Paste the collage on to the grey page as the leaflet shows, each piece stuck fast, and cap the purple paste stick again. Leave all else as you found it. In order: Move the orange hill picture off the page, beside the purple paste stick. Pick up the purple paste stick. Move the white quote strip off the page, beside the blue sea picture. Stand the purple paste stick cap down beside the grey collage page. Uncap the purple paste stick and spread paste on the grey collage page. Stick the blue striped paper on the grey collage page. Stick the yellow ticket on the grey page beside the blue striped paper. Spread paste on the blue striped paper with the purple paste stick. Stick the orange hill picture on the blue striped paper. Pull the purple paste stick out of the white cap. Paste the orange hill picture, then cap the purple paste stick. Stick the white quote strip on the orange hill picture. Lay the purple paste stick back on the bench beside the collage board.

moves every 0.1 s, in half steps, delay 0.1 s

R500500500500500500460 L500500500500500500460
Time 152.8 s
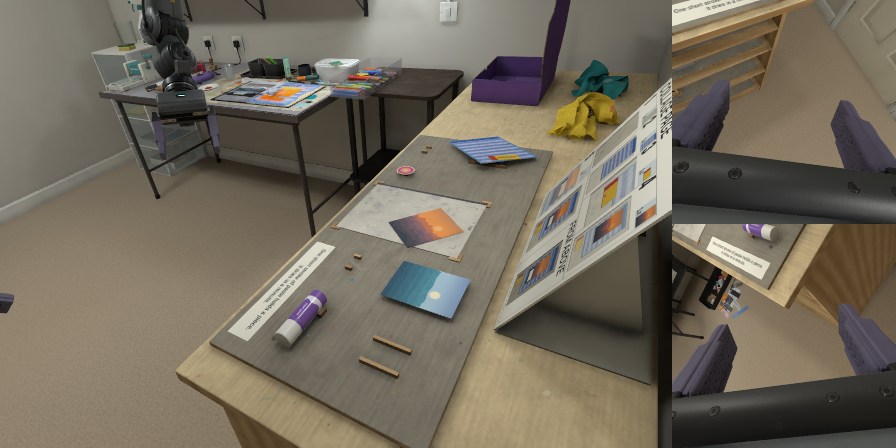C534 R405573317565566538519535408094e286529302 L419575439516566426405489470094e417458513

R498504506500504504460 L501504492502500501460
R496510516501510509460 L502510479504500500460
R492522531502522518500 L505518459508502501460
R487534546500532528500 L508528439515502501460
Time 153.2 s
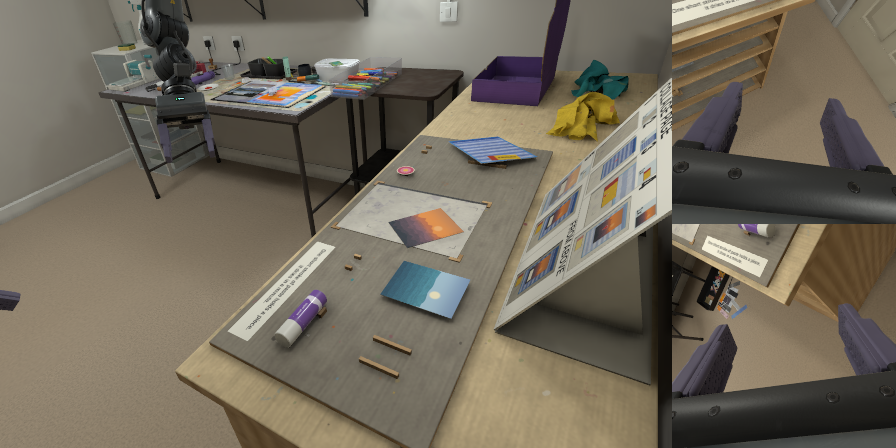C534 R404575319564569535512536407087e286530303 L419577436516567428405490470065e416459513

R482540557500542532460 L512534423519502501460
R481542561500548534460 L511538414521502502460
R479544565498552533460 L511540410521502502460
R481542568497554531463e505508532 L512540408520502503460
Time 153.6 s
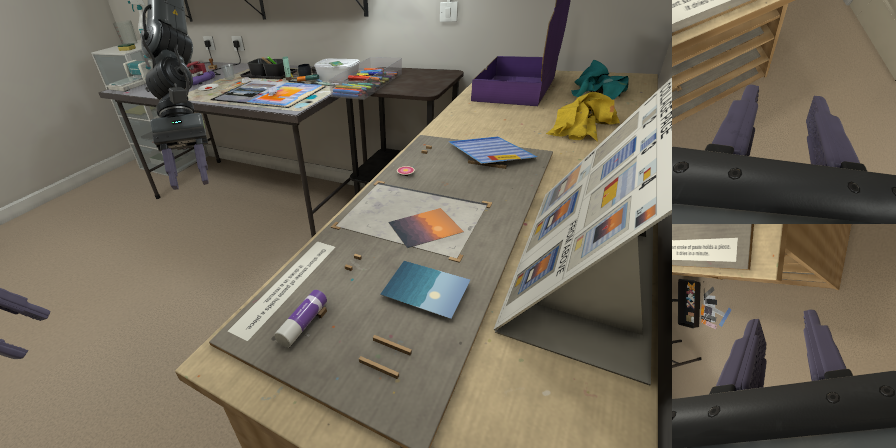C534 R400584332553583516472535410030e285534315 L422585418514577437405493470038e415471512

R477542566496554528500e526500478 L512538413520502503469
R479540560493552525500e554498448 L513536417521502502500
R477540560491552522500e585498447 L512536419521504502500
R477540560490552520500e607496462 L511536421520504503500
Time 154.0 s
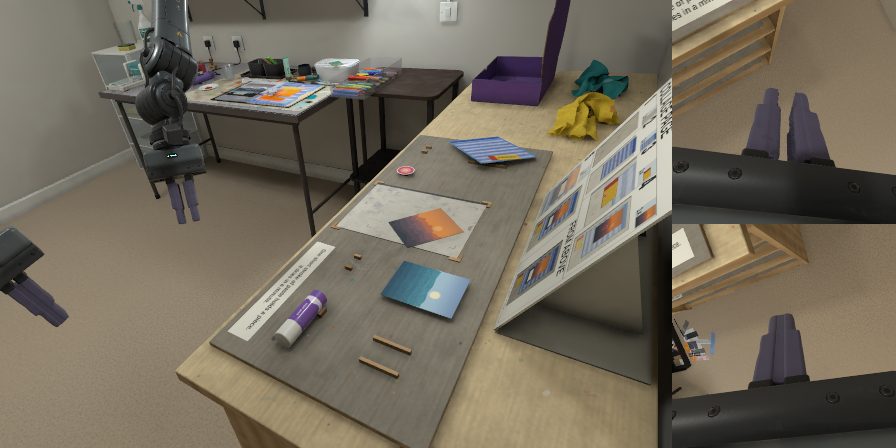C534 R395593347536593494433522429000e291535315 L425594399512586450404496471006e414493503

R478538558487552518500 L512534419518502503500
R478536558485552516500 L511534421518502503500
R479532556487548512500 L508532430518502503500
R484522541490534509500 L506522446512502502500
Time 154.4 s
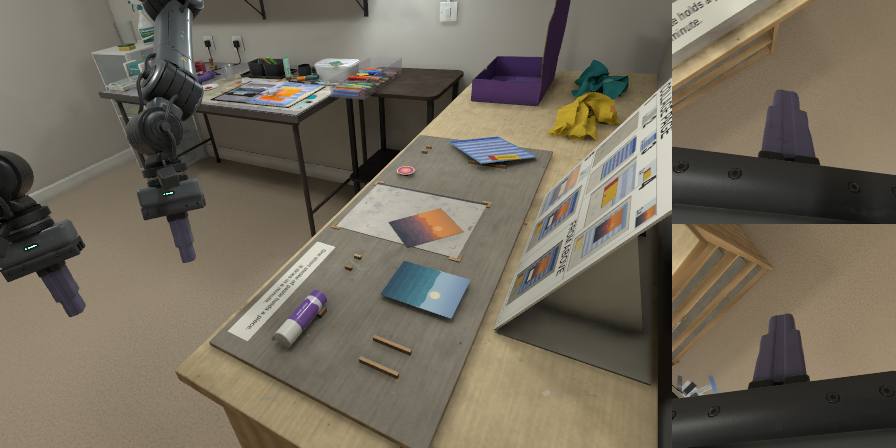C534 R390602359518595473409506460000e315535312 L427602381509592462404498472000e417511484

R491514529493522506500 L503514465508502501500
L501508485
R499502504
hold
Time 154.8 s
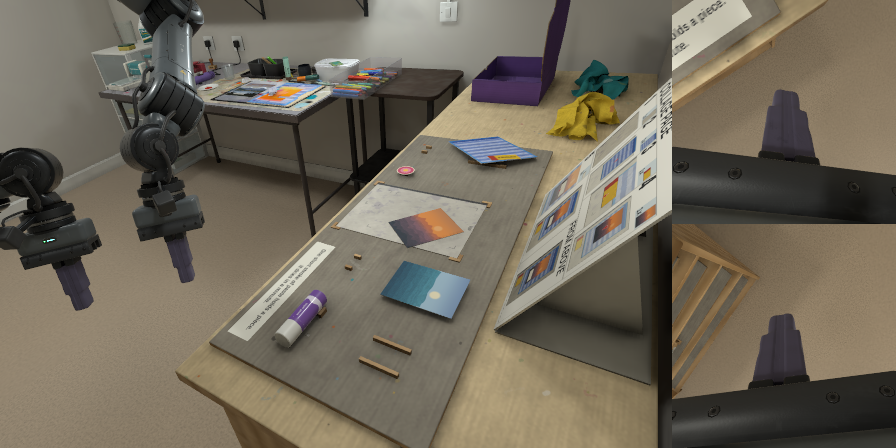C534 R389604364511594467404502473000e323535319 L428604375508594467404499473000e418517473

R499500502
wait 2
B501502500
B505506500
B510513500
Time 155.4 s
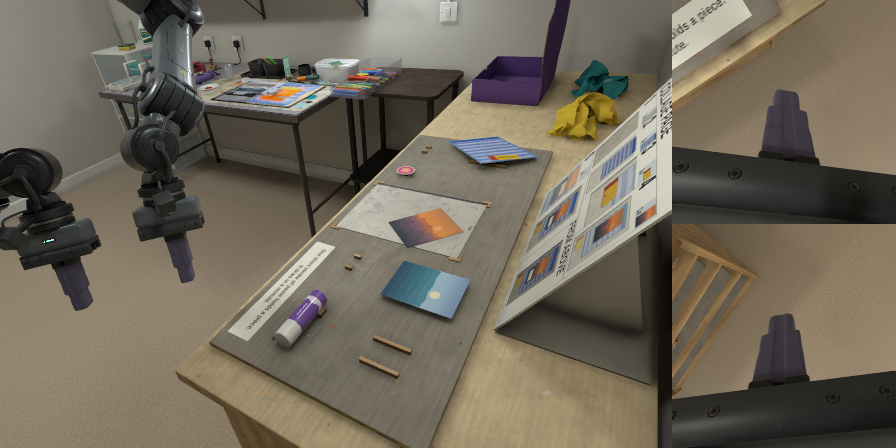C534 R389604364511594467404501473000e323535319 L428604375508594467404499473000e418517473

B515519500
B519525500
B523531501
B527536501
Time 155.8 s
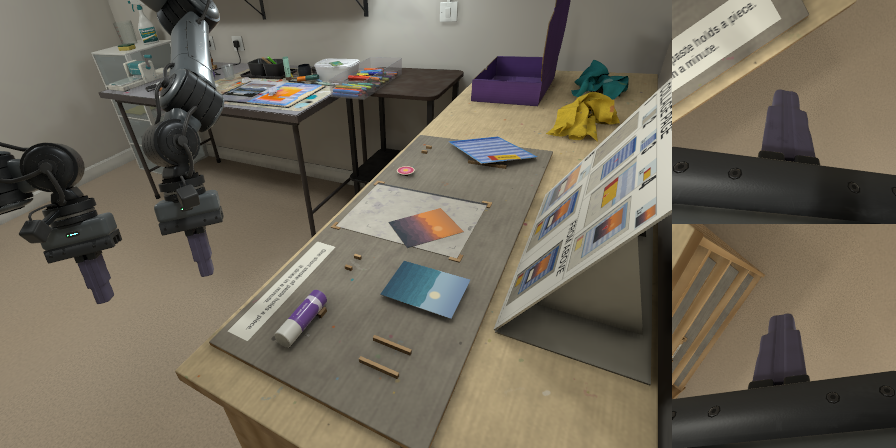C534 R398604367511594468404502473000e332535322 L437604378508594467404499473000e428517476

B530541500
B533545500
B536548501
B539551501
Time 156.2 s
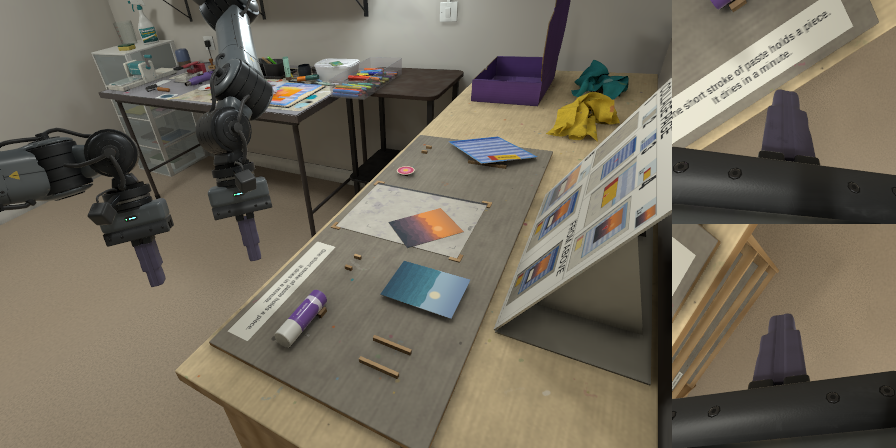C534 R422604377511594468404502473000e359535333 L461604388508594467404499473000e454517487

B540554500
B541555500
B542556501
B542556501
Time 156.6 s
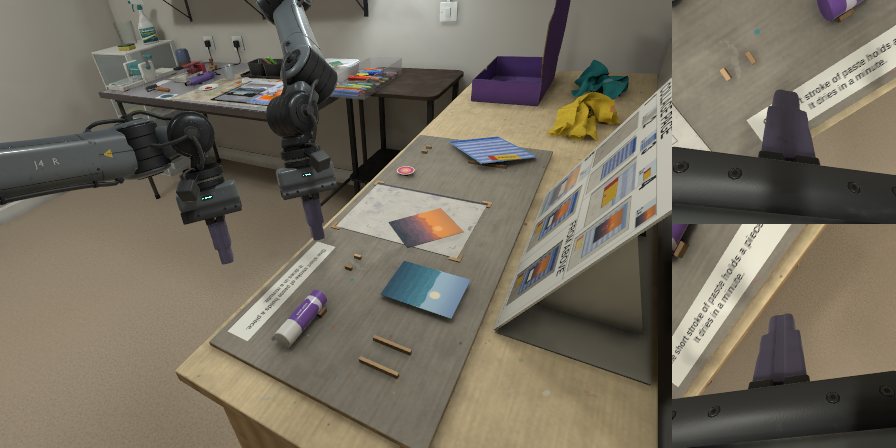C534 R446604386511594468404502472000e380535341 L486604398508594467404499473000e475517495

B541555501
B541554501
B539551501
B536548500
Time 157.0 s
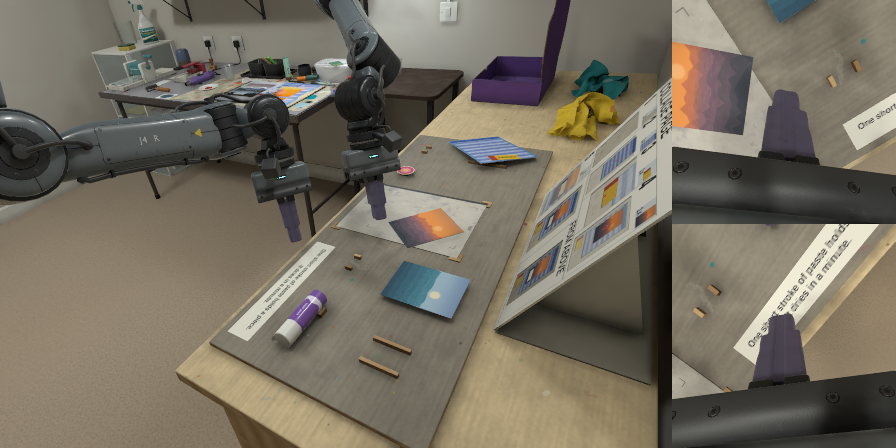C534 R479604399511594468404502472000e416535354 L518604410508594467404499473000e511517509

B534546500
L500500500 B531542500
B528537501
B524532501
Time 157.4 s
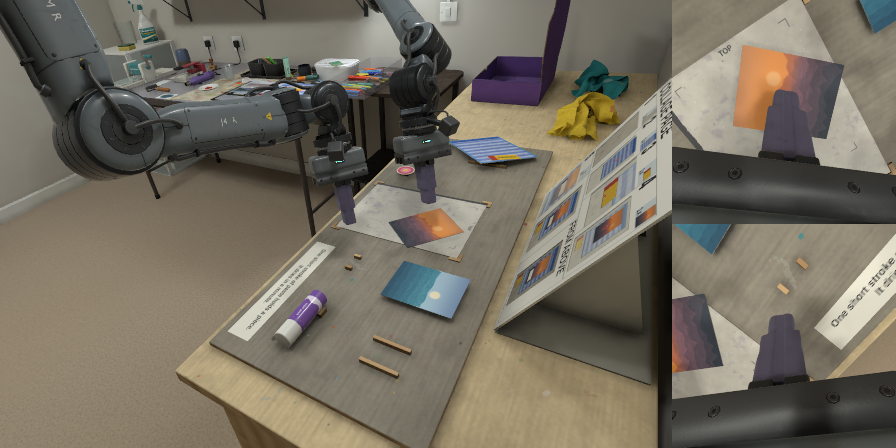C534 R499604407511594468404502472000e433535361 L539604418509594467404499473000e528517516

B520526500
B515520500
B511514500
B506508500
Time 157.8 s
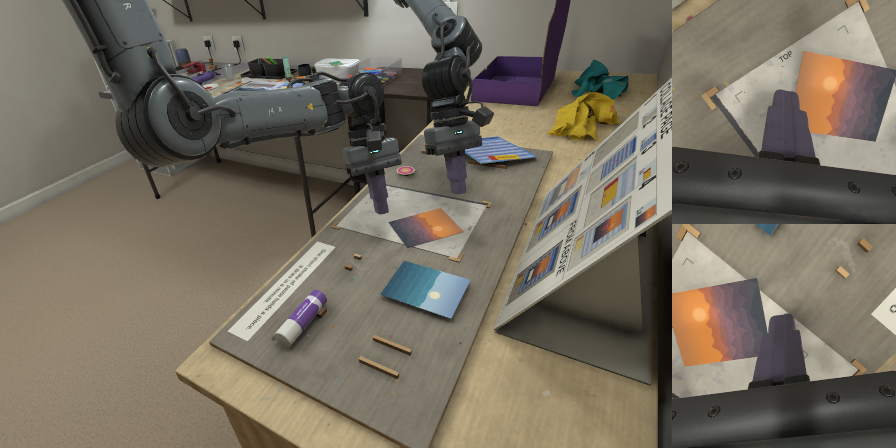C534 R514604412511594468404502472000e448535367 L553604424509594467404499473000e542517521

hold
hold
hold
hold
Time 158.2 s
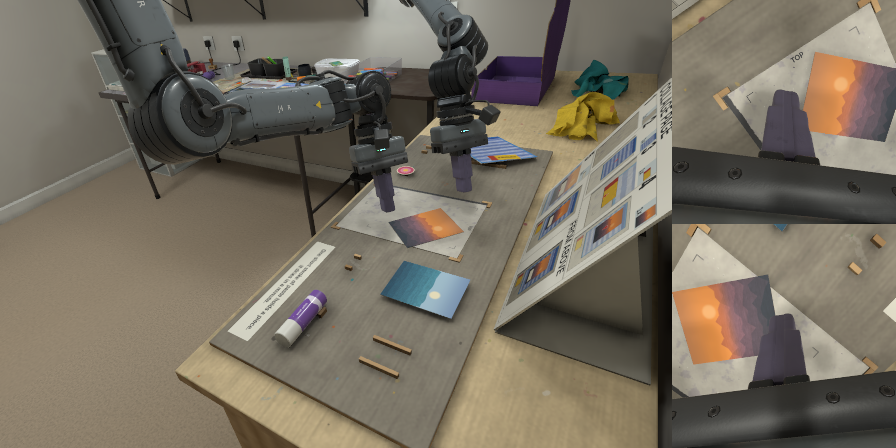C534 R515604413511594468404501472000e450535368 L555604425508594467404499473000e544517522

R501508498507498503500 L500508496508502501500
R502518494518494505500 L495518490518506503500
R502530488527490508500 L492530482528510506500
R504538484534488511500 L490540481536512507500
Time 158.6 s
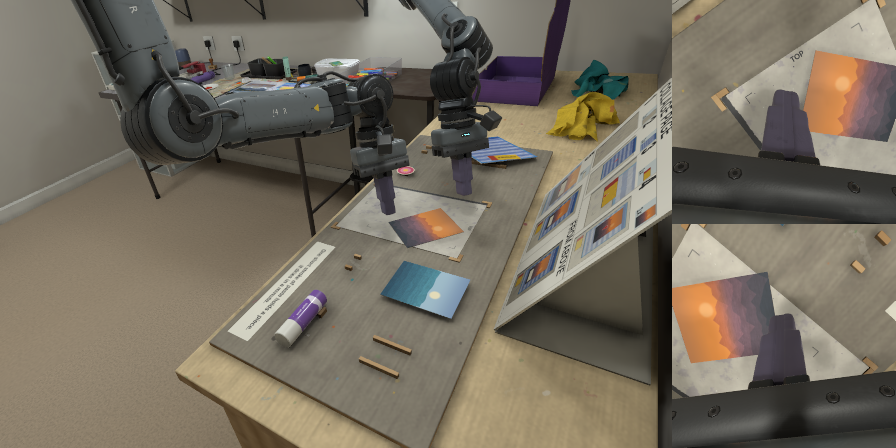C534 R516606413510596474405501470000e444537370 L554606424507596473403500475000e545519517

R502542484533488508500 L492540482536512507500
R501540485528492506500 L493536485530510505500
R501532492516496504500 L497530492518506503500
R500524500506498502500 L497524497508502501500
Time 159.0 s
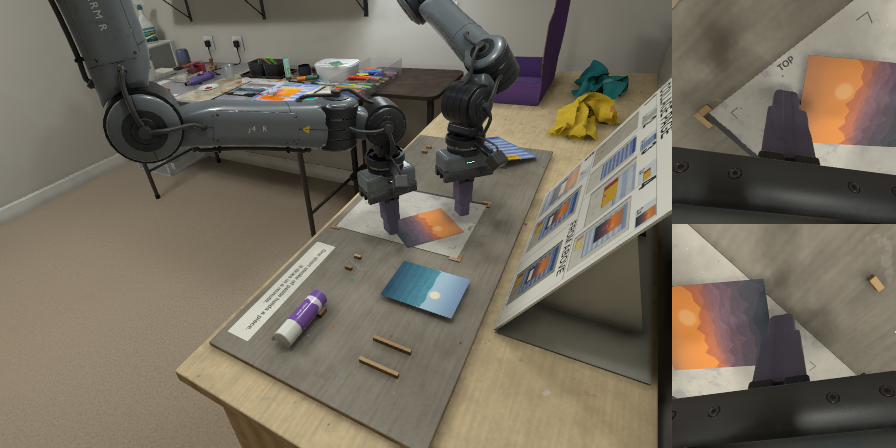C534 R517616409503600500407503463000e430539388 L553616419500600498401500483000e546523492

R501516503 L497516501
R500510500 L500508500
R501504498501500498500 L502504501
hold
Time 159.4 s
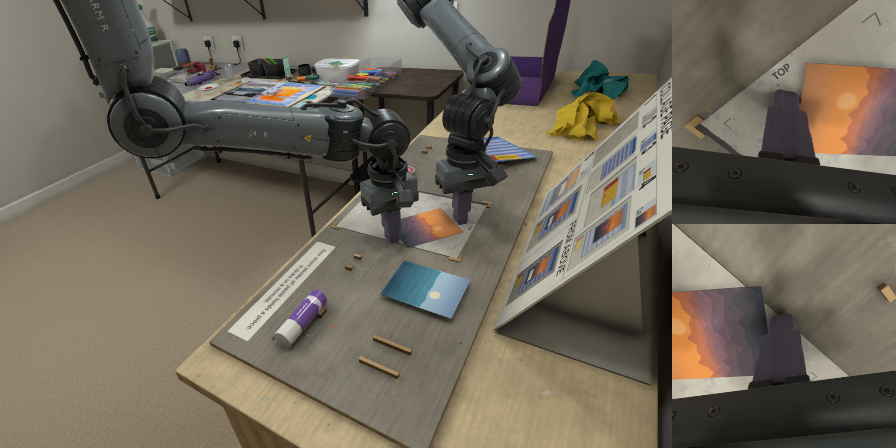C534 R517619409502600501407503462000e430539389 L552619419500600500401500484000e545523490

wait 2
L500502500
R501502498
R503502499 L498502499
R504502500 L496502499
R508502501 L494502498
R510502502 L490502498
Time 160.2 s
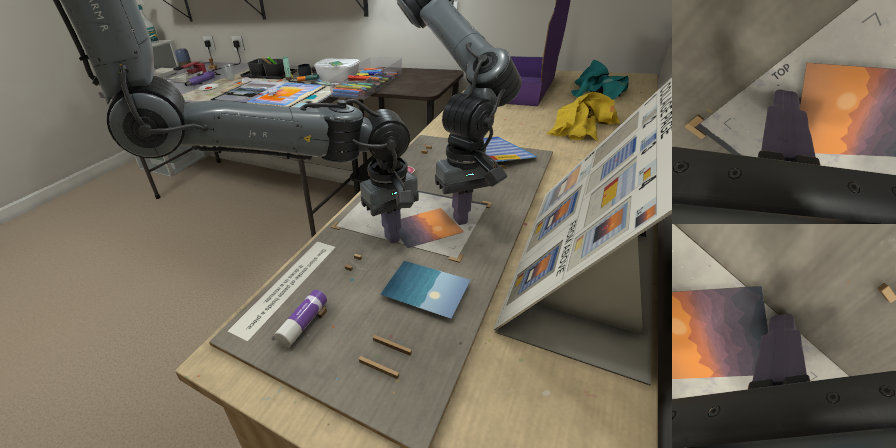C534 R517619409502600501407503462000e430539389 L552619419500600500401500484000e545523490

R512502502 L490502498
L492502499
R510502502 L492502499
hold
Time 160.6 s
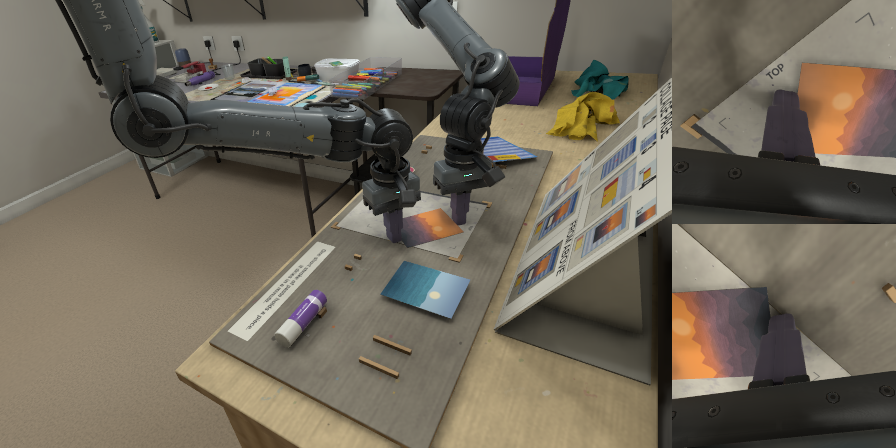C534 R518619409502600501407502462000e432539389 L551619419500600500401501483000e545524490

hold
hold
R509500504493502495500 L492500499491498501500
R509500504484506492500 L492500499481496499500
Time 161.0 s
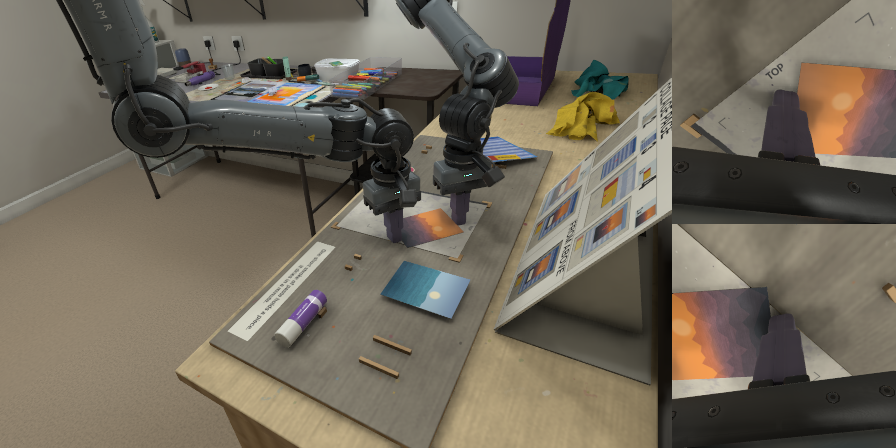C534 R518619409502600501407502462000e432539389 L551619419501600500401501483000e545524490

R510496506473510487500 L491498501472492496500
R509494505465512485500 L491494501464488495500
R507484505472512485500 L491484501468490494500
R506474502485510490500 L489472500480494497500
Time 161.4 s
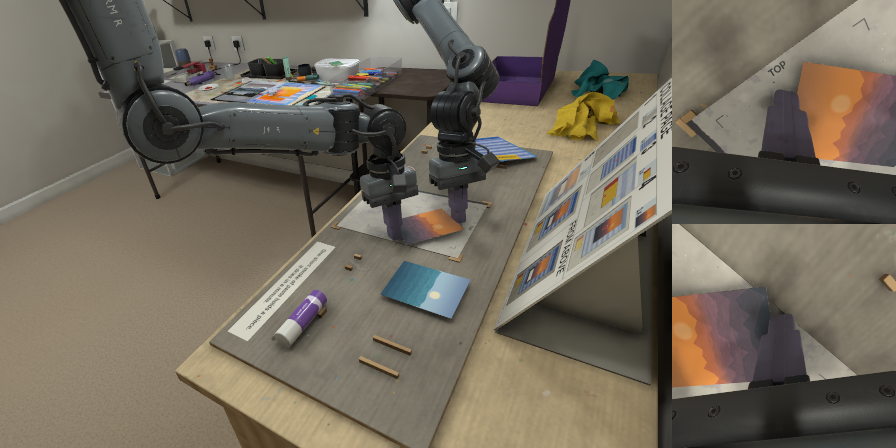C534 R518618410507598481405501468000e439539378 L551618419506598481403501476000e544523505

R504462500501506498500 L490458494498496499500
R506454496513502501500 L491452490512498502500
R502456479517500500500 L487454472514502503500
R496464460515498501500 L481462454511502504500e493518435
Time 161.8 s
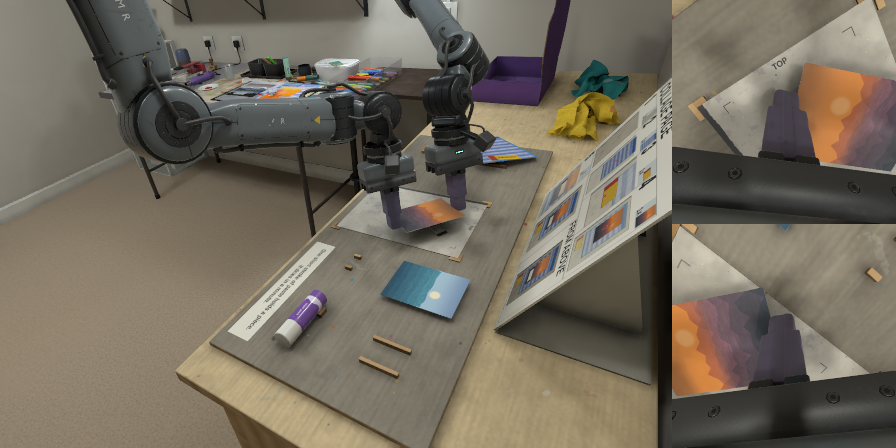C534 R518611410508597478404502473000e441538374 L551610419510597479404503472000e545521509

R491472439 L476474435507500503500e487520422
R489482423503500497500 L473484419e487516416
R485490415 L472492410e487510411
R486498413 L471500408e484506413
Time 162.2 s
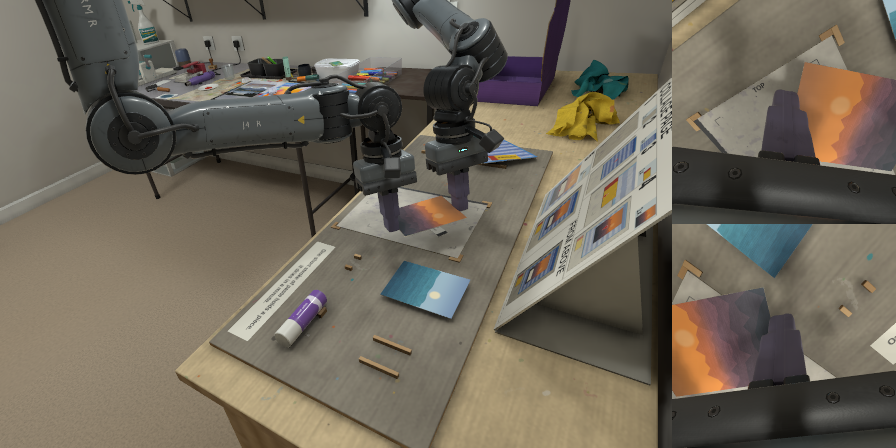C534 R515605397507599485404502473000e430538371 L548603406509599485404505472000e543525493

R487504416 L472506410
R487506422 L474508417
R492506441 L479506438
R497504463 L483504459
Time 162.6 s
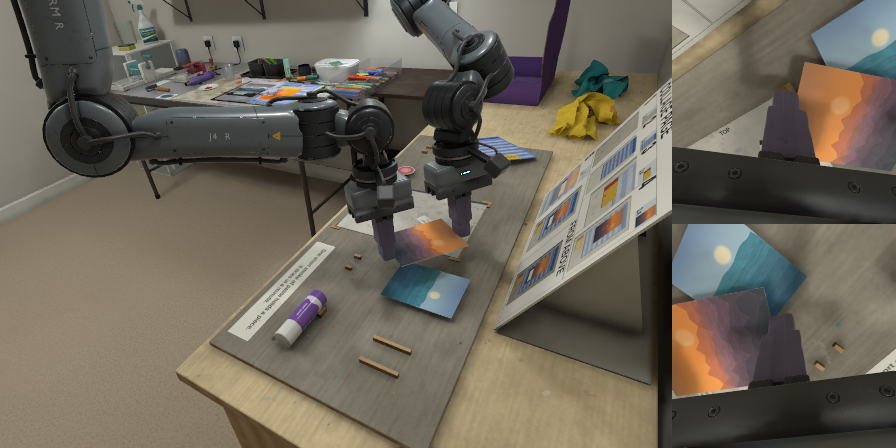C534 R511606378507599485404503473000e419537372 L544605388509599486404505473000e541525475

R502500484 L489504479
hold
hold
R507498503
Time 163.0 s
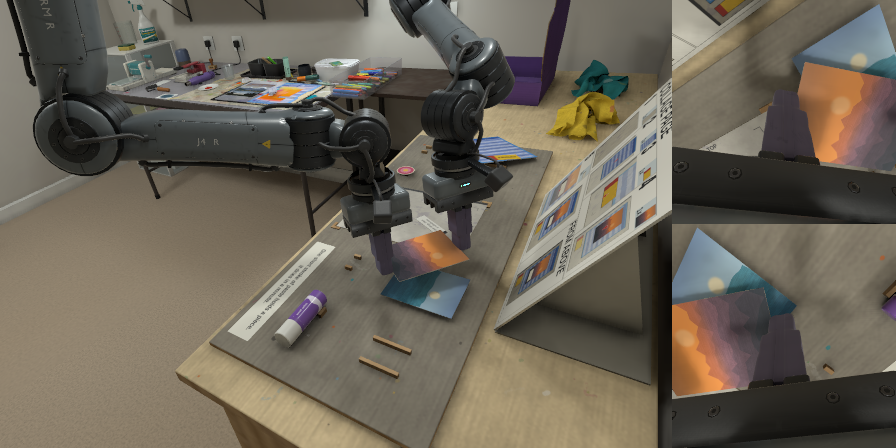C534 R510607373507599485404503473000e417537373 L543605382509599486404505472000e540524469

hold
B500497500
B501488500
B502474499
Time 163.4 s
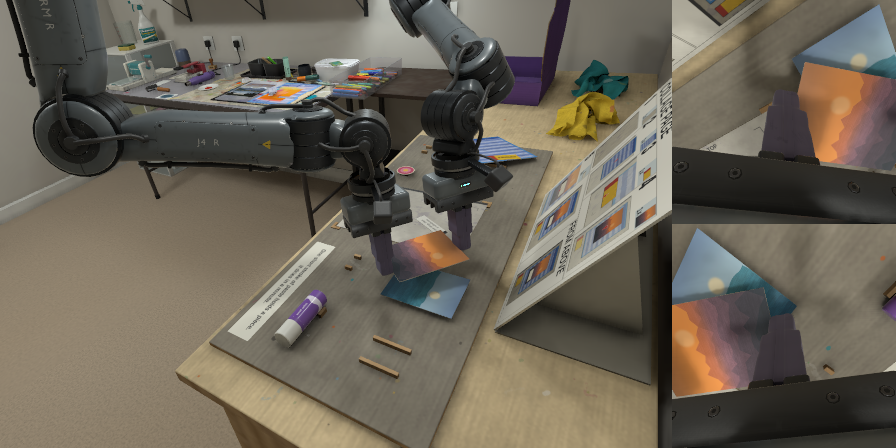C534 R510607373507599485404503473000e417537372 L543605382509599486404505472000e539524469

B504460499
B505450499
B506445499
B505444499
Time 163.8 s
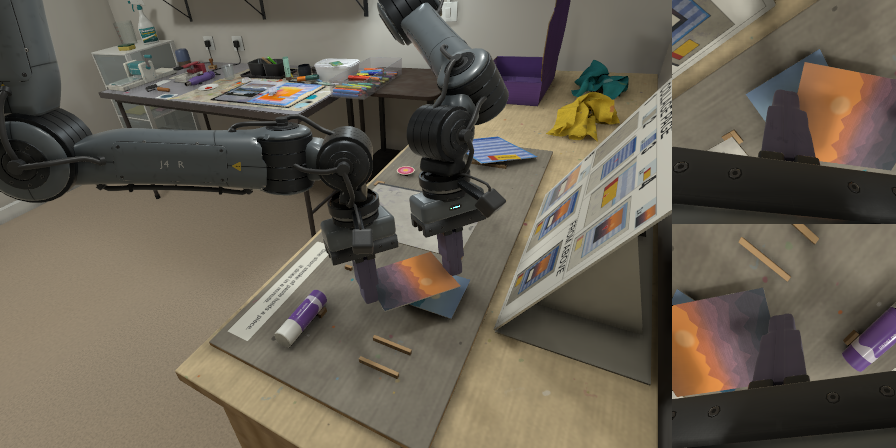C534 R501607355507599485404503473000e410537358 L534605365509599485404505473000e533524455

B505448499
B504456499
B503469499
B502484500
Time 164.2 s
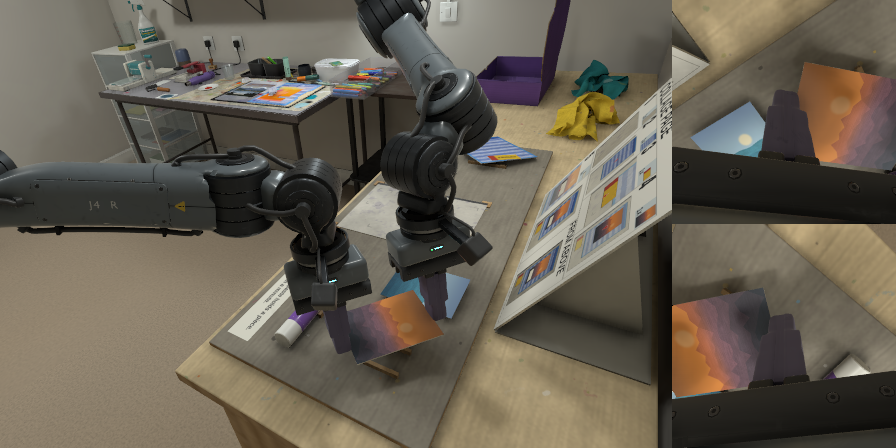C534 R491607335507599484404503474000e399537338 L524605345509599485404505473000e522524434

hold
hold
hold
hold
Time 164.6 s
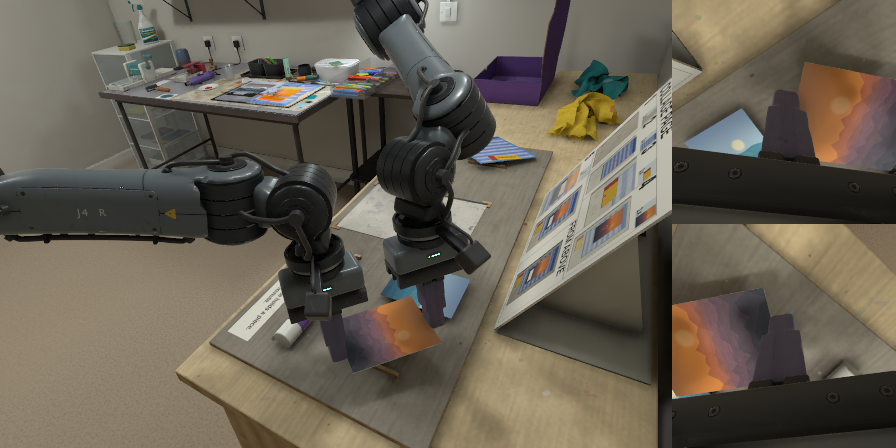C534 R490607334507599485404503474000e398537334 L523605343509599486404505473000e521524430

hold
hold
R507504505498498499500 L493508497494502504500
R507514505494498500500 L493520497492502505500
R507524505492500499500 L494532500490500505500
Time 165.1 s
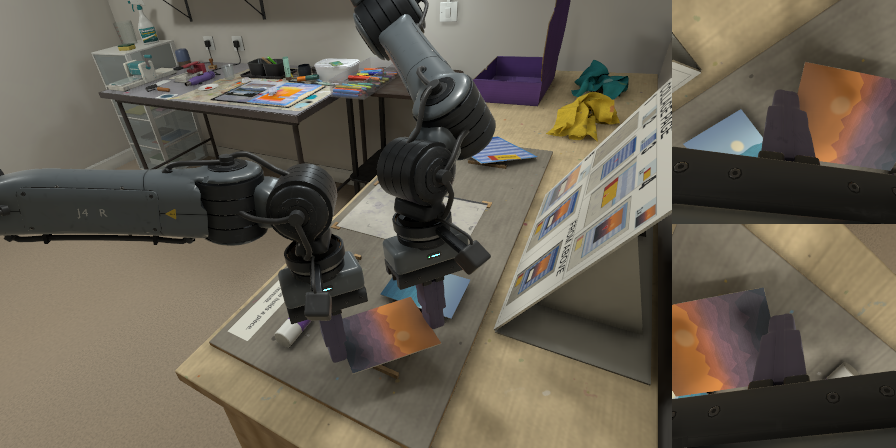C534 R490607334507598484404502473000e398537333 L523606343508598484404504473000e521524431

R506530502493498497500 L492538499490500505500
R507528503500498500500 L492534499496502505500
R507520503508500501500 L493526497506502507500
R507514503515500501500 L493516495512500507500
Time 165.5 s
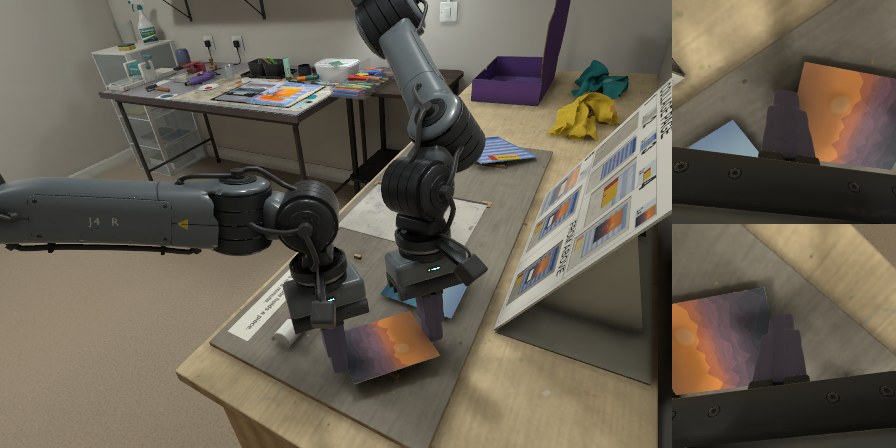C534 R490614334505598480404500472000e401537331 L523614344506598480404500473000e521524433

R506508502516500502500 L491510495516500508500
R506504502518500503500 L491506496519500507500
R506500500520500503500 L493502495517500506500
R506500502516500502500 L493500497514502508500
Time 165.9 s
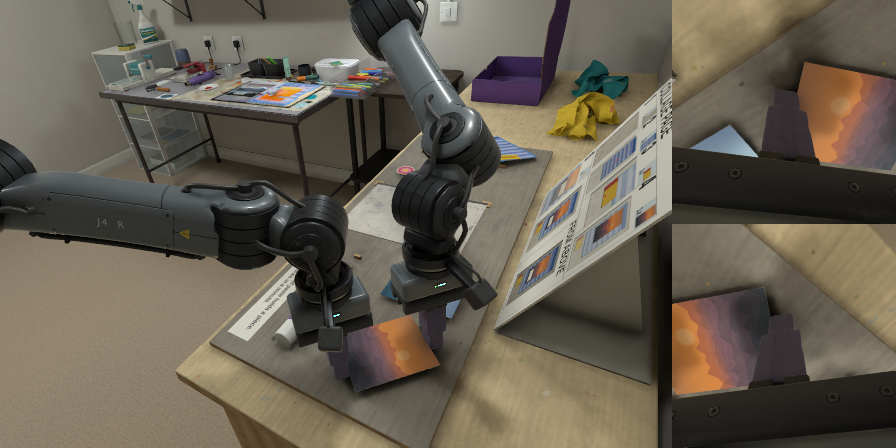C534 R490616334502600492404500473000e401538342 L523616343502600492404500473000e519522422

R503500503511500500500 L496498499510502506500
R497498501 L501498498
R492496499 L506500502
R490498498 L509500504
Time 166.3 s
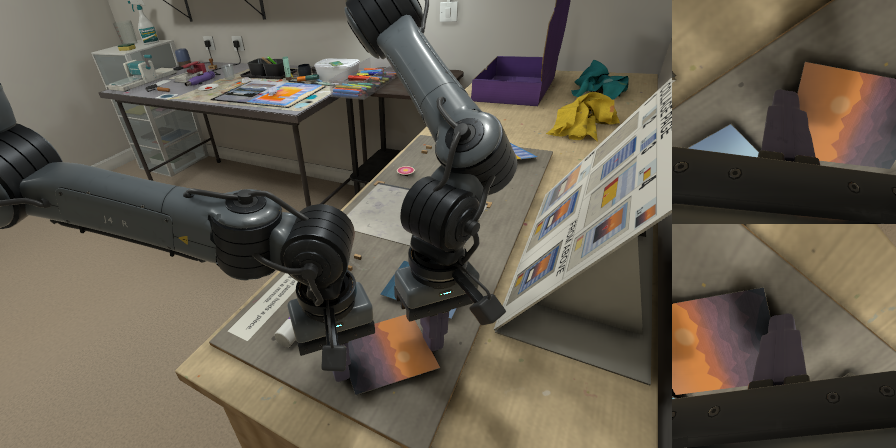C534 R490616334501600500404501473000e403539349 L523616343499600499404499474000e517520415

R493500497 L510498502
hold
R498500499
hold
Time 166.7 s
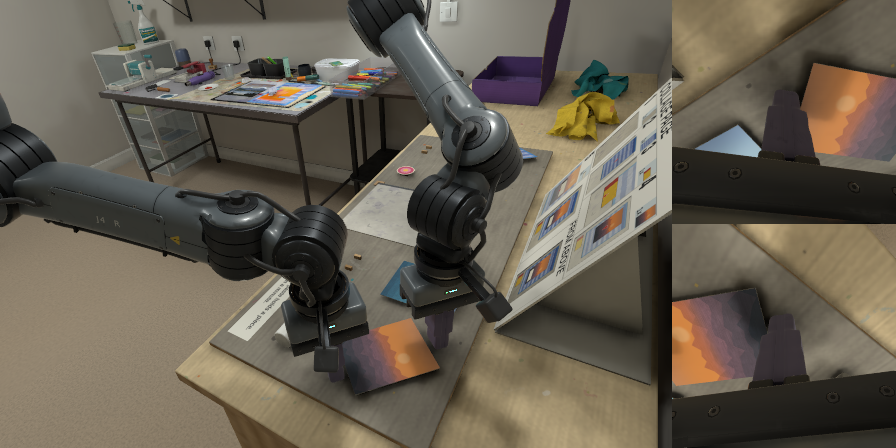C534 R488616334501600500404501473000e401539350 L525616344498600499404498474000e518519415

hold
R500490500 L500490500
R500478500500498500500 L499480502500500500540
R500466496501494498500 L492470503497502501540
R495460490498488493500 L482466508495508502540
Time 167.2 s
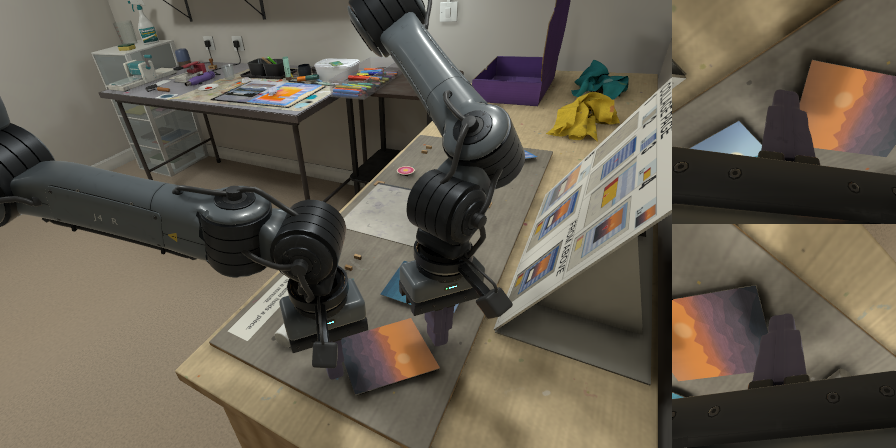C534 R488614334501600500404501472000e401538350 L525614344498600499404498474000e519519416

R489458483495474485500 L463470514487520506540
R484462475493460478500 L445480522481528510540e504528574
R482468469489452472500 L429490529474536512535e500530590
R482470463486446469500e442482529 L419496533470540512500e499524598
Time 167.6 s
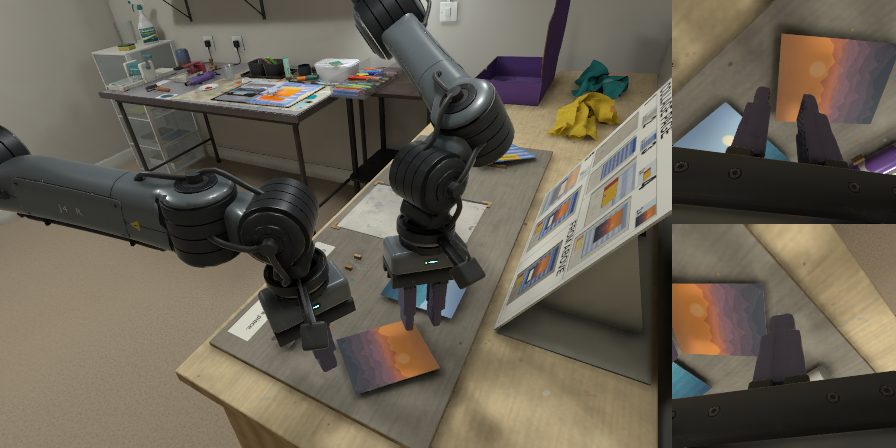C534 R486604329515599498414512450000e389536353 L515607347492599488401491490042e520525433

R479470460482442468500e441478520 L414498534466542511500e498518600
R479470460478444468500e436476495 L416496534465540508500
R479468460474446468500e426472465 L414496534463540507500
R481468461471448470500e422466451 L417496532462538505500
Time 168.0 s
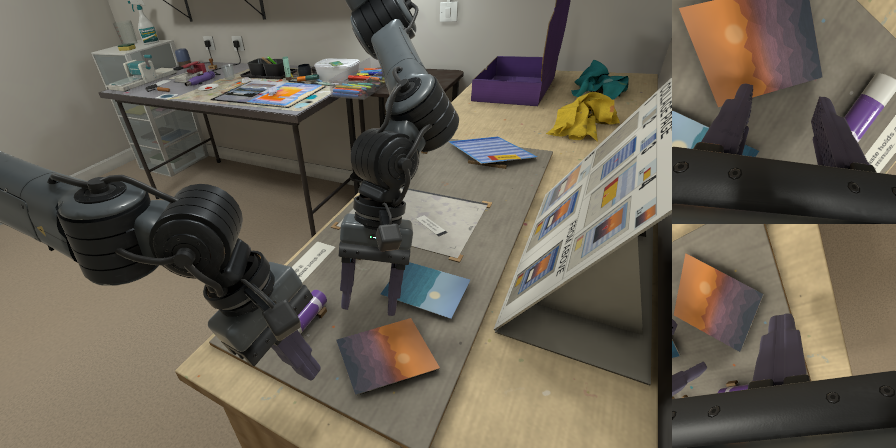C534 R482598321537593496443519420000e379532354 L499606354481594470403487520055e520528449

R480470462468452471500e427460451 L423496533463536503500
R482472468470458473500e438460459 L429494529465532502500
R488478476477470481500e456470468 L447496520474522501500
R491486484483480487500e470476467 L467498513483514500500
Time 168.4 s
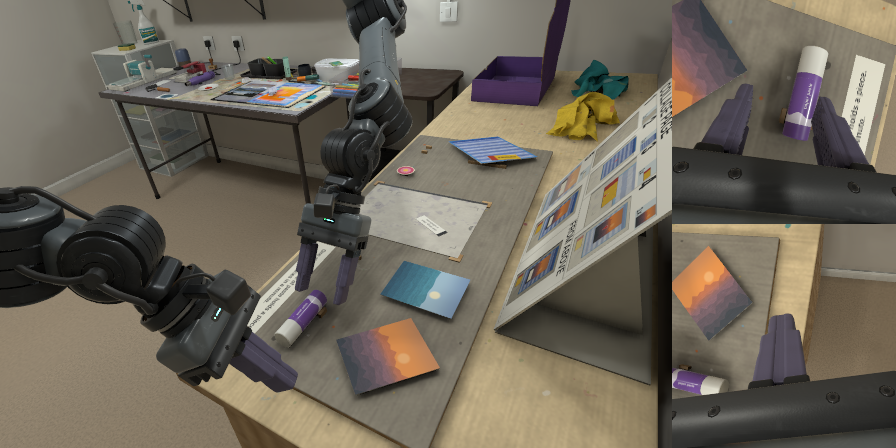C534 R477591313558581493479507402000e364524344 L482605361469583453413495549055e518527465

R497492490492490493500e481484476 L485498507
hold
L502502501498500499500
hold
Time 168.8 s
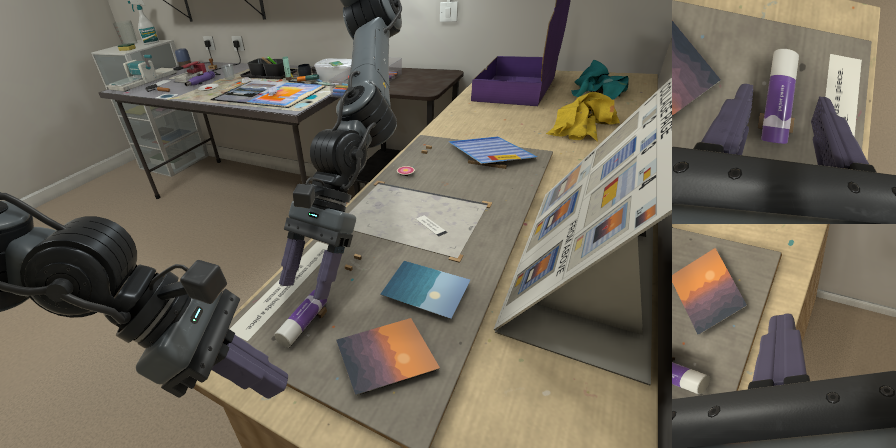C534 R476589311564577493489501401000e360521339 L477605362466579449416499554055e517527469

L500500500
hold
hold
R500502500
hold
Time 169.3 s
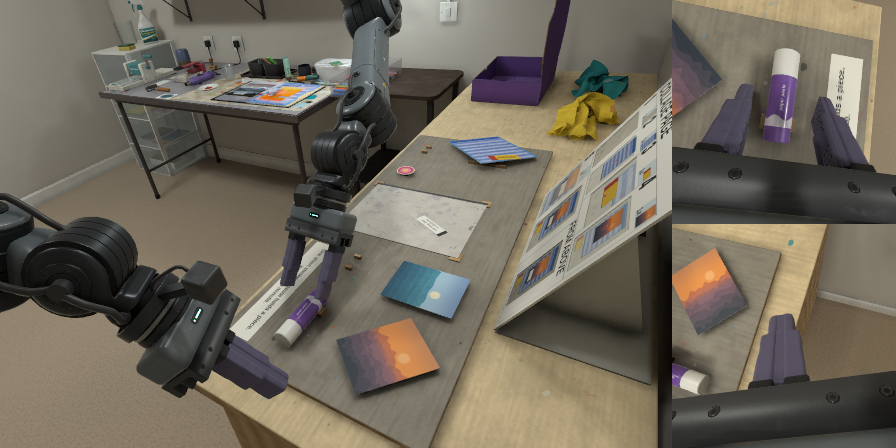C534 R476589311564577493488501401000e360521339 L477605362466579448416499555055e517527469

hold
hold
L497512497500500500490
L493524491
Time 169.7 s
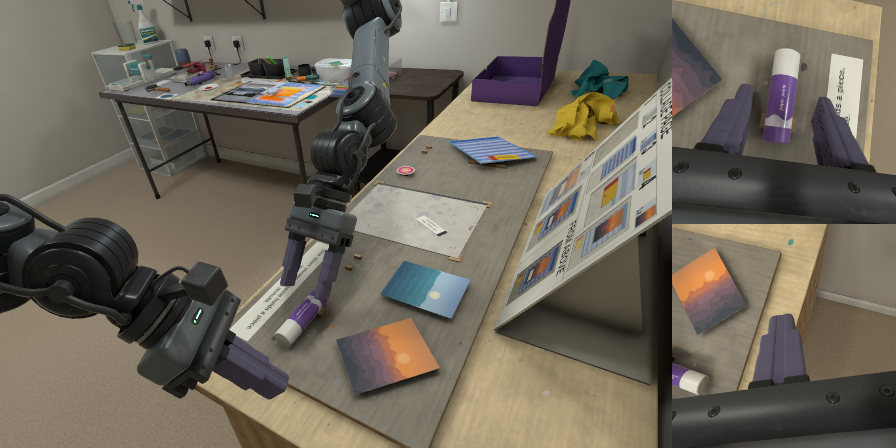C534 R476589311564577493488501401000e360521339 L477605362466579448416500554055e517527469

L488536487500498500500e495508474
L489544485e502506467
L494538489501498498500e504504472
L498528495e503502480
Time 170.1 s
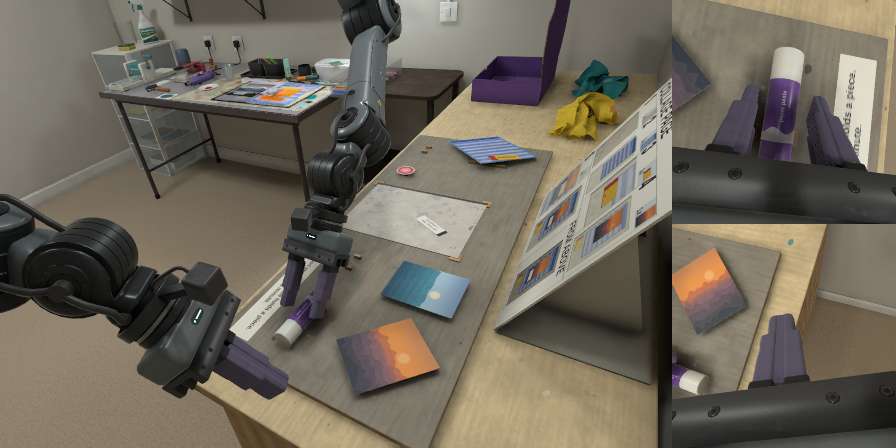C534 R476589311564577493488501401000e360521339 L475614359467579448416500554045e516529464

L500518500e505498487
L501510498e508496490
hold
hold
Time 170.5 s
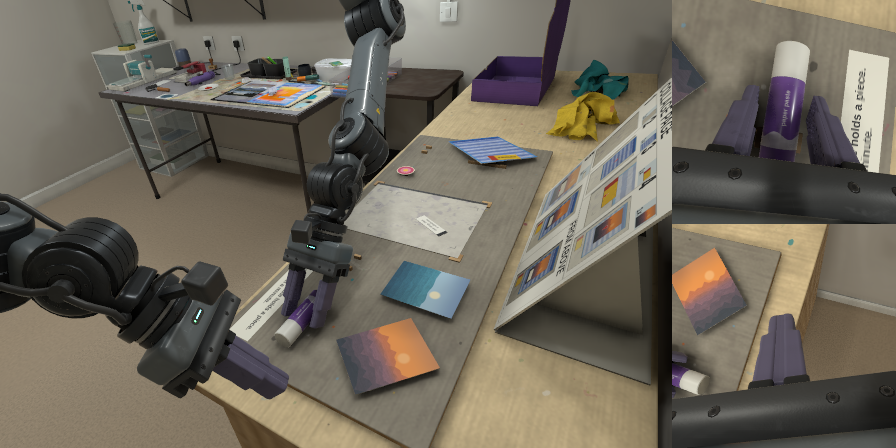C534 R476589311564577493488501401000e360521339 L475617359467579448415500553045e517528461

hold
L500500500500500500460
L500500500500500500460
L500500500500500500460
L500500500500500500460
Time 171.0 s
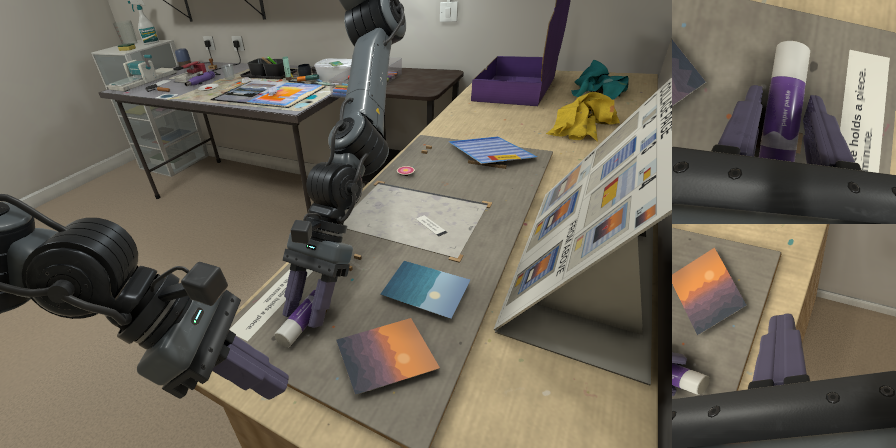C534 R476589311564577493488501401000e360521339 L475617359467579448415500553033e517528461

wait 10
L500502500
hold
hold
R505504508500504500534e503502503 L499492502
R511506517501510503500e505504504 L499480502
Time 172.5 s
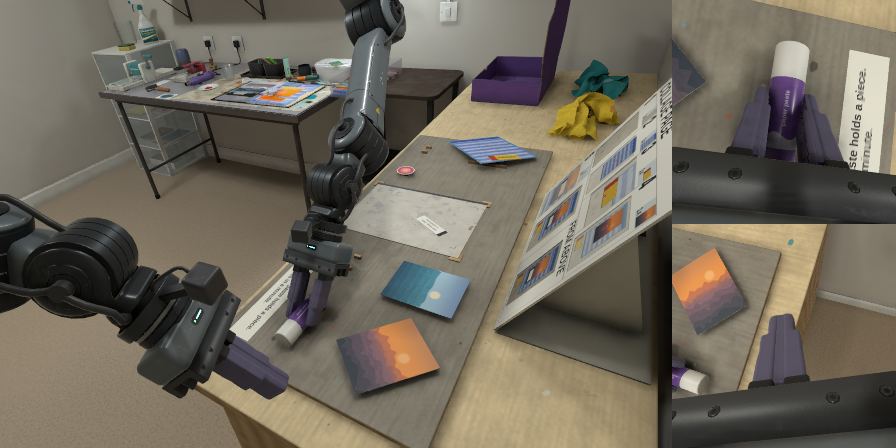C534 R476590311564577493488501401000e360521339 L475617359467579448415500553028e517528461

R521510529502516505500e511510504 L502462501
R527514536502522505500e518514503 L503448499
R532518544504528506500e526518504 L507442505
R533520547504530506500e536524505 L513444511
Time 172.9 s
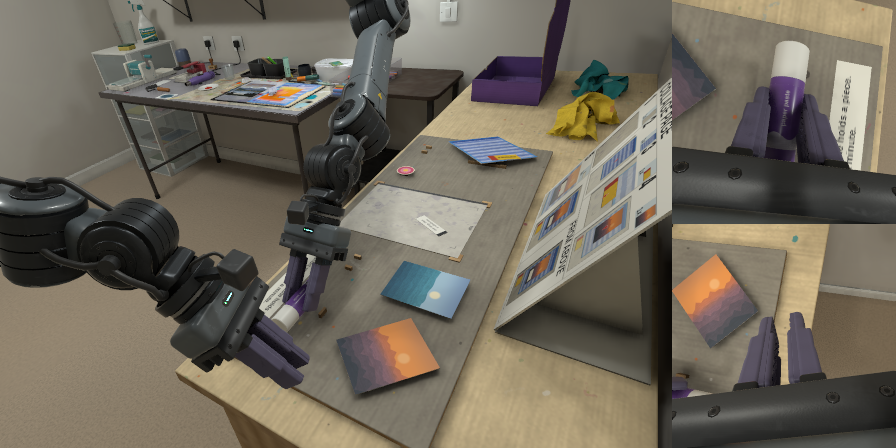C534 R482593319558580484471502404028e364524340 L475606359468579448415500553028e521526464

R535518550502530505500e545530505 L534458528
R533518549502530505500e554532504 L553472546
R533518549502530505500e566534502 L571482559
R533518547500530504500e576534503 L582490570
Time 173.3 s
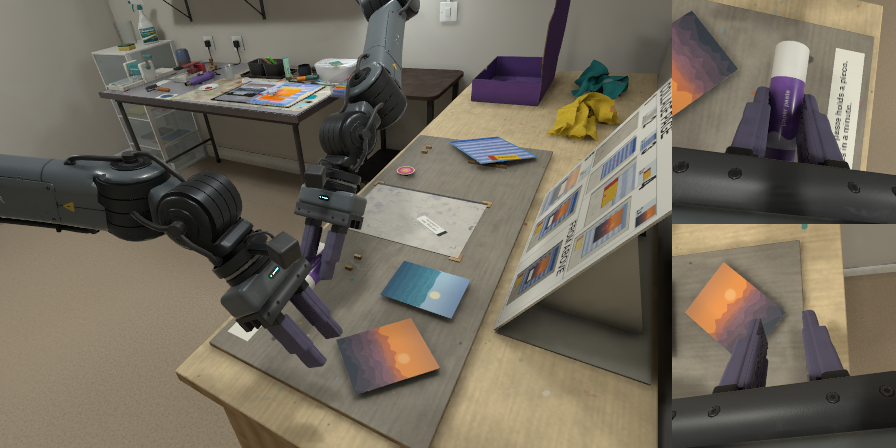C534 R489596329552582475453503412034e372529340 L484599367468579448415500553028e526521471

R532518546499530504500e583532508 L587494574
R533518549499530502500e589530513 L587494574
R533518547499530502500e594526517 L585494573
R533518547499530502500e597520522 L585492573
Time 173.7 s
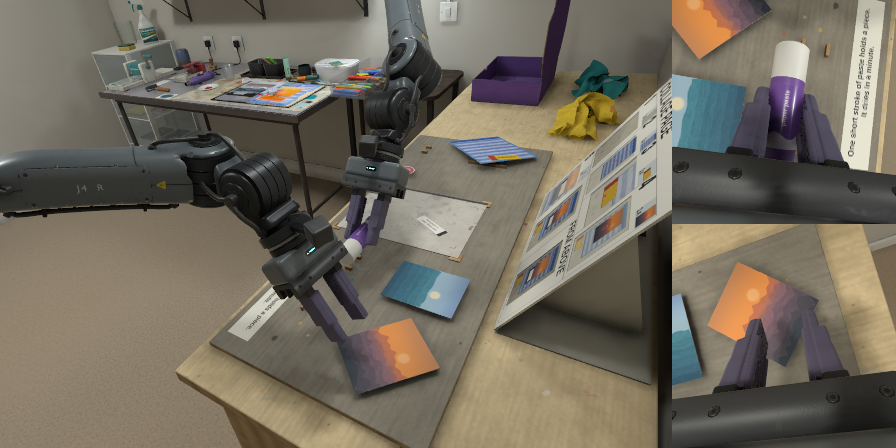C534 R496601340543583465434502424034e389536342 L503598383468579448415500553028e532510485

R533518547499532502500e595512536 L587494574
R532518546497532501500e587506557 L588494572
R530516546497528501500 L582494570
R527514542497526501500 L574494565
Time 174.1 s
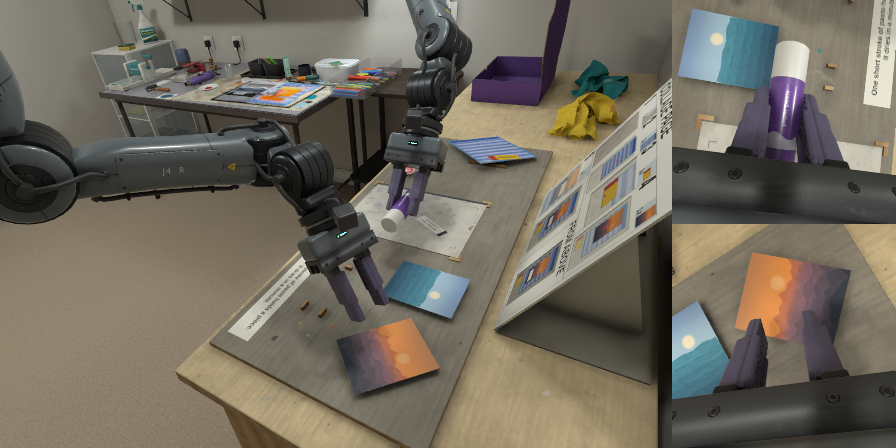C534 R504605351532583454417501444034e414539354 L524596402467579448415500553028e535496497

R520510531498520499500 L555496547
R514508520500512500500 L538498530
R506504507500506500500 L516500515
L505500504
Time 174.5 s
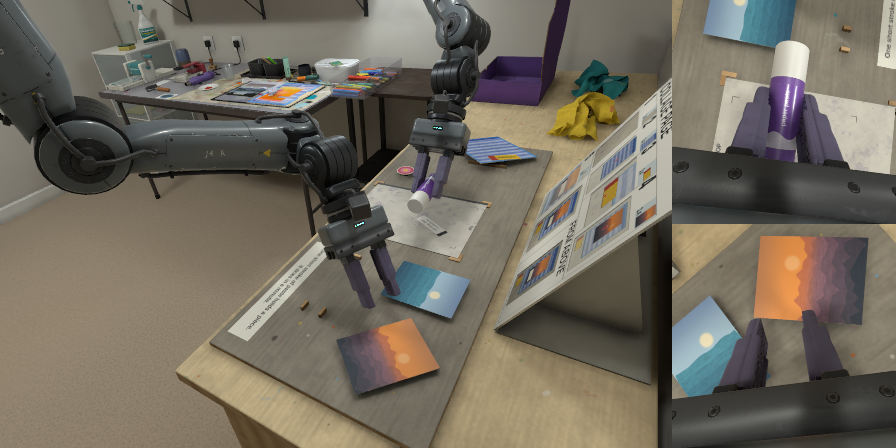C534 R507607356527582450412501453034e422537362 L533595409467579448415500553028e536492500

hold
hold
hold
R499500502e507502488
Re512502475
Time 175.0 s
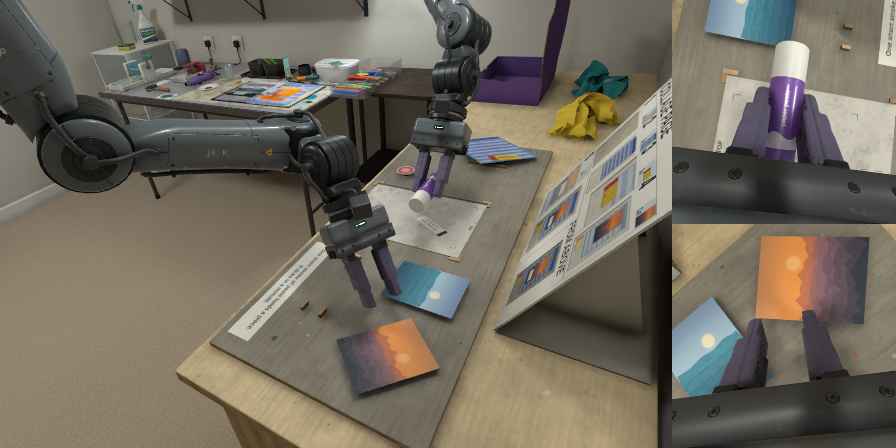C534 R507607357527582450412501453034e422537361 L533595409467579448415500553028e536492500

Re513502473
hold
hold
hold
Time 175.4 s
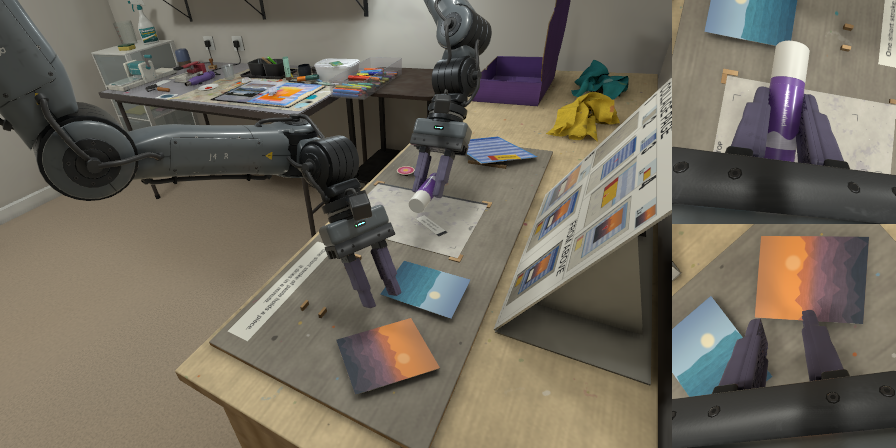C534 R507607356527582450412501453034e424538358 L533595409467579448415500553028e536492500

hold
B500502500
B499510500
B497521500
B494532500
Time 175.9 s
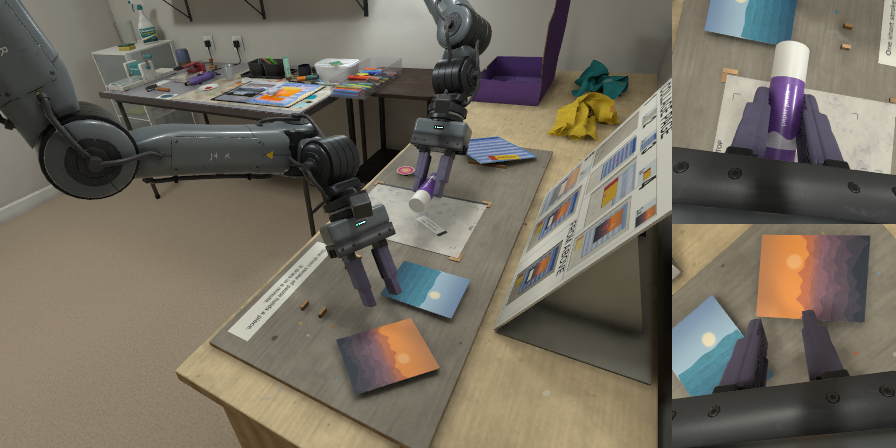C534 R508607357527582450412501453034e424538359 L533595410467579448415500553028e536492501

B493543500
B492552500
B491558500
B490561500
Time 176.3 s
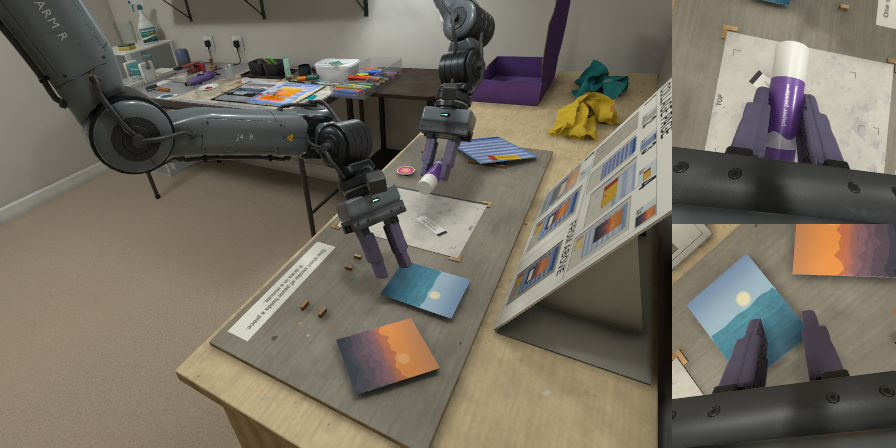C534 R516607378528582450412501453034e434538382 L542595430467579448415500553028e546492524

B490563500
B490562500
B491558500
R499500497 B492552500
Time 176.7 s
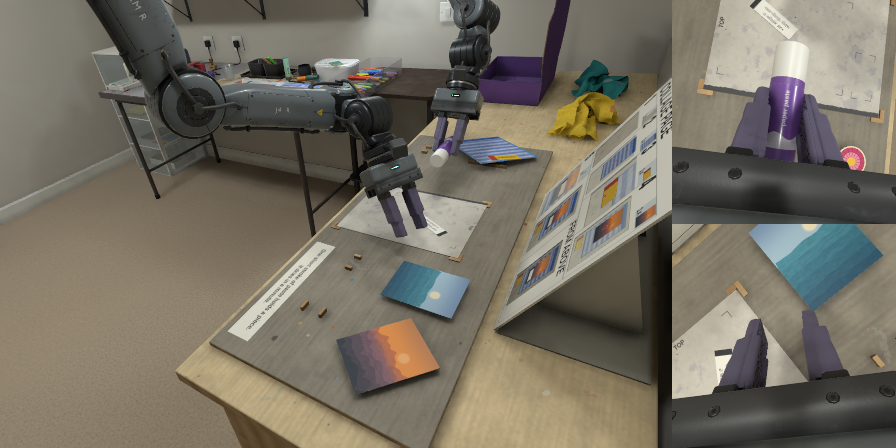C534 R526607401528582450412501453034e442538402 L552595453467579448415500553028e554492544

B493544500
B495535500
B496524500
B498512500
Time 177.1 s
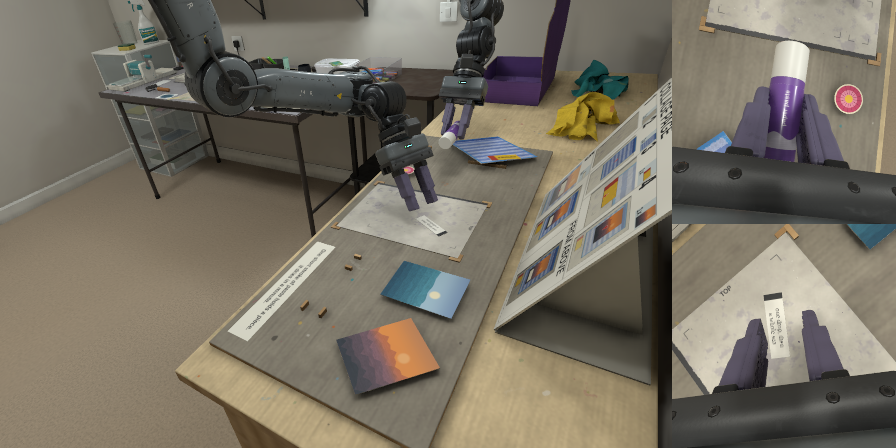C534 R534607419527582450412501453034e450538420 L560595472467579448415500553028e563492563

hold
hold
hold
hold
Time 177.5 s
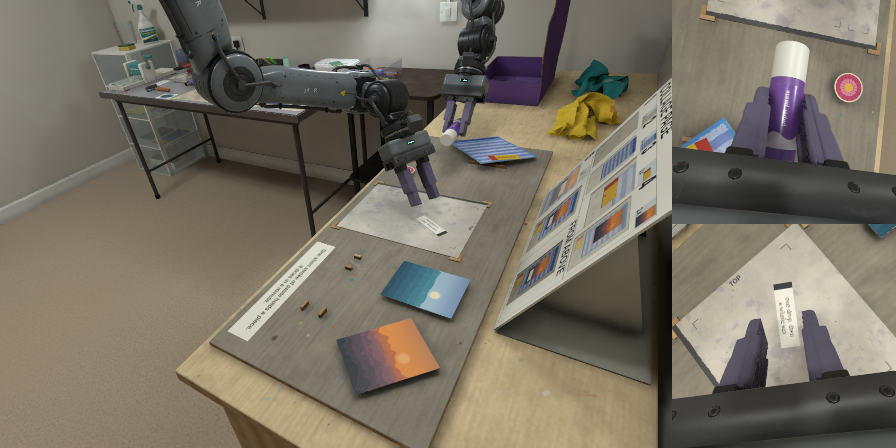C534 R535607422527582450412501453034e452538423 L561595474467579448415500553028e564492565

hold
R500500500502500501500
R501504496509500505500
R505512491518500509500
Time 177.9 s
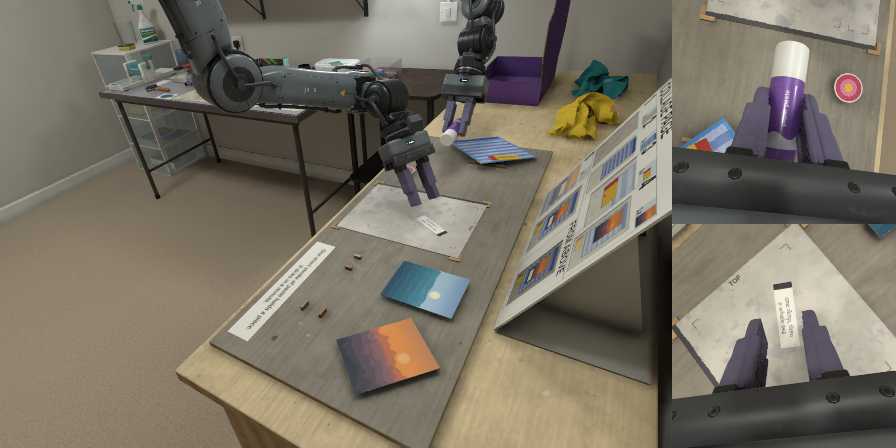C534 R535607422527583451412501453034e451538423 L561595475467579448415500553028e564492565

R508520486530502516500e496504466
R508524484541502522500e493504461
R510524480546502524500e491502486
R506524483545502523500e498500516
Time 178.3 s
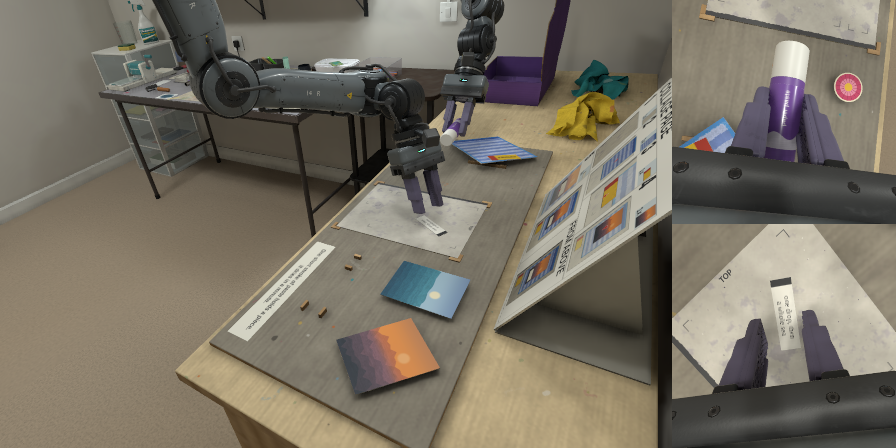C534 R537611419517594469411500454034e451538417 L561595475468579448415500553028e564492565

R505524487538500519500e509496527
R504524491531500514500e517494524
R500522496518502509500e513496516
R498520499e508500507
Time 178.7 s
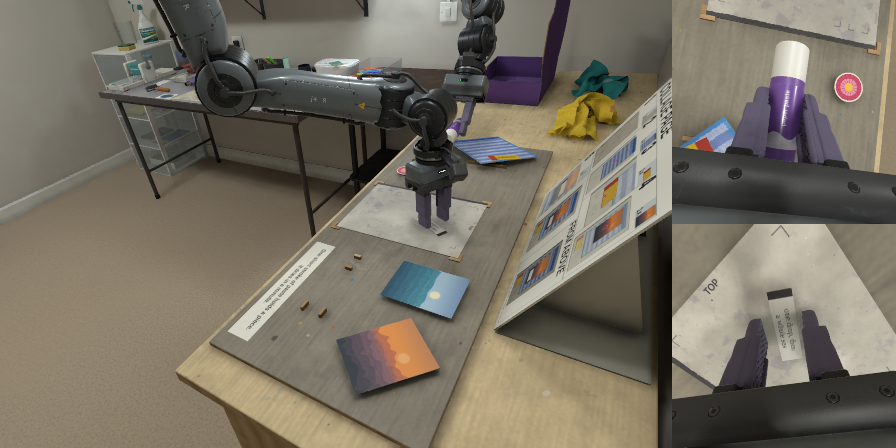C534 R538616416501600497411500455034e453538421 L561595475468579448415500553028e564492565

R500514500e503500503
R502506501501500498496
hold
R500506500500500500493
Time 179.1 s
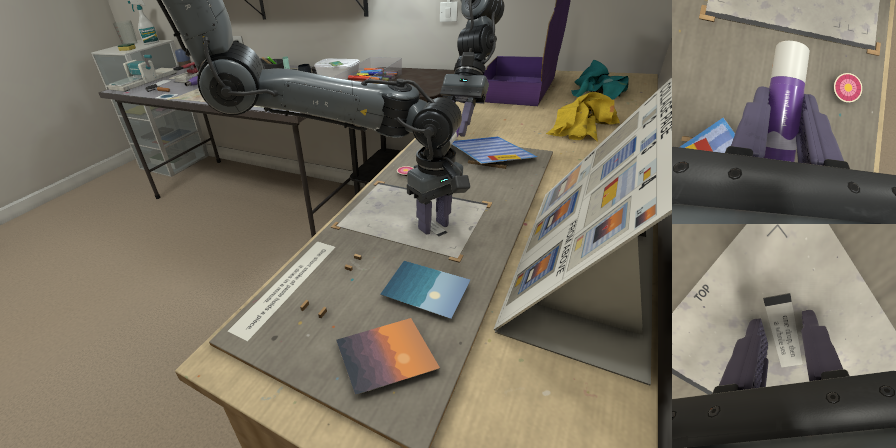C534 R538618416500600500411500455034e454537423 L561595475467579448415500553028e564492565

hold
R500506500
hold
R500506500500498500497
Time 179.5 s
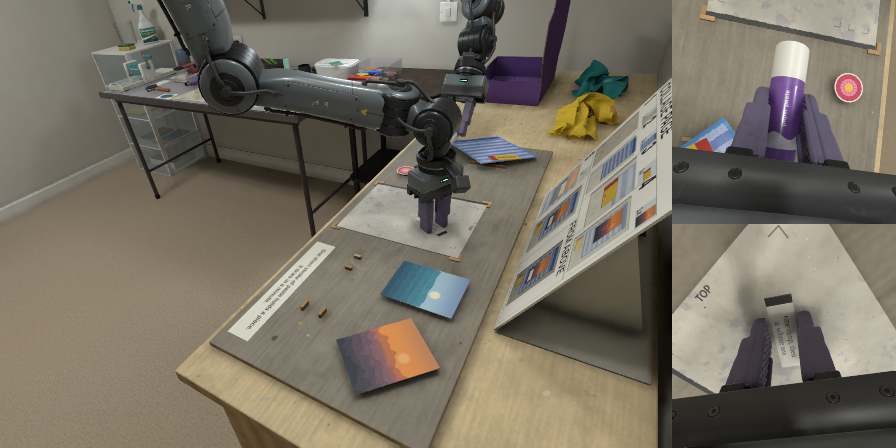C534 R538619416500600500411500455027e454537422 L561595475467579448415500553028e564492565

hold
R498506499500500500497
hold
hold
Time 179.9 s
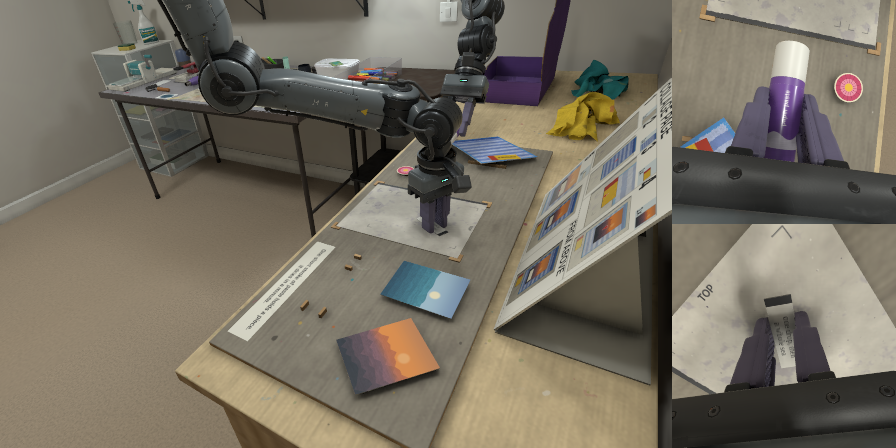C534 R539619416500600500411500455022e454537422 L561595475467579448415500553028e564492565

hold
R497504501494500498500
R497504501489500496500
R497504501482500491500
R498502499475500488500
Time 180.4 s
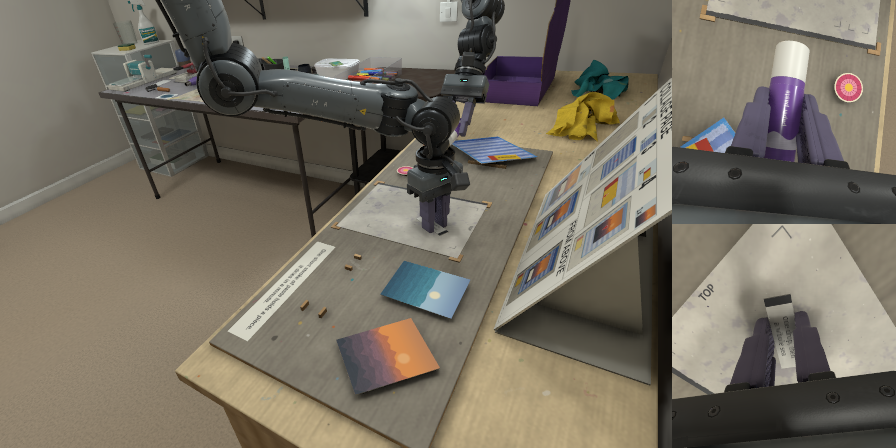C534 R539618416502600496411500455022e453538421 L561595475467579448415500553028e564492565

R497502501469500486500
R497502501467500485500
R495502502468500483500
R495502502468500483495
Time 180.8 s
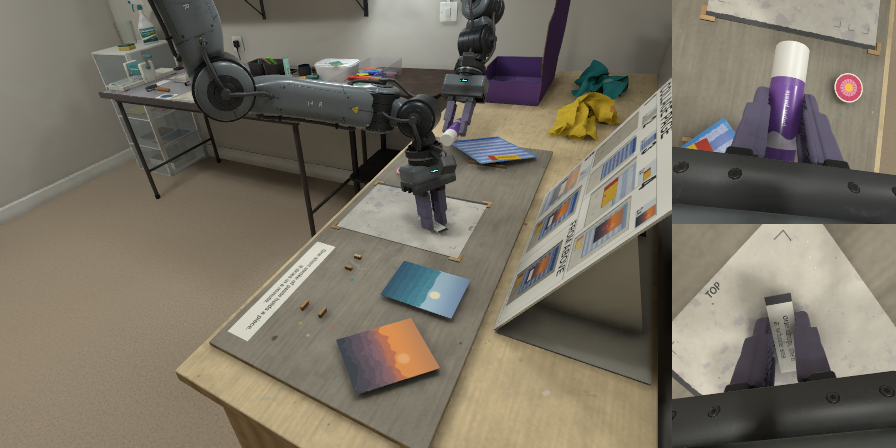C534 R539618416512596475411500455022e451538414 L561595475467579448415500553028e564492565

R495500502469500486500
R497496501473500487500
R497486501480500490500
R497474501486500492500e513498505
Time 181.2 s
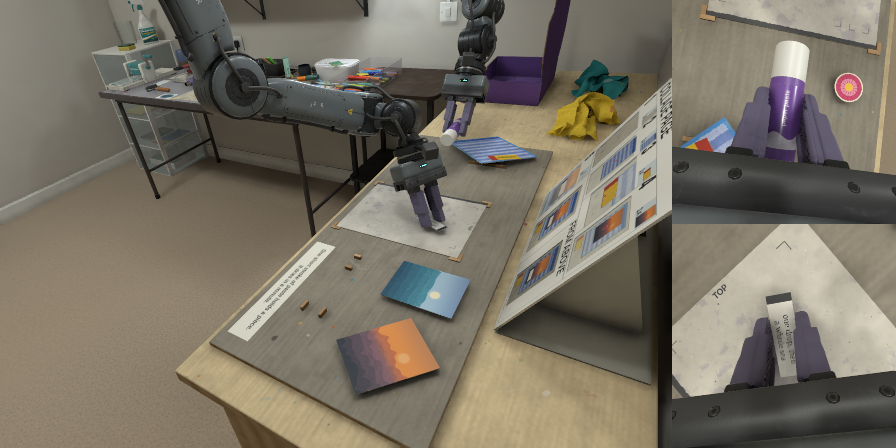C534 R538617416523586454411500455022e456538412 L561595475467579448415500553028e564492565

R499464497491498496500e508498497
R497462497496494499500
R491468490500484500500
R484478485500474500500
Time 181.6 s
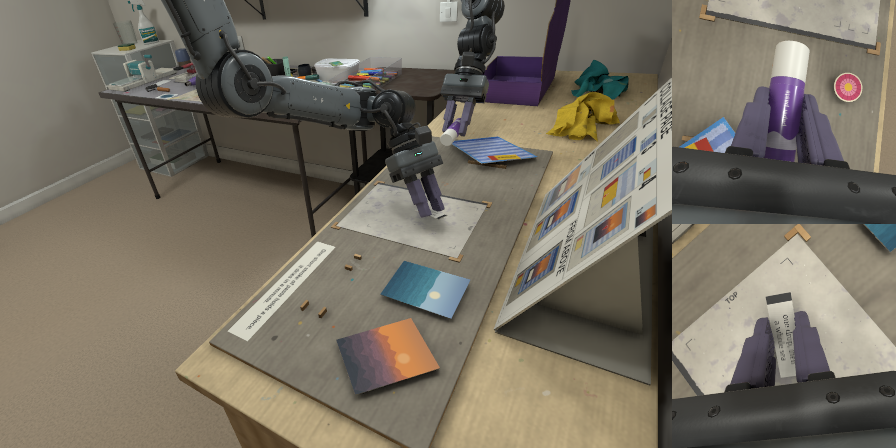C534 R538609416527582449412500453021e457537410 L561595475468579448415500553028e564492566

R476488478500464500500
R471494476500454500500
R469498475500450500500
R469500475500450500500
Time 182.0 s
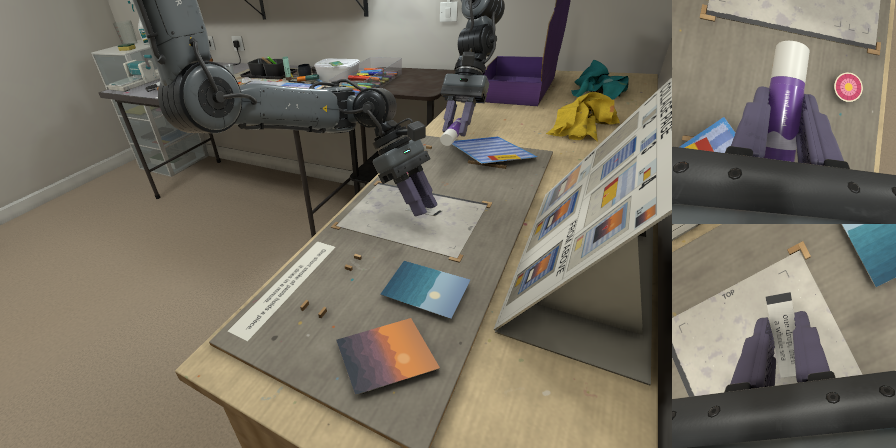C534 R533606412539582458427500431021e444537395 L561595475467579448415500553028e564492565

R470500478501450498500
R468502477501448498500
R469506475502448501500
R471508476502450501500
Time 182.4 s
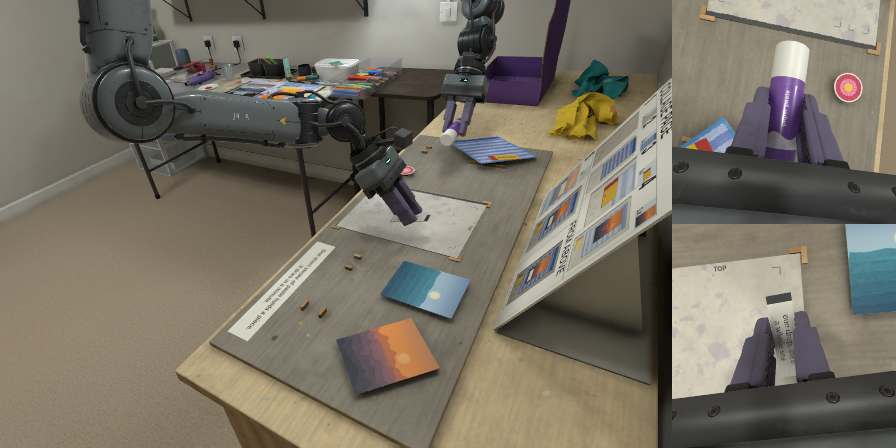C534 R526606407552582475458499409021e427531378 L561595475467579448415500553028e564492565

R468510477503450499500
R466512476503448499500
R468512477502452501500
R472512478502458501500
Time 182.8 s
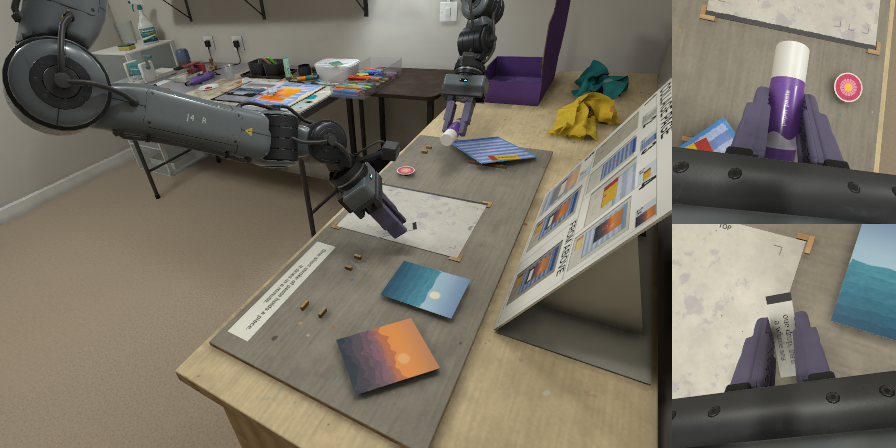C534 R519608401558582497496499400021e418520363 L561595475467579448415500553028e564492566

R478512485502466501500
R487508489500478500500
R495504496500490500500
hold
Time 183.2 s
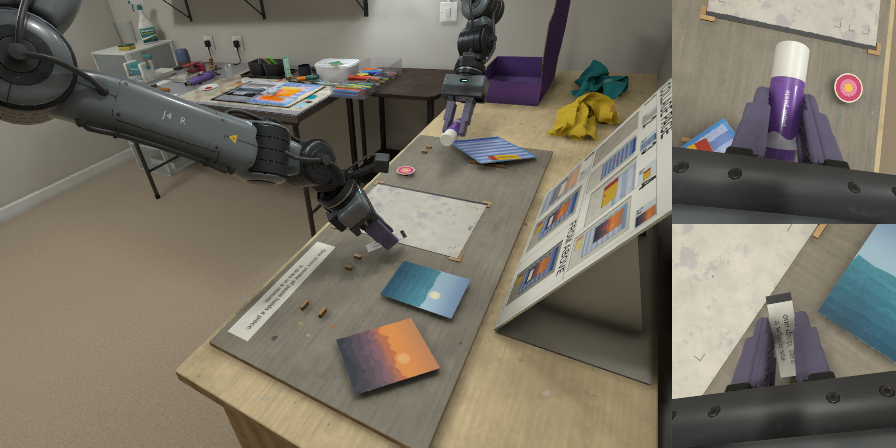C534 R514610398556582512521500402021e418514356 L561595475467579448415500553028e564492565

hold
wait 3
R499498497
hold
R500500500
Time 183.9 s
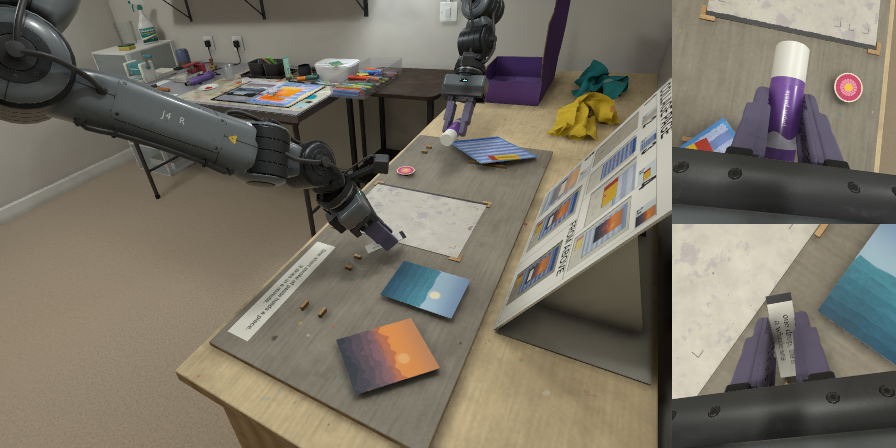C534 R514610398556582512522500402021e418513356 L561595475467579448415500553028e564492565

hold
hold
R500508500499500508500
R500514500496500516500
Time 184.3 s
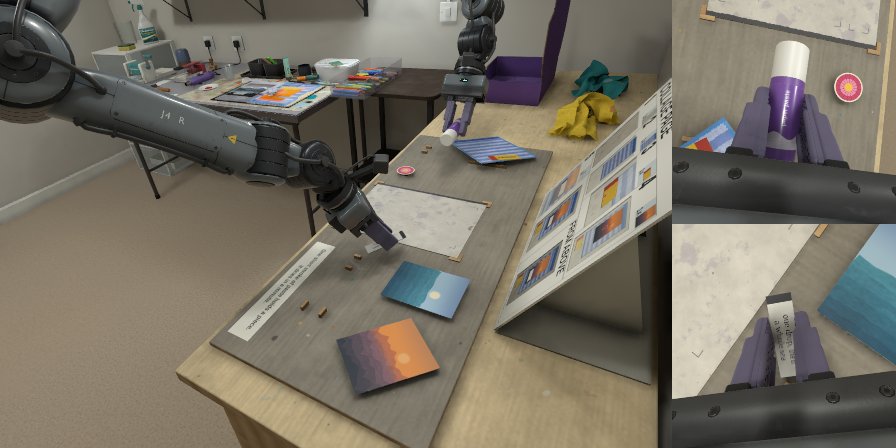C534 R514611398556582512522500402021e418514356 L561595475467579448415500553028e564492565

R504520501496500522500
R501526503496500528500
R502526501492500531500
R502520501492498531500
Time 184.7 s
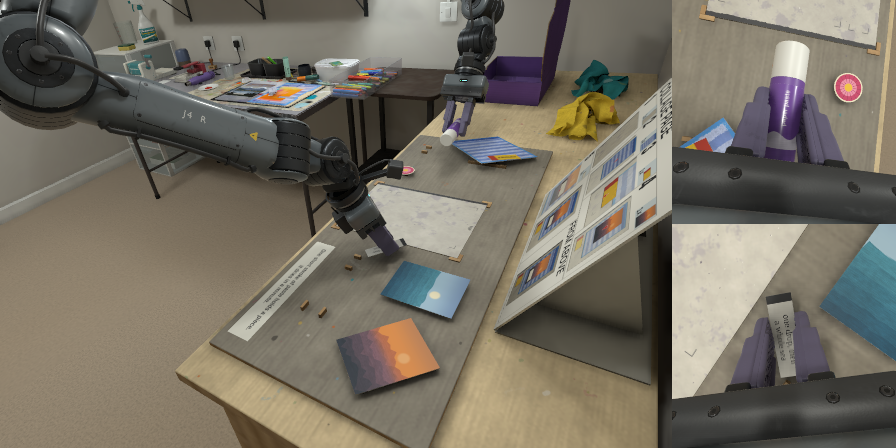C534 R514615398543590510522501402021e424516357 L561595475467579448415500553028e564492565

R502514501494500532500
R501512498494500532500
R503508499492500533500
R500506500492500533510
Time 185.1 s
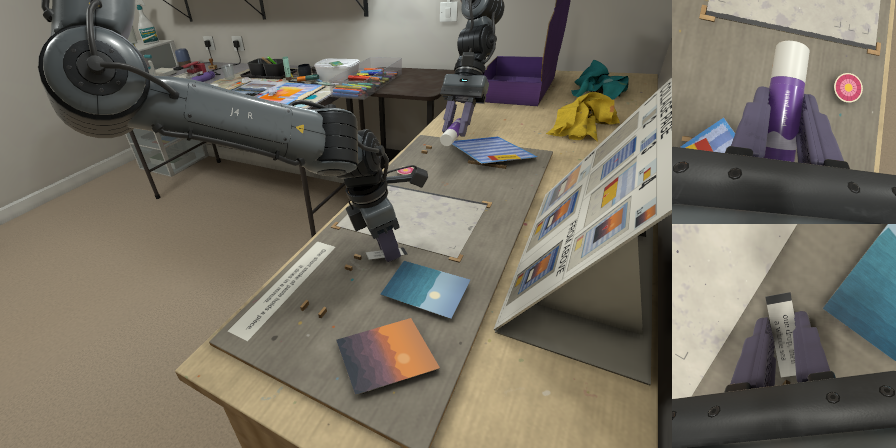C534 R514618398521598505522500402022e436521360 L561595475467579448415500553028e564492565

R500506500494500528500
R498506499497500520500
hold
hold
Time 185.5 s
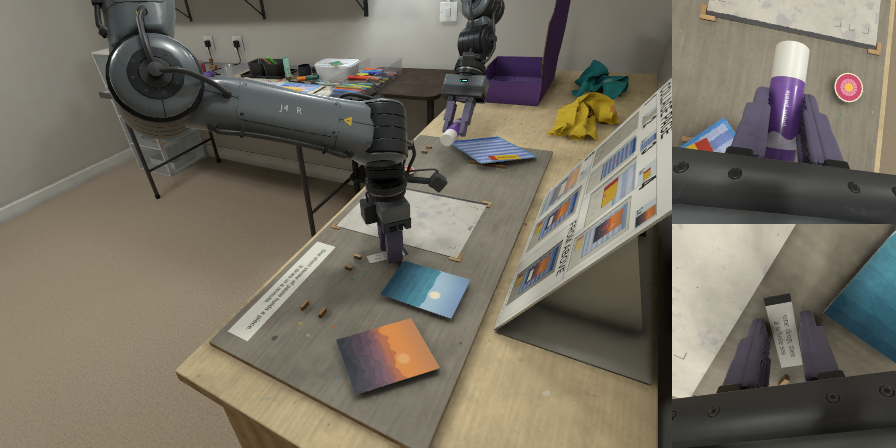C534 R515619398501600500522500403032e448525367 L561595475468579448415500553028e564492565

hold
hold
R499490502 L501498492503490508500
R502480501500500500523 L502500479507478515500
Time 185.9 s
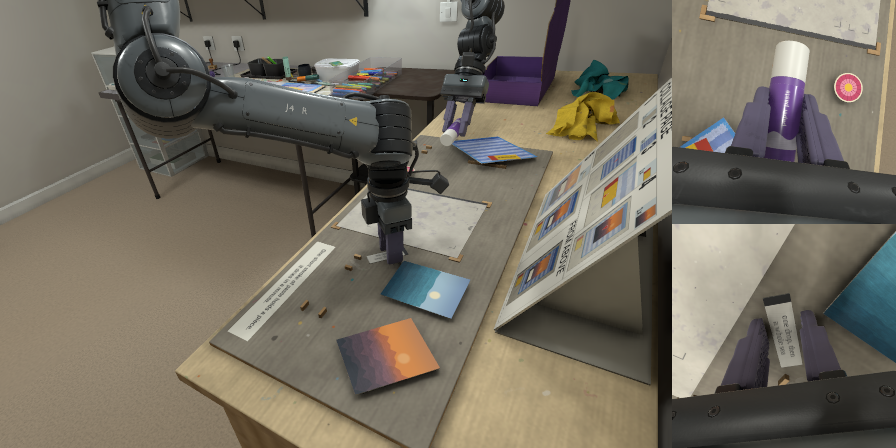C534 R514619398500600500522500403032e449525367 L561595475467579448415500553028e564492565

R507470498503496497500e494498498 L501500464512464526500
R519464496509492493500 L501502453517450534500
R536470495519482484500 L503502443518440541500
R555480491527472474500 L504502439520436544500
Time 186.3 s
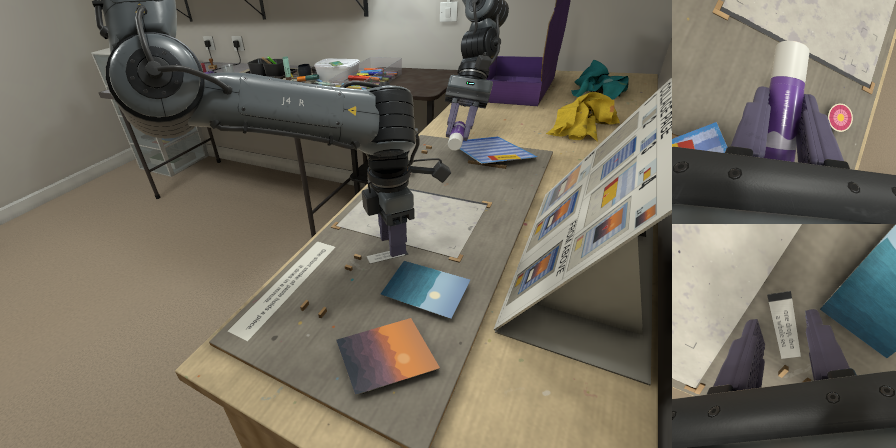C534 R516613398503600504525503403047e447524366 L561595467467577446406479528028e564496562

R568488490533466465500 L505502438521438546500
R579492490535464458500 L502502439522438549500
R583492485533464453500 L502500439522438549500
R581492484533464448500 L502502439522438549500
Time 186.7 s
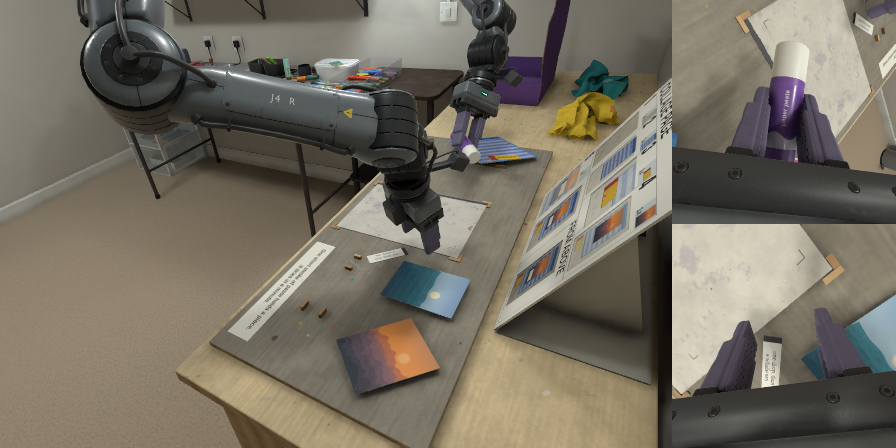C534 R531610396522593530550515415055e446520360 L562596454467574442419446478028e563505554

R580490486530466445500 L504502439522438549500
R578490487527472446500e559492503 L504502439521438551500
R562492489521478457500e566486502 L504502439520440553500
R545492489515484467500e559486503 L502502439520440553500
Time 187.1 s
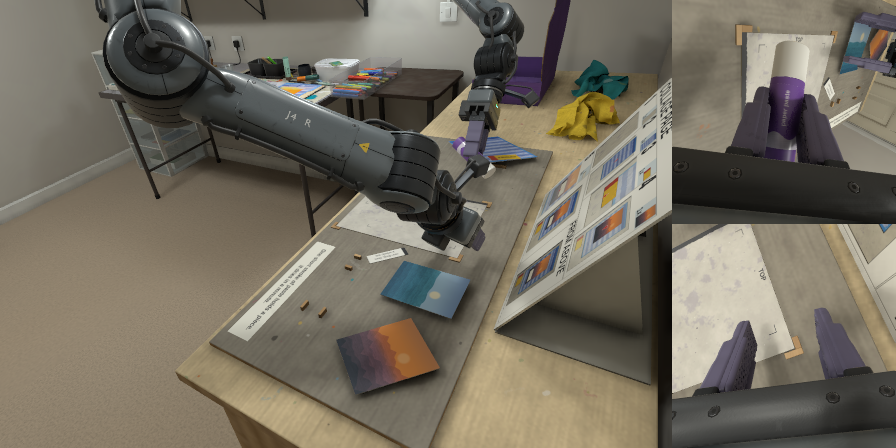C534 R548608393543570557574508434055e455519360 L563596440467571438464430439028e560513545

R524496492508492479500e535490503 L502500439522442554500
R510498497e513494499 L501502441522444555500
R502500501501500498500e503498497 L505502438522442555500
R503504503e504498500 L504502439522442555500
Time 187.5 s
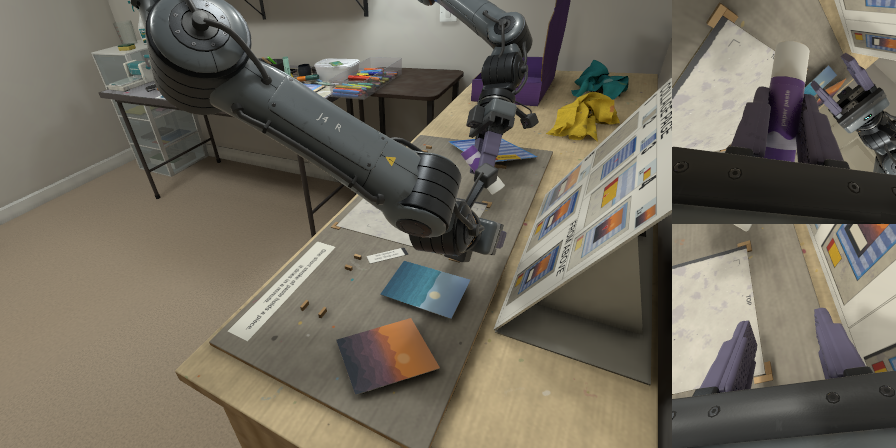C534 R554607392549558565580500440055e464516360 L563597427466567434524438425028e557520533

R509512514e517500506 L502500439521444557500
R520520527e528502515 L503502441519448557500
R529528537e541504527 L504506446519452552500
R533532543e550504536 L503514452517458545500
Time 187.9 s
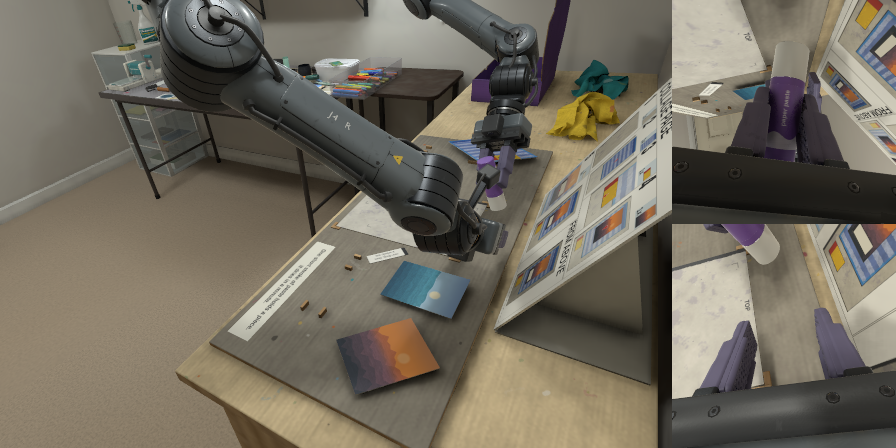C534 R557609395549558565580500440055e467516362 L564597413467563430574472439028e552525521

R531526542e546504537 L502524467511470532500
R528518534e535504531 L501534481507482520500
R519512524e523502519 L501536492503492508500
R511504515 L501530496
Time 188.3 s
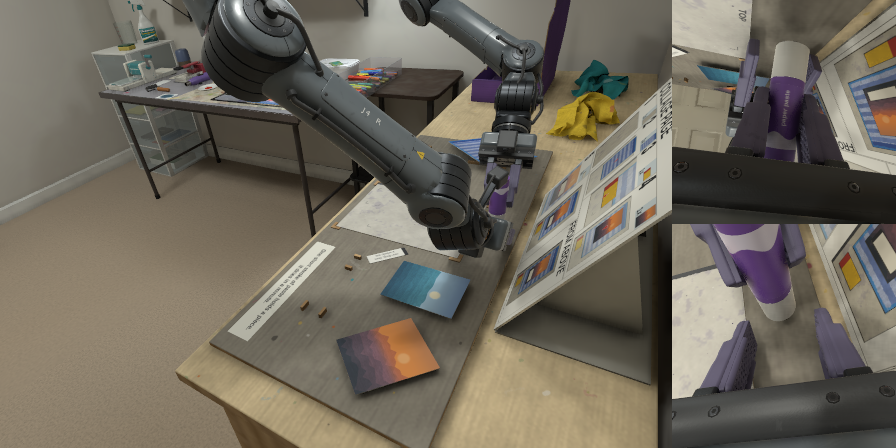C534 R563615403549557565580500440055e477517369 L565602405467561428591499458028e550526510

R506500507 L500520500
L500510500500500500500
R500502500
hold
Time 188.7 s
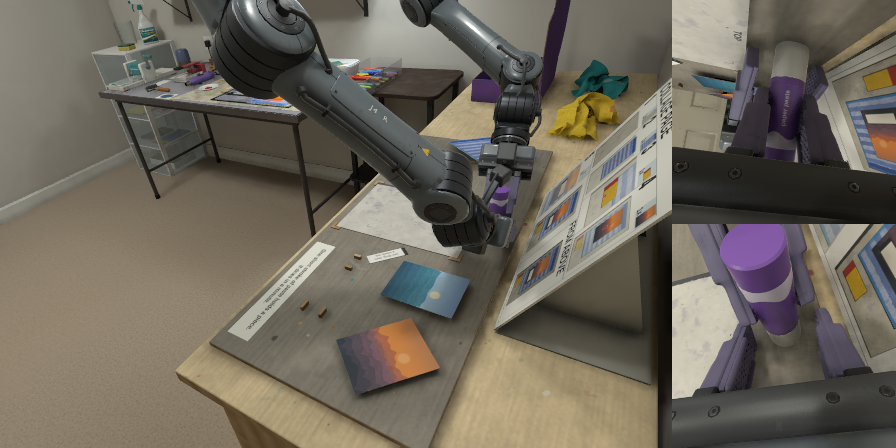C534 R565615406549558565580500440055e479517371 L565607405467561428591500459028e550526506

hold
hold
R500500500500500500469
hold
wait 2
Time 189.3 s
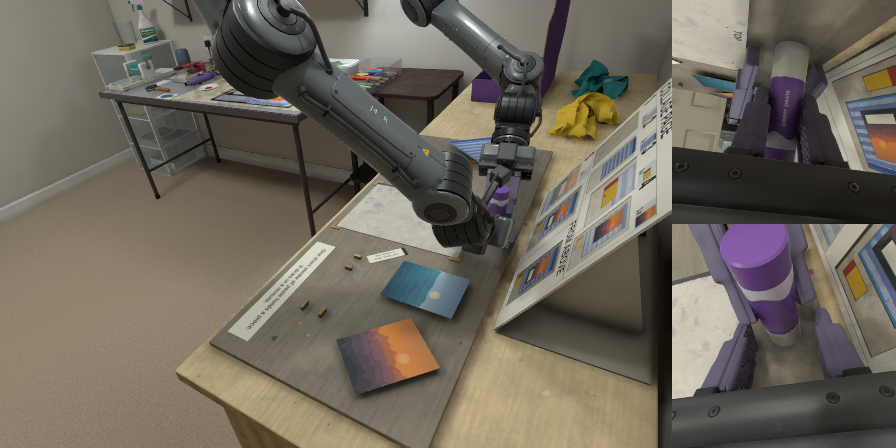C534 R565616406549558565580500440046e479517371 L565607405467561428591500459028e550526506

hold
hold
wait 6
L499496502
L499486502
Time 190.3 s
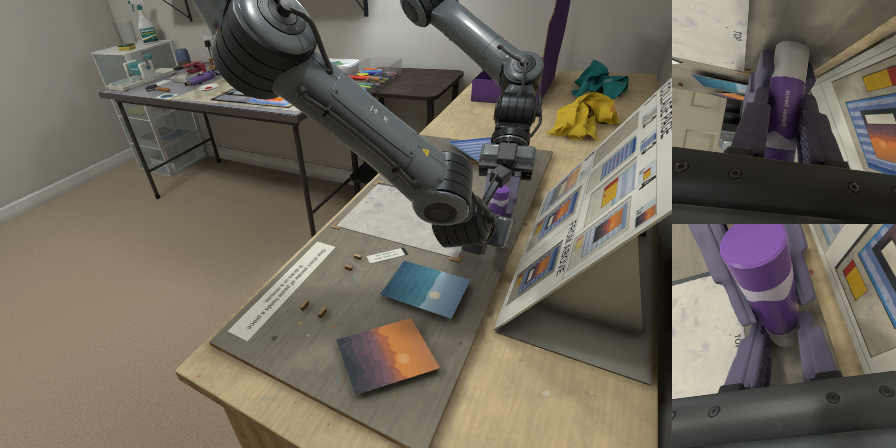C534 R565616406549558565580500440028e479517371 L565607405467561428591500459028e550526506

L499476502
L500468500
R501502498499500502523 L500472500
L500478500
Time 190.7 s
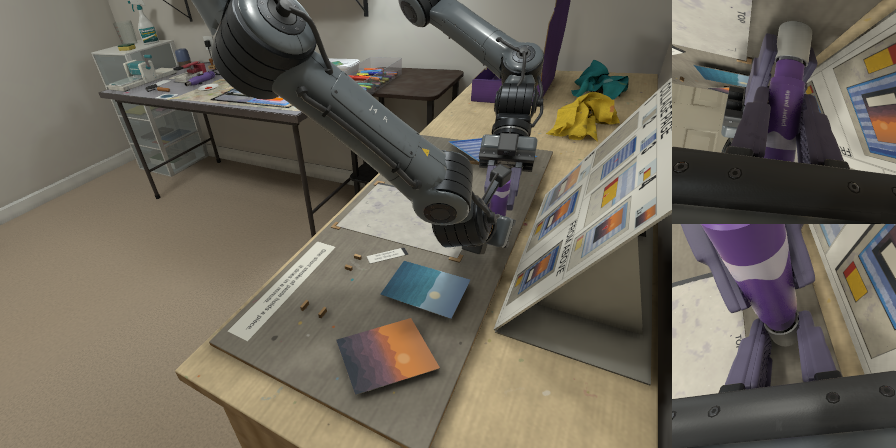C534 R565615406549557565580500440027e479517371 L565601405468561428591500459028e550526510

L500486500
hold
hold
hold
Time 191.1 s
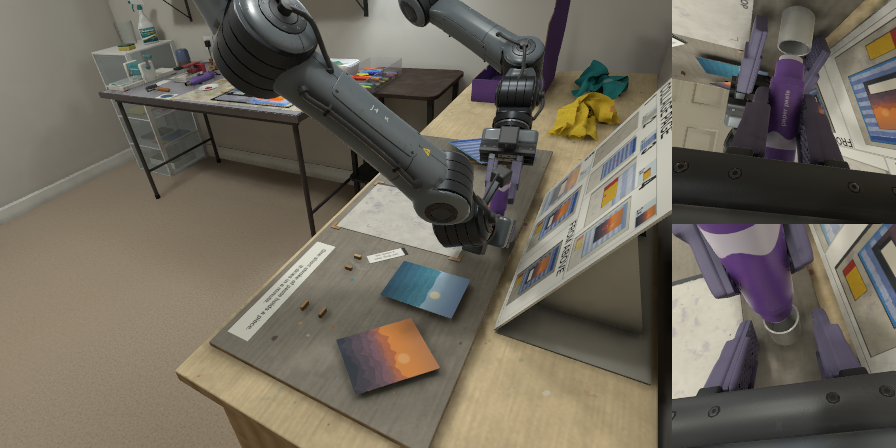C534 R565616405549558565580500440050e479517371 L565599405467561428591500459028e550526511

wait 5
L499498497
hold
L500500500
hold
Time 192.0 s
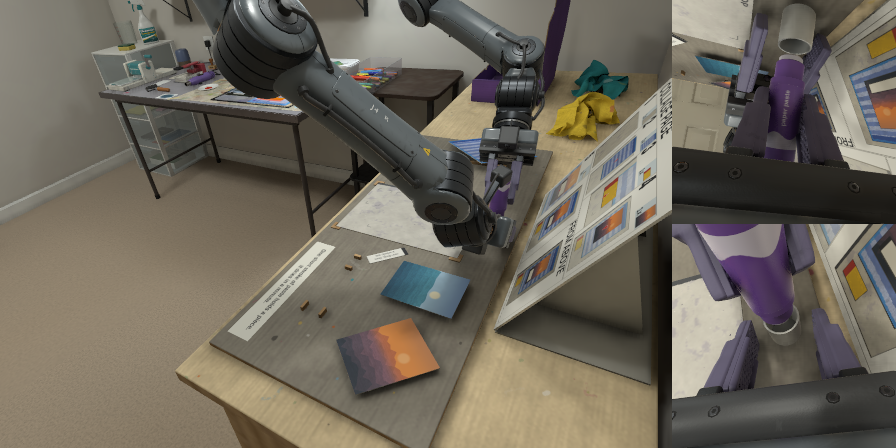C534 R565616406549558565580500440050e479517371 L564599404467561428591500459028e550526511

R498500499 L499500504
R492496488e490492481 L486498514
R481490476e479486464 L472498528500496500500
R467484464500502500500 L454506549500484500500
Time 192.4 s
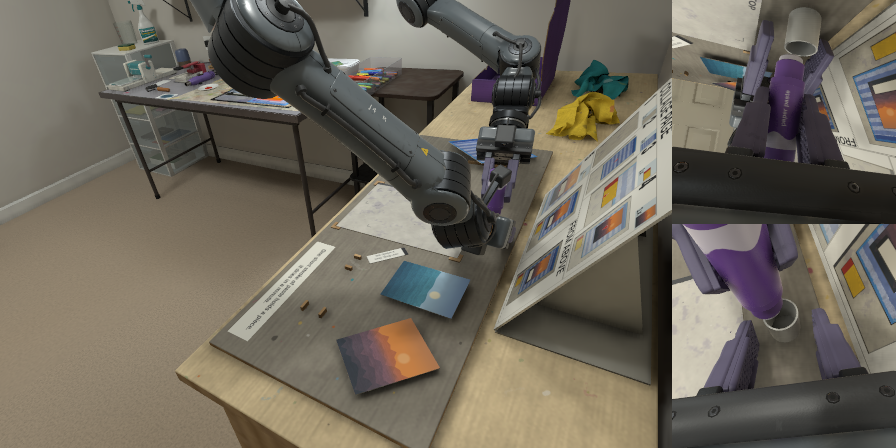C534 R564615404549558565580500440050e478516369 L563599407468561428591500459028e549527513

R454478457499508502500 L439512564499470502500
R437476459496520509500 L432518572499456502500
R424472462494532515500 L435518569498450499500
R416466463491542518500 L440522567498450499500
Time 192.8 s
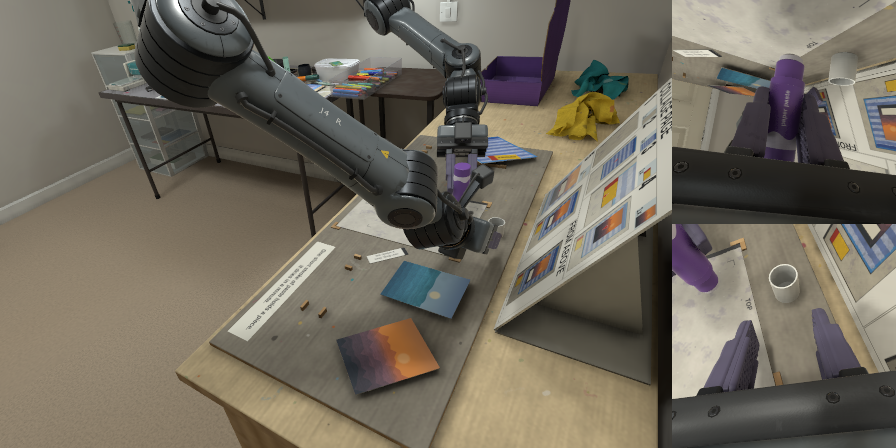C534 R552610395553562558573503431050e464513356 L549601420487561422599501483028e531533535

R407460464491550518500 L447524561500452500500
R404458465492554516500 L463526541500466500500
R401460467492554514500 L481526516501484498500
R407458464494556510500 L493518495
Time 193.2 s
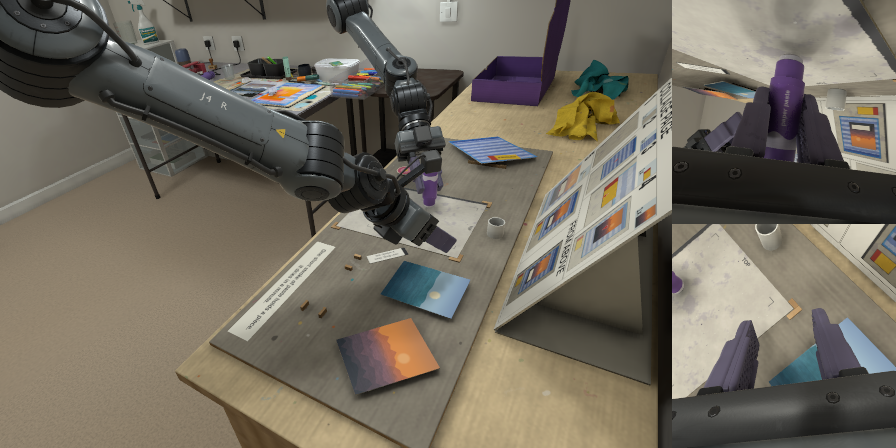C534 R531601387561573531541505409050e435506346 L539607432509561422599501512028e507533550

R405458464495556507500 L489508483
R405462468494554504500 L483504476
R415466470493548502500 L480504473
R441476480496534499500 L479504471
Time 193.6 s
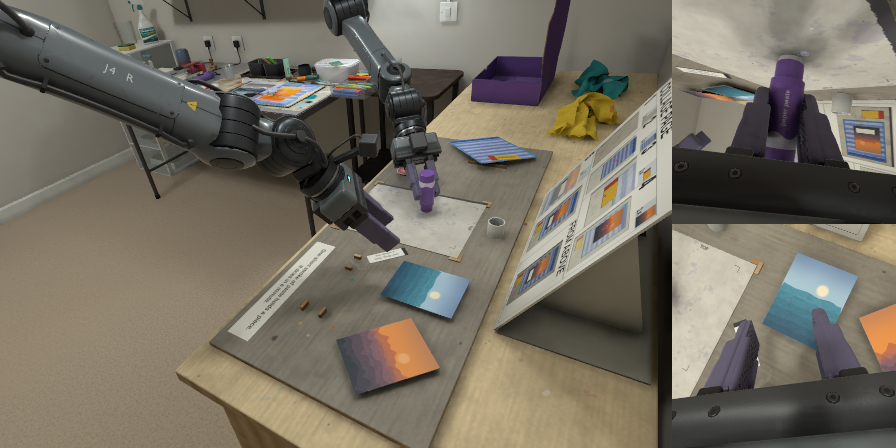C534 R510592379564577501500501400050e414496343 L537608428511561422599500513028e504534547

R471488491498518499500 L478504468
R492498499 L478504468
L478504468
L479498471
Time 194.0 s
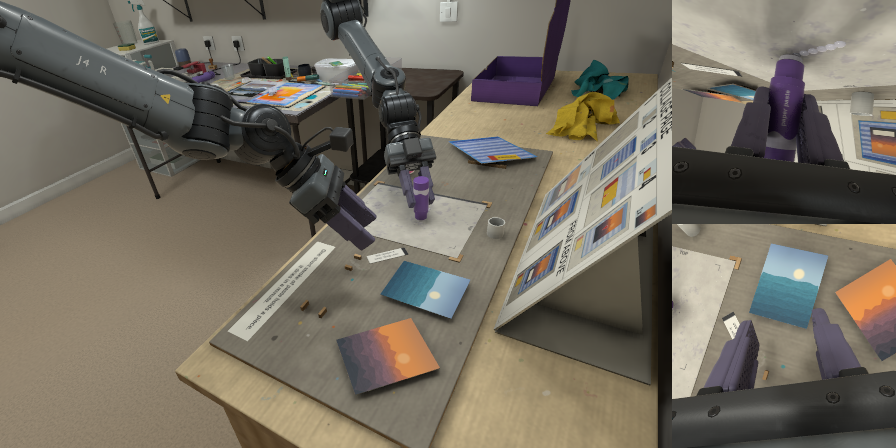C534 R504590376563577492488500401050e408493344 L533608421511561422599500513028e502535542

R500500500 L480492475
L477484500
L467480530
L452486565
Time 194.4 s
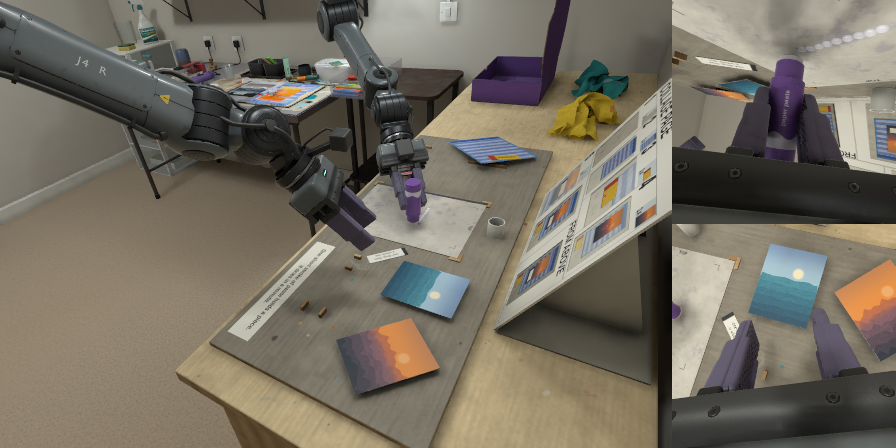C534 R505590376563577492488500401050e408493344 L528606419510562422599500513028e499536540

L443496587
L440502595
R500500500 L444504590
L463512563
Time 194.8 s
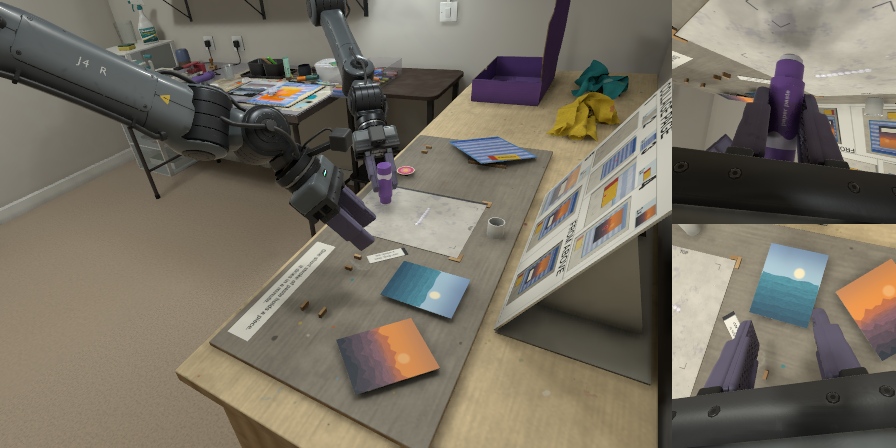C534 R504590376563577492488500401050e408493344 L515605438510562422599500513028e493529556

L483520534
L500518517
L506512517
L513504522
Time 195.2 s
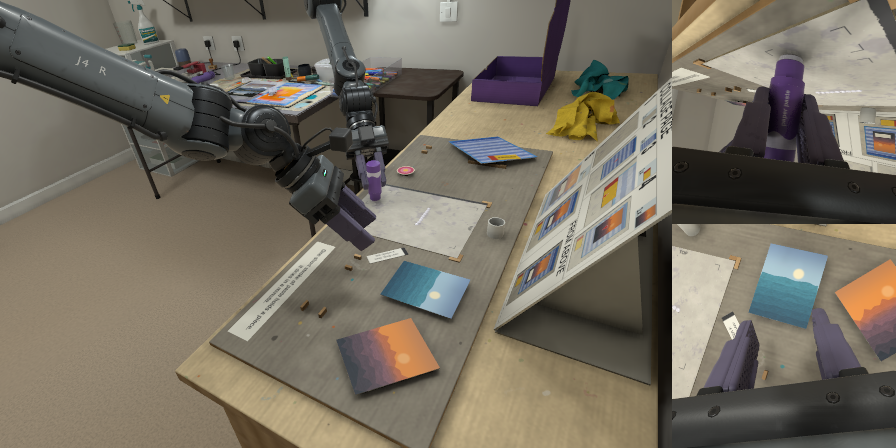C534 R504590376563577492488500401050e408493344 L512608445510561422599500513028e491525562

L517504528
L520502531
L520498531
L524488516
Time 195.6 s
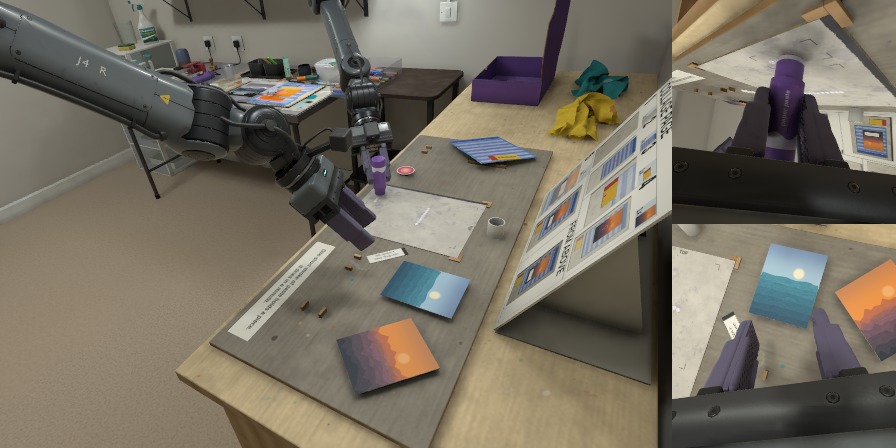C534 R504590376563577492488500401050e408493344 L515608451510561422599500513028e493523566

L530474494
L547474462
L567480436
L579484417
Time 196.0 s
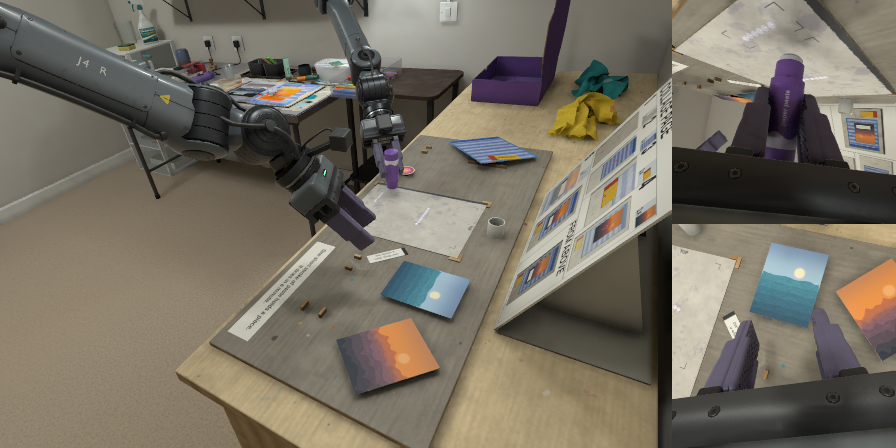C534 R504590377563577492488500401050e408493344 L524604447511562422599500513028e497523567

L582486414
L582486416
L582486414
L582488414
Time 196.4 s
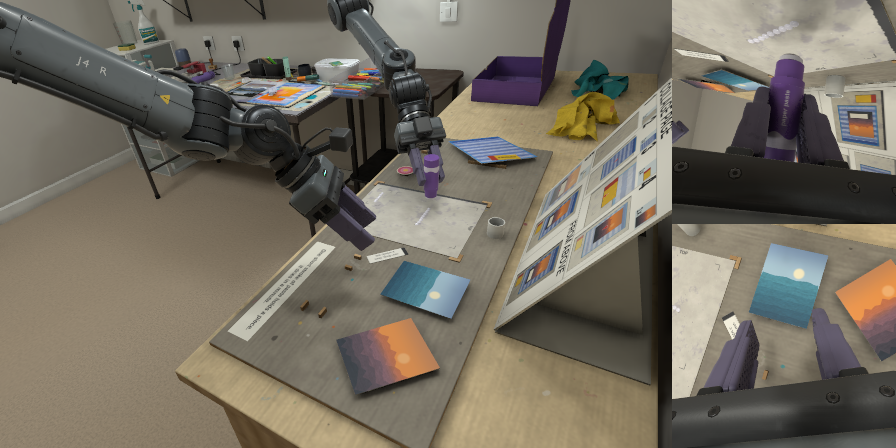C534 R504590376563577492488500401050e408493344 L545600426510561422599500513028e510533548

L579488417
L572492425
L564498434
L549502450
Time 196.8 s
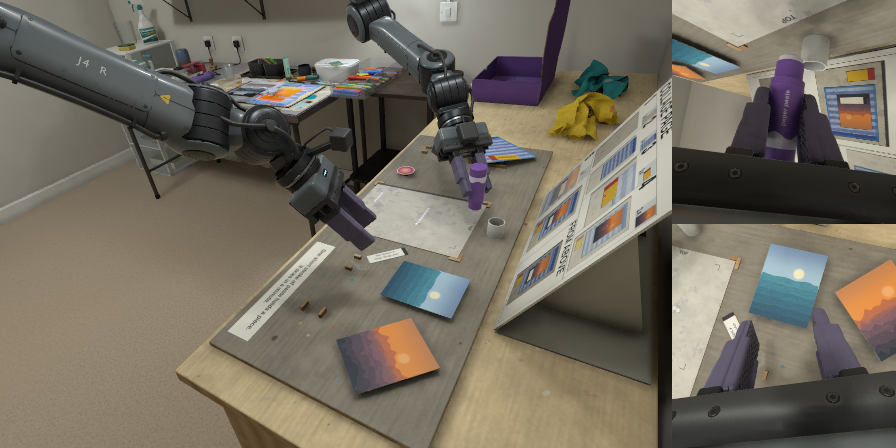C534 R505590376563577492488500401050e408493344 L559599411510561422599500513028e519536534

L534504466
L517504483
hold
hold
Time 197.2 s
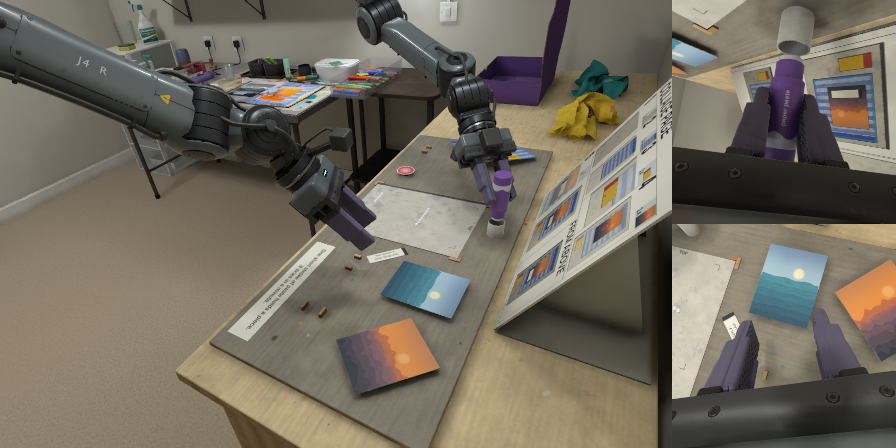C534 R505590376563577492488500401050e408493344 L566599404510562422599500513028e525537524

hold
L500504500
L500510500
L501518498
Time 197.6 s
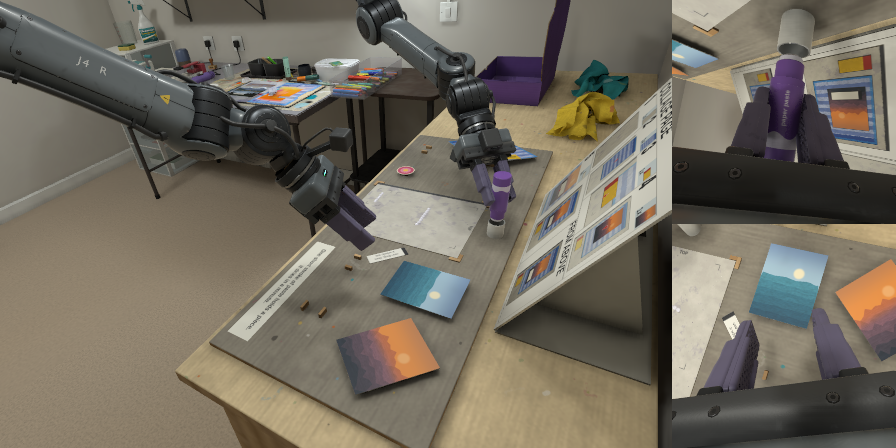C534 R504590376563577492488500401050e408493344 L565600404510562422599500513028e525537524

L503522499
L503520499
L502518501
L500512500
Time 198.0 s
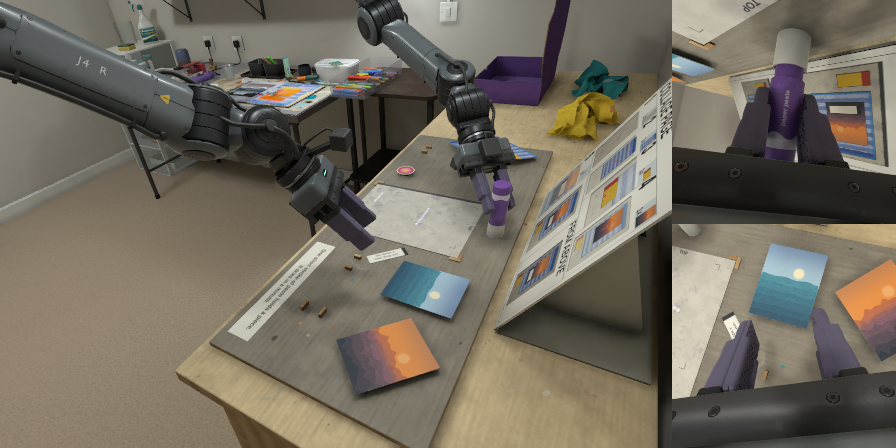C534 R504590376563577492488500401050e408493344 L566605404510562422599500513028e525537522

L500506500500500500527
L500504500
hold
hold
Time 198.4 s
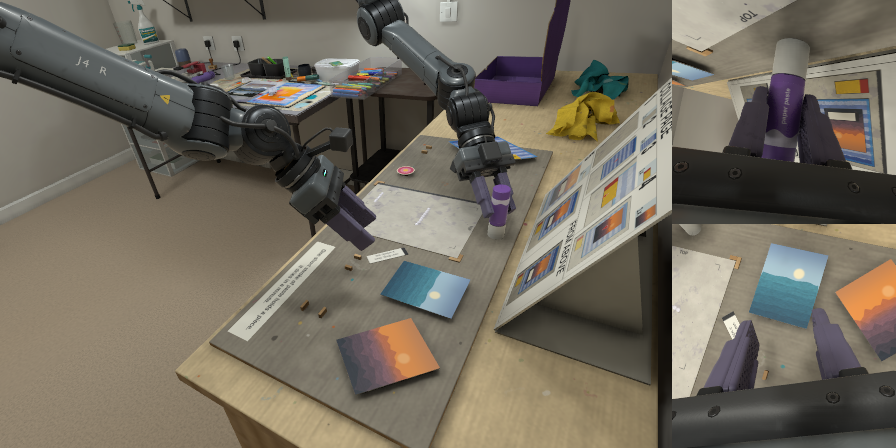C534 R504590376563577492488500401050e408493344 L566606404510562422599500513037e525537522

hold
hold
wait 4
R507502505501500503460 L499498508
R515504510500500504460 L497496518
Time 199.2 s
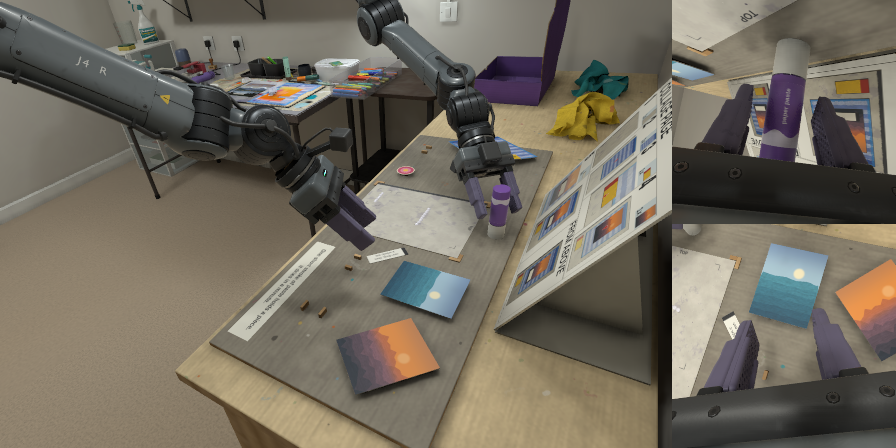C534 R504590376563577492488500401050e408493344 L566606404510561422599500513055e525537522

R525510518501500509460 L497494535
R533512526501500513460 L495490547501500498460
R541512528502500516467 L494492554504504489460
R542514529502500518500 L494496555510510478460
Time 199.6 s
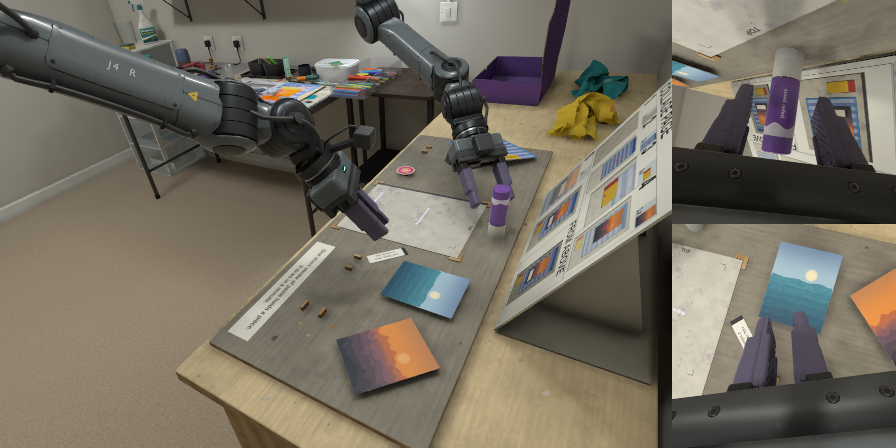C534 R511592381557582493488500401012e413498345 L565604413511562422599498513055e524536529

R544514530502500518500 L492500555519518467500
R544514532502500518500 L494504555525522456461
R542514531502500518500 L494506555530526449500
R544514532504498519500 L492506555535530449500
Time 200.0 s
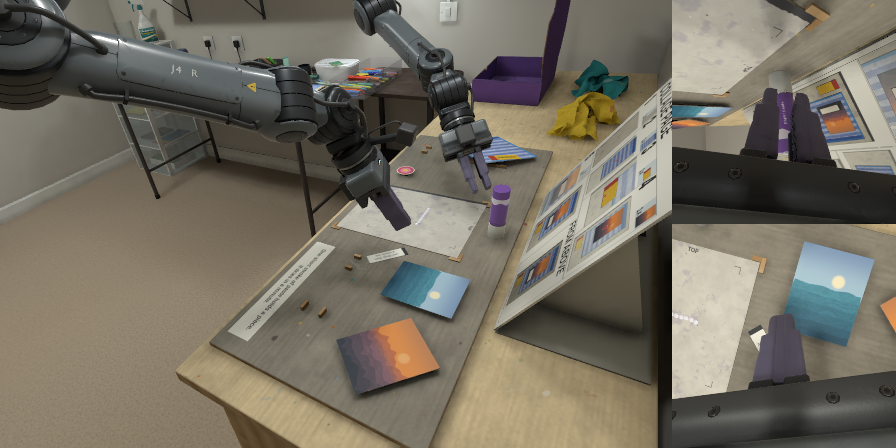C534 R520595388546589494488499401000e425507348 L563605425519570431595470496015e524534541

R546514531504498519500 L492506555536532450500
R544514530502500518500 L494506554538532452500
R541514533502500518500 L492506555541532456500
R541512533502500518500 L492504555542534458500
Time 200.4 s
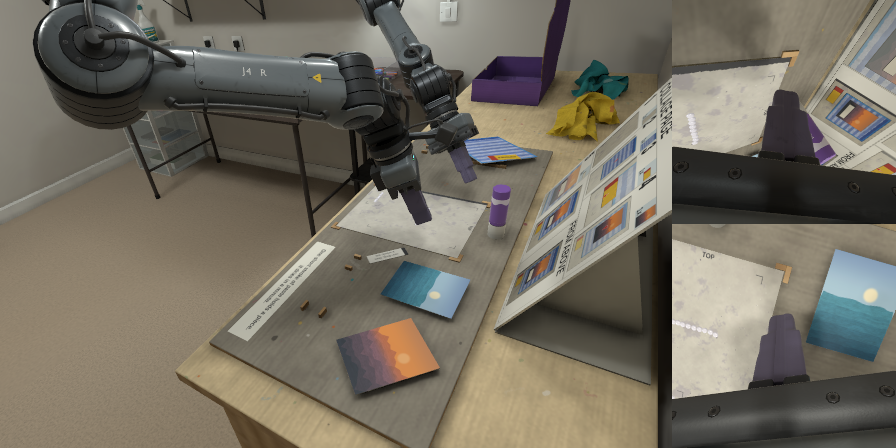C534 R530599395533594496489500401000e440516354 L561606437532578446573444462000e527530549

R544512532502500518500 L494504555545536461500
R544514532502498518500 L494504555547536462500
R542514529502498518500 L494504554548538465500
R542514529502500518500 L492504555550538470500
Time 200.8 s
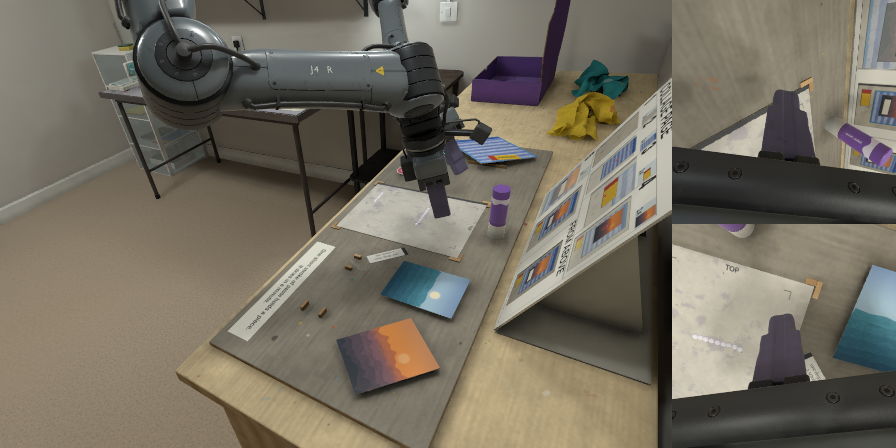C534 R541602402519598498490500401000e461522367 L559607451544583466536449422000e536525552

R544512532502500518500 L493502557551538473500
R544512532502500518500 L492502555552538475500
R541512528502500518500 L493504551551534479500
R535510526502500516500 L494504545547530484500
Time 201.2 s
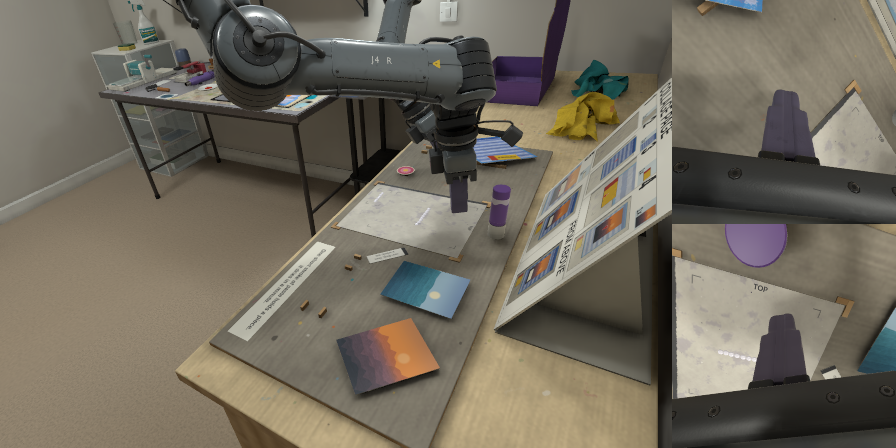C534 R549605409507600499489500401000e475522376 L558607462552584482507476403000e542523549

R526506521502498511500 L495502535535524488500
R517504513 L496500522523516491500
R507502505499500502500 L498500510512508496500
hold
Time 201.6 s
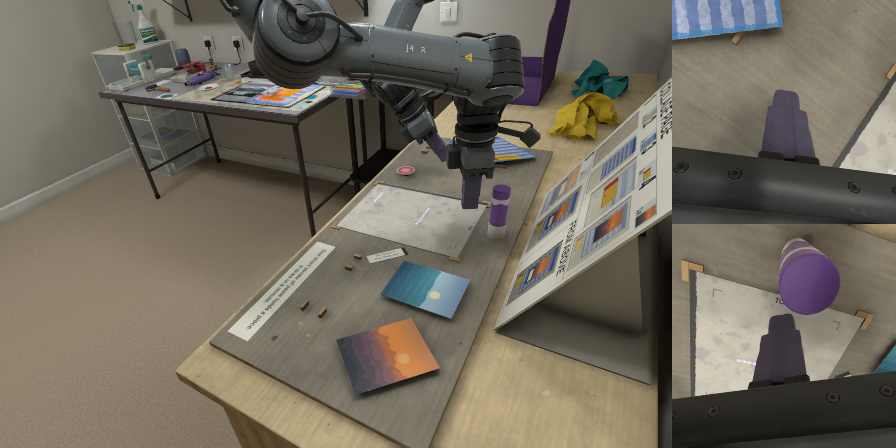C534 R554606412500600500490500400000e486519384 L557607469557582493490498401000e550522541

hold
hold
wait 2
B502503504
B506513517
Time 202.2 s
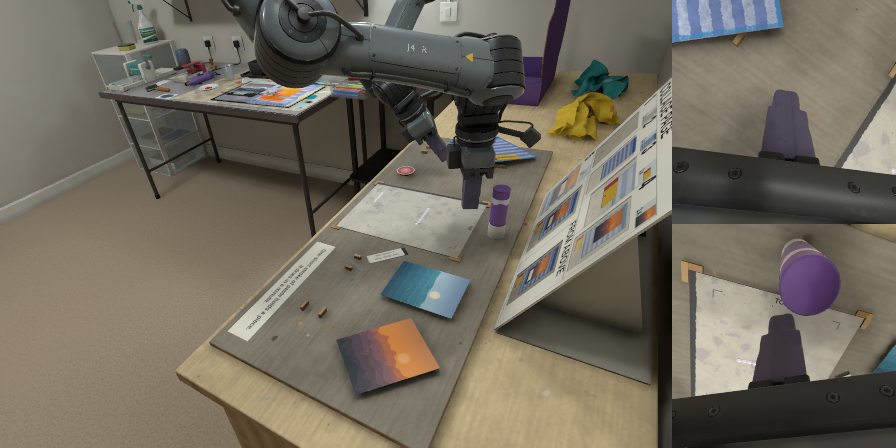C534 R554606412500600500490500400000e487519384 L557607469557582494490499401000e551522541

B512527534
B516539550
B519547559
B520550563
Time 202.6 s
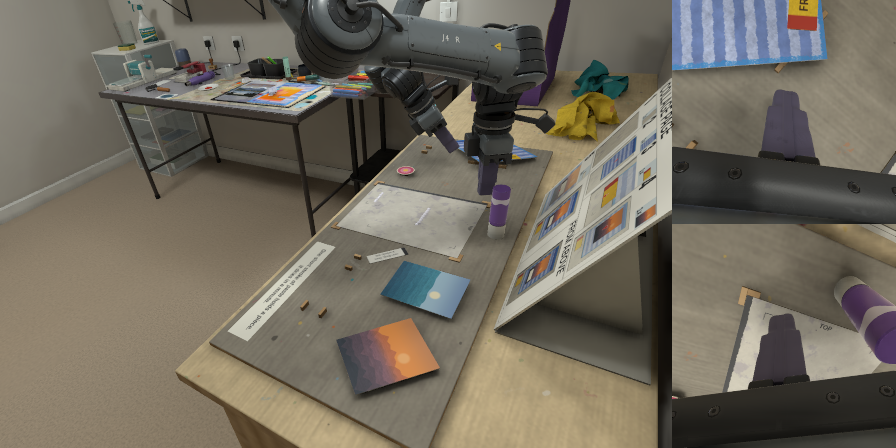C534 R568606427500600500499500400000e504519393 L566607484557582499499499400000e553522555

B520549561
R500500500 B517542552
B513531539
B507517522
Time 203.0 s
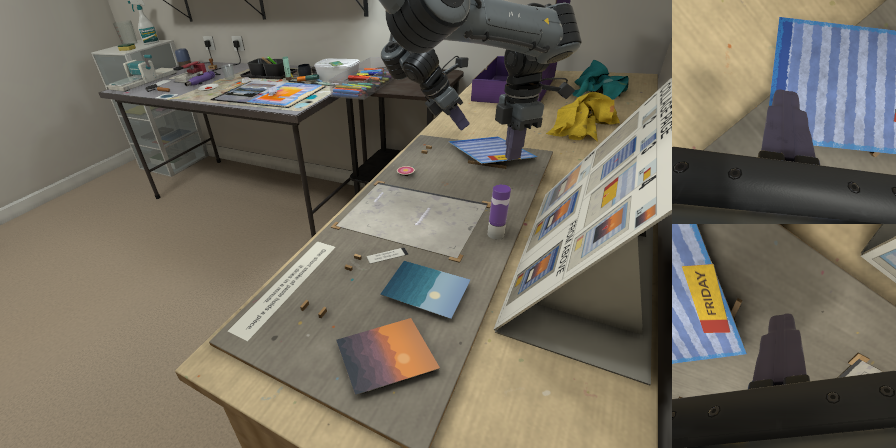C534 R593606462500600500518500402000e535519416 L580607517556582509517499402000e554522584

hold
hold
hold
hold
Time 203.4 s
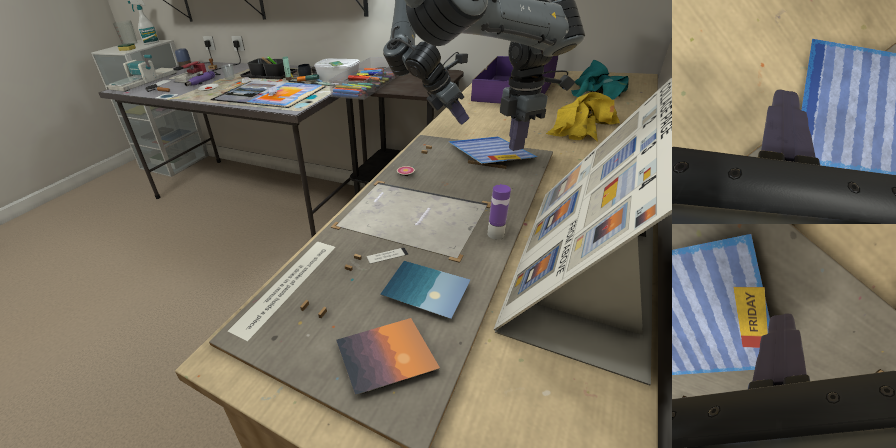C534 R596606469500600500521500402000e541519421 L581607524556582511521499402000e553522590

hold
hold
R500504500 L507506498
R502510501 L514512497
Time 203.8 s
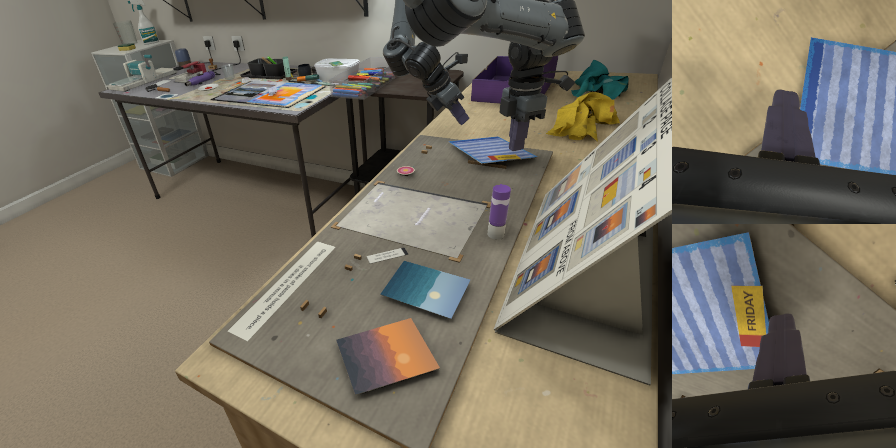C534 R596606469500600500521500402000e541519421 L581607524556582511521499402000e553522590

R501518503 L520520497
R500524504500502500500 L525528497500502500500
R500528504 L525530497
R501526503 L519528496
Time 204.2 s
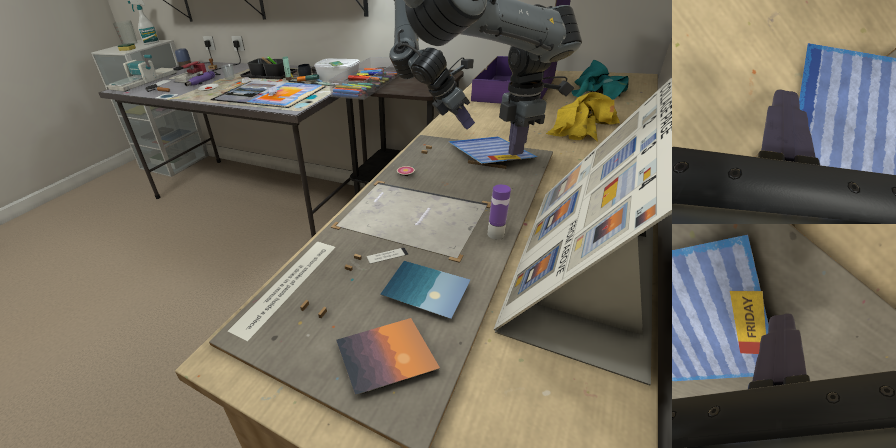C534 R597610469500600500521500402000e541519423 L586612523556582511521500402000e550523590

R500524500 L510526497500500500500
R500520500 L503520497
R499512502 L501512498
R499506504 L501506498
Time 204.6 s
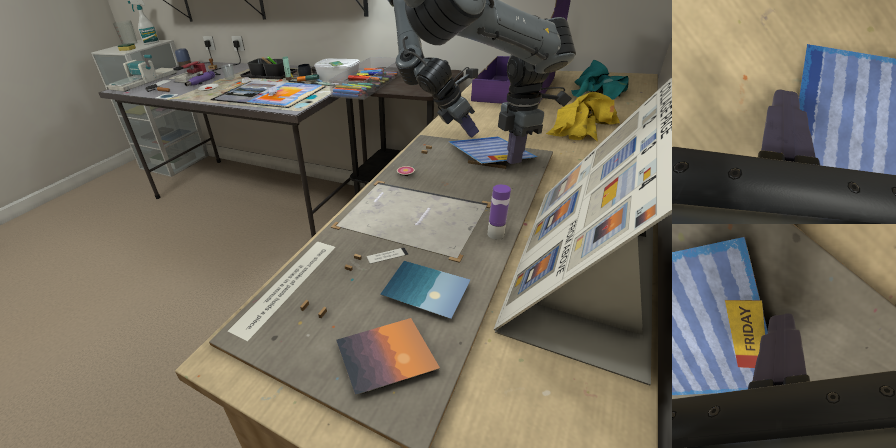C534 R597615470500600500520500402000e541519425 L588617522556582512521500402000e548525588

R498502506 L501502496
R500500506 L500500494
R500500506 L501500492
R500500506 L503500493
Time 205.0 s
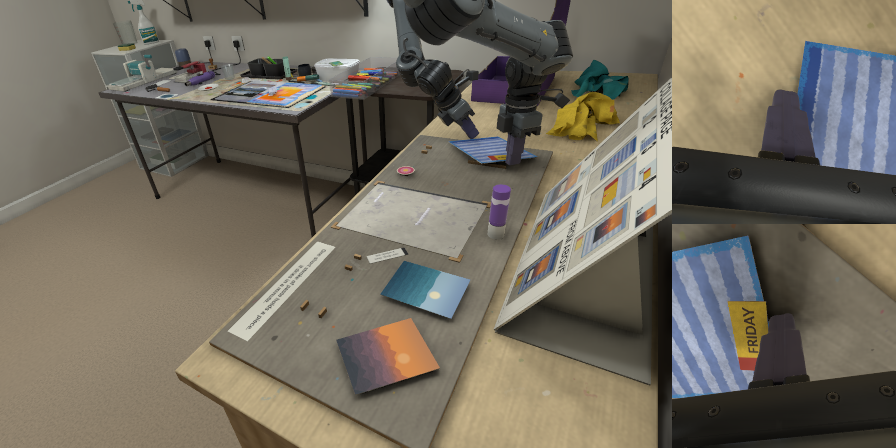C534 R596616471500600500520500402000e541519425 L588618521556582511520500402000e547526587

R498500506 L502500494
R497500507 L502500494
hold
L500500494
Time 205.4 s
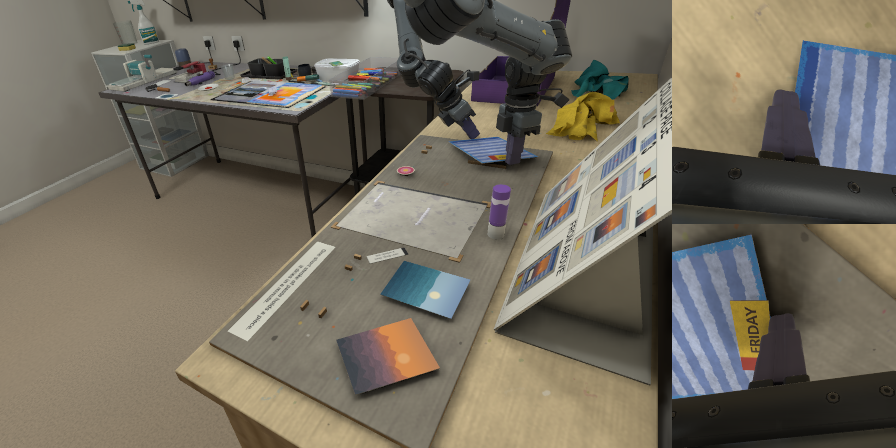C534 R596616471500600499520499402000e542519426 L589618521556582512521500402000e548526587

hold
hold
R498494506 L500490494
R498484506501500503500 L500478494499502502500
R500474506500500504500 L502462494499500504500
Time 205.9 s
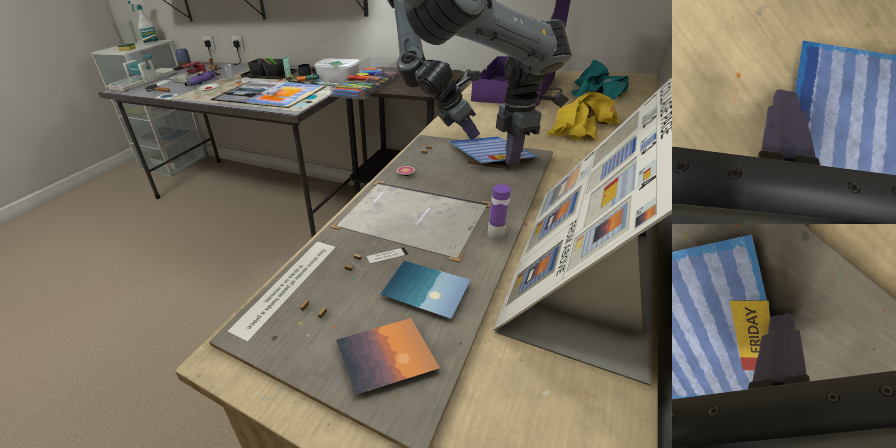C534 R596615471500600499520499402000e542519426 L589618521556582512521501402000e548526587

R499464508502500505500 L504450495496500505500
R494464504502504505500 L505446491496506505500
R487468501502510505500 L509452488497512503500
R475476499502520505500 L512466485497520503500
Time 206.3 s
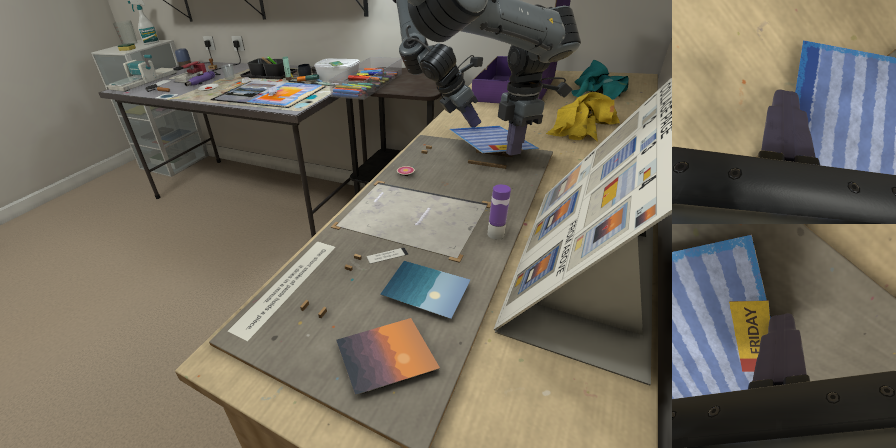C534 R596609471497600498519499402000e543518425 L589608521553584511519501402000e550523592

R465486497501528503500 L515478482497528501500
R460492498502532501500 L517488479497534501500
R458494497502536501500 L520492476496538500500
R458494499504538501500 L519492473496540499500
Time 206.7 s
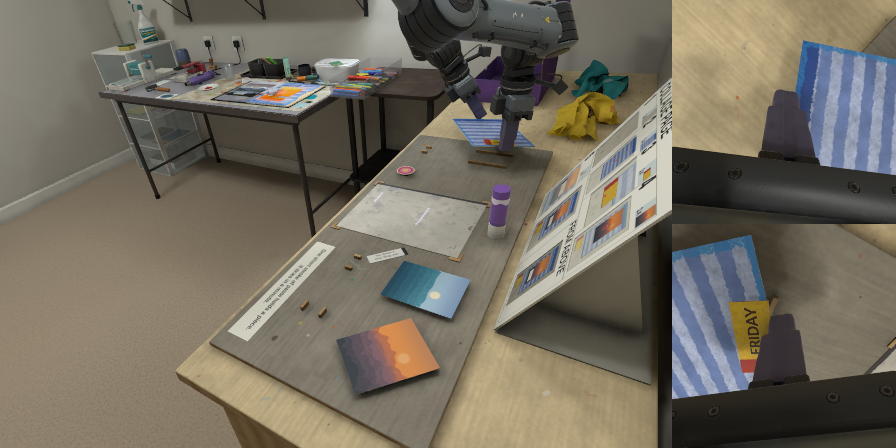C534 R589605469495600499500499400000e537522422 L592604519553585502500502400000e549519598

R457494501504536501500e453528493 L518492470496538499500
R459494501502536501500e464518488 L517494466496538500500
R460496504502536501500e485502471 L515494467497538501500
R463494507503538499500e497494464 L514494465497538501500
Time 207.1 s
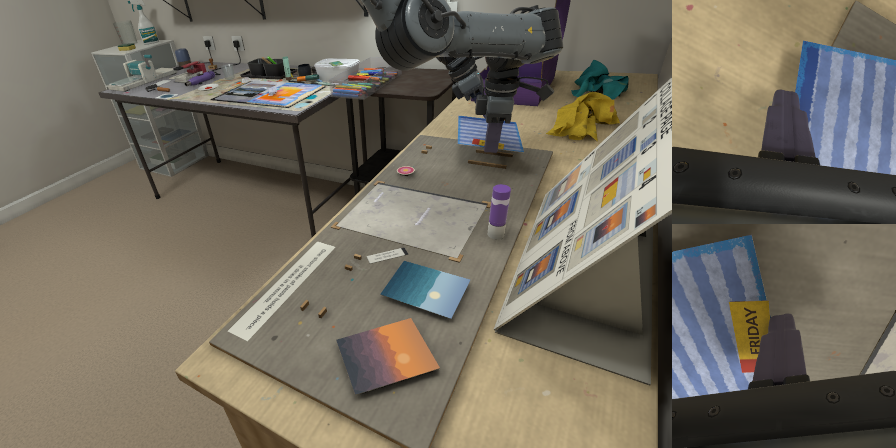C534 R580604467495600501472499404000e528527418 L597603515551585486473501404000e550516601

R463494507502538501500e493496467 L511496461497540501500
R464494510502536501500e490498477 L509496461497540501500
R466496511502536501500e488500480 L508496458497538501500
R467496513503538499500e491498479 L506498457497538501500
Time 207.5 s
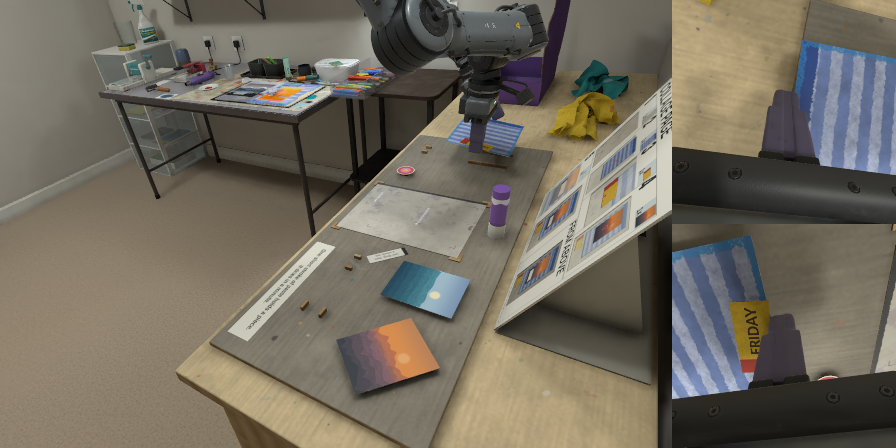C534 R570604467496600502444499417000e526526410 L601602508544585472444502417000e555514601

R469496514503538499500e498494478 L502498456497538501500
R472496517503536499500e503490480 L500498455497538503500
R475498516502536501500e506490483 L498500454497540503500
R476498519502538501500e509490486 L496500454497540501500
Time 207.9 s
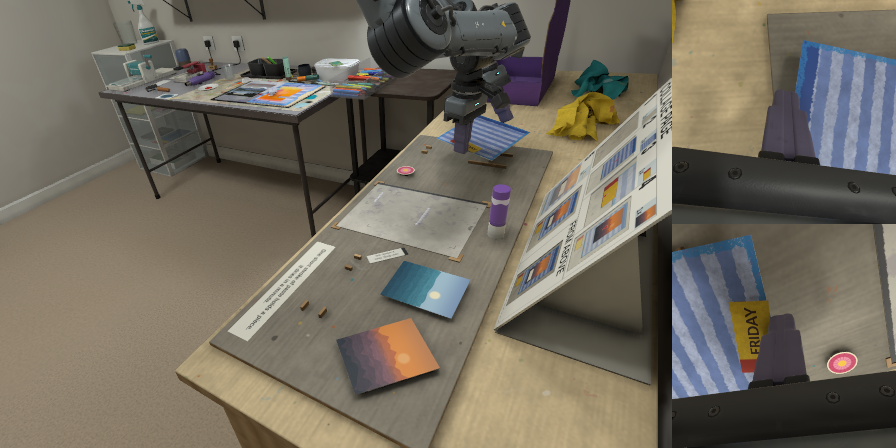C534 R562604469496600503423499436000e525525406 L603601499534585460423501436000e561513597

R478498517503538499500e512488485 L493502452497538501500
R480498518503538499500e513486488 L491502451499538502500
R482498519501538498500e515486493 L489502451499540502500
R486500520501536498500e519488496 L486502452499540504500
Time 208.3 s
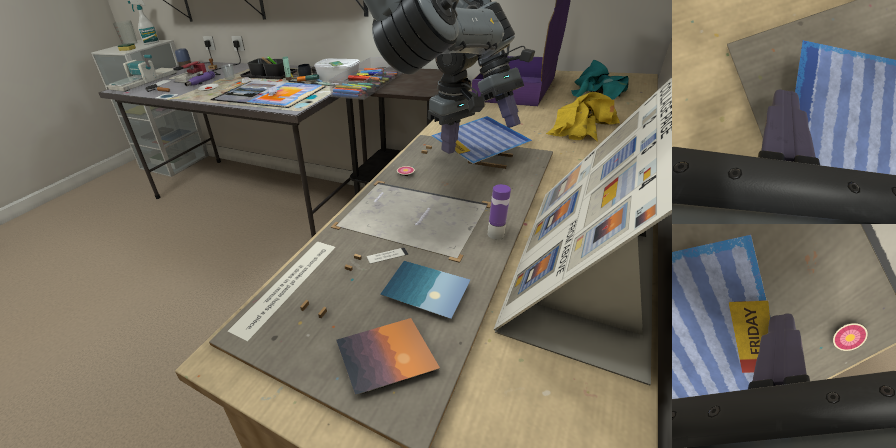C534 R556604472497600504408499460000e528522403 L604602490523585452409502460000e567512590

R486502520503536499500e509496499 L484504453499538504500
R490500520501538498500 L482504452499538502500
R490500520501538498500 L479506454499538502500
R494502521501538498500 L477508455499538502500
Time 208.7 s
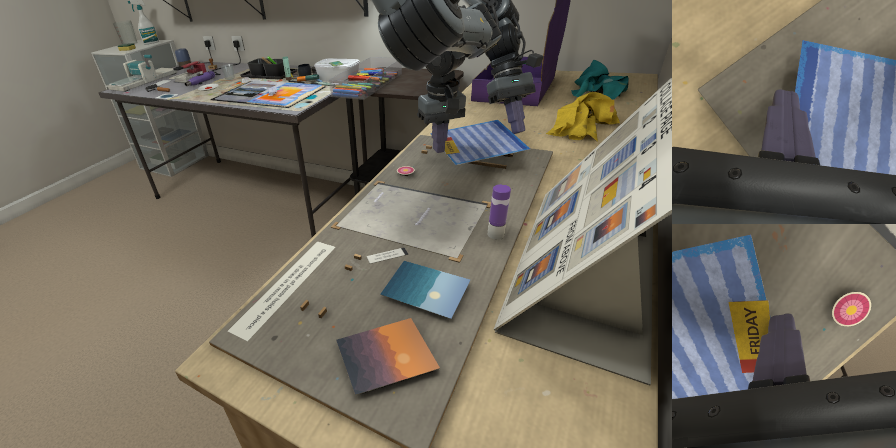C534 R552605476498600504401499483000e528523404 L603602482510585448401501483000e572512583

R497502520501538498500 L475506454499538502500
R499502519501536498500 L473504458501538503500
R501502515501532498500 L474506462500534504500
R505500510501524498500 L478506472499526502500
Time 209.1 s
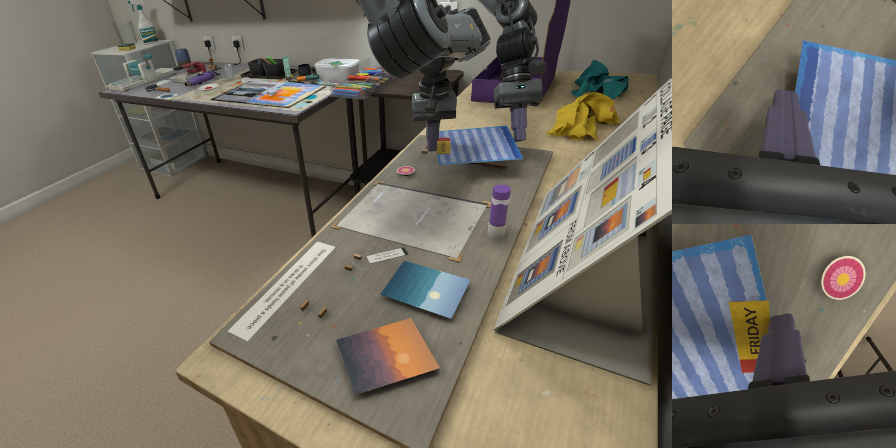C534 R549606480499600505401499511000e524526407 L600603472496585447401501511000e578511571

R506500507501516498500 L481504482499518502500
R506500502499510497500
L490502498501504503500
hold
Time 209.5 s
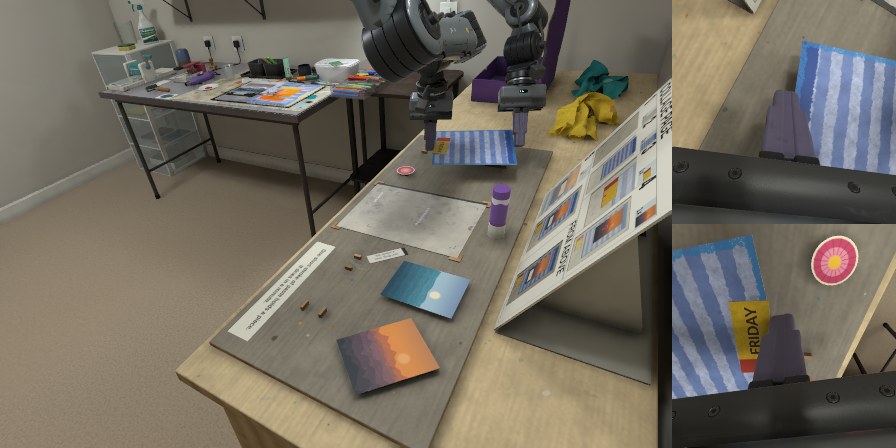C534 R549606482500600505403499524000e523528409 L597604467488585448403501523000e580511565

hold
hold
B499498498
B495490487
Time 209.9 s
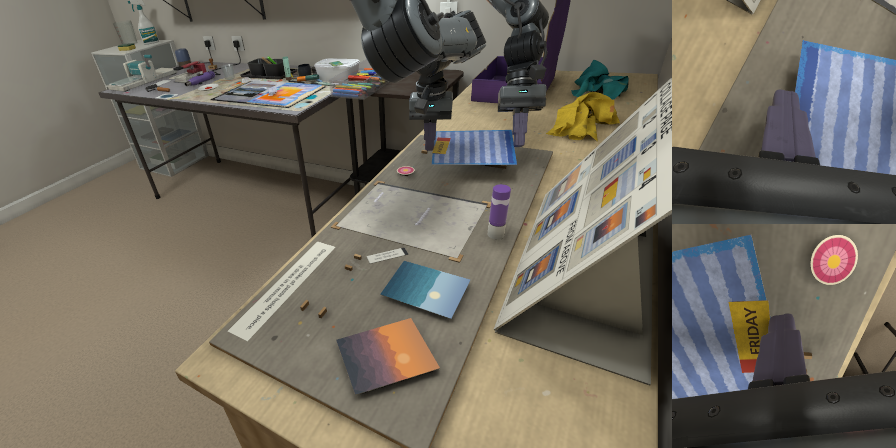C534 R549606482500600505403499524000e523528409 L597604467488585448403501524000e580511565

B489477471
B482464454
B477455443
B474452437
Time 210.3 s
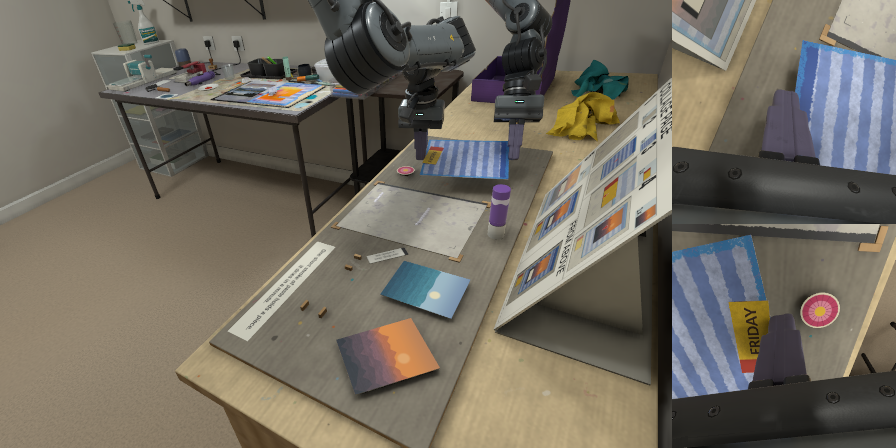C534 R539606467501600505406499534000e509528399 L586604447483585450406501534000e579511550

B474453439
B478458446
B483467458
B490480474
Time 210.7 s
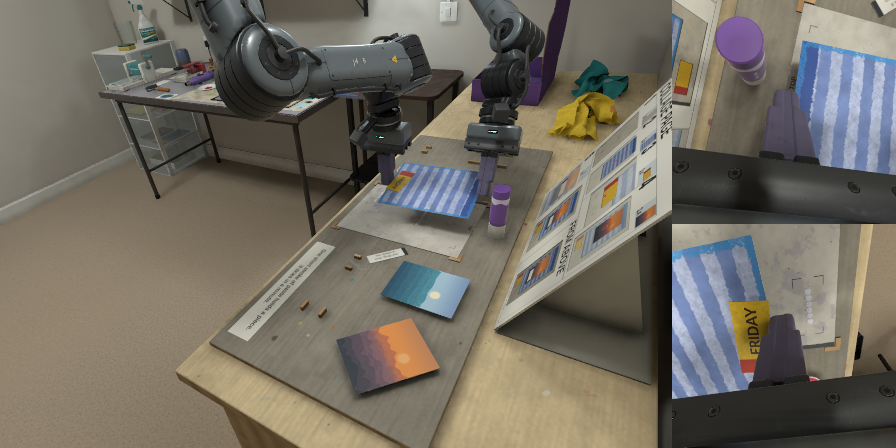C534 R516606443501600505413499550000e475528381 L559604415474585454413501550000e571511516

B496493490
hold
R511498498499500497500
hold
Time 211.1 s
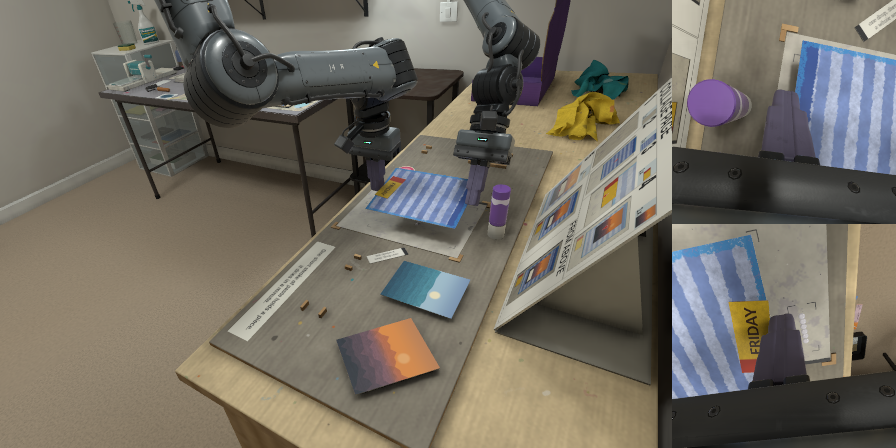C534 R513606440502600505415499553000e465528378 L555604411473585455415501553000e568511508

hold
hold
R507508494 L492510503
R507518494496502499500 L492520503499502504500
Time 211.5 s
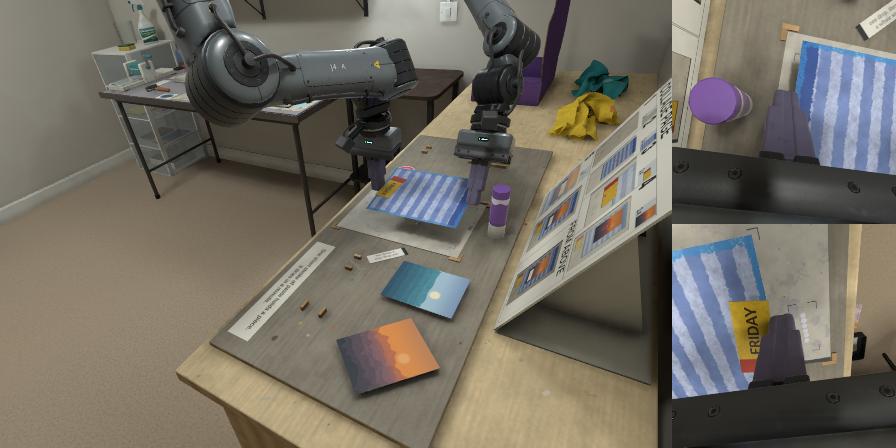C534 R513606440502600505415499552000e466528378 L555604410473585454415501553000e568511509

R504530495494502500500 L490532505498502506500
R505536498494502500500 L491540507497502507500
R507536494494502500500 L492542505498502506500
R507532494494500500500 L492536505499502504500
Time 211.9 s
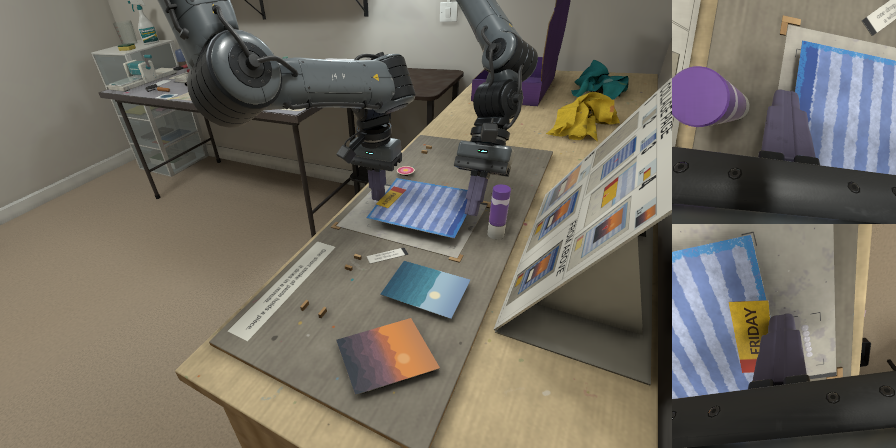C534 R513613440501600502415500553000e466528380 L555611411470583452415500553000e566513507

R506524496 L490528505
R506516496 L492520505
R504508495 L493512502501500503500
R504504495 L496508500
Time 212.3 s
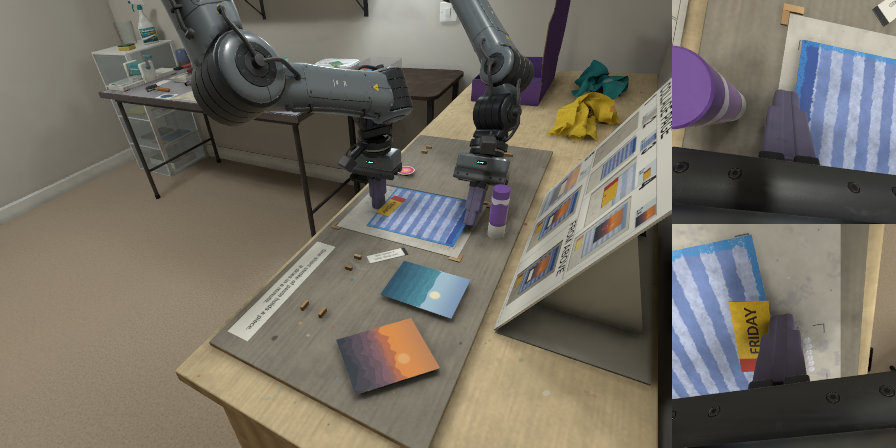C534 R513618440500600500415500553000e467529381 L554616410470582451415500553000e563515504

R498502499 L500504500
R493500502 L505502498
R492500503 L508500495
R494500504 L507498494
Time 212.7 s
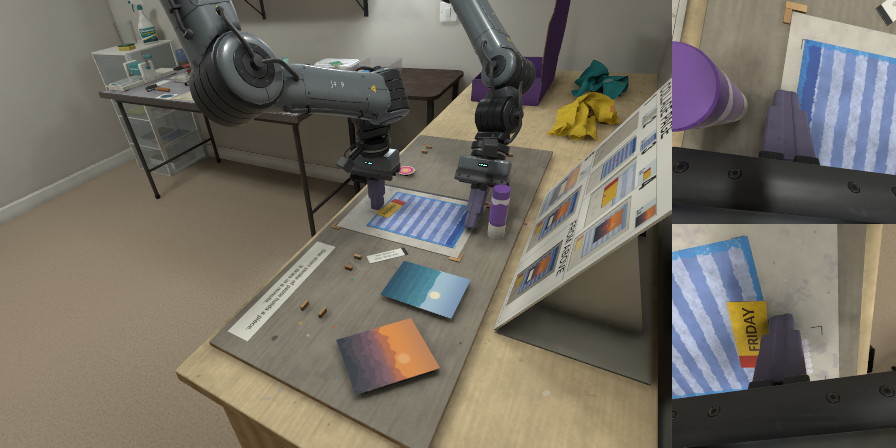C534 R512618440501600500415501553000e466529381 L555616410469582452415499553000e563515503

R497500503 L503498497
hold
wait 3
L501500503
hold
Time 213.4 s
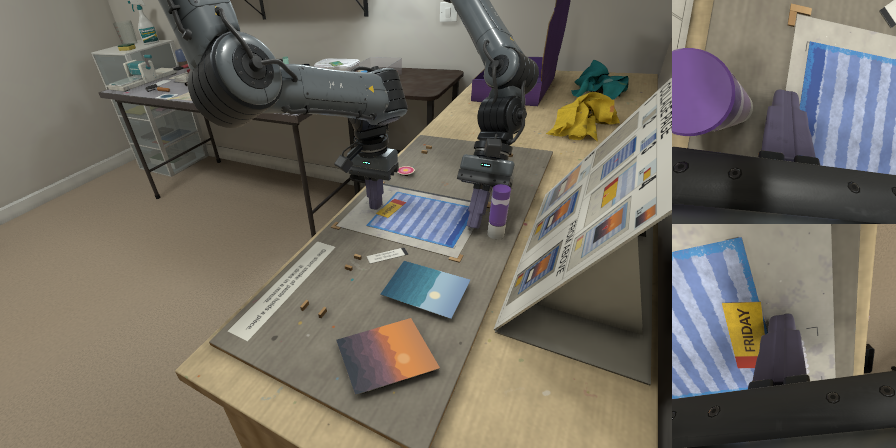C534 R511618440501600500415501553000e466529381 L556616409469582452415499553000e563514501

R501498503 L501500503
hold
R500500500
hold
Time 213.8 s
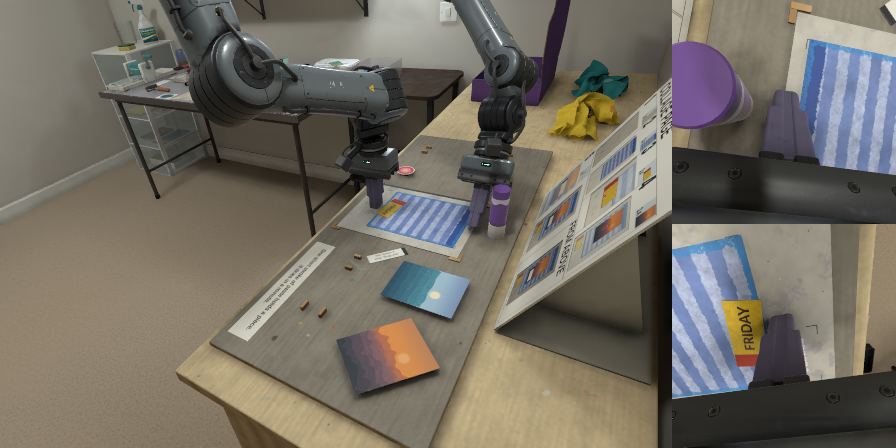C534 R511618441501600500415501553000e466529381 L556616410469582452415499553000e563514502

R490496505 L500498500
R475490514 L500494500
R455484528 L497490501500498500500
R436476540 L492486503500490500500
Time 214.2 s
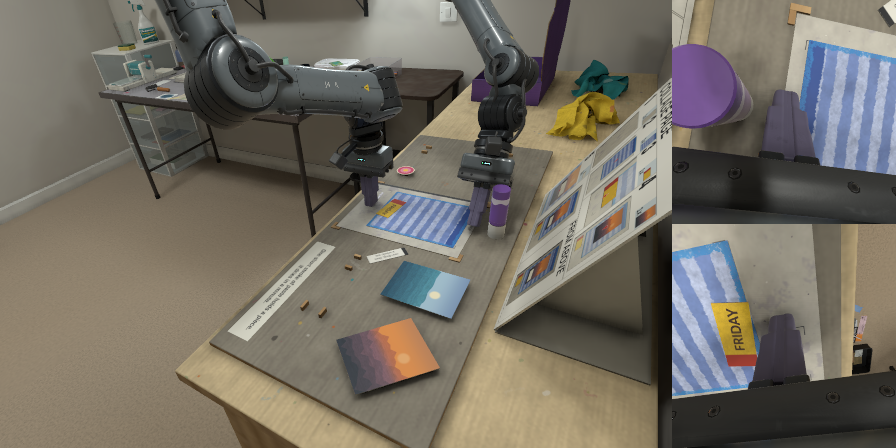C534 R507617443501600500415501553000e464530381 L556615410469582452415499553000e563514502

R425472546e462516515 L480490512500476500500
R422472547e462516522 L467496519500460500500
R431474540e463516524 L458500525500448500500
R445480531 L457500528500440500500
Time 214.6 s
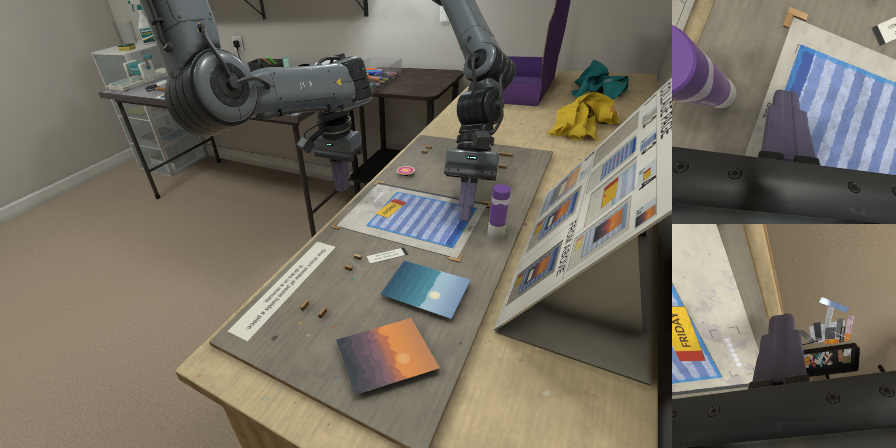C534 R491610452501600500415501553000e456533384 L551613413481582446405499533000e562517513

R468488518 L457500528498438499500
R488496508 L457500528498438499500
L459502529498442499500
L461504528498448499500
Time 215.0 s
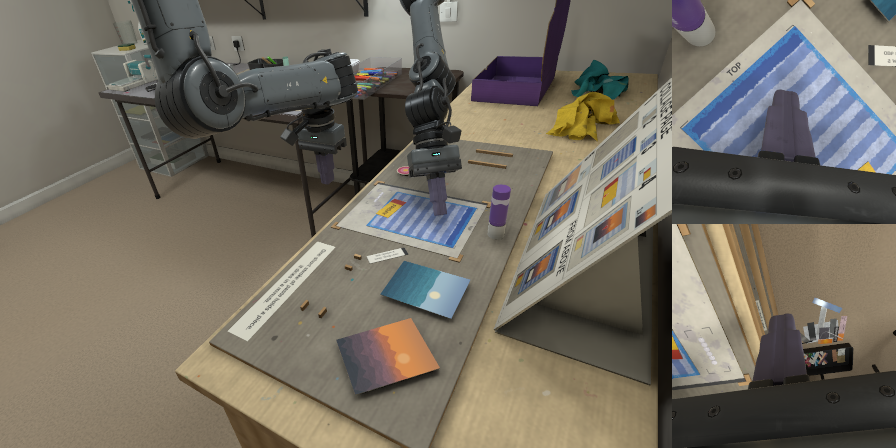C534 R485608456501600500415501553000e451535388 L540613420510582443402499481000e548526530

L468508522500460500500
L480512512501476498500
L495514502501490498500
R500500500 L499514502
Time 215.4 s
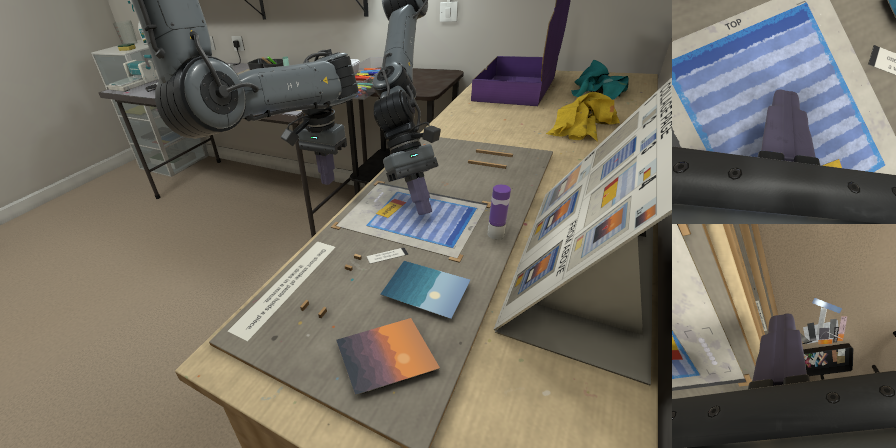C534 R485608456501600500415501553000e451535388 L535615423521582447408499462000e542529532

L500508500
hold
hold
R502496484499490497500 L498494499
R507492466497478492500 L498482499500502500540
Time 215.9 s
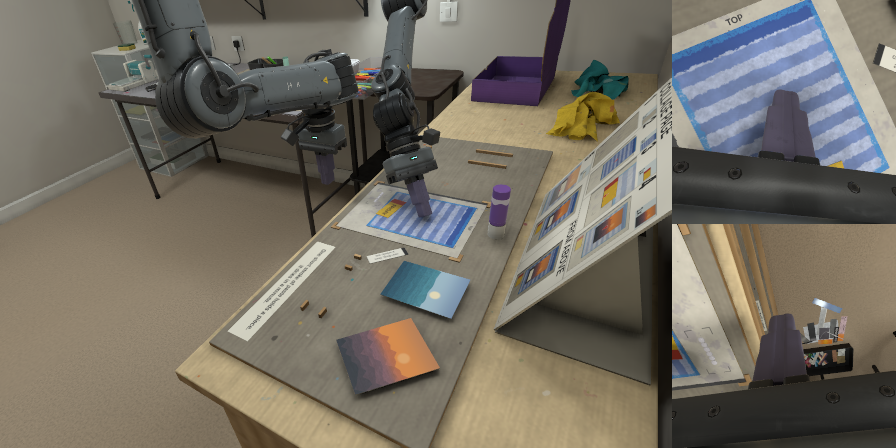C534 R485608456501600500415501553000e451535388 L536616423521582447408499461000e541530531

R514488441494460487500 L498466499500504500540
R520484424494446483500 L499460504502508501540
R523480412491438479500 L495466509504518501540e516486521
R522480410488434480500 L491478514504528500540
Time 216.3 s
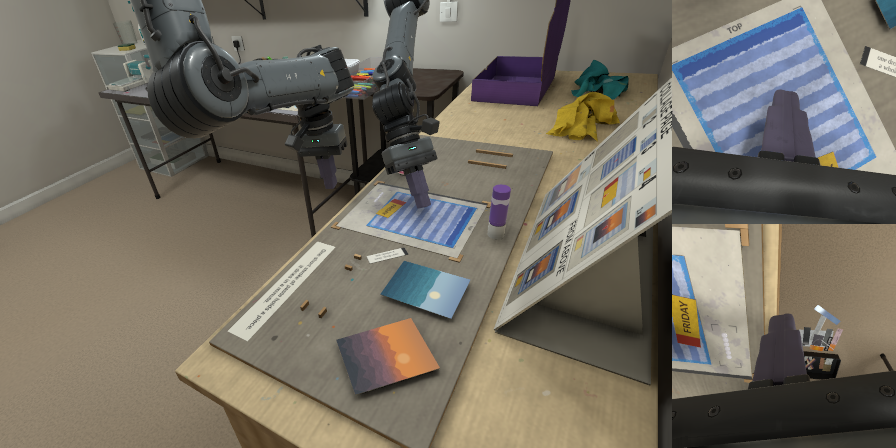C534 R488606444511599497404511527000e457527372 L535610424519582447407499464002e544528534

R520480409484434481500e556390399 L486490520506538500528
R521480405482432480500e539388414 L483496523508544501500
R522478403478432479500e534392429 L480500524506546502500
R523478406476436480500e531402448 L482502525504548501500
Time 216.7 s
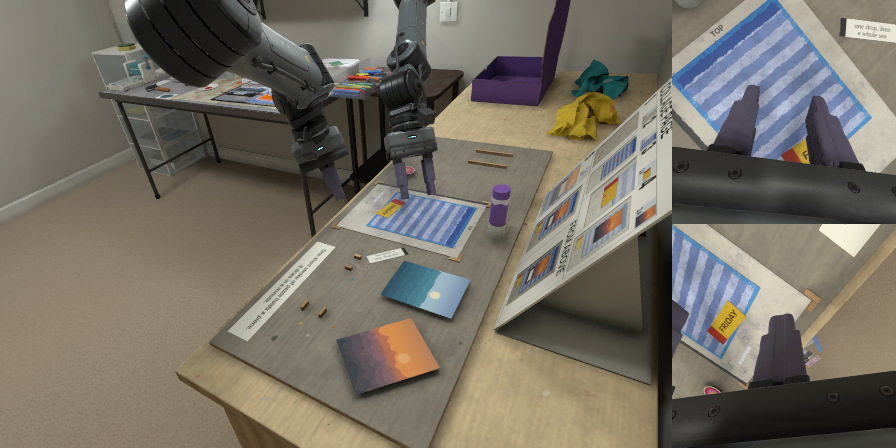C534 R494601421530595496409527468000e471498346 L531607429503585448400500495044e551523538

R519480417477444483500e486438458 L484500524501542503500
R516482429478454485500e435474462 L487500518501534503500
R512486436477458487500e419490467 L483502517501532503500
R517484427472452485500e415486470 L486500520499536504500
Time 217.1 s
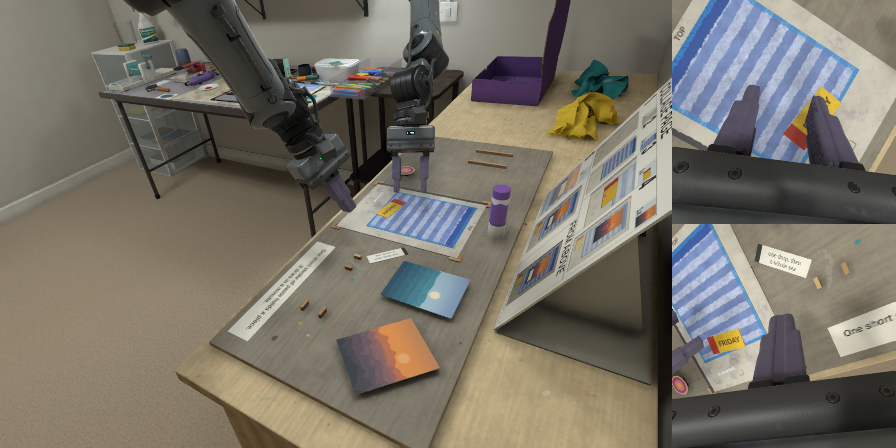C534 R498596403544590494433528431000e461489338 L527607433486586450403499525044e555519538

R522480414467444481500e414478473 L487498523497542503500
R522478408462444481500e417474477 L482498525495546502500
R521478412462448481500e418476484 L481498523492544503500
R515484433469458486500e431482491 L488498519494532504500
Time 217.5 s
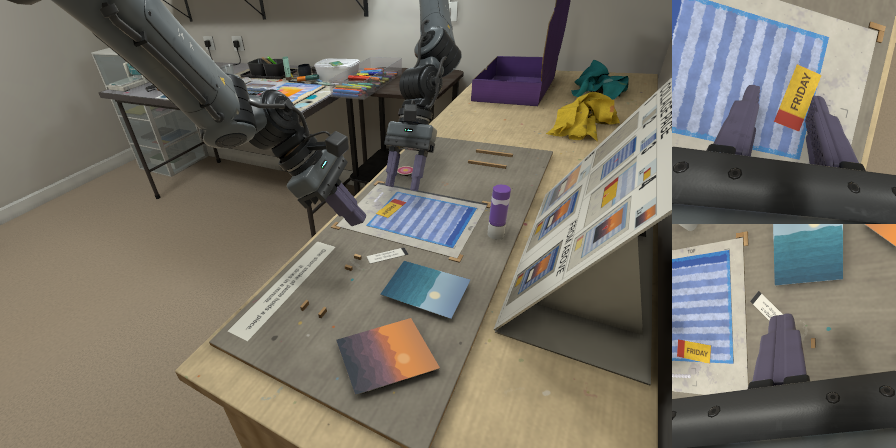C534 R502592387556583493465516408000e447485333 L524607438471584454414499551044e559516537

R509488454478472491500e449490498 L493500512497522503500
R507494477489486496500e472496500 L495500507
R501500492497496497500 L497500501500504500500
R500500500 L499500502
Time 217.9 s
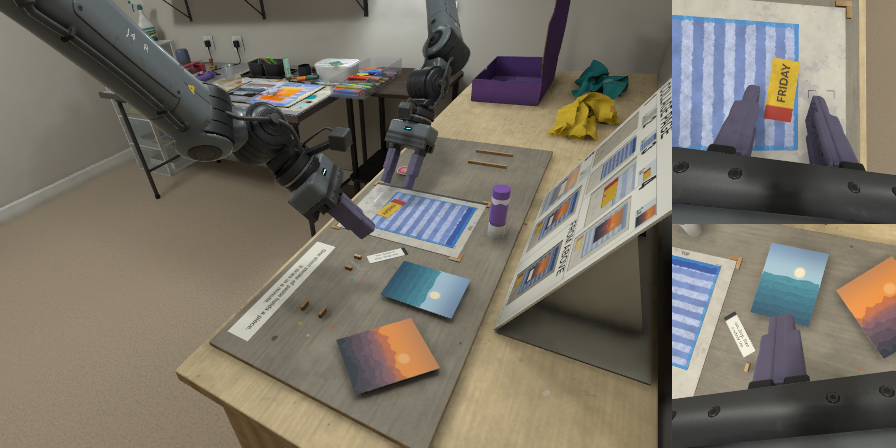C534 R504590376563577493487501401000e436482332 L523606441462582457424499565044e561514536

R499500502500500500500
hold
hold
L499504497504500495500
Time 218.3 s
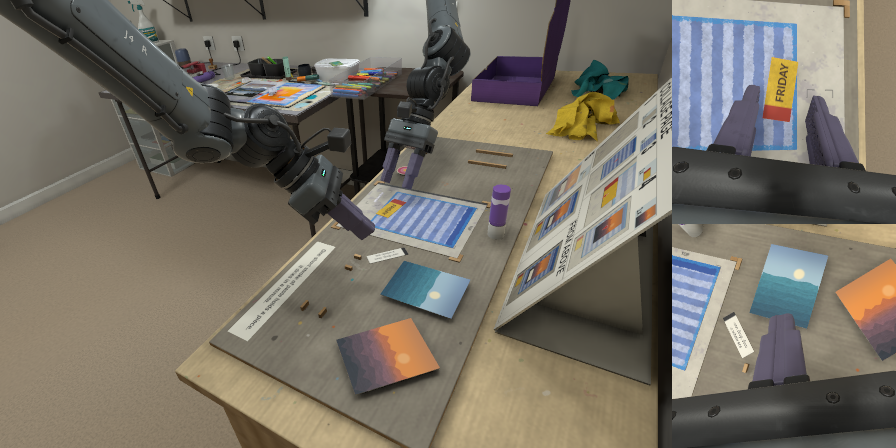C534 R504590376564577493488501401000e435482332 L522606441462582458425499566044e562514536

L495510492513500488500
L490518488525500480500
L489526485533498470500
L487528484537500465500
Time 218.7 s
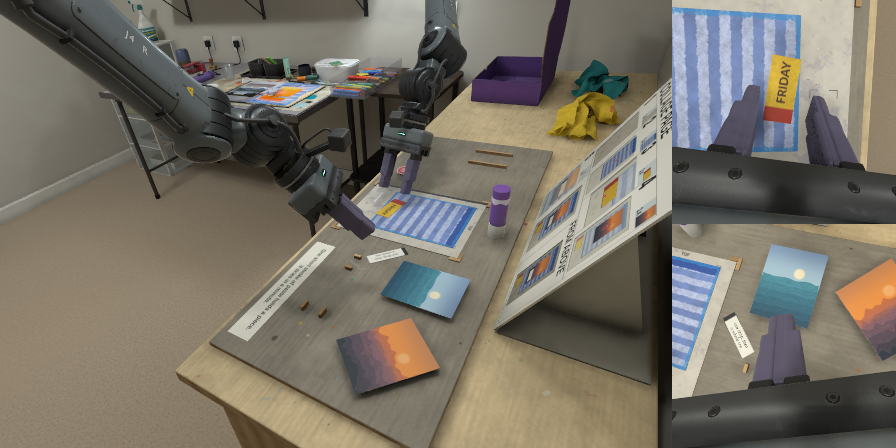C534 R504590376564577493487501401000e436482332 L521610439475593472424499565044e561518525

L487524484540500464500
L491524486534500468500
L492524486526500476500
L496522494516500485500
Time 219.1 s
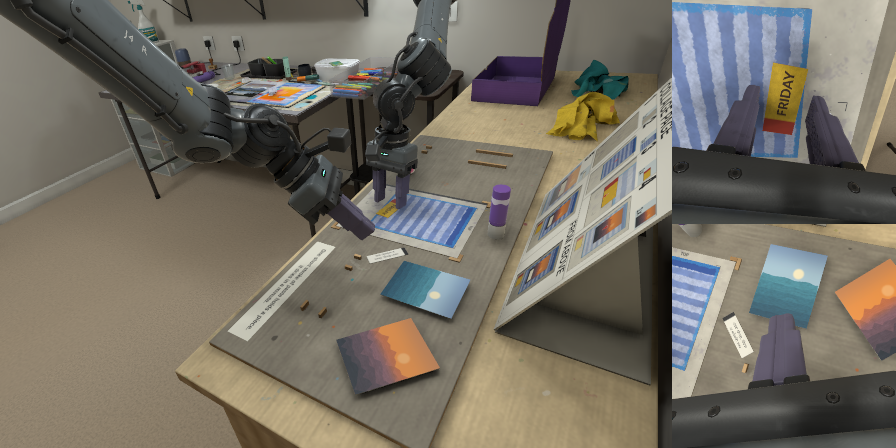C534 R504590376564577493487501401000e436482332 L519615436495600494424500565044e556521507

L496520499507500492500
L500516504
L500508500500500500496
hold
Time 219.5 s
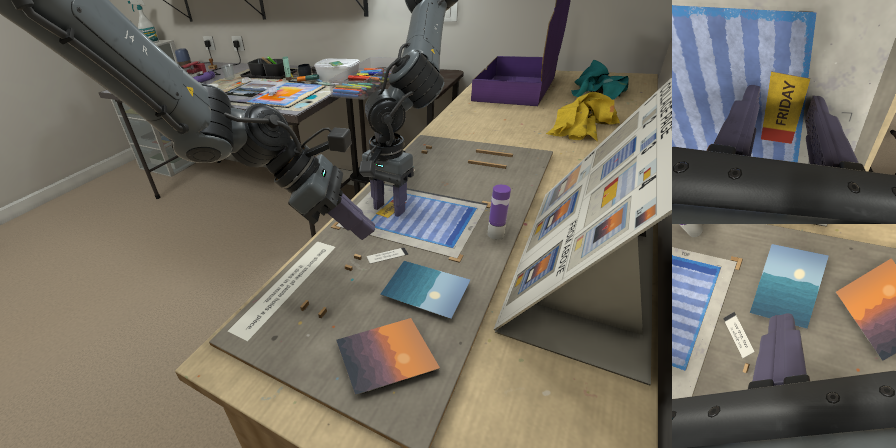C534 R504590376564577493487501401000e436482332 L518618435500600499424501565044e551523499

L500506500500500500493
hold
L502506501501500503497
hold
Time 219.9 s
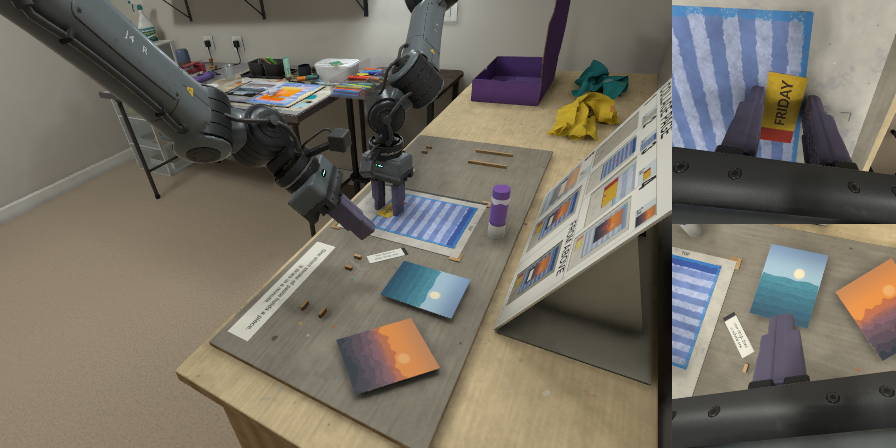C534 R504590376564577493488501401000e436482332 L518618435500600500424500565034e551523499

L502506501498500499497
hold
hold
hold
L499506502496500505500
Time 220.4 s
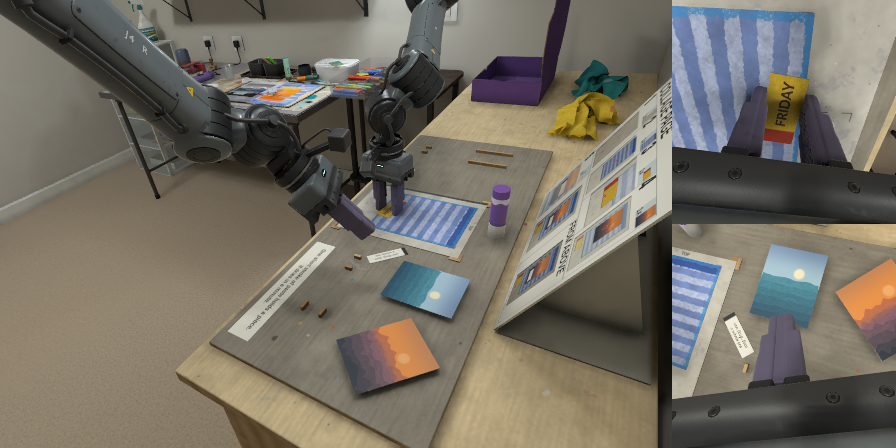C534 R504590376564577493488501401000e435482332 L518618435500600499424501565032e551523499

L499506502492500510500
L500504504484500513500
L500504504478500517500
L500504504476500523500
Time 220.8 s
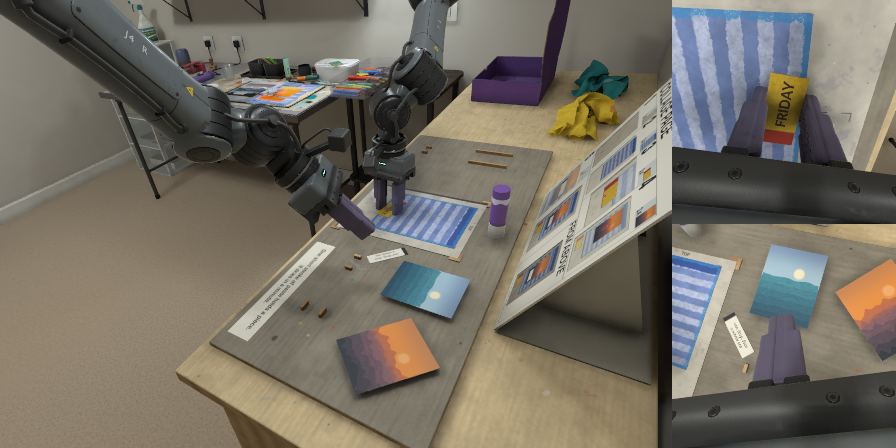C534 R504590376564577493488501401000e435482332 L518618435495600493424500565032e554522504

L500504504474500524500
L500504504474500524500e510496570
L500504504474500524495
L502502505474498522500
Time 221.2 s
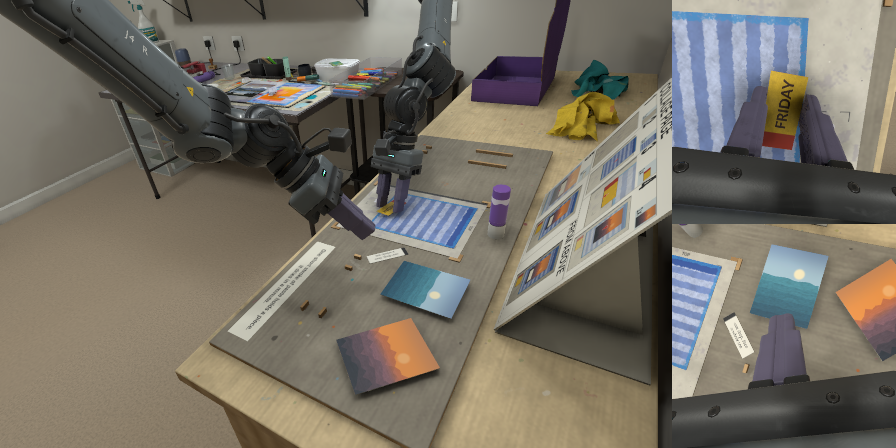C534 R504590376564577493488501401000e435482332 L518617435478594474424500565032e558520518

L502498507478498519500
L502488505484500515500
L501476503488500510500
L502466501492498505500
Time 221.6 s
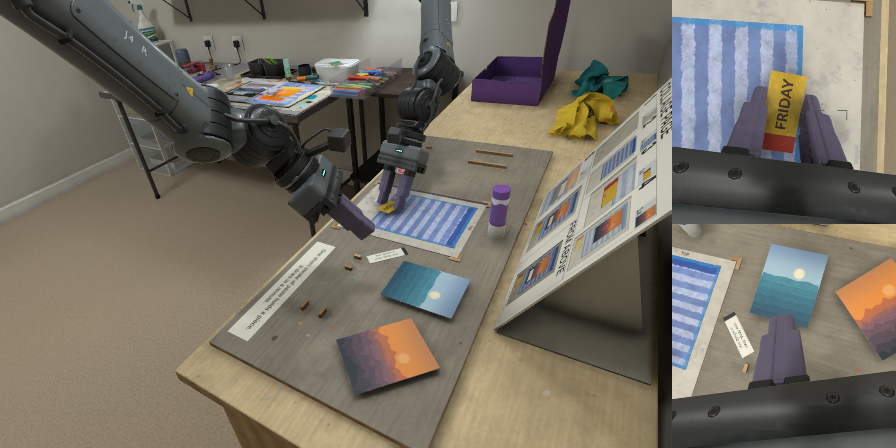C534 R504590376564577493488501401000e435482332 L518616436465584459424500565031e559519527

L497464507497498503500
L493468519499494502500
L488476532500490500500
L481494549500486500500
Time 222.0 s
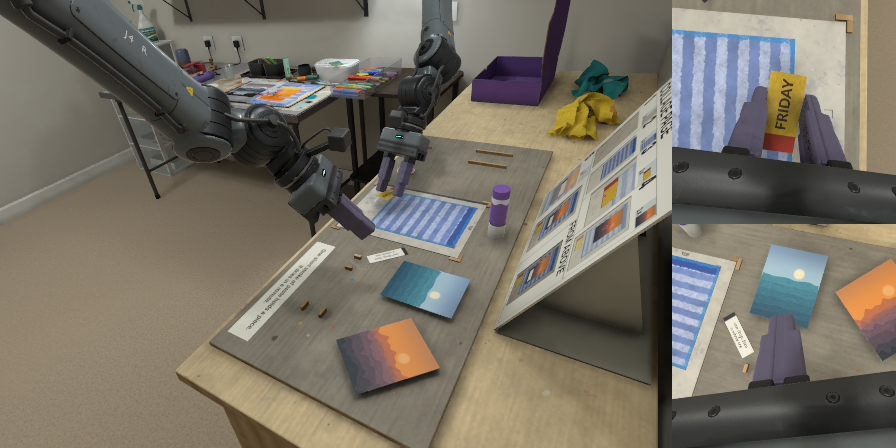C534 R504589376564577493488501401000e435482332 L518608438464582455422500563031e561516534

L477508553500484500500
L482514542500488500500
L489514528498492499500
L497508514
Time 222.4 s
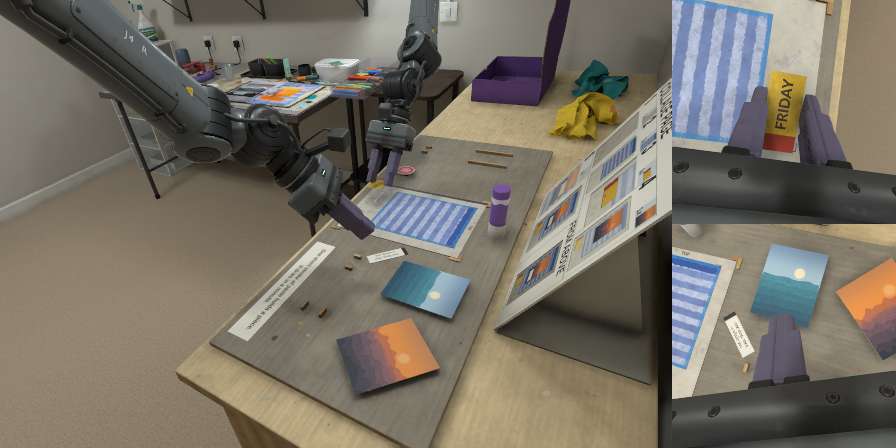C534 R504590376564577493488501401000e435482332 L514609448469582452416500555031e557515544

L498502506500498500500
hold
hold
L500508500505500498500
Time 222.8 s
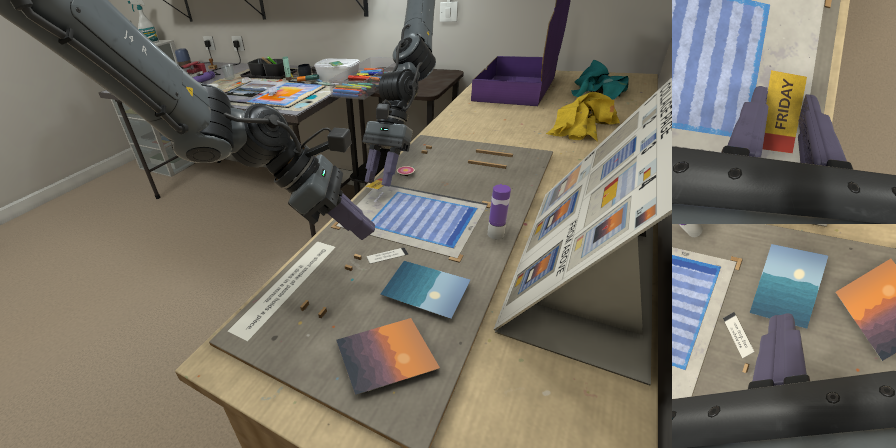C534 R504590376564577493487501401000e435482332 L513610450470582451415501553031e556515546

L499514497513500494500
L497520497521500489500
L498526499525500484500
L498524499525500484500
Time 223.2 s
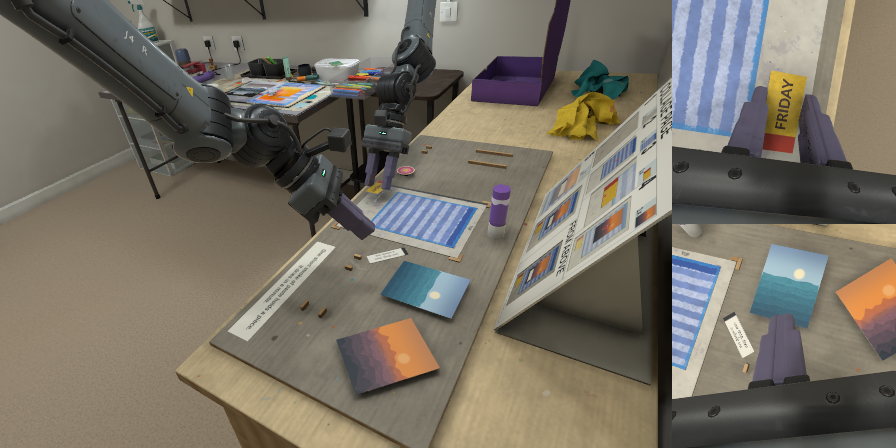C534 R504590376564577493487501401000e435482332 L513612449474587459415499553031e556517542

L501520498525500484500
L501514498528502483500
L500512500529500481500
L500508500529500481500
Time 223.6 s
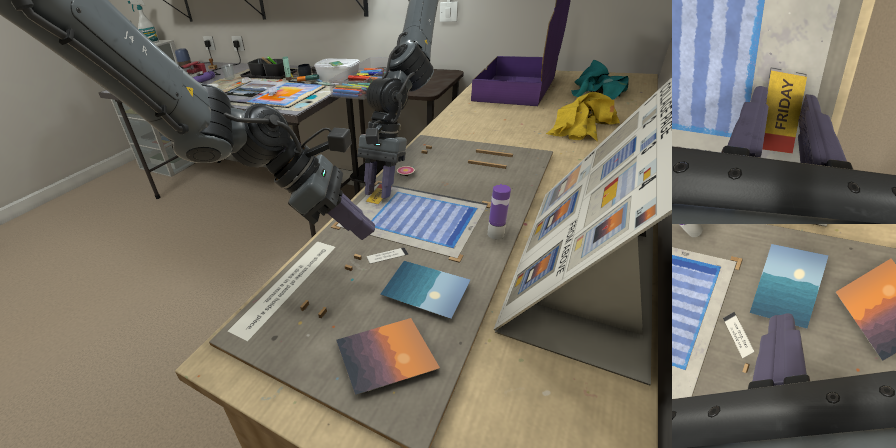C534 R504590376564577493487501401000e435482332 L513617449485596477415499553031e555522531

L500506500530500484510
L500506500525500486500
L500506500515500489500
L499504502508500495500
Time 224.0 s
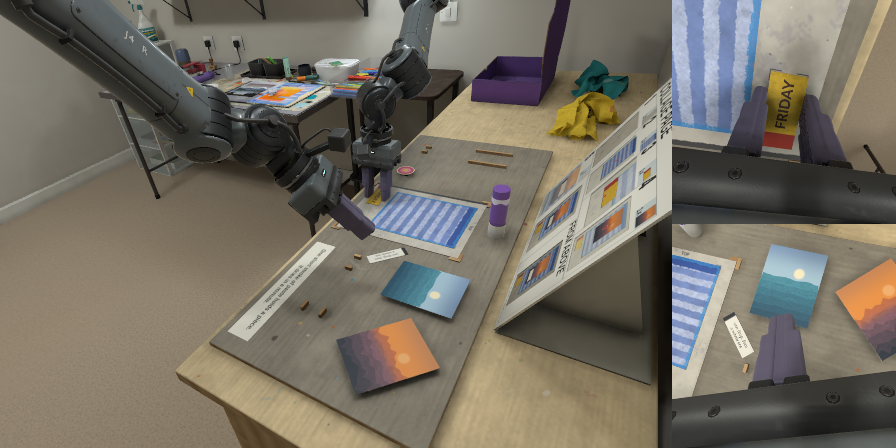C534 R504590376564577493487501401000e435482332 L513618449497600496415500553034e550526517

hold
hold
L498496499500500500460
L498492499
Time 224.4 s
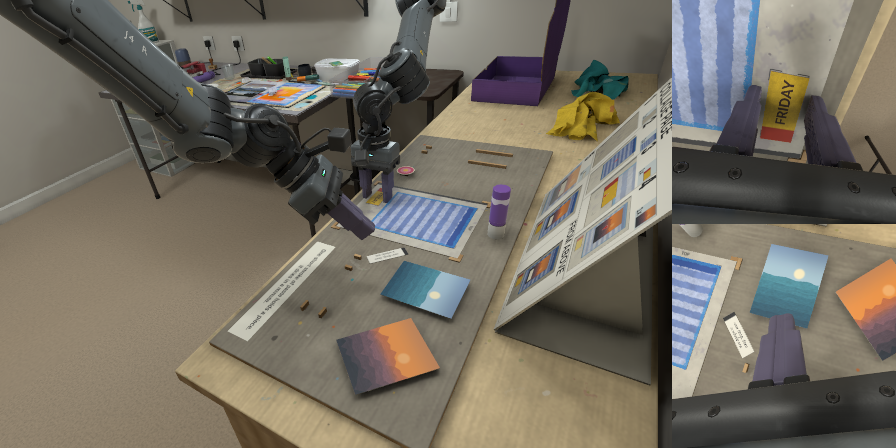C534 R504590376564577493488501401000e435482332 L513618449500600500415500553041e548527514

L500492500
L503494503
L503496503
L503500503
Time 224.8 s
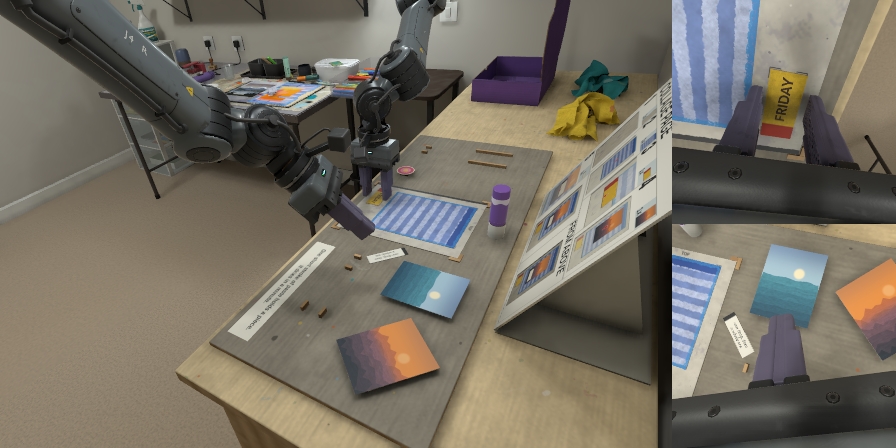C534 R504590376564577493488501401000e435482332 L513617449500600500415500553032e548527515

L503502503
L502502505
L502502505
L503504503
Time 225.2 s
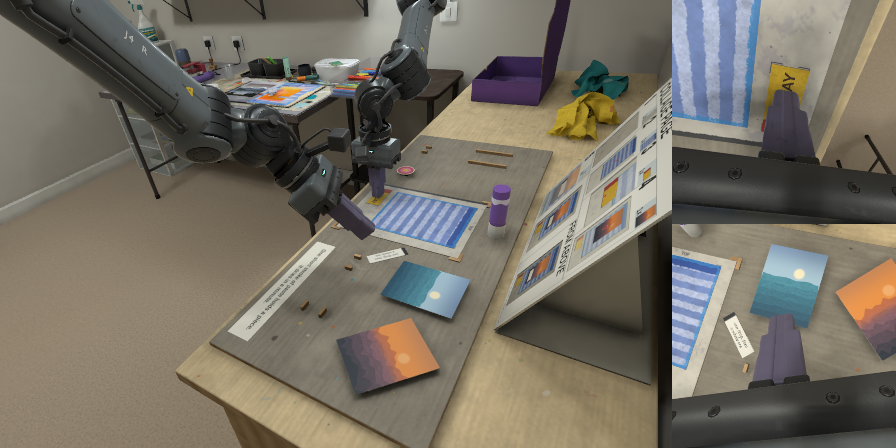C534 R504590376564577493488501401000e435482332 L514617450500600500415500553000e549527516

L502508501
L502510501
L500508500
L499506502
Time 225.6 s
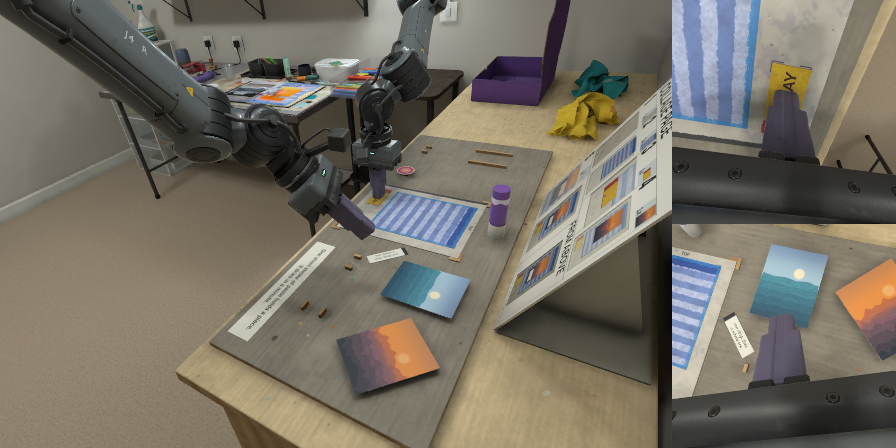C534 R504590376564577493487501401000e435482332 L514618450500600500415500553000e549527516

hold
hold
L499498502
L500486500500500500540
L503468499498494499540
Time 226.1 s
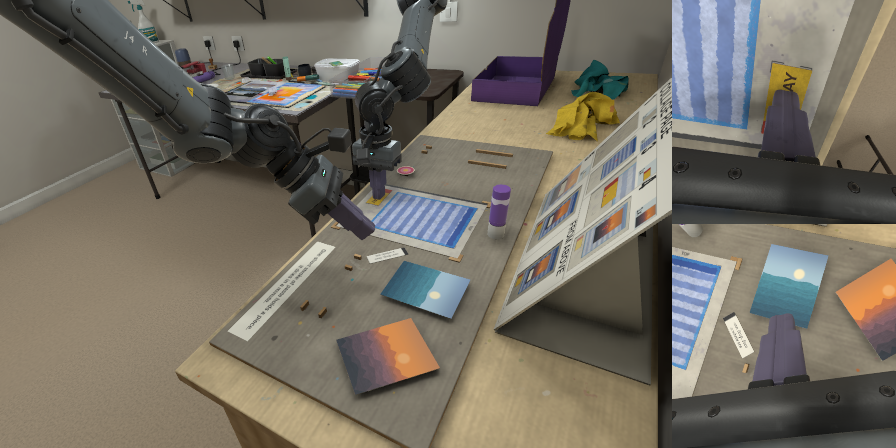C534 R504590376564577493488501401000e435482332 L514618451500600500415500553000e549527516

L508458495496484500540e496502516
L515464489492466503540e494502528
L524476483488446504540
L534488479483428504527
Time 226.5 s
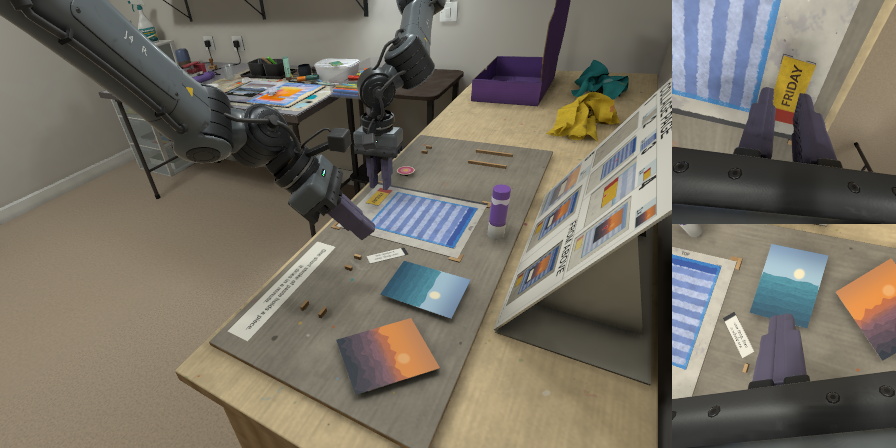C534 R504590376564577493488501401000e435482332 L516610449499600496409501541028e549527520

L538494474481416505500
L539496472479410509500
L540496473478410513500
L542498473476412517500e476502551
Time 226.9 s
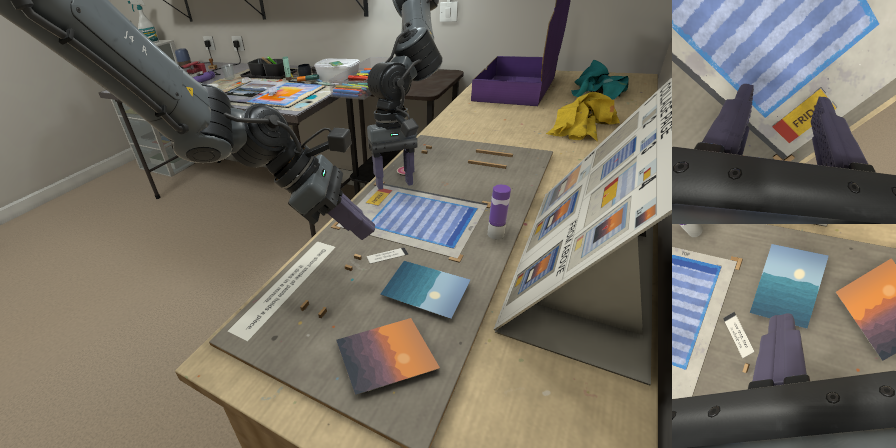C534 R504590376564577493488501401000e435482332 L523609444501598483402497480055e547527530

L541496471475414520500
L539496472475414525500
L540496473475416527500
L542496473476416529500
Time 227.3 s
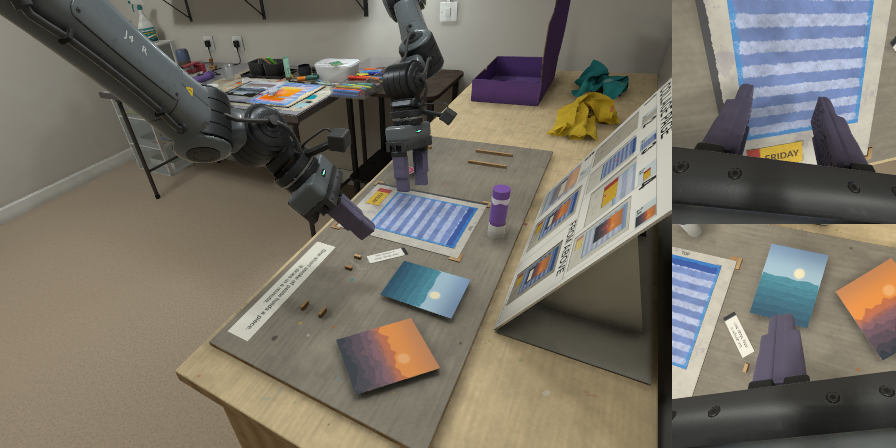C534 R504590376564577493488501401000e435482332 L532608438502594467437476426055e541528539

L540496473474418533500
L539496472473420537500
L540496473474422539500e445518505
L540494473475424544500e442520495
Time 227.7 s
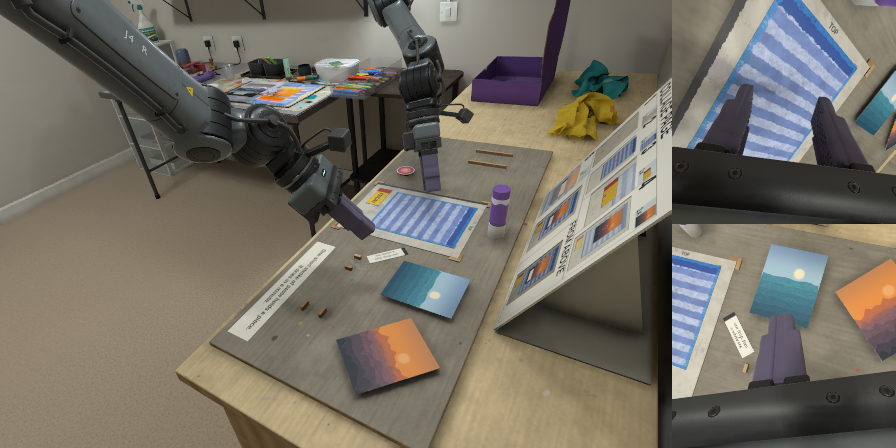C534 R504590376564577493488501401000e435482332 L542607432505587451500451413055e532530543

L540496475473426548500
L540494475472428549500
L540494475474430552500
L540494473475432555500
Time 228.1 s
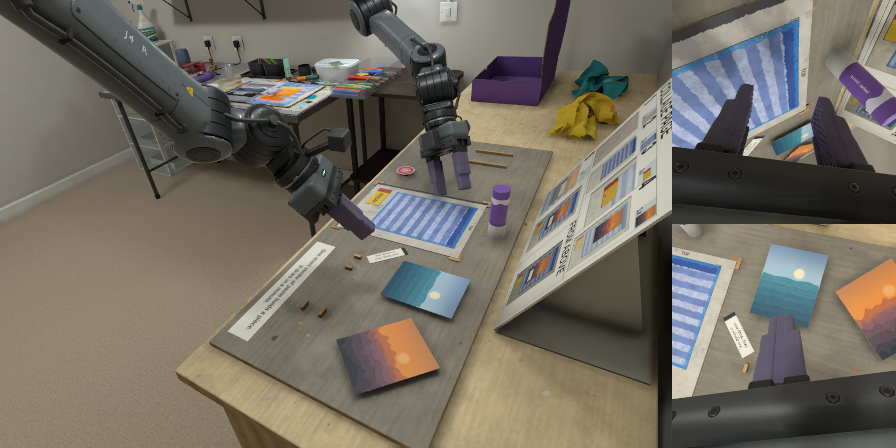C534 R504590376564577493487501401000e435482332 L551606426507578438563448442055e520534541

L540496473474436556500
L537494476472442556500
L534494479475446555500
L525496484482460542500
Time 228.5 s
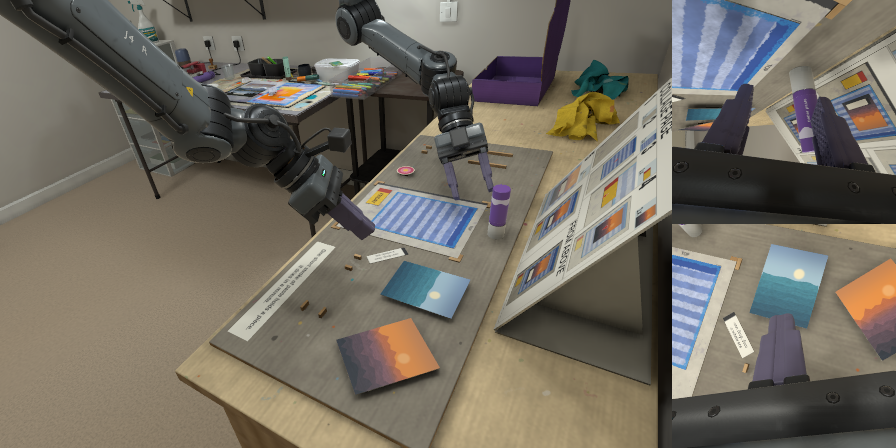C534 R504590376564577493487501401000e435482332 L560605420509567427597477491055e512538532

L517498489488474525500
L510500495493488512500
hold
hold
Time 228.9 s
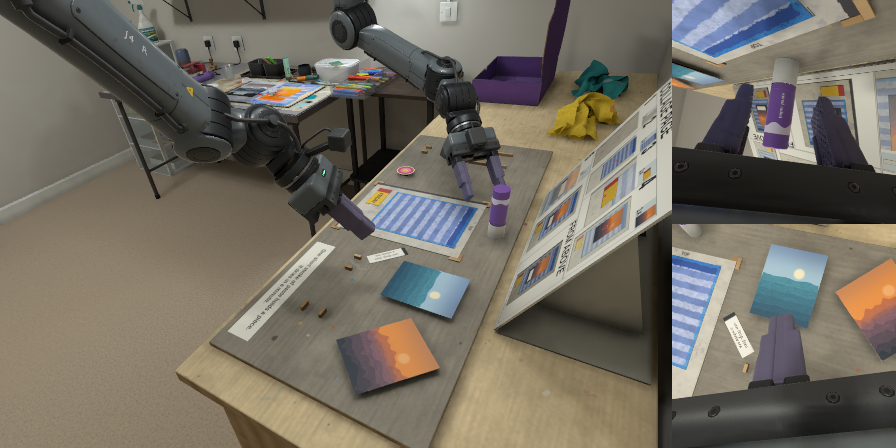C534 R504590376564577493487501401000e435482332 L564604418511562422599500514055e509539527

hold
L501502487500500500490
L504504474
L505506459501500498500
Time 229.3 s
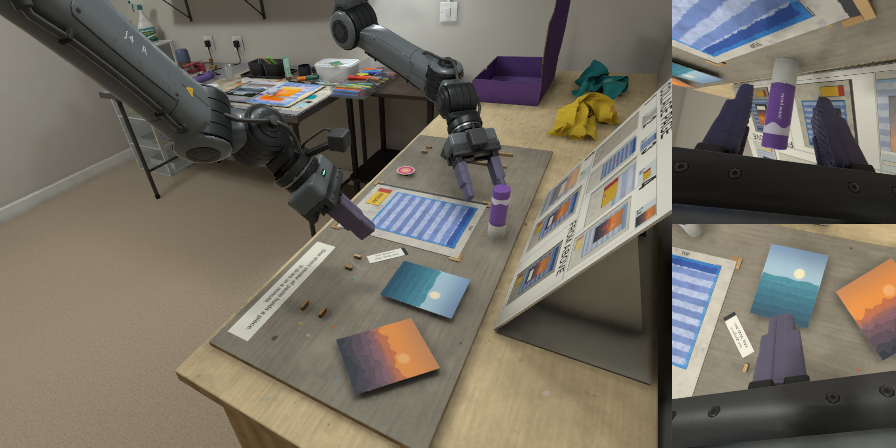C534 R504590376564577493488501401000e435482332 L564604417511562422599500514055e509539526

L508508452
L505508453
L505504464
L502502479
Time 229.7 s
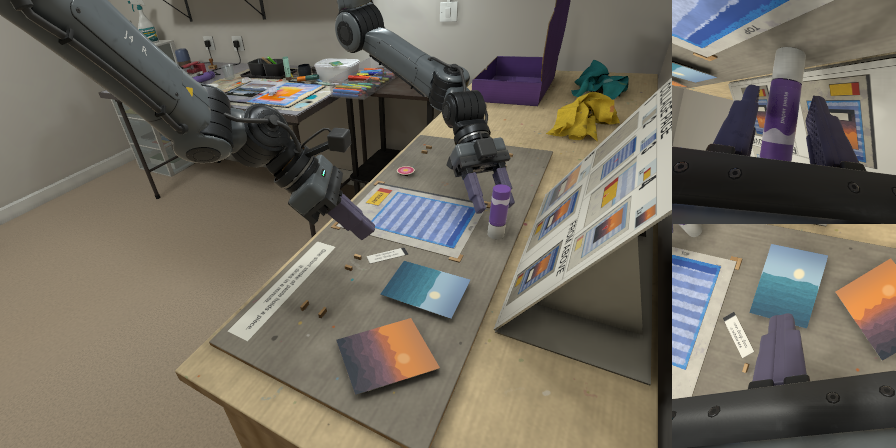C534 R504590376564577493487501401000e435482332 L565606406511562422599500514045e513539516

L502500490
L501500496
hold
hold
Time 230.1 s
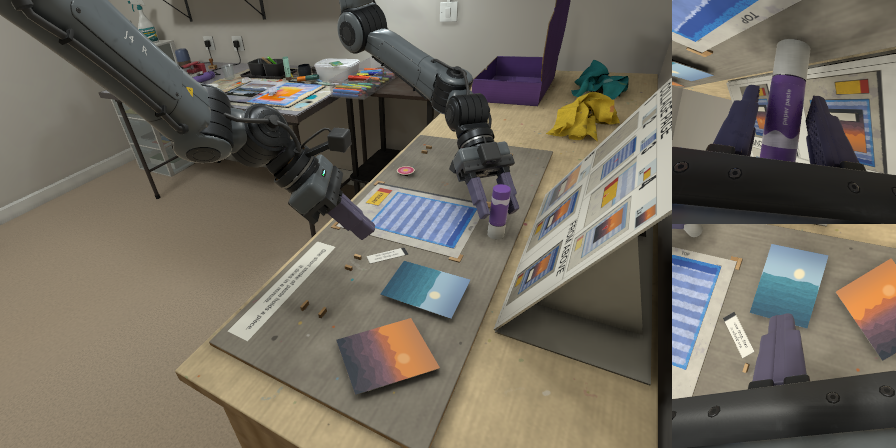C534 R504590376564577493487501401000e435482332 L566606404511562422599500514045e514539515

L500500500500500500460
L500500500500500500460
L500500500500500500460
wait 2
L500500500500500500468
hold
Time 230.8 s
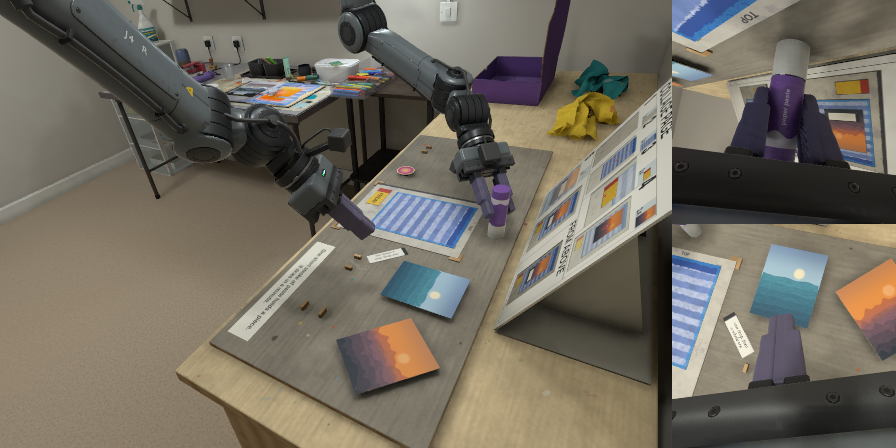C534 R504590376564577493487501401000e435482332 L566606404511562422599500514028e514539515

hold
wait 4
L500490500
L500478500
L499468502
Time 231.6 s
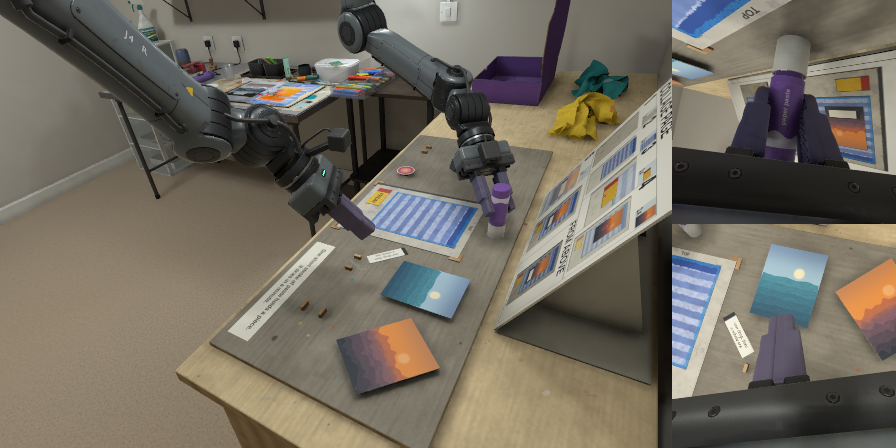C534 R504590376564577493488501401000e435482332 L566604404511562422599500514028e513539516

L495466502e484502509
L479476511e473502515
L458488520
L436500533
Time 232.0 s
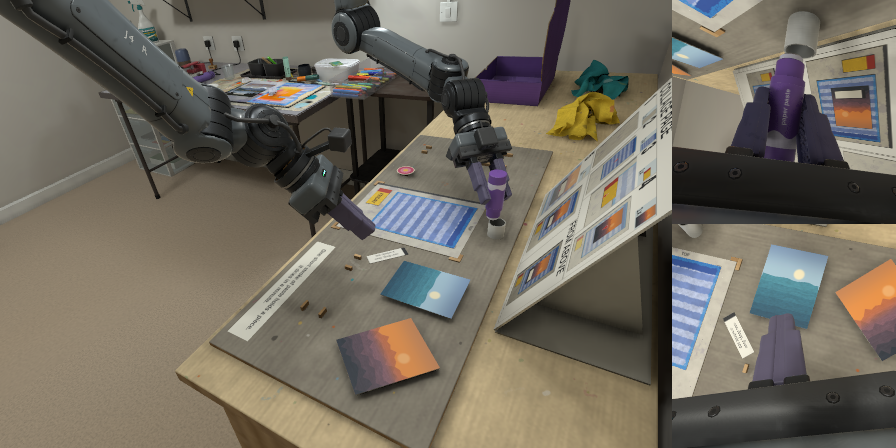C534 R504589376564577493488501401000e435482332 L562599406511562422599500514028e510539518

L418508541
L407516546
L407520548
L415522542
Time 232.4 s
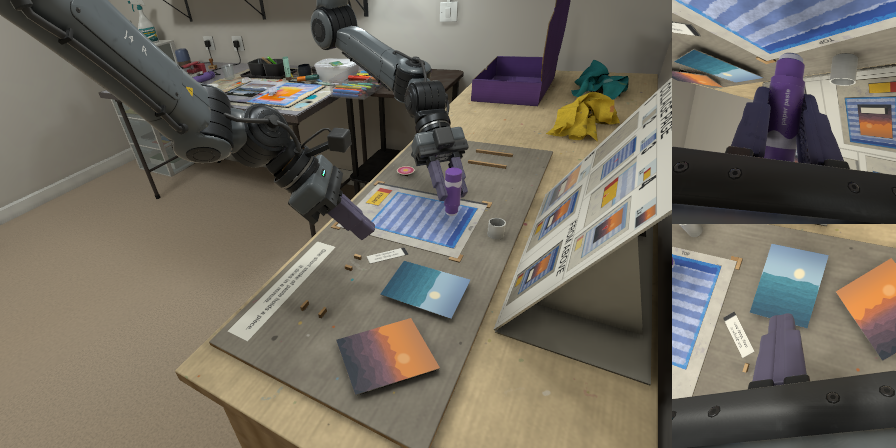C534 R504590376564577493488501401000e435482332 L544601415511562422599500514028e497538529

L430524537
L458524525
L486522514
L503514510
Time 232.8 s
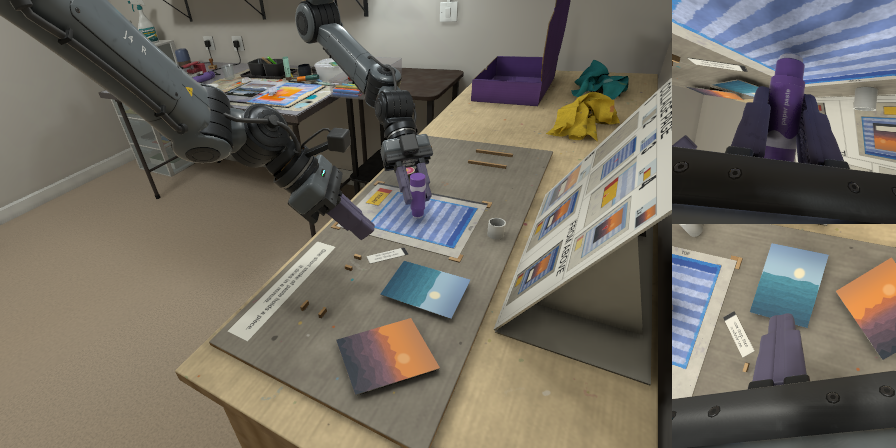C534 R504590376564577493488501401000e435482332 L531606422511562422599500514028e487535537

L508508514
L514504520
L518502526
L518502531e503496514
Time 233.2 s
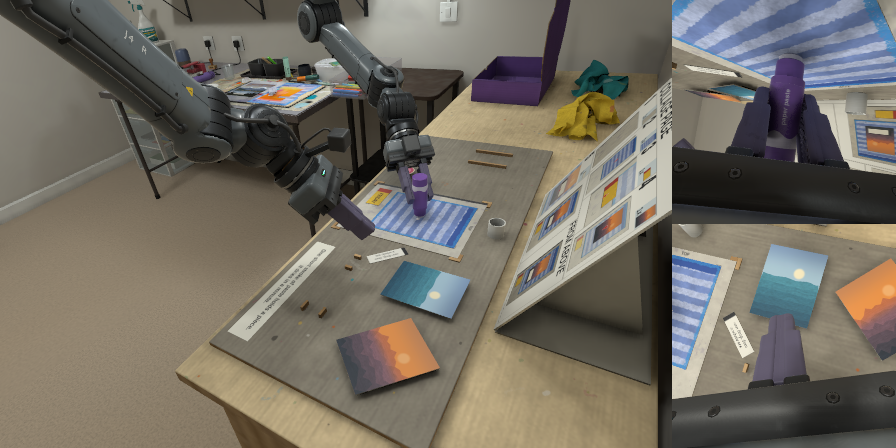C534 R504590376564577493488501401000e435482332 L534608425511561422599499514028e488535538

L516502530
L515496527
L519490522
L525478503
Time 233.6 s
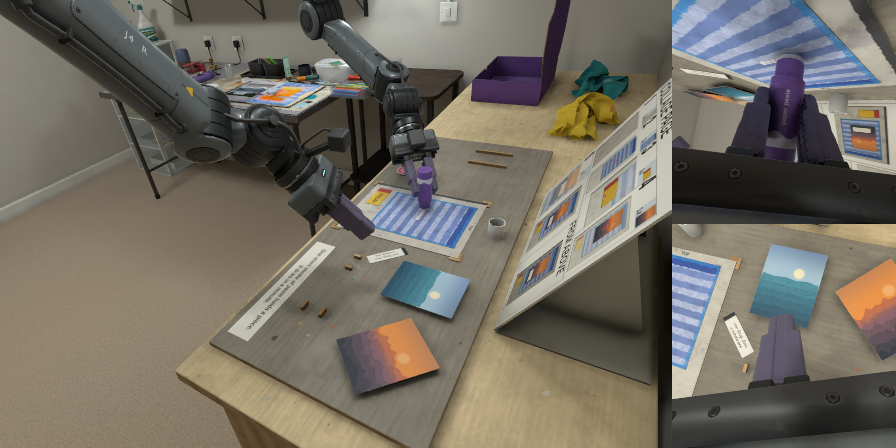C534 R504590376564577493488501401000e435482332 L537607432511562422599500514028e489534542

L534470479
L551470451
L563476430
L569478419
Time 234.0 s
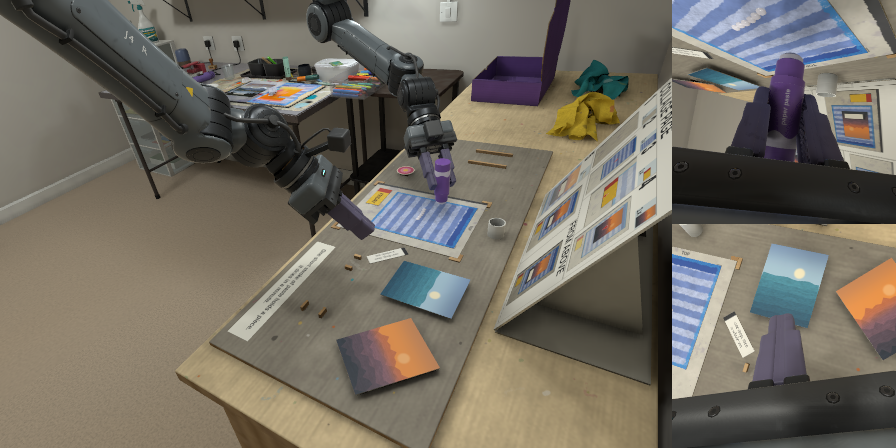C534 R504590376564577493487501401000e435482332 L547601425511562422599499514028e494535540

L567482421
L561490431
L552498443
L539502459
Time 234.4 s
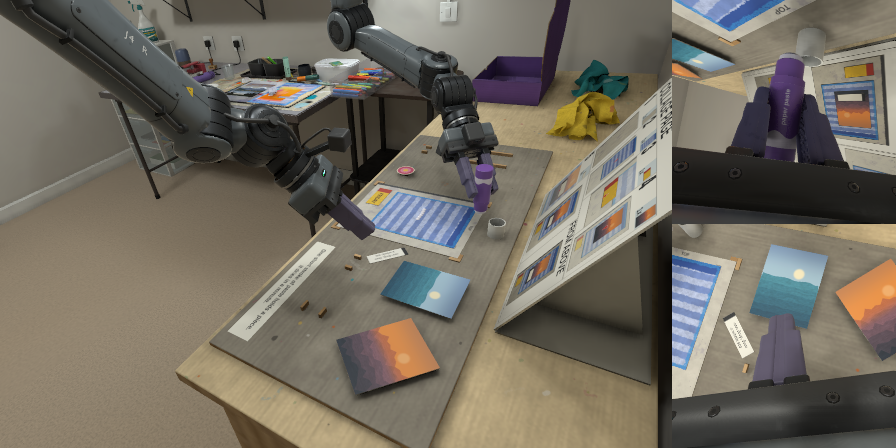C534 R504590376564577493487501401000e435482332 L561598409511562422599500514028e507539524

L527502474
L511502487
hold
L499500502
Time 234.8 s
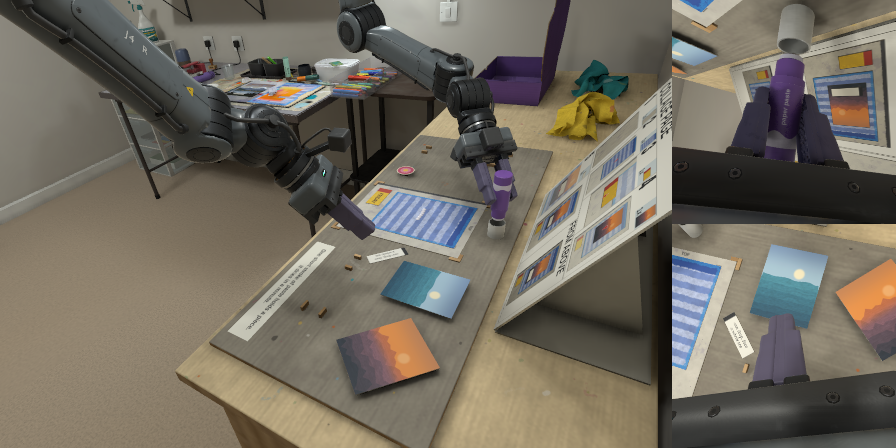C534 R504590376564577493487501401000e435482332 L566599404511562422599500514028e513539517

hold
hold
hold
L500506500
L500512500
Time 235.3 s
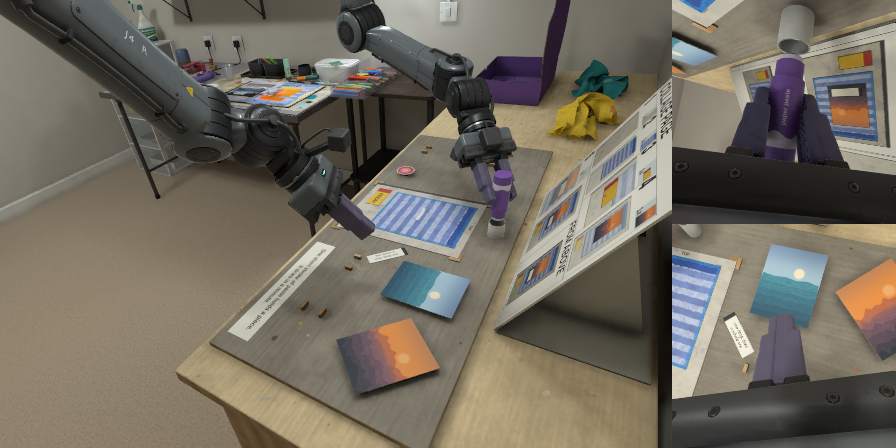C534 R504590376564577493488501401000e435482332 L566599404511562422599500514028e513539518

L501516498
L503520499
L503522499
L500520500
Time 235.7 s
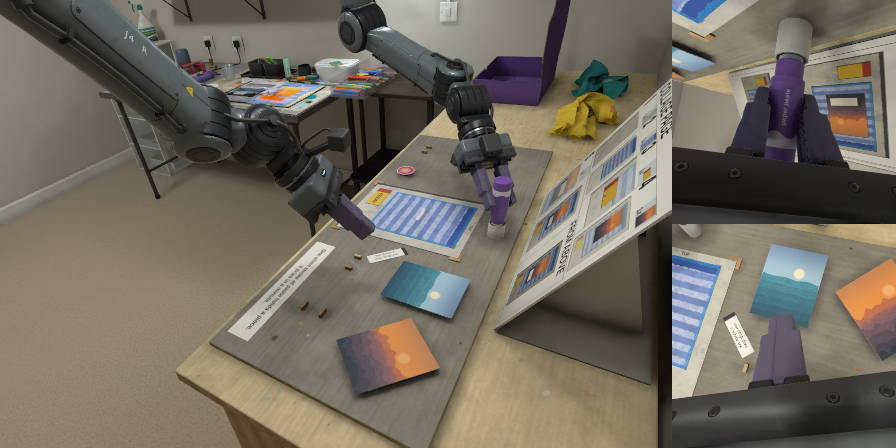C534 R504590376564577493487501401000e435482332 L566602404511562422599500514028e514539516

L500514500
L500508500500500500527
hold
hold
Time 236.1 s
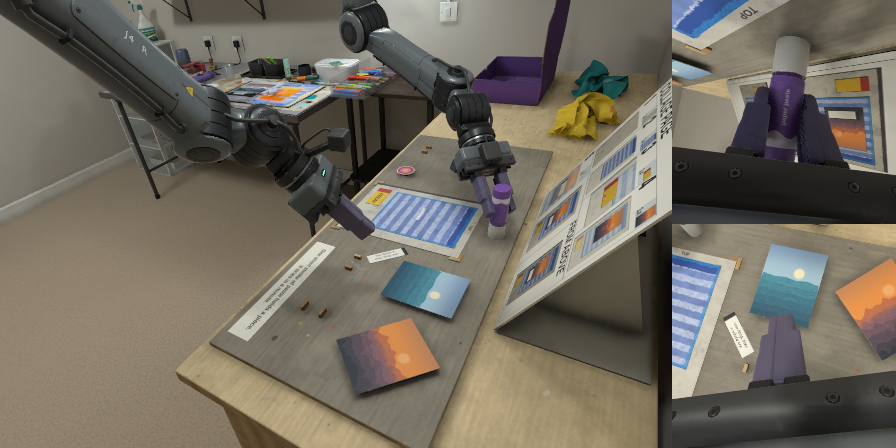C534 R504590376564577493487501401000e435482332 L566606404511562422599500514028e515539515

hold
hold
hold
hold
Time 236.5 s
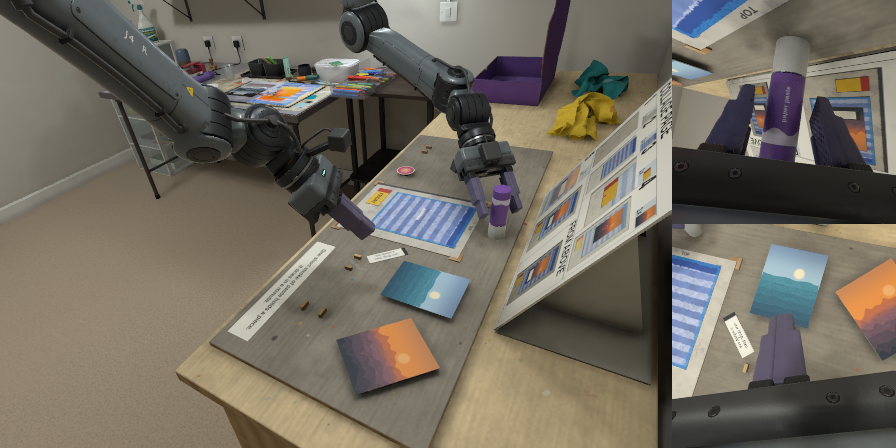C534 R504590376564577493488501401000e435482332 L566606404511562422599500514055e515539515

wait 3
R505502504 L498498510
R510506506500498500500e501508503 L498496523
R517510511499498502500e498516506 L496494539
R521512512e502520507 L490492548501502496460
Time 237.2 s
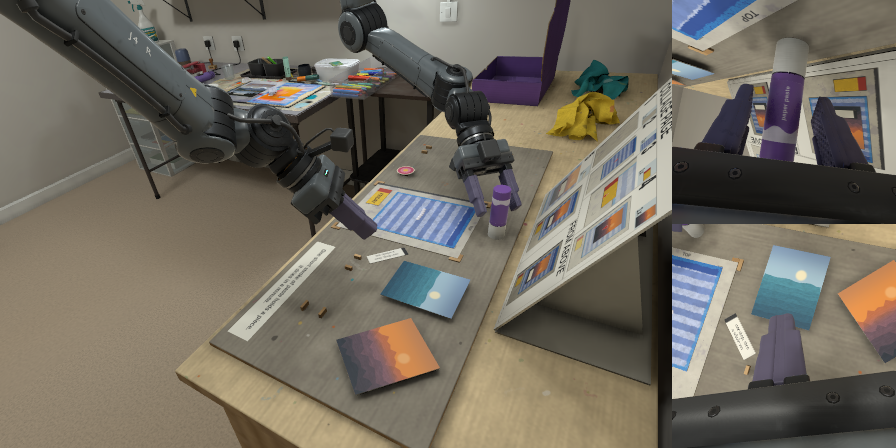C534 R506590377564577493488501401000e436483332 L566605406511562422599499514055e514539518

R528514515501498503500e505522508 L486492548508506484460
R530514516501498503500e507522509 L482496540517512472460
R528514515501498503500e507524509 L475500527526520461460e484496537
R528514517501498503500e509524510 L472502517533528448462e490496531
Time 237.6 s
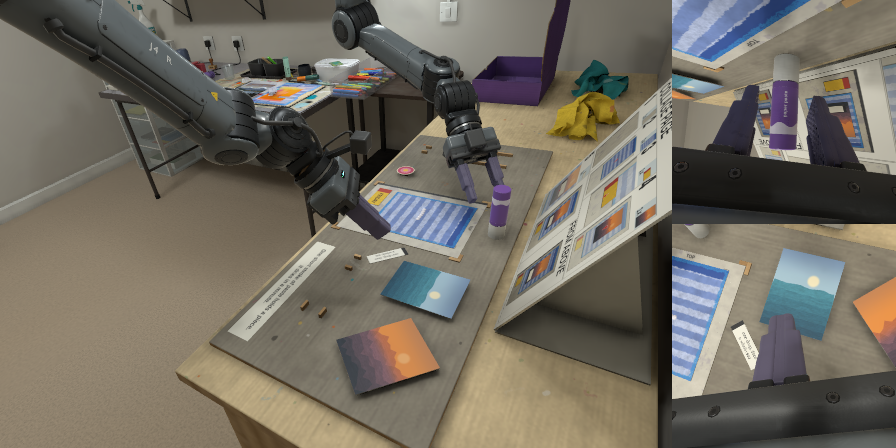C534 R511593380563578494489501401000e437488334 L563604416515566426599487508038e510538528

R528514517499498504500e518522509 L467506513536532445500
R530514518499498502500 L470504512540532447500
R530514516501498503500 L470504512543534450500
R528514515501498503500 L470504512544536453500
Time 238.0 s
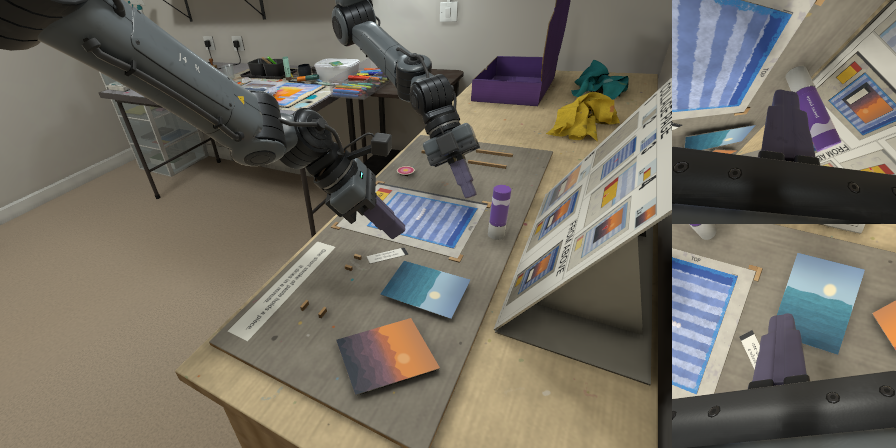C534 R518596384561579495491501400000e441493336 L556605420527576441585452478000e510538533

R530514516499498502500 L469504514547538456500
R530514518499496502500 L468502516550538459500
R528514515501498503500 L469502514553538462500
R528514515501498503500 L470502512554538465500
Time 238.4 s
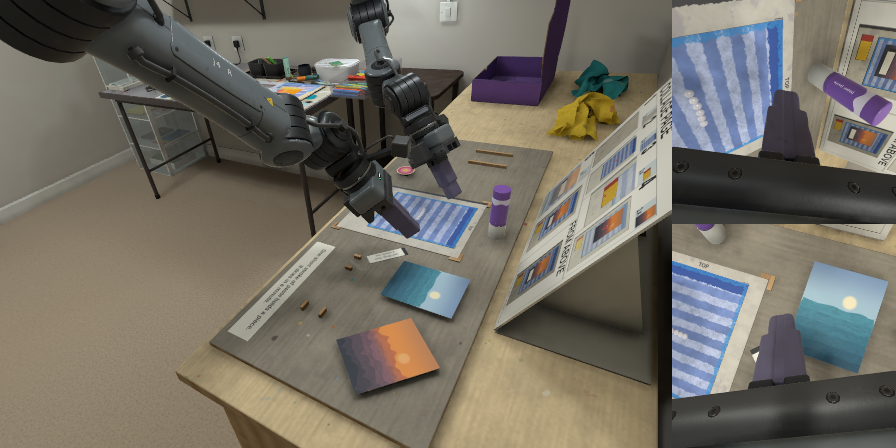C534 R524600388560580496493501400000e447496338 L549605423540582459554443437000e520537531

R530514516 L468502511555540469500
R530514516499498504500 L469502514558540473500
R528514517500498504500 L472500513558538477500
R525512514501498503500 L475498510552534481500
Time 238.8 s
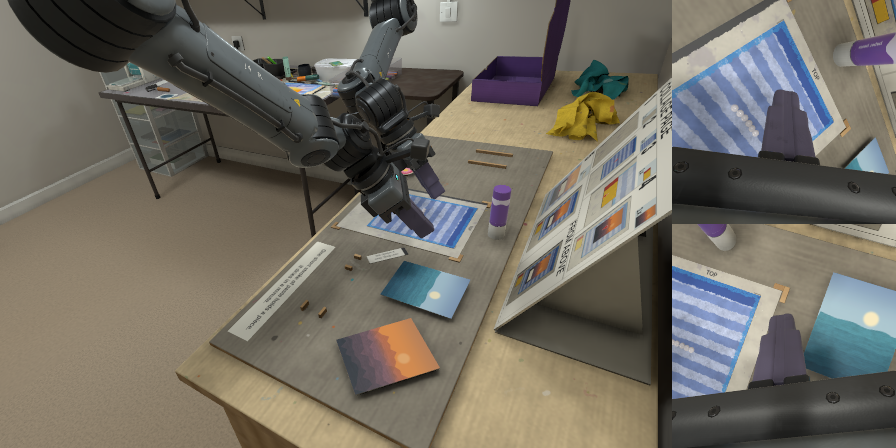C534 R531603391558581497494501400000e454499341 L541606426550584481518468407000e534534514

R517510511 L480498507541526488500
R512506509 L487500506529516492500
L493500502514508497500
L499498497504502500500
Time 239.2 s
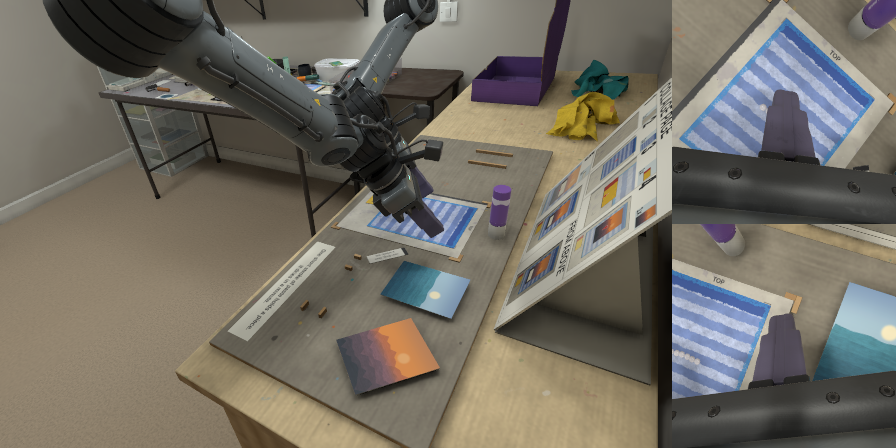C534 R535605394557582498495501400000e457501344 L537606428557582496496498400000e540530500

R499500502
hold
hold
hold
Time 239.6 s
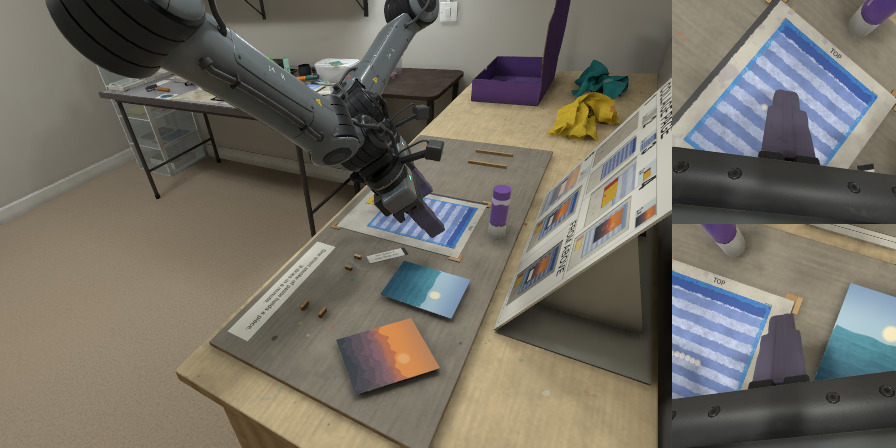C534 R535605394557582498495501400000e458501344 L537605428557582497496500400000e541530499

B500498501
B500492504
B499483508
B499473511
B498464515
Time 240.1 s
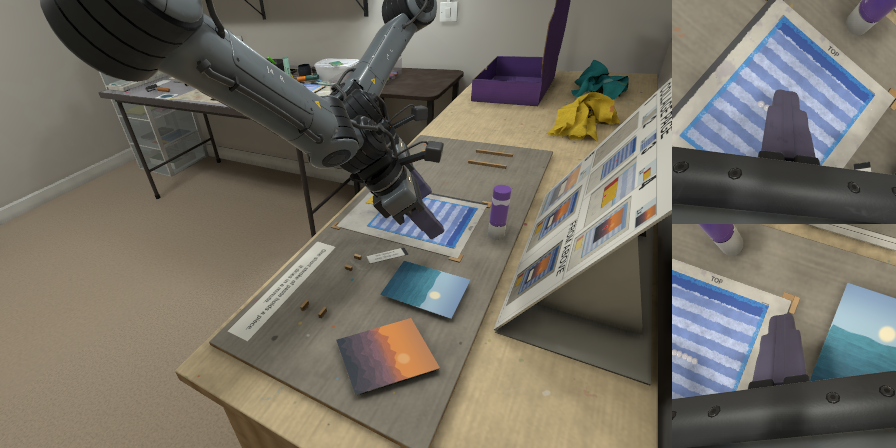C534 R534605392558582499496501400000e457501341 L536605426557582498497500400000e538530498

B498456518
B498449521
B498443524
B498438526
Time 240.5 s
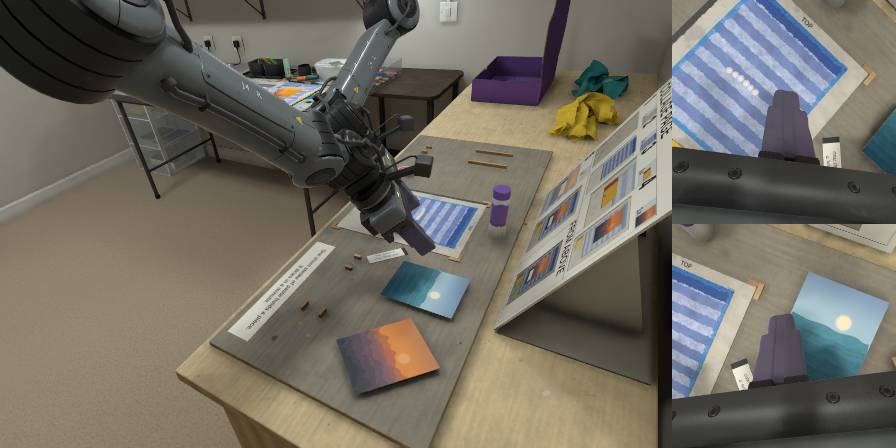C534 R528605380557582502502501400000e454501325 L527606415557582501502500400000e526530486

B498435527
B498434528
B498433529
B498433528
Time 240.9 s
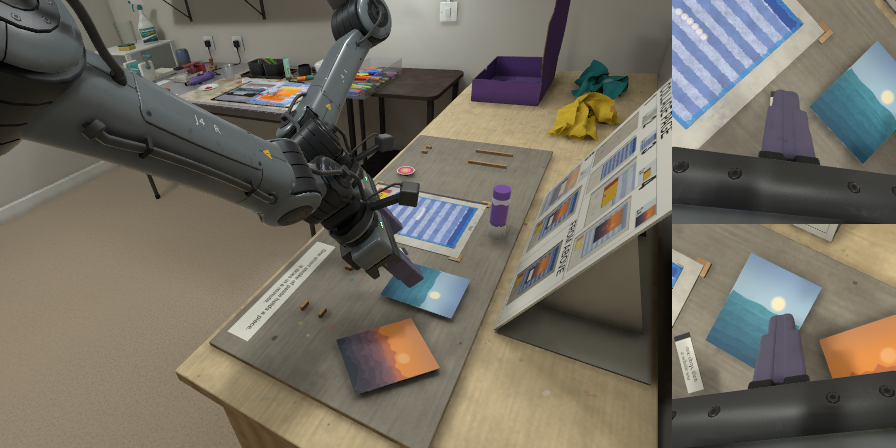C534 R519605362557582507510501401000e450501301 L516605396557582506510500401000e509530467

B498434527
B498437526
B498441525
B498447523
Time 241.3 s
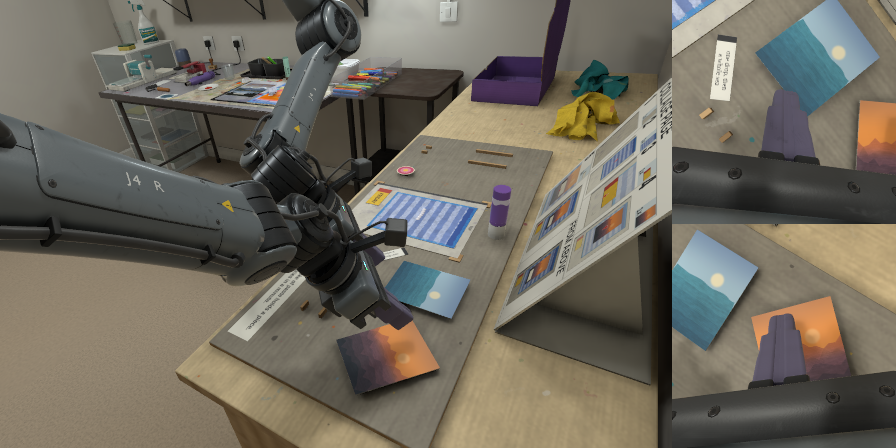C534 R512605342556582511518501402000e449501276 L506605376556582510519500402000e493530446

B499454520
B499461516
B499469513
B499478510
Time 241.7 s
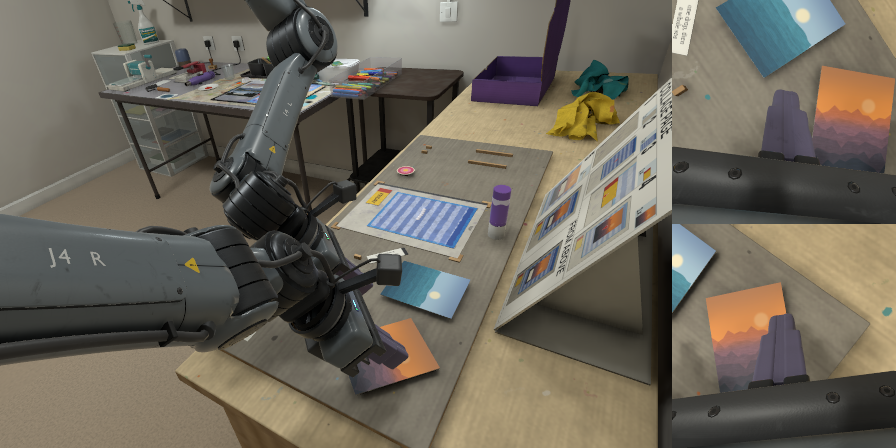C534 R509605328556582515525501403000e449501257 L501605361555582514525500403000e483530431

R501500503 B499487506
hold
hold
hold
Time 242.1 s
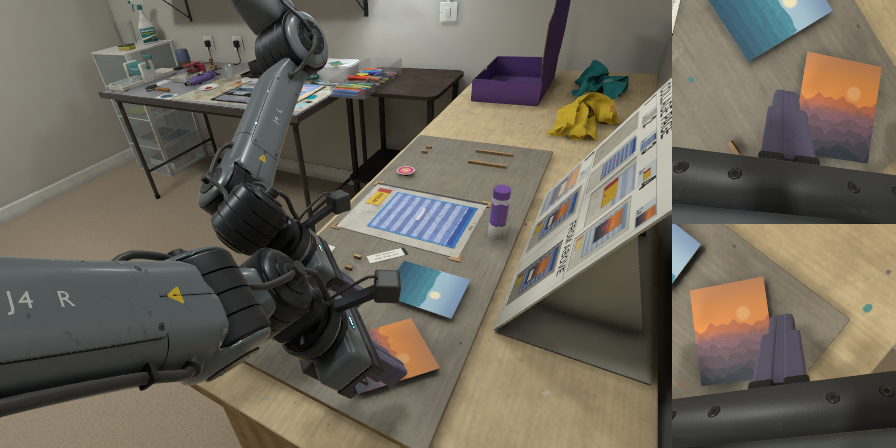C534 R508605323555582516527501404000e450501252 L499605356555582515527500404000e480530426

hold
hold
hold
R504506501 L504506500
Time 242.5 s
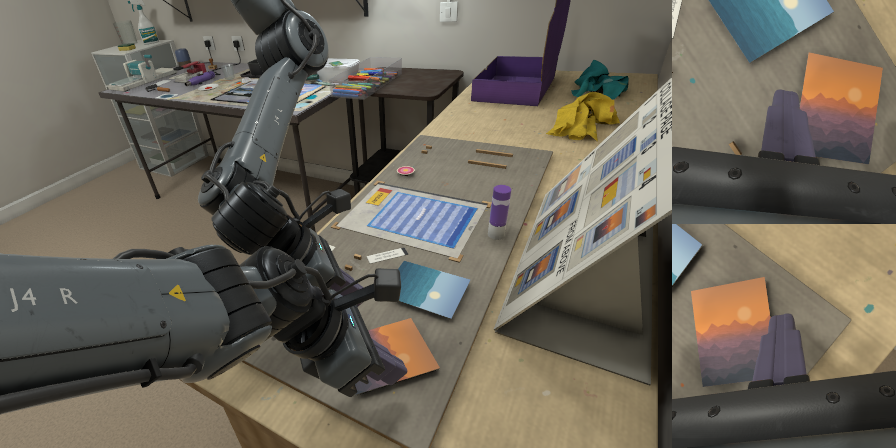C534 R508605324555582516526501404000e450501252 L499605357555582515527500404000e480530426

R509512504 L510512497
R514520508 L516518498
R517526506498500499500 L520524497500502500500
R514528508 L518528498
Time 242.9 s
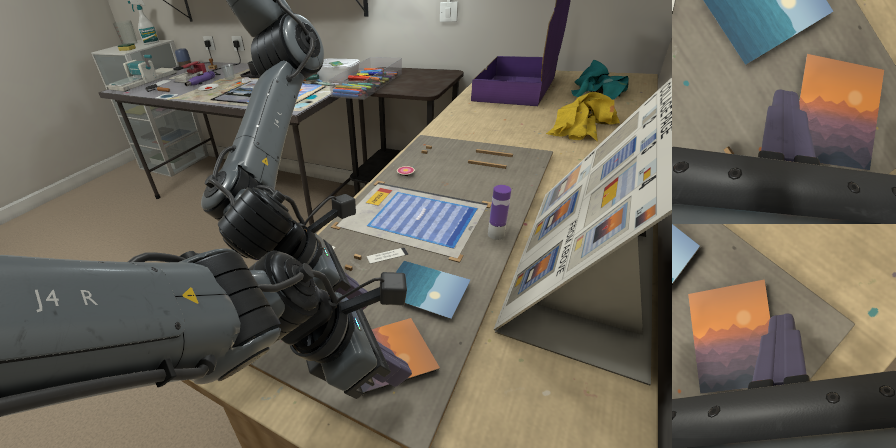C534 R510608325555582516526501404000e451503254 L501608356555582515527500404000e478531426

R510528506 L514528497
R506524502 L508524497
R502520501 L501520498
R499512502 L501512498
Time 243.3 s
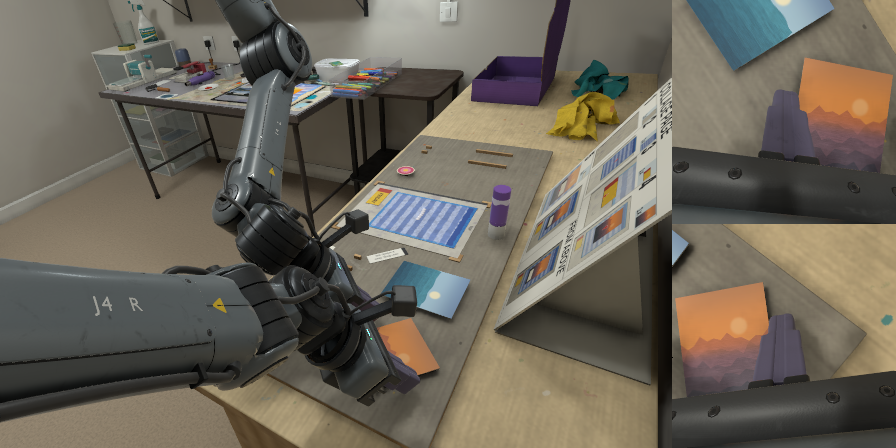C534 R512614326555582515526500404000e453507258 L504614356555582515526500404000e473533425

R499506502 L501506498
R499502502 L502502494
R498502506 L500500494
R497500507 L501500492
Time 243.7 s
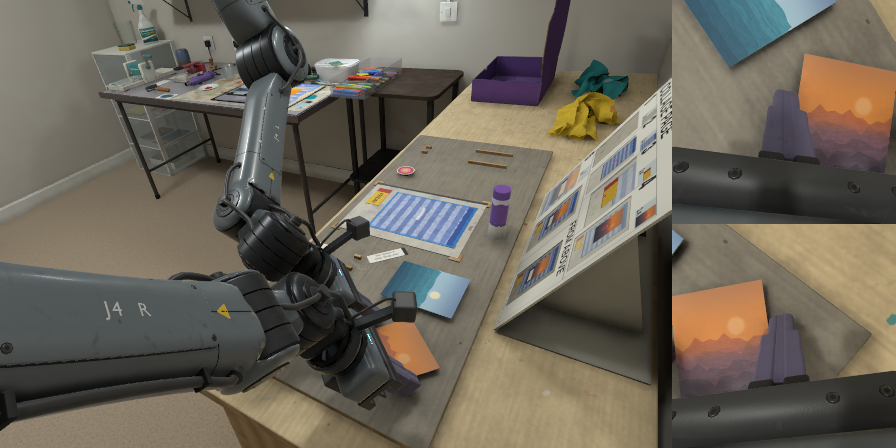C534 R512616326556582515526500404000e453508260 L504616355555582515526500404000e471534424

R499500508 L503500493
R499500508 L502500494
L500500494
hold
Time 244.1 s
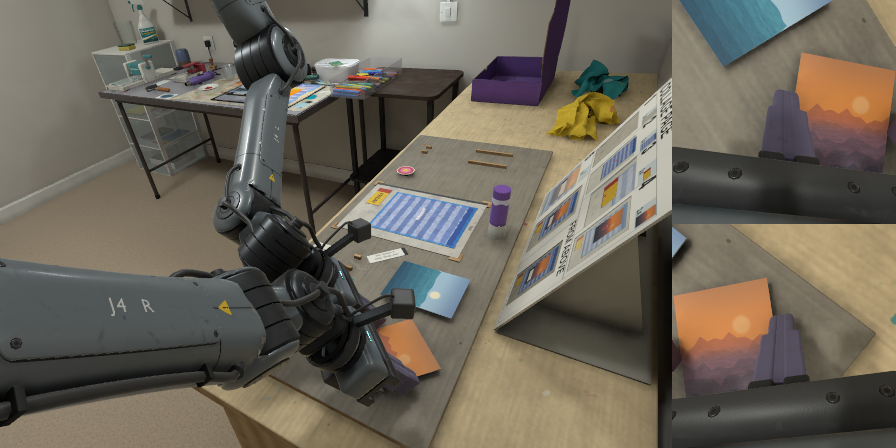C534 R512616327556582515526500403000e453508260 L505616354555582515526500404000e471533423

hold
R496494509501500503500 L502492494
R496484509 L502482494497502501500
R499470508500498504500 L502470494497502503500
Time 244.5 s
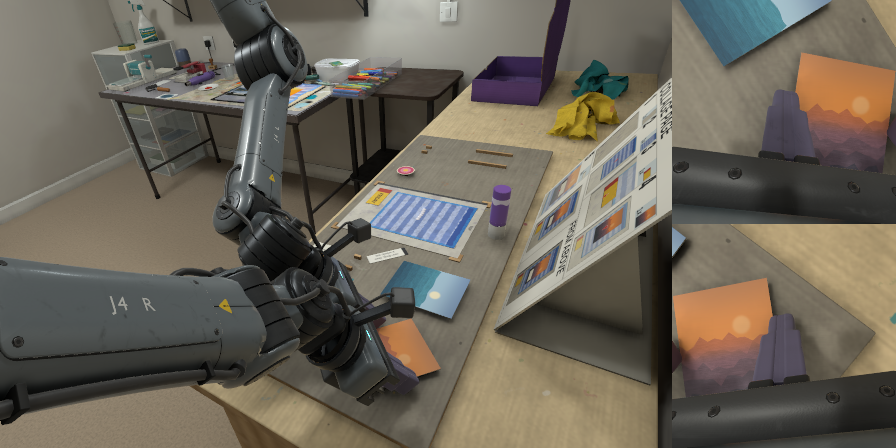C534 R512615327555582514526499403000e453508260 L505615354555582516526501404000e471533423

R497460507502500507500 L500460494496502505500
R493458512502504505500 L503456499496506505500
R486462520502510505500 L501460509499512504500
R474470533503520503500 L498470521499522502500
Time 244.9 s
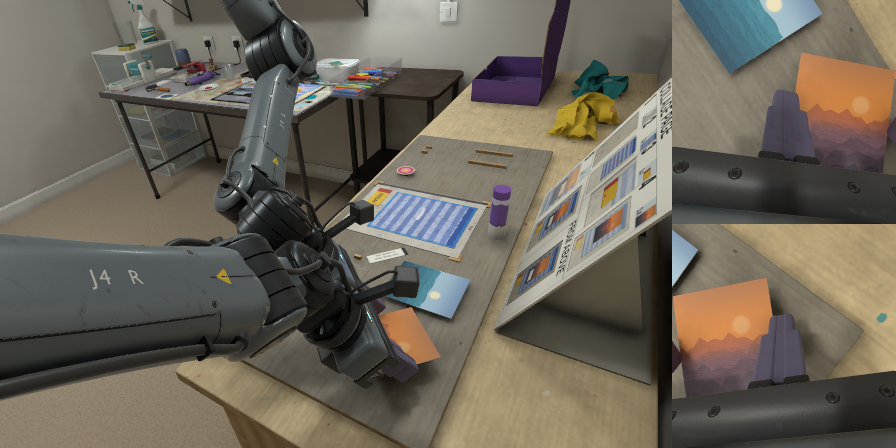C534 R512608327553584512524499403000e453505257 L505608354552584514524501403000e476532428

R465480540502530501500 L496480528497530501500
R458490548502534501500 L493488536496536500500
R460496549504536501500 L495494535496538500500e498490578
R462502550504536500500 L495502530498536499500e487492574
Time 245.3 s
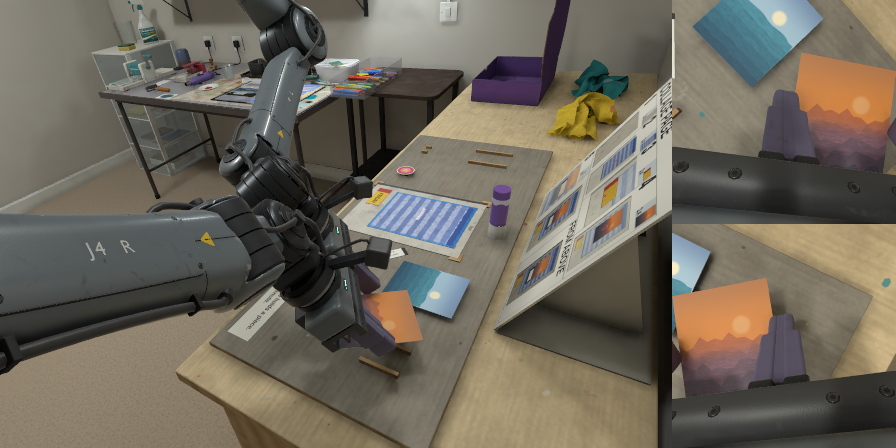C534 R505603333553585500503498400000e451509260 L504604362553585503504501400000e480529442

R461508545503532499500 L492508527498534499500
R470508538502524501500 L493506519496528499500
R483506528502516501500 L495504509496518500500
R492502516503508499500 L496502499497510501500
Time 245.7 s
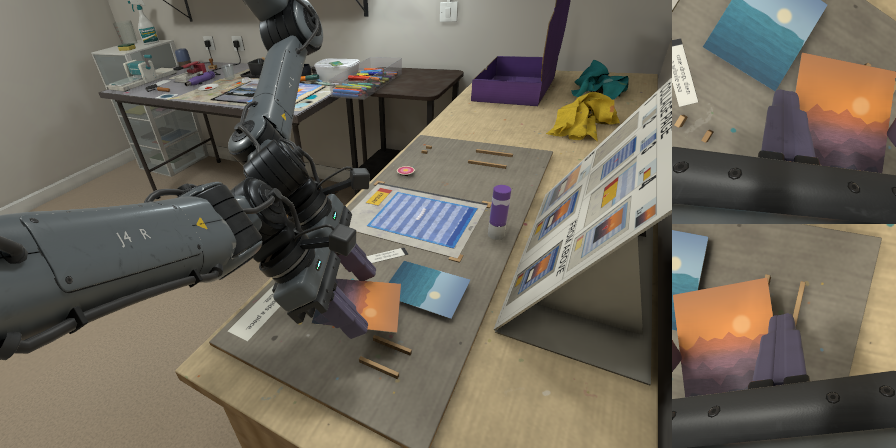C534 R497605342551585488478499402000e450518270 L503605369552585490479501402000e478526457

hold
hold
hold
B500501500
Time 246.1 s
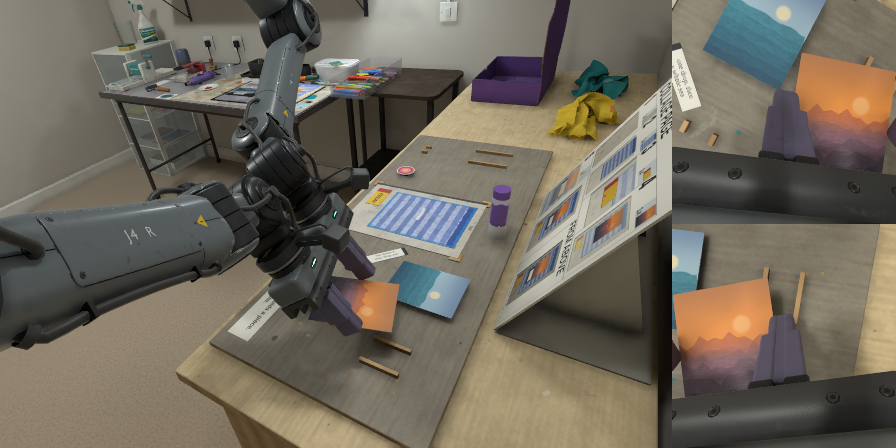C534 R496605342551585486476499403000e451518271 L503605370552585489476501403000e478526457

B500505498
B501513494
B502523490
B502532487
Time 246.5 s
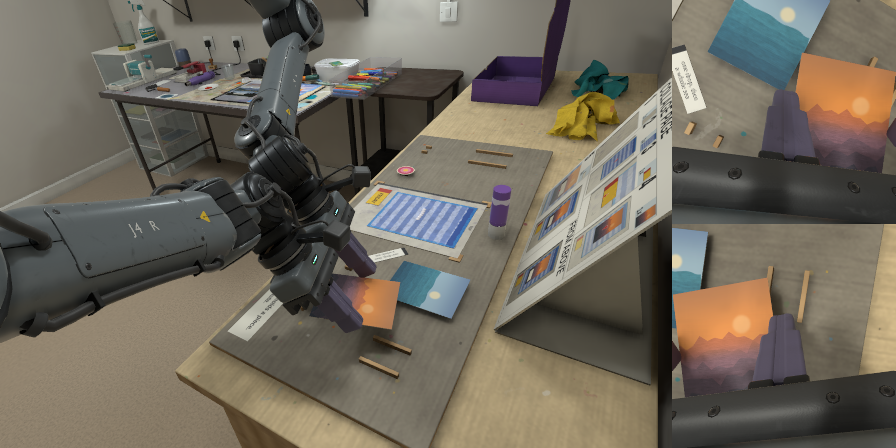C534 R496605345551585485475499403000e450518273 L504605372551585488475501403000e479526459

B502540484
B503547480
B504553477
B505558475
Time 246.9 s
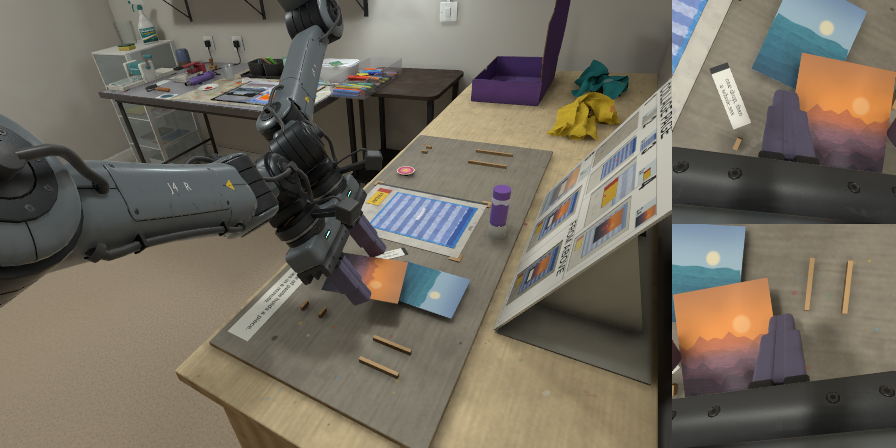C534 R501605358550585483470499405000e451518288 L509605385551585485470501405000e488526472

B505563473
B505566472
B506567472
B506567472
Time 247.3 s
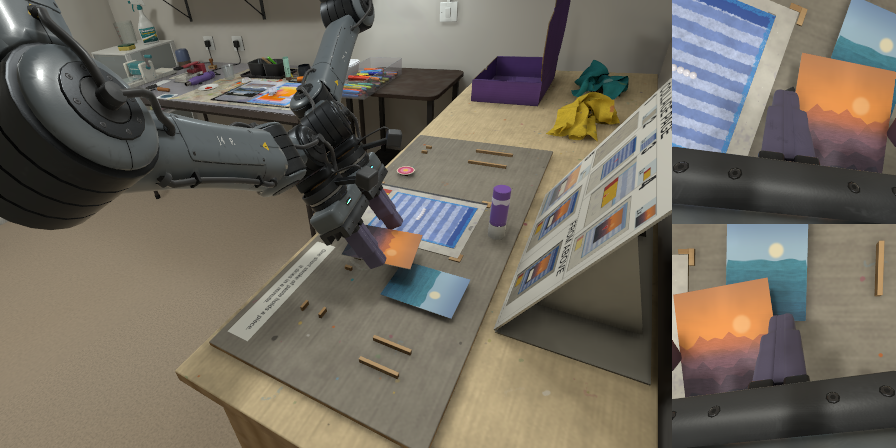C534 R509605378549585479462499408000e453518311 L519605404549585481462501407000e505526492

B505566472
B505564472
B505560474
B505555476
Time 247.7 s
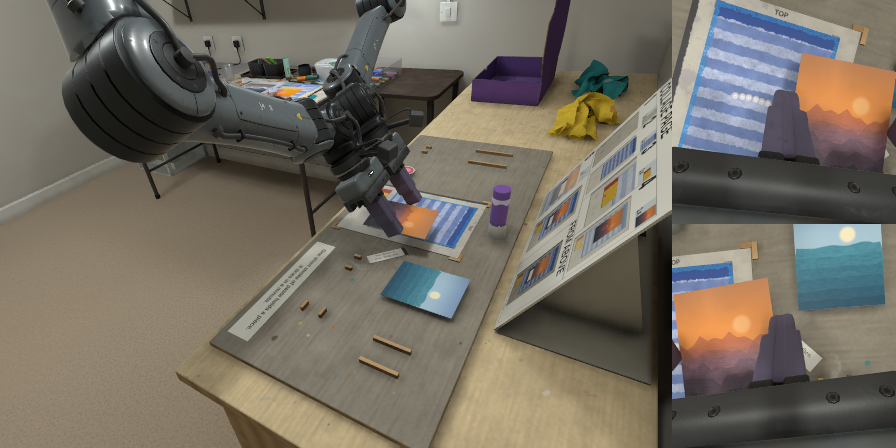C534 R518605398547585475454499411000e457518336 L531605423548585477454502411000e525526512

B504549479
B503543482
B502535485
B501527488
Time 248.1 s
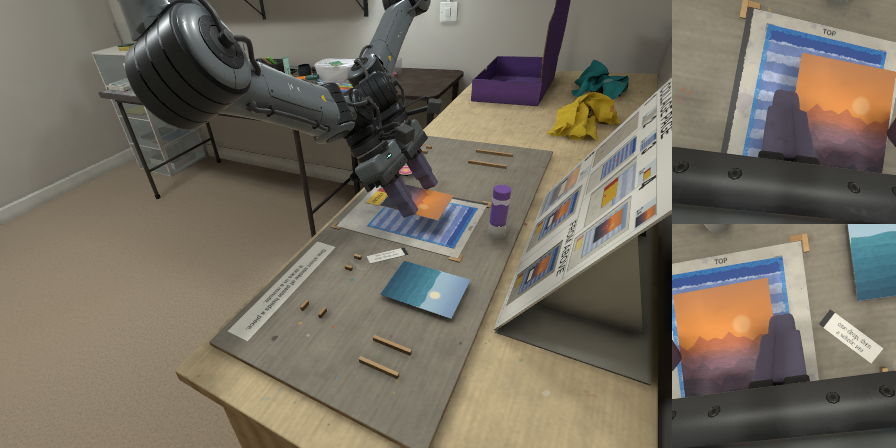C534 R527605411545585472448499414000e462518355 L541605436546585474449502414000e542526525

B501518492
B501508497
hold
hold
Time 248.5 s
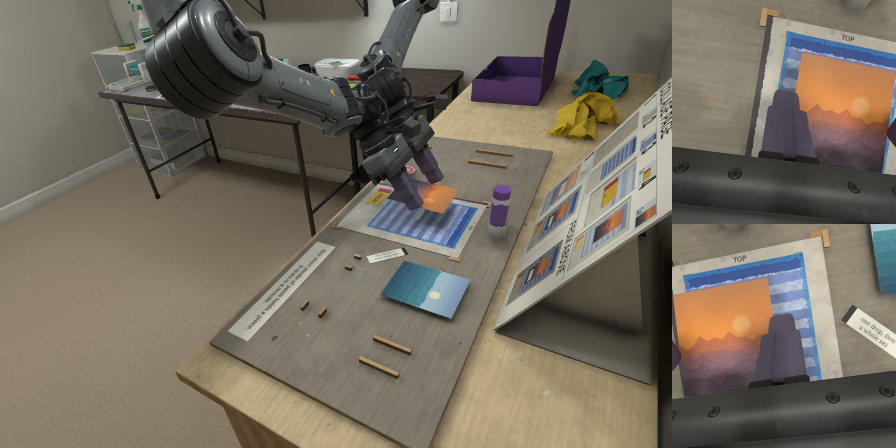C534 R530605415545585471447499415000e464518362 L545605439546585473447501415000e548526530

hold
hold
hold
R505508508 L495508496496500500500
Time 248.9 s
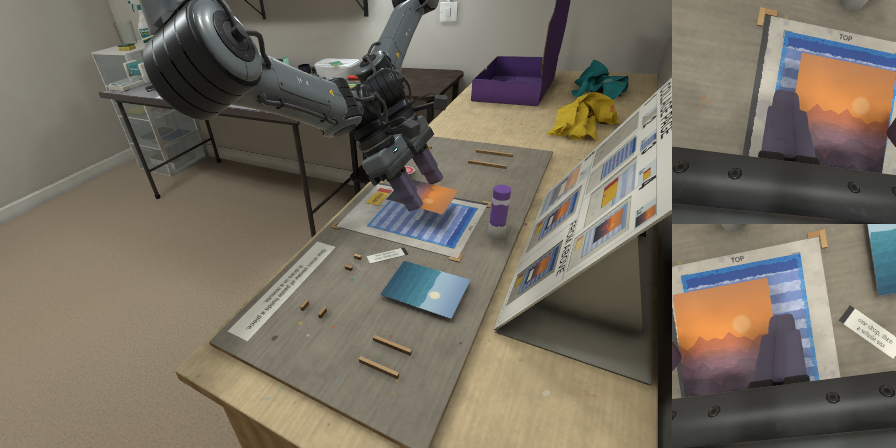C534 R529605415545585471447499415000e464518361 L544605439546585473447501415000e548526530

R505520508501498496500 L497520497494500498500
R505532510501498492500 L497530497493502497500
R507538509501500492500 L498536495493502497500
R507532509500500494500 L494534498494500498500
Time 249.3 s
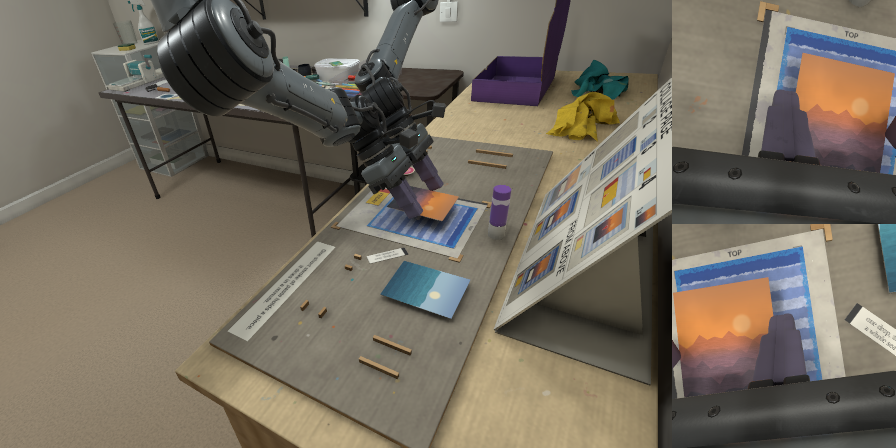C534 R530611415547583470447500415000e467518363 L545611439547583470447500415000e547527529

R503522508 L493524495
R504514506 L496516494
R502508505 L495508496497502501500
R499502502 L497502501
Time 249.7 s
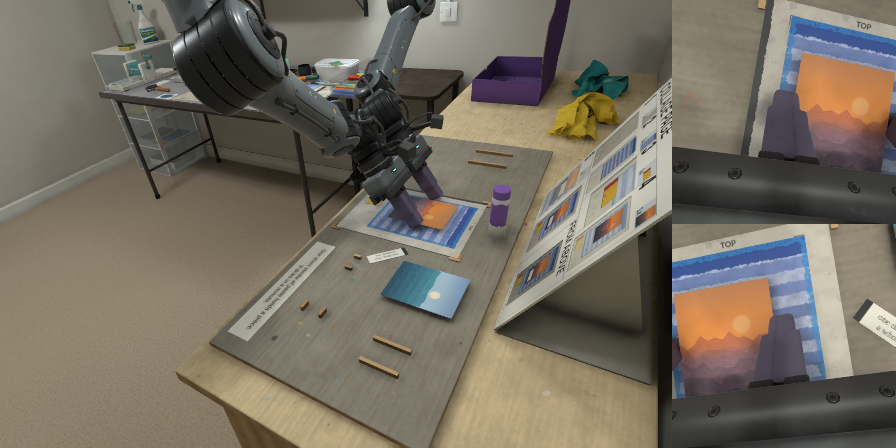C534 R530616416548582470447500415000e470519366 L545616440548582470447500415000e545528528

R497500497 L502500505
R497498492 L505498508
R497500490 L505498508
R498500495
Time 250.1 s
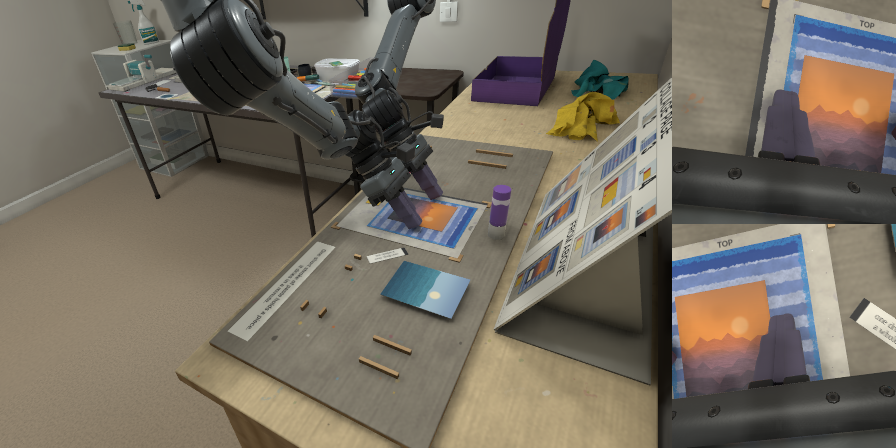C534 R529616415549582471447501415000e469519365 L545616441548582469447499415000e545528529

R499500497
hold
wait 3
R498500499
hold
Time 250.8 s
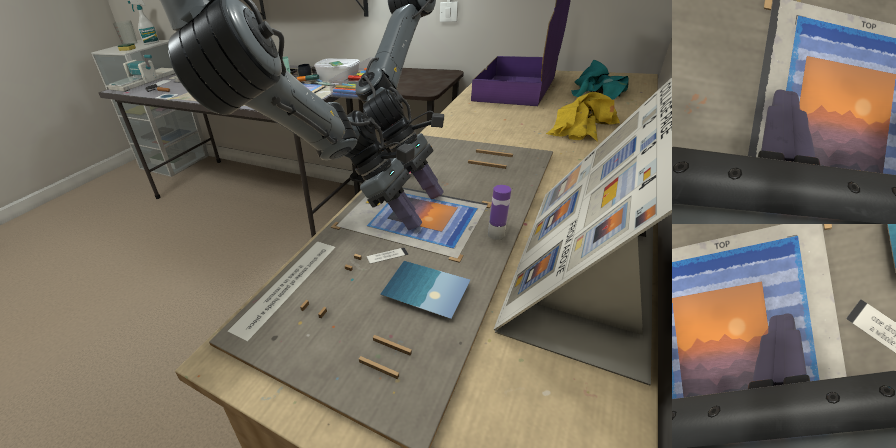C534 R529616414549582471447501415000e469518365 L545616441548582469447499415000e546528530

hold
hold
R500496500 L505488508
R500490500 L511474517498498499540
R502486501 L519464522495494502540
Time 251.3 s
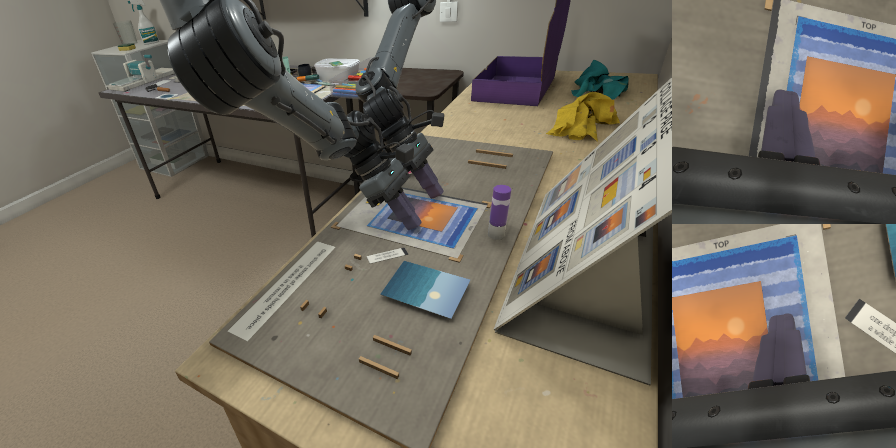C534 R528616414549582471447501415000e469518364 L546615442548582468447499415000e546527531

R500486500 L522460521488488508540
R500492500 L520472503474474518540
R500498500500498500500 L517488483462460526540
R503500508500488500500 L515496472457454533540
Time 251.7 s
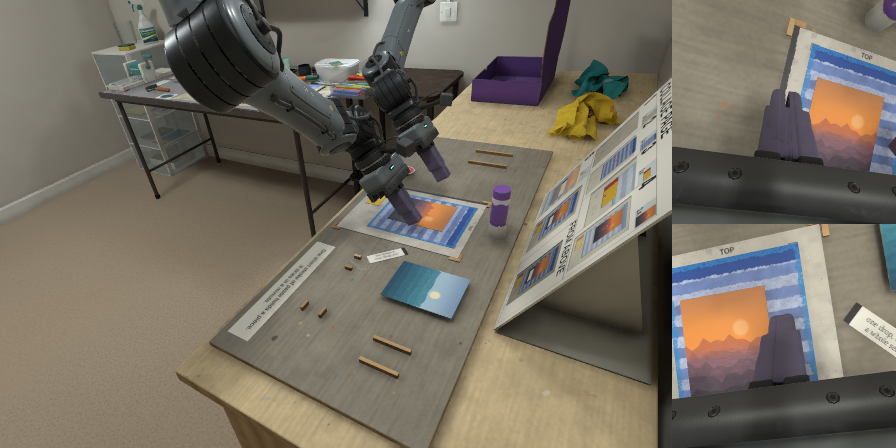C534 R529613414549582471447501415000e469517363 L550607445546582465457486411009e548524540

R512500520500476500500 L517496468454452536532
R523500535500462500500 L516496470455452540500
R528500545500448500500 L514496469456452543500
R531502548500442500500 L517496468458452544500
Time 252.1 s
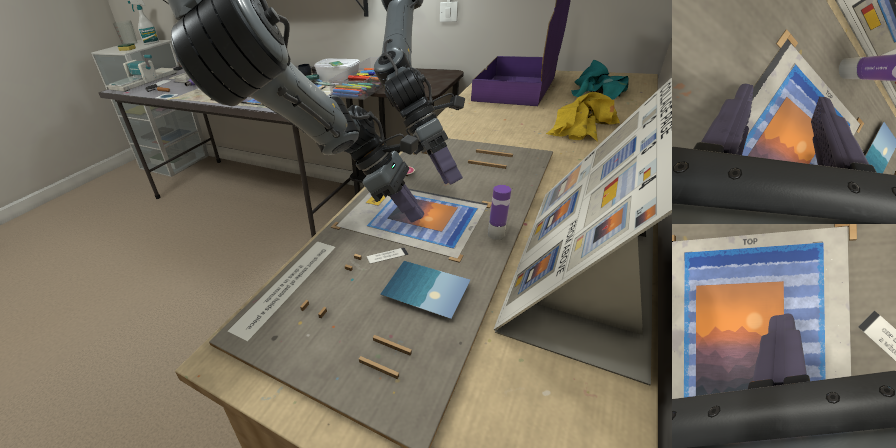C534 R531613418553582480463501407000e473515363 L554606438539579453499449414055e541526545

R528504545502446501500 L515496467459454544500
R519508533502460501500 L514496469462454548500
R510510519500476500500 L514496469463456552500
R503512510e498506506 L514496469465456553500
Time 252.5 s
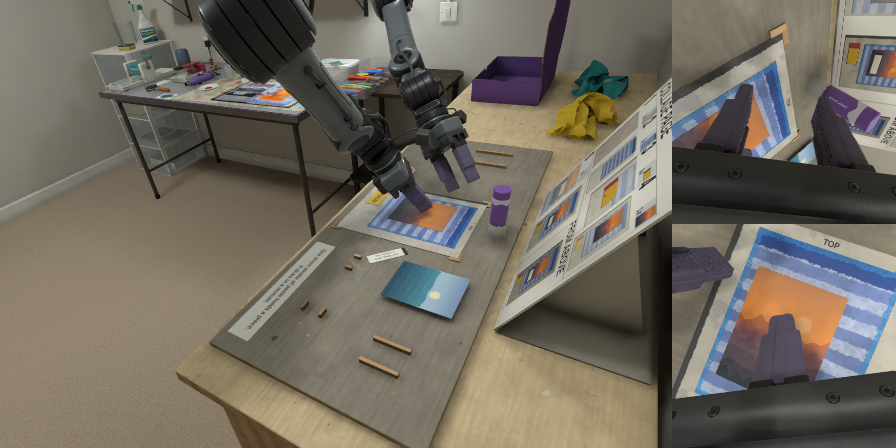C534 R537614428557582501501501400000e481510363 L557606431531575442547434441055e534528546

R501512503e485514505 L515496472468458554500
R498510499e484512502 L514496469470458557500
Re487508499 L515496467470460557500
R501504498500500500500 L514496469473460560500
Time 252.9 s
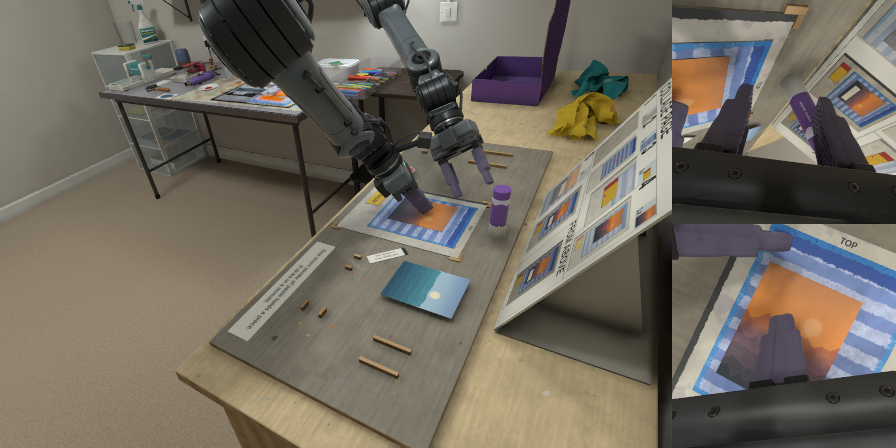C534 R537616429557582504505501400000e479512364 L560605424522570432585452479055e529531543

L515496472475464559500
L513496477480472548500
L508496484487480534500
L504498491493488519500
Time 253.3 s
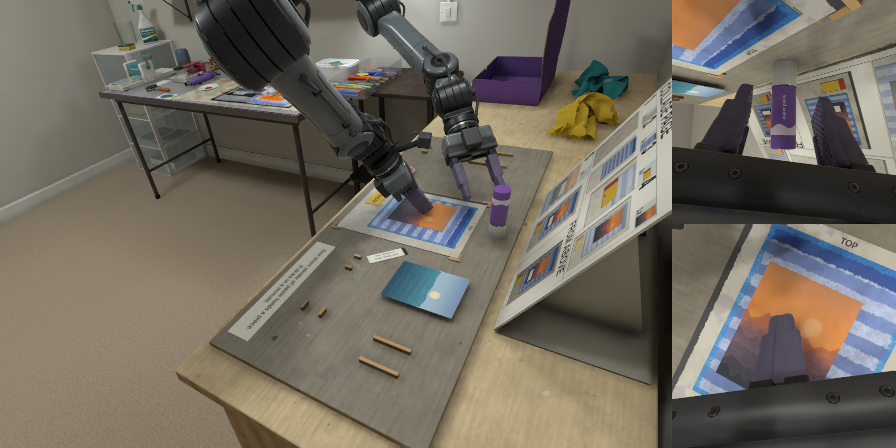C534 R537616429557582504505501400000e478512364 L563604418513563423599491510055e525534537

hold
hold
hold
R501494498 L502498501500504500500
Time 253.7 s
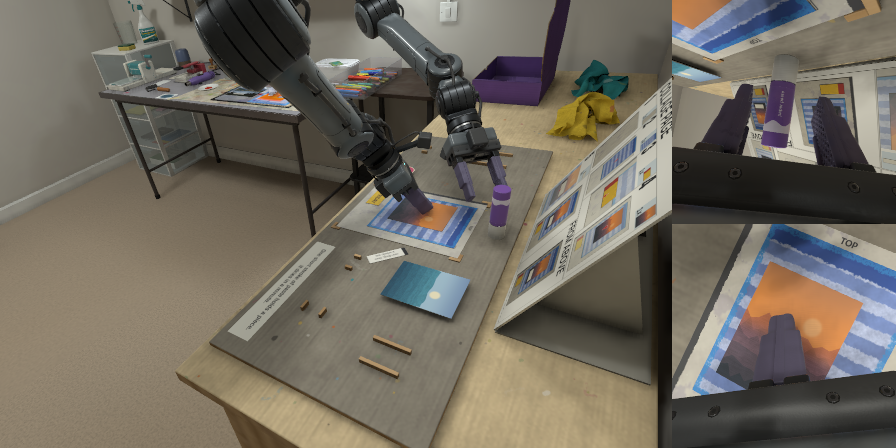C534 R537616429557582504505501400000e478512364 L564604417512561422599500515055e525535536

R499482497 L502500501502508501500
R497464492 L507500498503514499500
R489454483500502500500 L507500498503518499500
R480454462501504498500 L510500497502520501500
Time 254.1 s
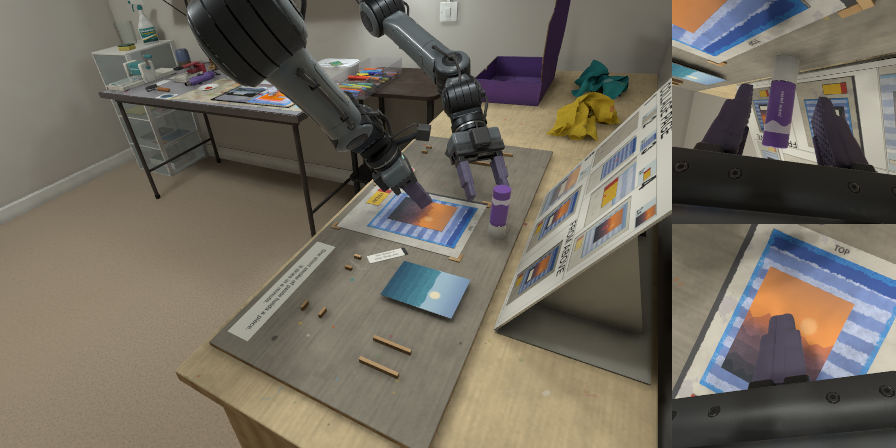C534 R536609427557582504505501400000e477509359 L565604417505563422600499506055e530534535

R464458443501506498500e452472445 L509500499502522501500
R450464423500508496500e420478440 L510500497500524500500
R442470411500508496500e398480442 L510500497500524500500
R440472406500508496500e386476446 L509500499500522500500
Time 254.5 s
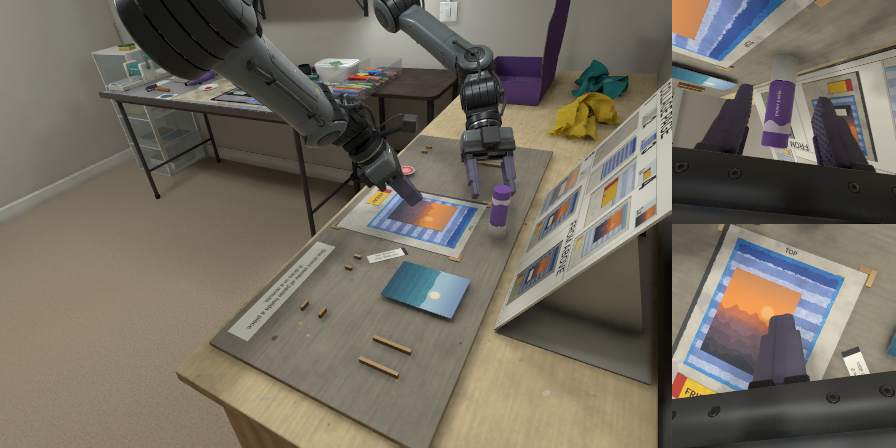C534 R528602414559581501500501400000e467505349 L567604417493563422600499491055e536532532

R440472404500510496500e391468454 L509500499500522500500
R438472405500510496500e390462462 L509502499499522502500
R442470405500508494500 L511500498499522502500
R443474409500508494500 L509500499500522500500
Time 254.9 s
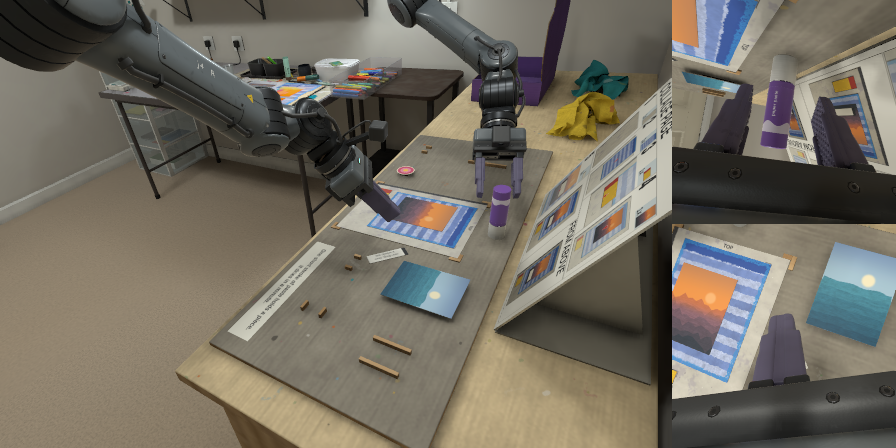C534 R515595393561579497493501400000e443497339 L569604416480562424597500474055e545529526

R450474419500508496500 L509498499498520499500
R461480440499506497500 L504500500499516502500
R475488460499504497500 L503500499499510502500
R488496480
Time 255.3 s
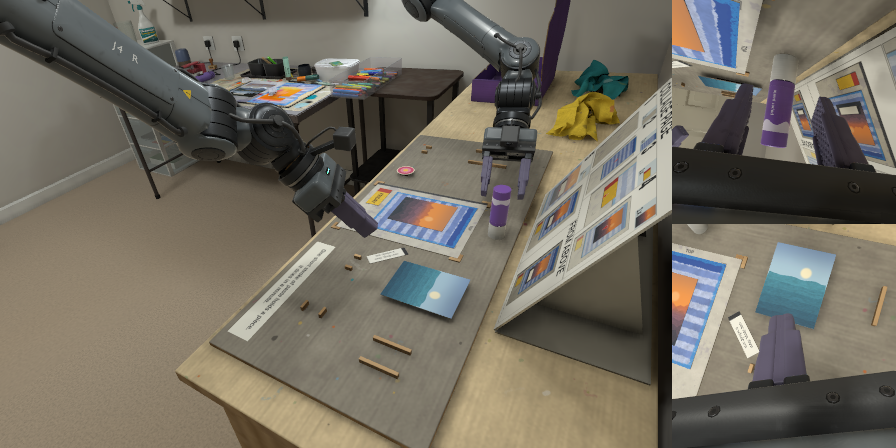C534 R505590377563577494488501401000e427487334 L570604416470562427592500461055e552525519

hold
hold
L502500501
R504500501500498500540 L500500500500500500490
R516506504502490501540 L498502493
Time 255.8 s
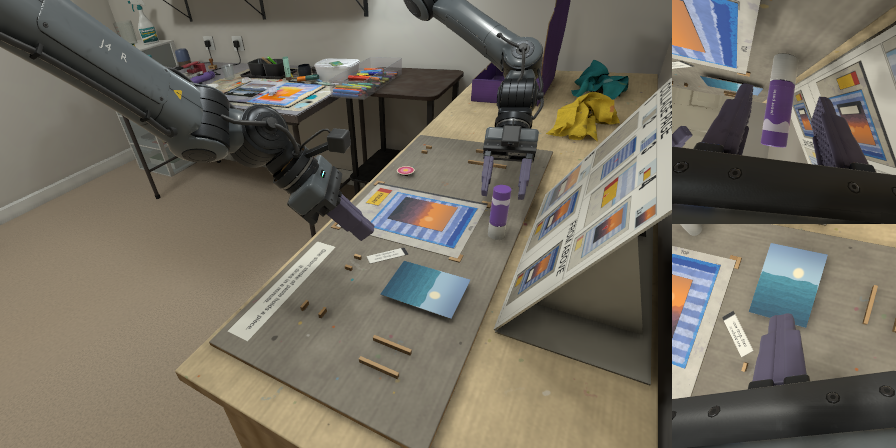C534 R504590376564577493488501401000e425485334 L571604416469561427592500461055e553524518

R535512509503480499540 L493506485
R563520515503464497540 L488508470500502500500
R583528523505450498540 L483512461
R597532526507442494529 L483510459501502498500
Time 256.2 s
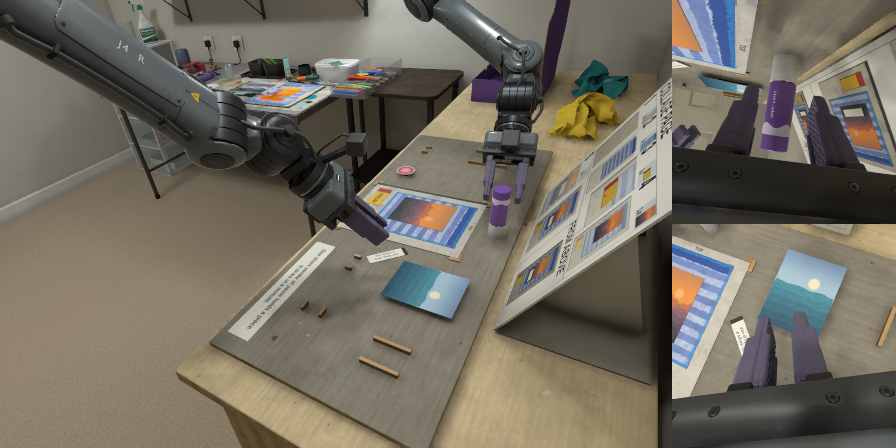C534 R512593378565576505504503400026e430486334 L569605413468561428592500460045e553525515

R600534530508440490500 L483508466
R602534530509440486500 L488504476
R601532528508440484500 L494502483500500500460
R597532531509442482500 L498500493500500500460
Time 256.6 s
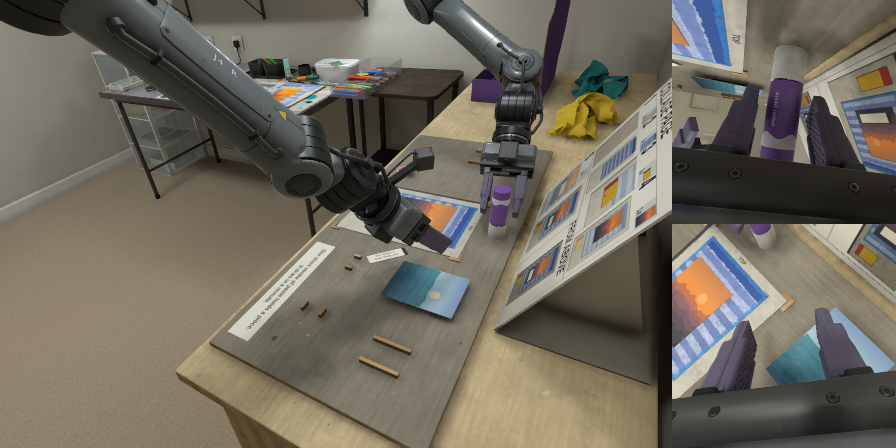C534 R534600384560570538548506412055e451491336 L566607405468562428591499459045e552525508

R592534533510450480500 L499500497500500500460
R577538540508464484500
R563540543504478491500 L499500502500500500463
R551536545501490496500 L500500500
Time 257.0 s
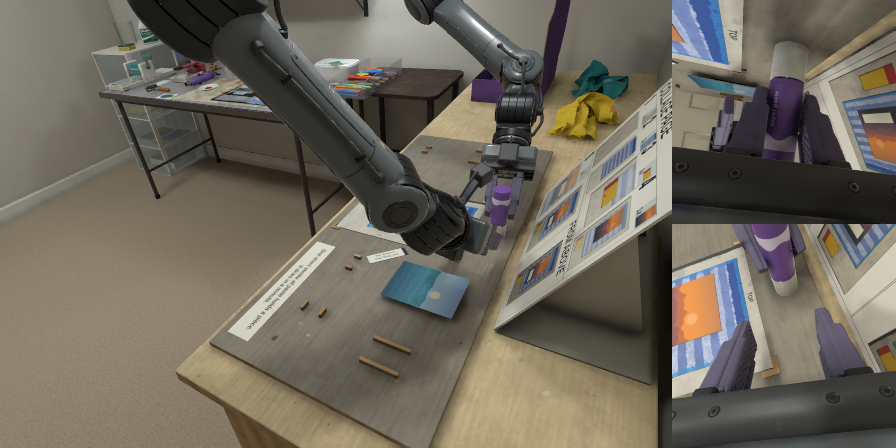C534 R554608392550559563577503436055e473502350 L565607404468562428591499459028e552525506

R539530543
R526522533498500499500
R520514525
R515508516
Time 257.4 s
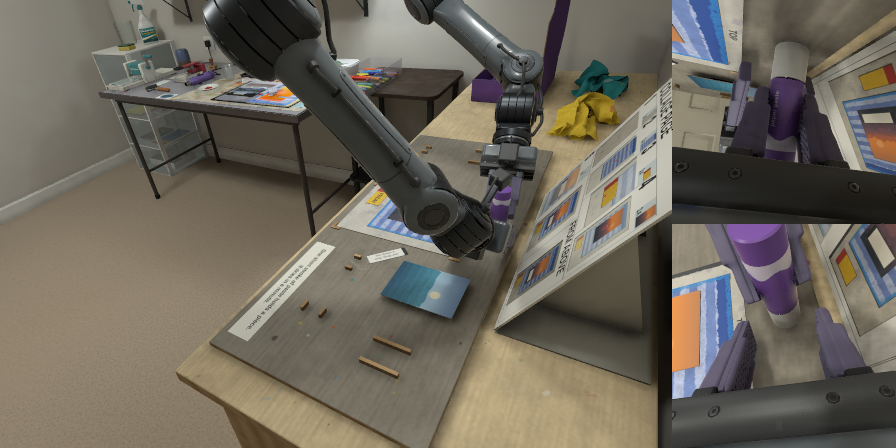C534 R563614402548557566580502441055e482510364 L565607404468562428591499459028e552525506

R509502510
hold
hold
R500500500
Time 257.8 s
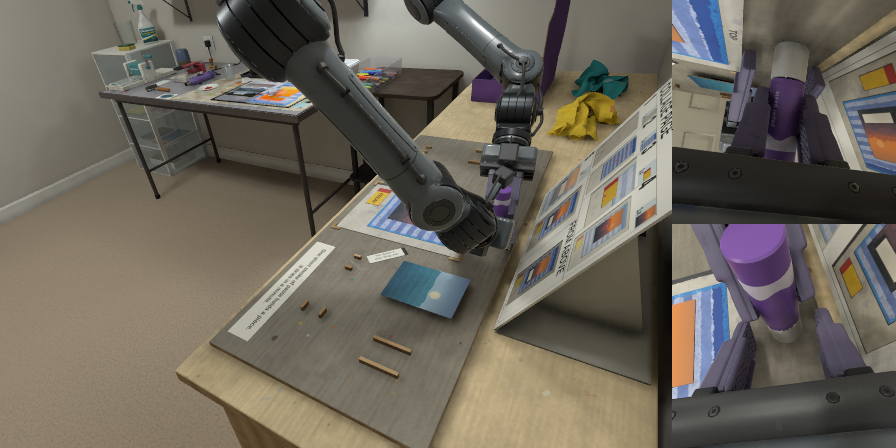C534 R565615404548558566580501440055e483512367 L565607404468562428591499459028e552525506

hold
R500500500500500500469
hold
R502500501
R504500501
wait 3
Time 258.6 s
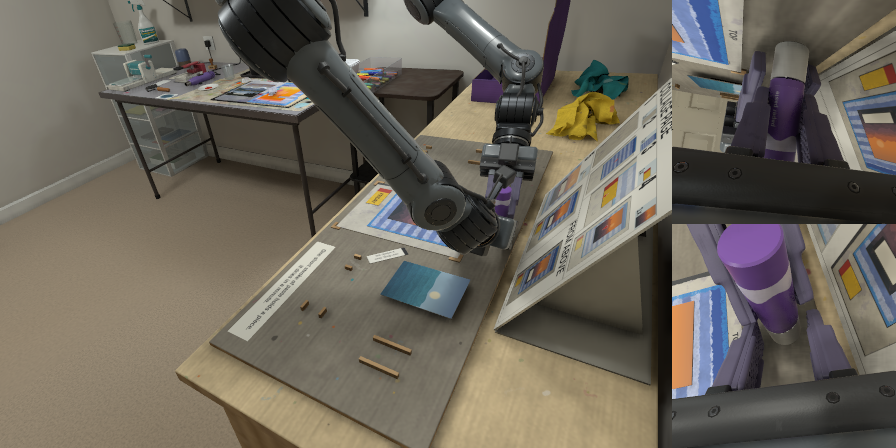C534 R565615404548558566580501440034e484512367 L565607404468562428591499459028e552525506

L499498502
L499496502
L500488500
L500476500
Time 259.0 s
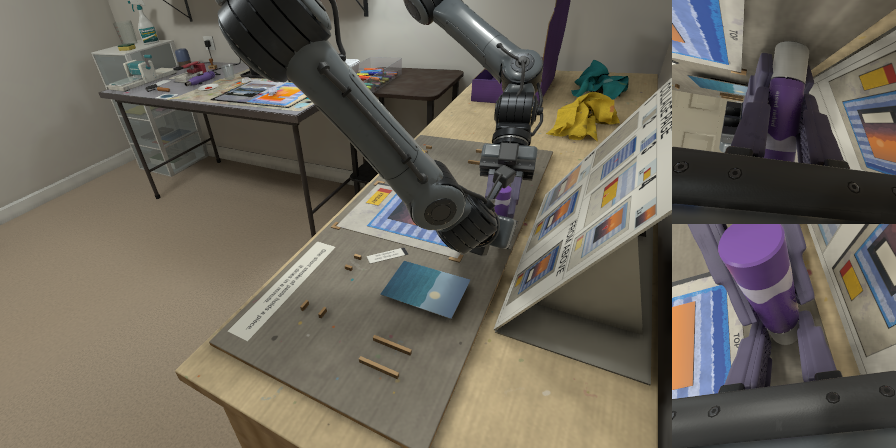C534 R565615405548558566580501440028e484512367 L565607404468562428591499459028e552525507

L498468499
R502502501500500500523 L500472500
L500476500
R500500500 L502480501
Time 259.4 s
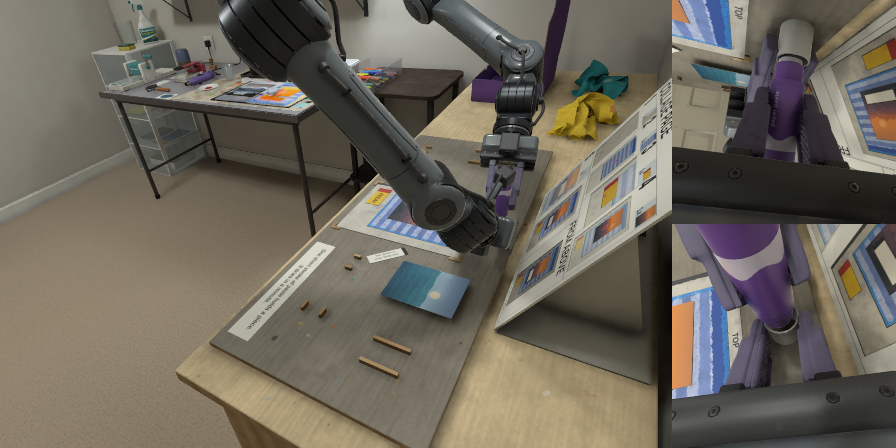C534 R565615404548558566580501440027e484512368 L565601404468562428591499459028e552525510

L500490500
hold
hold
hold
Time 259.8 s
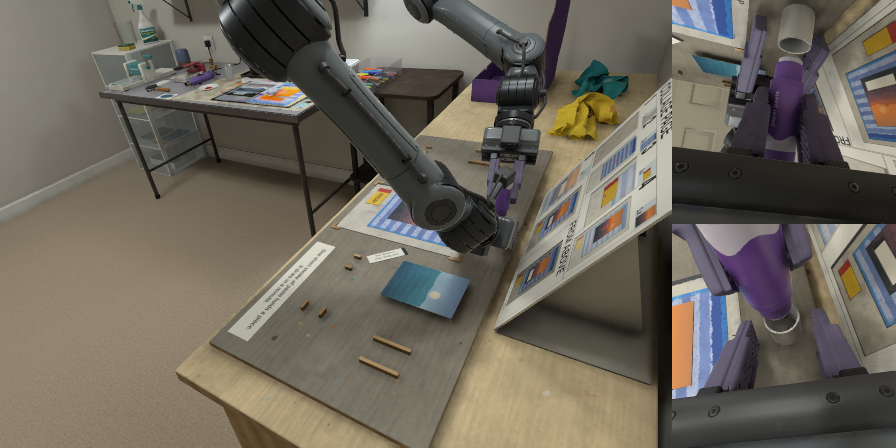C534 R565615404548558566580501440051e484512368 L565598404468562428591499459028e552525512

R493496491 L486498509
R483490478 L466498521500498500500
R469486463500502500500 L442502534500490500500
R459482456499506502500 L424506542500480500500
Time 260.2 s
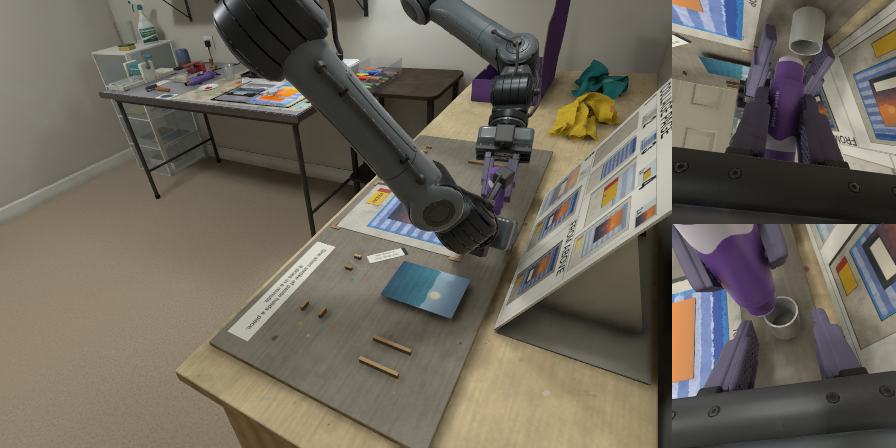C534 R564614402548558566580501440051e482510365 L562598406469562428591499460028e550526516

R439476457496518509500 L413510548499470502500
R425470461494530515500 L410514551499462502500
R413466465493540519500 L410516551498458499500
R408464467493548519500 L412518552498456499500
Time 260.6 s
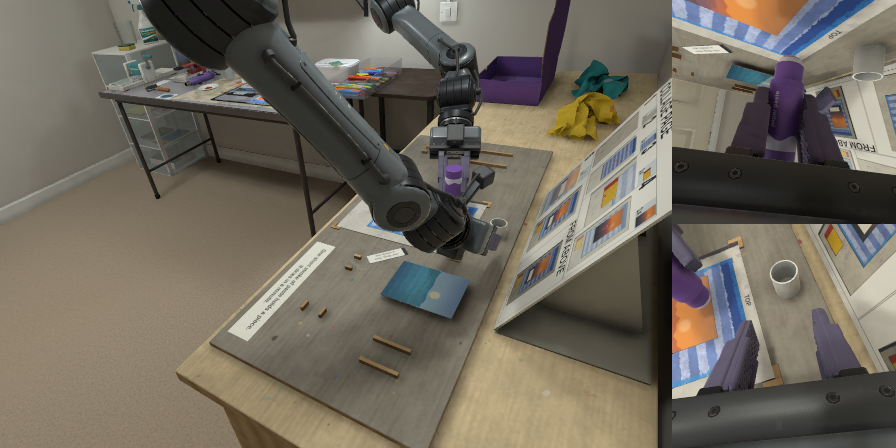C534 R551609393553563557571504430051e470502348 L544600416484562423598500480028e531533537

R407462469492550516500 L419518548500460500500
R404462470492552514500 L432520543500466500500
R407462469494552510500e405466474 L460522527501478498500
R406462466495552509500 L484524515
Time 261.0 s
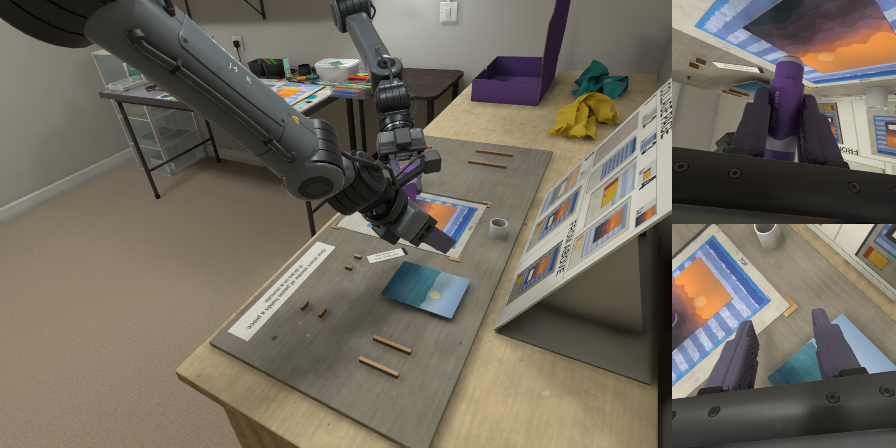C534 R530601385561573531539506408051e447492336 L526604427507562422600501509028e506532550

R408462465494552504500 L503516510498498499500
R411464470495550502500 L508508514
R429474477497540503500 L511504521
R457482484497526501500 L518502526
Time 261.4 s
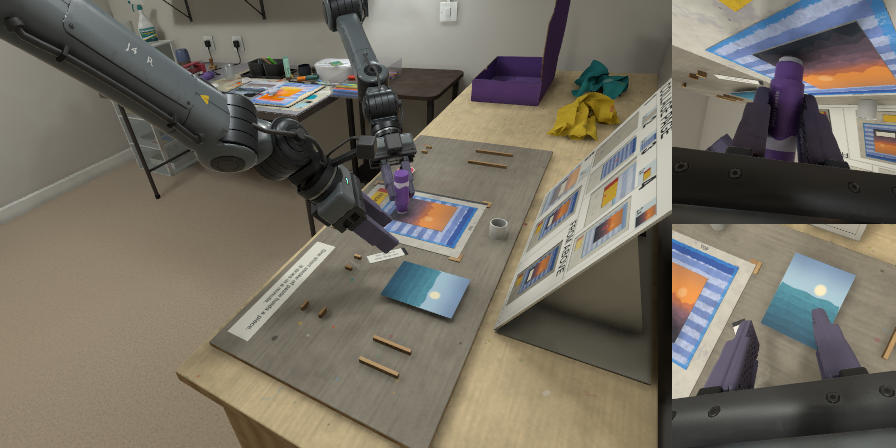C534 R508591377564577500496503400051e425485334 L525608431510562422599500513028e504531553

R481492493498512499500 L521500529
L520496527
L520484514
L526474499
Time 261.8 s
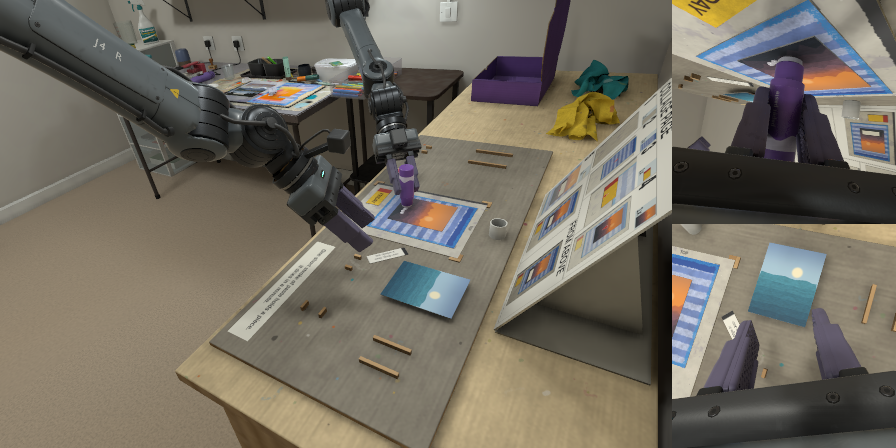C534 R504590375563577493488502401051e422485335 L529608436511562422599500513028e506530556

L543474472
L563478443
L578480425
L579482423
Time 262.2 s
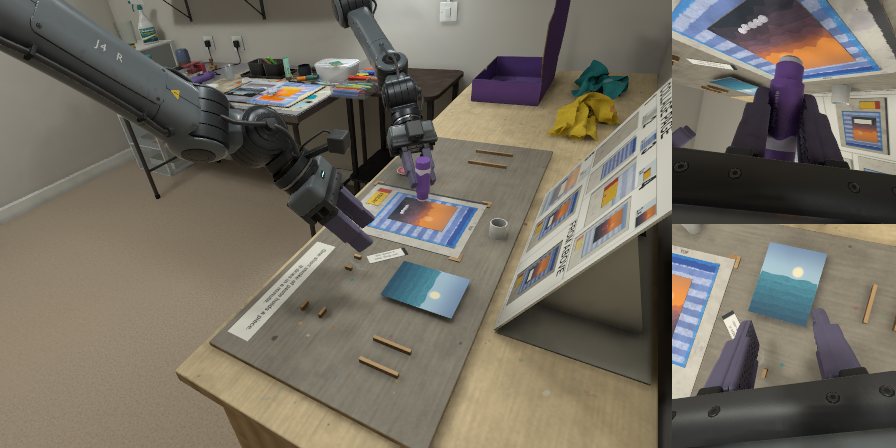C534 R504590375563577493488502401051e423485335 L538602430511562422599500513028e511531553

L578484425
L575486426
L568492434
L559498446
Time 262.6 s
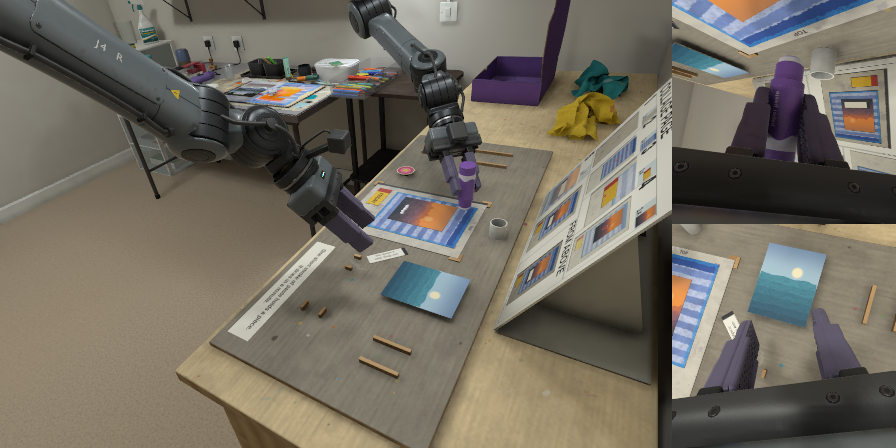C534 R504590375563577493488501401051e423485335 L556599414510562422599500513028e522535537

L543502461
L529504475
L513502488
hold
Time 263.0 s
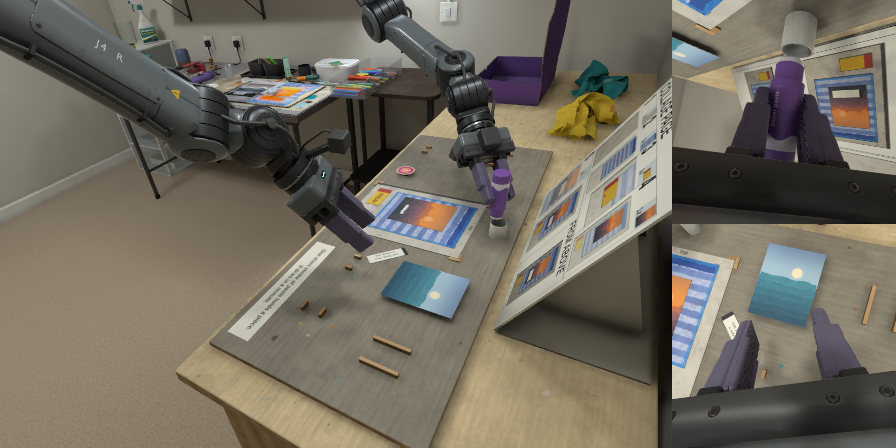C534 R504590375563577493488501401051e423485335 L566599404510562422599500513028e528536525

L500500500
hold
hold
L500504500
L500512500
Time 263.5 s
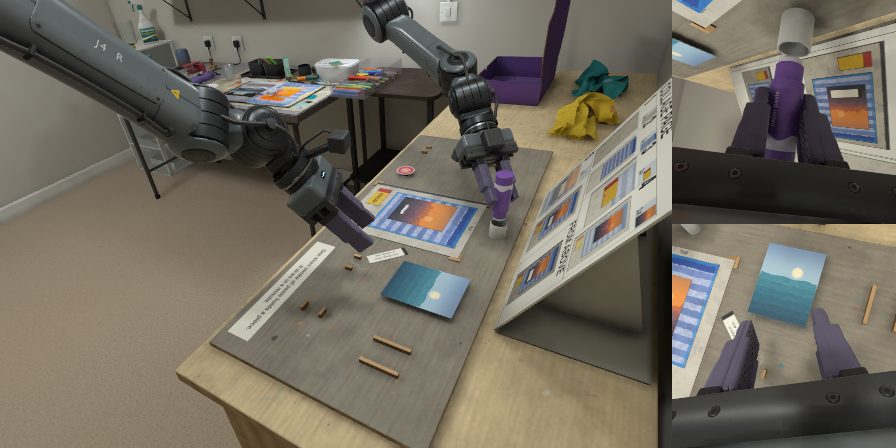C534 R504590375563577494488502401051e423485335 L566599404510562422599500513028e529536525

L501520498
L501524498
L501522498
L500520500
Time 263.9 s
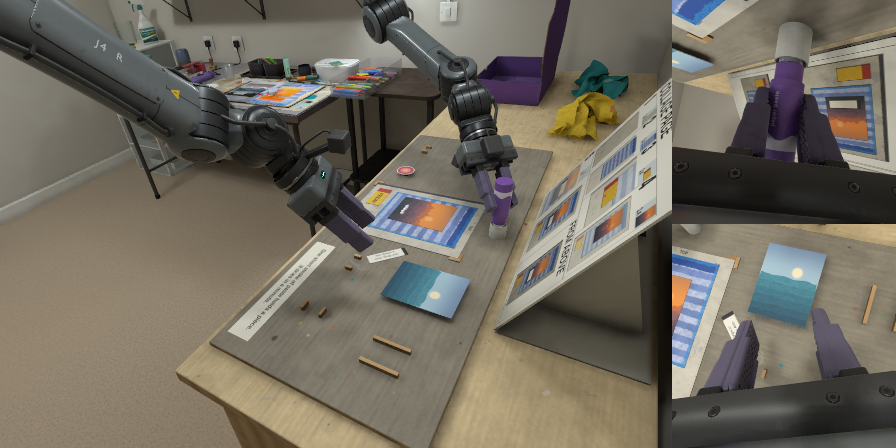C534 R504590375563577493488502401051e423485335 L566604403510562422599500513028e529536522

L500516500
L500512500
L500510500
L500510500
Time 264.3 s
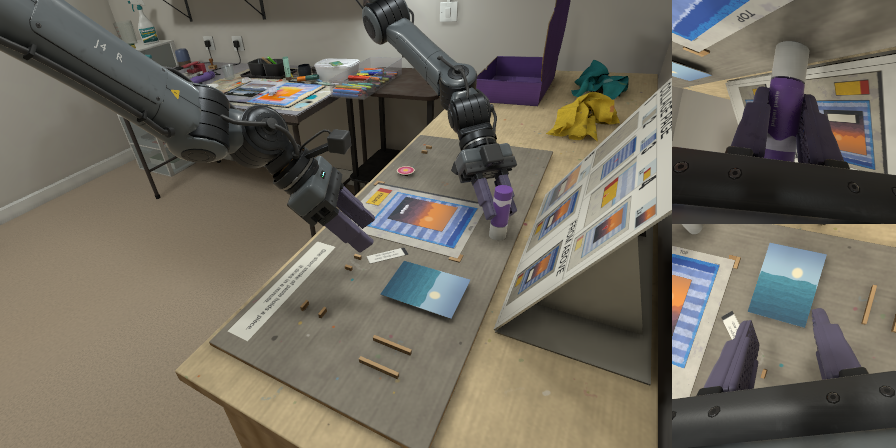C534 R504590375563577493488502401051e423485335 L566607403511562422599500513028e529536521

L499512502
L499514502
hold
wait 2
R499500502500498500484 L499504502
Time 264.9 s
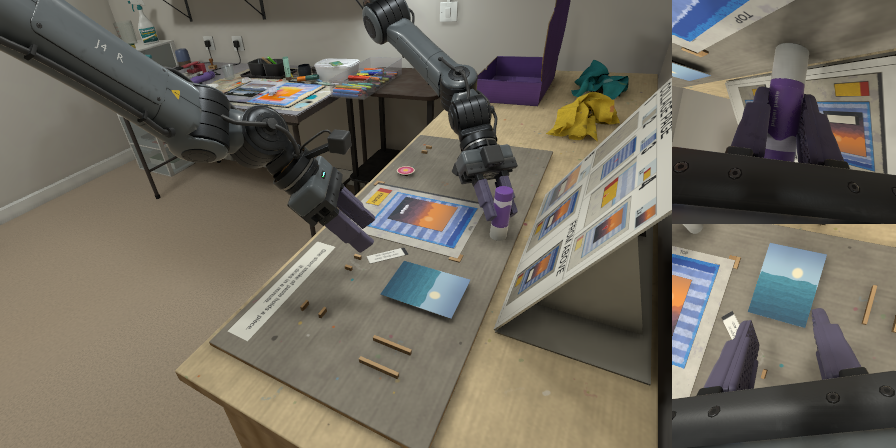C534 R504590375563577494488502401051e423485335 L567607403510561421599500513028e529536521

R500504504 L499492504
R501508509499496502500 L499468502
R503510514499494502500 L500446500501502498500
R505510515499494502500 L499446508504510491500
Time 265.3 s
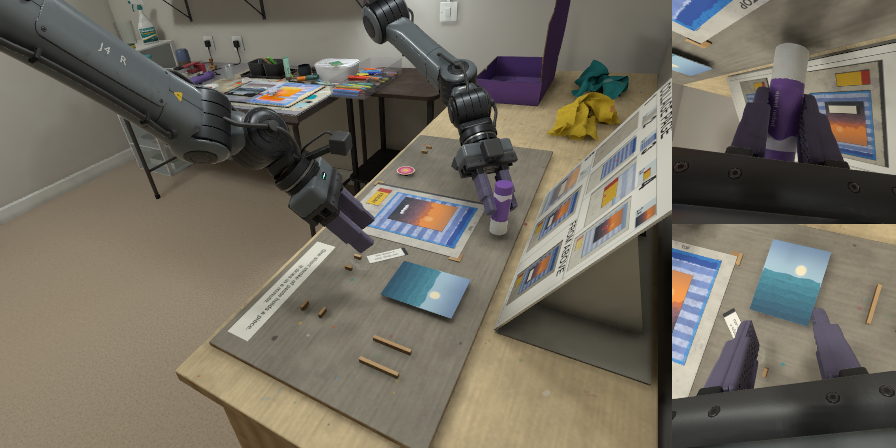C534 R504591377563577495490501400044e423486335 L566602403510562422599500513028e529536523

R502512516501492503500 L498456521505520481500
R502514516501492503500 L499472536507538464500
R503512514499494502500 L497486546508552452500
R504512517499494502500 L496496554508560445500
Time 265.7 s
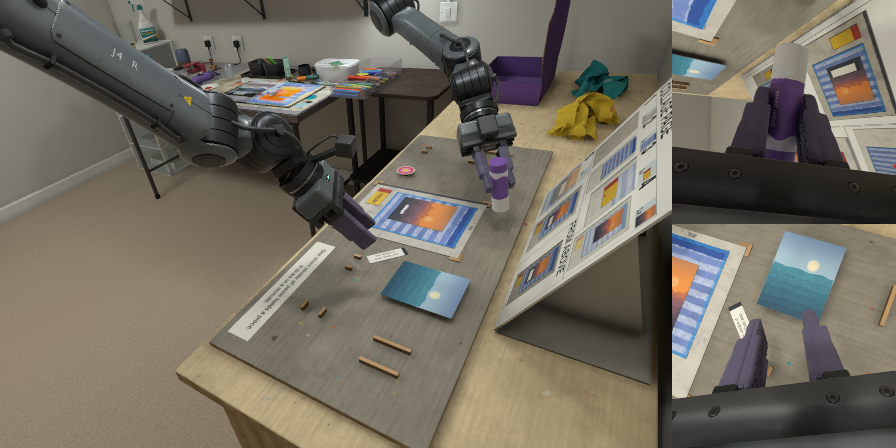C534 R505594380562578498496501400035e426488335 L566594409507564423597479491028e534533531

R502514516499492502500 L495500558510566442500
R503514514499492502500 L496502561508568439500
R503512514501492503500 L496502561506568440500
R503512514501492503500 L496502561505570442500
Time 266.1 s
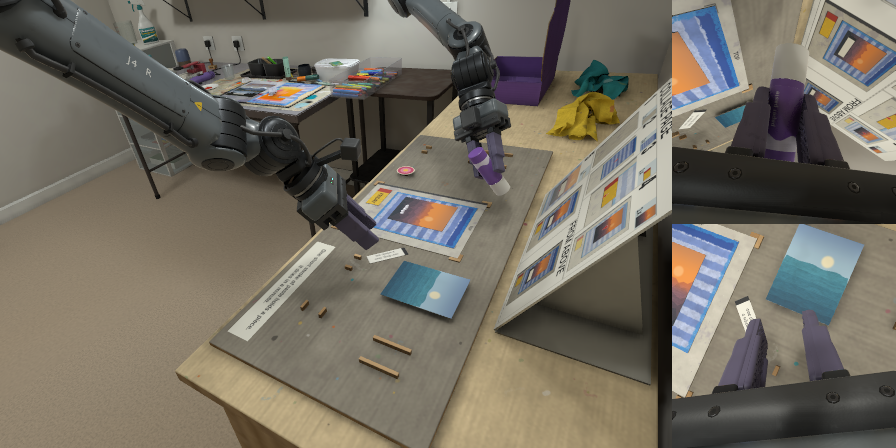C534 R505597383561579501502501400035e428490336 L565594422499568426562443447028e545525542

R503512514499494502500e519506501 L497500559503572443500
R503512514499494502500 L496500561500572444500
R503512514499492502500 L496502561499572446500
R501514513499492502500 L494500560497574447500
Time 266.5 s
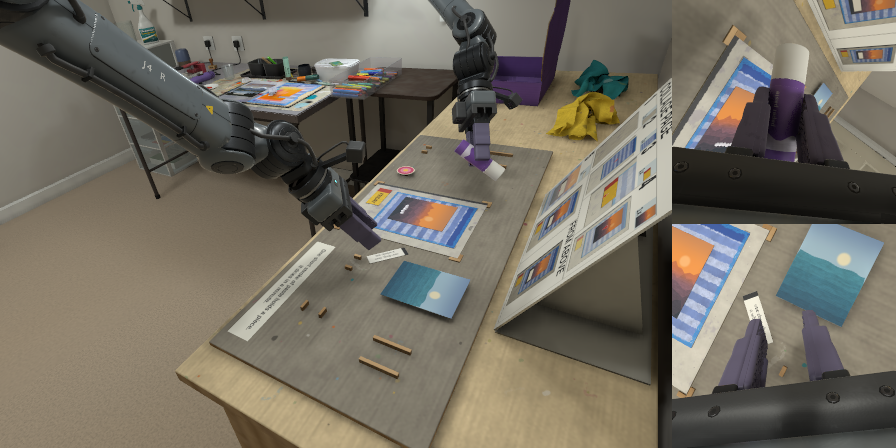C534 R506599387560580505507501400035e432491336 L564595436490571431498430428028e554515550

R502514516501492503500 L496500561495574447500
R502512518501492503500 L495502562494574448500
R503512514500494500500 L496500561491576450500
R503512514499494502500 L496500561489576451500
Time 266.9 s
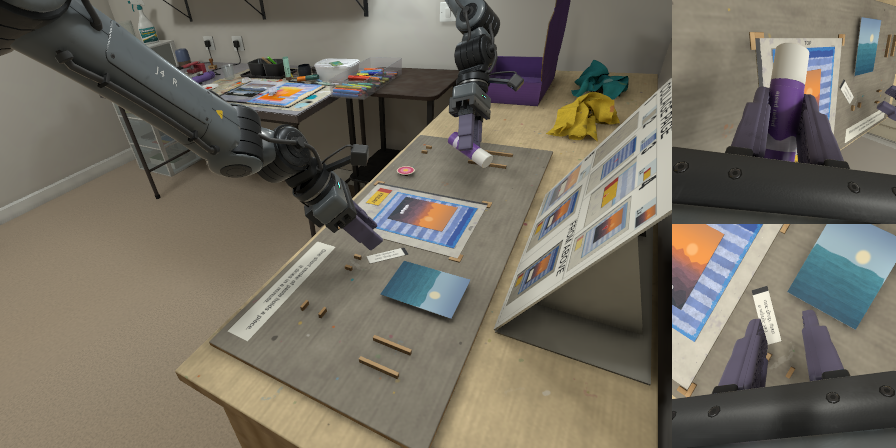C534 R507602390558581508513501401035e434493337 L563595449482575436435442451028e559506556

R502512516501492503500 L495502562488576453500
R503512514499492502500 L496502561486578454500
R501514513499494502500 L497500559483578455500
R503512514502494501500 L497500559483574459500
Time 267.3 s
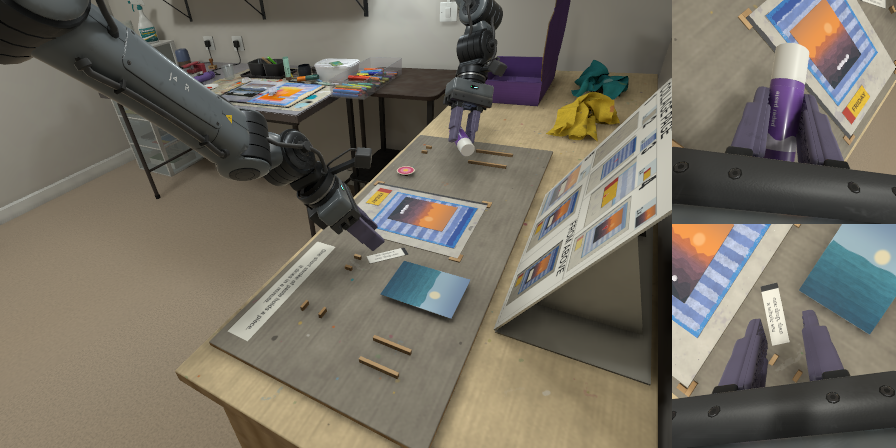C534 R507605394556582511519501402035e438496338 L562595465472577443404475513028e563495562

R504510512502494501500 L494500554484568464500
R501508509499494502500 L496500539487552472500
R502506507 L498500527492534482500
R501502503500498500500 L500500511495518492500
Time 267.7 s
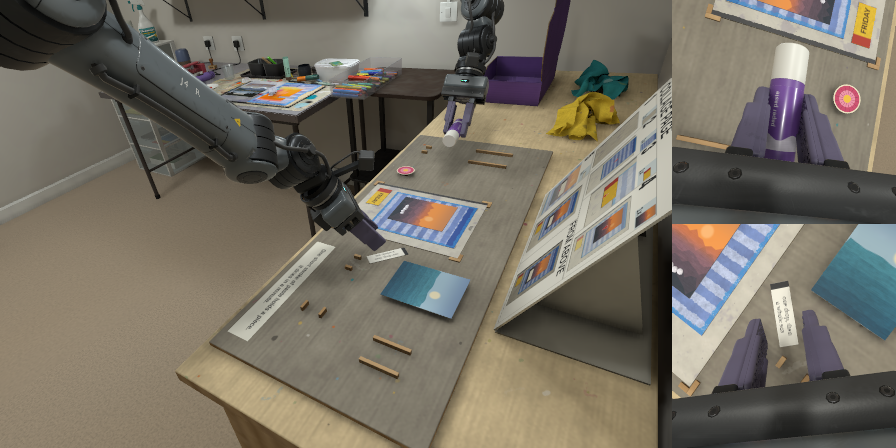C534 R508607396555582514522501403035e439497338 L561595473468578447413497549028e564491564

R500500500
hold
L500500500
R502502501499500502500
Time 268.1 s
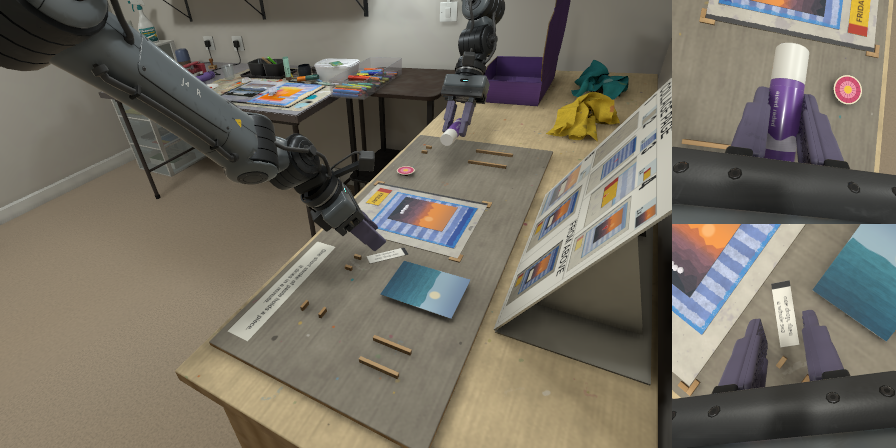C534 R508607396555582514523502403035e439497338 L561595474467578448415500553028e565491564

R504506501498500510500
R509512504495500519500
R516520504492500533500
R519524505489500545500
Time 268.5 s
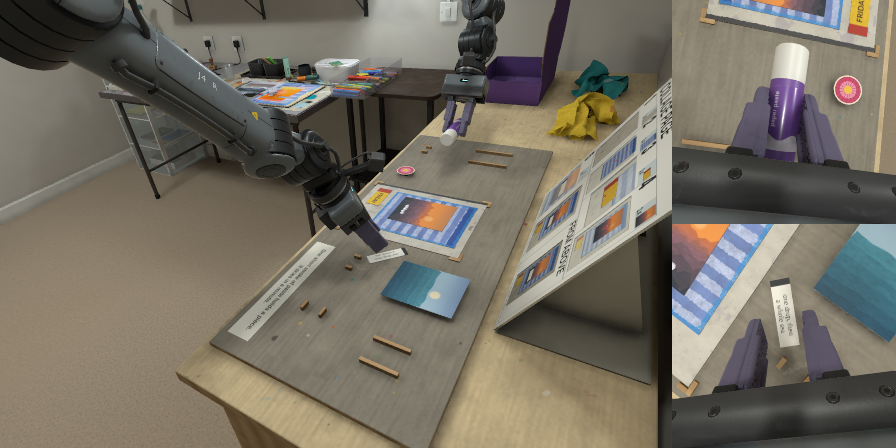C534 R509609396546588512523501403035e443497339 L561595474467578448415500553028e565491564

R522524504487500551500
R518524503487500551500
R515524501488500543500
R510524502492500533500
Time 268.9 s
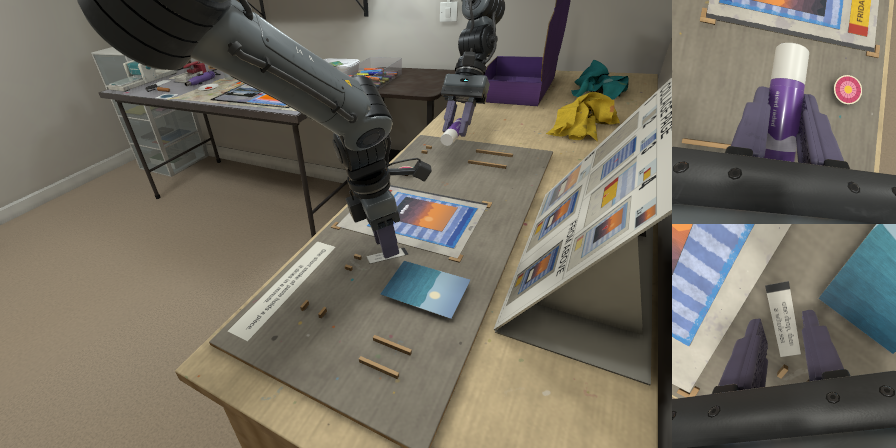C534 R513615397513599503523500403035e463500345 L561595474467578448415500553028e565491564

R506522502494500521500
R502518501
R498512499
R498508499500500500496
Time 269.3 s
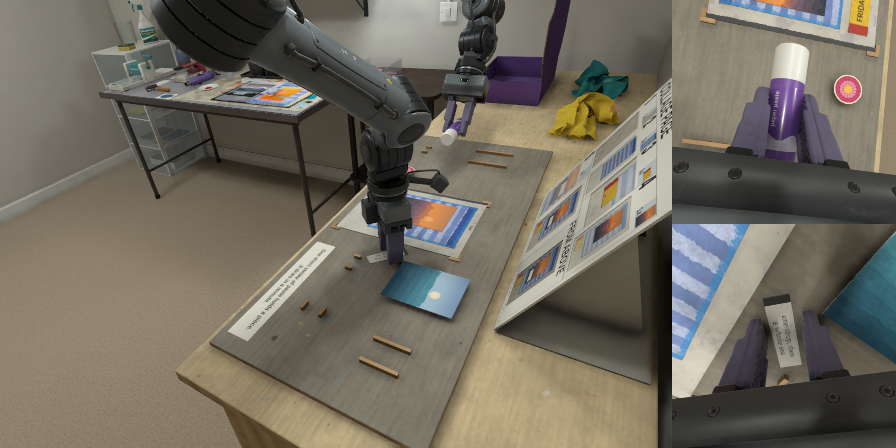C534 R514619397500600500523500403035e474504352 L561595474467578448415500553028e565491564

hold
hold
hold
R499506502500500500497
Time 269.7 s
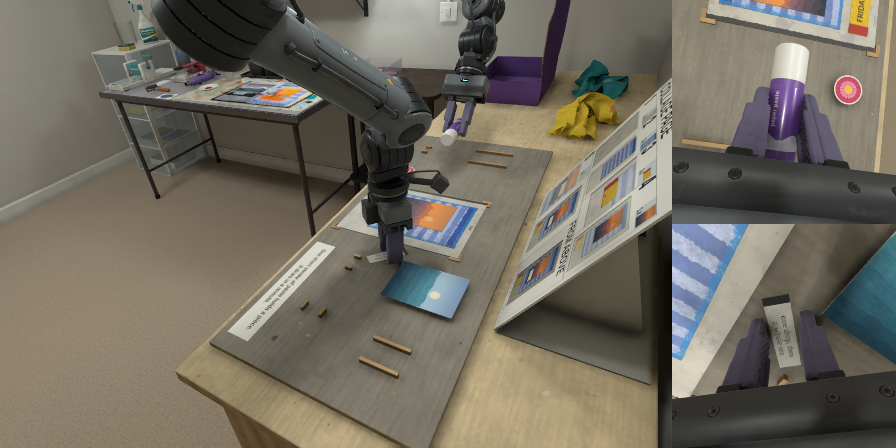C534 R515619397500600500523500403031e474504353 L561595474467578448415500553028e565491564

hold
R500508500498500499496
hold
R497506501500500500497
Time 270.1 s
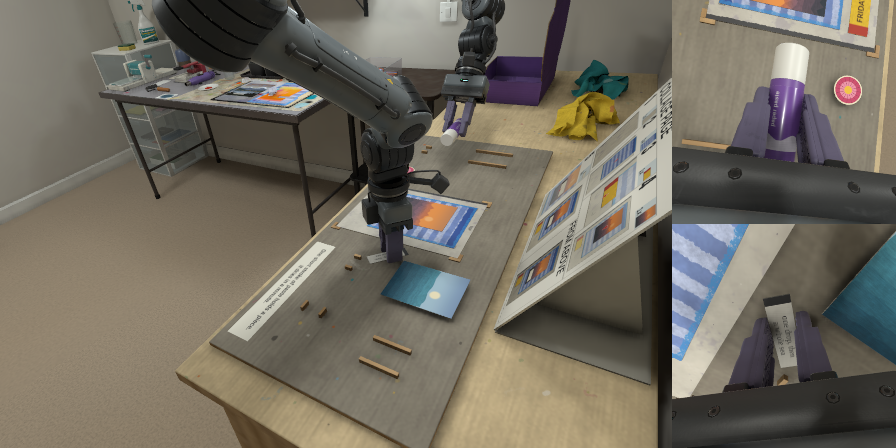C534 R515619397500600500523500403023e474504353 L561595474467578448415500553028e565491564

hold
hold
hold
R497506501500500494500
R497506501502500488500
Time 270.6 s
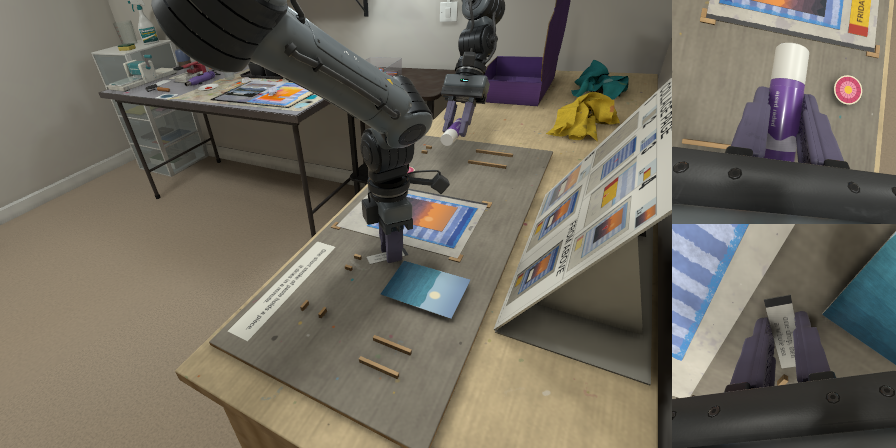C534 R515619397500600500523500403022e474504353 L561595474467578448415500553028e565491564

R496506500505500481500
R497504501507500471500
R496504500507500466500
R494504500507500464500
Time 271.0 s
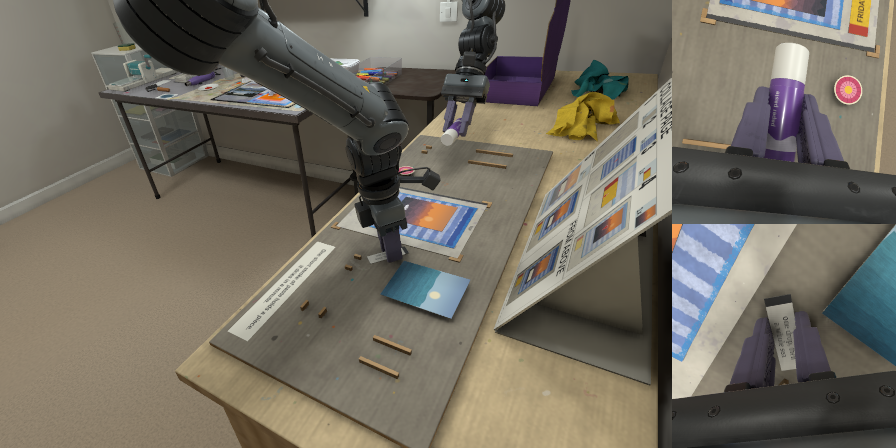C534 R515619397515599503523500403022e466503348 L561595474467578448415500553028e565491564

R494504500509500465500
R494504500508500467495
R494502500506500468500e461506496
R494496500507500471500
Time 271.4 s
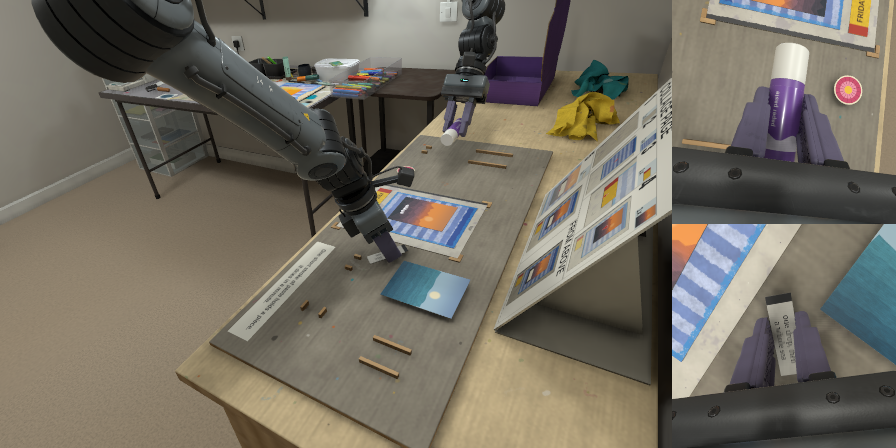C534 R515618397543590510523500403022e452502343 L561595474467578448415500553028e565491564

R494484500506500479500
R496470500503500486500
R500462504501498492500
R506460511499492497500
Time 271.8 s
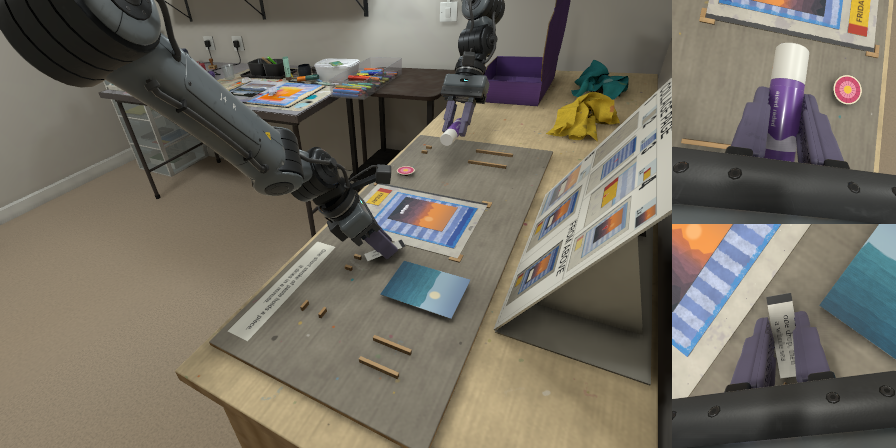C534 R514614398555583513523500403021e447502342 L561595474467578448415500553028e565491564

R512466530500482500500
R519476550500470500500
R527486570500460500500
R531494581500452500500e570500514
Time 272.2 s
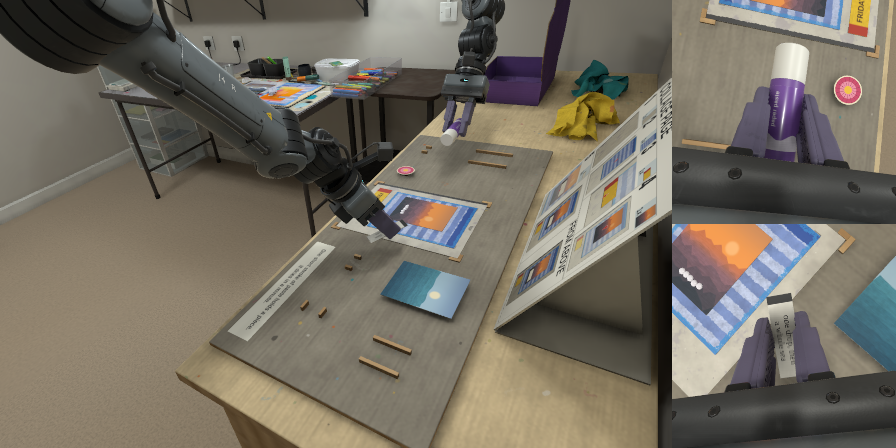C534 R517606406553582522539499408021e452499341 L561595474467578448415500553028e565491564

R530502584502450501500e580502520
R528508584502450501500
R527512581500452500500
R528512573500456500500
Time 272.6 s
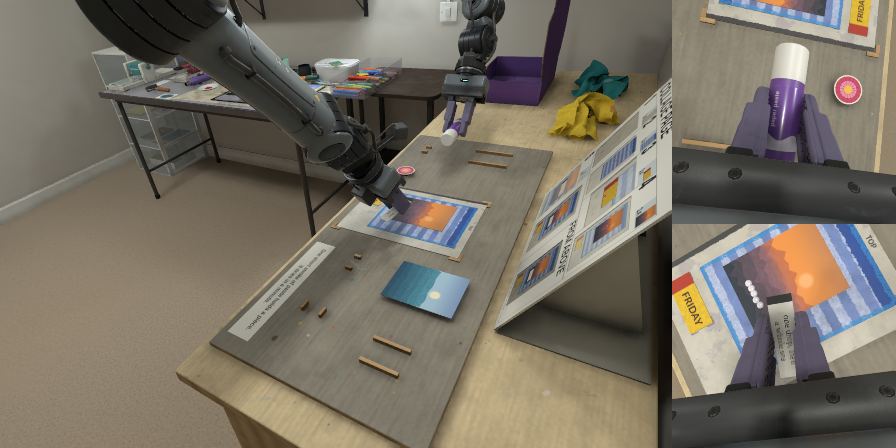C534 R522607422543582539567500426021e465500345 L561595474467578448415500553028e565491564

R520512555499468502500
R512508535499480502500
R504504517500490500500
hold
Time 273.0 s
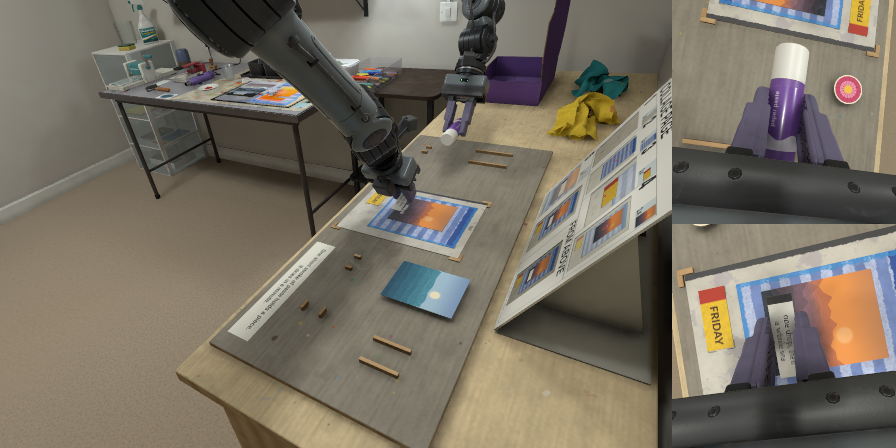C534 R527609435531582548584500446021e478501352 L561595474467578448415500553028e565491564

hold
hold
R502506501494500504500
R502514501488500508500
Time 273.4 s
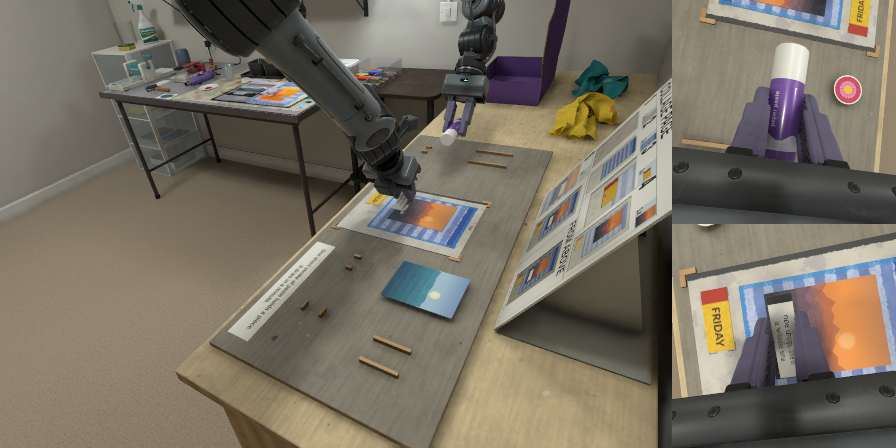C534 R527610435531582548584500446021e478501352 L561595474467578448415500553028e565491564

R502520501482498513500
R500524500476498517500
R502522501475500516500
R501520503473500515500
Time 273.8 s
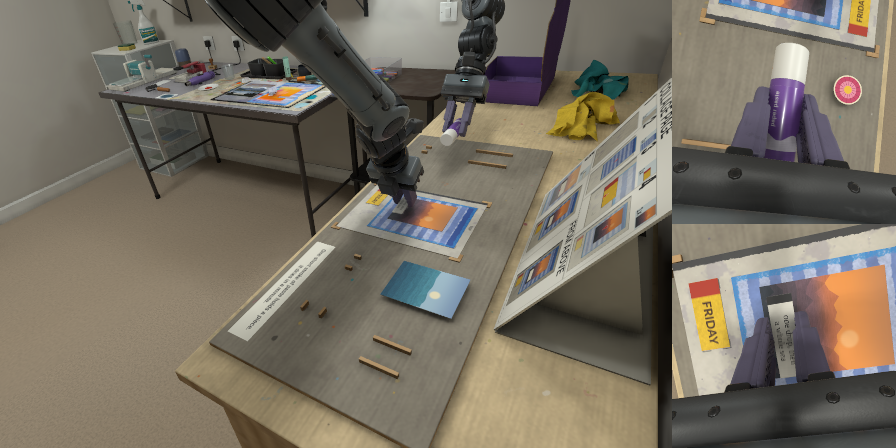C534 R527614435523590538585501447021e485501358 L561595474467578448415500553028e565491564

R499516502472500517500
R502510501472500517500
R503506499471500519500
R500506500471500519510
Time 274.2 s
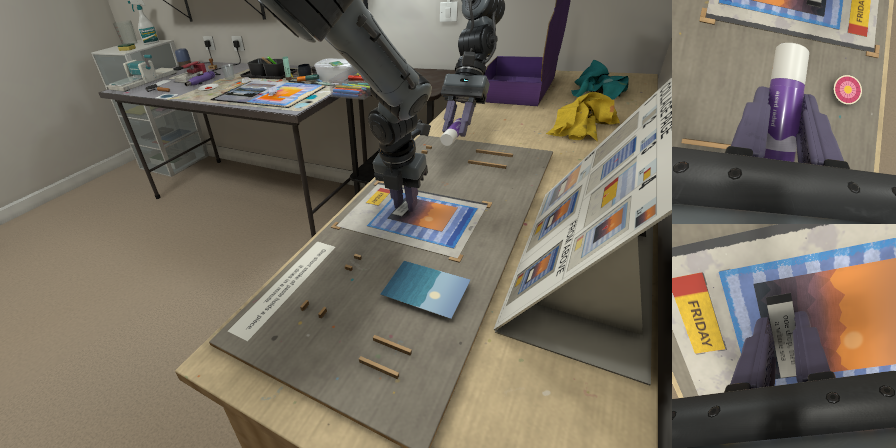C534 R527617436511598518585500447022e495502368 L561595474467578448415500553028e565491564

R500506500477500515500
R500506500484500509500
R500504500492500505500
hold
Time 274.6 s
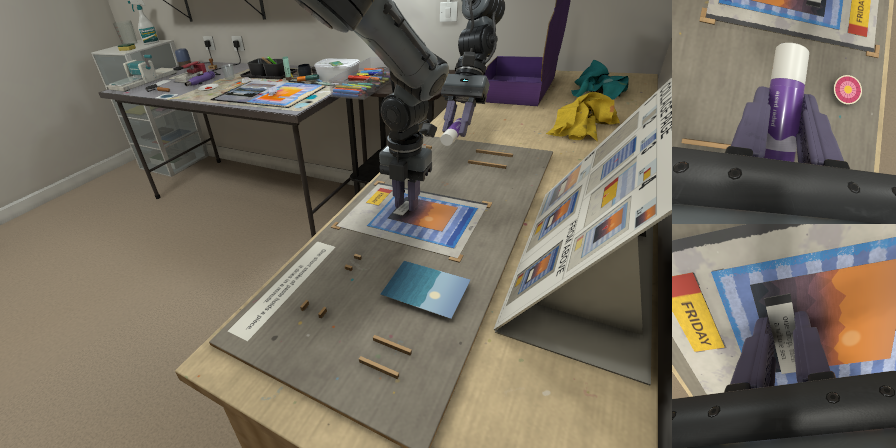C534 R527617436501600502585500447022e502503380 L561595474467578448415500553028e565491564

R498502499
hold
hold
hold
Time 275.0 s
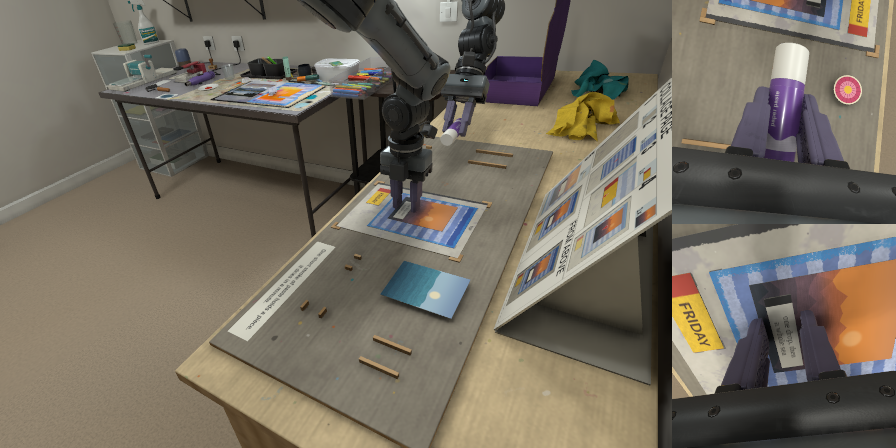C534 R527618436500600501585501447032e502503381 L561595474467578448415500553028e565491564

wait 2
R500496500500500500469
R500492500
R500490500
R498492499
R499496497
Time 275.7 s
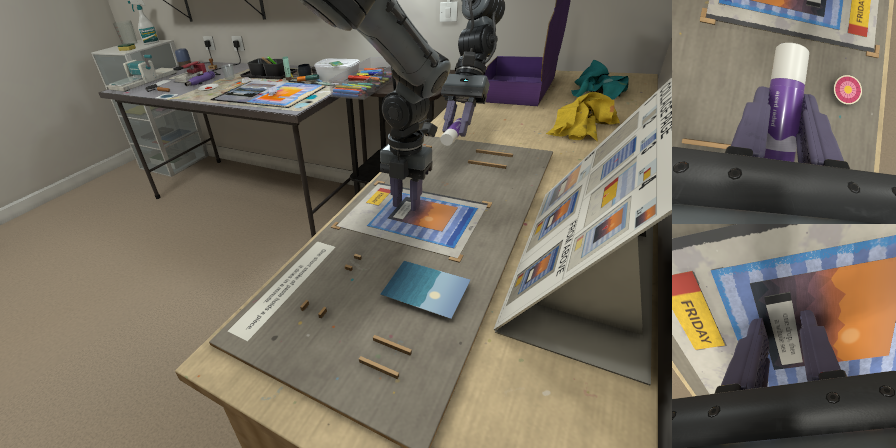C534 R527616436500600501585501447028e502503381 L561595474467578448415500553028e565491564

R499498497
R499500497
R497502497
R498502495
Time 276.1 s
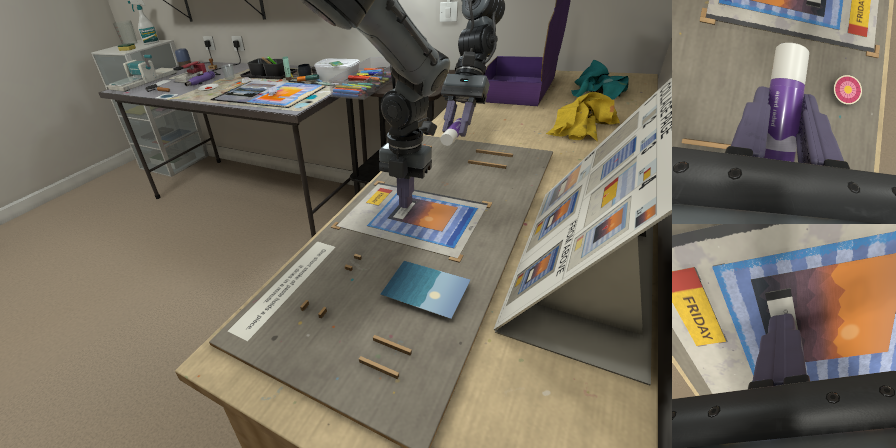C534 R527616435500600501585501447000e502502380 L561595474467578448415500553028e565491564

R499504497
R498508499
R498510499
R500508500
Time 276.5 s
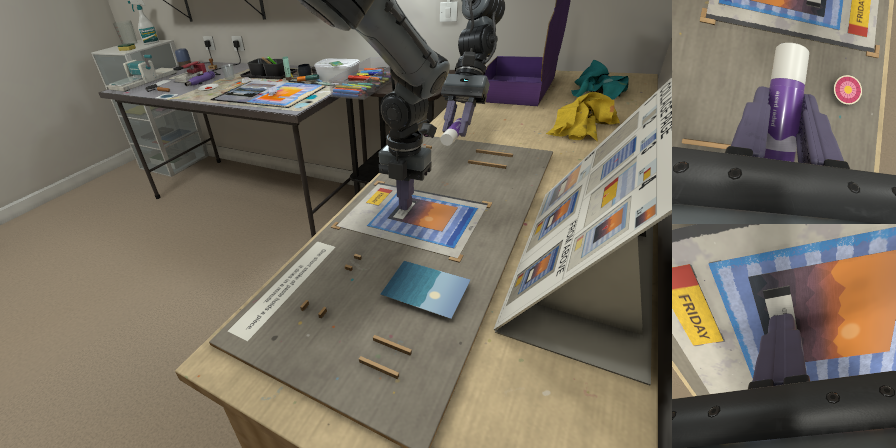C534 R526617434500600501585501447000e502503380 L561595474467578448415500553028e565491564

R502506501
hold
hold
R502494501 L494502487500498500500
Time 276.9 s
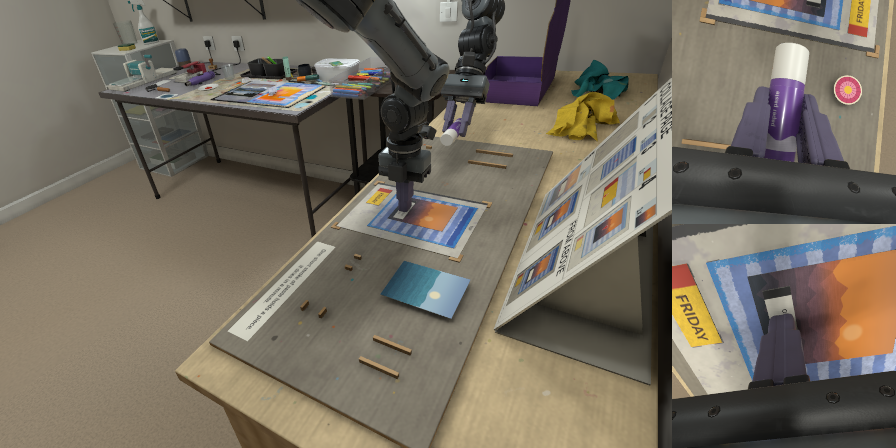C534 R526618434499600500585501447000e501503380 L561595474467578448415500553028e565491564

R500482500 L487504467500496500500
R497464492499504497500 L474508439501494498500
R493454480498512493500 L466510421501490498500
R484454458499524485500 L461512406500488500500
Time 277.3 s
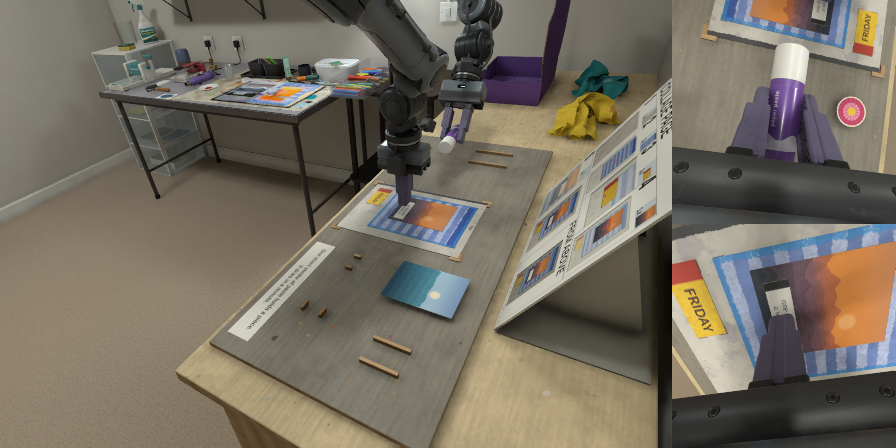C534 R526612433501600500584499445000e502501378 L557596465469579447413500550028e565495561

R474458432502536477500 L461514401500488500500
R468464411504546472500 L458514398500486500500
R463468402507554466500 L459514401500486500500
R460470399510556463500e380466394 L458514403500488500500
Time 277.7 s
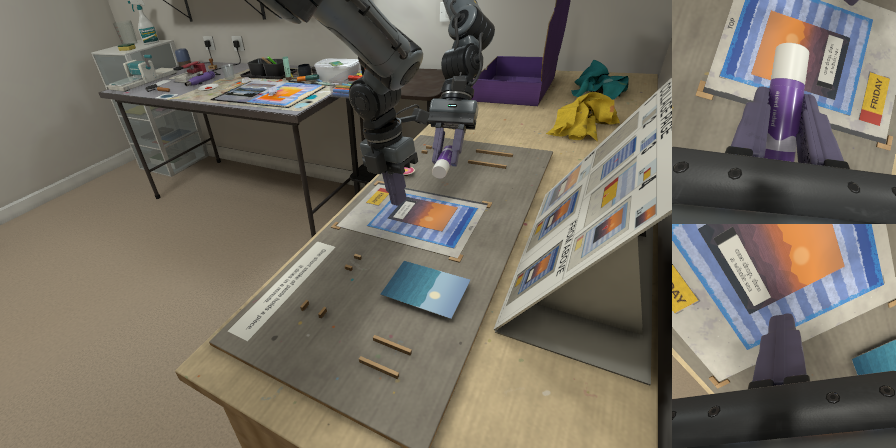C534 R521603418520598499563487423000e490496358 L548599443474579444409500541028e564506549

R458470396512554464500e359464405 L458514403500488500500
R461468401516552463500e330478424 L459514405500488500500
R461470406520550465500e314492450 L460514410500488500500
R462470404520546465500e321494476 L463512413498488499500
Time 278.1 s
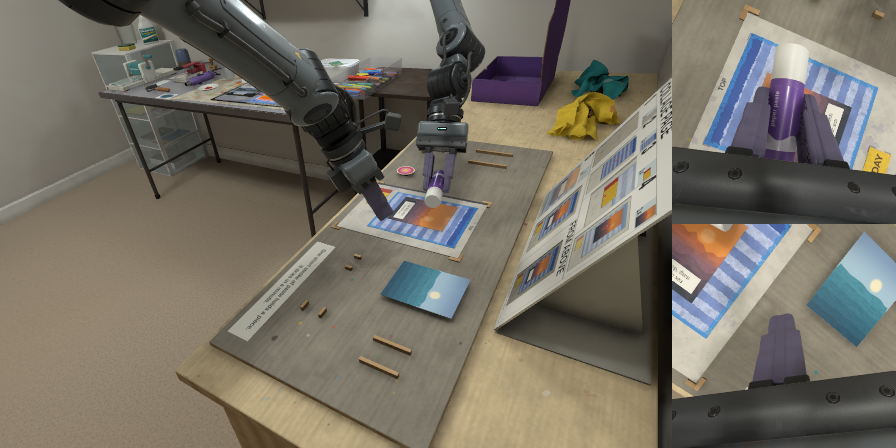C534 R511596394546589496517487402000e449490335 L538603419480579442405499532028e559519529

R465470401521544463500e351482492 L466510414498488499500
R473474419517534468500 L471510431501490498500
R483482444510522478500 L480506452501494498500
R490492475507512488500 L493502478
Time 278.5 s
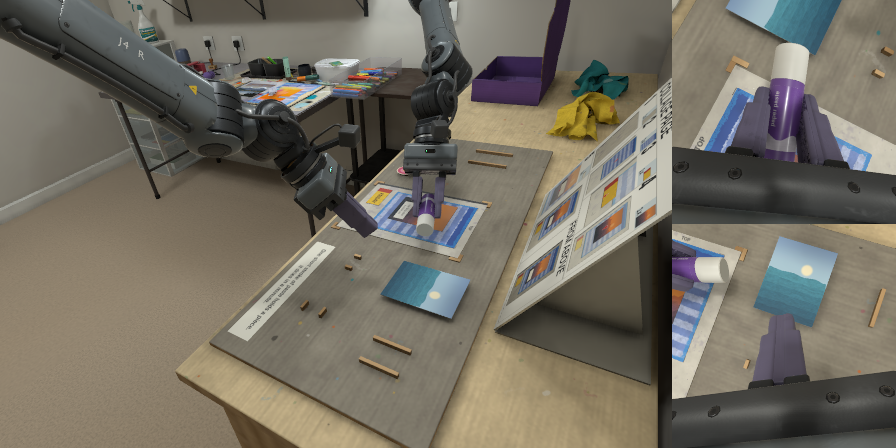C534 R505590378562578493491498400000e428487334 L532605404484579440403500525028e555523518

R497498492 L500500494
hold
hold
R500500500
hold
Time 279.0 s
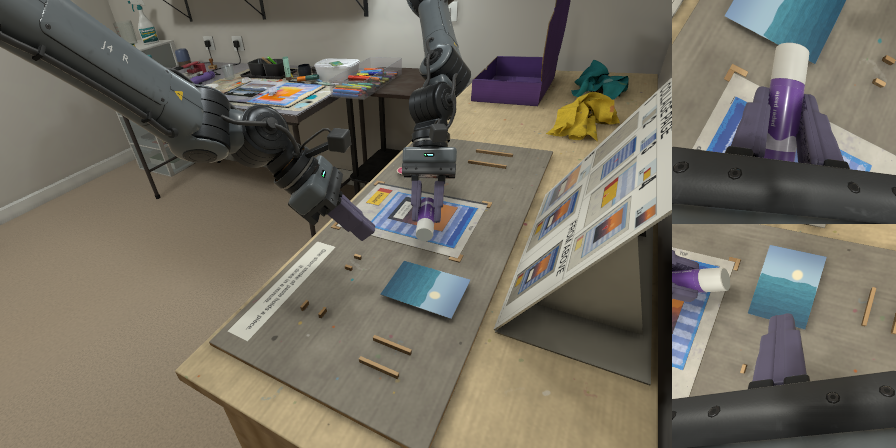C534 R504590376564576492488500401000e425486334 L532605402485579440403500525028e554524515

B500497498
B498488487
B494474471
B491460456
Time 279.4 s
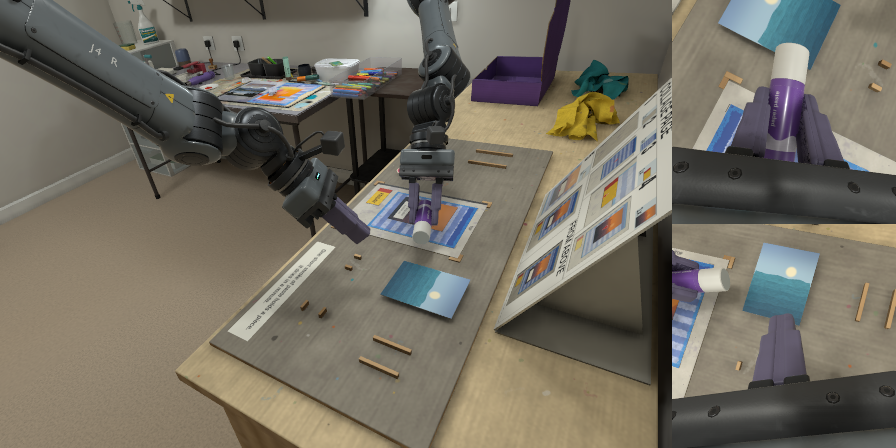C534 R500590372564576491485500401000e422486333 L528605399483579441404500528028e553524512

B488451445
B487446439
B487446440
B488451445
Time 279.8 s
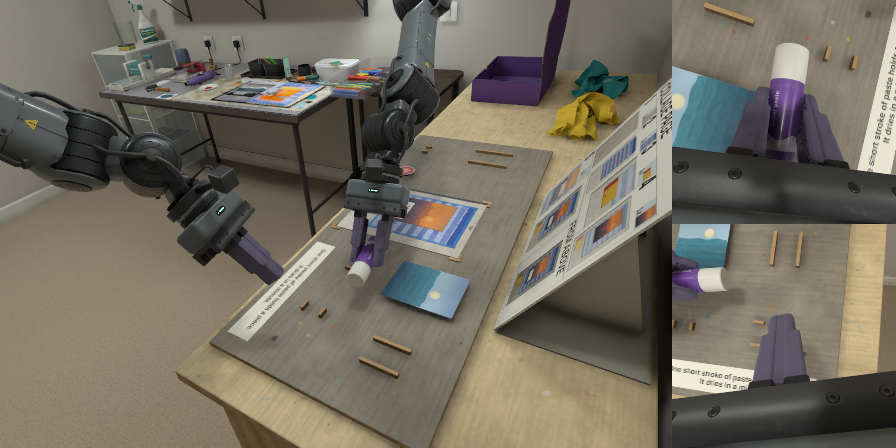C534 R461590350561576478466500406000e374485327 L493605370472579445411500546028e539524475

B490460455
L503500503 B494473469
B497488486
hold
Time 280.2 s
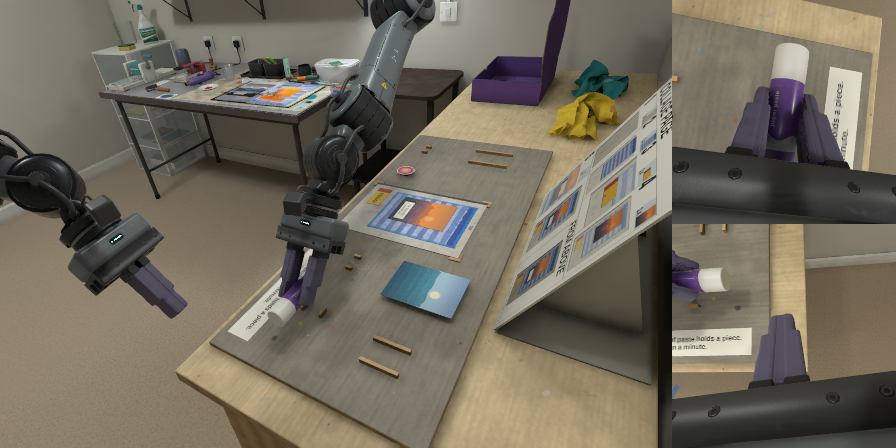C534 R439589341558576472457500410000e352485327 L473605358467579448416500554028e531524459

hold
hold
hold
hold
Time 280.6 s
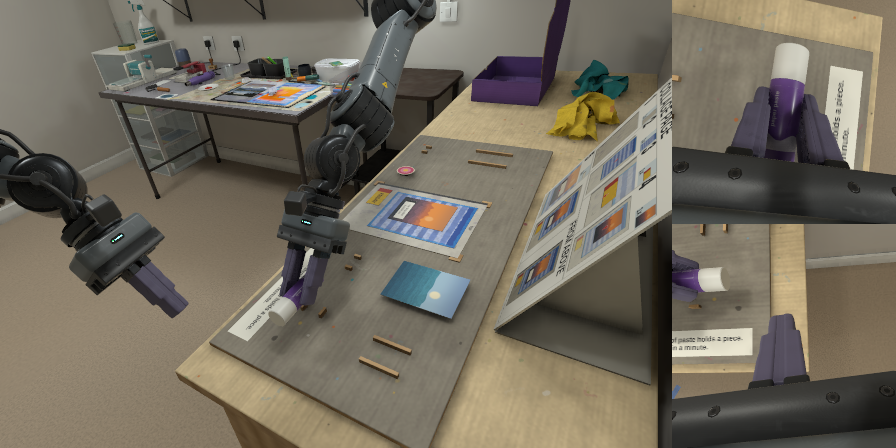C534 R440590342558576473457500410000e352486327 L474605359467579448416500554028e530524459

hold
L500510500
L502520501
L500532500
L500538500
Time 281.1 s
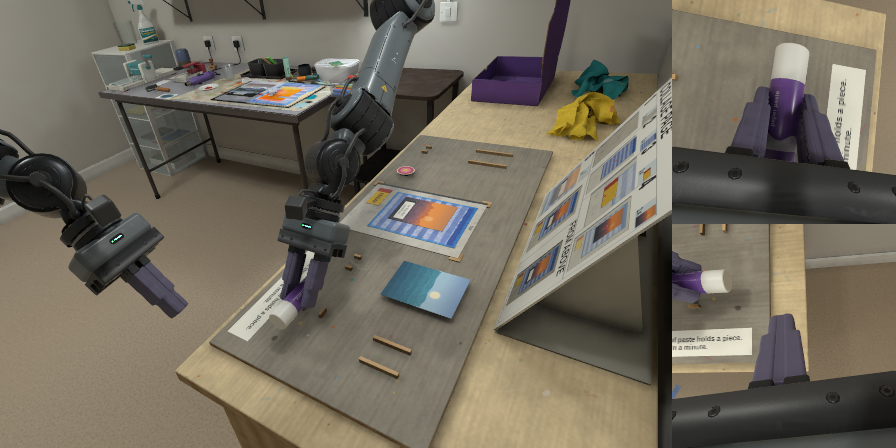C534 R440590342558576472457500410000e351486327 L475608359467579448416500554028e530524458

L502536501500498500500
L501528503
L500518500
L500510500500500500518
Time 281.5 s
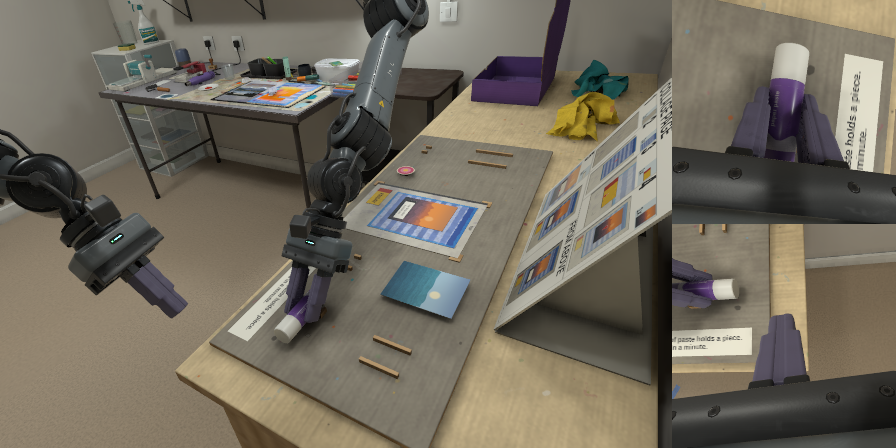C534 R440590342558576472457500410000e351486327 L475615359467579448416500553028e526526457

hold
hold
hold
L500500500
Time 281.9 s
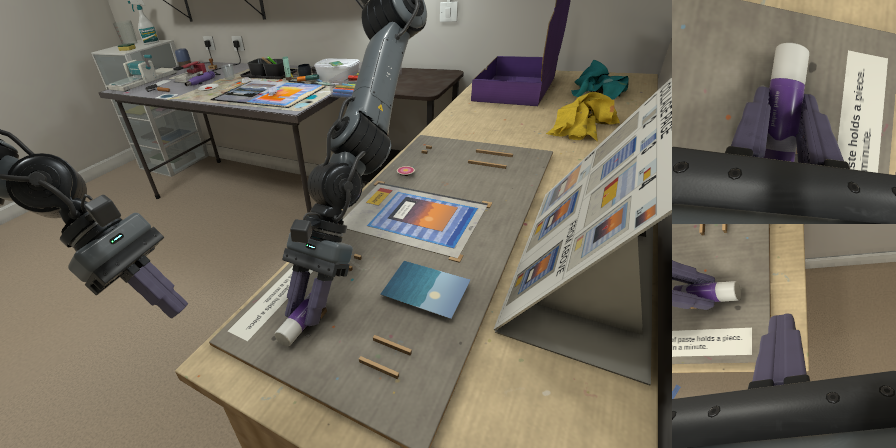C534 R440590342558576472457500410000e351486327 L475617359467579448416500554028e526526456

hold
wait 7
L502500501
hold
hold
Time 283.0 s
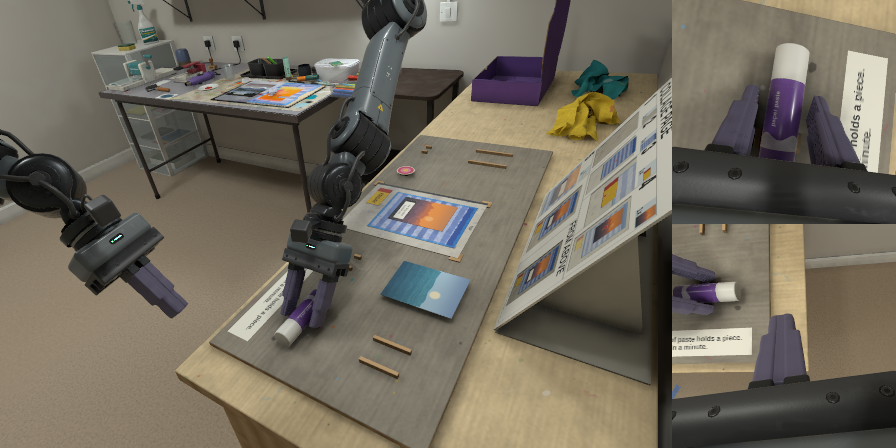C534 R440590342558576472457500410000e351486327 L475617359467579448416500553046e526526456

hold
R500500500500500500540 L501490503
R500500500500500500540 L504478506
R500500500500500500540 L510464512
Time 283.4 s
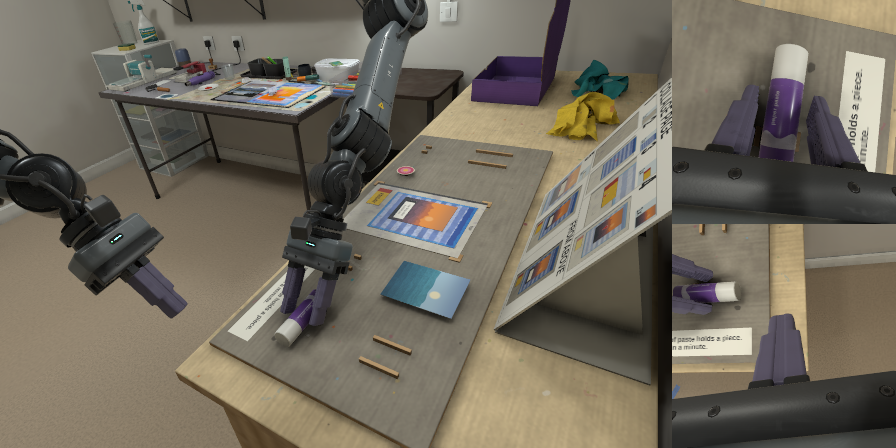C534 R440590342558576472457500410000e351486327 L475615359467579448415500553046e526526457

R500500500500500500540 L513452518500500500540
R502500501500500500540 L518440526500500500540
R502500501500500500540 L521430534500500500540
R500500500500500500540 L525424540500500500540
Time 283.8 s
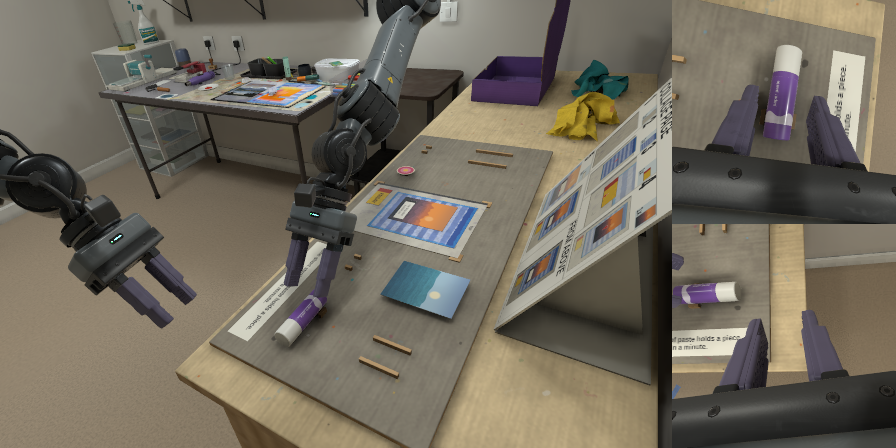C534 R440590342558576473457500410048e351486327 L479601365467579448415500553050e536521465

R500500500500500500540 L527424542500500500540
R500500500500500500532 L521442534500500500530
L515462523
L506482511
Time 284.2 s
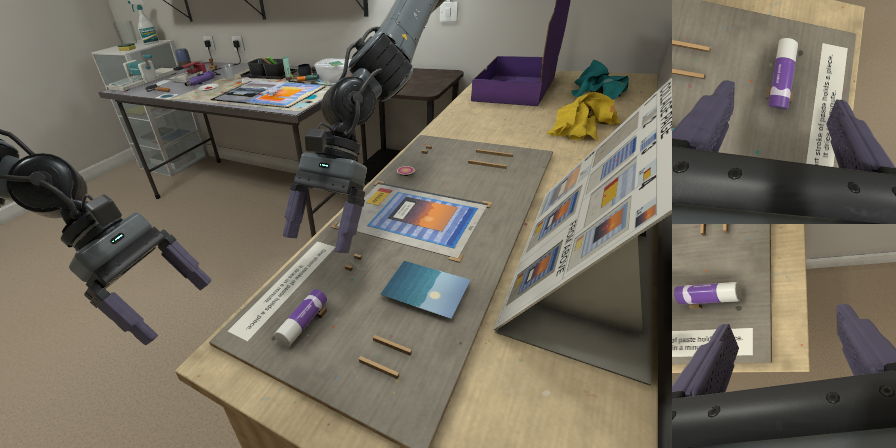C534 R440590342559576473457500410094e351485327 L484588373468579448415501553093e544515474

hold
L498500499
hold
L500500500
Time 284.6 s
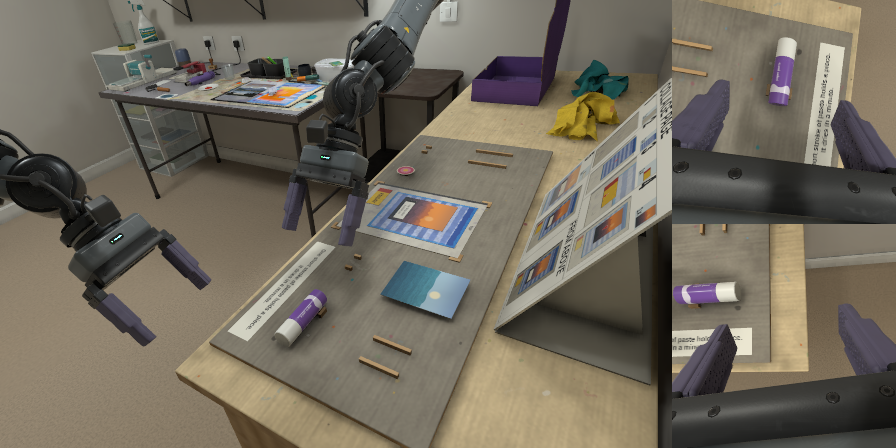C534 R440590342558576473457500410094e351485327 L484587373468579448415500553094e544515474

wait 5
R502500501
hold
hold
hold
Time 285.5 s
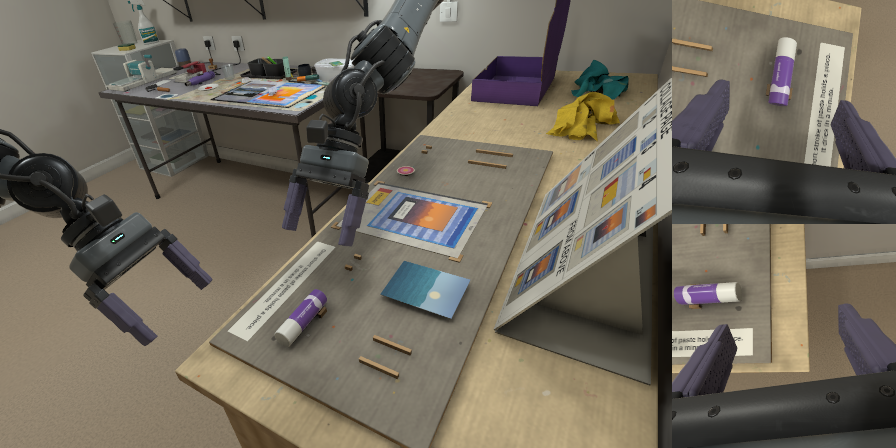C534 R440590342559576473457500410094e352486327 L484587373468579448415500553094e544515474

hold
hold
hold
hold
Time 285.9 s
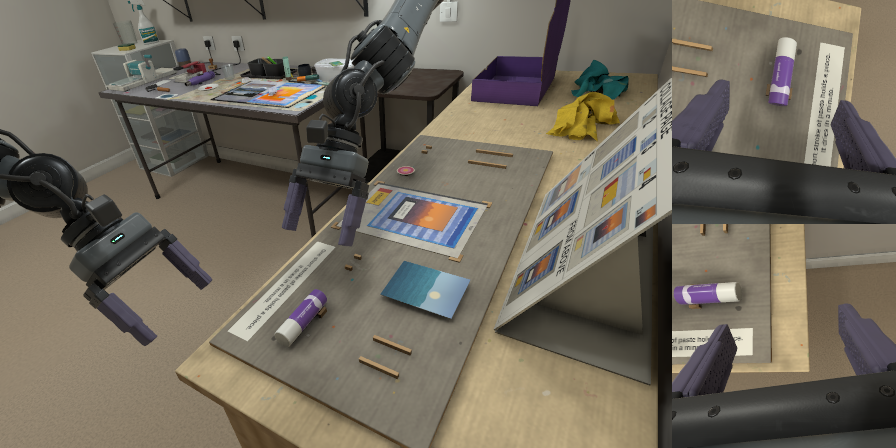C534 R440590342558576473457500410094e352486327 L484587373468579448415500553094e544515474

hold
hold
hold
hold
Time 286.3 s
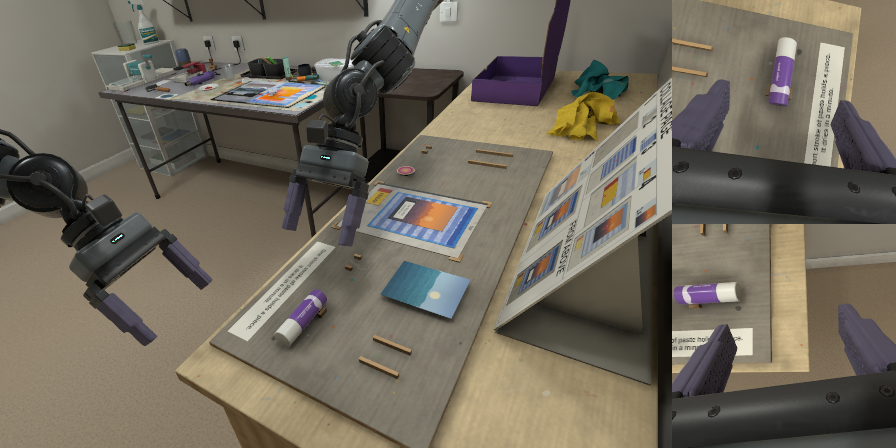C534 R440590342558576473457500410094e352486327 L484587373468579448415500553094e544515474

done
